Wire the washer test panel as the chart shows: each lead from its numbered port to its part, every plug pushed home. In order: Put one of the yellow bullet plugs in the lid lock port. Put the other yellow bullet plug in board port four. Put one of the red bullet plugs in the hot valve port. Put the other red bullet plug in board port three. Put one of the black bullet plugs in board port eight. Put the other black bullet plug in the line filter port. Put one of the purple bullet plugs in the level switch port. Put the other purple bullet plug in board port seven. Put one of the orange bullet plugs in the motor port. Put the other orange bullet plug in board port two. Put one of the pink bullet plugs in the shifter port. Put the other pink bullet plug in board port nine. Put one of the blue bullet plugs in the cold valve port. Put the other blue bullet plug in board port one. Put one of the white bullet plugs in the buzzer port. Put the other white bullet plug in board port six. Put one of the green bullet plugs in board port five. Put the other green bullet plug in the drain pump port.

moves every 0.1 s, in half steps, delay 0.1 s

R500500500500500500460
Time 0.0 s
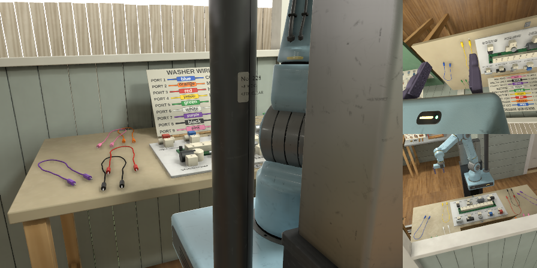C515 R609509457501600500406501466072e557438398

R500500500500502500460
R499500503500504500460
R498500508503518501462
R497500517507534503500
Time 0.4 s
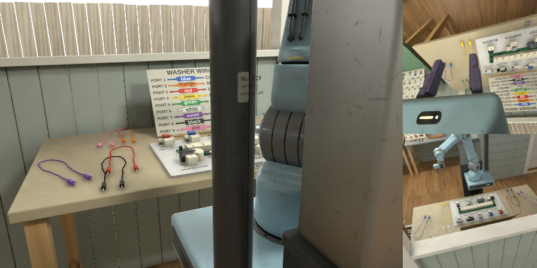C515 R609509457501600501405501469039e557438398

R497500524511550502500
R497500528512562499500
R497500531513568498500
R497500531513568498500
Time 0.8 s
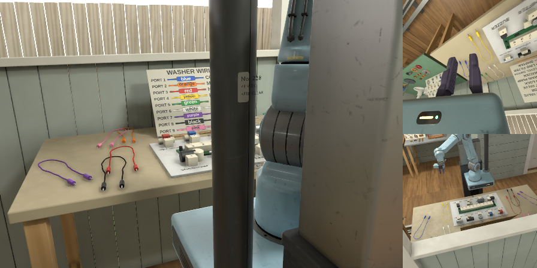C515 R609509463502600508400501509022e557438399

R498500530512568497500
R498500533513570494500
R498500533512570492500
R499500532511570491500
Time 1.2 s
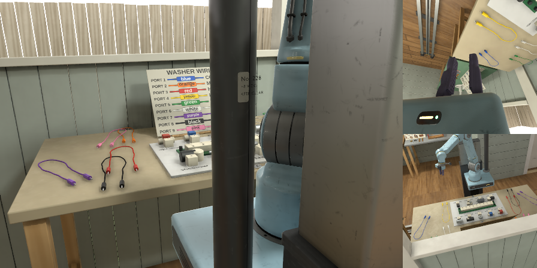C515 R608509469511598515418500557022e555438399

R501500531509570489500
R499500532508568490500
R500500529507570488500
R500502529506568487500
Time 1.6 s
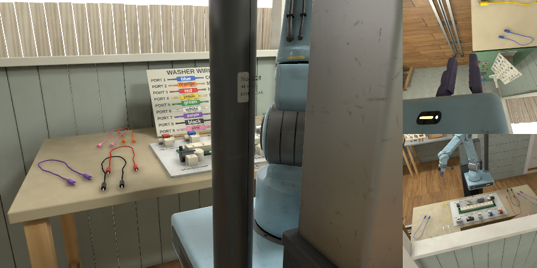C515 R608509476526596512457500590022e553439403

R500514529503570486500
R500532529501570487500
R500556529500570486500e502528575
R501578526497570485500e506538588
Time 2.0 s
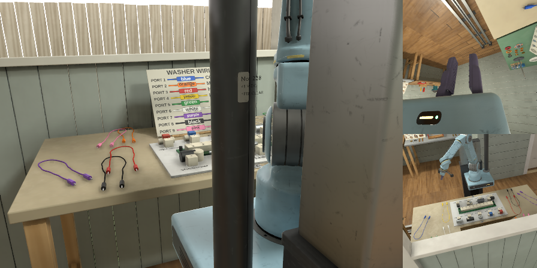C515 R608514482538592497509500600022e552442414

R502590525496570486500
R501598526494570487500
R499594524492568488500
R498596523492568488500
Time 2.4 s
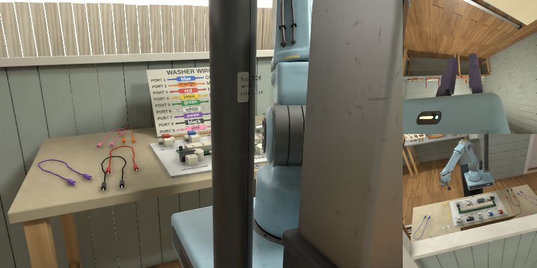C515 R608533488539588473557500582022e553452435

R498598523492568491500
R499596520490564492500
R501594516492550496500
R499600513495536496500
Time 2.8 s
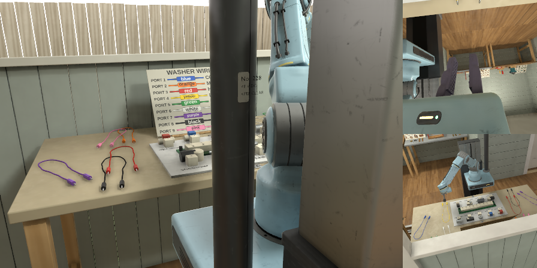C515 R608554493525583450589500545022e555471456

R499590506497520499500
R498582501e517546525
R500560500e512528514
R500534500502500499500e506516508
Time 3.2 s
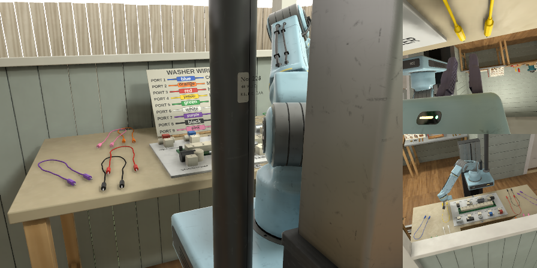C515 R608573494519582446594500533022e559486466

R500514500
hold
hold
hold
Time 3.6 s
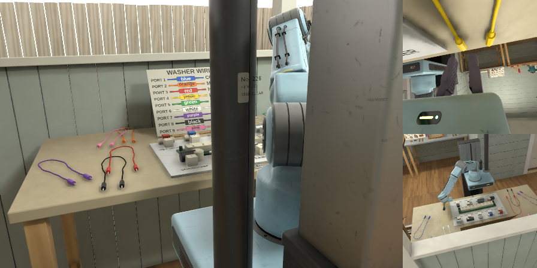C515 R608576494519582446594499533022e560488467

R500500500
R499504498
R499508498500502500500
R497510499500504500500
R497510499
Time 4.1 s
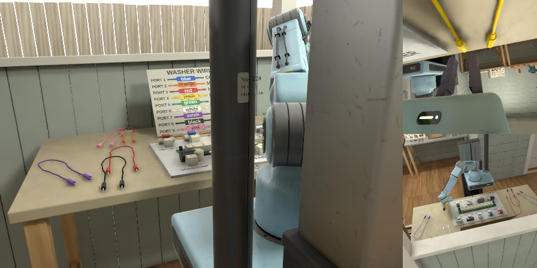C515 R608577494519582446595499532022e560489467

R499510498500502500500
R500510500
R500510500
R500510500
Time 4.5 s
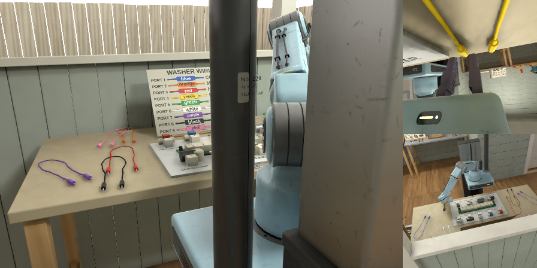C515 R608579494518582446595499531022e560490468

R500510500
R500510500
R500510500
R500510500
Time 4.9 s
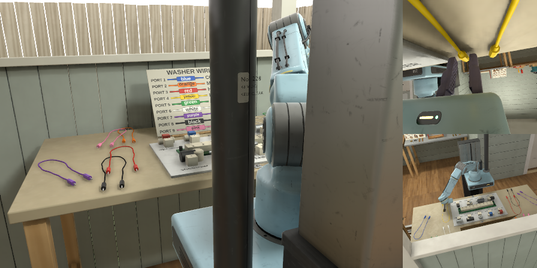C515 R608582494518582446595499531022e560491469

R500510500
R500510500
R500500500
hold
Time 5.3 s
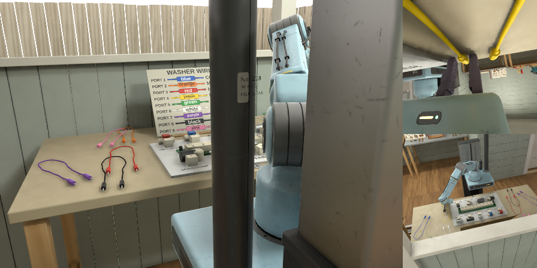C515 R608582494518582446595500531022e560492469

hold
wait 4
R500498500
hold
hold
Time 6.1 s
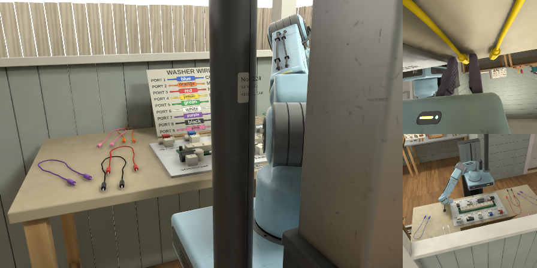C515 R608582494518582446595499531022e560492469

hold
R499500503
R499500506
R498500504
hold
R500500500500500500478
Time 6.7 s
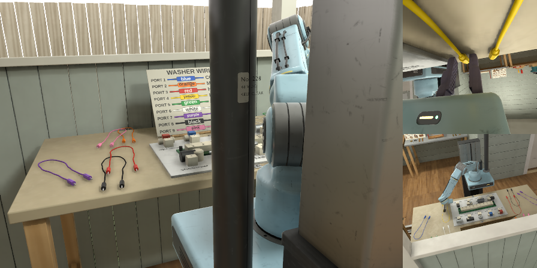C515 R607582495518582446595499531022e560492469

hold
hold
hold
hold
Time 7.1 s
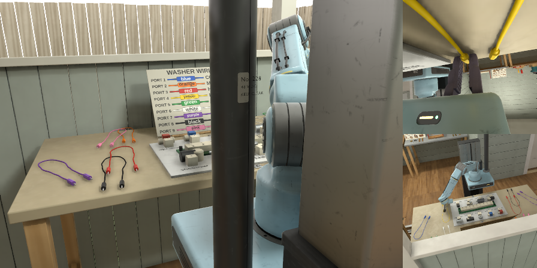C515 R607582495518582446595499531012e560492469

hold
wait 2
R500494500
R497480502
R491452508507496503500
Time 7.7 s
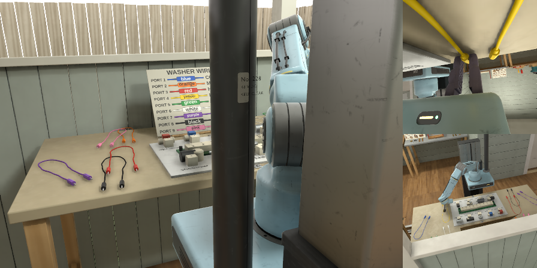C515 R607582495518582446595499531011e560492469

R479424516513490506500
R461398528527484511500
R442390543540476517500
R429396552547470524500
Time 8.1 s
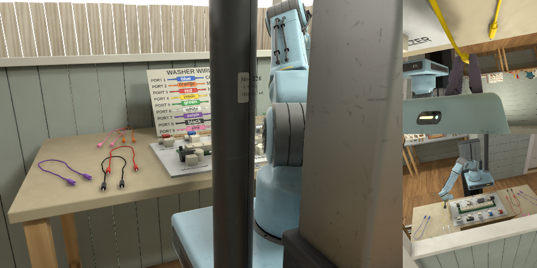C515 R603567498518588456593500538011e557479462

R424414556551468529500
R424444556550468532500
R424472556548468535500e530462451
R422492557544468538500e543482467
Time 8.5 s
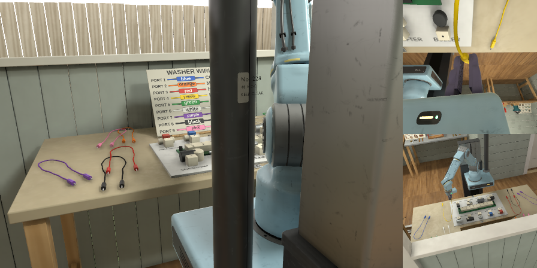C515 R587548509505600494581499558011e555462446

R422500557542468542500
R424502556539468544500
R424504556538468547500
R424510556535468549500
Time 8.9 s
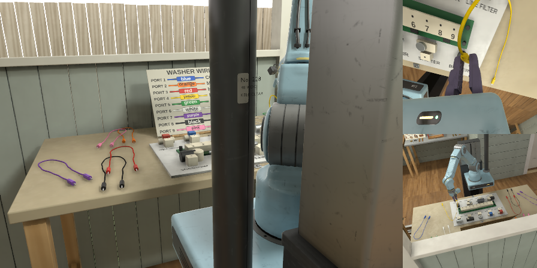C515 R570547521474594521565500576011e565460442

R426520554532468548500
R426540552529470550500
R436558545524474547500
R456570532515480533500
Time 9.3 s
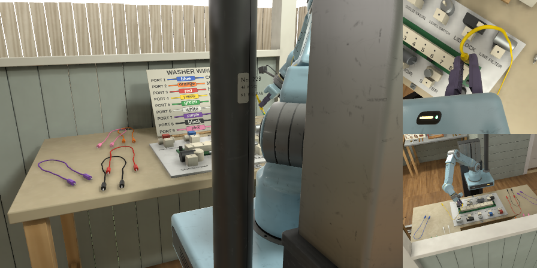C515 R553551533438572531545500589011e581472448

R473568518507488522500
R487546506
R497528502502498503500
R500512500
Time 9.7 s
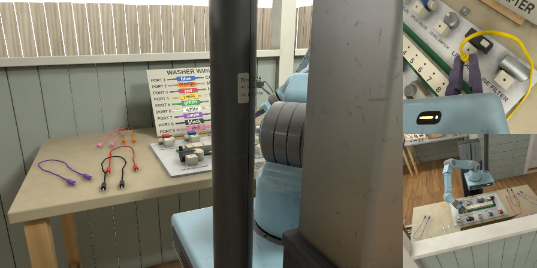C515 R547564537424558529535500594011e589489456

hold
hold
R500500500
R497502502
R492502503
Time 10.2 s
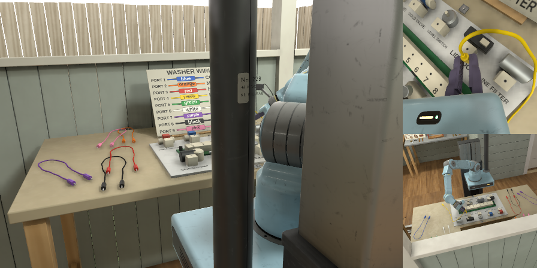C515 R546565538424558529535499594011e590490456

R489502502
R489500502e501504502
R491500504
R492500503
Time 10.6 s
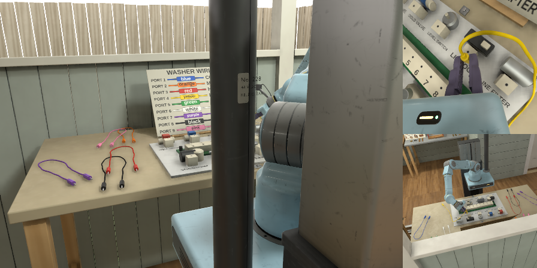C515 R544565538424558529535499594011e589491457

R489500502
R489500502
R489502502
R489502502
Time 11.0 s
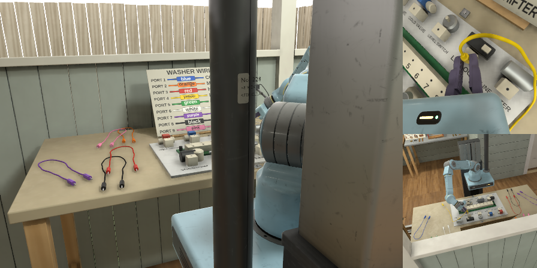C515 R543565539424558529535499594011e588491457

R491500504
R491500504
R491502501
R491504501
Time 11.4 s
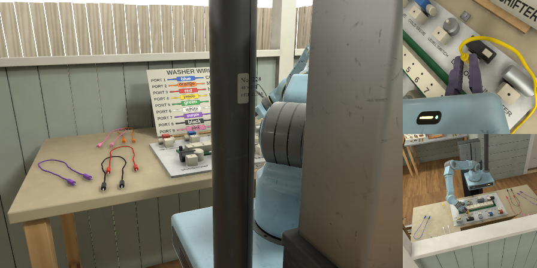C515 R540566539424558529535499594011e587491458

R494508502
R498510501
R500512500
R500512500
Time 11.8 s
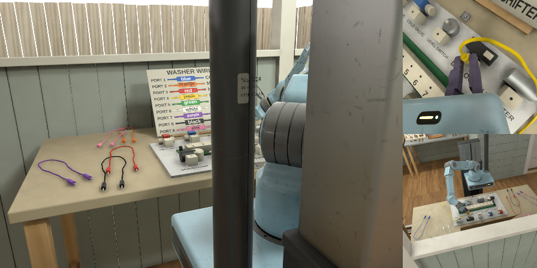C515 R539567540424558529535499594011e587492459

R500512500
R500512500
R500514500
R498516501
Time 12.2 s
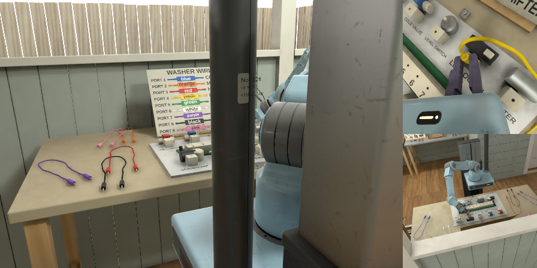C515 R539569540423557529535499594011e587493459

R498518501
R498520501
R498522501
R498522501499500498500
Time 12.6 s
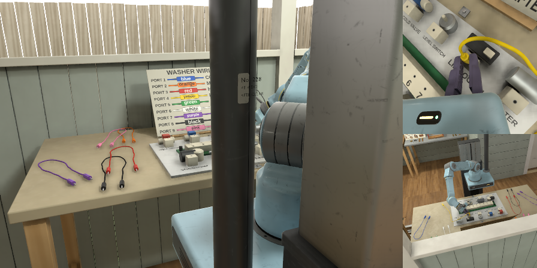C515 R539571540423557529535499594011e588495460

R499502503500500500500
R498502501499500498500
hold
hold
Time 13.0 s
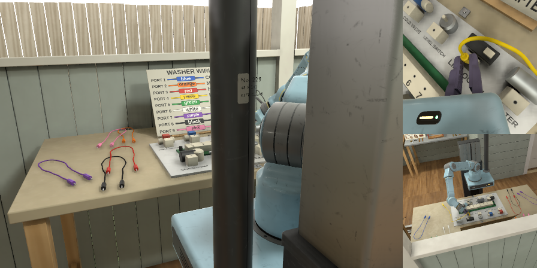C515 R539571540423557529535500594011e588495460

hold
hold
R498502501499500498514
R498502501499500498509
hold
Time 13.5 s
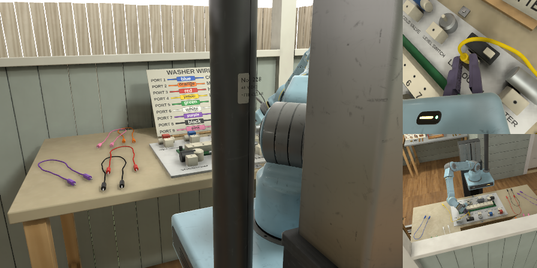C515 R539571540423557528535500594018e588495460

hold
hold
R503498498
R509492496501500502500
R524480493
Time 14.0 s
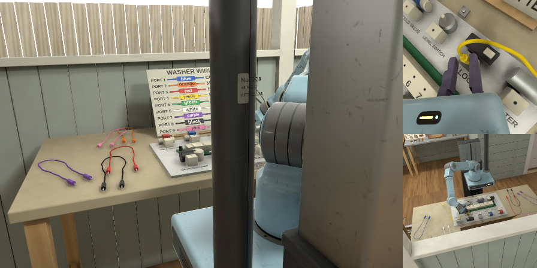C515 R539571540423558528535500594020e587494460

R541468489
R549454487499500498500
R542442487499500496500
R545430482494504484500
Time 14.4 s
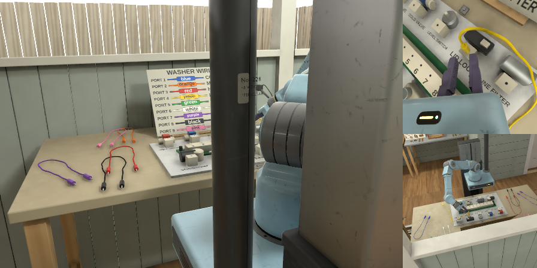C515 R547564537423557529535500594020e590490456

R559422470486508468500
R578430458479512451500
R594462449473516441500
R603486446468516437500
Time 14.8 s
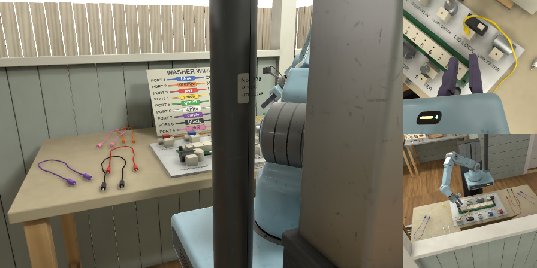C515 R560549531440575527540500592020e581472447

R609496444467516436500e440462490
R608502445465518437500e446480502
R610504441459518436500e447494514
R608518442458518437500
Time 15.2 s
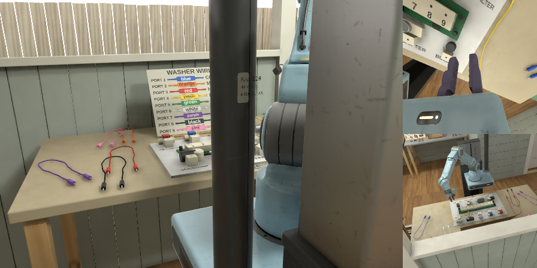C515 R582547519482598511552500586020e569463444

R610542441456518438500
R605568444457516442500
R598588449457514447500
R576596459467512457500
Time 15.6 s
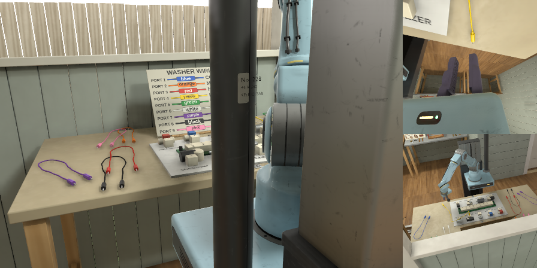C515 R605555507525595480563500578020e560469453

R544590476478508474500
R520568487488502486500
R508544494
R502522499499500498500
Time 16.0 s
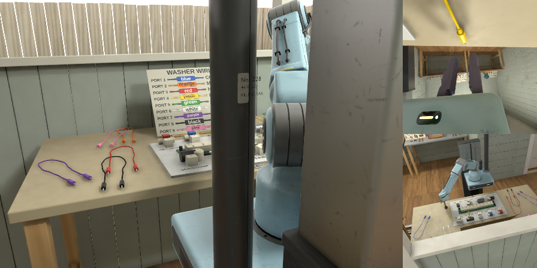C515 R617573501542582462567500574020e558485465

hold
hold
hold
R500506500500504500500
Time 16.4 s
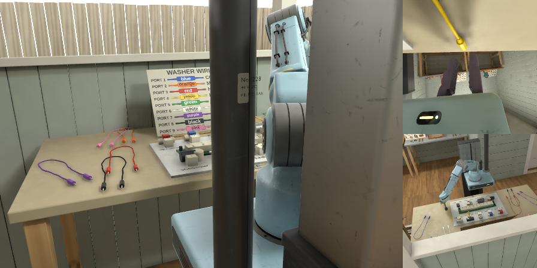C515 R617576501543582461567500574020e558486466

R500512500500508500500
R501522502500506500500
R500528500
R500526500e511512505
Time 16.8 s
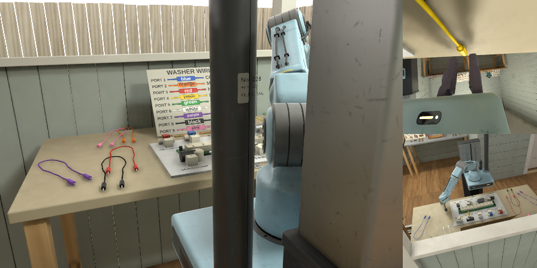C515 R617579501541582460570500571020e559489467

R500516500e510506501
R502506499e503502501
hold
hold
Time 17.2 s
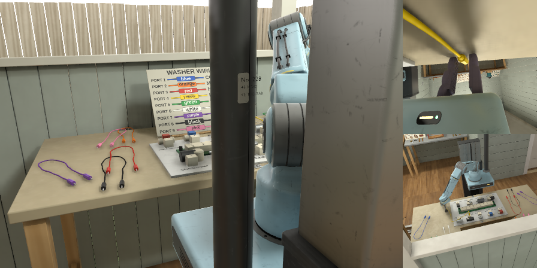C515 R617582501541582460570500571020e560491468

hold
R500500500500500500480
hold
hold
hold
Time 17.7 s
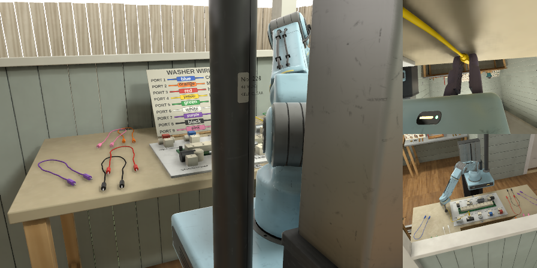C515 R617582501541582460570500571012e560491468

hold
hold
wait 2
R500494500
R497486502
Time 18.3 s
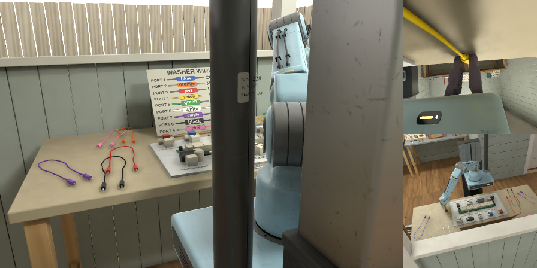C515 R617582501541582460570500571012e560491468

R489462502502496503500
R478436503508492509500
R452410503517486518500
R424398505523480528500
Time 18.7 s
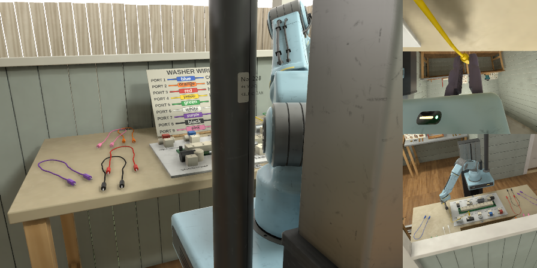C515 R613572501539585465567499574012e559484465

R403396507527474537500
R396408507528472542500
R389430510527468547500
R387458508525468548500
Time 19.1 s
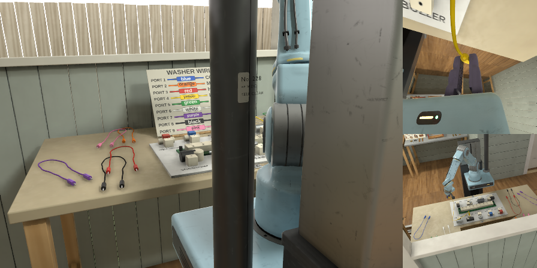C515 R593551502519598490551499586012e557461446

R389480510523468549500e532472450
R387494508520468552500
R390500508516468552500
R387502508512468554500
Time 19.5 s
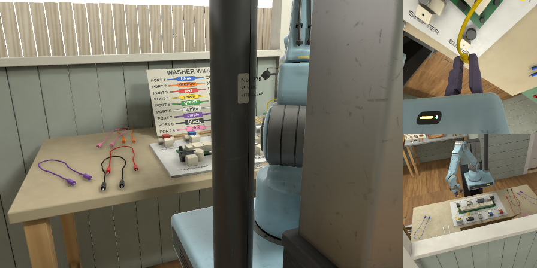C515 R569547504483598505529500596012e562454434

R387502508511470555500
R387504508508470555500
R389512507503468555500
R392526507501468555500
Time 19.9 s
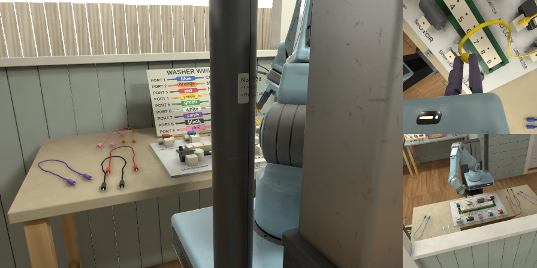C515 R544547505446584503506500600012e569457436

R401546506499472549500e552582567
R414562505497476543500
R445564503497484528500
R468560502498492518500
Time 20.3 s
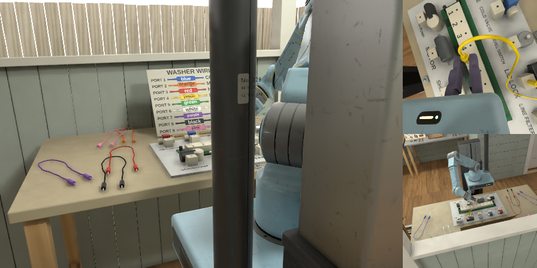C515 R524558506422562489485500599012e579473449

R487538502
R497522499
R499508498
hold
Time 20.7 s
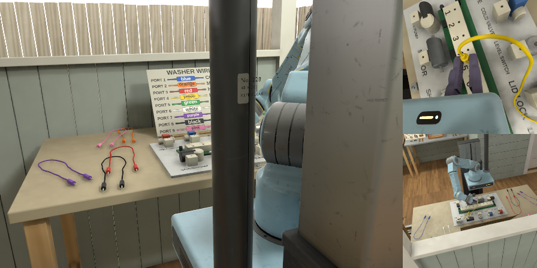C515 R522565507419558487483500599012e582482455

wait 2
R498500501
R494502499
R490502499
R490502499
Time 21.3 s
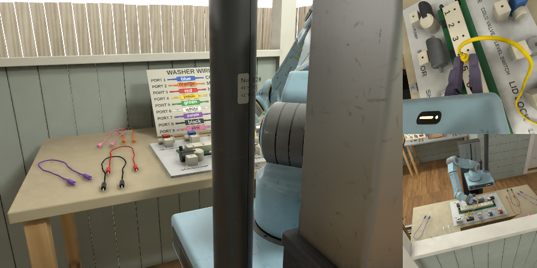C515 R521565506419558487484500599012e581482455

R492502498
R491500497
R491500497
R492500498
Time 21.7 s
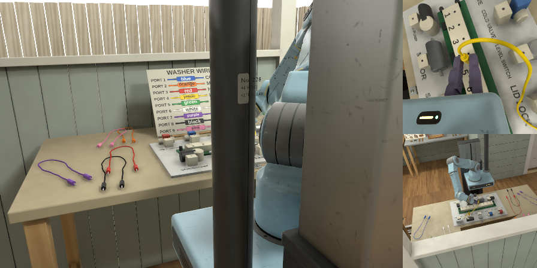C515 R519566506419558487484500599012e580482456

R492502498
R489502498
R489500498
R491500497
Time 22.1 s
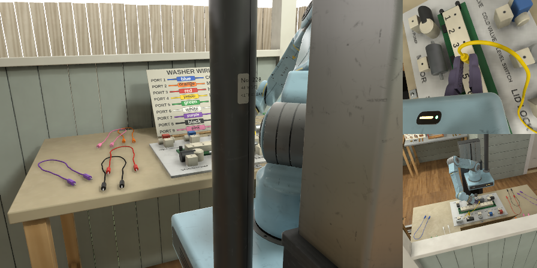C515 R517566506419558487484500599012e579482456

R491502497
R490504499
R493506500
R497510499
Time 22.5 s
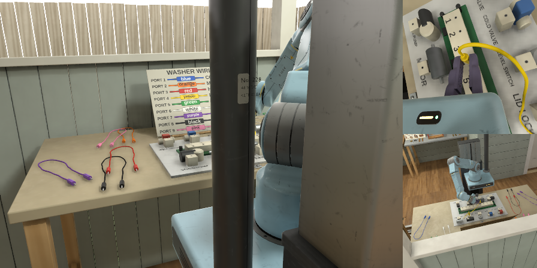C515 R515566505419558487484500599012e578482457

R499512498
R500512500
R500512500
R498514501
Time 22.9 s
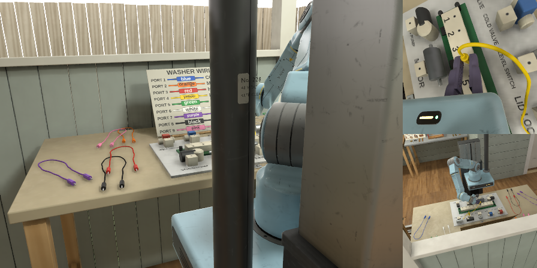C515 R515568505419558487483500599012e579483458

R498514501
R498514501
R498516501
R498518501
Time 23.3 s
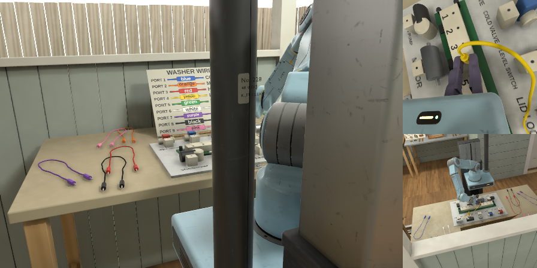C515 R515570505419557486483500599012e579485459

R498520501
R498520501
R498502501500500500500
R498502501501500497500
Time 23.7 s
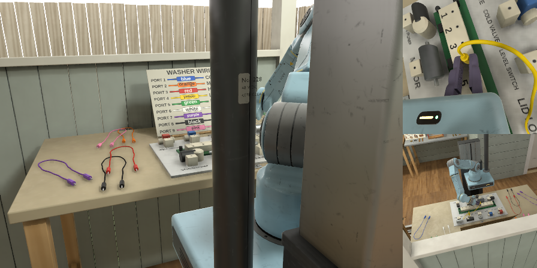C515 R515571505419556486483500599012e579486459

hold
hold
hold
hold
R498502501500500500514
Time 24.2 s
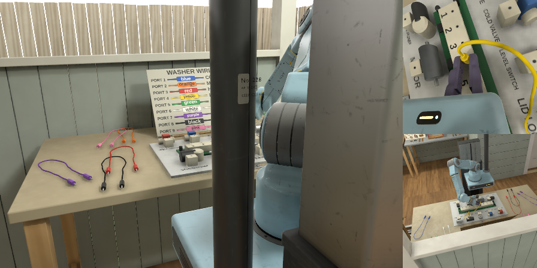C515 R515571505419557486483500599012e579486459

R498502501502500499508
hold
hold
hold
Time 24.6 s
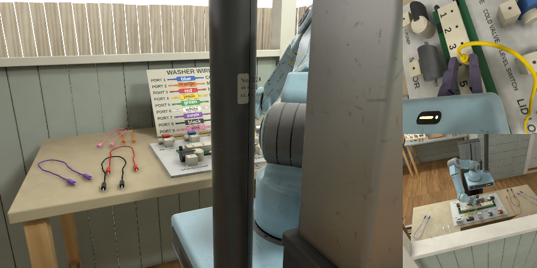C515 R514571505419558487483499599020e579485459

R507496500
R514488503498500501500
R532476508
R544464512500500500503
R540450509500498500500
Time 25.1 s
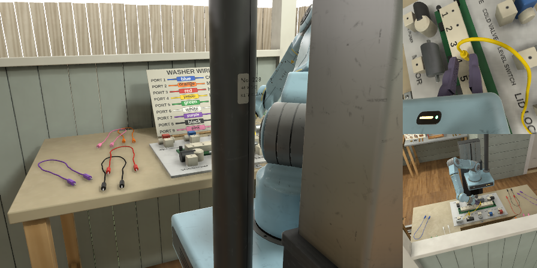C515 R518569506419557486483500599020e580484458

R525438505501492497500
R498426497503476493500
R474418486504460488500
R456444481506444484500
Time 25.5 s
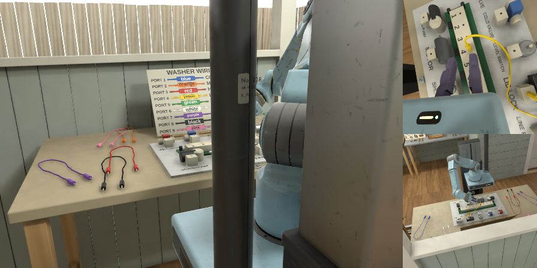C515 R523555507422560480475499597023e578477453

R447468475509432482500
R446490473514428481500
R445498472517428482500e435506524
R447502471518428483500
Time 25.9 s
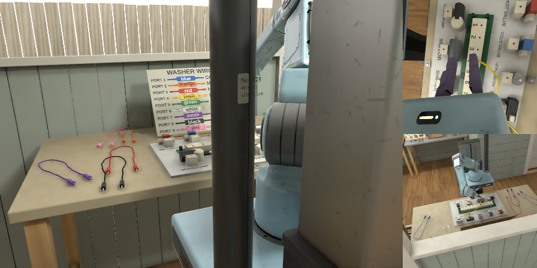C515 R513547502446571455435499576023e565475456

R446504473520428487500
R447500471521428491500
R449500471522430493500
R449500471524428496500
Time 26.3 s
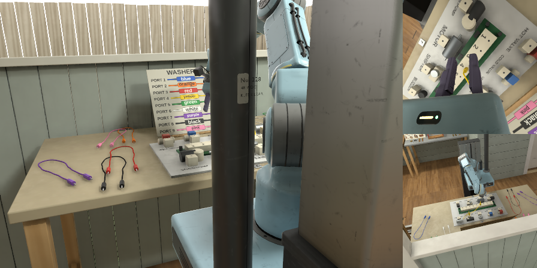C515 R502547496481582446405499532023e550474459

R449500471523428499500
R451500473523428502500e457482483
R451500473524430503500e466480482
R452500472523430509500
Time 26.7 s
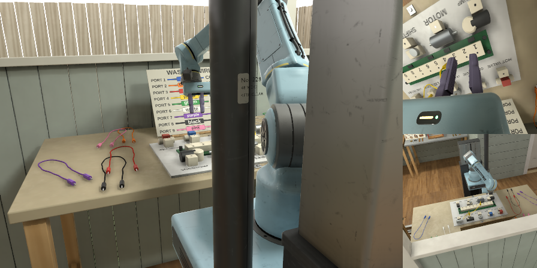C515 R491547490509591459402500479023e539470456

R452500472521430513500
R453500473519432514500
R453500473518430517500
R453498473515428519500e502486484
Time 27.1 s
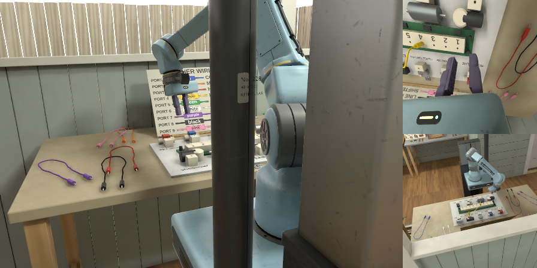C515 R481547484517597481426500433023e534466451

R456498474512432521500e511492491
R454500475510432522500e514496496
R454500475507432522500
R454500475502430525500
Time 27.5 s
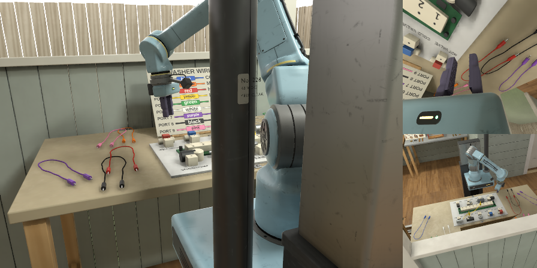C515 R471547478508600498471501404023e535463449

R456500477499430524500
R456500477497430524500
R453500476494430523500e519540540
R457500478489430524500
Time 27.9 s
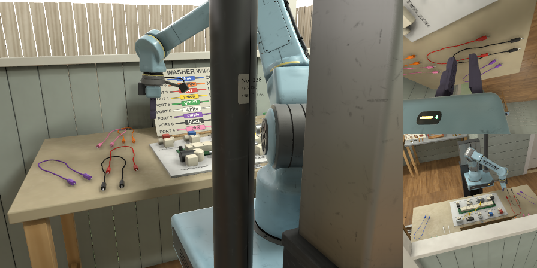C515 R461547473491600498524500403023e538466452

R455500480488430522500
R454500478486432519500
R454502478482430517500
R453504481480430513500
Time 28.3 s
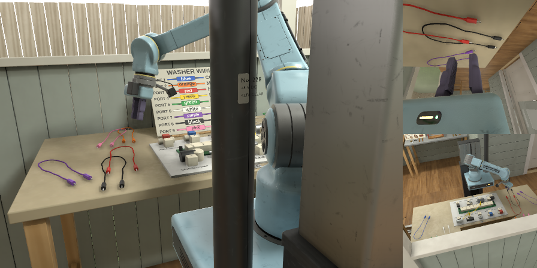C515 R451547468481597482570501428023e538478462

R452506479479430512500
R451524477478430510500
R452550479476428507500e410584524
R456574481478434503500e402588515
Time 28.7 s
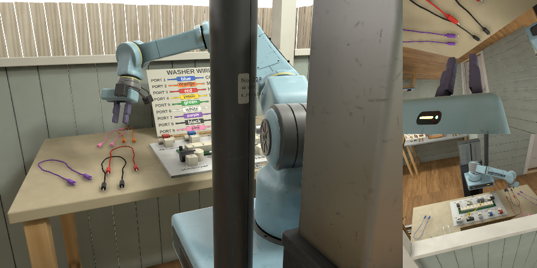C515 R441549463489590459597500474023e525492469

R458592480479438502500e397588504
R469592487486456500500e420574498
R483584492492474498500e448560498
R493560497e477540501
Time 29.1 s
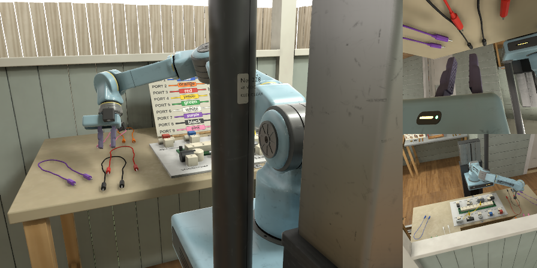C515 R432567460510583445598500517023e505510471

R497532499
R501510502
hold
R500500500
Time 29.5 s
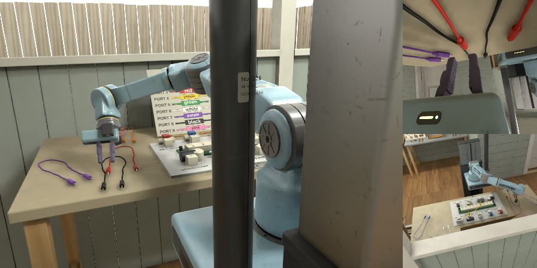C515 R431576460513582444598500522023e502516471

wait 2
R500502500
R499506498
R499512498
R499520498
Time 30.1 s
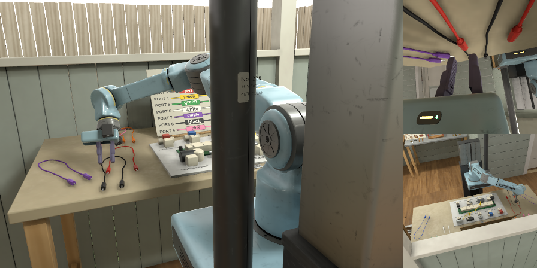C515 R431576460513582444598500522023e502516471

R500524500
R500524500
R500518500
R500510500
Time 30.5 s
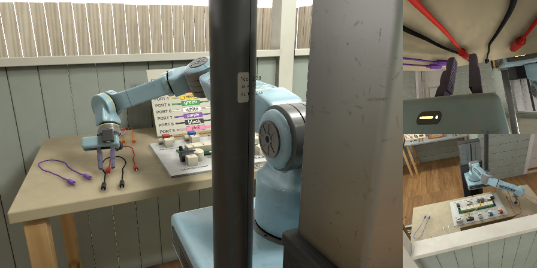C515 R431581459513582444598500522023e501519471

R500504500
R500504500500500500477
hold
hold
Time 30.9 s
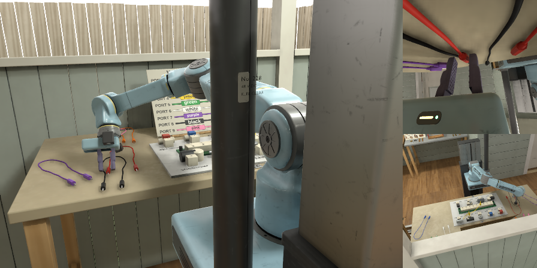C515 R431582459512582444598500522022e501519471

hold
hold
hold
hold
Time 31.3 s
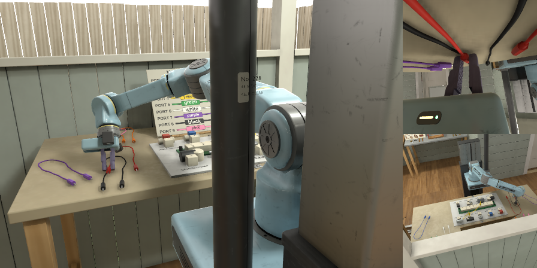C515 R431582459512582444598501522012e501520471

hold
R500494500
R501480502502500499500
R507448507508502502500
R515416519518506505500e534432497
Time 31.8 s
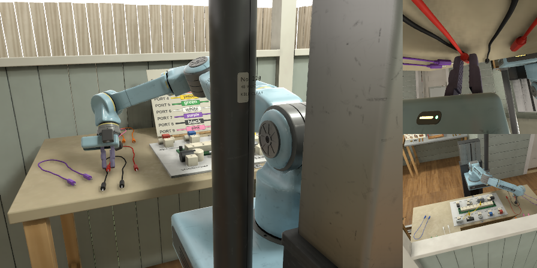C515 R431579460512583445598500522012e501518471

R530394538536510507500e557402491
R543388553550512507500e570380479
R551394562560514508500
R554416567563516508500
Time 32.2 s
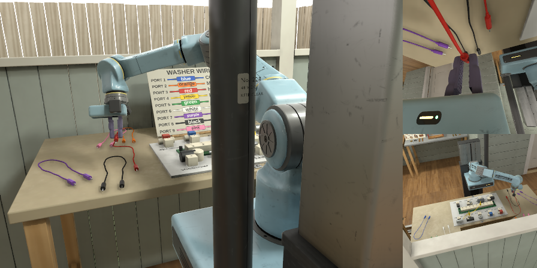C515 R438556468504596471599500514012e513498469

R554452570565516507500
R553478568565516504500e549430462
R554494567566516502500e536444464
R554500567567518499500e520450462
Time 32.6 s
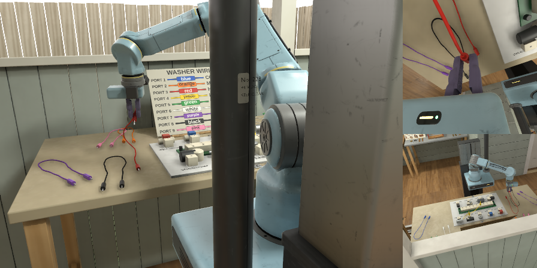C515 R450547483499598520600500501012e527477460

R554506567567518496500e501460466
R553516565566516494500
R549538563560514493500
R546558558555514492500
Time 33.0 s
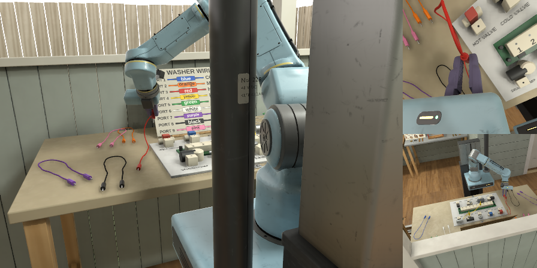C515 R462549498507577563599500489012e528469453

R533570543542510494500e453542527
R517566522526506495500e462548530
R508550509
R502530503504500499500
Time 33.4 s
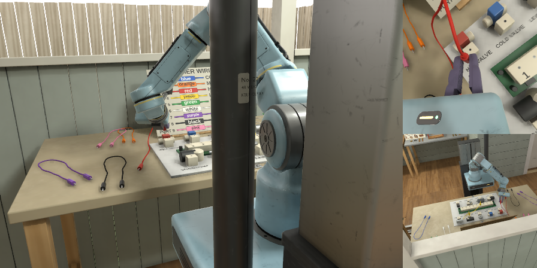C515 R468562506514558580598500482012e519475457

R500510500
hold
R500502500
hold
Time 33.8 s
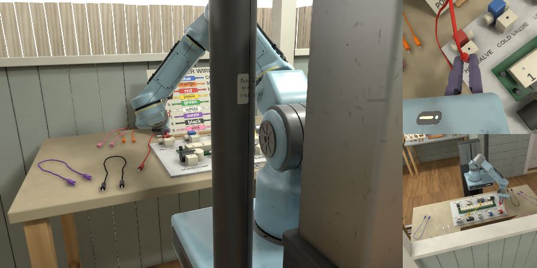C515 R468565506514557581598501482012e518478458

hold
hold
hold
hold
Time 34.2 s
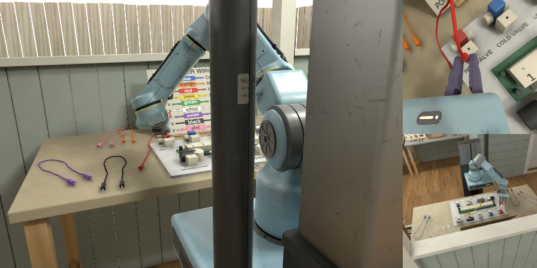C515 R468565506514557581598501482012e518478458

hold
R501500502
R502502506
R502504511
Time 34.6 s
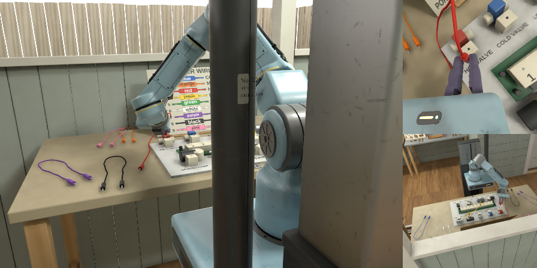C515 R468565506514557581598501482012e518478459

R502502511
R502500511
R502500511
R502502511
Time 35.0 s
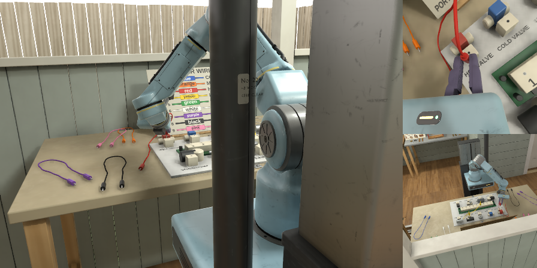C515 R469565508514557581598501482012e518479459

R502502511
R502500511
R502500511
R502502511
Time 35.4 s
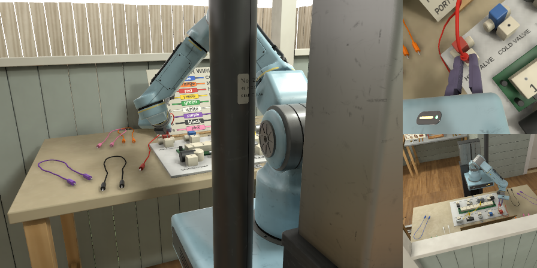C515 R469565511514557581598501482012e519479460

R502504511
R500506507
R499510503
R500512500
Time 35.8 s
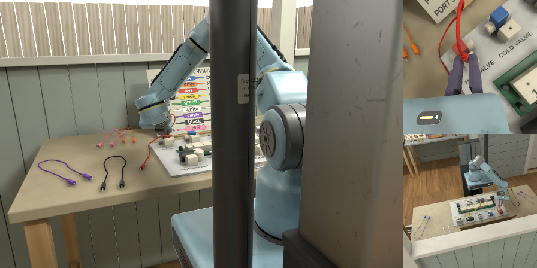C515 R469566513514557581598501482012e519480461

R500510500
R500512500
R499516498
R499516498
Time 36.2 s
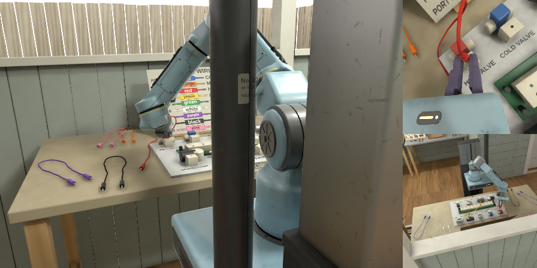C515 R469569513514557581598501482012e518482461

R499514498
R499516498
R499520498
R499522498
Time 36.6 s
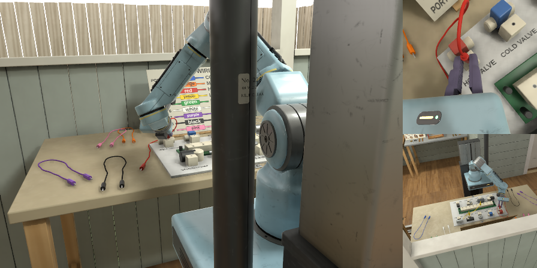C515 R469570513514556582598501482012e517483462

R499520498e501516512
R499522498
R500502500497500499500
hold
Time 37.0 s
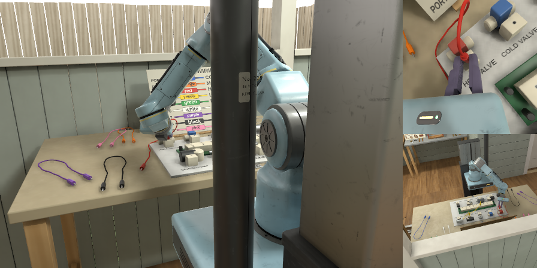C515 R469571513514555582598502482012e517484463

hold
hold
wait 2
R499502498497498499515
R499502498497498499508
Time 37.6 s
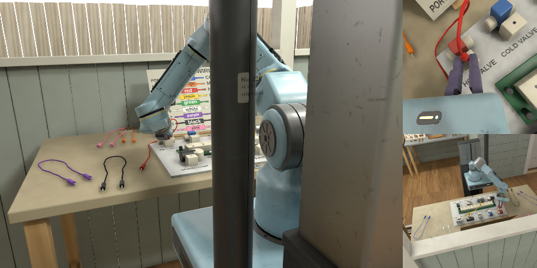C515 R469571513514556582598501482012e517484463

hold
R499500498
R498498497
R497494492502502499500
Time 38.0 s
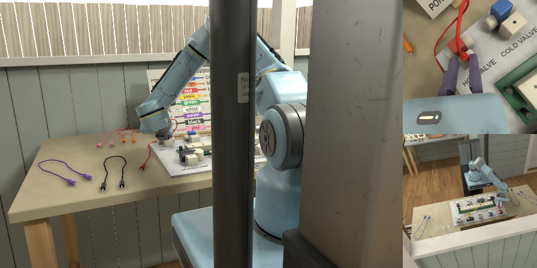C515 R469571513514557581598501483020e518484463

R498486482
R497472466
R496458457500500500503
R494448458498500501500
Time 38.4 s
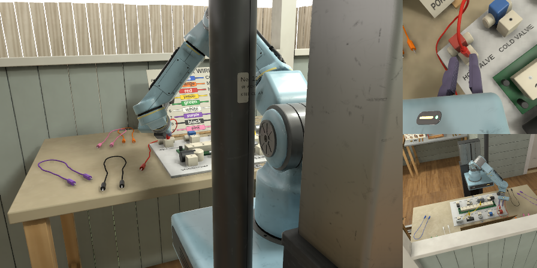C515 R469568509515556581598500482020e517480460

R494438466489500502500
R494422466472500504500
R491426461455498508500e567452470
R483448453442496510500e565476490
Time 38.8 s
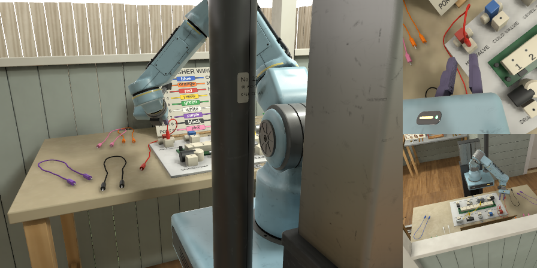C515 R468554500514564576598500482023e521469452

R480474448433496511500e555502511
R479492444428496512500e543522529
R479500440426496511500e535540542
R477504441426496511500e525554548
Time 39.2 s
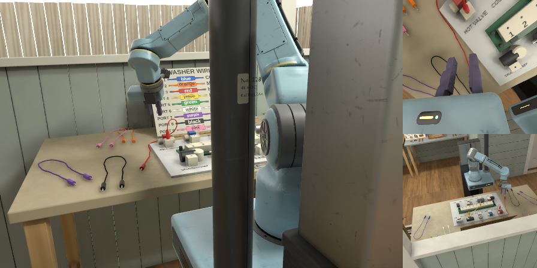C515 R464547489506592539599500485023e533467453

R477514441425496510500e516568557
R480536441425496510500e507586565
R480560441426496508500e500606568
R481582446432496507500e494622567
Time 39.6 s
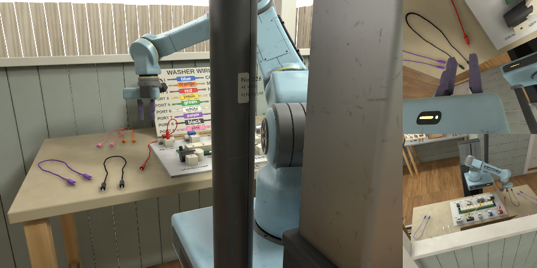C515 R459550475498599485599500489023e537481464

R483594453441496506500
R491592468459498503500
R495578482478500503500
R497550492491500501500
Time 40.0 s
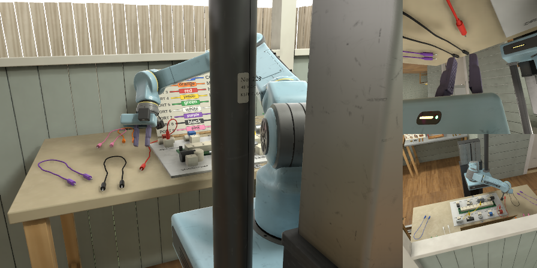C515 R456569466496584446600500492023e535505476

R499526498
hold
hold
hold
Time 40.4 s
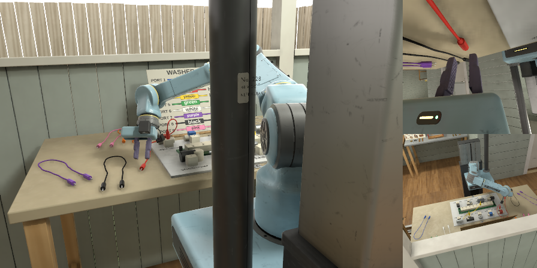C515 R456576465495582443600500492023e534511478

R502502499500496500500
R502506499500492500500
R501514497500492500500
R502522496
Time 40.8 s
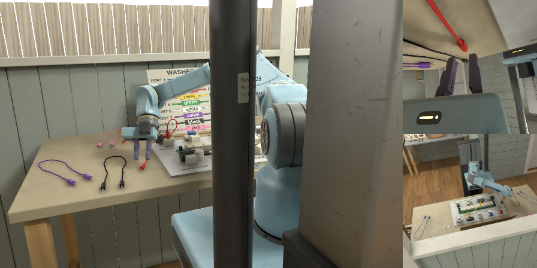C515 R456577465497582443600500495023e533511478

R502526496500498500500
R501524497
R499516498
R500508500
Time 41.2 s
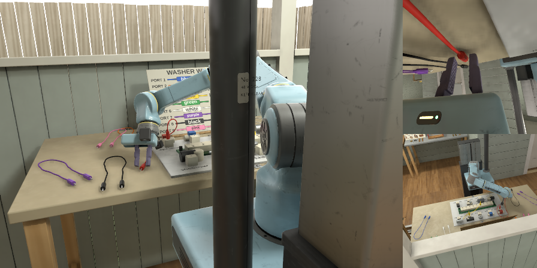C515 R456582464498582443600500497023e532514478

R500504500
hold
R500500500500500500477
hold
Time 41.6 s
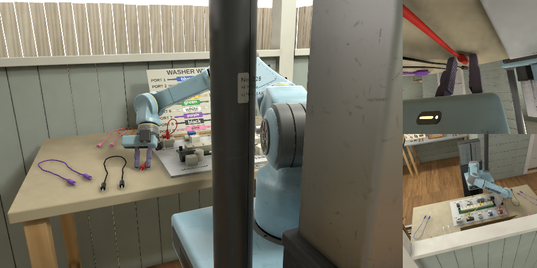C515 R456583464498582443600500497023e532514478

hold
hold
hold
hold
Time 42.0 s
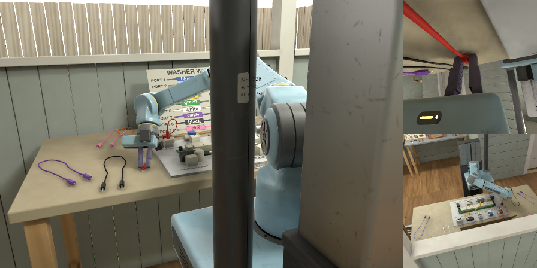C515 R456583464498582443600500497012e532514478

R500490500e503502501
R501476502
R510444508509506499500
R522408514521512498500
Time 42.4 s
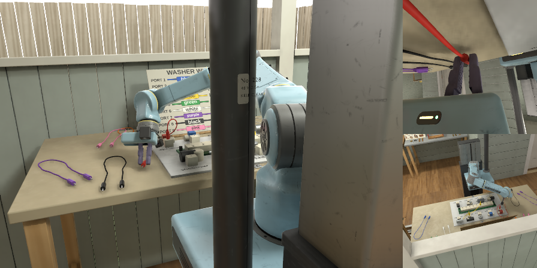C515 R456579465498582443600500496012e533514478

R538386525538520496500e555376456
R553380537552528492500e564356433
R563400540559532487500e552360420
R564426542561532483500
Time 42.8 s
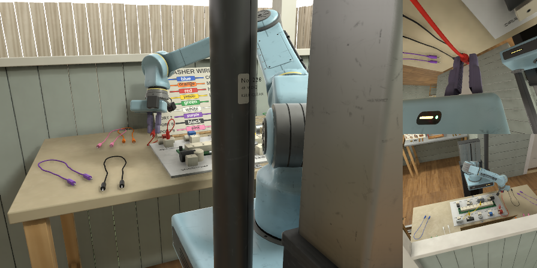C515 R466555471495596473598499478012e543489469

R562460543559532480500
R566484545561534476500
R566498545559534473500e469436436
R563500544555534468500e453454452
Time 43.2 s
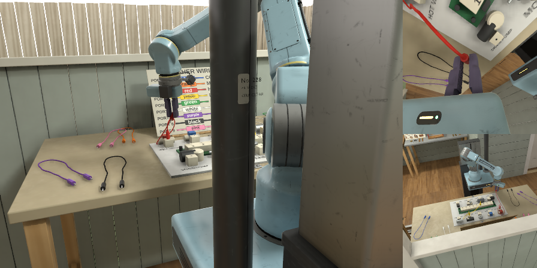C515 R480547480509598517589500454012e547465451

R563504544553532464500e440472468
R562510543551532461500e431492486
R562530543549534458500e420518513
R557552539544530458500e416546537
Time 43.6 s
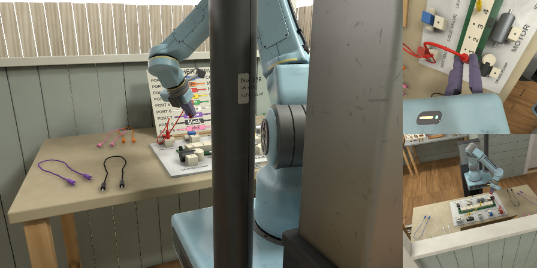C515 R494548489541579546574501433012e536459444

R541568528531522467500e427560549
R527574518520514477500e441564549
R512556507508506487500
R503534501502502496500
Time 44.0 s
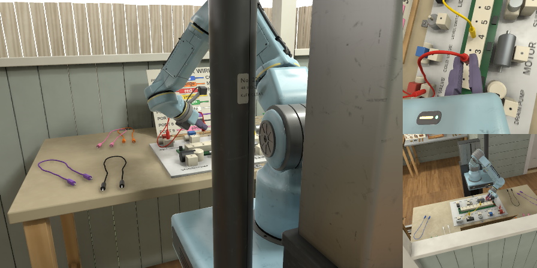C515 R502562495562558553564501423012e521469452

R500514500
hold
R500502500
hold
hold
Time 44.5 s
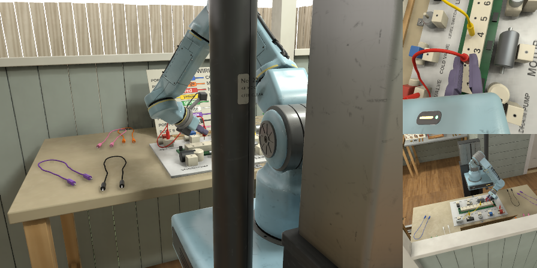C515 R502565495563558553564502423012e519473455

R504502502
R508502504
R509502506
R506502506
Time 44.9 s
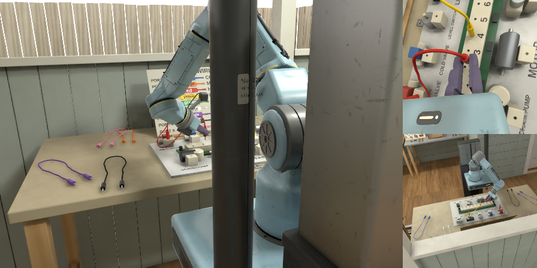C515 R503565496563558553564501423012e520473455

R506502506
R507500507
R507500507
R507502507
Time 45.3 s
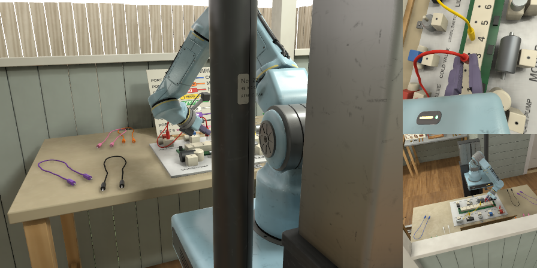C515 R504565497563558553563501423012e521473455

R509502506
R509500506
R506500506
R506502506
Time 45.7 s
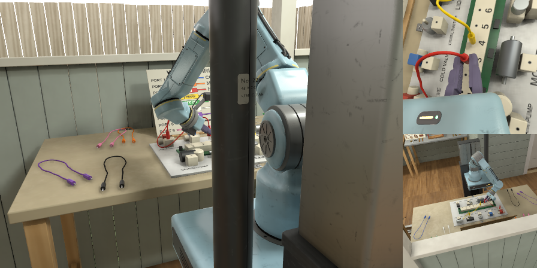C515 R506566498563558553563501423012e522473455

R507504507
R507506507
R505508504
R503510501
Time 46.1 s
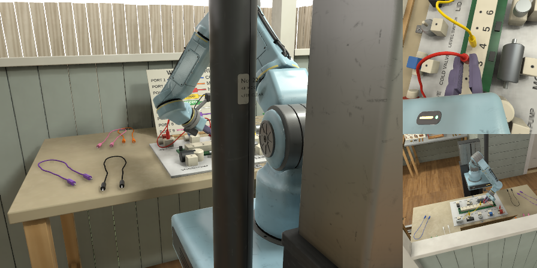C515 R507567500563558552563501423012e523473456

R500512500
R497512499
R500510500
R499512498
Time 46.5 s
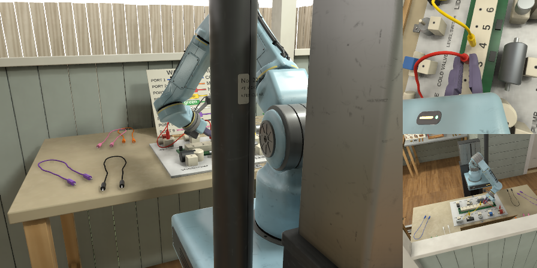C515 R508569500563557553563502423012e522475457

R499514498
R499516498
R499516498
R499518498e503516512
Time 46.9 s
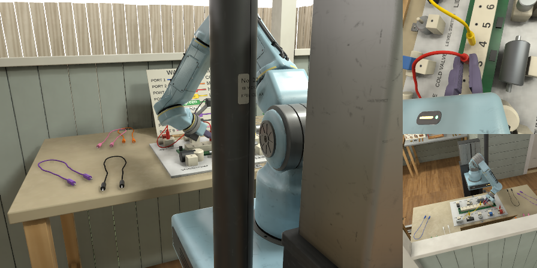C515 R508571500563557553563502423012e521476458

R499518498
R499520498
R500500500498500501500
hold
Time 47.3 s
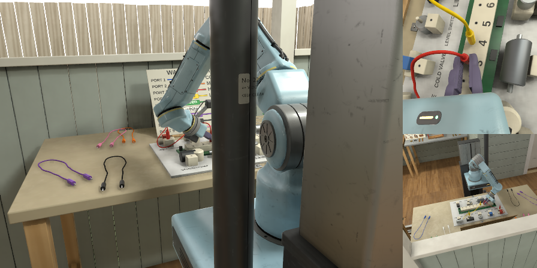C515 R508571500563556554563503423012e521478459

hold
hold
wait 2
R499502498497500499514
R499502498497500499508
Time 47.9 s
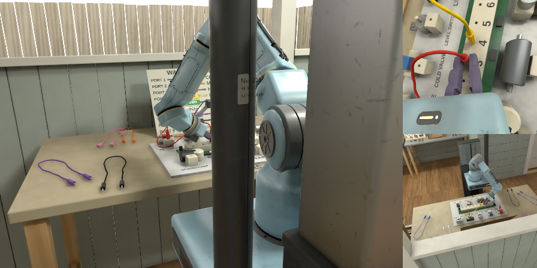C515 R508571500563557553563502423012e521477459

hold
hold
R497498499
R495494496
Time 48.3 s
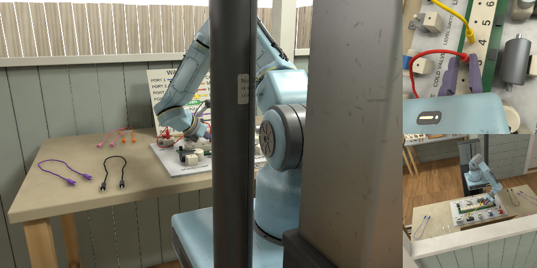C515 R507572500563557552563501423020e521477459

R488486489502500499500
R474472476
R464458468500500500503
R467446469499498503500
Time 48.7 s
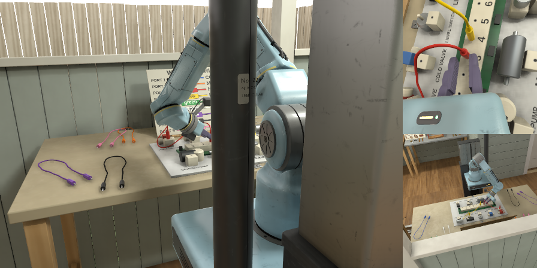C515 R505568497563557553563501423020e519475457

R470434470493494507500e518450459
R464422461483484518500e547434447
R455424451473474528500e565430439
R442446435463466534500e571444448
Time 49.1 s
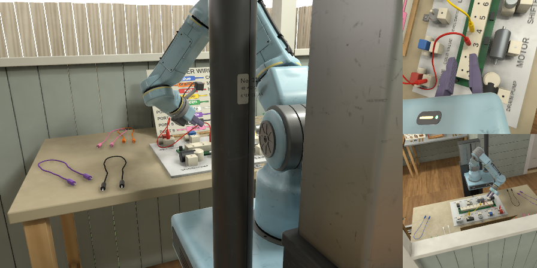C515 R497555490556564553568501427023e523464447

R434474426454460536500e568468469
R431494426448458534500e562492495
R426498422445458532500e557512520
R427502424444458528500e543532543
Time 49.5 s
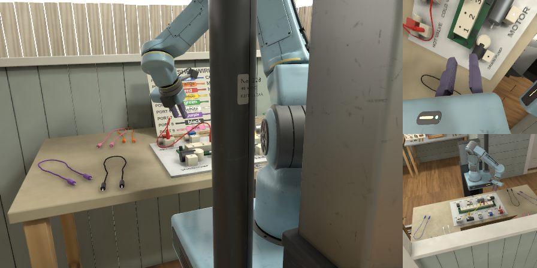C515 R484547474524589540586500449023e537456440

R428502425441458523500e529550562
R428504421438458519500e510568575
R427512424438458515500e485586582
R427534424436458509500e456606589
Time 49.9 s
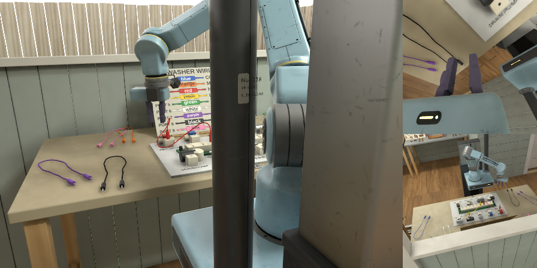C515 R468547457501600502598499479023e543465451

R430558424437460503500e430622586
R431582426441460498500e410638577
R442594438451466495500
R462592458466478496500
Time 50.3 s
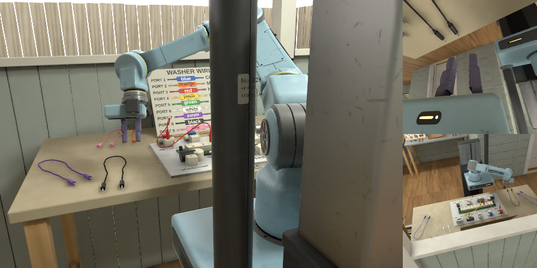C515 R453559441505591459599500510023e529490469

R482578476482488498500
R493552490
R496528498
hold
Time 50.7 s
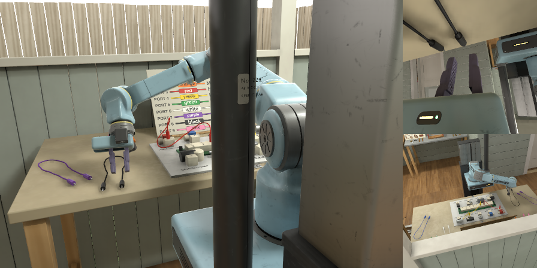C515 R447575435513582445598499522023e517507474

hold
hold
R503502501500498500500
R503506501
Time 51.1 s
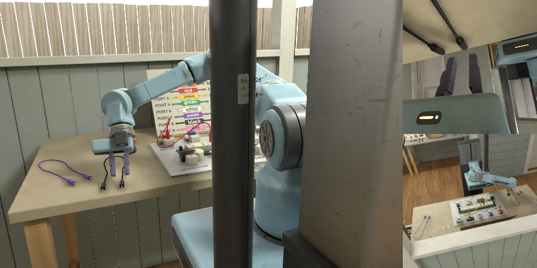C515 R447576435512583445598500522023e517508474

R502514499
R500520500
R500524500
R500524500
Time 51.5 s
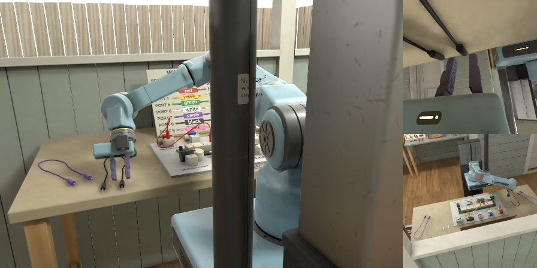C515 R448580435513582445597500522023e517509474

R500516500
R500510500
hold
hold
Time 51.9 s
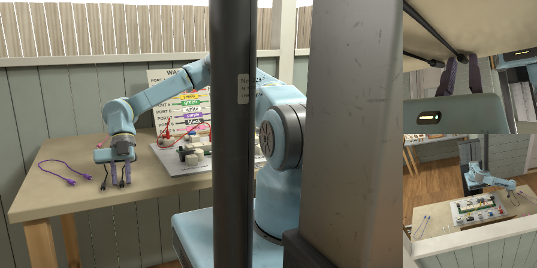C515 R448583435513583445597500522023e516512475

R500500500500500500477
hold
hold
hold
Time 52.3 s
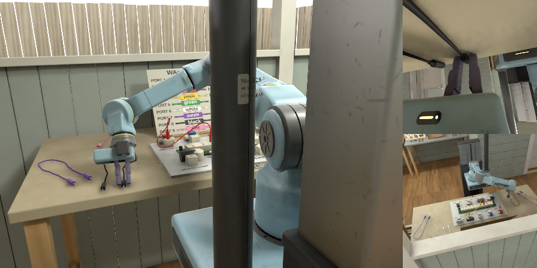C515 R448583435513583445597500522012e516512475

hold
hold
R500494500
R501482502
R511456509506498501500e519470497
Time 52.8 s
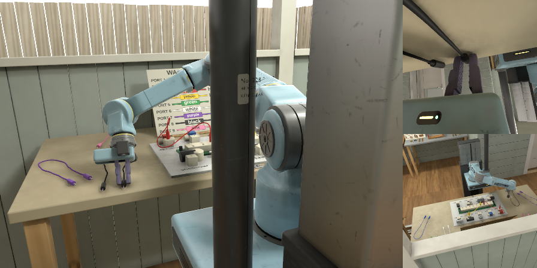C515 R448582435513582445597500522012e516511475

R525428519511498502500
R551406536521496506500
R572398550529494507500
R589412561534494508500
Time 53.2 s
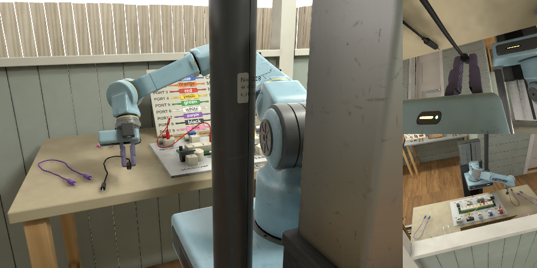C515 R453568440512587453597500524012e524499472

R594436565537494509500e608410452
R595464566538492510500e604434454
R596486568539492512500e603446453
R596496568539492512500e599454451
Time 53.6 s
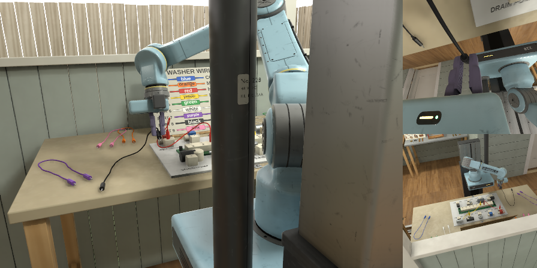C515 R473554453507597478596500529012e547479462

R593500568537492512500e596464450
R594500569538492513500e598472444
R593500568538494513500e596480443
R594500565538494513500e596488443
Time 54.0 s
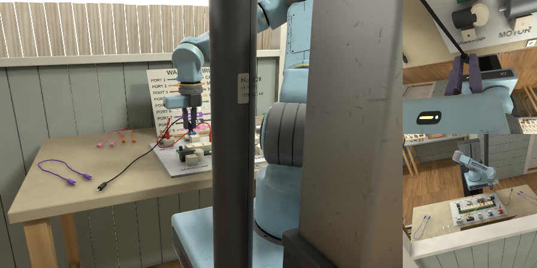C515 R494554468498600507594500535012e569471451

R594500565539492515500e595498441
R592500566537492516500e595508441
R592500566537494516500e595522444
R593500568537494516500e597534447
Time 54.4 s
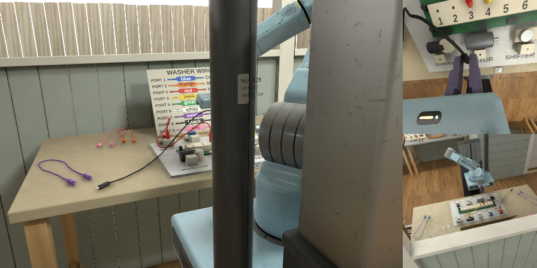C515 R515553483486593534592499540012e590470439

R595500566536494517500e598550449
R595502566536492517500e599566451
R596504568537492519500e600586452
R591516564536494517500e596604460
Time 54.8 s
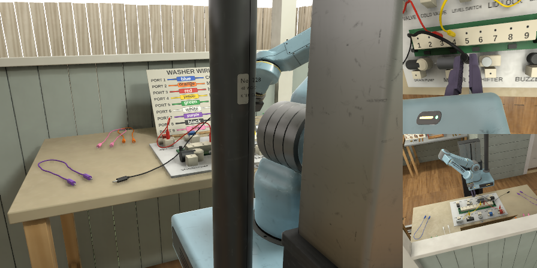C515 R535554497473578556590499544012e611480428

R581530556530496516500e583618469
R559544542523496513500e564616481
R536550524514496507500e540598495
R516542513507498503500e523566502
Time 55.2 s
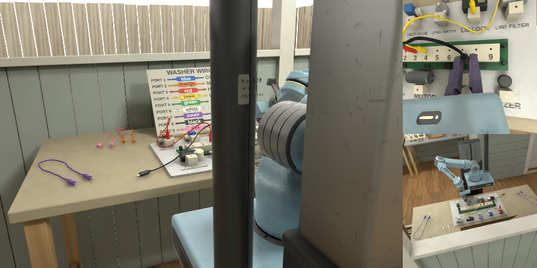C515 R553559509462560570588499548012e629503421

R505522504e508532502
R500510500e503508501
Re499504503
hold
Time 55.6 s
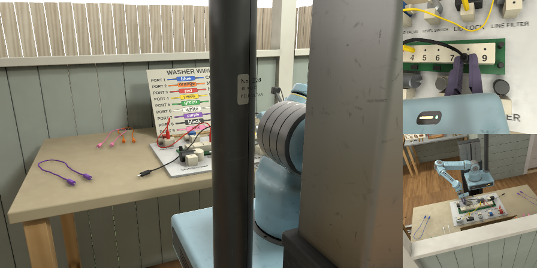C515 R555566511461558572587499549012e632513421

hold
hold
hold
R498500501
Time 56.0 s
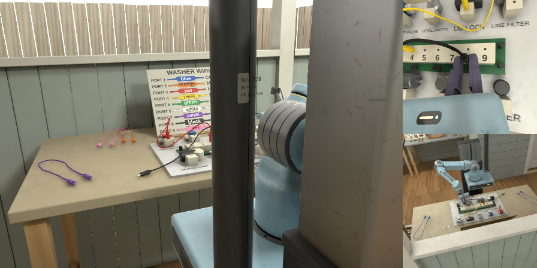C515 R555566511461558572587499549012e632513421

R496502505
R496504508
R495502511
R497500509
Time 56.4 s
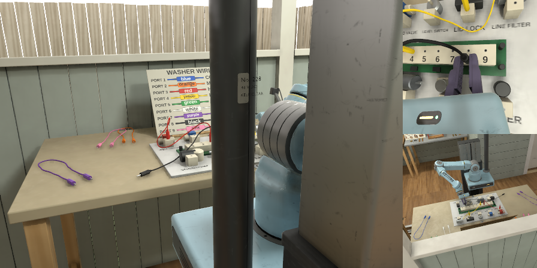C515 R554566512461558571587499549012e631513422

R496500508
R494502506
R494502509
R494500509
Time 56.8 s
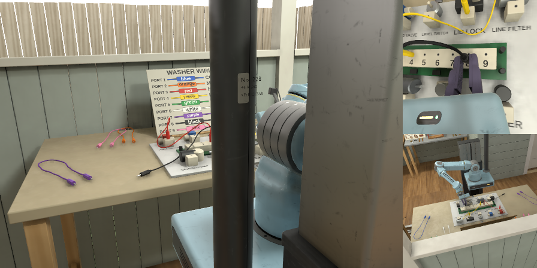C515 R553566513461558571587499549012e630514424

R496500508
R496500508
R494502509501500502500
R494502509
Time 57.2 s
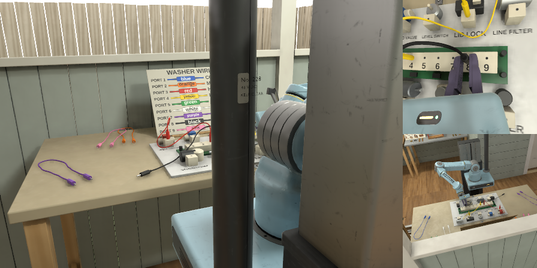C515 R552566515461558572587499549012e629514426

R496504508
R496506505
R499510503
R500512500
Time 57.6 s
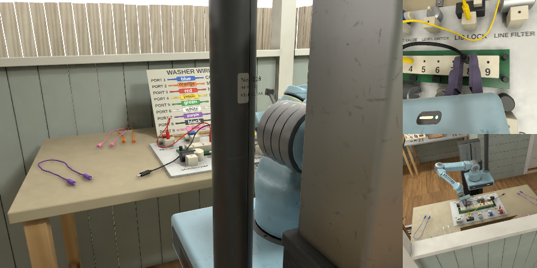C515 R551567517460557572587499549012e629515428

R500512500
R500512500
R500512500
R500514500
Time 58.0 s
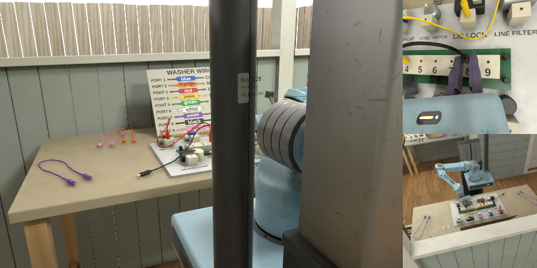C515 R551570517460557572587499549012e629518428

R500514500
R500518500
R500520500
R500522500
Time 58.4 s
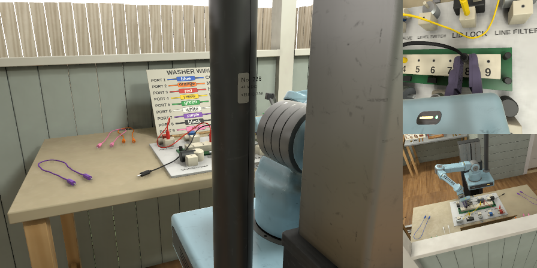C515 R551571517460556572587499549012e630520428

R500522500
R501502502500500500500
R500502500497500499500
hold
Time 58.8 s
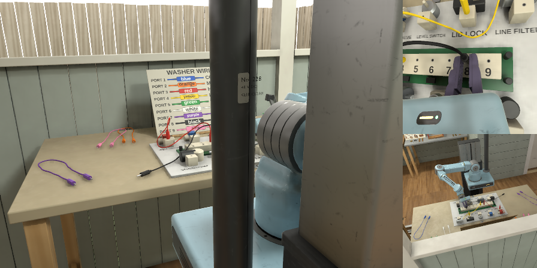C515 R551572517460555573587499549012e630522428

hold
hold
hold
R500502500499500498514
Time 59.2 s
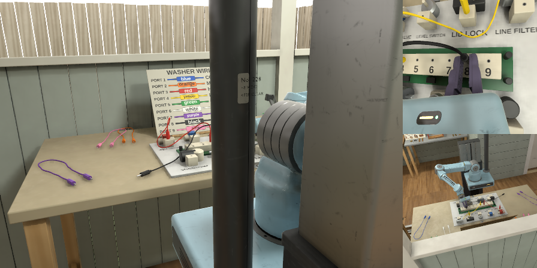C515 R551572517460556572587499549012e630521428

R500502500497500499508
R500500500497500499500
R500500500
hold
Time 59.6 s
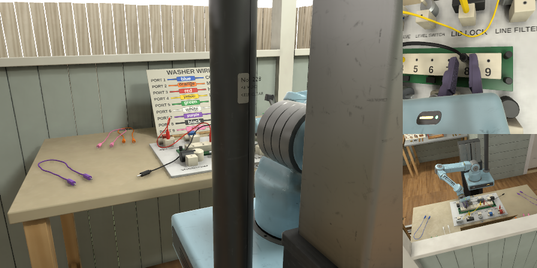C515 R551572517460557572587499549020e629519429

R502496496503500501500
R505490489
R515478476
R524466464500500500503
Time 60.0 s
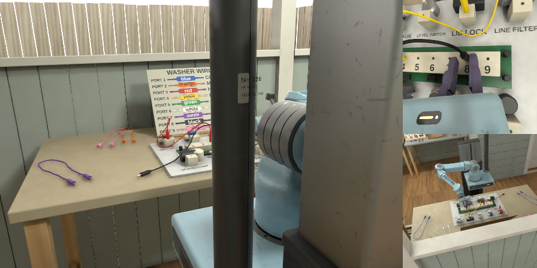C515 R552570516460557572587499549020e630519427

R522452464
R509442467497502499500
R479428466489512495500e476410485
R446420459480524492500
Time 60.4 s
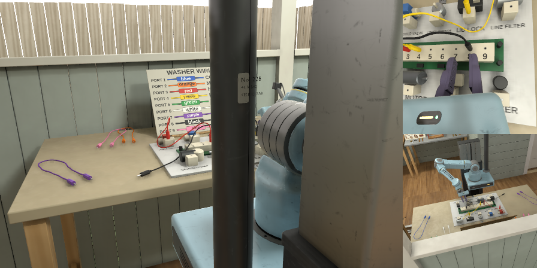C515 R555560508462558572588499547023e631507418

R412434448471534488500
R396464437465540487500
R388484433462544490500e365394576
R387496431460544491500e362424578
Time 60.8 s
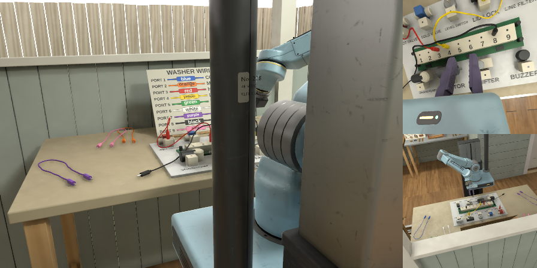C515 R536548496485575564597500523023e613481425

R386500430458544495500e364448577
R387500431458544499500e375472572
R386500430459546503500e385492572
R383502429458544506500e395512570
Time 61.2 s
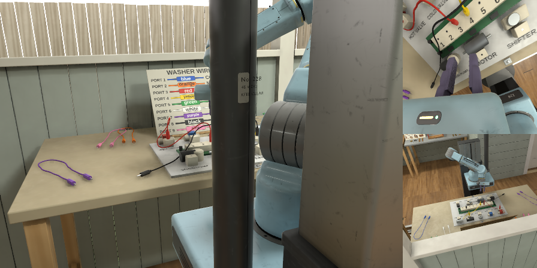C515 R511547481504591541599500489023e585469441

R384502431459544511500e406526568
R387506431460544512500e416540566
R385528432461544517500e422560571
R386552434463542520500e427582575
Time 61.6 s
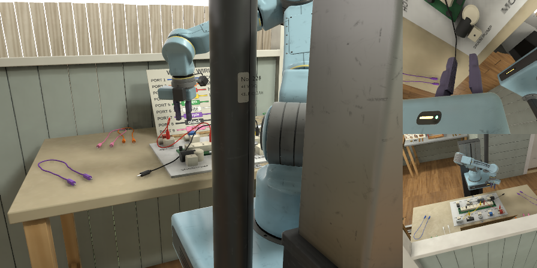C515 R486548465505599510590500457023e564474456

R390576436467542522500e432600574
R402590443473538521500e440606564
R428592457481528518500e454596550
R456588474489516512500e471578536
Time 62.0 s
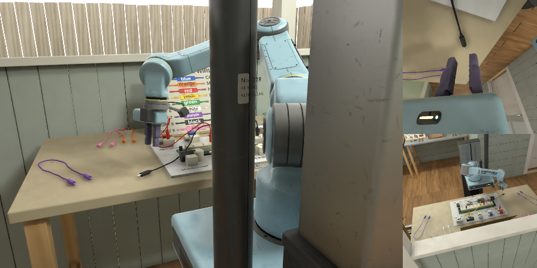C515 R463565452489599487573499432023e548493471

R483562489496508508500
R494536499
R501514502
hold
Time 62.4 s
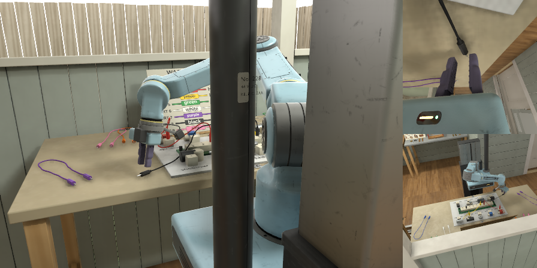C515 R459577450484598485570500428023e543505476

hold
hold
R498502501500498500500
R498506501
R498514501500498500500
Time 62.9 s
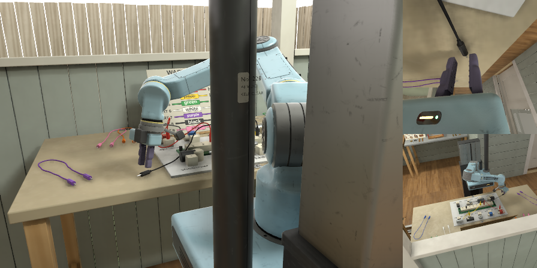C515 R459577450484598485570500429023e543505476

R500520500
R500524500
R501524502
R501516502
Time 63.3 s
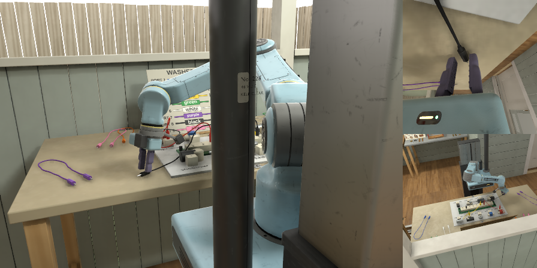C515 R459581450484598485571500429023e543507477

R500508500
hold
R500502500
R500500500500500500477
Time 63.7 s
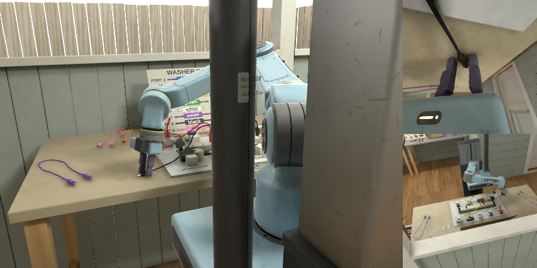C515 R459583450484598485571500429023e542509477

R500500500
hold
hold
hold
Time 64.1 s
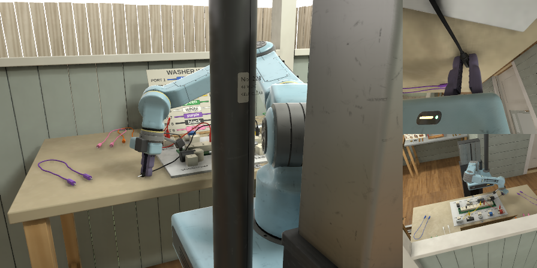C515 R459583450484598485571500429012e542509477

hold
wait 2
R500494500
R501482502
R509454511503496498500e515472490
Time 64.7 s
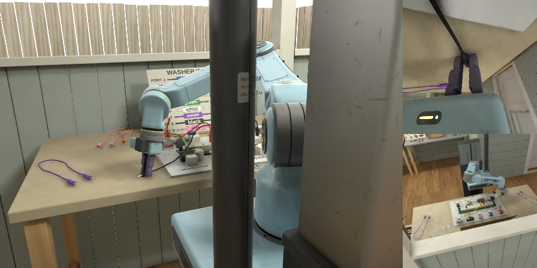C515 R459583450484598485571500429012e542508477

R522426519507492496500e524444479
R546404537514482488500e536414464
R569394553519474482500e546396450
R585394566525470481500e554392437
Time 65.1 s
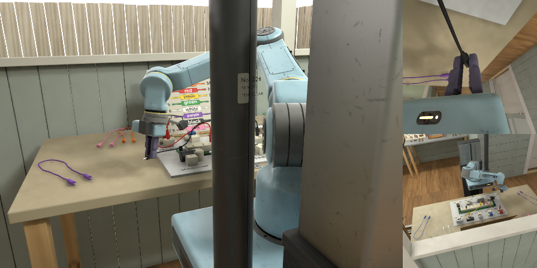C515 R465569455489599490576501434012e547497473

R592406573530466480500e558398428
R592438573531464482500e553424436
R594464576532464483500e555442442
R596486575533466485500e558460449
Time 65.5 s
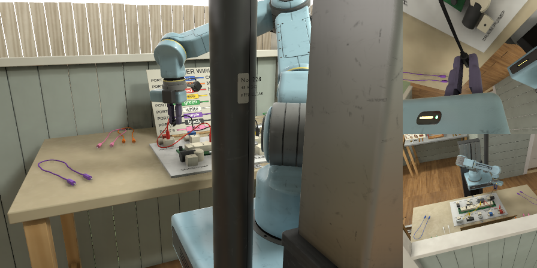C515 R484549469504599510589501455012e560476459

R593496575534466487500e561474454
R594500576537464490500e568482454
R594500576536464493500e575490454
R593500575537466497500e584502456
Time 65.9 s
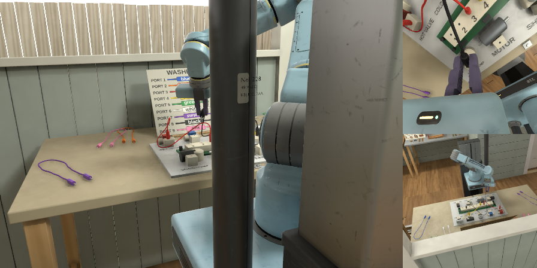C515 R504547486507593536598500480012e573470448

R589500573536466500500e588516458
R592500573536466500500e596530460
R593500575537466502500e605546459
R591500574536466507500e609564458
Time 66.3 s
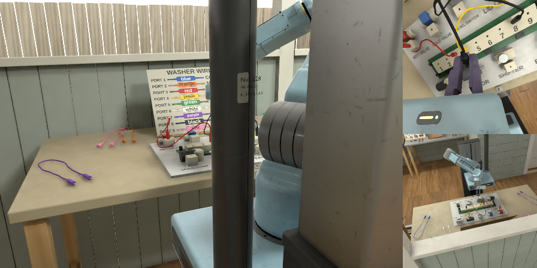C515 R524547502497580560600499506012e593472439

R591500574536464510500e610580455
R591500574536464510500e604594457
R591502574535466513500
R582506565531470513500e574598470
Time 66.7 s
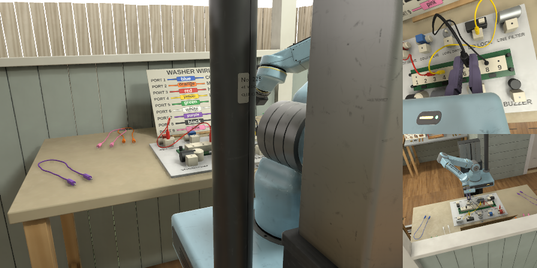C515 R544547518475562575595499532012e615488430

R568512555525474512500
R563518552523476513500
R562532550522478514500
R557546546519478514500
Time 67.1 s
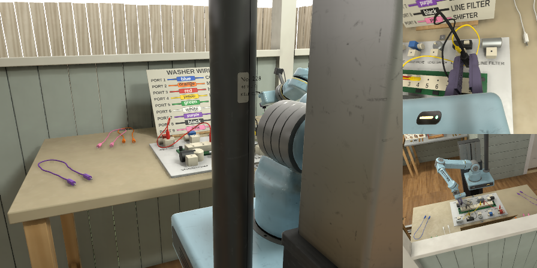C515 R560550531454544578586499551012e626504426

R546556539515482512500
R532560527510488508500e499548527
R517552515508492504500e502544518
R506532506e502530511
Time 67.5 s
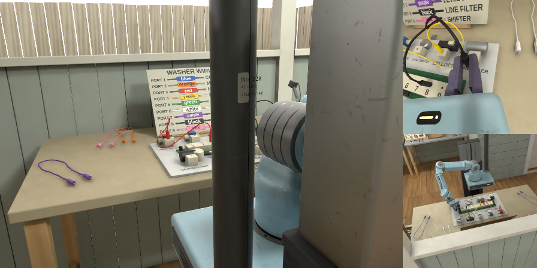C515 R571561539441531575579499562012e626512431

R501514502500500500500
hold
hold
hold
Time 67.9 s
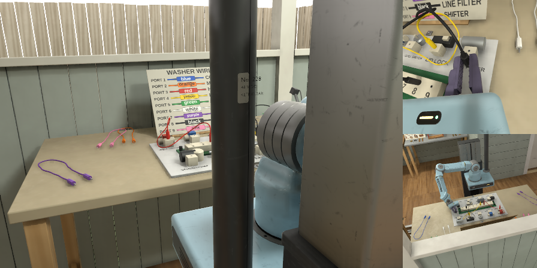C515 R571566540440529574578499563012e626516432

hold
R498500504
R494502506
R491504508
R494502509
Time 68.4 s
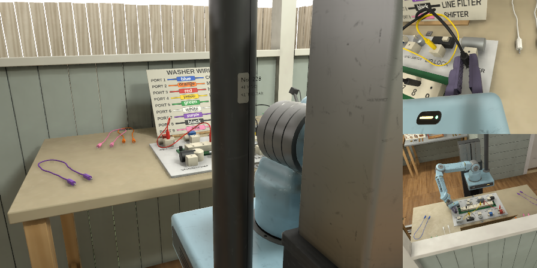C515 R571566540440530574578499563012e626516433

R494500509
R493500507
R492500506
R493500507
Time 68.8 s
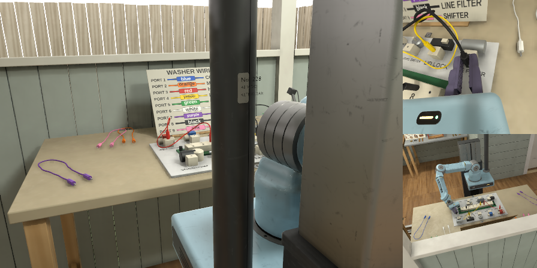C515 R569566542440530574578499563012e625517435

R494500509
R494500509
R493500507
R493502507
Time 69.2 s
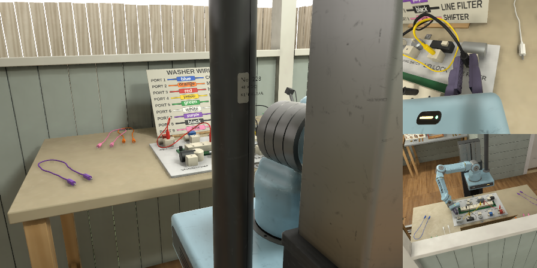C515 R568566544440529574578499563012e624517437

R493502507
R493500507
R493500507
R494500506
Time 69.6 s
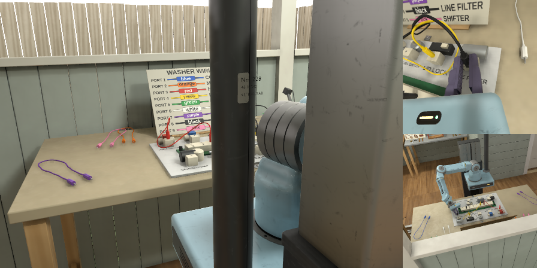C515 R566566546440529574578499563012e623518438

R494500506
R494500509
R494502509
R494504506
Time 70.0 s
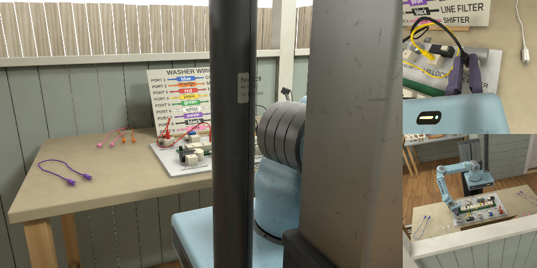C515 R565566547440529574578499563012e622518440

R494502506
R494502506
R495506503
R498510501
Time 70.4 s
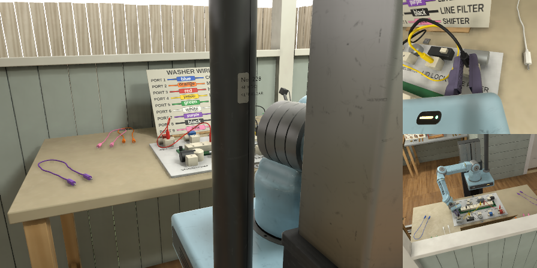C515 R564567549440529574578499563012e621519441

R500510500
R500510500
R500512500
R500514500
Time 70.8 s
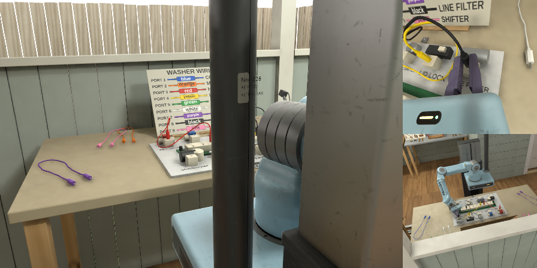C515 R564569549440529574578499563012e621521442

R500516500
R500514500
R500518500
R500522500
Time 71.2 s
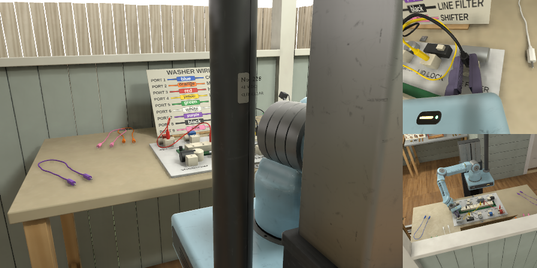C515 R564570549440529575578499563012e622523442

R498524501
R498522501
R499502503500500500500
R499502503497500499500
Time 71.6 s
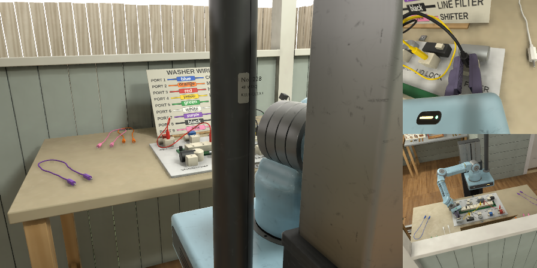C515 R564571549440527575578499563012e622525441

hold
hold
hold
hold
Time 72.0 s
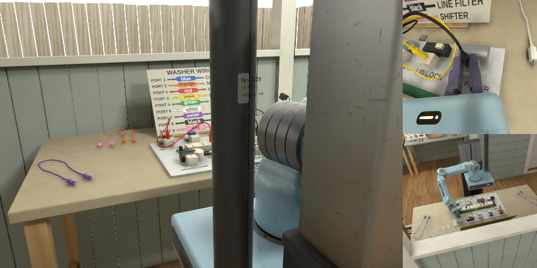C515 R564571549440528574577499563012e622524442

R498502501499500498514
R498502501499500498508
hold
hold
hold
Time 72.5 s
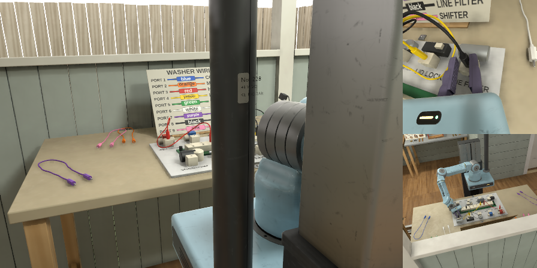C515 R564572549440529574577499563020e621524442

R502498496
R506494494
R515482483501500502500
R528470469501500502503
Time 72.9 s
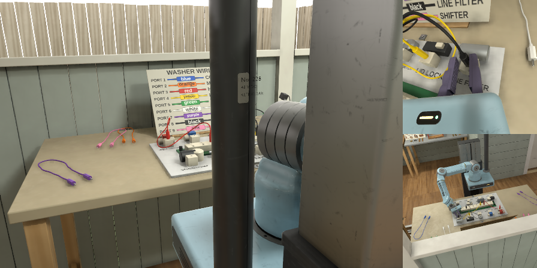C515 R564571548440529574577499563020e622523441

R530456466
R522448471499500498500
R496434472494498494500
R462420465488498489500
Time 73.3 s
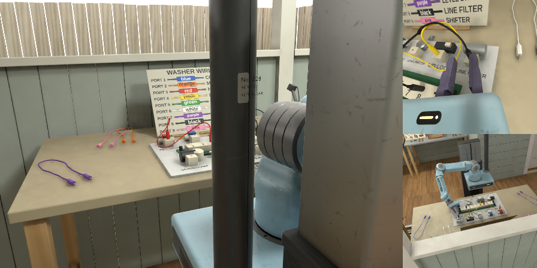C515 R569561541440530574578499563023e625514434

R427426455479498483500
R402452443473496477500
R397478439472496476500e401372503
R400492440472498476500e386386506
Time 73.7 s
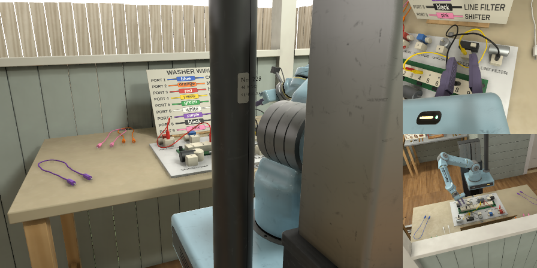C515 R552548530444549566576499565023e612485432

R407500444476498478500e371394509
R415500451478498481500e365406506
R427500455479498483500e364422502
R434502460481498482500e367436495
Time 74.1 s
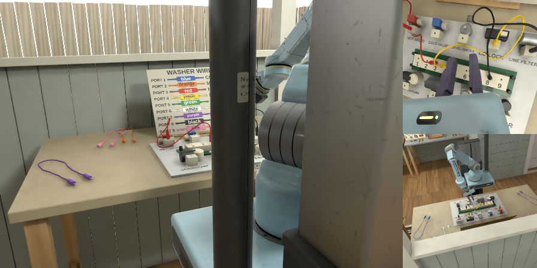C515 R533547519452568556575499566023e587463433

R437500463484498484500e377450493
R444500467484498487500e392462490
R447500468484498487500e400472487
R444500467486498486500e403476485
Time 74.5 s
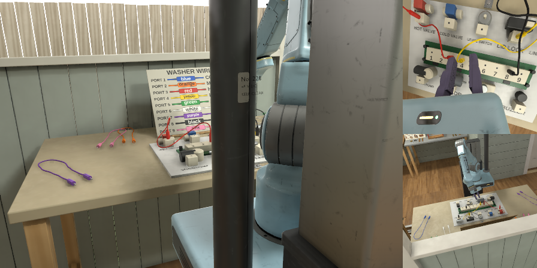C515 R520547511459579546574499567023e561452432

R447500468487498487500
R447500468486498486500
R447502468486500486500
R444500467486500486500
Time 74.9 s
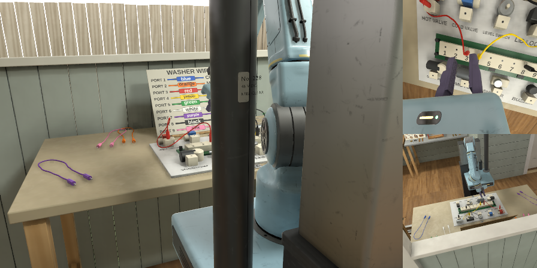C515 R508547504467587537573498569023e542448428

R443500466484498487500
R437500463483498485500
R436500461483498482500
R424500455481498482500
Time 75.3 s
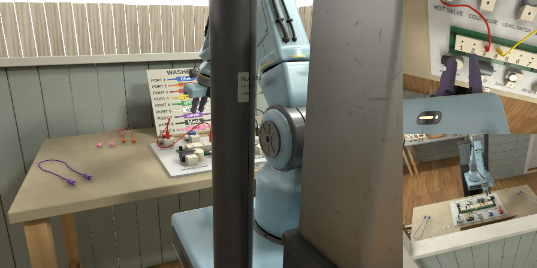C515 R495547496476593526572499570023e527447424

R414502447477498480500
R403502442473498475500
R394500439474498472500e423526493
R392500435474498472500
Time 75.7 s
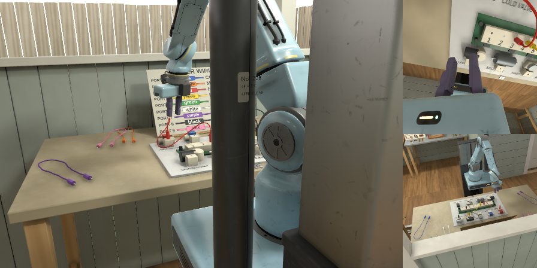C515 R475547485492599509570500571023e511449421

R393502434472498473500
R391504434471498471500e398552496
R388506433471498471500e393564495
R386518430471496471500
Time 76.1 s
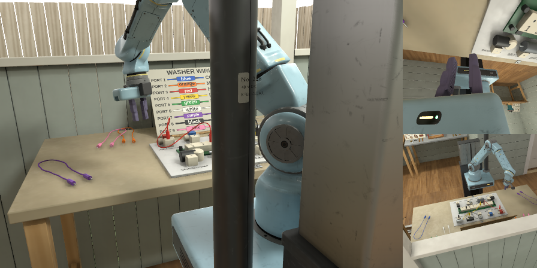C515 R452547470513599488569500572023e493458420

R391542434471496471500
R393566437473496470500
R402584440475498473500
R422592451479498480500
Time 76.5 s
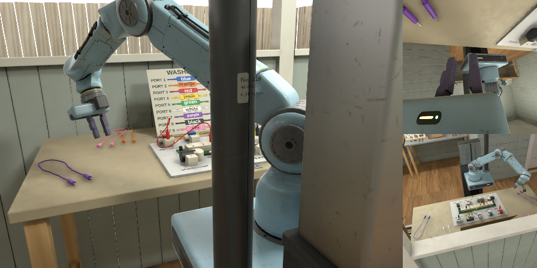C515 R428557456534589470567500574023e471478422

R451590470487500487500
R477572487493500493500
R492544496
R497522499
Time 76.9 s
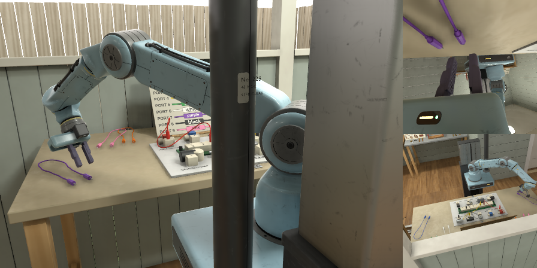C515 R418574450542583463566500575023e459500425

hold
R501502502
hold
hold
R500506500500504500500
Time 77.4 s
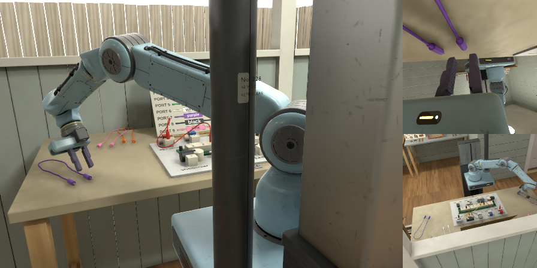C515 R418576450542583463567500575023e458502426

R502512499
R503522501500504500500
R500528500
R498526501
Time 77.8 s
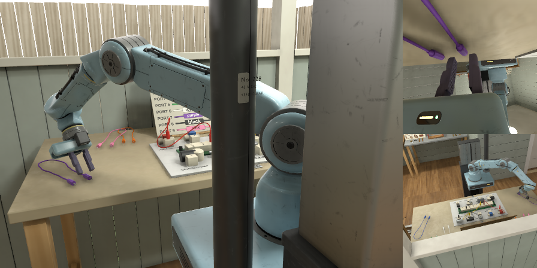C515 R419579450541583461569500573023e458503426

R498516501
hold
R500502500
R500500500500500500477
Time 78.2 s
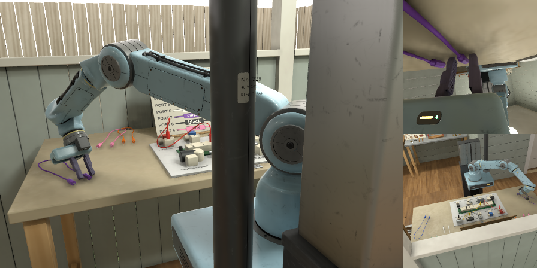C515 R418582450541583461569500573023e457506426

R500500500
hold
hold
hold
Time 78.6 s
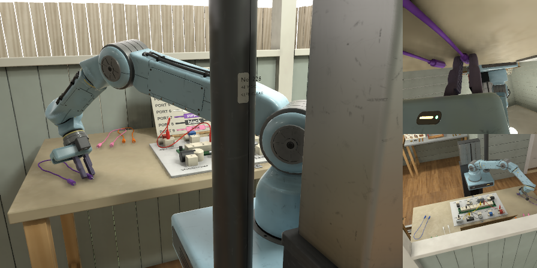C515 R418582450541583461569500573012e457506426

hold
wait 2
R500494500
R503482501
R511454509503506505500
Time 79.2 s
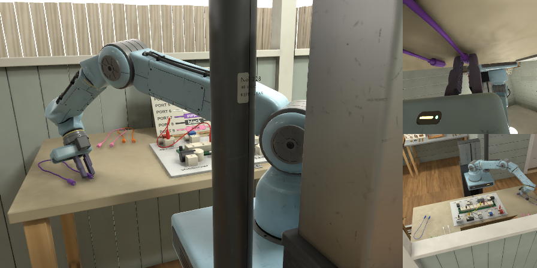C515 R418581450541583461569500573012e457506426

R525426519508514509500e538418499
R546408537517524515500e559386494
R563404552525534519500
R578414563532542522500
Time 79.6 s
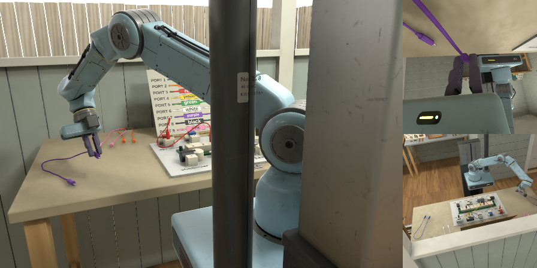C515 R426565456529589465578500563012e465490426

R588432571536546522500
R592462573539546519500
R589484573542546515500
R588496571544546512500
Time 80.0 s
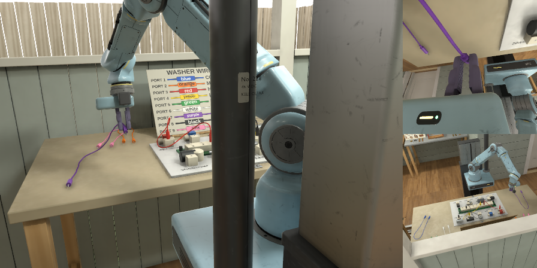C515 R445553471505599485594501533012e481467420

R589500573544546509500
R588500571544546504500e507482471
R591500574545548499500e476502463
R586500570544548494500e448524462
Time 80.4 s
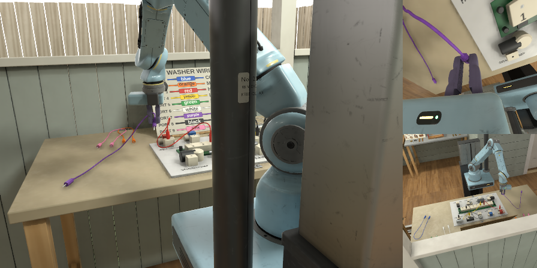C515 R465553487499599517600502498012e487459414

R584502571547546491500e438538472
R588502574546548486500
R588502574544548483500e416578496
R586502575540548478500e406604507
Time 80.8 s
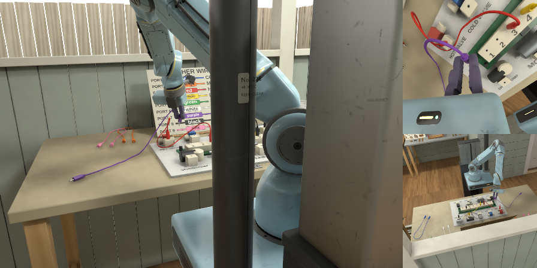C515 R484553502516588544593501463012e476466409

R585502573539548476500e408626521
R577512569535542474500e421640533
R571524563530540473500e436650545
R556540552523532477500e455644544
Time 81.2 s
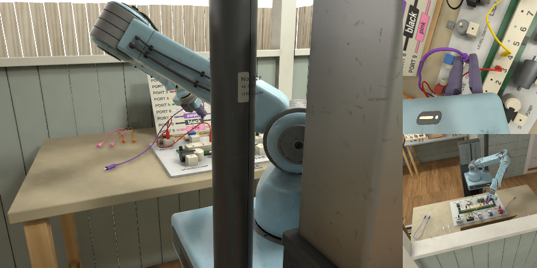C515 R502555517547569555575501434012e459490414

R541554535515522483500
R521552520509512489500
R507532507
R500518500
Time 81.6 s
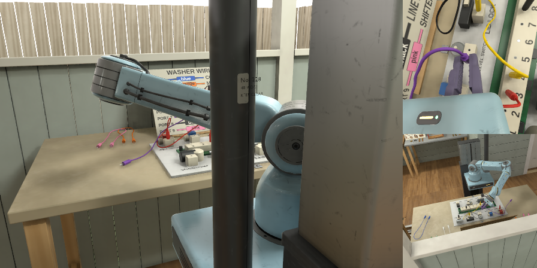C515 R510564524562557553565501424012e452515422

hold
hold
hold
R501500502
R504502502
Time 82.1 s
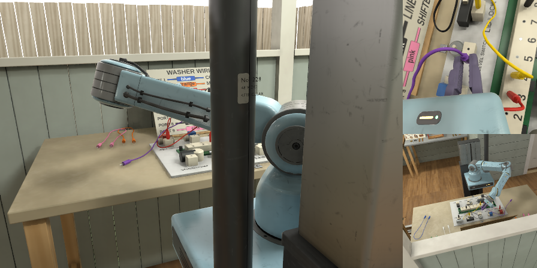C515 R510566524562557553565501424012e452517422

R505502504
R506502506
R507502507
R509502506
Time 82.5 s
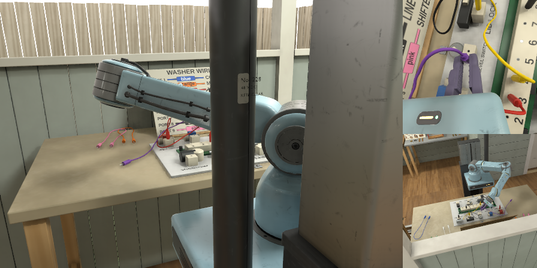C515 R511566525562558553565501424012e452517423

R509502506
R507500507
R507500507
R508502504
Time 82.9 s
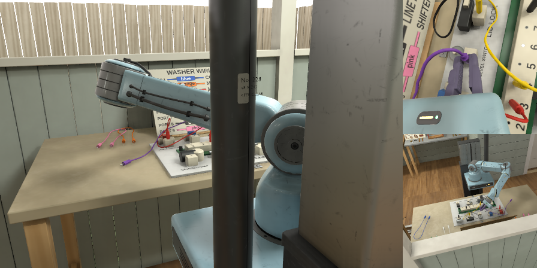C515 R513566527562557553565501424012e453517425

R506502506
R507502507
R507502507
R507504507
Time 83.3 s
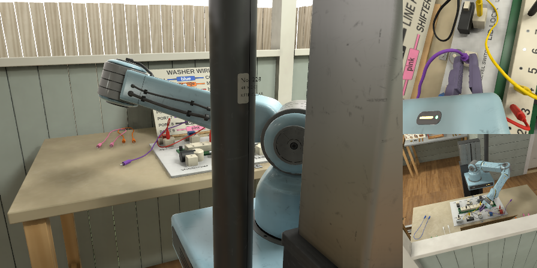C515 R514567528562557553565501424012e454517427

R507504507
R505508504
R501510502
R500512500
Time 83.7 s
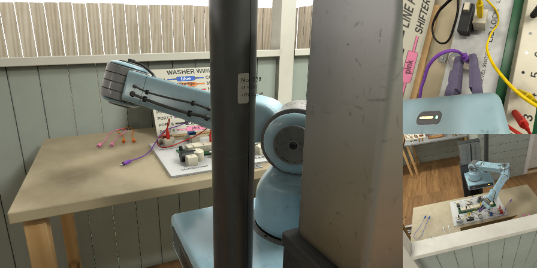C515 R516568529562558553565501424012e455518428

R500512500
R500512500
R500514500
R500514500
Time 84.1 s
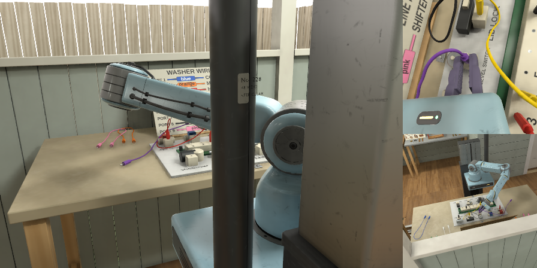C515 R516570529562557554565501424012e454519429

R500516500
R500520500
R500522500
R500520500
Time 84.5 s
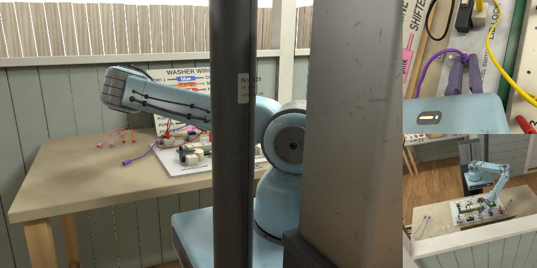C515 R516572529562557554565502424012e454521429

R500524500
R500502500498500501500
hold
hold
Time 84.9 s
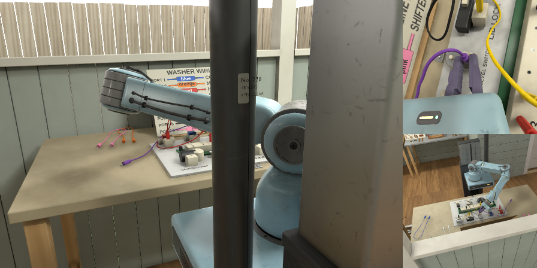C515 R516572529562556554565502424012e454522428

hold
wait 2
R500502500497500499515
R500502500496500501508
hold
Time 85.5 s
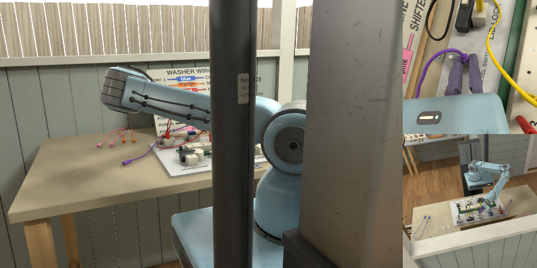C515 R516572529562557554565501424012e454521429

hold
R497498499
R494494494502500499500
R484484487503500498500
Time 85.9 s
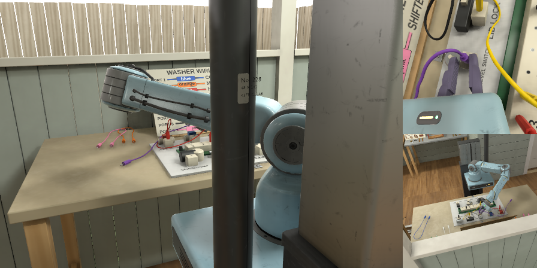C515 R516572529562558553565500424020e454521429

R472472473
R466460467500500500503
R467446469497498502500
R463434470492498510500
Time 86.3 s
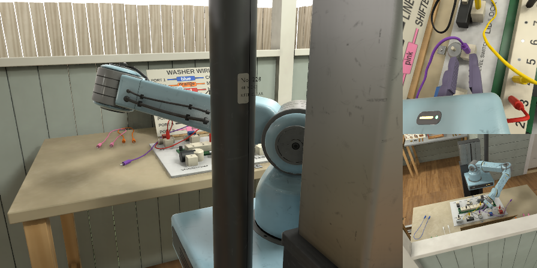C515 R510566524563557554565501424021e451519422

R450422461481496522500e515400461
R431426450469490533500
R409450436458488545500
R397478429451486549500
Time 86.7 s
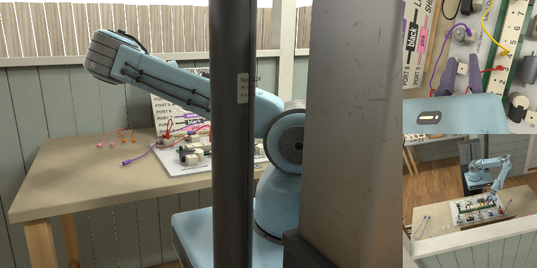C515 R499550515551572548568501427023e454498413

R390492425446486553500
R391500424445486551500
R392504425444486549500
R392514425443486548500
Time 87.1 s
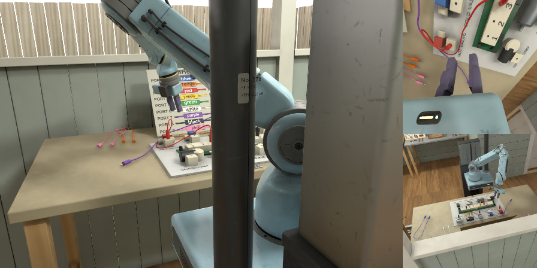C515 R477547499515597519575501434023e468475411

R392534425442486546500
R392560425441486544500
R397584429443486541500
R416592443452490532500
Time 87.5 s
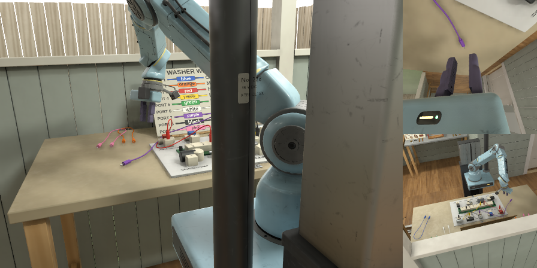C515 R454554483483596477582501443023e476472422

R444592463467494522500
R473576482482498512500
R490550492
R496526498
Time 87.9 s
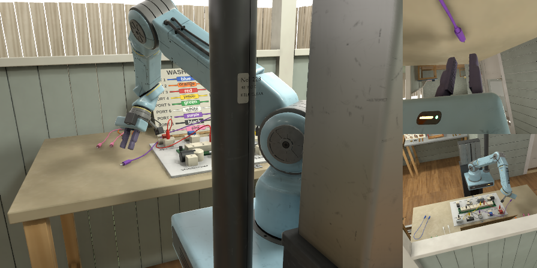C515 R441573474470583452586501448023e474485434

hold
hold
hold
R502504499
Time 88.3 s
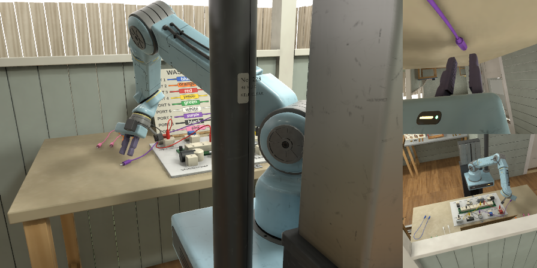C515 R440576474470582452585501448023e473487435

R502508499
R500514500
R500520500
R501524502
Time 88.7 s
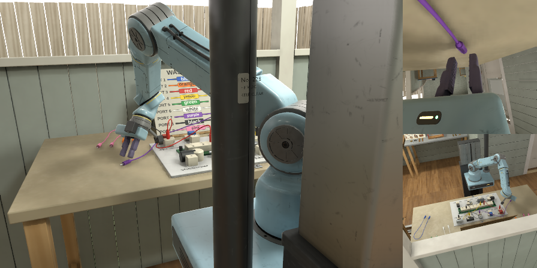C515 R441578474470582452585501448023e473487435

R501522502
R501516502
R501508502
R500504500
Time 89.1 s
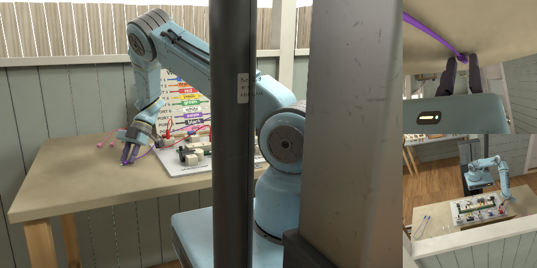C515 R441582474470582452585501448023e472490436

hold
hold
R500500500500500500477
hold
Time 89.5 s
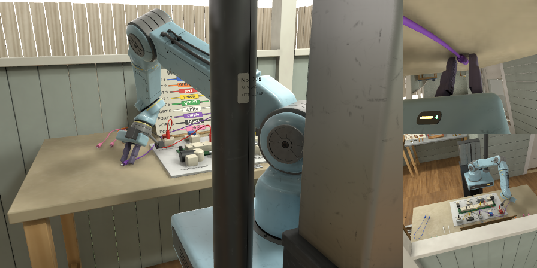C515 R441583474470582452585501448023e472491436

hold
hold
hold
hold
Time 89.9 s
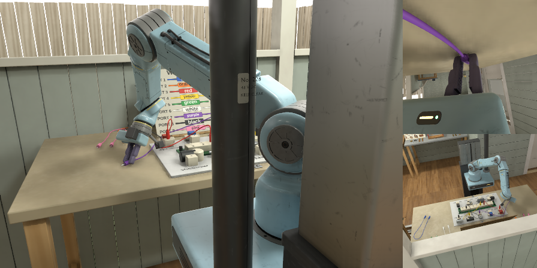C515 R441583474470582452585501448012e472491436

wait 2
R500494500
R501482502e498492489
R511454505505504497500e504468478
R526428509512510492500
R552404520522520486500
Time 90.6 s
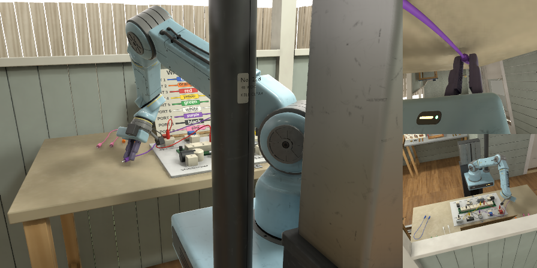C515 R442578474470583453585501447012e472488434

R576392531530528477500
R592396537533534471500
R601410543534538465500
R605440545533538459500e493476442
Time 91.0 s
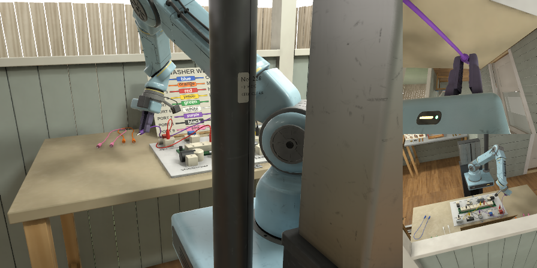C515 R457556480476594477573501431012e478470421

R605466545533538456500
R601488543529538454500
R605496543524540453500
R605502545521538452500
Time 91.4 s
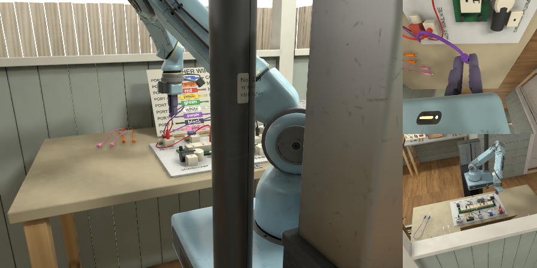C515 R479547490503600503549501413012e474468412

R603502546519538449500
R605502545515538447500
R605504545512538446500
R605510545508540447500
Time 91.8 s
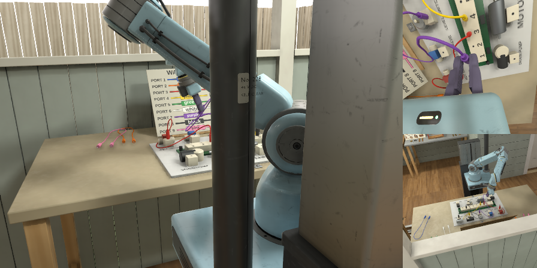C515 R502547499540591510522501403012e464483417

R602520545503538447500
R598544543498536451500
R584562535496530457500
R560568525497522471500
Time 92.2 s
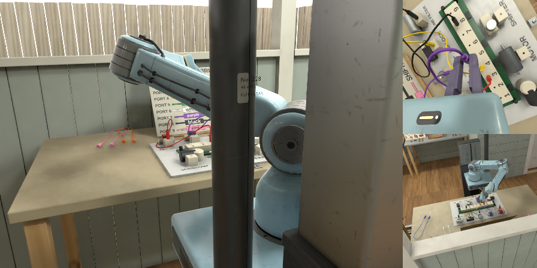C515 R524552509572570496494500400012e461507434

R534562515499512484500
R515540504500504493500
R503524501
hold
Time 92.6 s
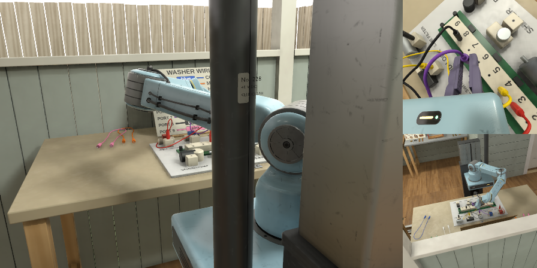C515 R533564513580558486483501401012e464524444

R500502500
hold
hold
hold
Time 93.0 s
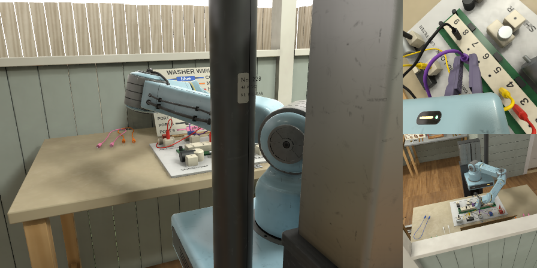C515 R533566513580558487483501401012e464525444

R503502498
R508502497
R511502498
R511502498
R509502499
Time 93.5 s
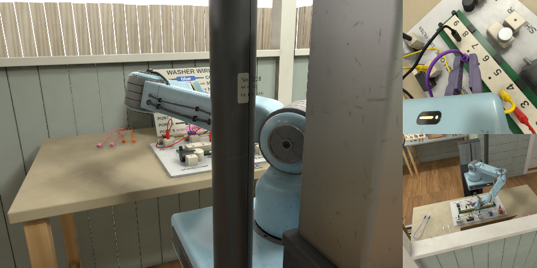C515 R534566512580558487483501401012e464525444

R509500499
R511500498
R511500498
R510502501
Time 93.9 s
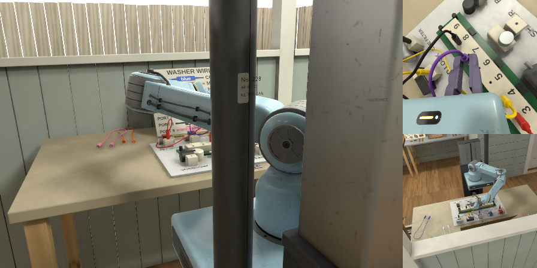C515 R536566512580558487483501401012e464525444

R509502499
R511500498
R511500498
R509504499
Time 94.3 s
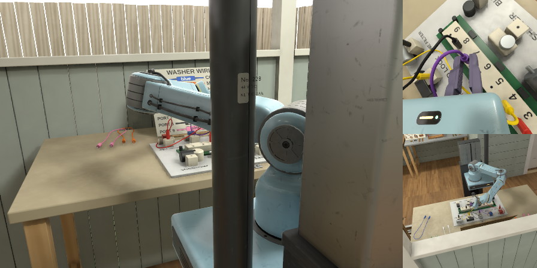C515 R538566512580558487483501401012e464525445

R509506499
R506508498
R502510499
R500512500
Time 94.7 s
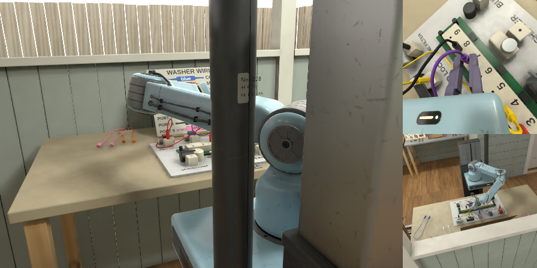C515 R540568511580558487483501401012e465526445

R500512500
R500512500
R500512500
R500516500
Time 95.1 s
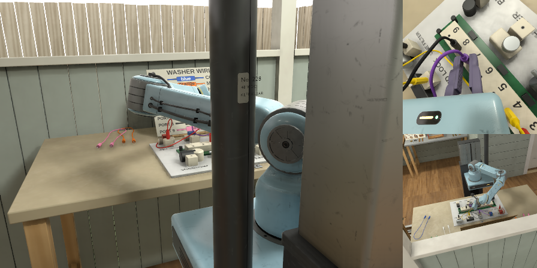C515 R540570512581558487483501401012e465527445

R500516500
R500518500
R502522499498500501500
R502522499
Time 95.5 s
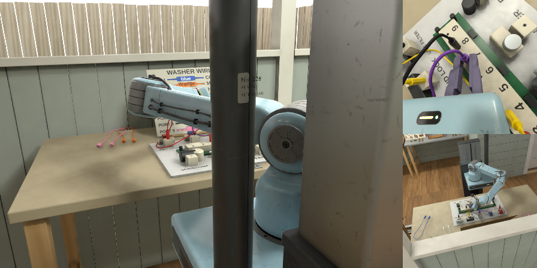C515 R540571512581557487483501401012e465529445

R502524499
R500500500498500501500
R500500500499500503500
hold
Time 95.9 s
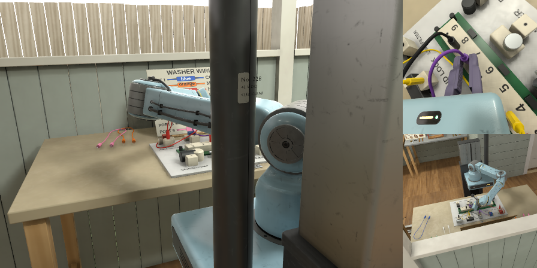C515 R540572512582556487483501401012e464530445

hold
hold
hold
R500502500500500500515
R500502500498500501508
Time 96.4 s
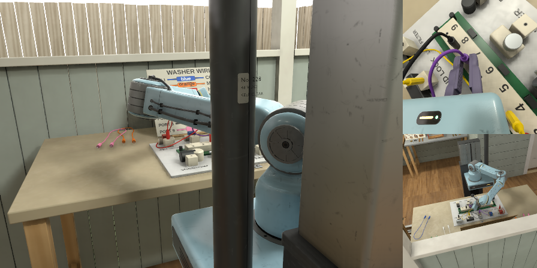C515 R540572512581557487483501401012e465529445

hold
R500500500
R498498501
R493494500502500499500
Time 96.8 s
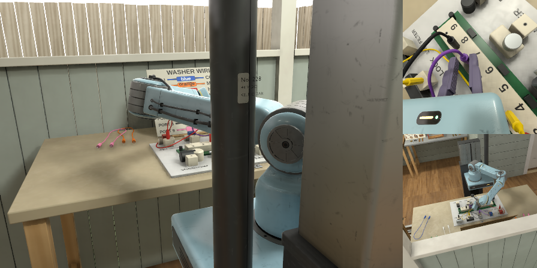C515 R540572511581558486483500401020e465529446

R481486503
R463474506
R456460506500500500503
R456446503500498500500
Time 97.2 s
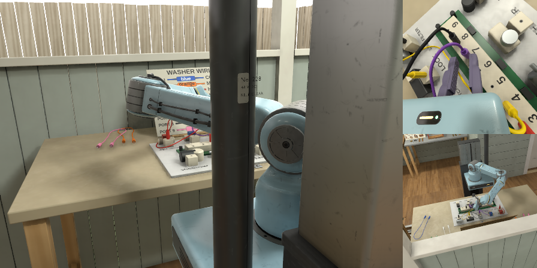C515 R536569512581557487483501401020e464527444

R456434506499490503500
R445426511500474507500
R428426515501456512500
R407446519499442517500
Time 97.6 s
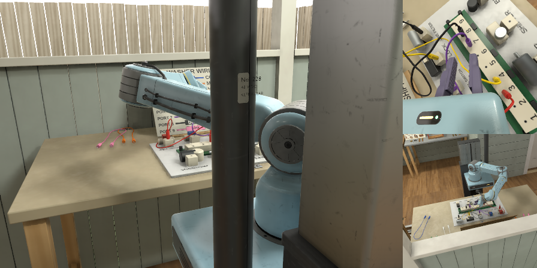C515 R525555514580559494492500400023e461518438

R396474524496434519500e478434428
R390492526493430519500e488434436
R390498523492430517500
R388502527491430518500
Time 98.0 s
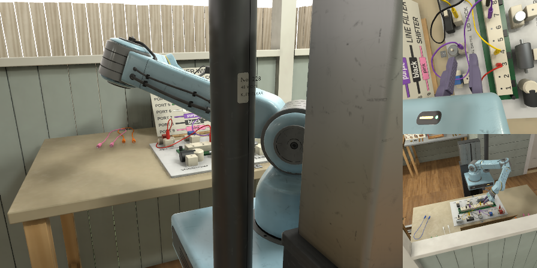C515 R504547518566569528539500408023e456504424

R388502527488432518500
R388502527486430514500
R388502527484430513500
R389506528482430512500
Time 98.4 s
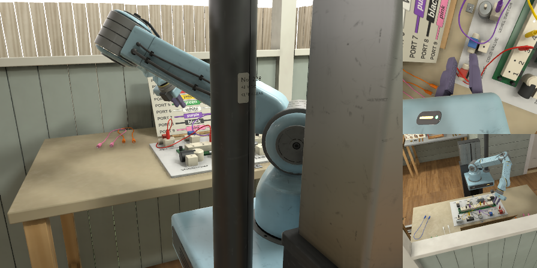C515 R479547523537579549580500440023e460492418

R386516528479430509500
R388540527480432506500
R390564526481432503500
R400586526482436502500
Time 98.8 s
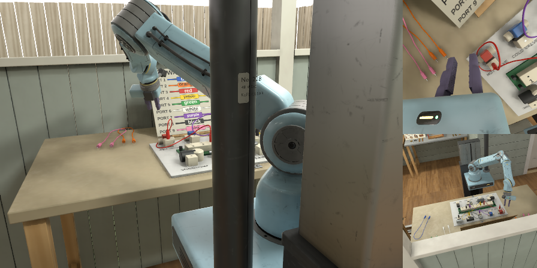C515 R454551529506587549599500488023e467487427

R413594522484446501500
R445594515488466501500
R476576507494484502500
R492548503498494501500
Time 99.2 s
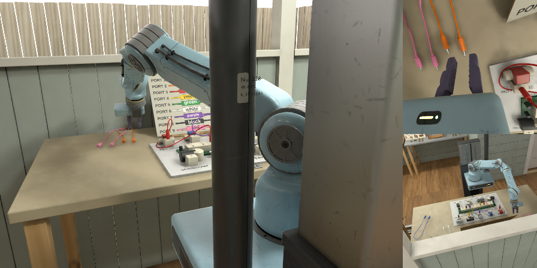C515 R436569533490592538597500526023e469500440

R498524501e501510509
R500510500e504500507
hold
hold
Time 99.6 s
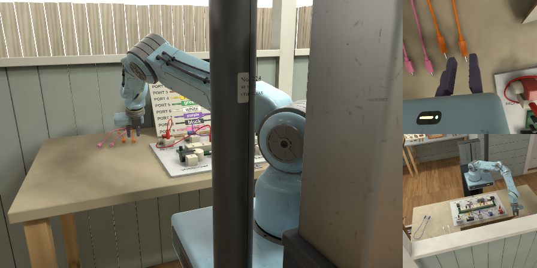C515 R435576534489592537596500528023e469504443

hold
R498504501500502500500
R496508501500504500500
R493514504
R497518509
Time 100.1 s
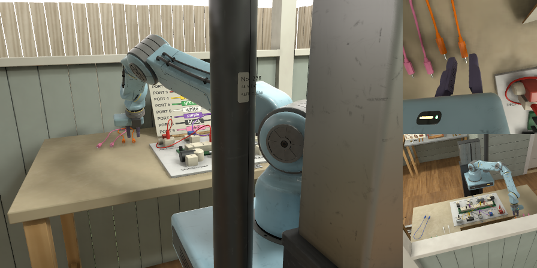C515 R434577534489592537596501527023e469505443

R499524513
R497522514
R497514509
R499508506
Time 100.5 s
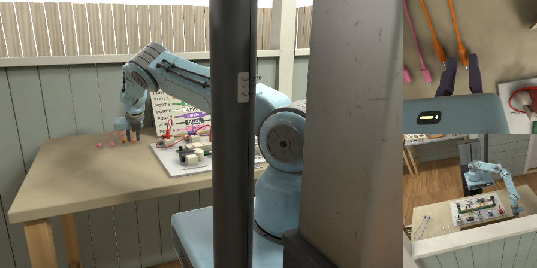C515 R434581536489592537596500526023e469510446

hold
hold
R500500500500500500477
hold
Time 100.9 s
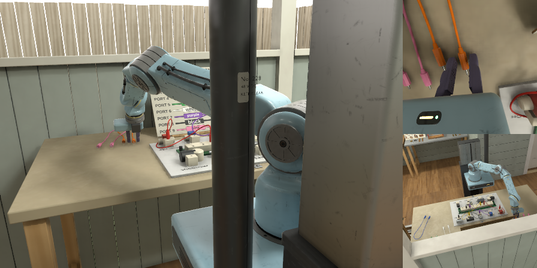C515 R433582537489592537596500527023e469511446

hold
hold
hold
hold
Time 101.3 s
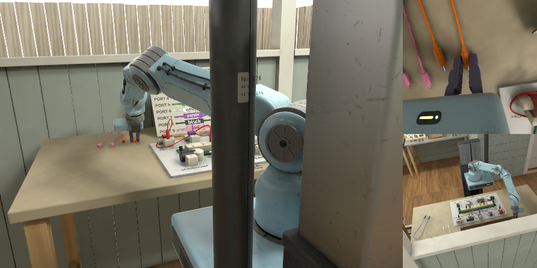C515 R433582537489592537596501527011e469511446

R502488499
R501474494
R500458478500504500500
R499454455500510500500
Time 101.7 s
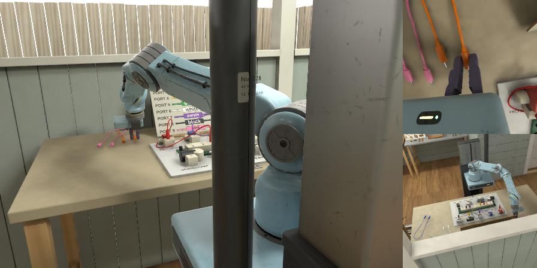C515 R434578536489592538596501526011e469509446

R498466422500516500500
R499488395499520498500
R499498380499524498500
R502500374500526500500
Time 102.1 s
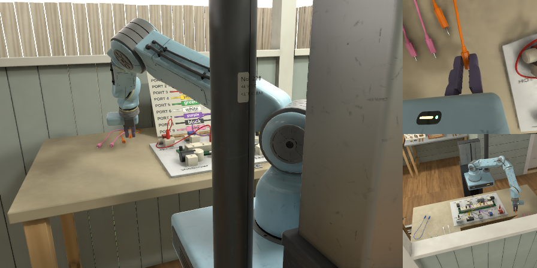C515 R433573518494592538599501514011e464496430

R501500372500524500500
R501504379499524498500
R500518406499518498500
R499532445499512498500
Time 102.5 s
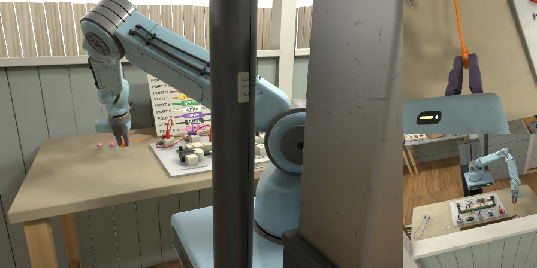C515 R433574491500592538600502497011e457488406

R501540480
R499536503e494518513
R502526513e499514520
R500514514e499510517
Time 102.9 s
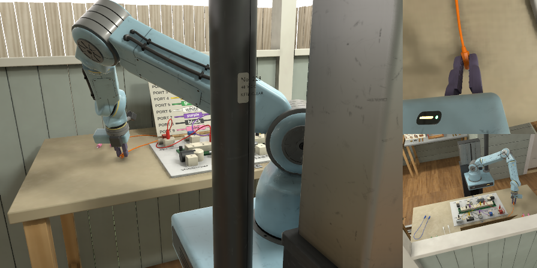C515 R434581488502593538600501493011e454491402

R499504510
R501502504500500500514
R500500500500500500504
hold
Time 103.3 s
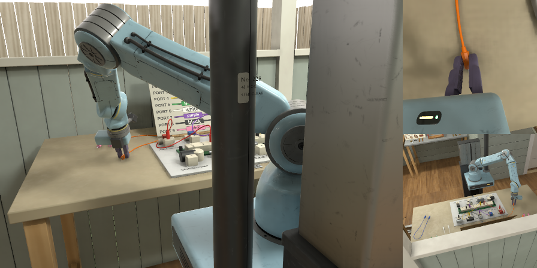C515 R434582490502593538600501493014e454492405

R500500500496500501500
R500502500487500502500
R500502500468500502500
R499502498447500504500
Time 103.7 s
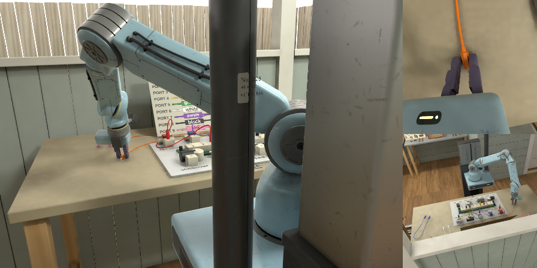C515 R434583489501595531600501493016e455492407

R502500499437502506500
R502500499437502506500
R500498500453500505500
R500498500472500502500
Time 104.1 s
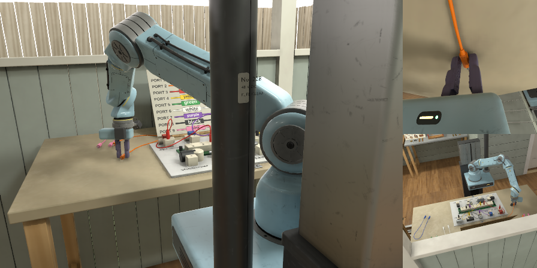C515 R434583489498599488600501492016e464493428

R501500497487500502500
R500502500496500501500
hold
hold
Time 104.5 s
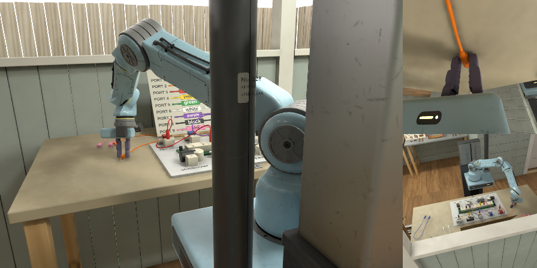C515 R434583489498598480600501492016e467496434

R502500499496500501500
R502500499489500502500
R500500500475500502500
R498498501463500503500
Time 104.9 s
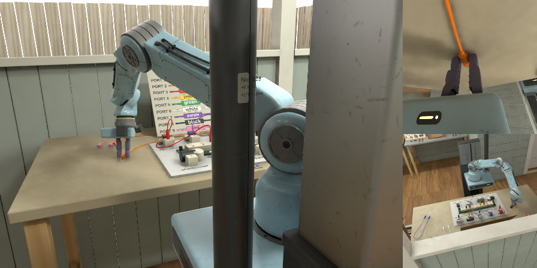C515 R434582489497597474600501492016e467497436

R499498503458500502500
R501496502459500503500
R502500503471500503500
R504500502482500502500
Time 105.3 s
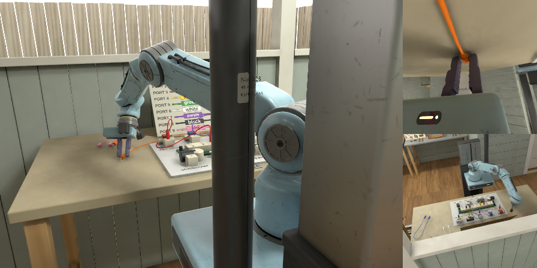C515 R434582489495585448600501492016e474507450

R500500500
R500502500497502499484
R500500500
hold
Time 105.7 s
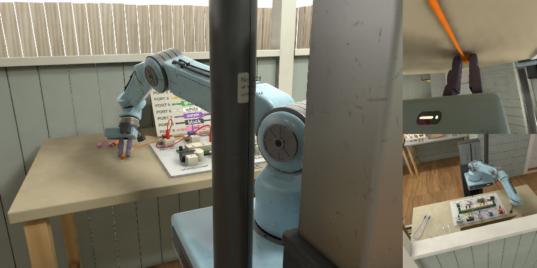C515 R434582490495583444600501492012e477512453

hold
hold
hold
R500494500
R502482499
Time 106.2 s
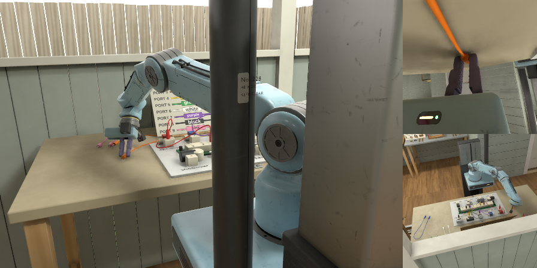C515 R434582490495582444600501492011e477512454

R511456498507504500500
R524432493514508500500
R541420489524512496500
R554424488530514494500
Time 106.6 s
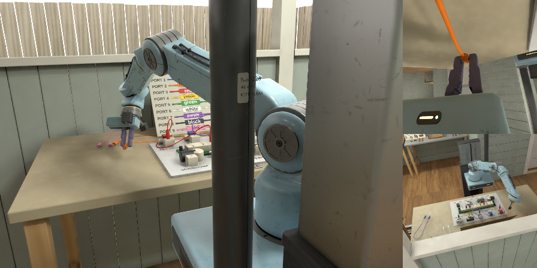C515 R438571489493586450599501488011e477500449

R562424485534516494500
R572434481539520491500
R582446479546524486500
R593466477551526483500
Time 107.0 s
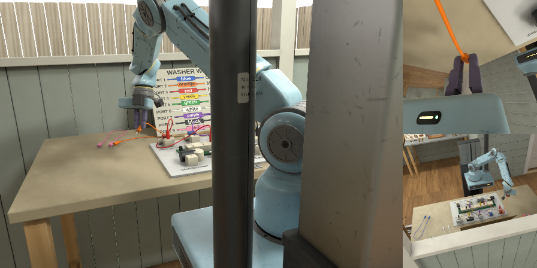C515 R452556485492597476596501474011e480475431

R597484476552528480500
R600494474554528476500e501452393
R601498475553528472500
R600502477551528468500
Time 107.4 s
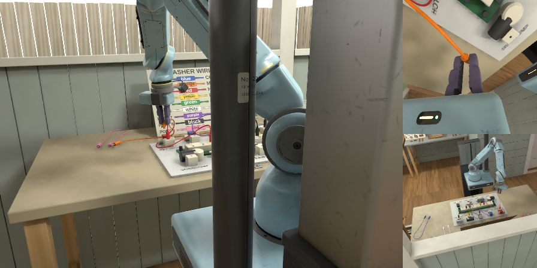C515 R473553480506599514589501455011e482460407

R600502474550530467500
R600500474549528465500e408570398
R599500475547528462500e393604408
R591510478541528461500e396624430
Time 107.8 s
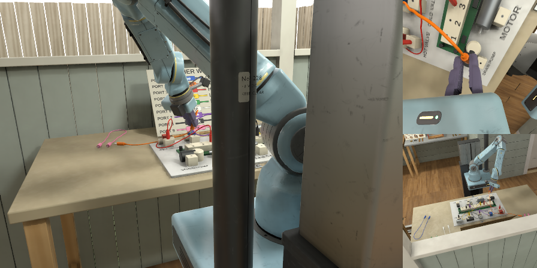C515 R496554474534584543577501437011e470465387

R585524479538526463500e405638458
R567540484528520469500e418638478
R544550490519512478500e439622495
R524546496511506488500e465582504
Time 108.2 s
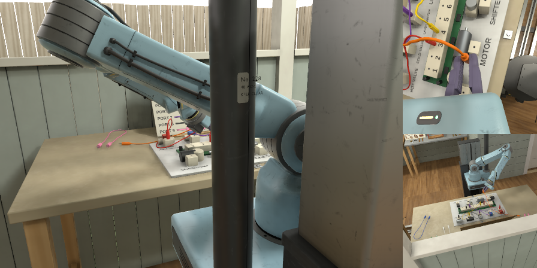C515 R511560470559562552566500425011e451491376

R509530499
R502514499
R500506500
hold
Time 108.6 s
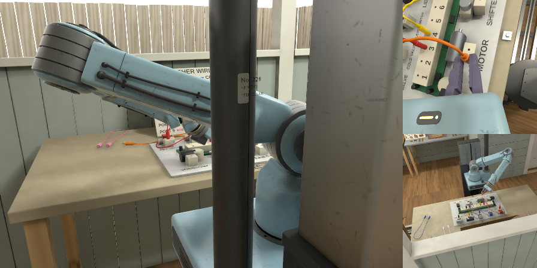C515 R513566470562558553565501424011e447502377

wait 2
R501500502
R505500504
R508502504
R509502506
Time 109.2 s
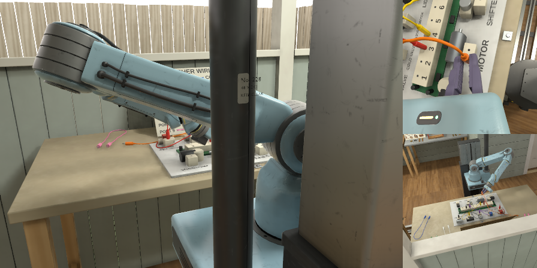C515 R514566470562558553565501424011e447502378

R507502507
R507502507
R507500507
R507500507
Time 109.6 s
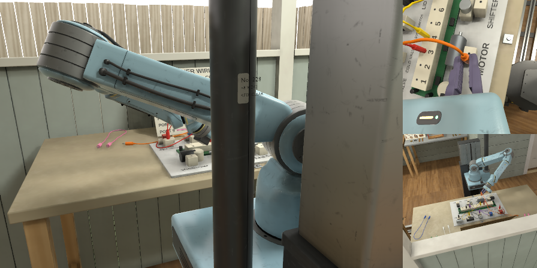C515 R516566471562558553565501424011e447501381

R506500506
R506502506
R507502507
R507502507
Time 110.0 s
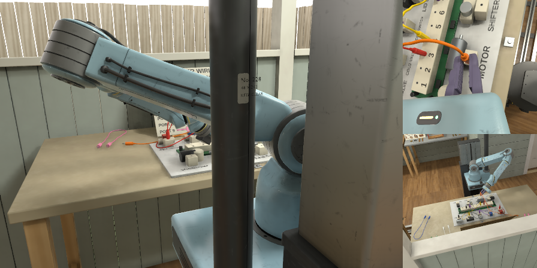C515 R517566473562558553565501424011e447500384

R506502506
R508504504
R506508506
R502510503
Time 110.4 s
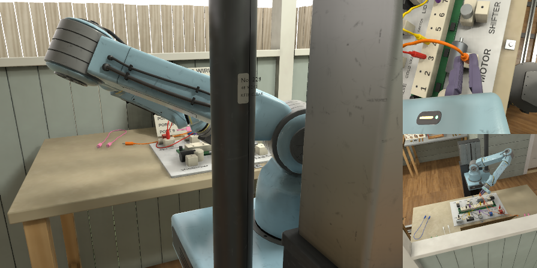C515 R519567474562558553565501424011e448499387

R500510500
R500510500
R500512500
R500514500
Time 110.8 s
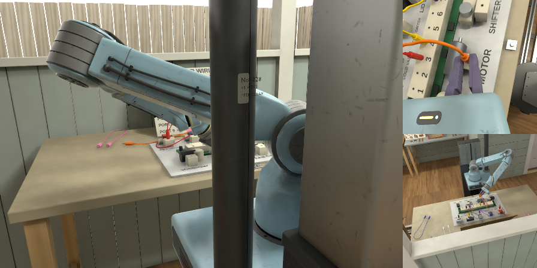C515 R519569475562558553565501424011e447501388

R500514500
R500514500
R500516500
R500518500
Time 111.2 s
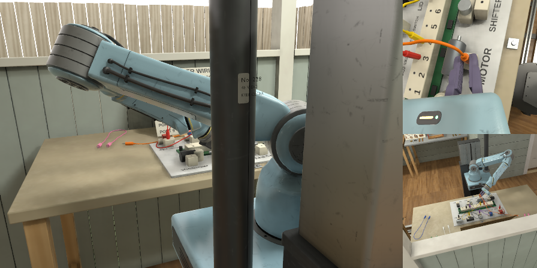C515 R519571474562557554565501424011e447502389

R500518500
R500522500
R498500501498500501500
hold
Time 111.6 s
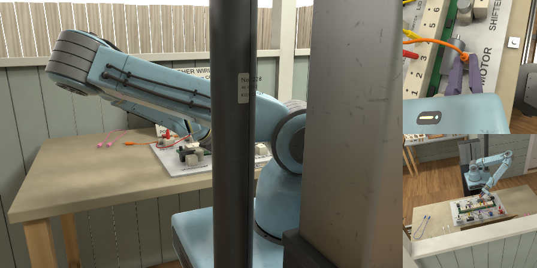C515 R519573474563556554565502424012e446504389

hold
hold
hold
hold
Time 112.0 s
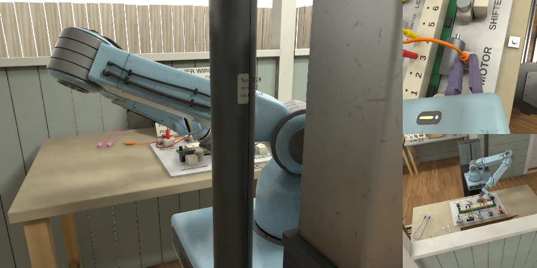C515 R519572474562558553565501424011e447503389

R500500500500500500500
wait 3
R500500500500500500515
R500500500500500500509
hold
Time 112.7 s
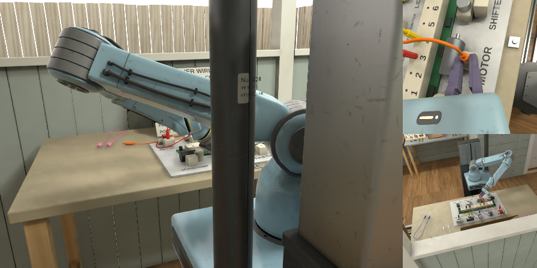C515 R519572474562558553565501424011e447503389

hold
R499498498
R494492494
R485484488
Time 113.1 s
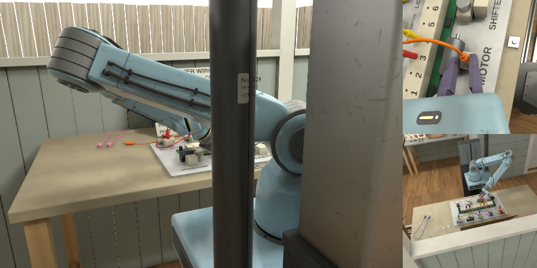C515 R519572474562558553565501424020e447503389

R474472476
R466460470
R466446475498502501500
R464434493496504505500
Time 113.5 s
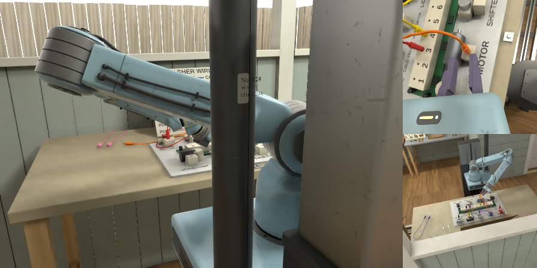C515 R514566470562558553565501424020e446503378

R447424521490512514500e516460492
R426424547484520523500e521448534
R409448566478526529500e521450575
R397474573477528534500
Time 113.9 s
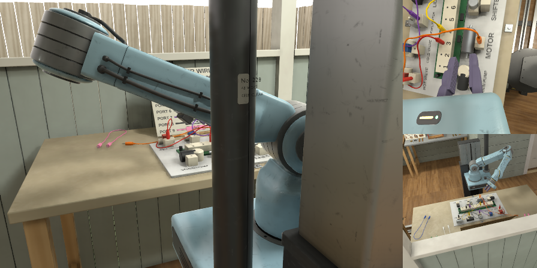C515 R502551473560567544558501419020e449496375

R390492576480530538500
R388498577482530541500
R386502578483530543500
R388504577484530544500
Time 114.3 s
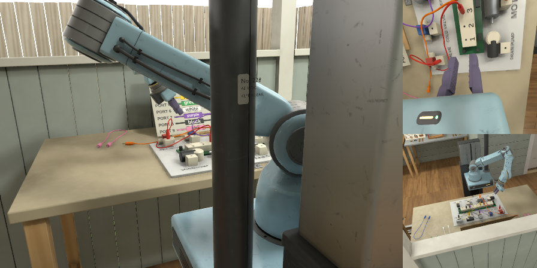C515 R479547489546587520539501408020e454489398

R388506577487530545500
R387514580492532546500
R388538577495532547500
R390562576495530547500
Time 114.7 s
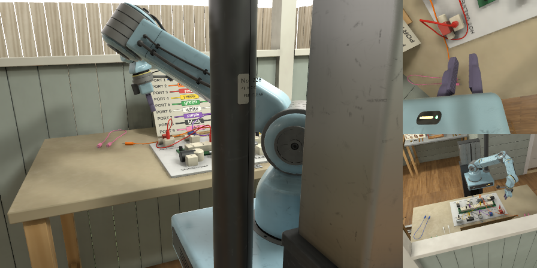C515 R455548505519598504517501401020e463490424

R393586574497528545500
R408598564499526539500
R437596542501518526500
R468580524501510516500
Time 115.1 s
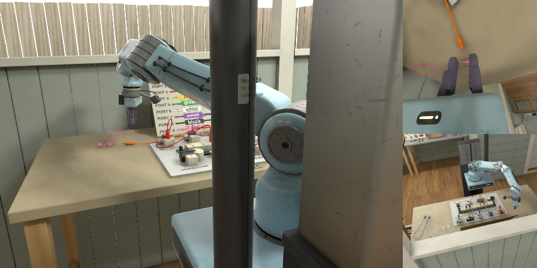C515 R433563520489599501496501400020e469507444

R488550511
R495530503
hold
hold
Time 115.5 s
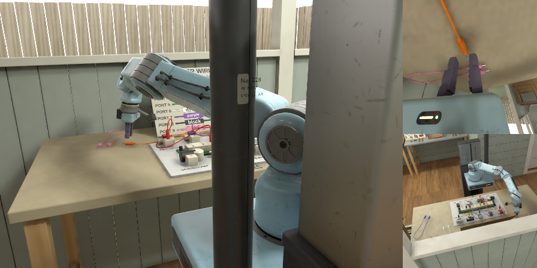C515 R429575523482598502492501400020e469515448

hold
R499502503500498500500
R501504504
R502514503500498500500
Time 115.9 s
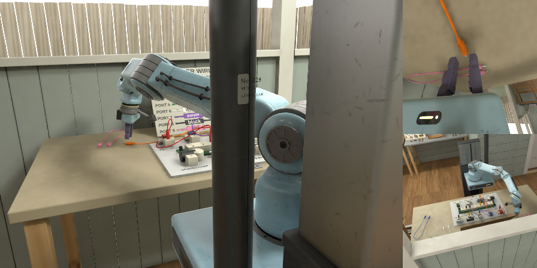C515 R428576523482598502493501400020e469516448

R501522502
R501528502
R503528501
R502518499
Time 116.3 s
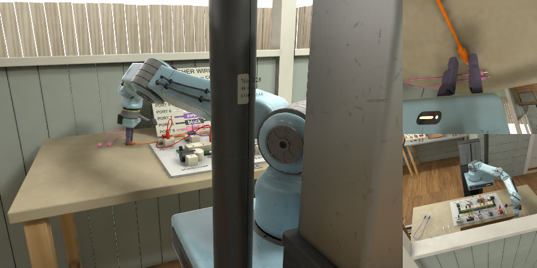C515 R429581524482598502494501400020e469518448

R500508500
R500504500
hold
hold
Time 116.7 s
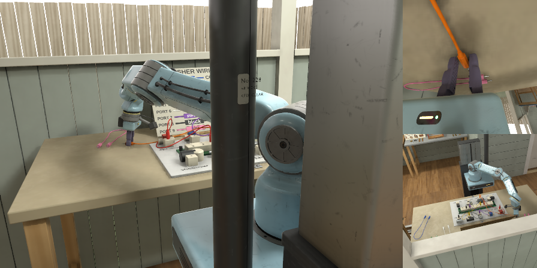C515 R429583524482598502494501400020e469520448

R500500500500500500480
hold
hold
hold
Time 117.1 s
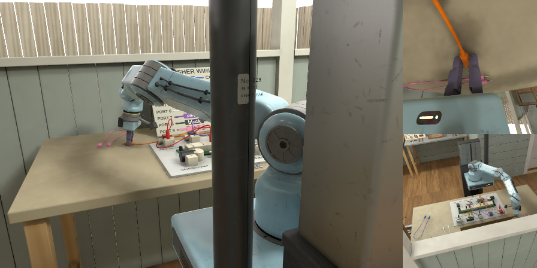C515 R429583524482598502494501400012e469520448

hold
hold
R499486498
R496472493500504500500
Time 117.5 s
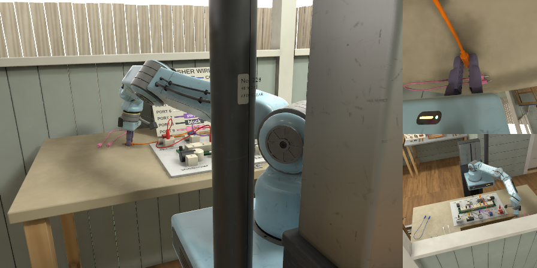C515 R429582524482598502494501400011e469520448

R486472478500518500500
R474480462500532500500
R468492449500538500500
R472500451500538500500
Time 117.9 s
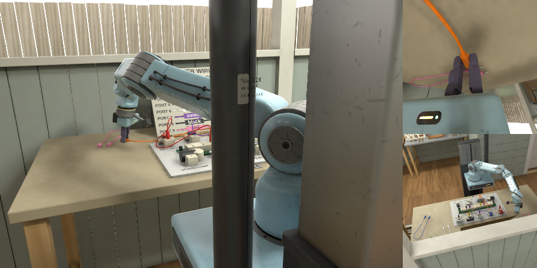C515 R425577518482598505477501403011e465514443

R486516464500526500500
R499526481500512500500
R509524492
R511514495
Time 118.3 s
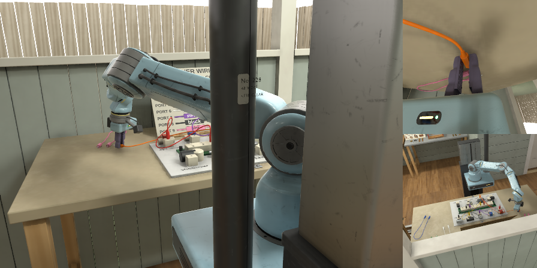C515 R423581511483598507462500408011e459512433

hold
R502502499500500500515
R500500500500500500504
hold
R500498500501500502500
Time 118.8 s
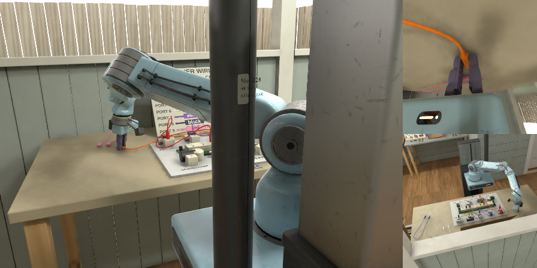C515 R424582511483598507462500408011e459512432

R502498499503500505500
R502498499503500505500
hold
hold
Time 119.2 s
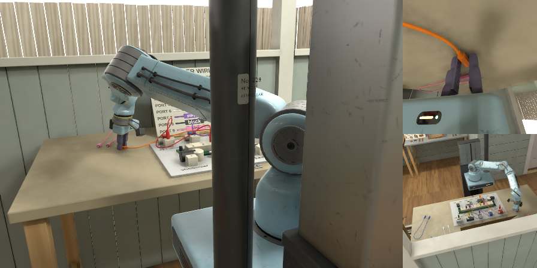C515 R424582511480598509462501408016e458511431

hold
hold
R500502500501500504500
R498504501502500511500
R498502501508500523500
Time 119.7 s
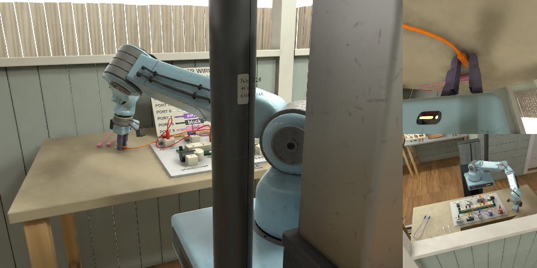C515 R424582511478597509462500408016e458510431

R497498499513500534500
R499496498517500539500
R500498500517500539500
R501498502512500526500e506482498
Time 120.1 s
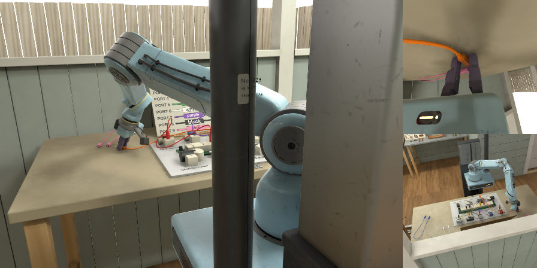C515 R424582511455587518462500408016e460504429

R501498502507500514500
hold
R500500500501500502492
R500500500500500500492
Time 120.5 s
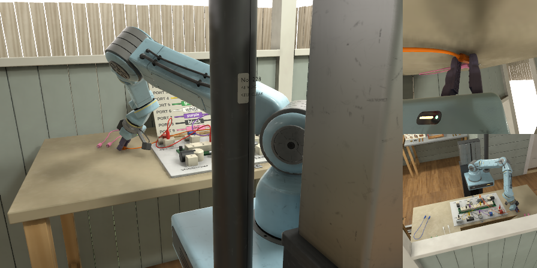C515 R424582511446581522462500407016e461501429

R500500500500500500492
R500502500500500500494
R500500500500502500494
R500500500500500500494
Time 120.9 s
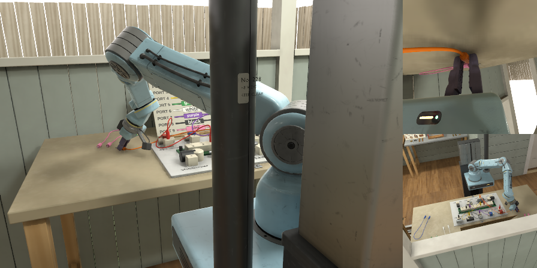C515 R424582511446581523462501408011e461501429

hold
hold
hold
R500492500
R502478499499500498500
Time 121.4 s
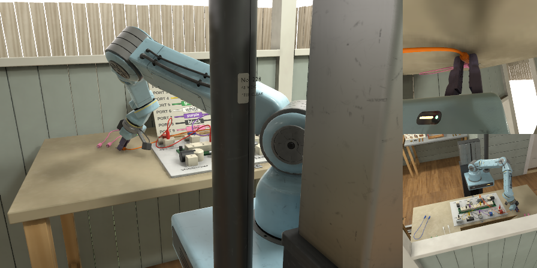C515 R424582511446581522462501407011e461501429

R511446498496496493500
R524416493494488484500
R549392487490478471500e524444486
R566386480488470457500e527448489
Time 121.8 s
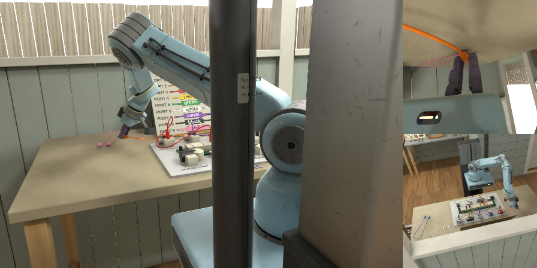C515 R428568510452586517468501405011e463494427

R581398477487464448500e524458493
R588416477491460443500
R587452475494460441500
R586480474497462442500
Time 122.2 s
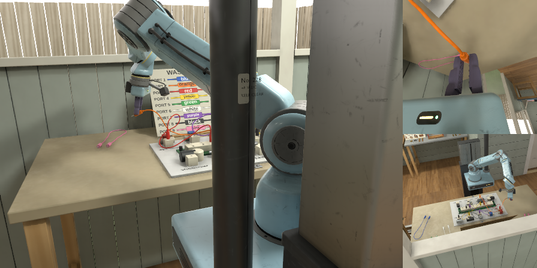C515 R445548505486599503494502400011e468484425

R587496475502462441500
R587500475507460442500
R584502475513460443500
R587504475516460441500
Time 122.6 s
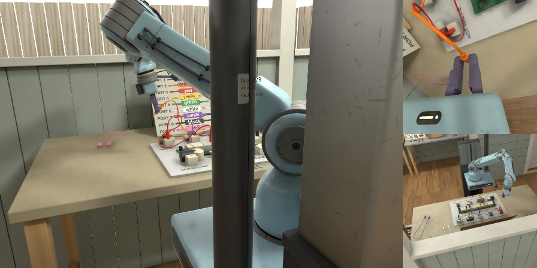C515 R464547500526596508523502403011e463486418

R587506475520460443500
R587514475522460447500
R581534477525462452500
R573556480528464455500
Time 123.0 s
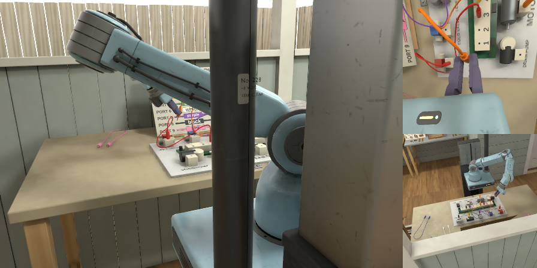C515 R483550495555576533550501414011e452495400

R555566485521474467500
R534566489513484479500
R517550496506492491500
R505526497
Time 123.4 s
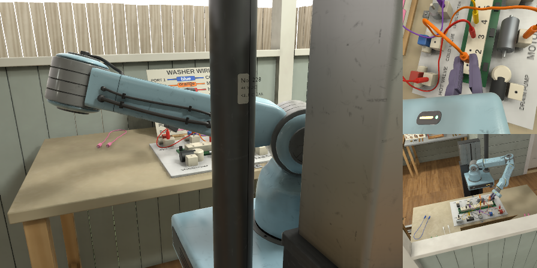C515 R493563492562559552564500423011e443513388

R502512499
hold
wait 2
R501500502
R505500504
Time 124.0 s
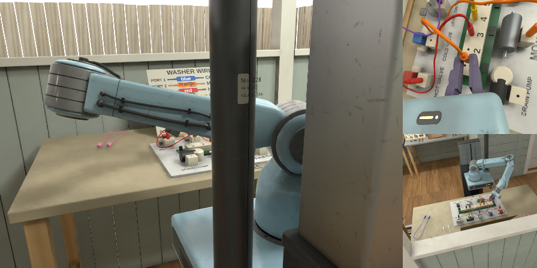C515 R493566492562558552564500423011e443516388

R509502506
R510502508
R508502509e503492512
R507500507
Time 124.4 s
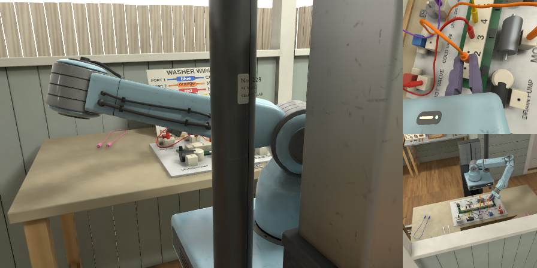C515 R494566493562558552564500423011e443515390

R507500507
R510500508
R510502508
R509502506
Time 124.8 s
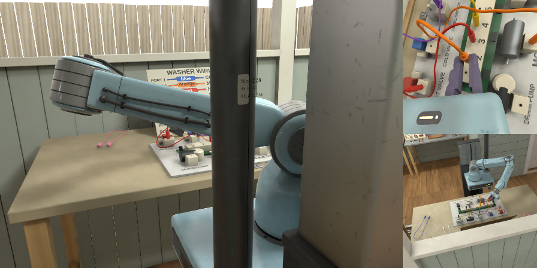C515 R496566495562558552564500423011e444514392

R507504507
R507504507
R506506506
R502510503
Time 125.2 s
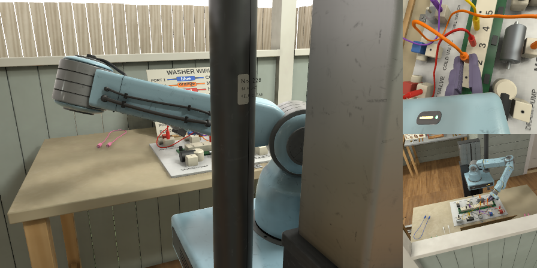C515 R498567496562558552564500423011e444514394

R501512502
R500512500
R500510500
R500512500
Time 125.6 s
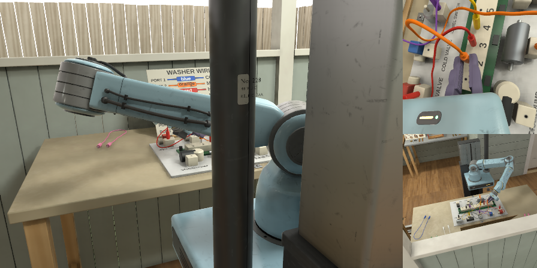C515 R498569497562558553564500423011e444516395

R500512500
R500512500
R500514500500500500500
R500516500
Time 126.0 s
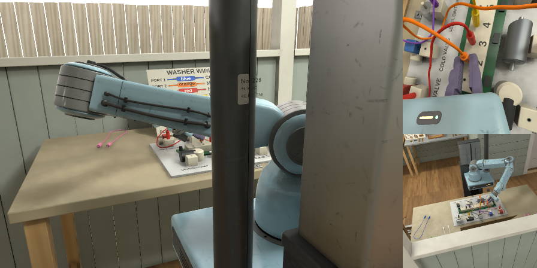C515 R498571497562558553564500423011e443517395

R500518500
R500520500
R500518500
hold
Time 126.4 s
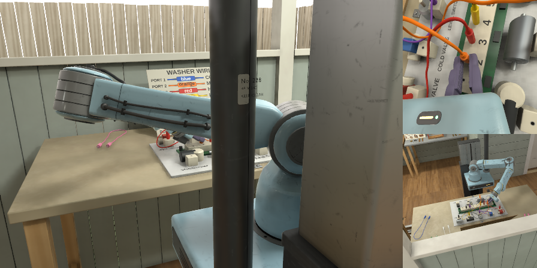C515 R498573497562557553564501423011e443519395

R498502501500500500500
R500502500498500501500
hold
hold
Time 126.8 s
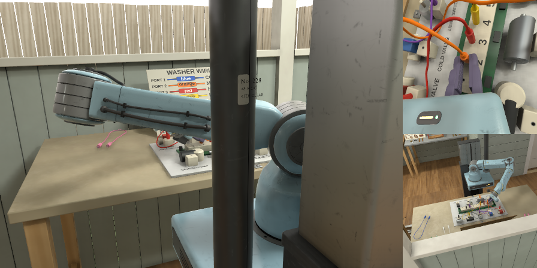C515 R498573497563557553564501423011e443520395

hold
hold
R500502500498500501514
R500502500498500501509
hold
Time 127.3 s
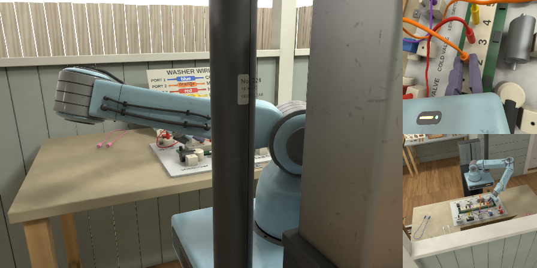C515 R498573497563557553564501423013e443519395

hold
R498500501
R493496497
R489488491502500499500
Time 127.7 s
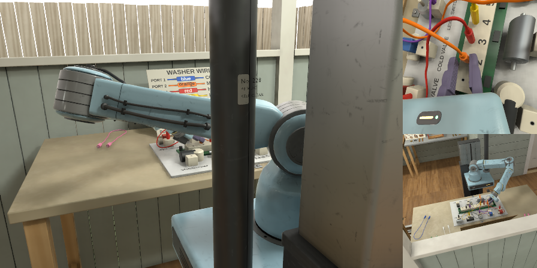C515 R498573497562558553564501423020e443519395

R477476480
R467464469
R464448471
R464438483498496501500
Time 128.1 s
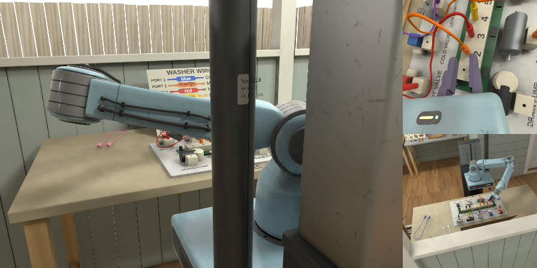C515 R494568492563557553564501423020e442518389

R448424506495488503500
R427418524493478507500e520428494
R403438538491470508500e523428506
R387466544489464509500e522444522
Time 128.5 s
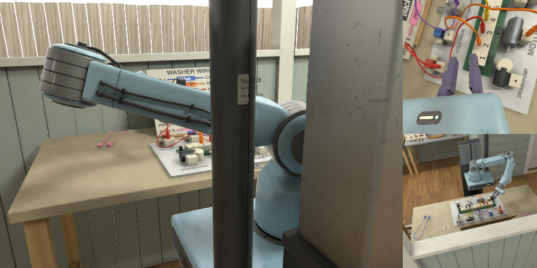C515 R482552493556560557571501430020e445507384

R378486548488462508500e519458533
R376496549487460509500e517468544
R376504549487460509500e516478552
R375512550486460507500e516488564
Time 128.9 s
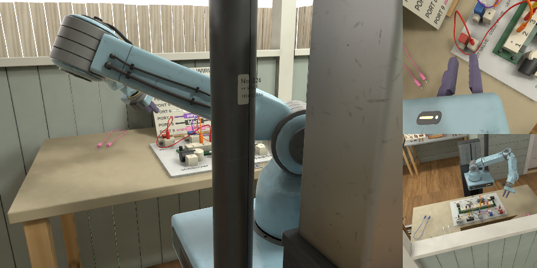C515 R457547502535568564587500451020e449497390

R376532549486460507500
R376554549484460506500
R386578545486462504500
R397594540488468503500
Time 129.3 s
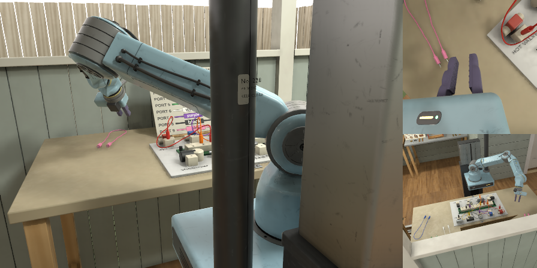C515 R430553513514576563598500479020e451499406

R428598529491476504500
R462586516494486502500
R483560507
R494536502
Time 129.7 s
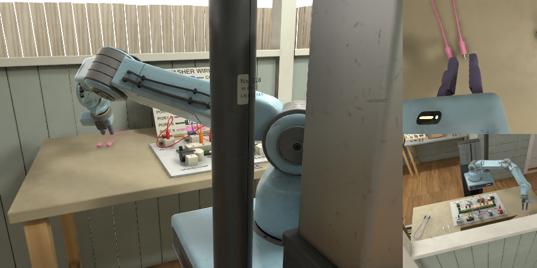C515 R414571519502580560600500496020e451513419

R500514500
hold
hold
hold
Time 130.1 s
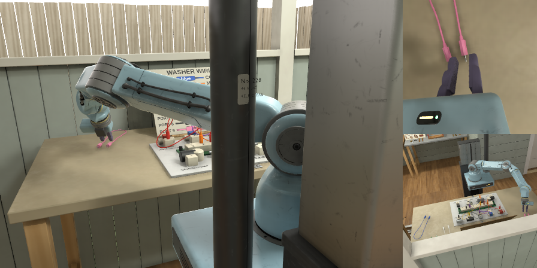C515 R413575519501581559600501497020e451516420

R499504503
R496508505
R496516512
R499520517
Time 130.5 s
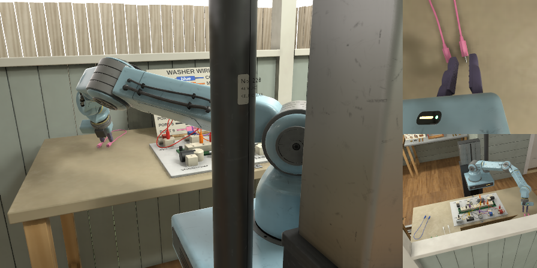C515 R412577520501581559600501497020e451517420

R502524521
R501522519
R500516514
R500508507
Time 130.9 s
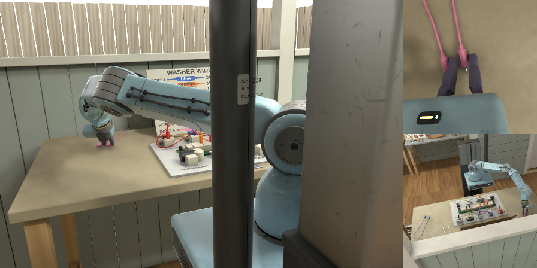C515 R413581524501581559600501497020e452522425

R499502503
hold
hold
R499500498500500500480
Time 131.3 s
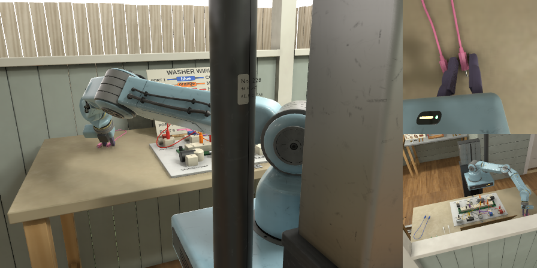C515 R413582525501581559600501497020e452523426

hold
R500500500
hold
hold
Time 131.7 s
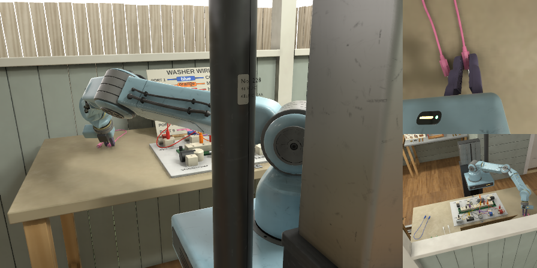C515 R412582525501581559600501497012e452523426

hold
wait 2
R500490500
R502476496
R509456484500498500500
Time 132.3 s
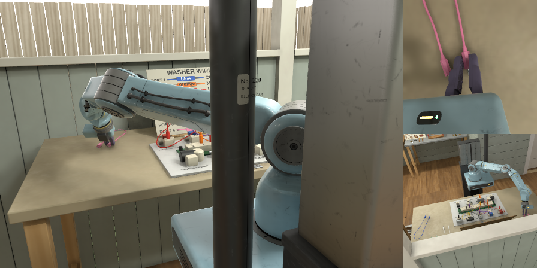C515 R412580525501581559600501497011e452523426

R515444468
R524456446500496500500e495420438
R534480429500494500500e494420427
R544494415500492500500
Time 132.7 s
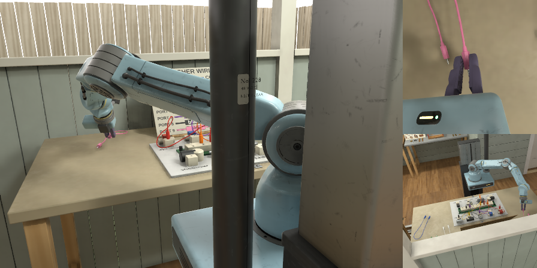C515 R417571516499580559600501500011e451510417

R549498405500492500500
R550500399499490498500
R553500395499490498500
R556502393500492500500
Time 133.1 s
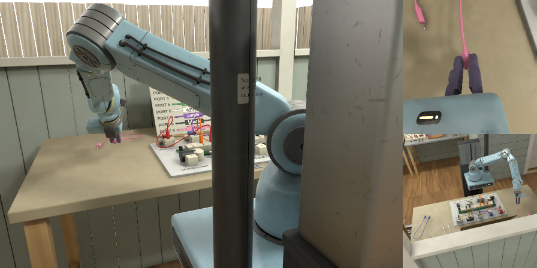C515 R427571495495580559600501507011e453493400

R554504397500492500500
R543516413499492498500
R529534442
R514546474499498498500
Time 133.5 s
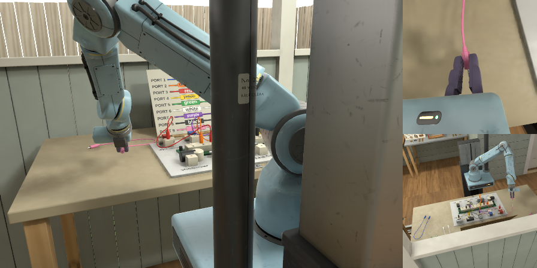C515 R438573475491580559599501513011e460478388

R503544501
R499532513
R498518516
R499508513
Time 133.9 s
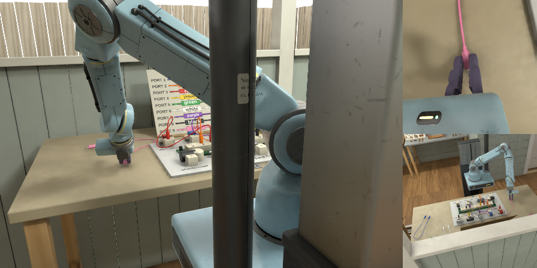C515 R439582475492581559599500513011e459480391

hold
R498500501501500502514
R500500500501500502504
hold
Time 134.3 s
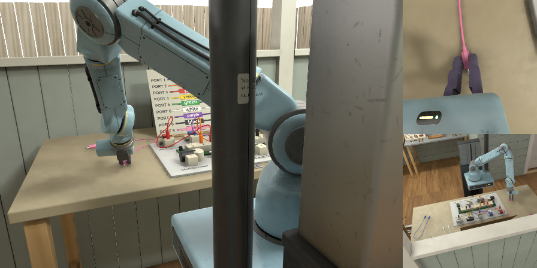C515 R438582476491580559599501514017e458481394

hold
R500500500497500499500
R500498500492500498500
R500498500482500498500
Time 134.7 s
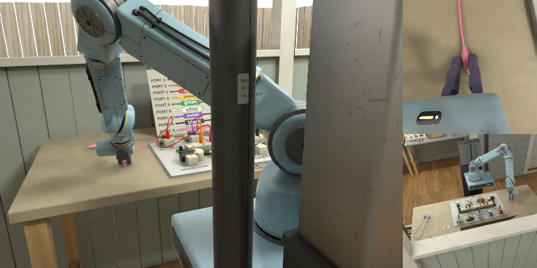C515 R438582476491581558599501514015e459481394

R500502500461500495500e522486550
R500506500445500493500
R502504499442500493500e532494587
R499500496440500492500
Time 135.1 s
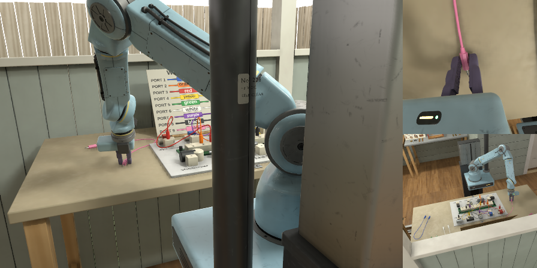C515 R438583476495595531599501514015e462479403

R502500499437500492500
R502500499440500492500
R501498502455500494500
R500498500473500496500
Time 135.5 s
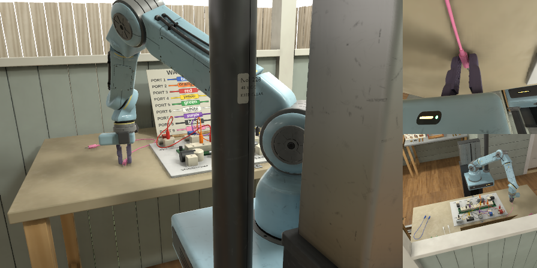C515 R439583476501599489599501513015e468482422

R501500497487500499500
hold
R500500500
hold
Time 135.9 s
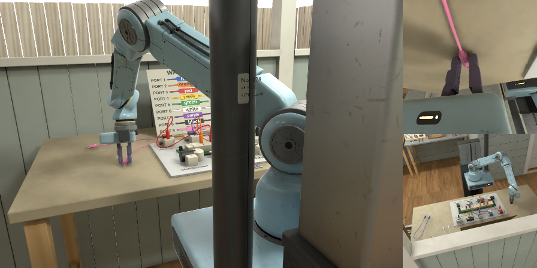C515 R439583475502598481599501514015e469485427

hold
hold
R500502500496500501500
R500502500489500498500
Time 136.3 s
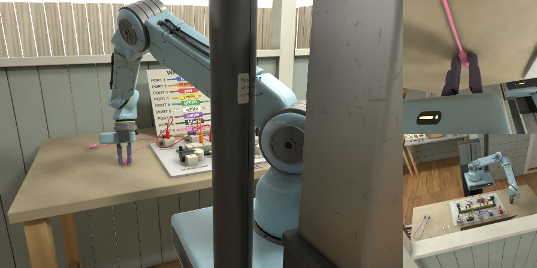C515 R439583476502598480599501514015e469485428

R500500500476500497500
R500498500463500496500
R501498502458500495500
R499498503458500495500
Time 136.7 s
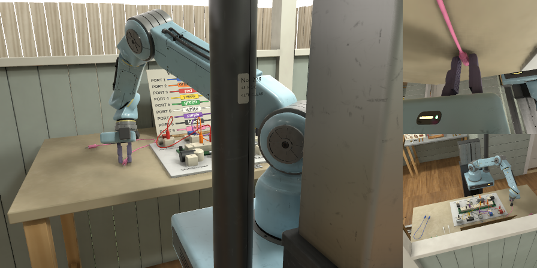C515 R439582476505592461599501513015e471490435

R500500500471500496500
R501502502483500497500
hold
R500500500497500499485
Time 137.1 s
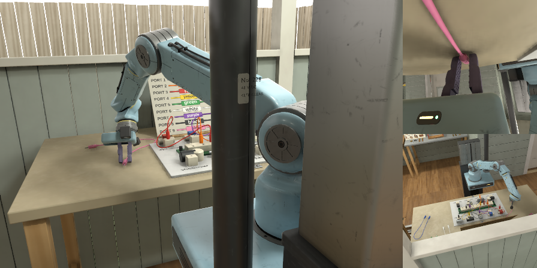C515 R439582476507583445599500514015e474500445

hold
R500500500
hold
hold
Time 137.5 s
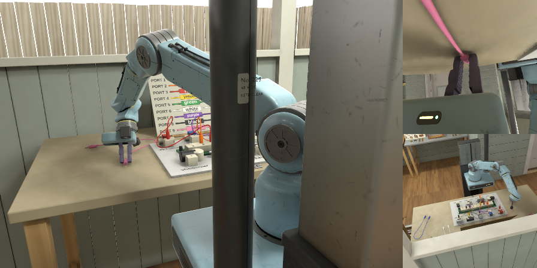C515 R439582476507583444599500514011e474500445

hold
R501492502
R504476502501502502500
R514442503506510501500
R529414504513520501500
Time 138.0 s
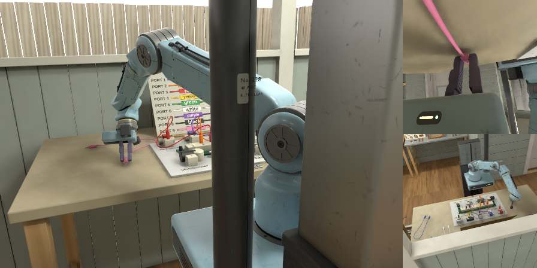C515 R439580476507583444599501513011e474498445

R551398504523534499500
R567400506529546497500
R580418509535554496500
R587448512538556492500
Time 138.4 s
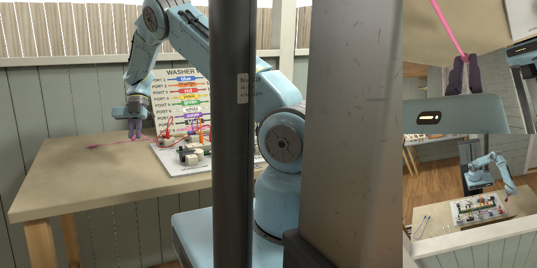C515 R449560477495590457599500489011e483476435

R586476510536558486500
R588492509535560481500
R586500510533558478500e509466446
R586502510531558474500
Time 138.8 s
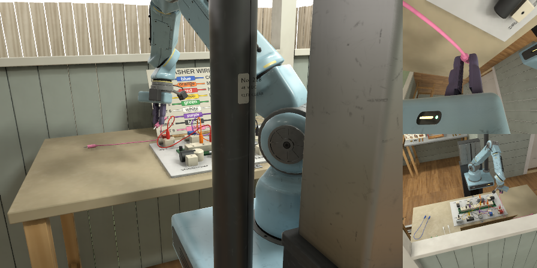C515 R468553479490599487585501447011e490460419

R587502512528558469500
R585500513524558467500
R583502512520558465500
R587502512518560462500
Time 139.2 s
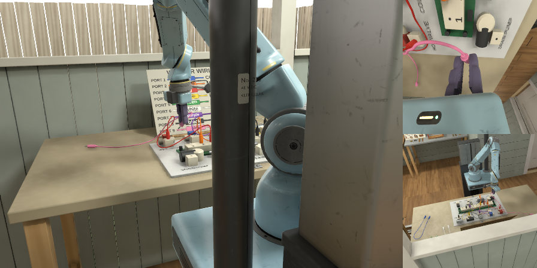C515 R487553482509599507554501416011e487458410

R587502512513560458500
R584500514508558458500
R584500514504560459500
R585502513498560458500e453586560
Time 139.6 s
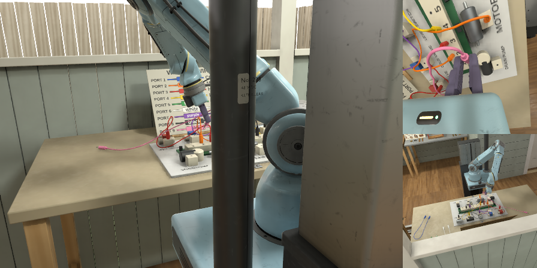C515 R506553484539592506513501401011e473469410

R587502514494560458500e471588579
R588502516489560459500
R584508514486558464500
R579520514483554468500
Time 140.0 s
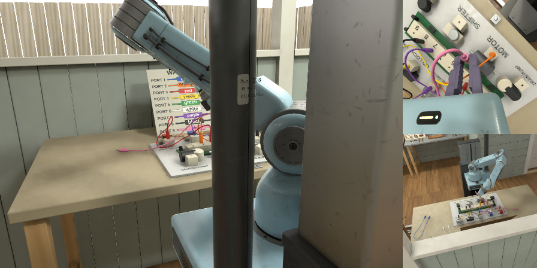C515 R525553487562576479467500406011e466487426

R564538510485544474500
R545554506488532482500
R524548503493516490500
R511534502498506497500
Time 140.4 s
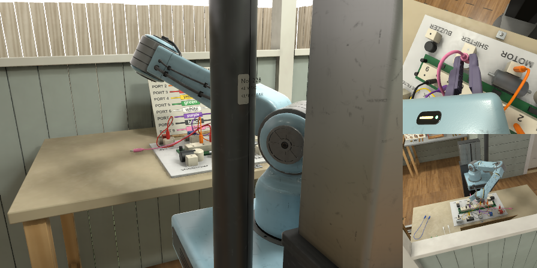C515 R539561489563559450438500422011e471506446

R500514500
hold
hold
hold
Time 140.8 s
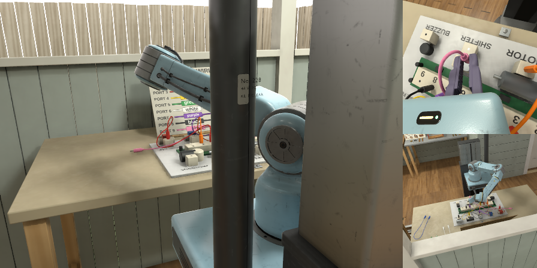C515 R540566489563558448436501423011e472510448

hold
R502500499
R503502498
R507502496
R508502494
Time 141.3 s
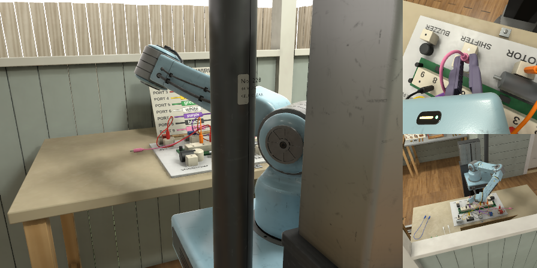C515 R541566489563558448436501423011e472510448

R507500493
R507500493
R507500493
R508502494
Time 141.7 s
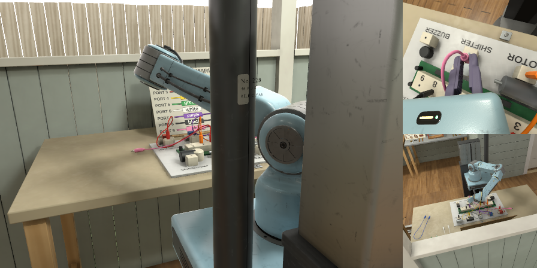C515 R542566487563558448436500423011e472510448

R507502496
R508502494
R507500493e503492501
R507500493
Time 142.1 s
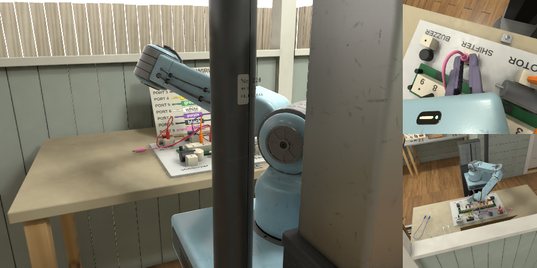C515 R544566486563558448436500423011e472510448

R508502494
R508504494
R507506496
R503508498
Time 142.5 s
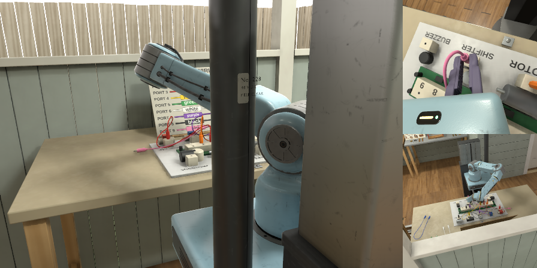C515 R546567485563558448436500423011e472509448

R502512499
R500512500
R500512500
R500512500
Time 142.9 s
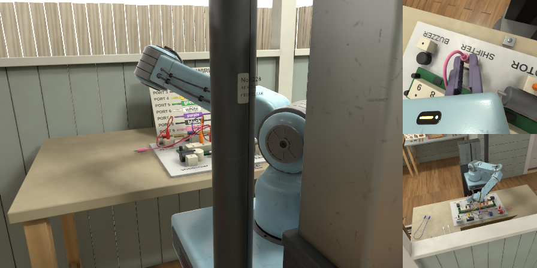C515 R546569485563558448436500423011e472510448

R500514500
R500514500
R500516500
R501518502
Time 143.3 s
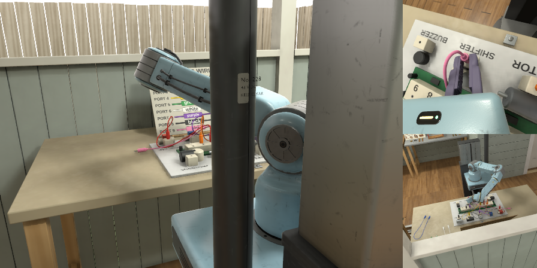C515 R546571485563558448436501423011e472511448

R501520502
R501518502
R501500502500500500500
hold
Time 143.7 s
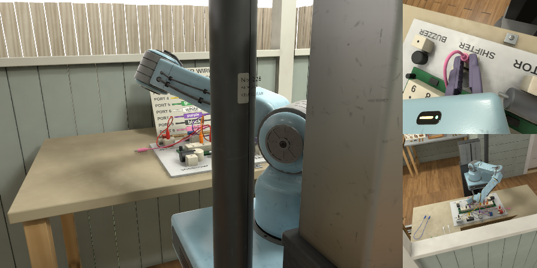C515 R546572485563557447435501424011e471513449

hold
hold
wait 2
R501502502500500500514
R501502502501500502509
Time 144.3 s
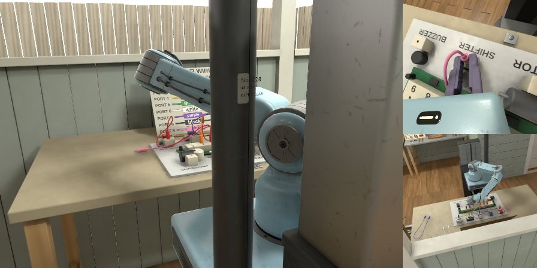C515 R546572485563558447435500424011e472512449

hold
hold
hold
R498498504
R493494507499500498500
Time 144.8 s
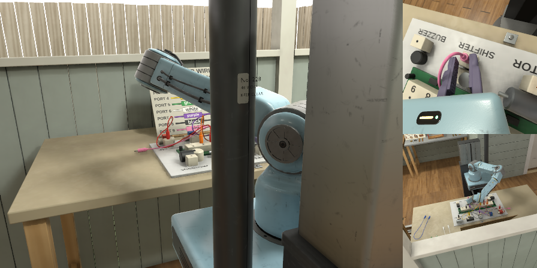C515 R546572485562558447435500424020e472512449

R481482518
R467470527499500498503
R461456528500498500503
R465448523501498502500
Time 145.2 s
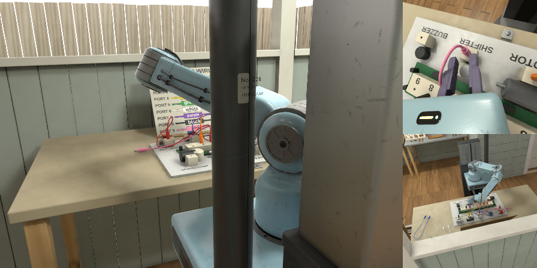C515 R542568488562557447435500424021e472511449

R456434517506492508500
R438422512514484517500
R413430510522478529500
R392456512526470538500e492408423
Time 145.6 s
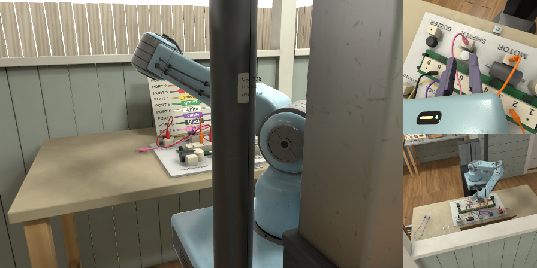C515 R531554492562564454440501420023e471500442

R380478515524466544500
R375492514521466546500
R376500516519466547500
R376502516517466551500
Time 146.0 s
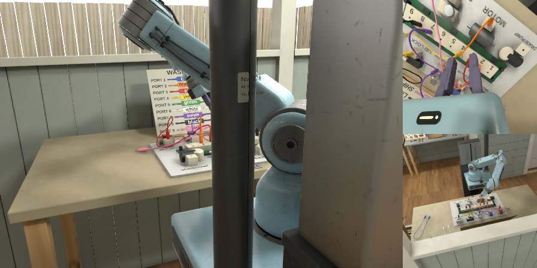C515 R506547495545587481461500408023e470483427

R371504516514464553500
R371508516511464553500
R374526517507466553500
R376550516504466553500
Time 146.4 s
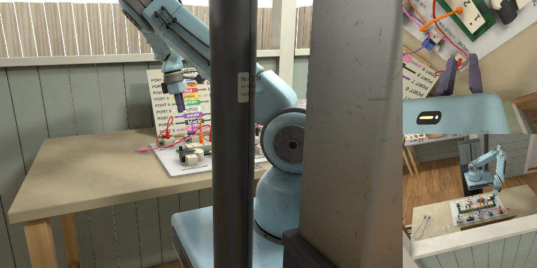C515 R478548498512599499487500401023e473474420

R381574517500468550500
R392590515498470547500
R417594512497478538500
R454586507497488521500
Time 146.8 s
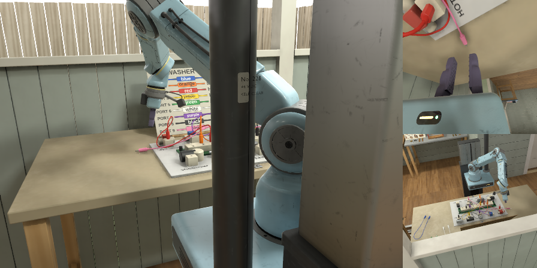C515 R452562501476597498512501401023e475479429

R478568503498494511500
R495542503
R503520501
hold
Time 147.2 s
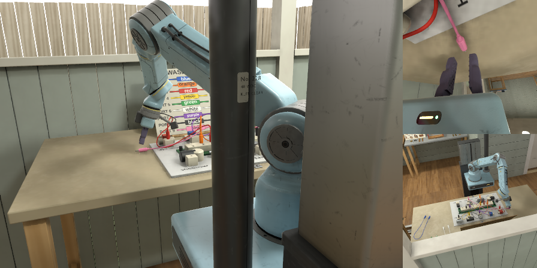C515 R445575502466594494518501402023e474487436

hold
hold
R499506503500504500500
R499512503500506500500
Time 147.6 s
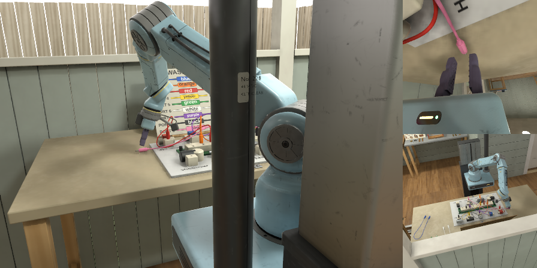C515 R446576502466594494518501402023e473487436

R501522502
R503530501
R503526501
R500514500
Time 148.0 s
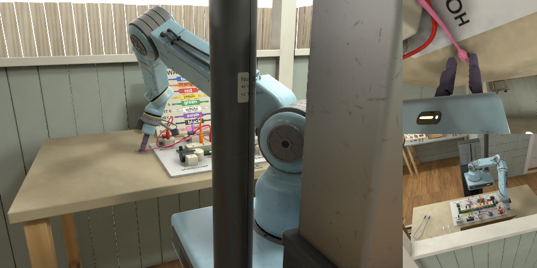C515 R446582502466594495516500401023e473489437

R500506500
hold
hold
R500500500500500500477
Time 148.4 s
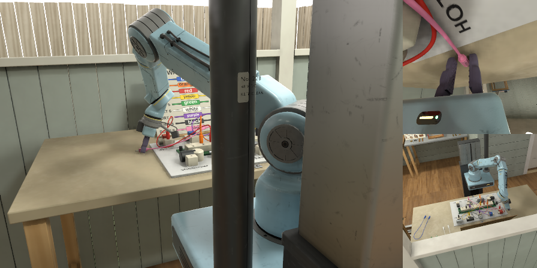C515 R446583502466594495515501401023e472491437

hold
hold
hold
hold
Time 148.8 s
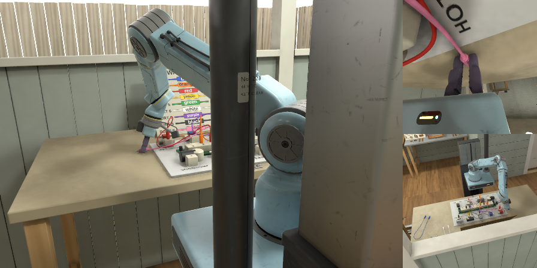C515 R446583502466594495515501401012e472491437

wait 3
R501492502
R504476502502498499500
R512444504502490496500
R527412504502480492500
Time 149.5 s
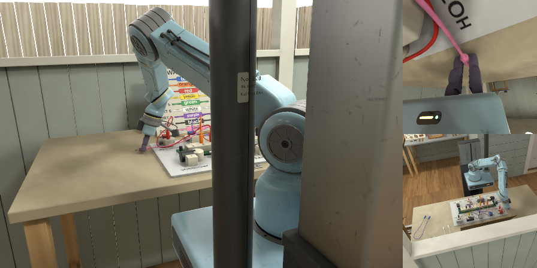C515 R446581503466594495516501401011e473489437

R550390507503462483500
R570382511509448477500
R582394515512438475500
R584422514514436474500
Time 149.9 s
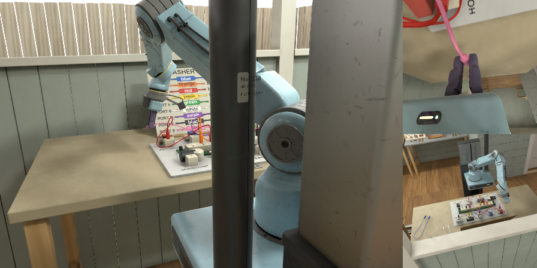C515 R456558504479597493541502409011e479478434

R585456515518434476500
R584480514522434478500
R585496515524434482500
R585500515526434485500
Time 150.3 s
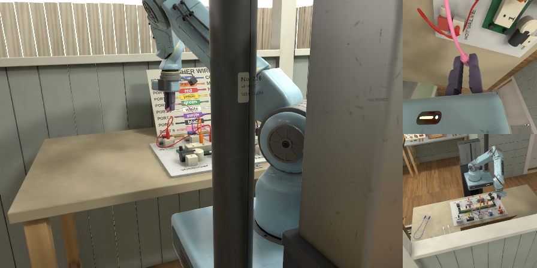C515 R475547507498600501579502439011e482472430

R582500515526436488500e533462481
R578500515528440491500
R572500514526444495500
R568500512525446498500e580450502
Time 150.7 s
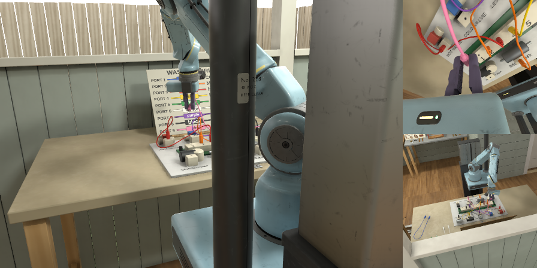C515 R492547511503598521598501482011e489464426

R561500512522450500500e595452509
R555498511519454504500
R547500509518458505500
R547498509517462503500
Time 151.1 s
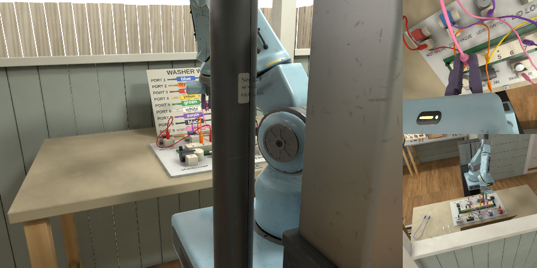C515 R506547514492593537598500519011e507455427

R546498508515464504500
R544498509514462507500e579490517
R544500509514462510500e569496517
R543500510514462510500
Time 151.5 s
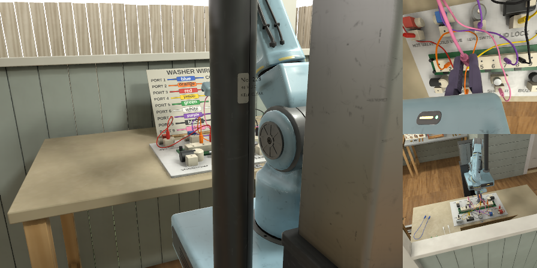C515 R516547515479587543589499545011e525451430

R550500510515458512500e566508523
R558500512516454513500e559514530
R559500513516448516500e564524539
R568500515516442521500e581538549
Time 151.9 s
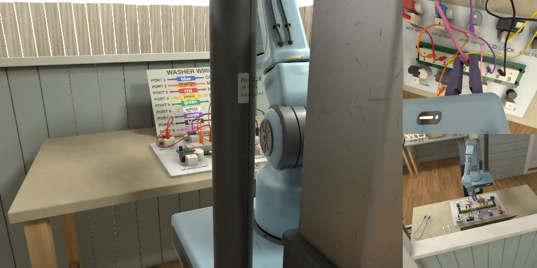C515 R527547517458580543571499570011e539452436

R577500514515438526500
R577500514513436527500
R573502512508436526500
R572506510503438527500e616592555
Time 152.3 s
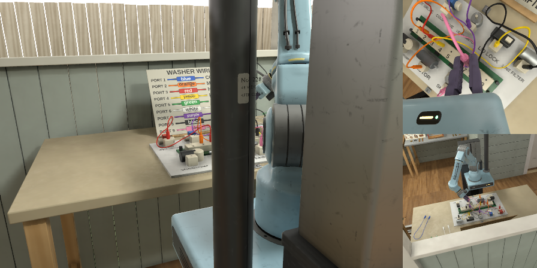C515 R542546521430567526534499594011e557463447

R569512509501442526500e625606546
R566526509499448524500e605620545
R556542508497452521500
R548556507498458518500
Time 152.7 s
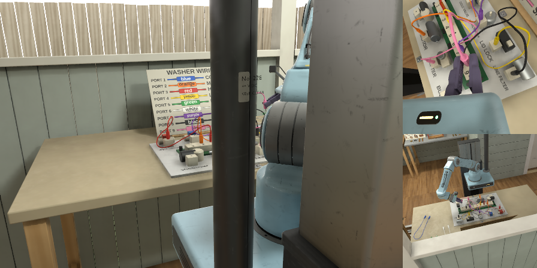C515 R557549523415552493492499600011e581484457

R539570505497468514500
R523570502496480508500
R508548502497490502500
R501522502
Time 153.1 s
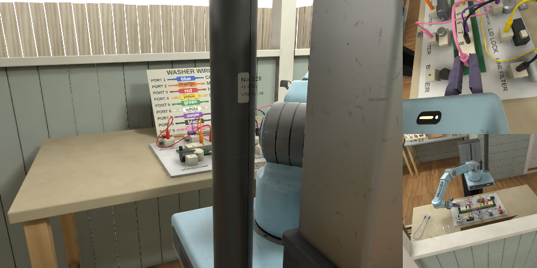C515 R566562524414543471468499595011e589510466

R500508500
hold
hold
hold
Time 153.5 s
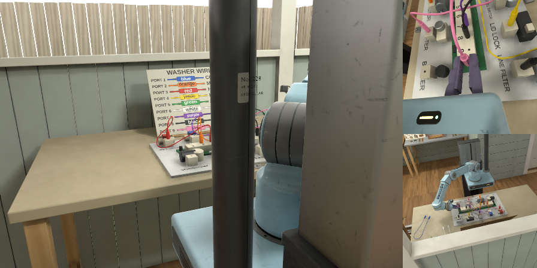C515 R566565524415543470467500594011e589513467

R497500499
R494500499
R492502498
R491502497
R491500497
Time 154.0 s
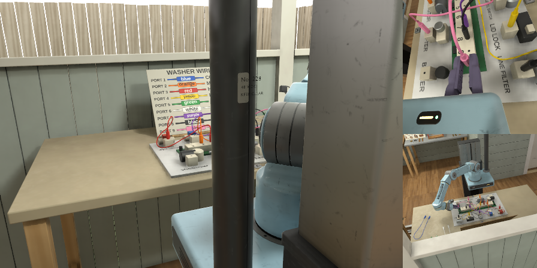C515 R565565523415543470467500594011e588512467

R491500497
R491502497
R489502495
R491500497
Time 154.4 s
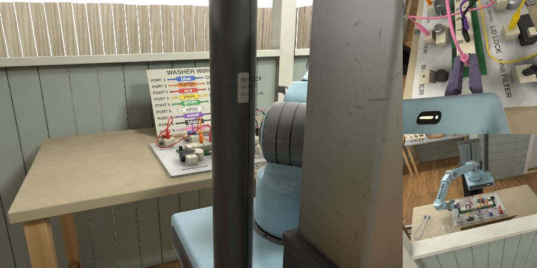C515 R563565523415543470467500594011e588510467

R491500497
R491502497
R491500497
R491500497
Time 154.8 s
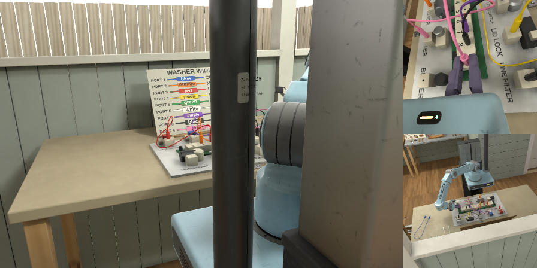C515 R561566522415543470467500594011e586509467

R489500495
R491502497
R491502497
R491502497
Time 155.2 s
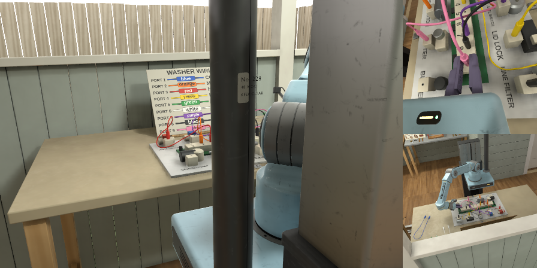C515 R559566521415543470467500594011e585507466

R492500496
R493502497
R493504497
R494506499
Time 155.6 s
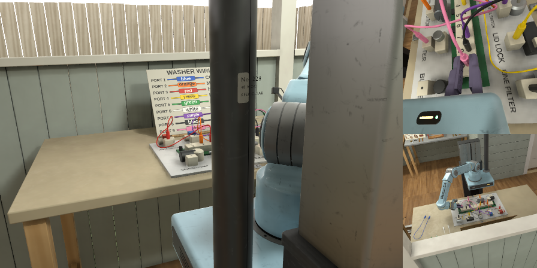C515 R557566520415543470467500594011e585506466

R497508499
R500510500
R500510500
R500510500
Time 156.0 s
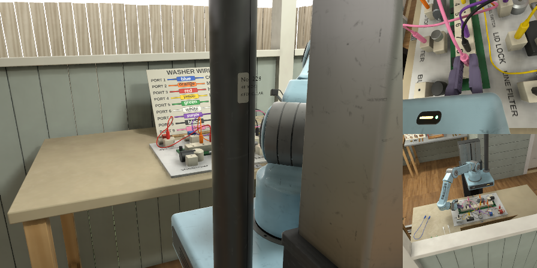C515 R556568520415543470467500594011e584506467

R500512500
R500514500
R500514500
R500514500
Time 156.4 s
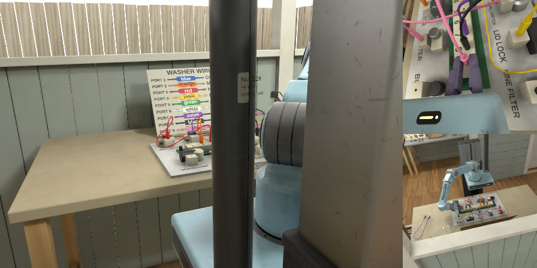C515 R556570520415543470467499594011e584508467

R500516500
R500520500
R500520500
R500520500
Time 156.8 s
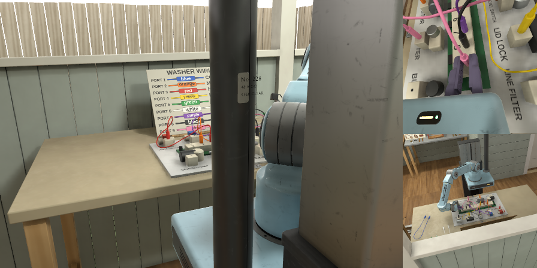C515 R556572520414542470467499594011e584509468

R500502500500500500500
hold
hold
hold
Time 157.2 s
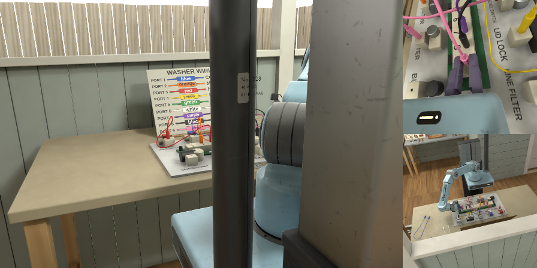C515 R556572520414542470467499594011e584509468

hold
hold
R500502500499500498514
R500502500499500498508
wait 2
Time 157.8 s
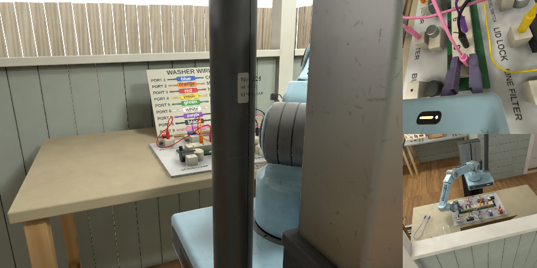C515 R556572520415542470467500594019e584509468

hold
R507496503
R514488507501500502500
R531476513
R538466518500500500503
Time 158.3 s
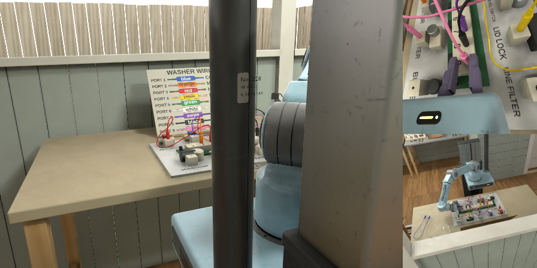C515 R558571521414542470467499594020e585509468

R537456516
R527446511501504497500
R513424506503512491500
R504408499505520482500
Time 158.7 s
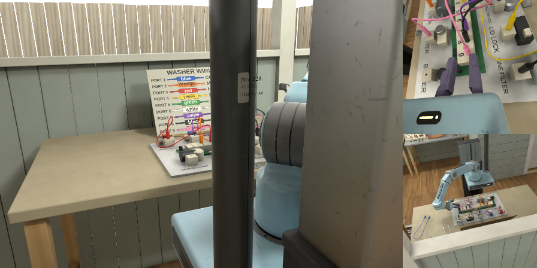C515 R565561524414543471468500595023e588510466

R501408494506532472500e478366445
R498418494507540467500
R499440491505544461500
R499466491500548457500
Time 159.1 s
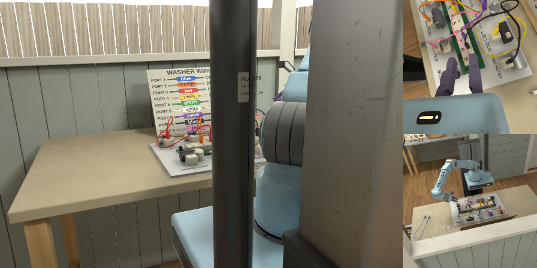C515 R565542523420559492490499599023e583483455

R502486492494550456500
R502494489492552455500
R501500490491546461500
R500500493491536468500
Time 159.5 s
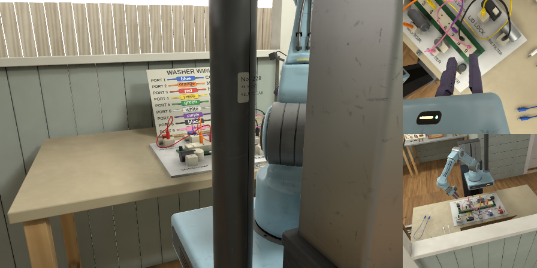C515 R565537521445582516526499596023e566463445

R501500497492522481500
R502500499496510491500
R502500499498504497500
hold
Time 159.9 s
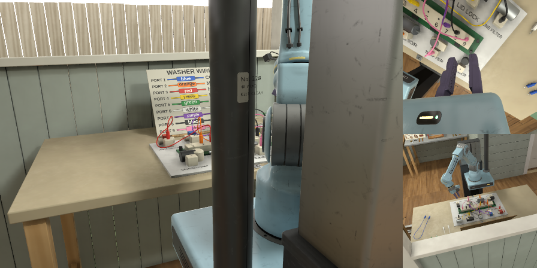C515 R566537520462590520544498590023e558458441

hold
hold
hold
B500496500
B500488500
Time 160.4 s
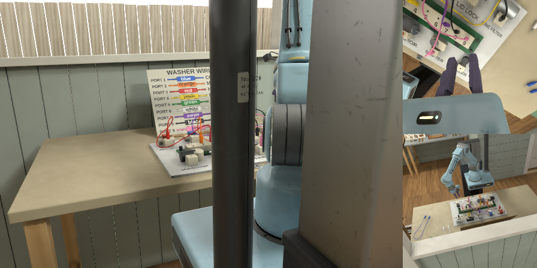C515 R566537520462590520544499590023e558458441

B500478500
B500469500
B500461500
B500454500
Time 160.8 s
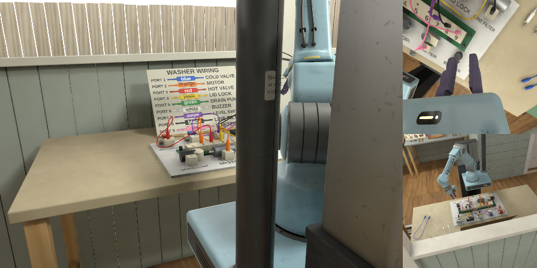C515 R575537523462590520544499590023e565458444

B501448500
B501443500
B500438500
B500435500
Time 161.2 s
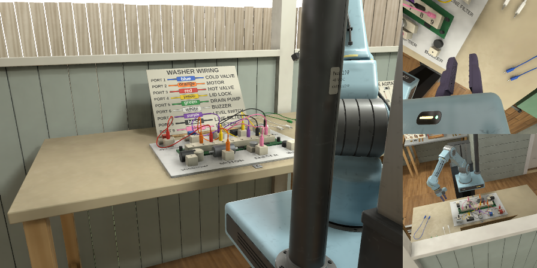C515 R598537532462590520544499590023e586458452

B500433500
B500432500
B501434500
B501437500
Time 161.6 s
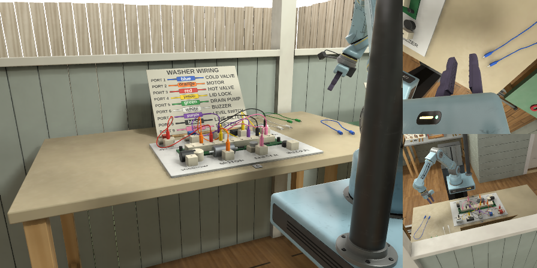C515 R625537541462590520544499590023e614458461

B500441500
B500445500
B500451500
B500457501
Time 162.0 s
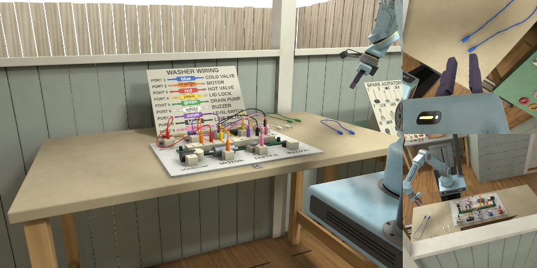C515 R649537550462590520544499590023e638458470

B500465501
B500473500
B501482499
B500491500
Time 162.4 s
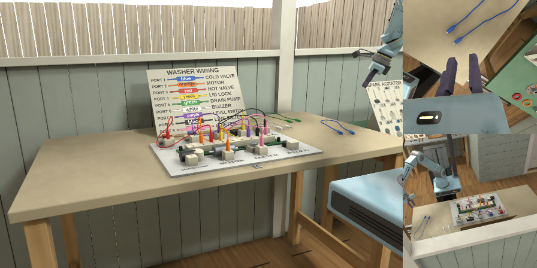C515 R662537555462590520544499590023e653458476

hold
hold
hold
hold
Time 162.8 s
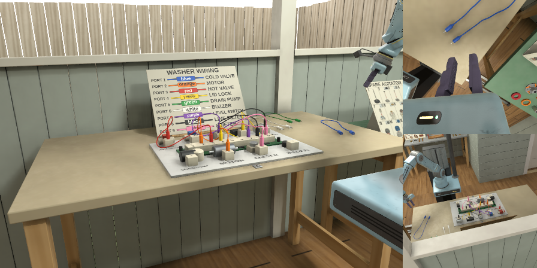C515 R663537555462590520544499590023e655458476

hold
hold
R497500499499502498500
R494500499497508495500
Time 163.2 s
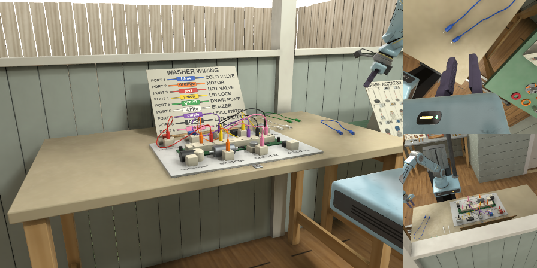C515 R663537555462590520544499590023e655458476

R485500496492520484500
R477500491485534474500
R469498487476544468500
R468500485469550465500
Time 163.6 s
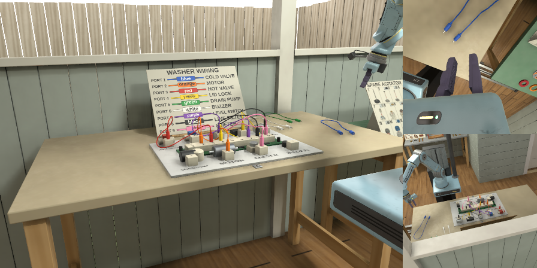C515 R659537554478596518560499580023e648456475

R467502486466552467500
R466504485463554470500e415530531
R466518485458554473500e423548547
R461538485456554477500
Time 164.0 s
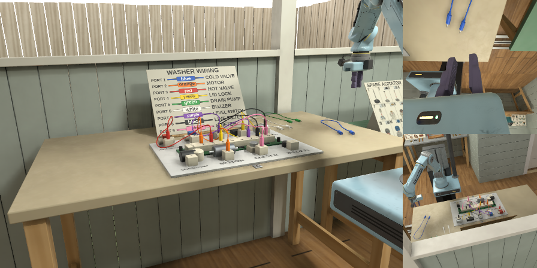C515 R652538550503600496586500551023e631459479

R464566483454556482500
R463588481453554488500
R466600485454550492500
R469600487459544496500
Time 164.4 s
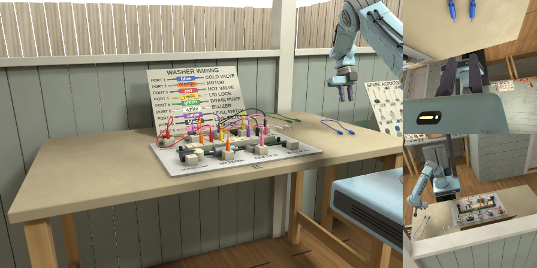C515 R644554547505591460599500513023e621474493

R481592489473532499500
R488586493486518500500
R494560499
R500534500
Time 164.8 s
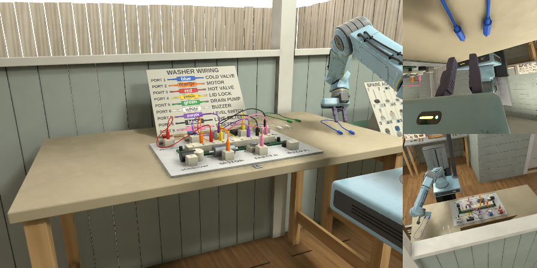C515 R640573545496583444600500492023e622492504

R500514500
hold
R500500500
hold
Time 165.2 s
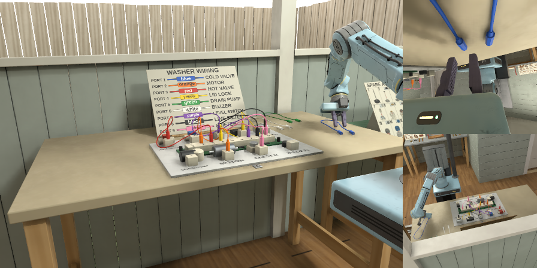C515 R640576545496583444600500493023e622495505

hold
R500502500500502500500
R500504500
R500512500
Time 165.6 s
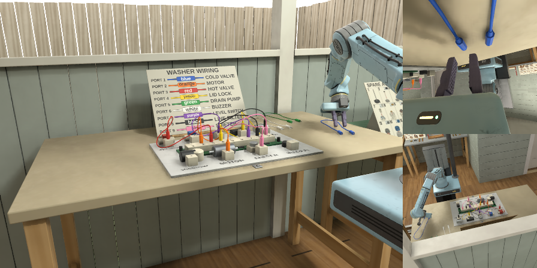C515 R640576545495583444600500492023e622495505

R499520498
R499524498
R500524500
R500518500
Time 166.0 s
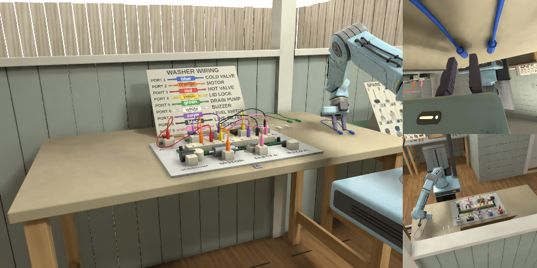C515 R640580545495583444600500492023e622497506

R500510500
R500504500
hold
R500500500500500500477
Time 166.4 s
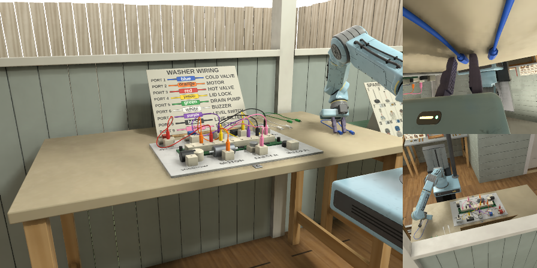C515 R640582545495583444600500492023e621499507

hold
hold
hold
hold
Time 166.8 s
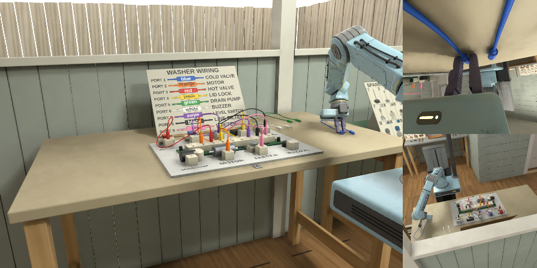C515 R640582545495583444600500492011e621499507

hold
R500490500
R498474501
R496440501500498500500
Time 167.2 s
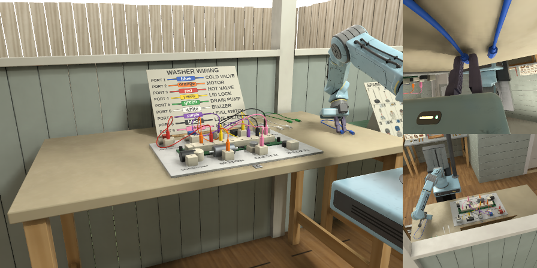C515 R640581545495583444600500492011e621498507

R489410498503496501500
R461386492512488499500
R430384485522476500500
R396408478532466501500
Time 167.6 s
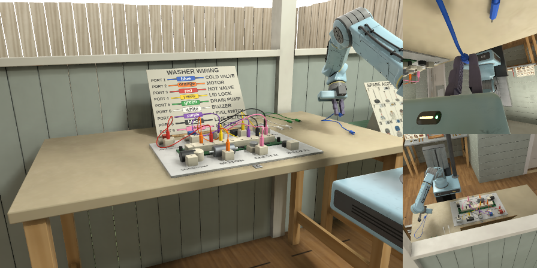C515 R634561544499586449600500499011e619486500

R381440476537462504500e436414404
R372472475538460506500e445430407
R370490474540458509500
R370498474538458513500
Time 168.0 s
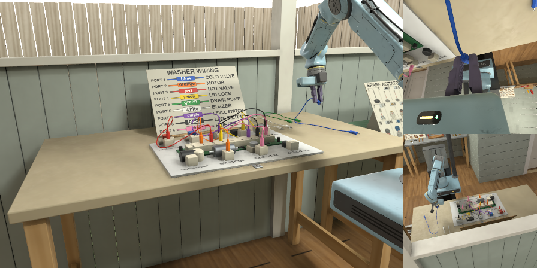C515 R608550538507597476596500528011e605467480

R372500475536458517500
R371500473535458520500
R366500472536458522500
R370500474534458525500
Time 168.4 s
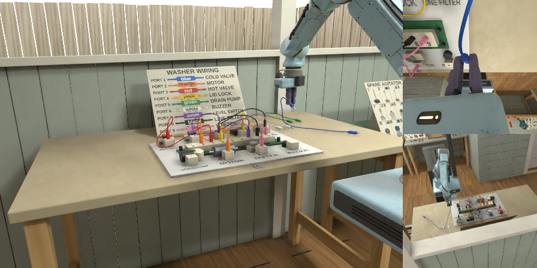C515 R580549532498600504583500556011e598459464

R368498475532458529500
R367498474528458532500
R371500473524458532500
R371500473522458533500
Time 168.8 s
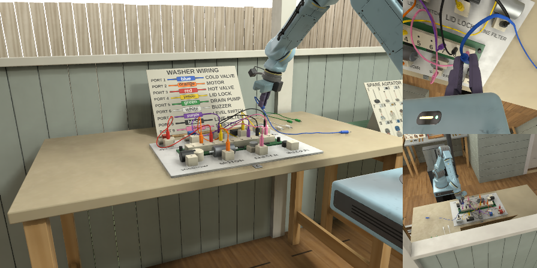C515 R551549526473594521561499579012e596456456

R374500476519460535500
R385500479516462535500
R396500481513464534500e523528564
R405498487509464535500e522538572
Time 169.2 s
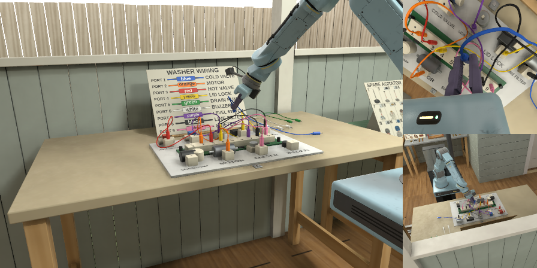C515 R525549521445581522535499594012e598458463

R411500500507464536500e525554587
R421506512506466534500
R425520521502470532500
R433540526501476526500
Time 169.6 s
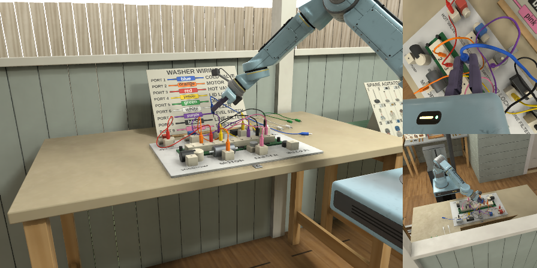C515 R506550520424565509510498599012e602468479

R457560519499486517500
R484564508
R497548507
R501526504
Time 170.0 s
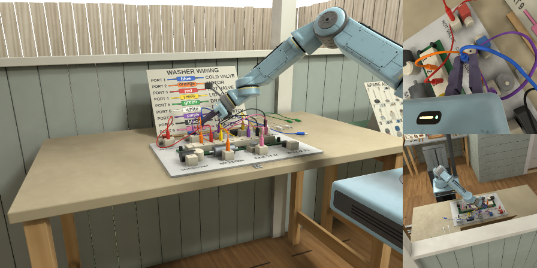C515 R499562523418557502501499600012e601486494

hold
hold
hold
hold
R497502499
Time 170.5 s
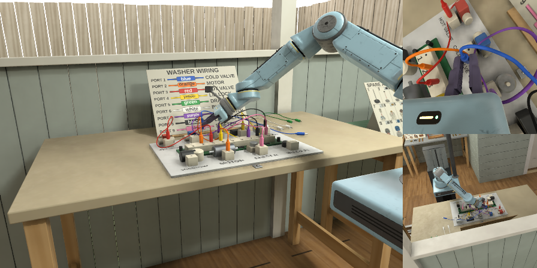C515 R499564523418557502502499600012e601489496

R493502500
R490502499
R490500499
R490500499
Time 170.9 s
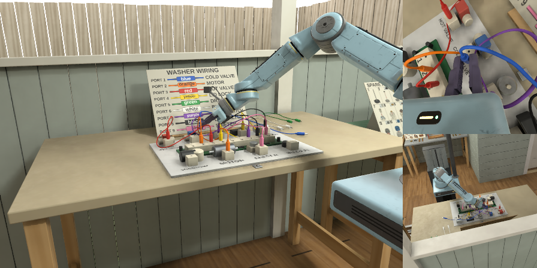C515 R497565523418557502502499600012e600490495

R490500499
R491502501
R491502501
R490502499
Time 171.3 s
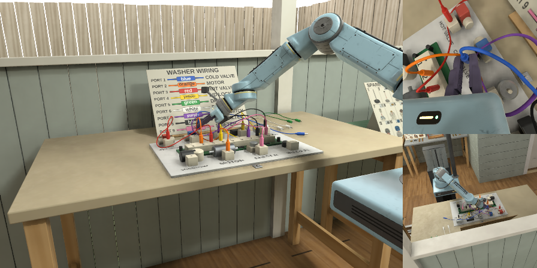C515 R495565523418557502502499600012e598490495

R490500499
R490500499
R490502499
R490504499
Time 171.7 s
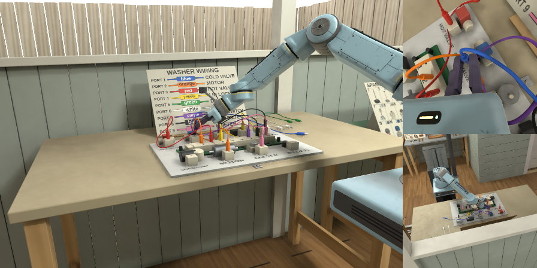C515 R493565523418557502502499600012e596491494

R492506498
R493508500
R496510501
R500512500
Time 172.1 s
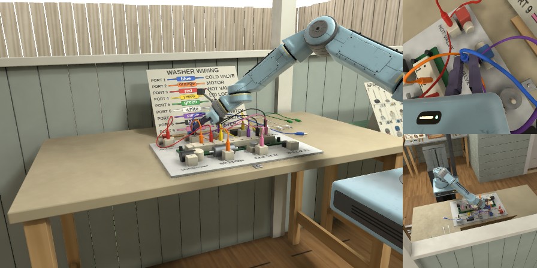C515 R491566523418557502502499600012e594492494

R500510500
R500510500
R500514500
R501514497
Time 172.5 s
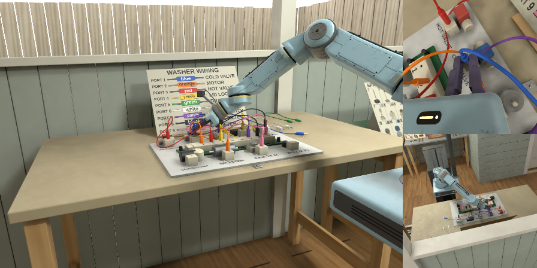C515 R491568523418557502502499600012e594494495

R501516497
R501516497
R499520498
R499522498
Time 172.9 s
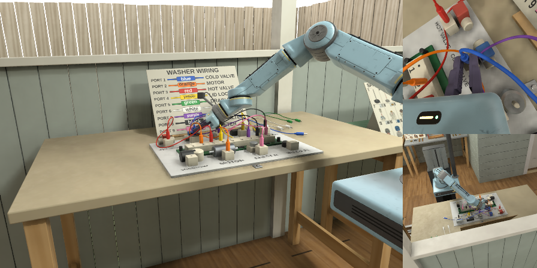C515 R491570523417556502502499600012e595496496

R499526498
R499526498
R498502501
R497500499501500497500
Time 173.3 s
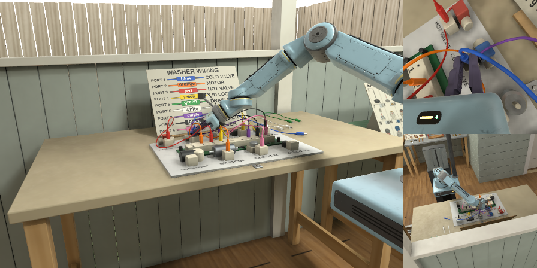C515 R491570523417556502502499600012e595497497

hold
hold
R500502500
hold
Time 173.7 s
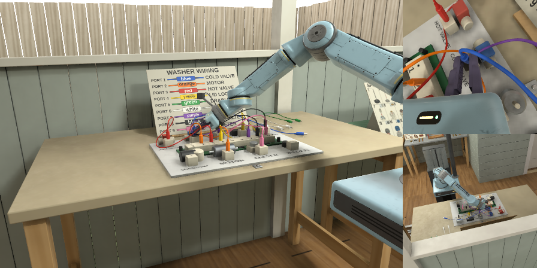C515 R491570523418557502502499600012e594495495

R499504498
R499506498
R498510501
R498514501
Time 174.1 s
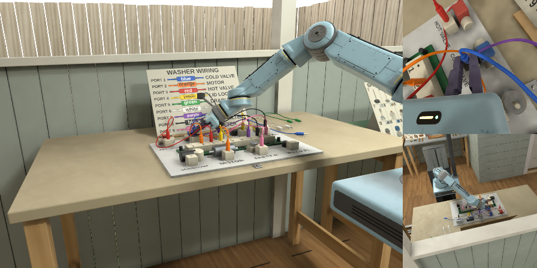C515 R491570523417556502502499600012e595496496

R498518501
R498520501
R497524499
R497528499501500497500
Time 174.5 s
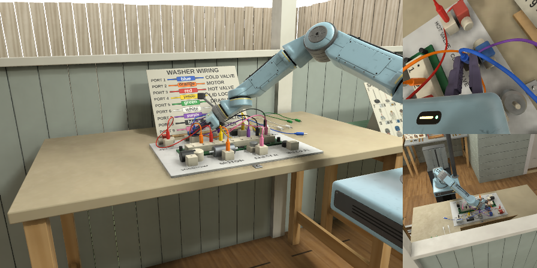C515 R491570523417556502501499600012e595496496

R497530499
R498502501500500500500
R498502501501500497500
hold
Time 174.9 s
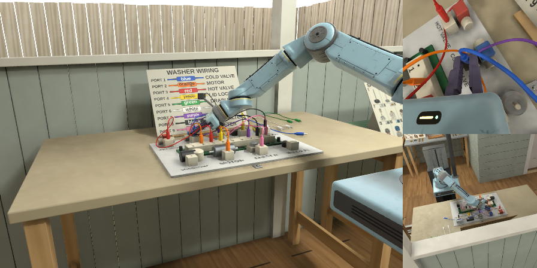C515 R491570523417556501501500600012e595497497

hold
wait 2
R498502501
R498498501
R498492501
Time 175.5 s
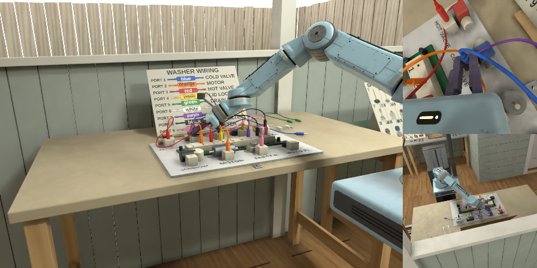C515 R491570523417556502501499600012e594496496

R498486501
R498480501
R500474500
R500472500
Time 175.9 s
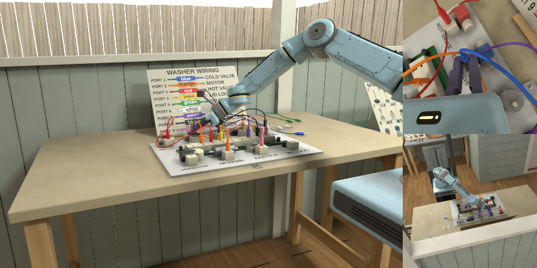C515 R491567523418557502501499600012e594494494

R500468500
R499460498
R500462500
R501474502
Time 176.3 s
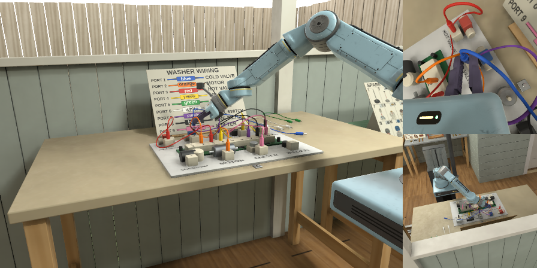C515 R491560523417556502501499600012e594489491

R500486500
hold
R500500500
hold
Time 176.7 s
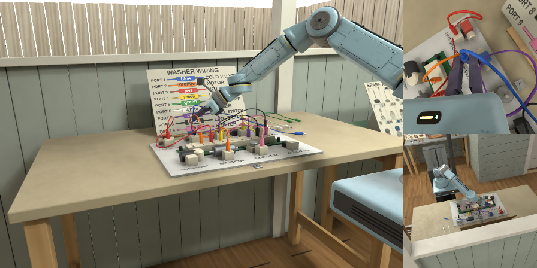C515 R491557523417556502501499600012e594486489

hold
R498498501
R498494501
R499484503
R499472506
R499464506
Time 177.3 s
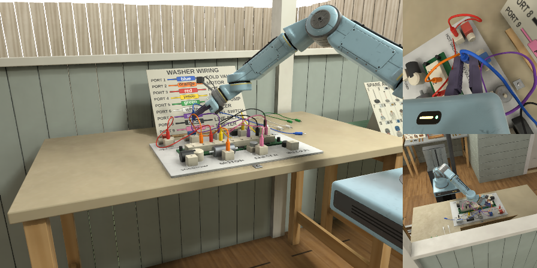C515 R491555524417556502501499600012e593485488

R498466504
R498476504
R499488503
R499496503
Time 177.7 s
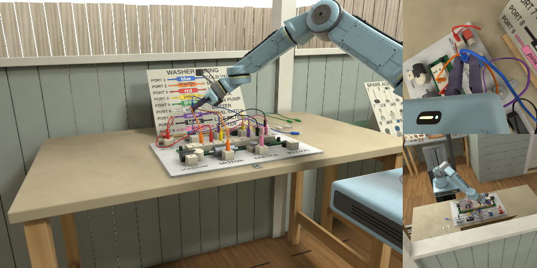C515 R491549524417556502501499600012e593481485

hold
hold
hold
hold
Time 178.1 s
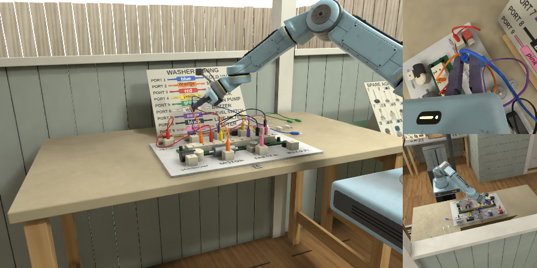C515 R491548525417556502501499600012e593481485

hold
R500504500
R499512498
R501526497
R501538497
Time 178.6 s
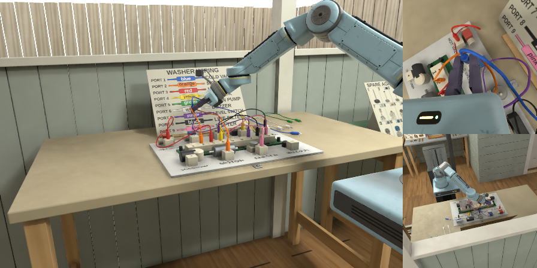C515 R490550524417556502501499600012e593482486

R502546496
R503550493
R503546493
R502540496499500498500
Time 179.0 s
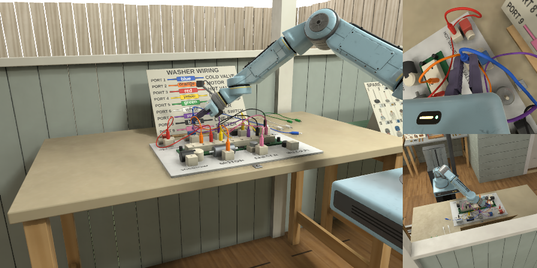C515 R491560524417556502501499600012e593487490

R501530497
R501516497
R502504499
hold
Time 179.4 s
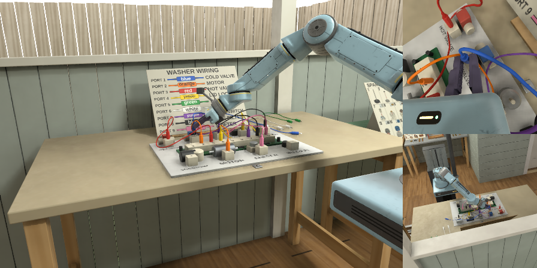C515 R491565523418557502501499600012e593491492

hold
hold
R500502500
R500506500
R499510503
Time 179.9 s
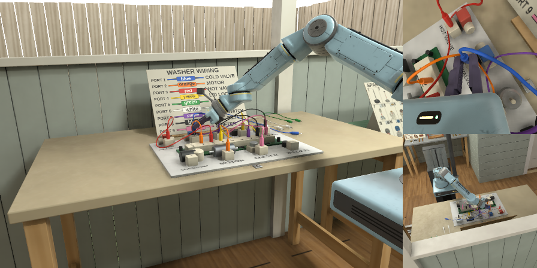C515 R491566523418557502501499600012e593491493

R499510503
R500510500
R500510500
R500512500
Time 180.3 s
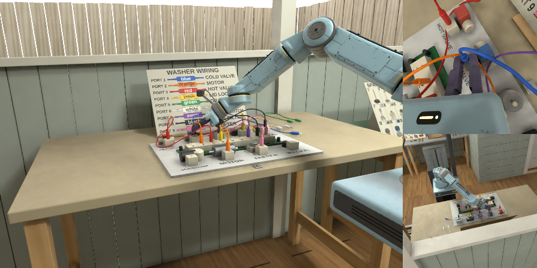C515 R491568523418557502501499600012e593493493

R500514500
R500514500
R500514500
R499518498
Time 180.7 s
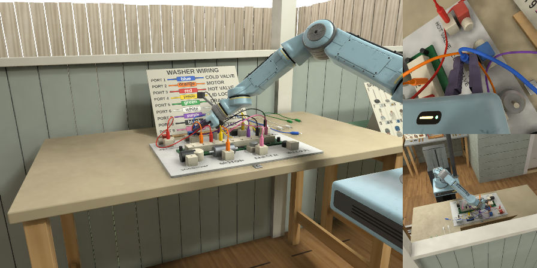C515 R491569523417556502501499600012e594495495

R499520498
R499524498501500497500
R499522498e502518511
R500524500e503520512
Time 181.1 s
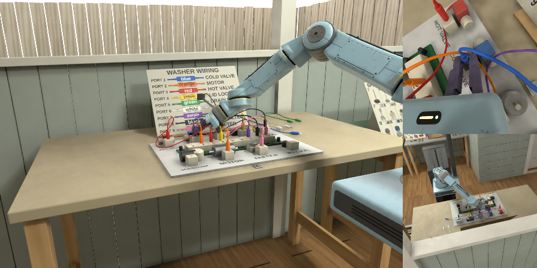C515 R491571523417556502501499600012e594496495

R498502501500500500500e500500500
hold
R500502500502500499500
hold
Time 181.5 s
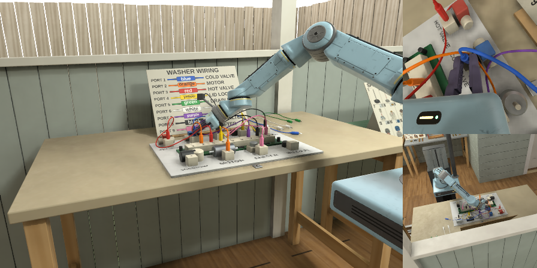C515 R491571523418557501501499600012e594496496

hold
hold
R500502500500500500514
R500502500502500499508
R499502498
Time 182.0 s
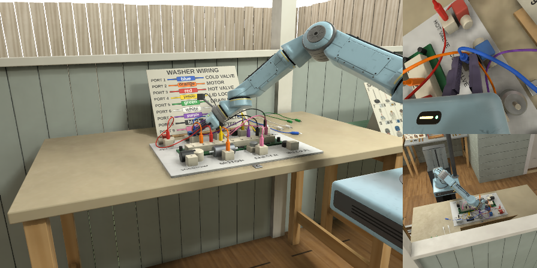C515 R491571524418557501501500600019e594496495

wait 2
R503498501
R510492501
R524480501
R541466504501500502503
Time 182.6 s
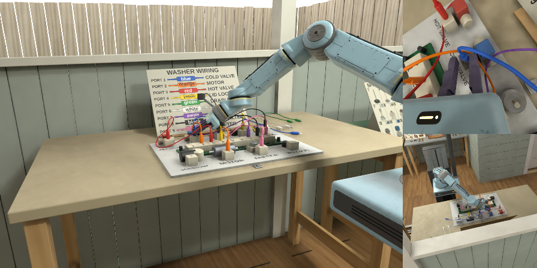C515 R492570523418557502501499600020e595495495

R547454505
R542444505499500498500
R550430510499502491500
R567418518499504484500
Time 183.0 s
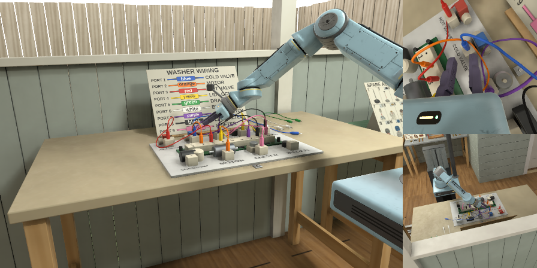C515 R501561524418557502501499600023e602485494

R590432524499506477500
R613458533499508469500
R624482535498508465500
R625496536497510463500
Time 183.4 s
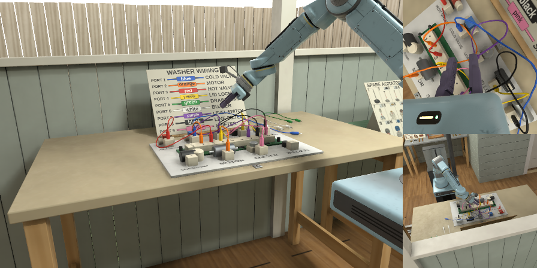C515 R520547529428570505505499600023e606467480

R627502535497510463500
R628502537496510465500
R629504539494510463500
R625508536494508463500
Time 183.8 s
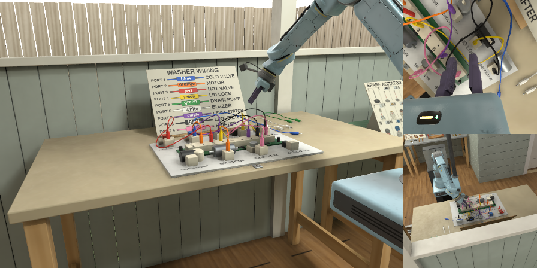C515 R548547537449586508512499599023e608460473

R628528537494510463500
R631554538494510463500
R622580534494508466500e499534542
R610594532494508470500e492546549
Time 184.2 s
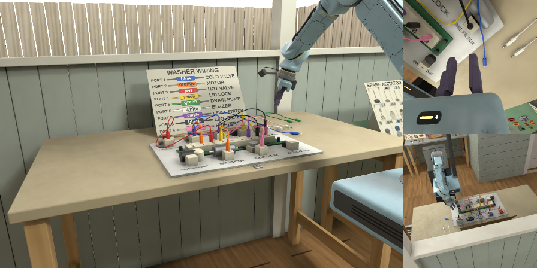C515 R575552545474596507519498598023e609462475

R583594524494506477500e477552544
R547584512497504485500e474548537
R521562506e483534526
R508536502
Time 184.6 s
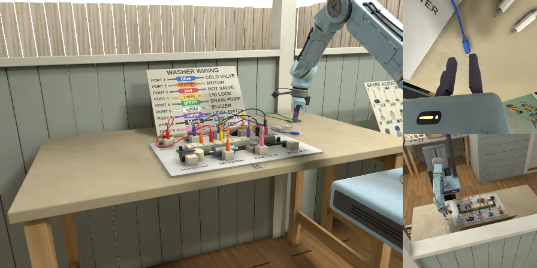C515 R593572550490599504523499597023e606471484

R503514501
R500506500
hold
hold
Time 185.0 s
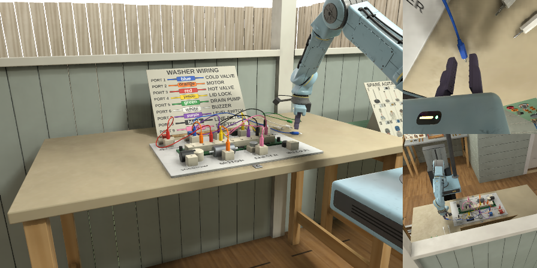C515 R594577550491600504523498597023e605474486

R498504497500504500500
R497512495500506500500
R496522498
R496528501
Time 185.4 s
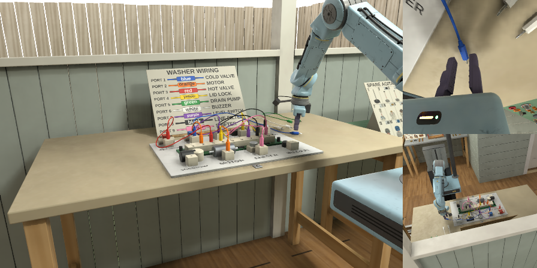C515 R594578550491600504526498597023e604474486

R496524501
R497514499
R500506500
hold
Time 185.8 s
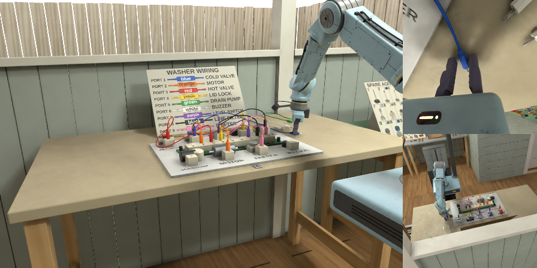C515 R593583550491600504526498597023e603477488

hold
R500500500500500500477
hold
hold
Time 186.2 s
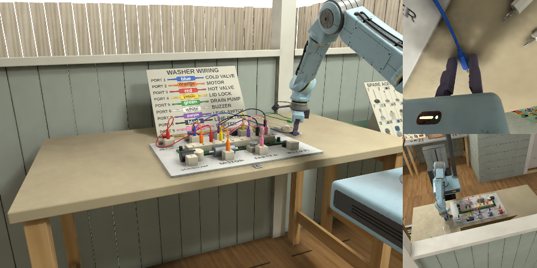C515 R593583550491600504526498597021e603477488

hold
hold
hold
R500488500
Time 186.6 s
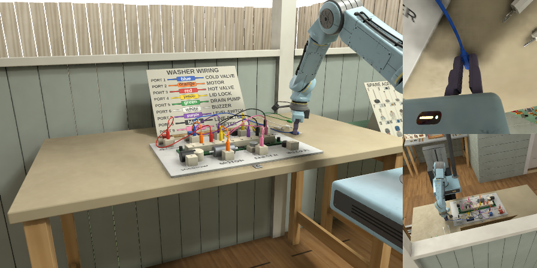C515 R593583550491600504526498597012e603477488

R502476496500504500500
R507474481500516500500
R514482464498530501500
R523490444500548500500
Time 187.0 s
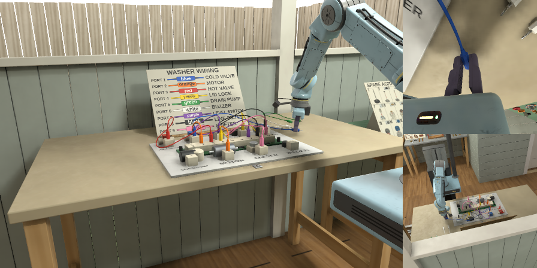C515 R593579548491600505531498595012e603474486

R529498432499560498500
R526500435499554498500
R519504453500540500500
R507516478500524500500
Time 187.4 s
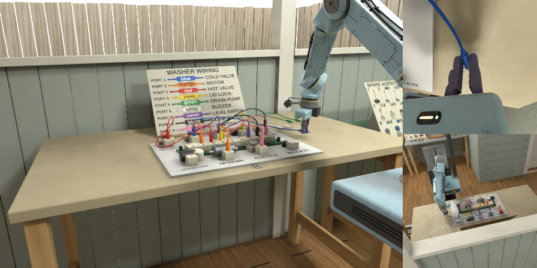C515 R599578535493600507564499577012e602467478

R494526499
R489524509
R492514510500500500500
R494506506
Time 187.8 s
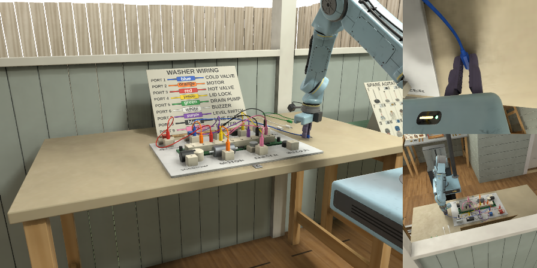C515 R599582533494600508572499569012e600469478

R498502501500500500515
R500500500501500502504
R500500500500500500500
R500498500495500496500
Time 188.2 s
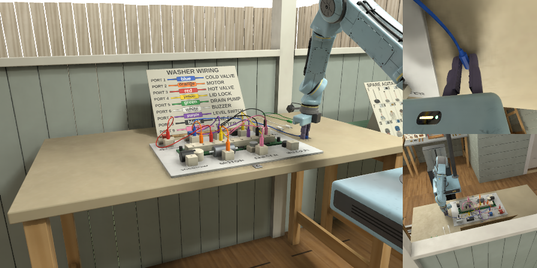C515 R598583534494599508572499569018e600469479

R500498500489500491500
R500500500479500480500
R500500500472500473500
R500500500474500476500
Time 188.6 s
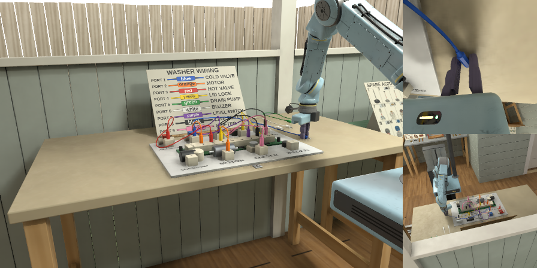C515 R598583534501600499572500569016e594473479

R503500501484500484500
R502500499492500491500
hold
hold
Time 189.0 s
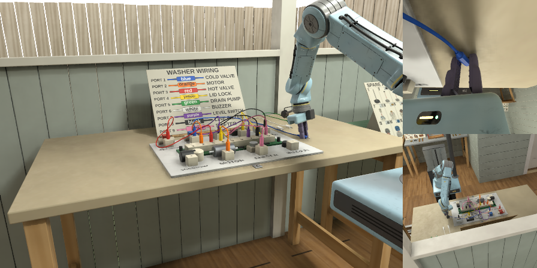C515 R598583534514598486572500569016e588479480

hold
hold
R500500500498500497500
R498500501493500493500
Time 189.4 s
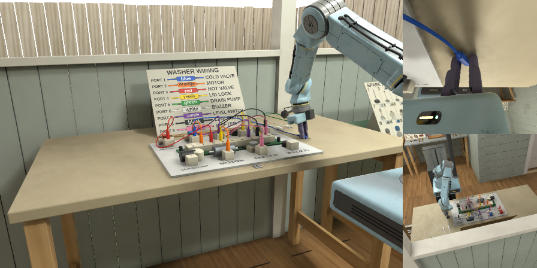C515 R598583534514598486572500569016e588479480

R497498502482500483500
R496498505473500475500
R496498505470500470500
R498498504471500471500
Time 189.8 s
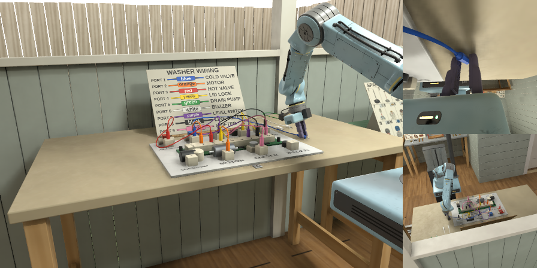C515 R598583534525593474572500569016e584486483

R497500502479500480500
R498502501488500489500
hold
R500502500499500498484
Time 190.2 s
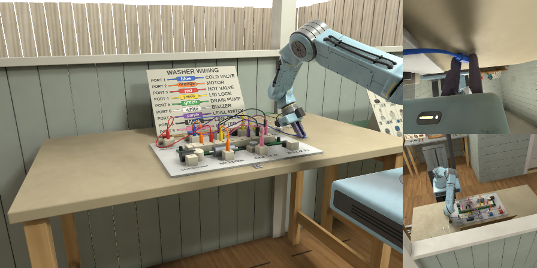C515 R597582535539583461572499569016e582496487

hold
R500500500
hold
hold
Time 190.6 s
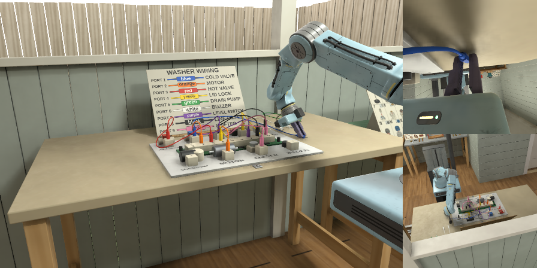C515 R597582535540583460572499569012e581496487

hold
R500494500
R497484499
R488460496502500503500
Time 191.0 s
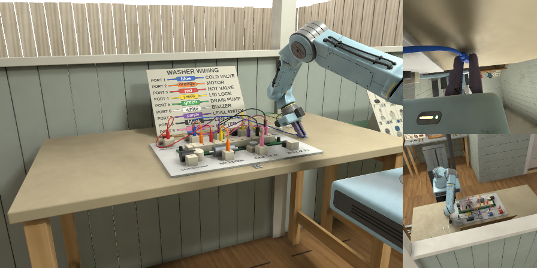C515 R597582535540583460572499569011e582496487

R476434492507500507500
R451408480514498514500
R427396470521498520500
R408396460527498525500
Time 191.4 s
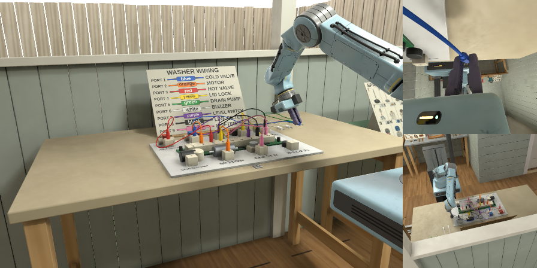C515 R589566532533588467571499570011e582485480

R399408457529496529500
R398436455529496529500e514428416
R398462455527498530500
R393482456528498532500
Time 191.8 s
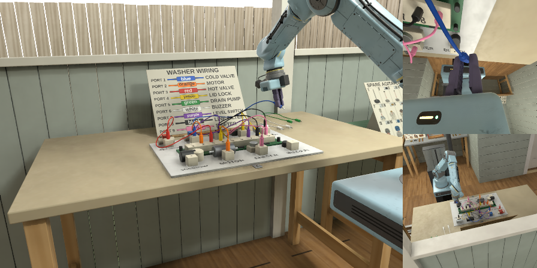C515 R568549522514598488570499571011e584466461

R396494456530496530500
R399500457530496530500
R397500458529496533500
R395500457529496533500
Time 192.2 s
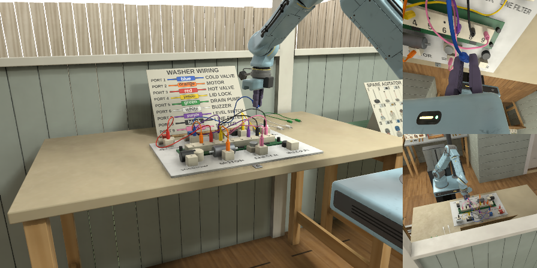C515 R545547512490599509568500573011e584458446

R396500456529498533500
R398500455528498532500
R395502455530496530500
R393510456531496532500
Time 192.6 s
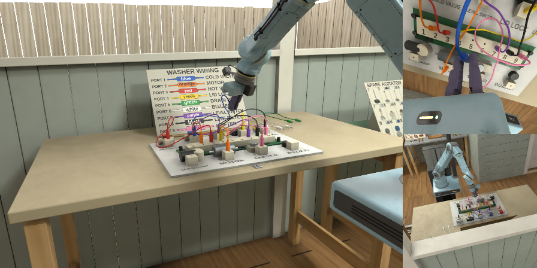C515 R522547503467590529567500574011e582456436

R396524456529496533500
R407544461524496529500
R420562467522498526500e468538546
R444566477517498518500
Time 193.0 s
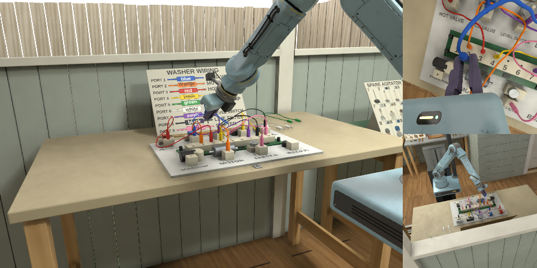C515 R501553494448573545565500576011e577460434

R467560486509498511500
R488542496
R497524499
hold
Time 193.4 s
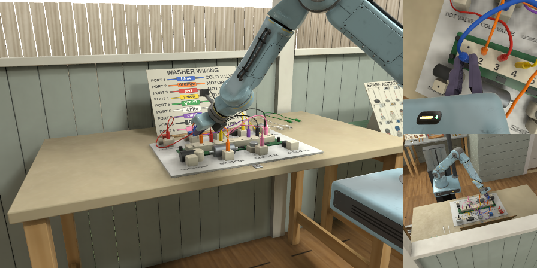C515 R495564491443566549565500576011e570468441

hold
hold
R498502504501500502500
R494504506502500503500
R493504507502500503500
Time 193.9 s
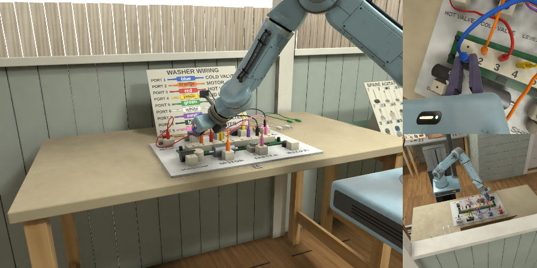C515 R495564491443566549565500576011e570468442

R492502506503500505500
R493502507503500505500
R493504507503500505500
R492502506505500504500
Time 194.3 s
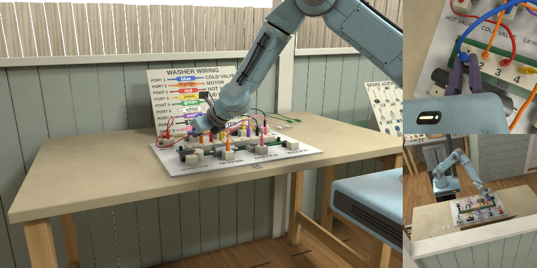C515 R493565493441563550565501576011e569470444

R493502504504500502500
R494504506502500503500
R493504507503500505500
R493504507503500505500
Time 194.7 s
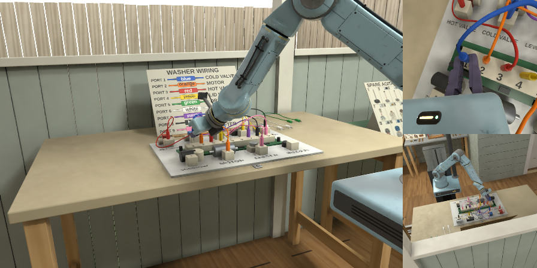C515 R492565494439560552565500576011e568472445

R492502506505500504500
R493502507
R493506504501500502500
R495508503
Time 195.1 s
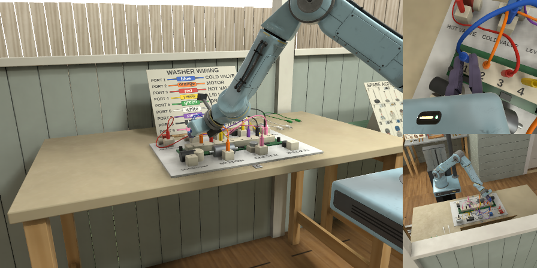C515 R490566495437557554565500576011e567474447

R497510502
R497510502
R498510501
R500510500
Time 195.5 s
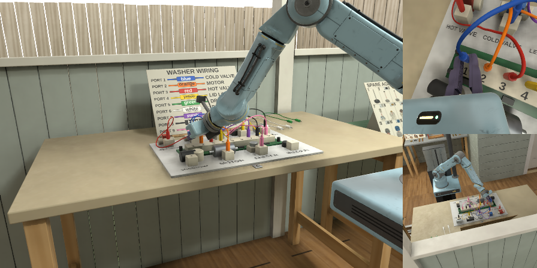C515 R489568496437556554565500576011e566475448

R502512499
R501514502
R501520502
R500524500
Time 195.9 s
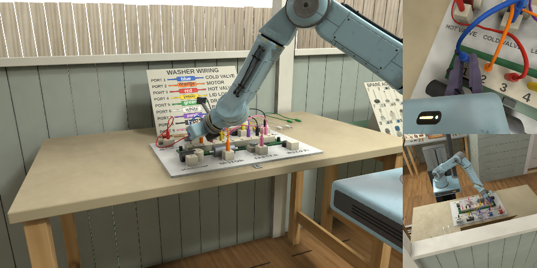C515 R489569496436555554565501576011e566476449

R500528500
R498502501499500498500
R498502501498500497500
hold
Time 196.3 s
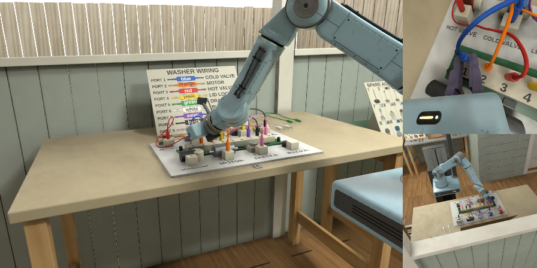C515 R489569496436554554565501576011e566476449

hold
hold
hold
R502504499499500498500
R502506499
hold
R502508499
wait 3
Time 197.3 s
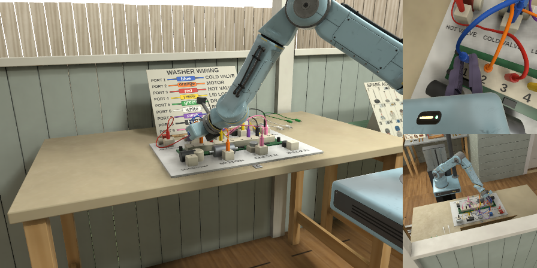C515 R489569496436555554565501576011e566476449

R502508499499498496500
R499508498
R500508500
R502508503499500498500
R504508502
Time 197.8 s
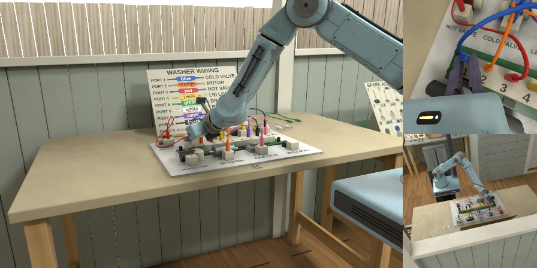C515 R489569496437556554565500576011e566476448

R503508501
R504506499
R506508501
R506508498
R505508497
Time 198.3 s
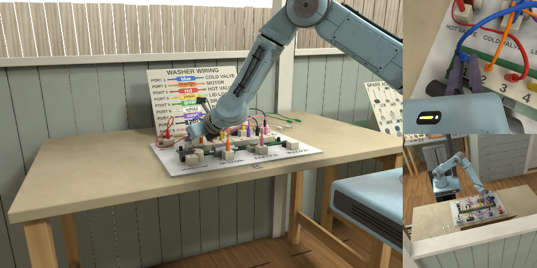C515 R489569496436555554565501576011e566476449

R503508498
R502508496
R501508497
R496508498
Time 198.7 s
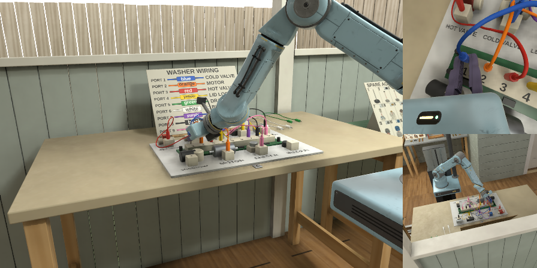C515 R489569496437555554565500576011e566476449

R498504501
R501504502
hold
R500506500
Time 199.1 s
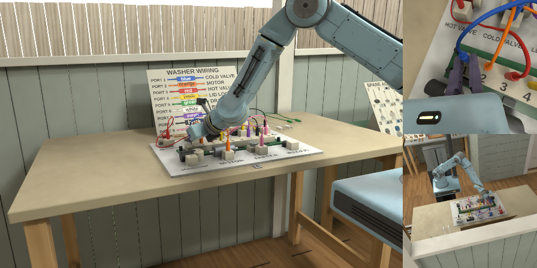C515 R489570496437556554565500576011e566476449

R500510500
R500510500
R500510500
R500510500
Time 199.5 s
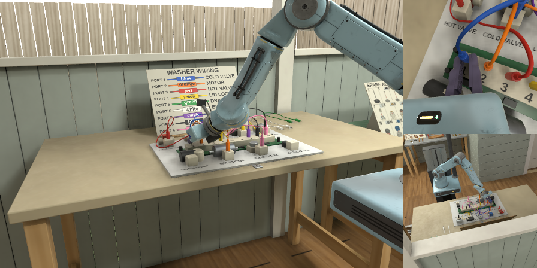C515 R489571496437556554565500576011e565477449

R500512500
R500512500
R502514499
hold
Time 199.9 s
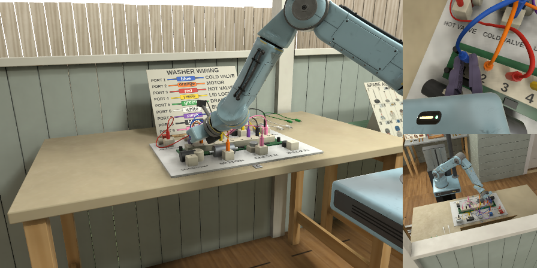C515 R489571496437555554565500576011e565477449

R500514500
R500512500499500498500
R500512500500500500500
R500512500
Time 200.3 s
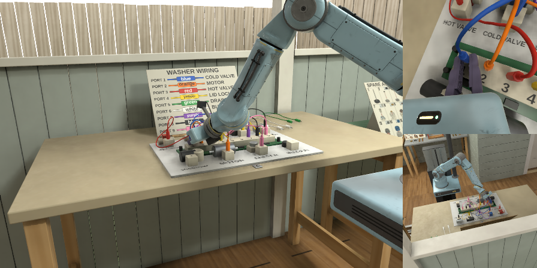C515 R489572496436555554565500576011e565478450

R500514500
hold
R498502501500500500500
hold
hold
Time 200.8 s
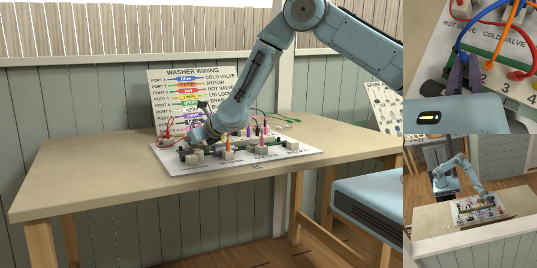C515 R489572496436554554565500576011e565478450

hold
hold
R500500500
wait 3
R500500500500500500514
R499500503500500500505
R499496503
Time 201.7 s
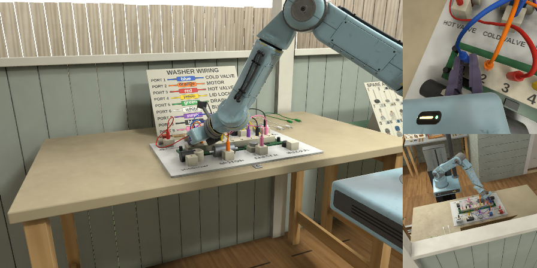C515 R489572496436554554565500576014e565478450

R501490502
R500486500
R500486500
hold
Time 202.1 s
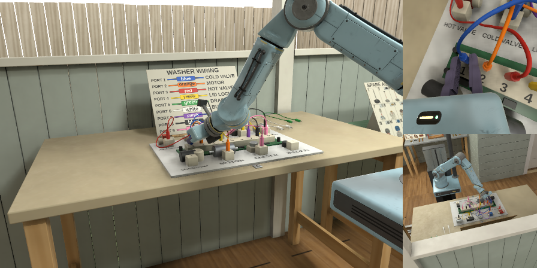C515 R490570496436554554565500576016e565477449

R499498498
hold
R499500498500500500484
hold
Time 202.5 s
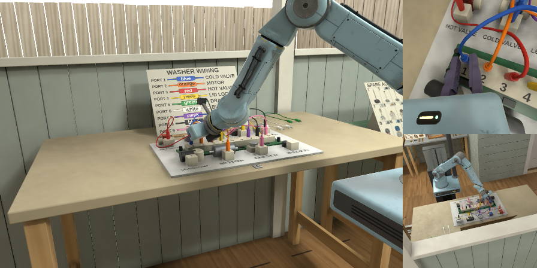C515 R489569496436554554565500576016e566476449

hold
hold
hold
hold
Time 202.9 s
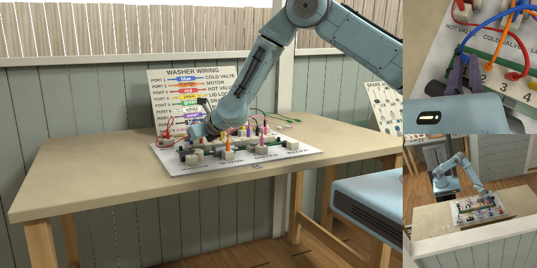C515 R489569496436554554565500576011e566476449

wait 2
R500502500
R500506500
R500510500
R500514500
R500518500
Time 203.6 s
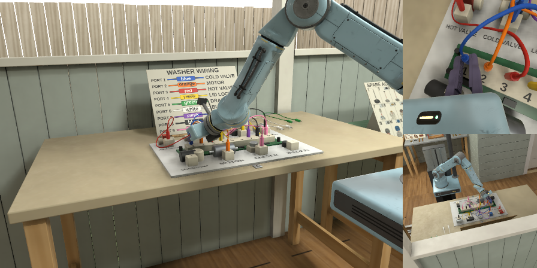C515 R489569496436554555565500576011e566477449

R500520500
R500524500
R500528500
R498502501499500498500
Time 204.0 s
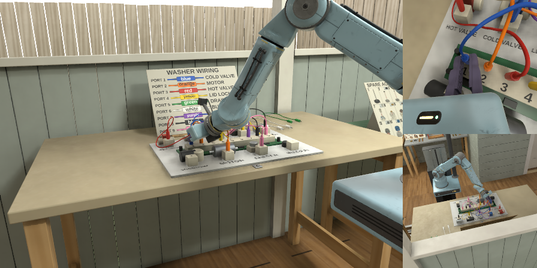C515 R489569496435552555565501576011e565477449

R498502501498500497500
hold
hold
hold
hold
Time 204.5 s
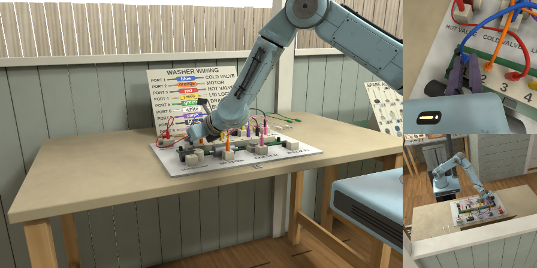C515 R489569496436553555565500576011e566477449

R500502500499500498514
R500502500498500497509
hold
R499500498
hold
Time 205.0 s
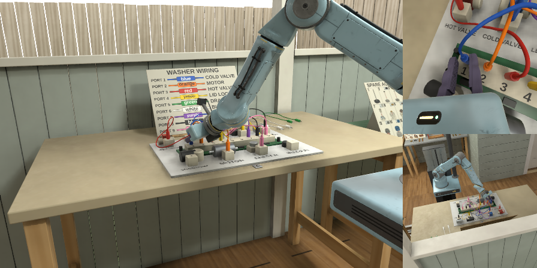C515 R489570496437555555565500576020e566477449

R504494495501500502500
R512486489502500503500
R525474481
R537464476
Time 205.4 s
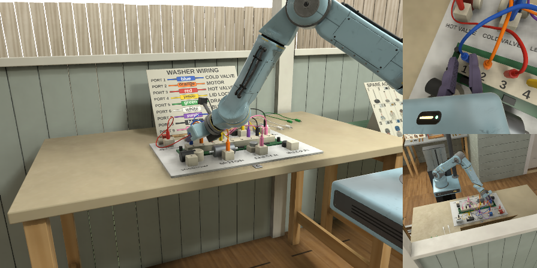C515 R490568495436554555565500576020e566475448

R536452478
R534440494498502497500
R543428522491504489500
R556428547484506484500
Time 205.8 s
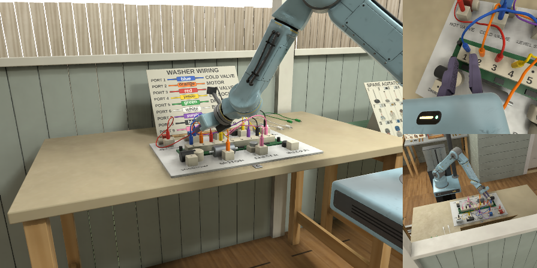C515 R498558491436554555566500575020e574465444

R571448566481510479500
R580472576477510477500
R583488577474510476500
R588498581474512476500
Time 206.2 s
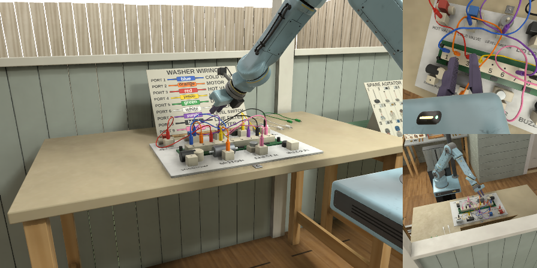C515 R513547504449570550570500571020e585456442

R590500584473512475500
R593502589472512473500
R595500588471512474500
R597502587469512475500
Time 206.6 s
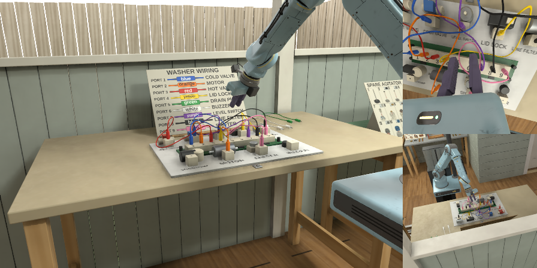C515 R532547522467586538576500565020e583458444

R595502588470512477500
R594502586470512477500
R594506586468512478500
R593514585469512480500
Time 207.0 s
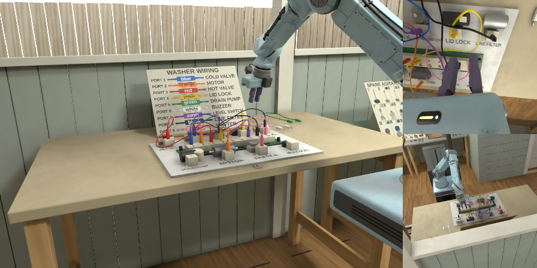C515 R553547541486597519582500558020e583466460

R593534585469512480500
R589556583468510481500
R579572572472508483500
R568578563477508487500
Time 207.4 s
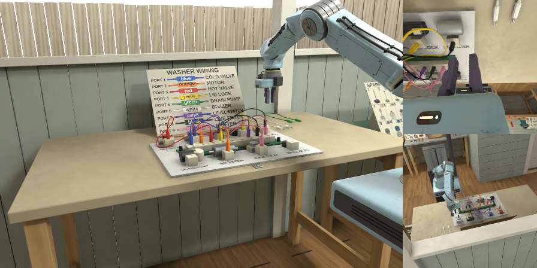C515 R573553560502600497586500550020e588484484

R554578548482508491500
R537578533488504493500
R518568517492502496500
R504542507
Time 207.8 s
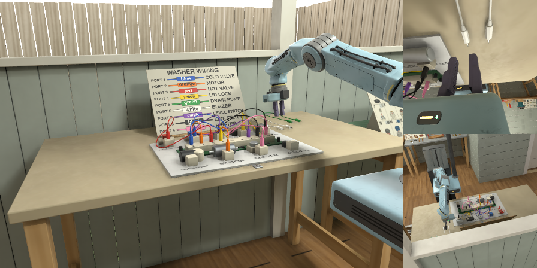C515 R585570571509598482589500546020e596506501

R502522503
R500506500
hold
hold
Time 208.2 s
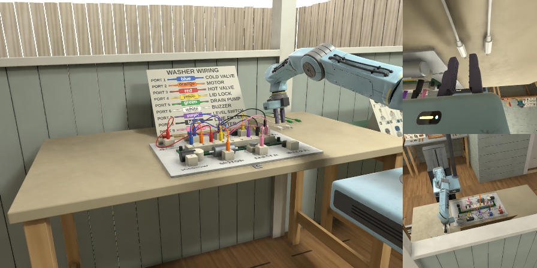C515 R586577572510598481589500545020e597512503

R496504498500504500500
R495512496500508500500
R497522495
R501528497
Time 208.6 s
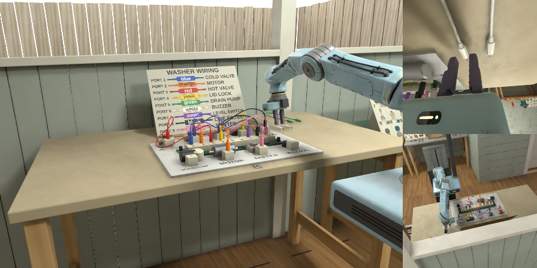C515 R585578571509598481591500542020e596512503

R502524499
R500516500
hold
hold
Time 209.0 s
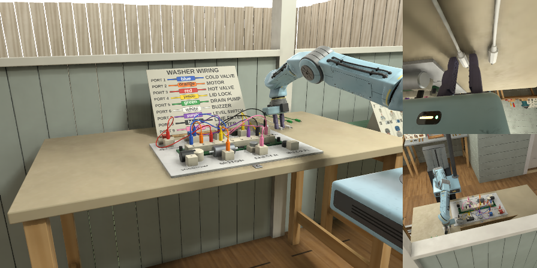C515 R585583571509598480591500542020e596514503

R500500500500500500480
hold
hold
hold
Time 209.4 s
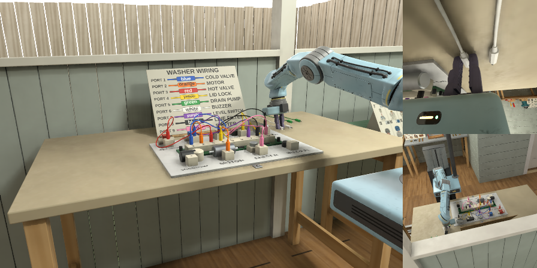C515 R585583571509598480591500542012e596514503

hold
hold
R500492500
R499478498500498500500
R499444491507492503500
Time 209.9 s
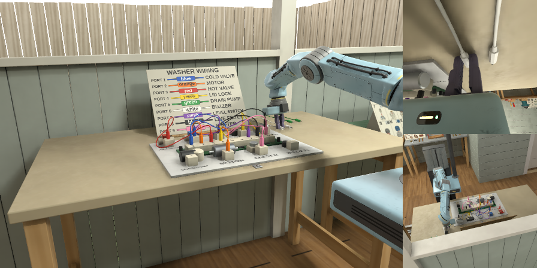C515 R585582571509598480591500542011e596514503

R498416479512484507500
R499404467519478511500e486372435
R501412461522472514500
R500416457523468516500
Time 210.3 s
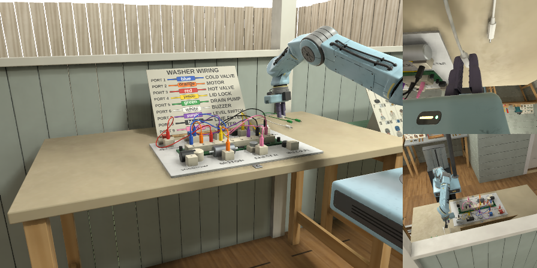C515 R585567567506599490586500552011e593495495

R498424451526464521500e507384413
R499430441529460526500
R502450438528458532500e558394425
R502478441524458532500e584420453
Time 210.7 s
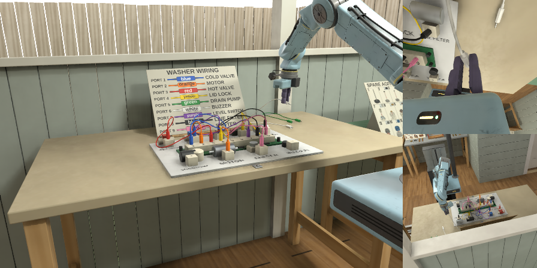C515 R585550556491599510569499573011e595469476

R499492445519458533500e589438467
R498494443517460532500
R499498445515462533500
R500500442513458537500
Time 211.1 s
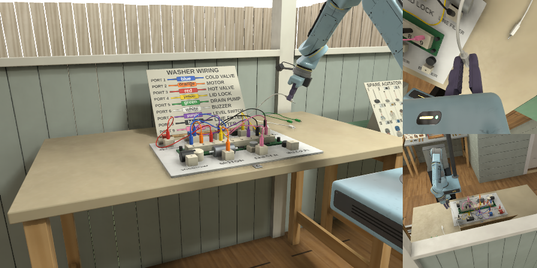C515 R585547543464591518544499590011e613455468

R499500438511456541500
R497500435508452545500
R498500432503450548500
R498500429500450550500
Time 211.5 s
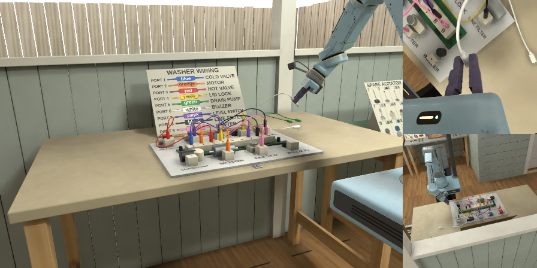C515 R585547529435576509512499599011e629452468

R499504426495448554500
R499512426490446553500
R501536430486448548500
R502556438486456541500
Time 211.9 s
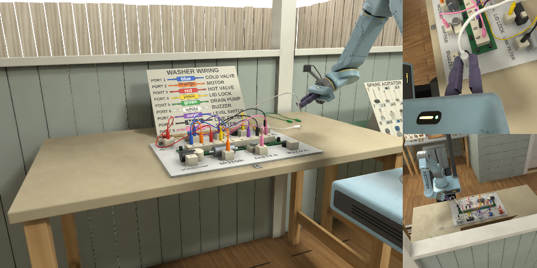C515 R584548513415547478475499597011e639459479

R500572454487468531500
R501570473491480518500
R501548487496490508500
R499526496498496501500
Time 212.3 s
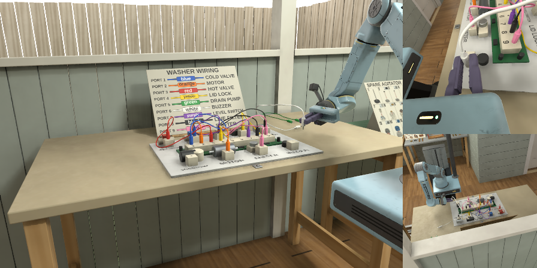C515 R584562503415525454452499588011e643476496

hold
hold
hold
R500500500
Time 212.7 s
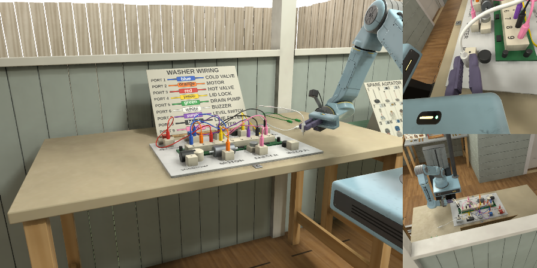C515 R584565503416524452450499587011e642479498

R496502498
R492502496
R489502495
R489500495
R489500495
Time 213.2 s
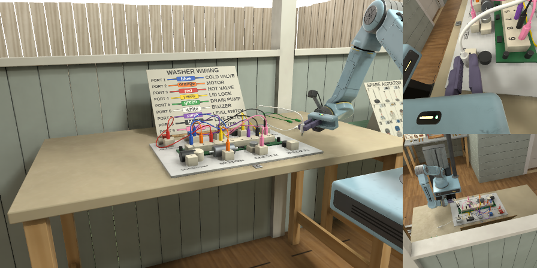C515 R583566502416524452450499587011e642479498

R491500494
R491502494
R491502494
R491500494
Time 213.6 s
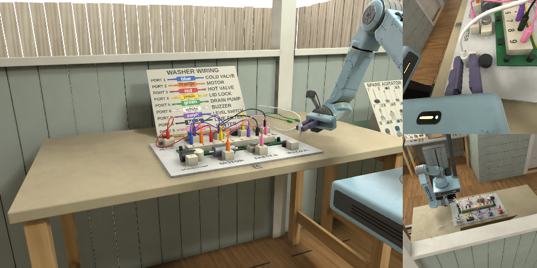C515 R581566501416524452450499587011e640479498

R491500494
R491500497
R491502497
R491502494
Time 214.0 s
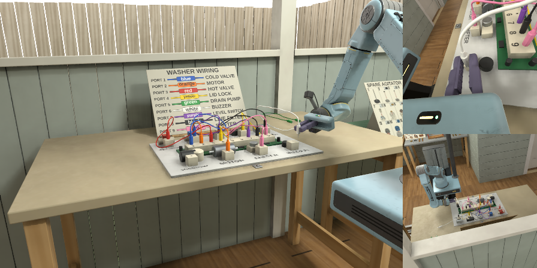C515 R579566500416524452450499587011e639479498

R491500494
R491500494
R491500494
R491500494
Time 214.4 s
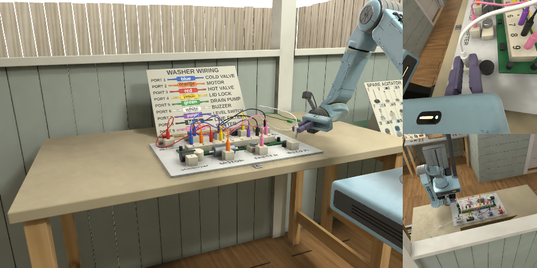C515 R577566499416524452450499587011e638479498

R492502496
R492502496
R492502496
R492504496
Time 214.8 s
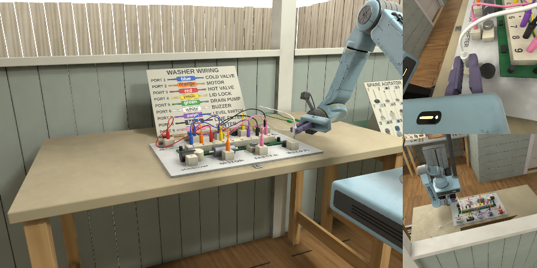C515 R575566497416524452450499587011e637479498

R493504497
R496506498
R499510498
R500512500
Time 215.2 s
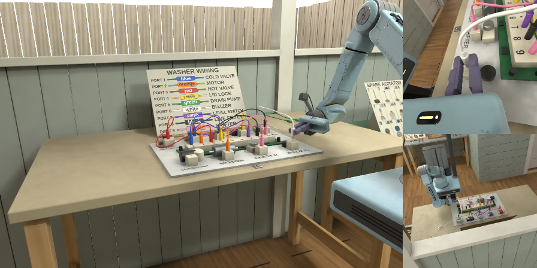C515 R573567497416524452450499587011e636480499

R500512500
R500512500
R500514500
R500514500
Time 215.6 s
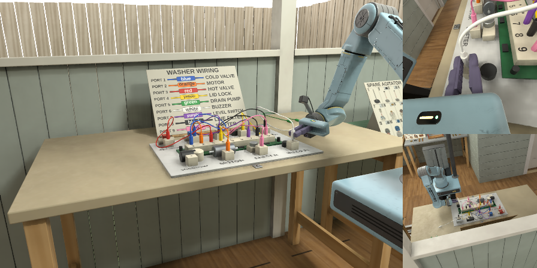C515 R574570497416524452450499587011e636482500

R500514500
R500516500
R500518500
R500518500
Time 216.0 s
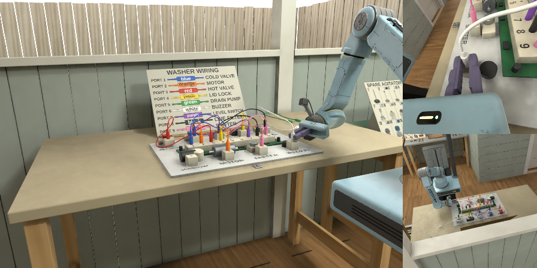C515 R574572497416523452450499587011e636484501

R500500500499500498500
R500498500501500497500
hold
hold
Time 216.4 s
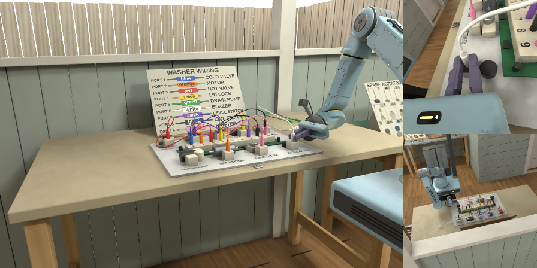C515 R574572497416524452450500587011e636484501

hold
hold
R500500500
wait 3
R500500500500500500514
R500500500500500500508
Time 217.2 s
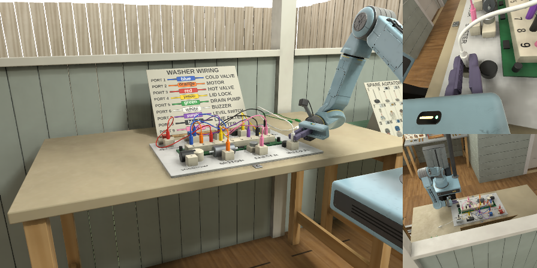C515 R574572497416524452450499587011e635484501

hold
hold
hold
R505494504
R513488508
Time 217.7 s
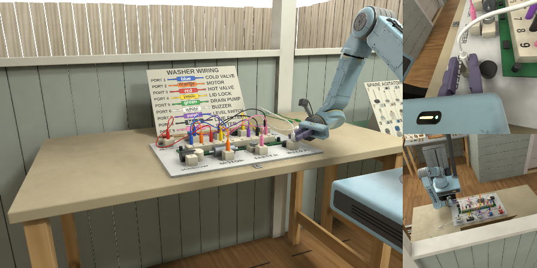C515 R573572497416524452450499587020e635484501

R526476517
R537464526500500500503
R538448528502500496500
R529436526504500492500
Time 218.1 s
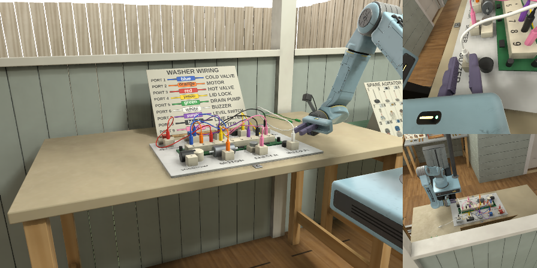C515 R579567500416524452450499587020e639480499

R521424539513498479500
R517422558522498464500
R517440575530498448500
R522468587534496439500
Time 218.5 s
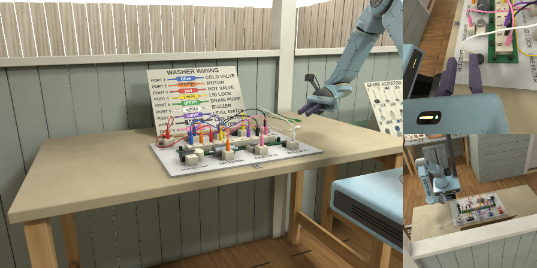C515 R584551509421541454450499586023e639465487

R523490593537496437500
R526498596540498434500
R525502591540498437500
R525504594542496436500
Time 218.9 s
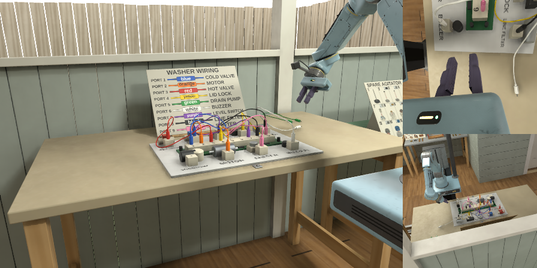C515 R589547529451582471448499585023e627459478

R524506597542496433500
R526510596542498433500
R526528596542498436500
R525550594542496436500
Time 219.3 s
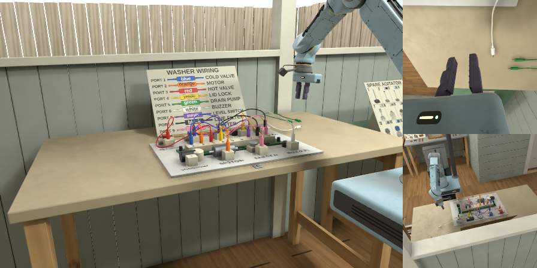C515 R595547549495600498446499584023e612462478

R523574585538496441500e379588516
R520584573535498448500e368610511
R514586558528498459500e382620507
R509588539519496471500e405616506
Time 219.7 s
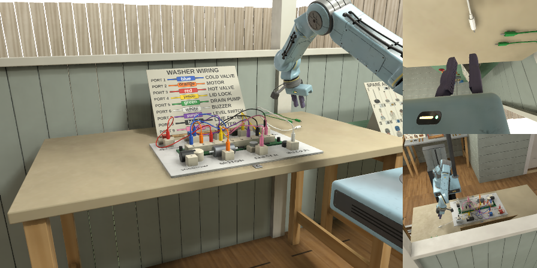C515 R600560567535590525444499583023e588480481

R506574520511498483500e436590502
R503546505e466554499
R503526501
R502510499502500499500
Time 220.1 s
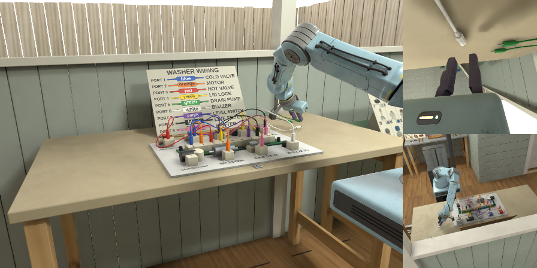C515 R601574573546582533443499582023e574499482

R502504499
hold
hold
R500502500
R500504500500502500500e493510500
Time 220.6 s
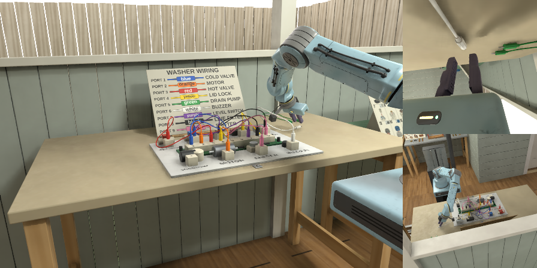C515 R601575573547582534443498582023e573500482

R500514500e488520501
R499522498e487522499
R499528498e489524502
R500524500e491524504
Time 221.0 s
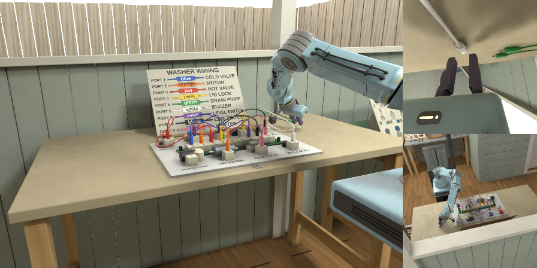C515 R601578573547582533444499583023e571503482

R500518500e491520501
R500510500e493514500
hold
hold
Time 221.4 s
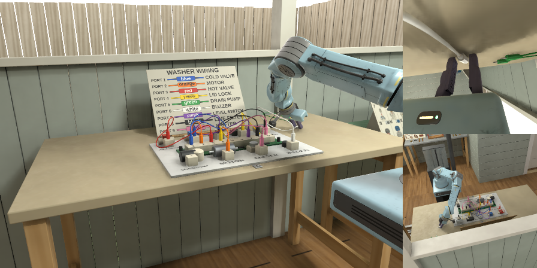C515 R601582573547582533444498583023e570507482

hold
R500500500500500500477
hold
hold
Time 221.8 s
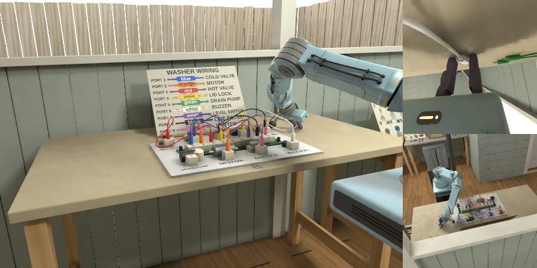C515 R601582573547582533444499583019e569507482

hold
hold
hold
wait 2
R500490500
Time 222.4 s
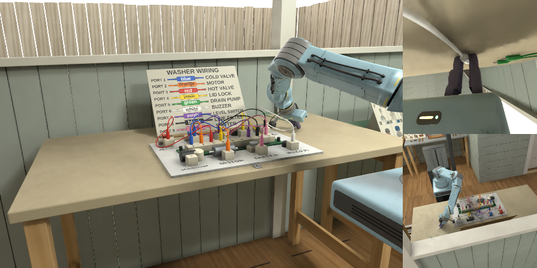C515 R601582573547582533444499583012e570507482

R497476499500502500500e496496493
R492448491498508504500e497480488
R482420483494516509500e507456486
R466394467489530519500e522434486
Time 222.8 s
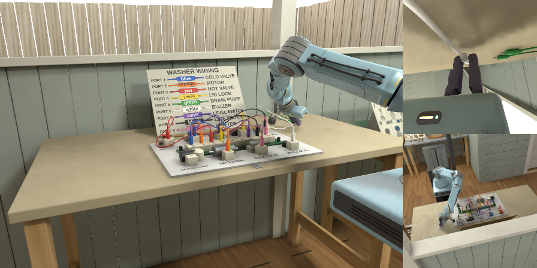C515 R600577572547582532446499584012e569505480

R452386453486542529500e534422487
R445396443486550536500
R442416442490554538500
R438448440493556541500
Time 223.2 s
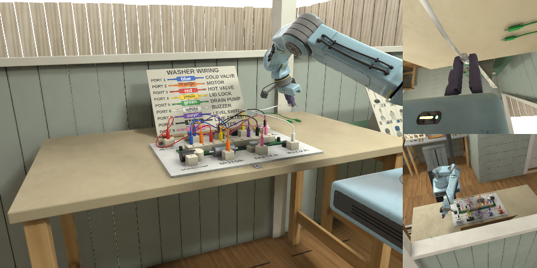C515 R591554563536593512472498596012e575490477

R439476437497558543500
R439494437502556542500
R437498439505556540500
R439500437509556539500
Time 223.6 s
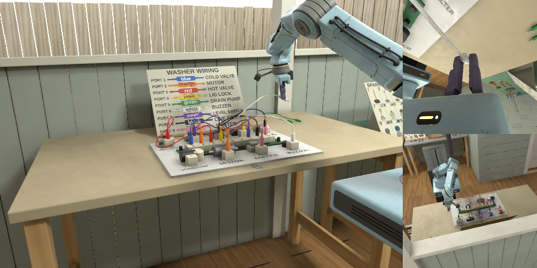C515 R578547550508600501514498599012e579478470

R439500437514556539500
R439498437518554538500
R439498437522554536500
R438500436526556531500
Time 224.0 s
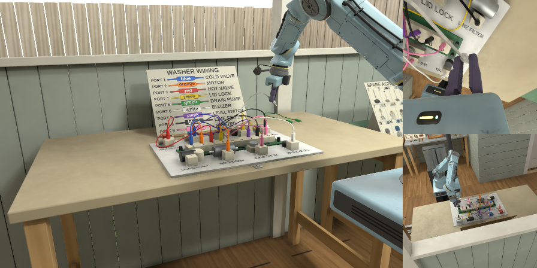C515 R565547536481597513553499585012e578467454

R439500437529554526500e482476394
R439500437533554524500e477486390
R441500436534554523500e472498386
R447504442533550517500e464516392
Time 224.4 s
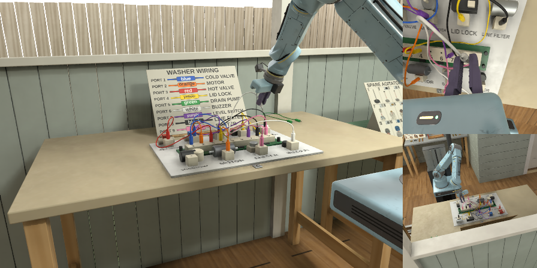C515 R552547522472586542583500556012e575461432

R452510450531546511500
R457514457529538507500
R464520464522530504500
R471528474518524502500e432600413
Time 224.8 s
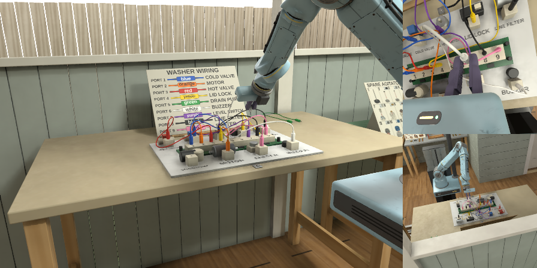C515 R541549511483571568597500524012e565468409

R472532476517522501500e436616415
R476534475516520502500e442630416
R480548477514518503500e451636430
R483558482513516501500e464626450
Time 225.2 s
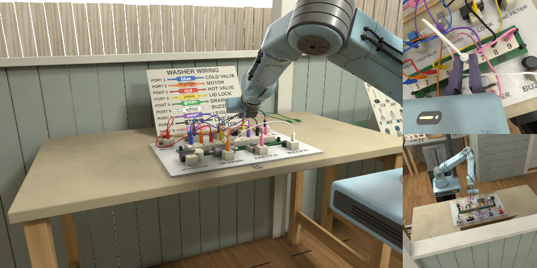C515 R535556505494562578600500507012e551493391

R489548491e479584476
R495528496
hold
hold
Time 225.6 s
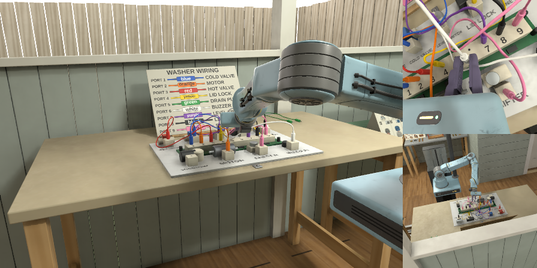C515 R533565502500557582600500500012e546511384

R500500500
hold
hold
R501500504
R500500507
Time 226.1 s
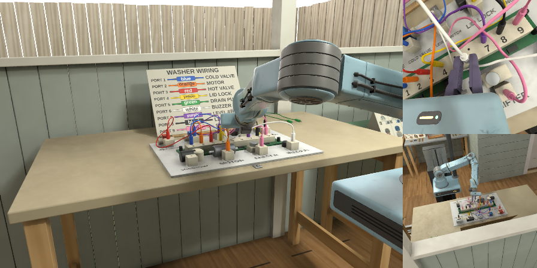C515 R533566502500558582600500500012e546511384

R499502510
R498502508
R501502509
R501502509
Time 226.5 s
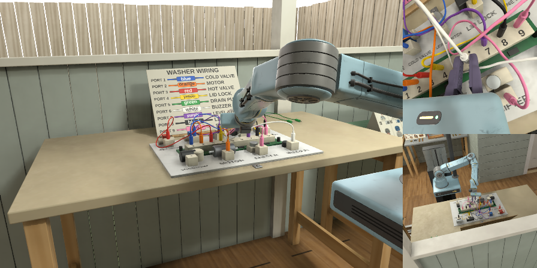C515 R532566504500558582600500500012e546510386

R501502512
R499500510
R501500509
R499500510
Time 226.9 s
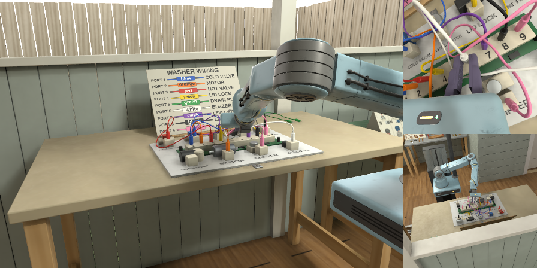C515 R533566506500558582600500500012e545510388

R499502510
R499502510
R499504510
R499506510
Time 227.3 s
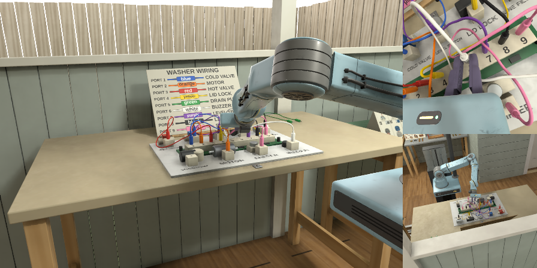C515 R533566508500557582600500500012e545509391

R501508504
R501510502
R500510500
R500512500
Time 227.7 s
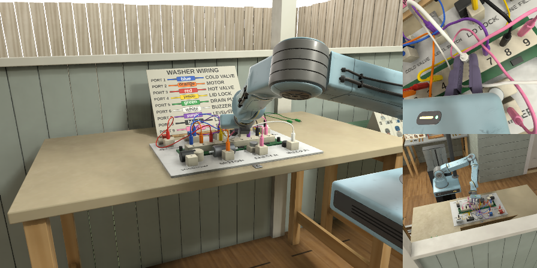C515 R533568510500558582600500500012e544510393

R500512500
R500514500
R500514500
R500514500
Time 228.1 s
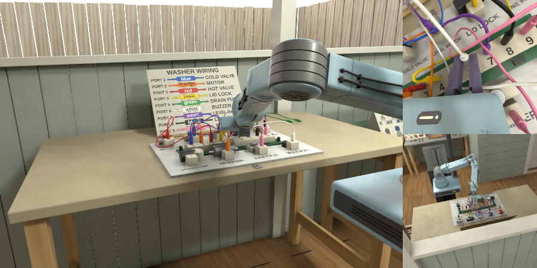C515 R533570510499557582600501500012e544510393

R500516500
R500518500
R500522500
R500520500
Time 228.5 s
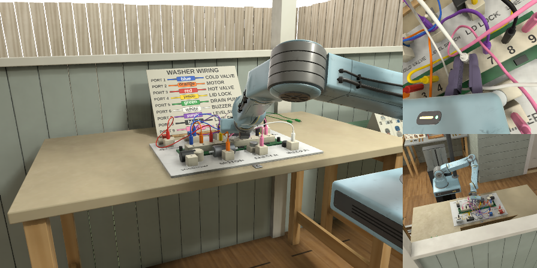C515 R533572510499557582600501500012e544511394

R500520500
R498502501499500498500
R500502500
hold
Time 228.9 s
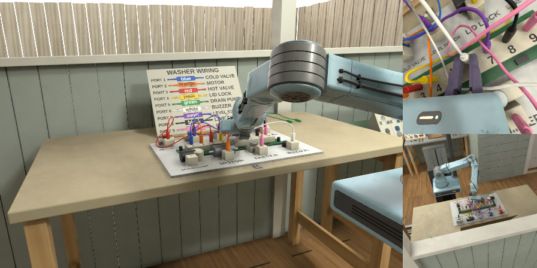C515 R533572510499556583600501500012e544511393

hold
hold
hold
R500502500497500499514
R500502500497500499508
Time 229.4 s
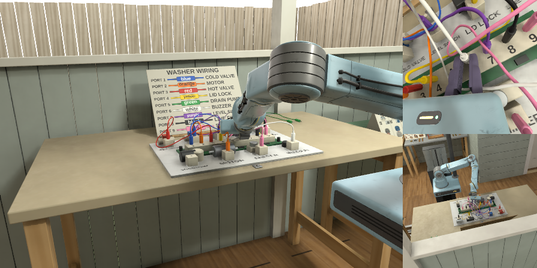C515 R533572510499556583600501500012e544511393

hold
hold
R499500498
R500496493
R500490486502500499500
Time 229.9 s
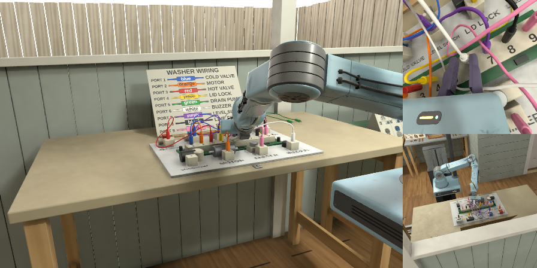C515 R533572510500557582600501500020e544511394

R502476470
R503464457502500499503
R505452461
R509442477498500501500
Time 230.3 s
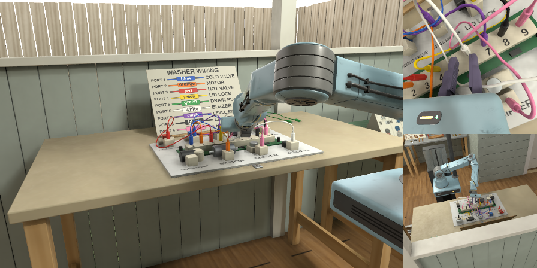C515 R533567504500556583600500500020e546512385

R523428513494498502500
R541422547490494499500
R552440571487492499500
R557466578487492499500
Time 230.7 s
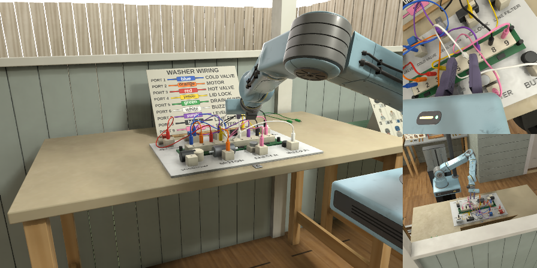C515 R538553506498560580600501502023e551496388

R559482581487492499500
R563490583486492500500e569398639
R562496581486490500500e556436624
R564498589484490498500e541468612
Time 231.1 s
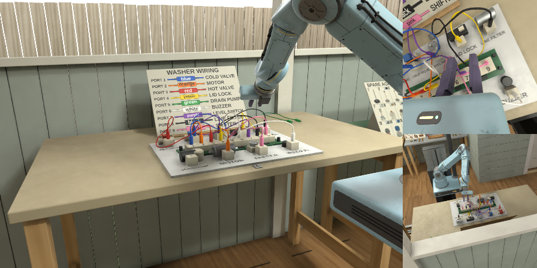C515 R551547523494567574600500508023e562471416

R571498599484488498500e535488614
R579498604482488498500
R579500604482488498500
R575502601483488497500
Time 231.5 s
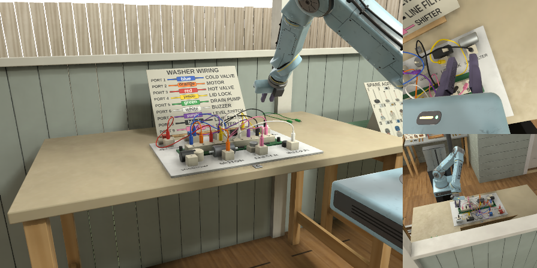C515 R567547544489576565599500516023e570468441

R579500604483488497500
R580502605481488496500
R580510605481490496500
R575532601483490497500
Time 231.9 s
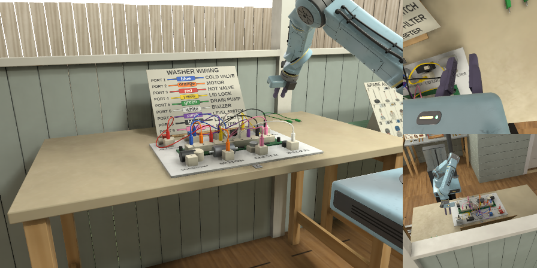C515 R583547567487584553597500525023e579473465

R575556601485488496500
R574578597485490496500
R564590585487492494500
R544590559491492497500
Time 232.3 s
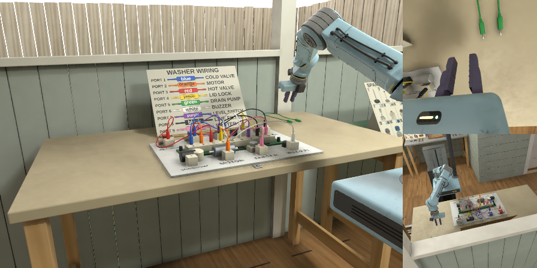C515 R600558589487590541595500532023e592489491

R525584534
R506556513500498500500
R499528503
R500512500
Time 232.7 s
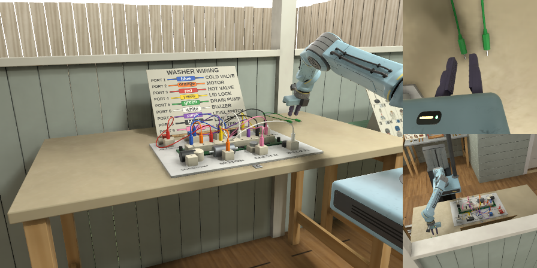C515 R606574598487592536593499536023e600504502

R500504500
hold
hold
R497502499
R493506500500502500500
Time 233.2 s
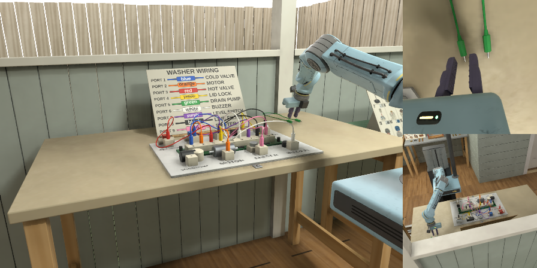C515 R606576598487592536593499536023e600505502

R492514506
R492522510
R496524512
R494522513
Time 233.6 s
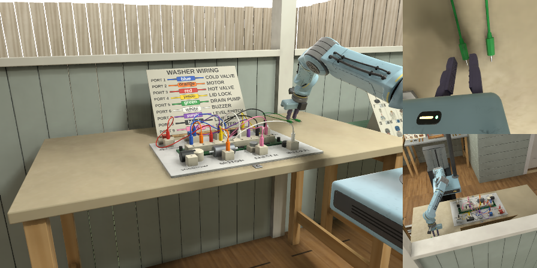C515 R605579599487592536594499535023e599508503

R497516509
R498510504
hold
hold
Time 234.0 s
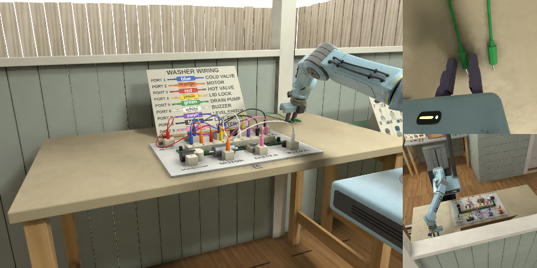C515 R604582601487592536594499535023e600512505

R501498502500500500477
hold
R500500500
hold
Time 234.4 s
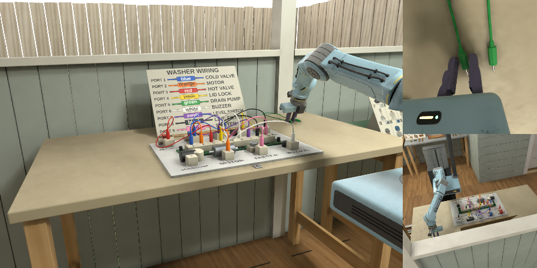C515 R604582601487592536594499535015e600512505

hold
hold
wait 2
R500490500
R501476494
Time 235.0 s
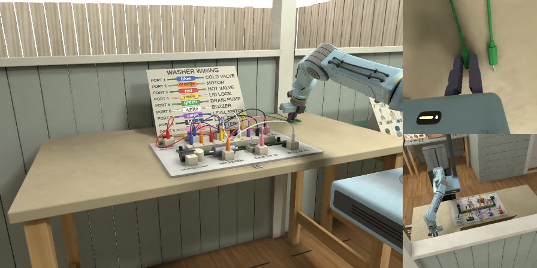C515 R604582601487592537594499535012e600512505

R501460480
R502454460
R503470433
R508488411498502501500e459430446
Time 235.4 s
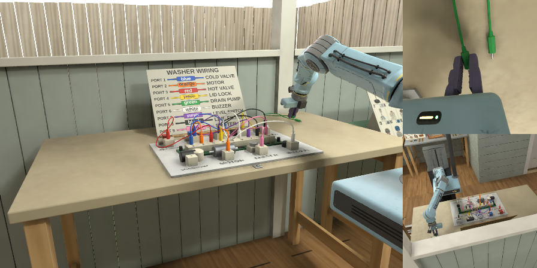C515 R604575596487592537594499535012e598504501

R507498395
R508500382
R507500377
R509502384
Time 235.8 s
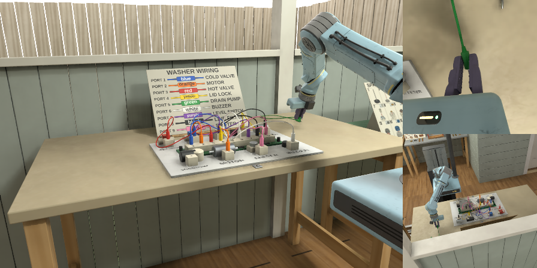C515 R606573575487592537594500534012e590488488

R507514409
R504530442499502498500
R500538478
R497536502
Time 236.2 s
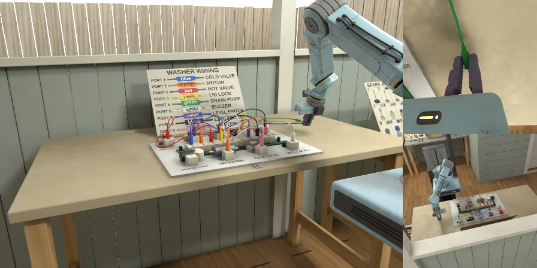C515 R607577555487592536594500534012e588478479

R496526515
R494514513
R496504508
R498502504500500500514
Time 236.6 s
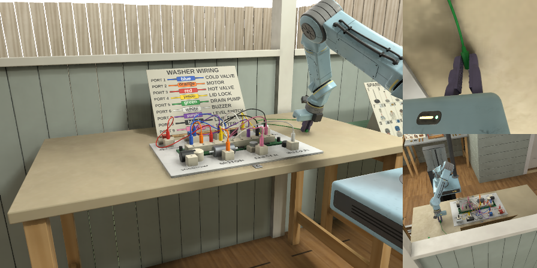C515 R606582557488593536594500533012e587482482

R501502502500500500504
R500500500
R500500500497500499500
R500500500491500497500
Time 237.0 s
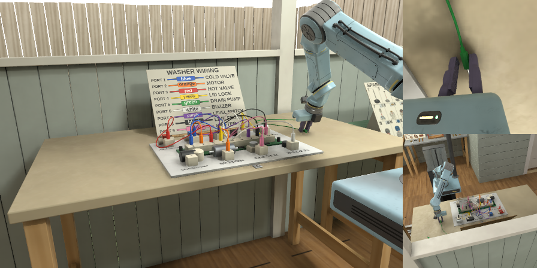C515 R606583557488593536594500533016e587482482

R498500501478500493500e483526507
R498500501466498489500e476544514
R500502500457500486500
R502504499450500483500
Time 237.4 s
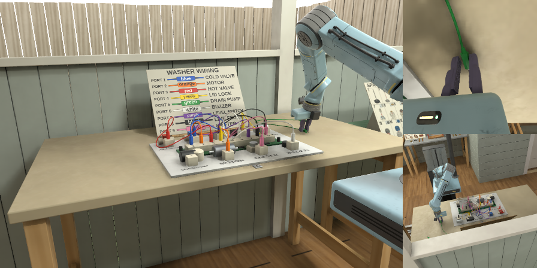C515 R606582557492597521594500534016e584488484

R503502498445500479500
R502500499458502485500
R502500499474502491500
R502500499488500496500
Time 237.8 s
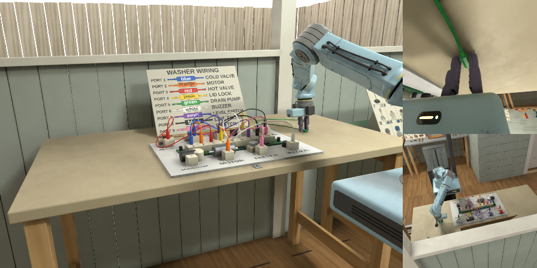C515 R606583557505599487594500534016e586498492

hold
hold
R500500500496500498500
R500500500491500497500
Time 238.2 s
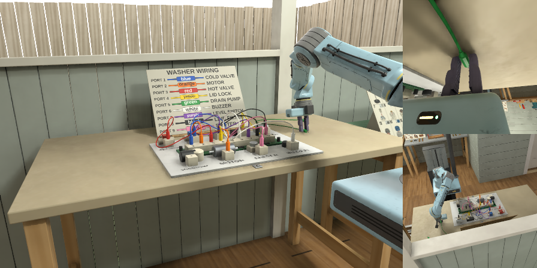C515 R606583557507598481594500534016e587500494

R499500498478500493500
R499498498465500487500
R500498500459500486500
R502498499462500487500
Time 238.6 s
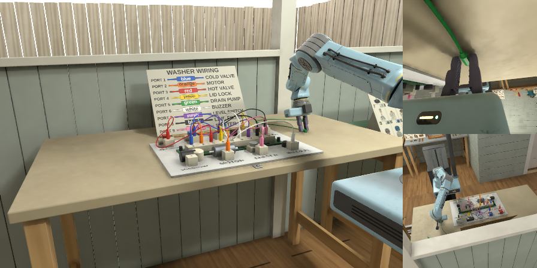C515 R606582557512593466594500534016e591506498

R502500499472500490500
R501502502484500494500
hold
R500500500497500499484
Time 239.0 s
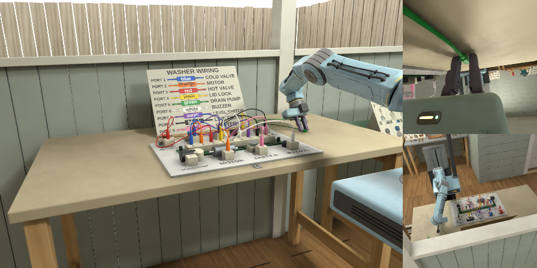C515 R606582557519583448594500534016e599516506

hold
hold
hold
hold
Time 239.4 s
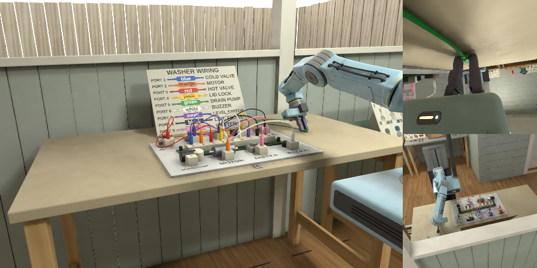C515 R606582557519582447594500534012e600517506

hold
R500492500
R498476501
R494444499
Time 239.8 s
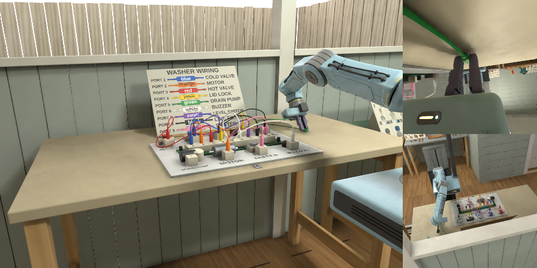C515 R606581557519582447594500534011e600517506

R491412497503500501500
R467390486515502504500
R440388475526504509500
R410406466537504512500
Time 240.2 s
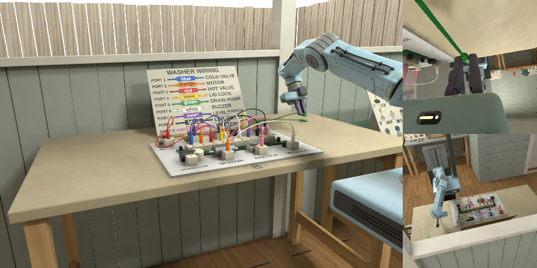C515 R601562555516587453594500533012e598504501

R397436461543504514500
R386466456549506515500
R386486456550506514500
R386498459550506514500
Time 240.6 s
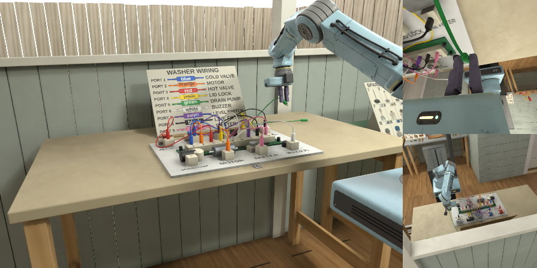C515 R579550546505598483596500529012e583482479

R380498457552504516500
R382498456552506513500
R379500456552506513500
R378500454555506514500
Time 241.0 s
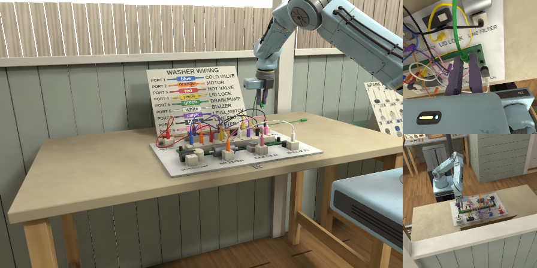C515 R553550536494598521597500525012e570474453

R382500456554506512500
R376502455555506511500
R379502456553506510500
R386502459550506510500
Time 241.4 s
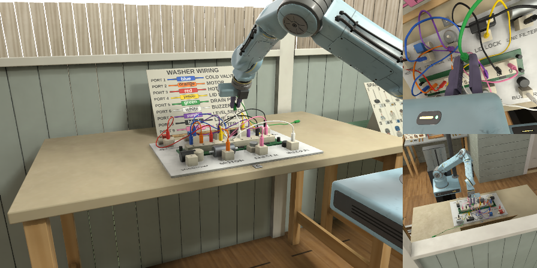C515 R527549526488581557598500520012e557479427

R393500459549504508500
R435500457538502506500
R482502452522502504500
R530502441511502502500
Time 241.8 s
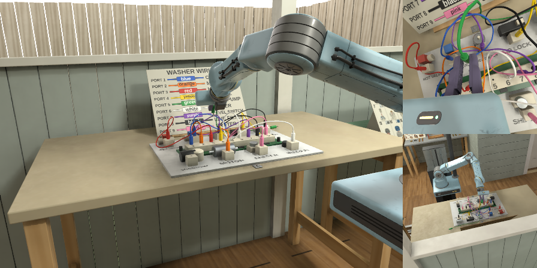C515 R510549517486560579598500517012e546499404

R564504431
R570520432500500500500
R560540446
R537560468
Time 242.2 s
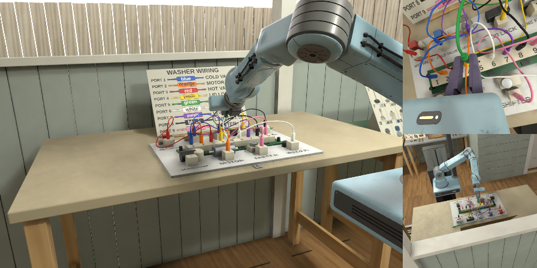C515 R522552503485557581598501517012e552492391

R516566487
R505554497
R502532499
R499514498
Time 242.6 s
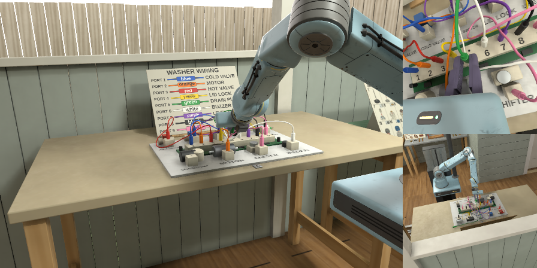C515 R525564500486557581599500517012e553489393

hold
hold
hold
R501500502
R499502506
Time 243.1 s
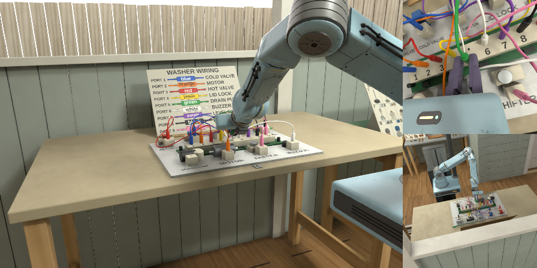C515 R525565500486558581599501517012e552489394

R498502508
R498502508
R498502508
R497502509
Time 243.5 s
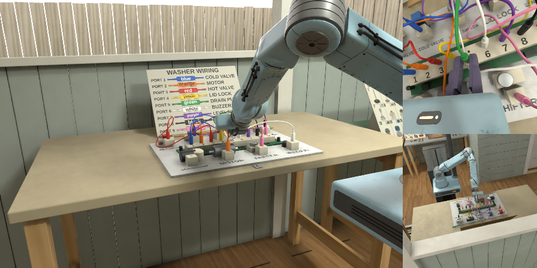C515 R525565501486558581599501517012e552489396

R497502509
R499500510
R499500510
R498500508
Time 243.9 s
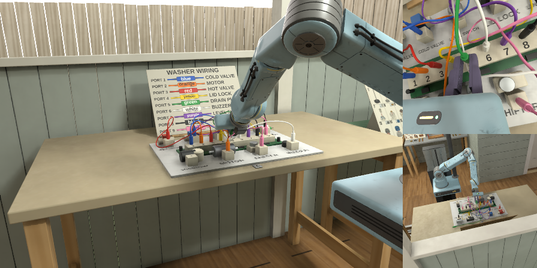C515 R525566503486558581599501517012e551489398

R498502508
R499502510
R498502511
R497504509
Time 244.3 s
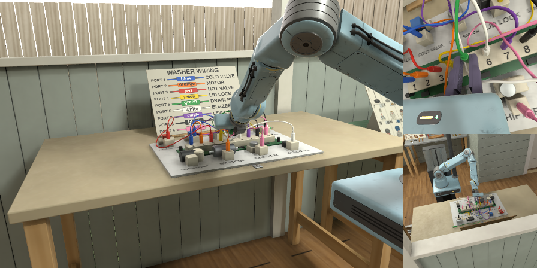C515 R524566506486557581599501517012e551489401

R498506508
R501508504
R500510500
R500512500
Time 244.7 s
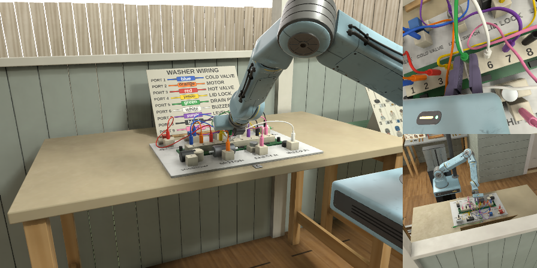C515 R524568507486558581599501517012e551490403

R500512500
R500512500e496508501
R500514500e494510502
R500516500
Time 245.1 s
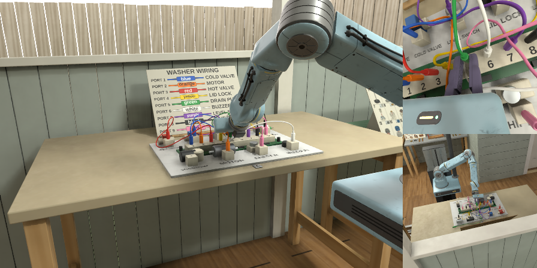C515 R524570507485557581599501517012e550490404

R500516500
R500520500
R500522500
R500520500
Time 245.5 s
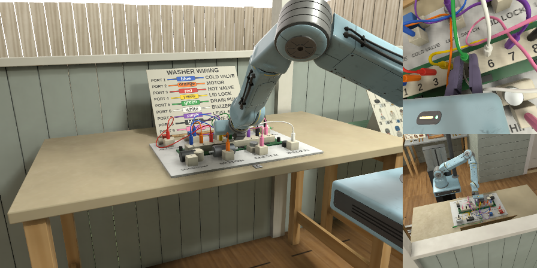C515 R524571507485556581599501517012e549491405

R500524500
R498502501499500498500
hold
hold
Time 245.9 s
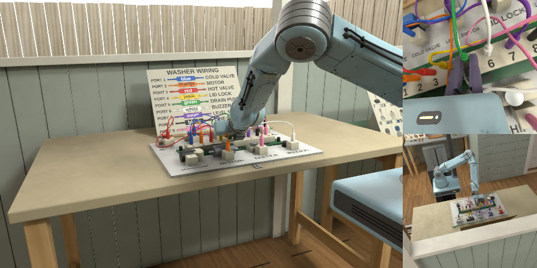C515 R524571507486556582599501517012e549492404

hold
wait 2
R500502500497500499514
R500502500497500499508
hold
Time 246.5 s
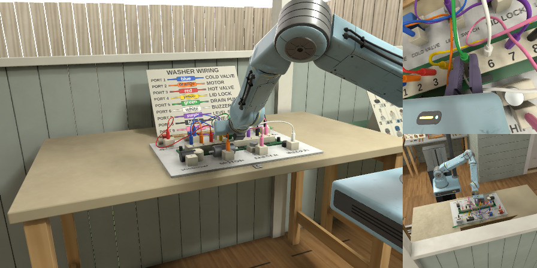C515 R524571507486557581599501517012e549492404

hold
R499500498
R500496493
R502488484503500501500
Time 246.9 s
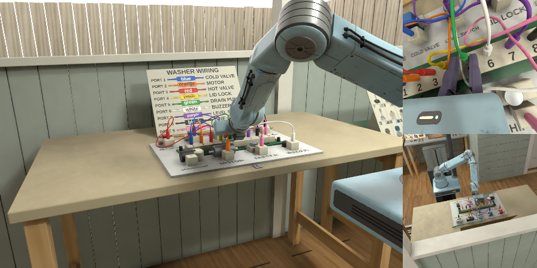C515 R524572507486557581599501517020e549492404

R506474469
R510462457500500500503
R510450462497498499500
R511444476496496498500
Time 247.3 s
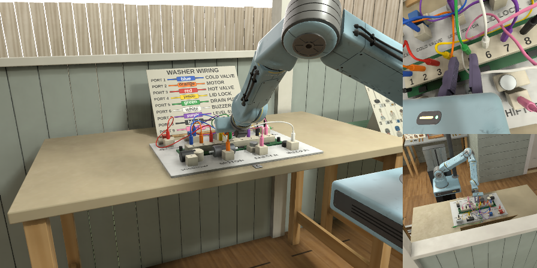C515 R525567501486557581599501517020e552489396

R516444502489490498500
R516444521482484495500
R519444533479482494500
R518462534474476491500
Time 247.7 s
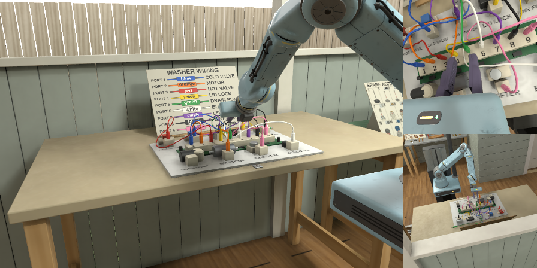C515 R528554500481563575597501524023e561474400

R526474545469470489500
R531482554465468487500e567442619
R531488554463464484500e546472604
R532496558459460479500e529496601
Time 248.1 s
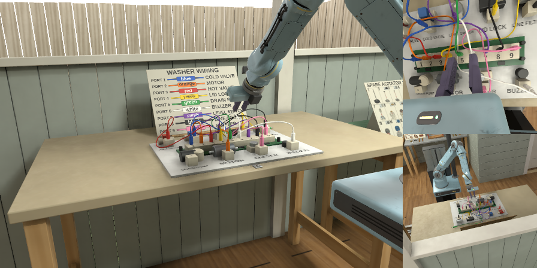C515 R534548509474579556590500543023e576458422

R537500562462460475500e515514598
R536500560464460471500
R537502562464458468500
R540502567468456466500
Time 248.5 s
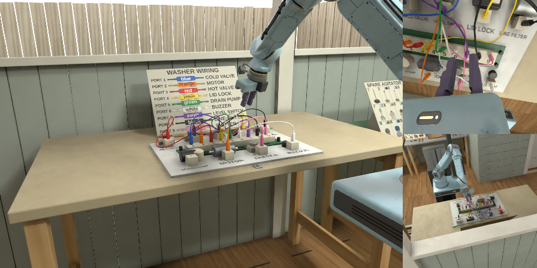C515 R541547522478595524573499568023e579461443

R543502572475454466500
R543502572482452473500
R546502573491450482500
R546500573497450495500
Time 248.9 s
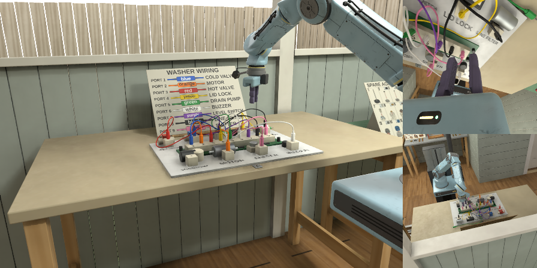C515 R550547537498600502545499589023e579472463

R543502572499450503500
R543506575502450506500
R542514573503450508500
R539534570501452509500
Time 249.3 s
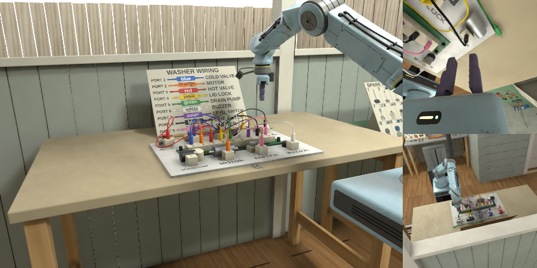C515 R560547553498600501509499600023e585478477

R542558570500452507500
R540584567497454507500
R533592557499460506500
R524590539501474504500
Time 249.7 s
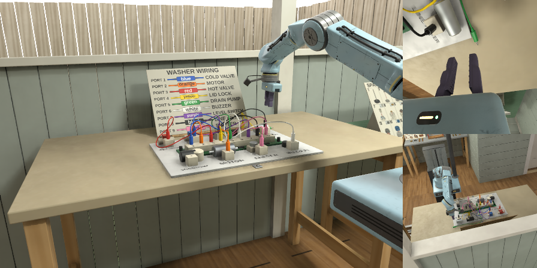C515 R568559568493600499473499596023e593490492

R513580520499484503500
R504554507
R501530502
R500508500
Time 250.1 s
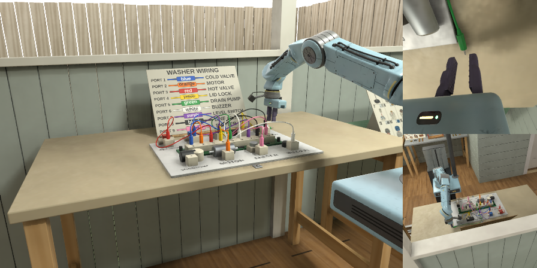C515 R572575574492600497460499592023e595502499

hold
hold
hold
R495506496
R493512493500502500500
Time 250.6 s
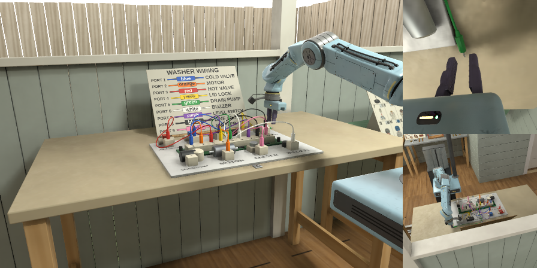C515 R572576574492600498460499592023e595503499

R494522494
R499528498
R500526500
R500516500
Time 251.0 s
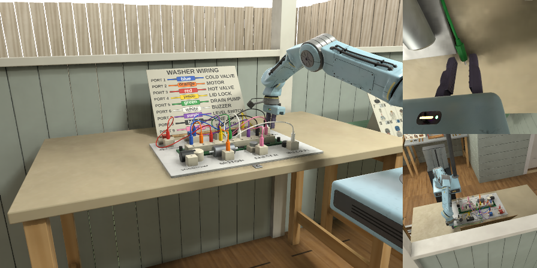C515 R571581573492600498461499592023e594504499

hold
R500502500
R500500500500500500477
hold
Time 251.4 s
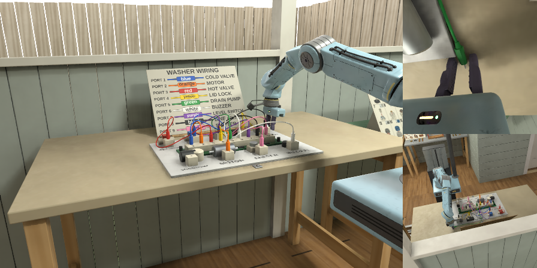C515 R571583573492600498461499592023e593505499

hold
hold
hold
hold
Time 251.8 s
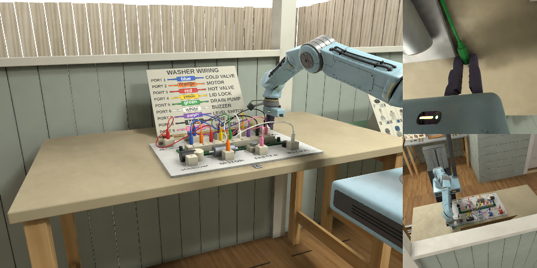C515 R571583573492600498461499592012e593505499

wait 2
R501490502
R503480505500496500500
R513476516500486500500
R525480527500476500500
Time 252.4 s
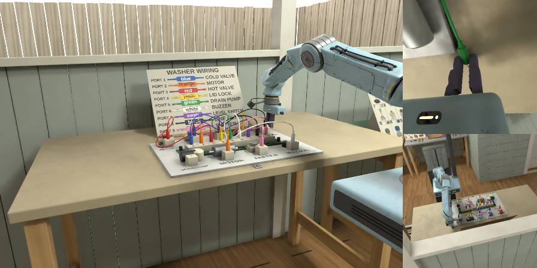C515 R571580574492600498458499591012e594505499

R532490534500470500500
R531502535501470502500
R517518522500480500500
R504526507
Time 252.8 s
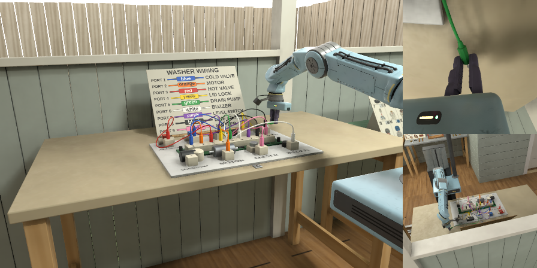C515 R578579580492600496440499580012e600510504

R492522496
R493514493
hold
R500500500500500500514
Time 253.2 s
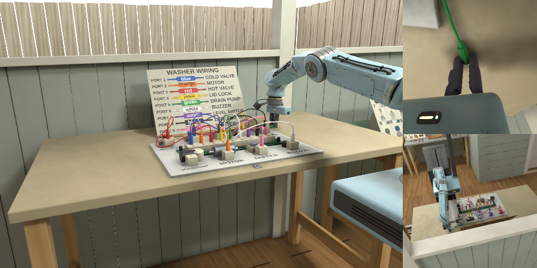C515 R577583580493600496439499579012e600513505

R500500500500500500504
hold
R497498499504500495500
R496498498509500489500
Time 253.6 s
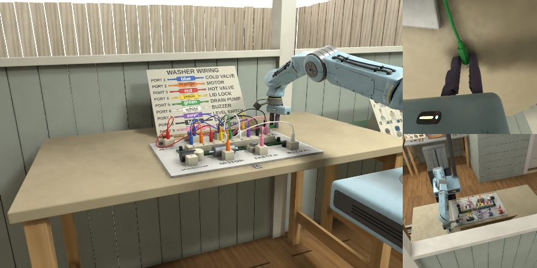C515 R577583580493600496439499579016e600513505

R491498494519500478500
R490498492525500469500
R488498493520500472500
R495500496512500482500
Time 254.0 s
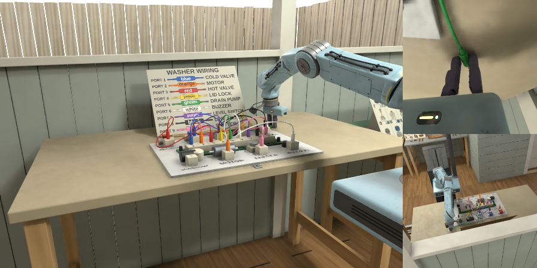C515 R575582578510599510439498579016e590509499

R500500500506500491500
hold
hold
R500500500
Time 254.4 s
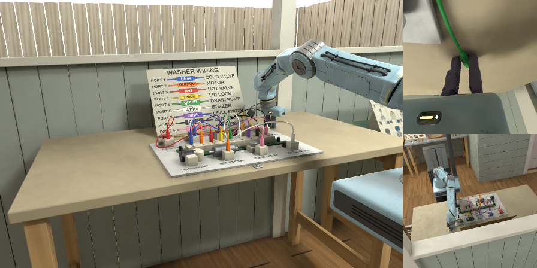C515 R575582578516598514439499579016e585509496

hold
R500500500503500498500
R500500500507500493500
R500500500514500481500e454514471
R500500500522500471500
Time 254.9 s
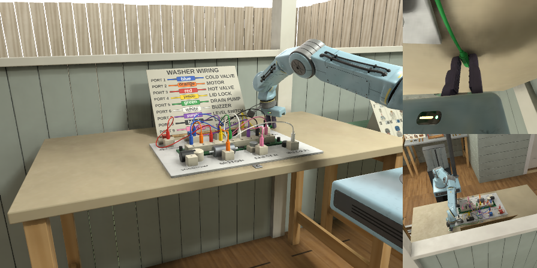C515 R575582578518597516439498579016e584508495

R496498498525500466500e426536451
R499496498525500466500
R497496499519500475500e451536463
R500498500511500488500
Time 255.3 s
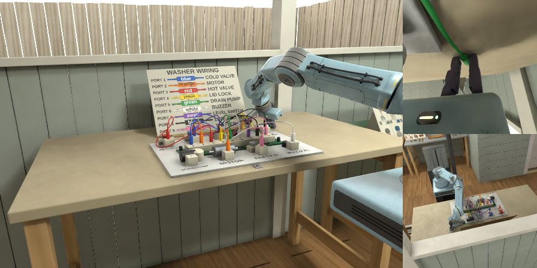C515 R574582578539586532439499579016e570515485

hold
R500500500501500497484
hold
R500500500
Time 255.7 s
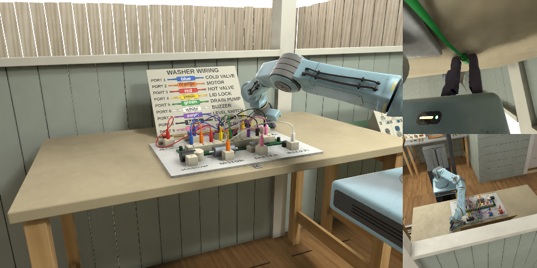C515 R574582578544582536439499579014e566518483

hold
hold
hold
R500494500
R497484499
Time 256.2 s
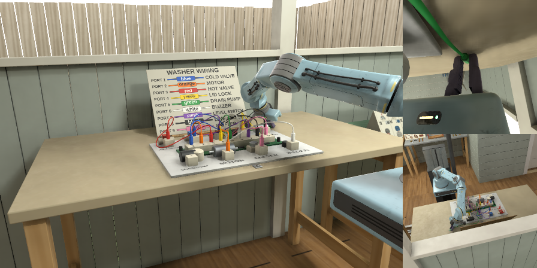C515 R574582578545582536439499579012e566518483

R493460493499504503500
R485436481497508507500
R472412458490516514500
R459398438487526521500
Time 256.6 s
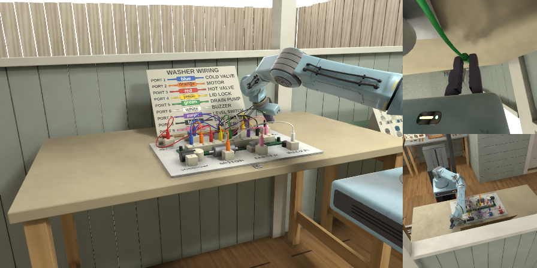C515 R573574576544583534441498581012e567513481

R448396422485534527500
R441408412484536530500
R439432409485538532500
R438456407486538533500
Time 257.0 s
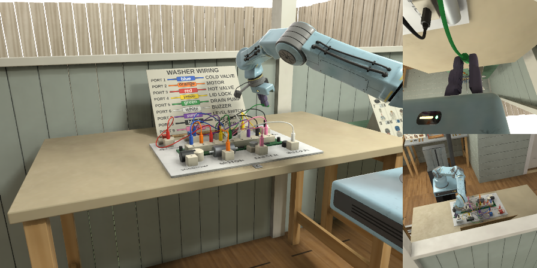C515 R562553561533593517461497592012e569495475

R437482410489538534500
R436494408493540536500
R438500407496538537500
R439500409497538536500
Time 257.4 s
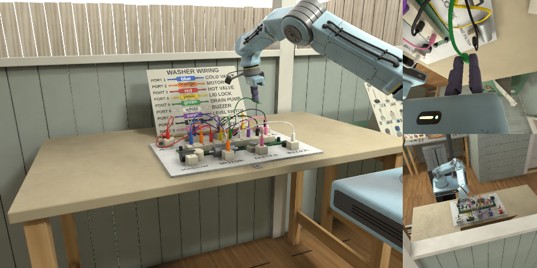C515 R549547541510599503489498599012e569482463

R438500407500538536500
R438500407503538537500
R438498407506538534500
R439500409508538533500
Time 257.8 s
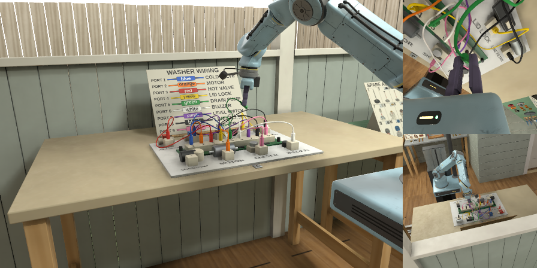C515 R536547521484599504518499598012e570470447

R437500410512536533500
R438498407515538533500
R439498409516538530500
R440500410517536529500
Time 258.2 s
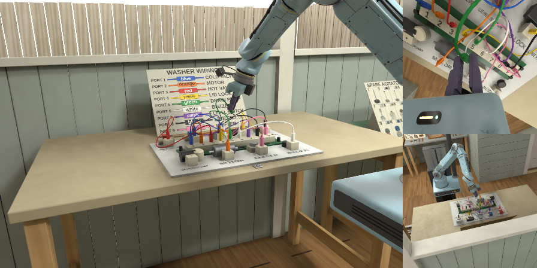C515 R522547500463591519545499589012e572462427

R439500409522536529500e504496401
R440500410523536528500
R447508420522534522500
R456514433520528516500e490518442
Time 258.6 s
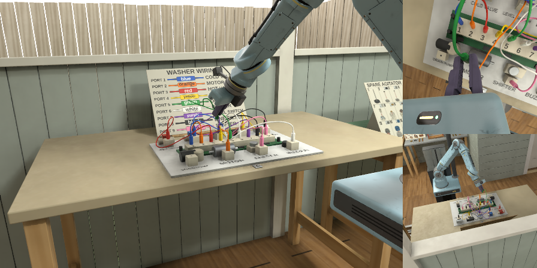C515 R509547481453577542568501574012e573461407

R458518441519524514500e488518460
R456536438520526516500e471540450
R456558433519526514500
R466564448517520511500
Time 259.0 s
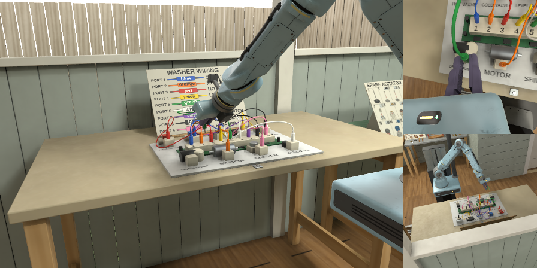C515 R500552467455565562581500558012e569466395

R481558472510512508500
R492538488
R498524497
R500508500
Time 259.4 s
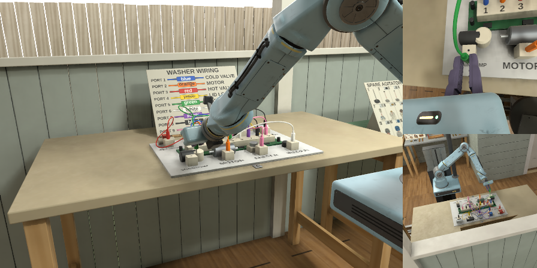C515 R495564459459557571587501549012e561479385

hold
hold
hold
hold
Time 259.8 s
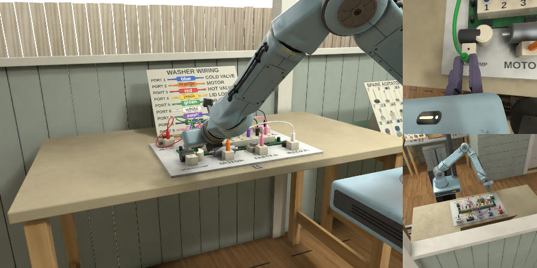C515 R495565459458557571587501550012e561480384

hold
hold
R498502504
R496502508
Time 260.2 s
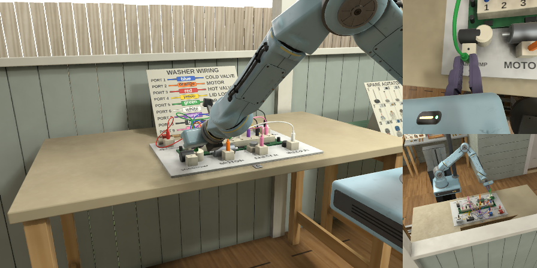C515 R495565459459557571587501550012e561480384

R494502509
R496500508
R496502508
R494502509
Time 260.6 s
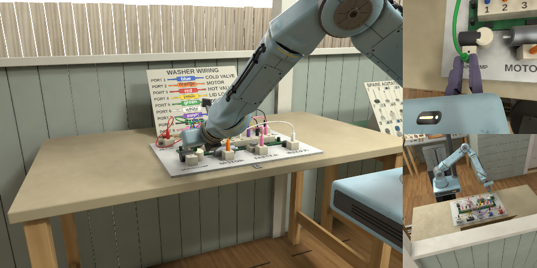C515 R494565461459557571587501550012e560481386

R494500509
R496500508
R496502508
R496502508
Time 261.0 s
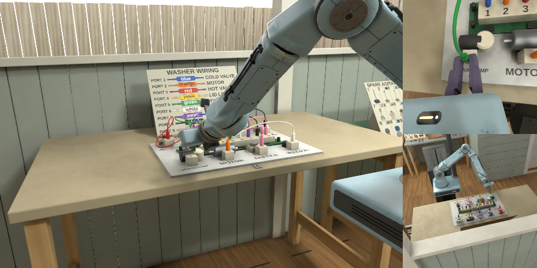C515 R493566463459557571587501550012e559482387

R496500508
R494500509
R494504509
R496506508
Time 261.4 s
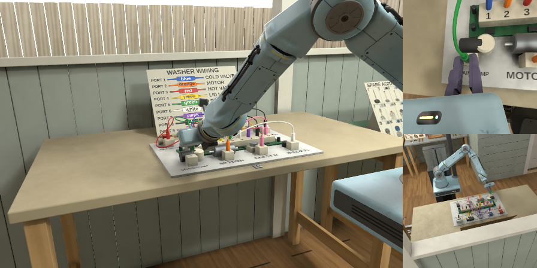C515 R492566465459557571587501550012e558482388

R498508504
R498510501
R500510500
R500510500
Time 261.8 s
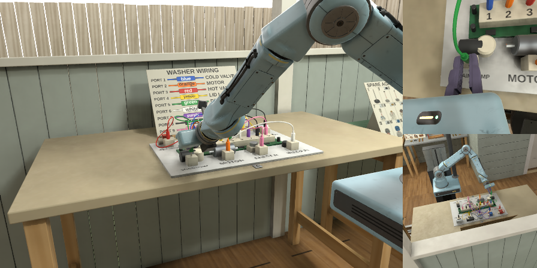C515 R491568466459557571587501550012e557484389

R500514500
R500516500
R500516500
R500516500
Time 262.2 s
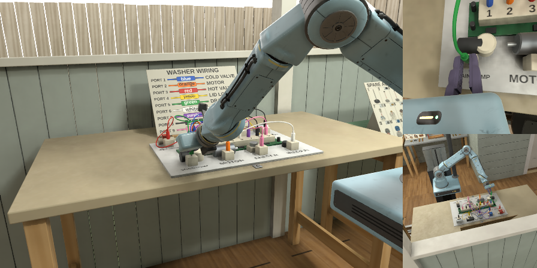C515 R491569466458557571587501550012e556486388

R500520500
R500522500
R500520500
R500524500
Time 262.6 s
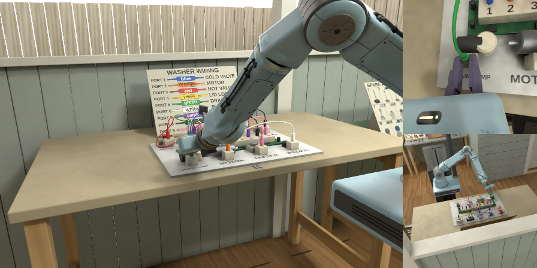C515 R491571466458556572587502550012e555487388

R498502501499500498500
hold
hold
hold
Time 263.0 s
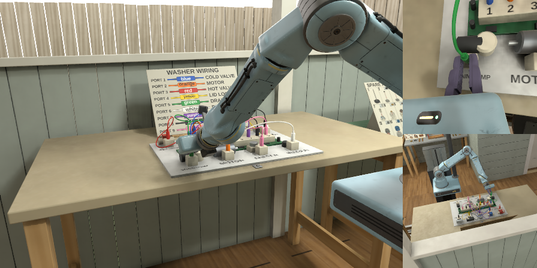C515 R491571466458556572587502550012e555487388

hold
hold
R500502500499500498514
R500502500499500498508
hold
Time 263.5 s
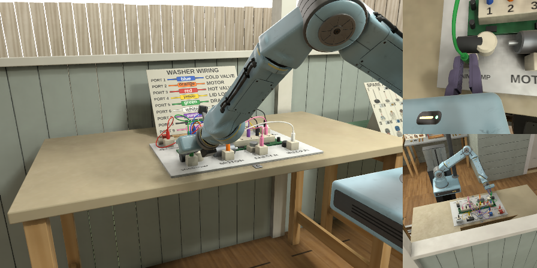C515 R491571466458556571587501550013e555487388

hold
R499500498
R503496493
R507488486502500499500
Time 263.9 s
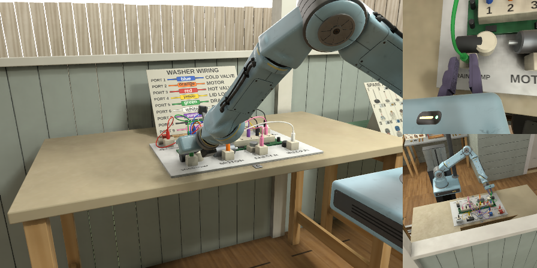C515 R491571466459557571587501549020e555487388

R517474472
R526462463501500502503
R525448462
R522436464
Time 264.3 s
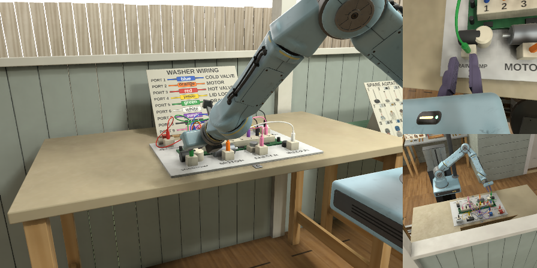C515 R495565459458556572587501550022e560482385

R525412454
R530390444
R525388452
R514404471
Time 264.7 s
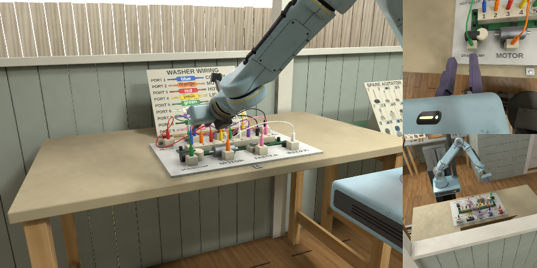C515 R501544449458556572587501550023e575465384

R506436487
R502468496
hold
R498498501
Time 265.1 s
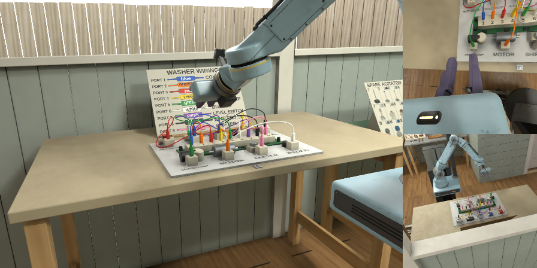C515 R502532446459556572587501549023e585455389

hold
hold
hold
hold
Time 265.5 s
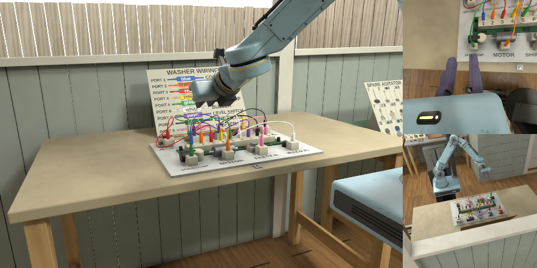C515 R502532446459556572587501549023e585455389

hold
hold
hold
hold
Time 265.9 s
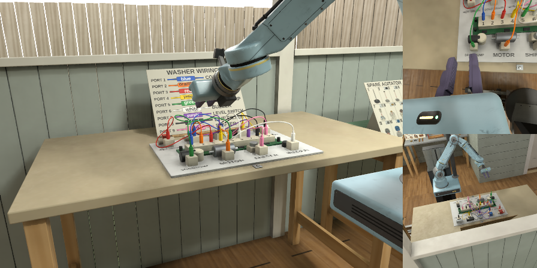C515 R502532446459556572587501549023e585455389

done
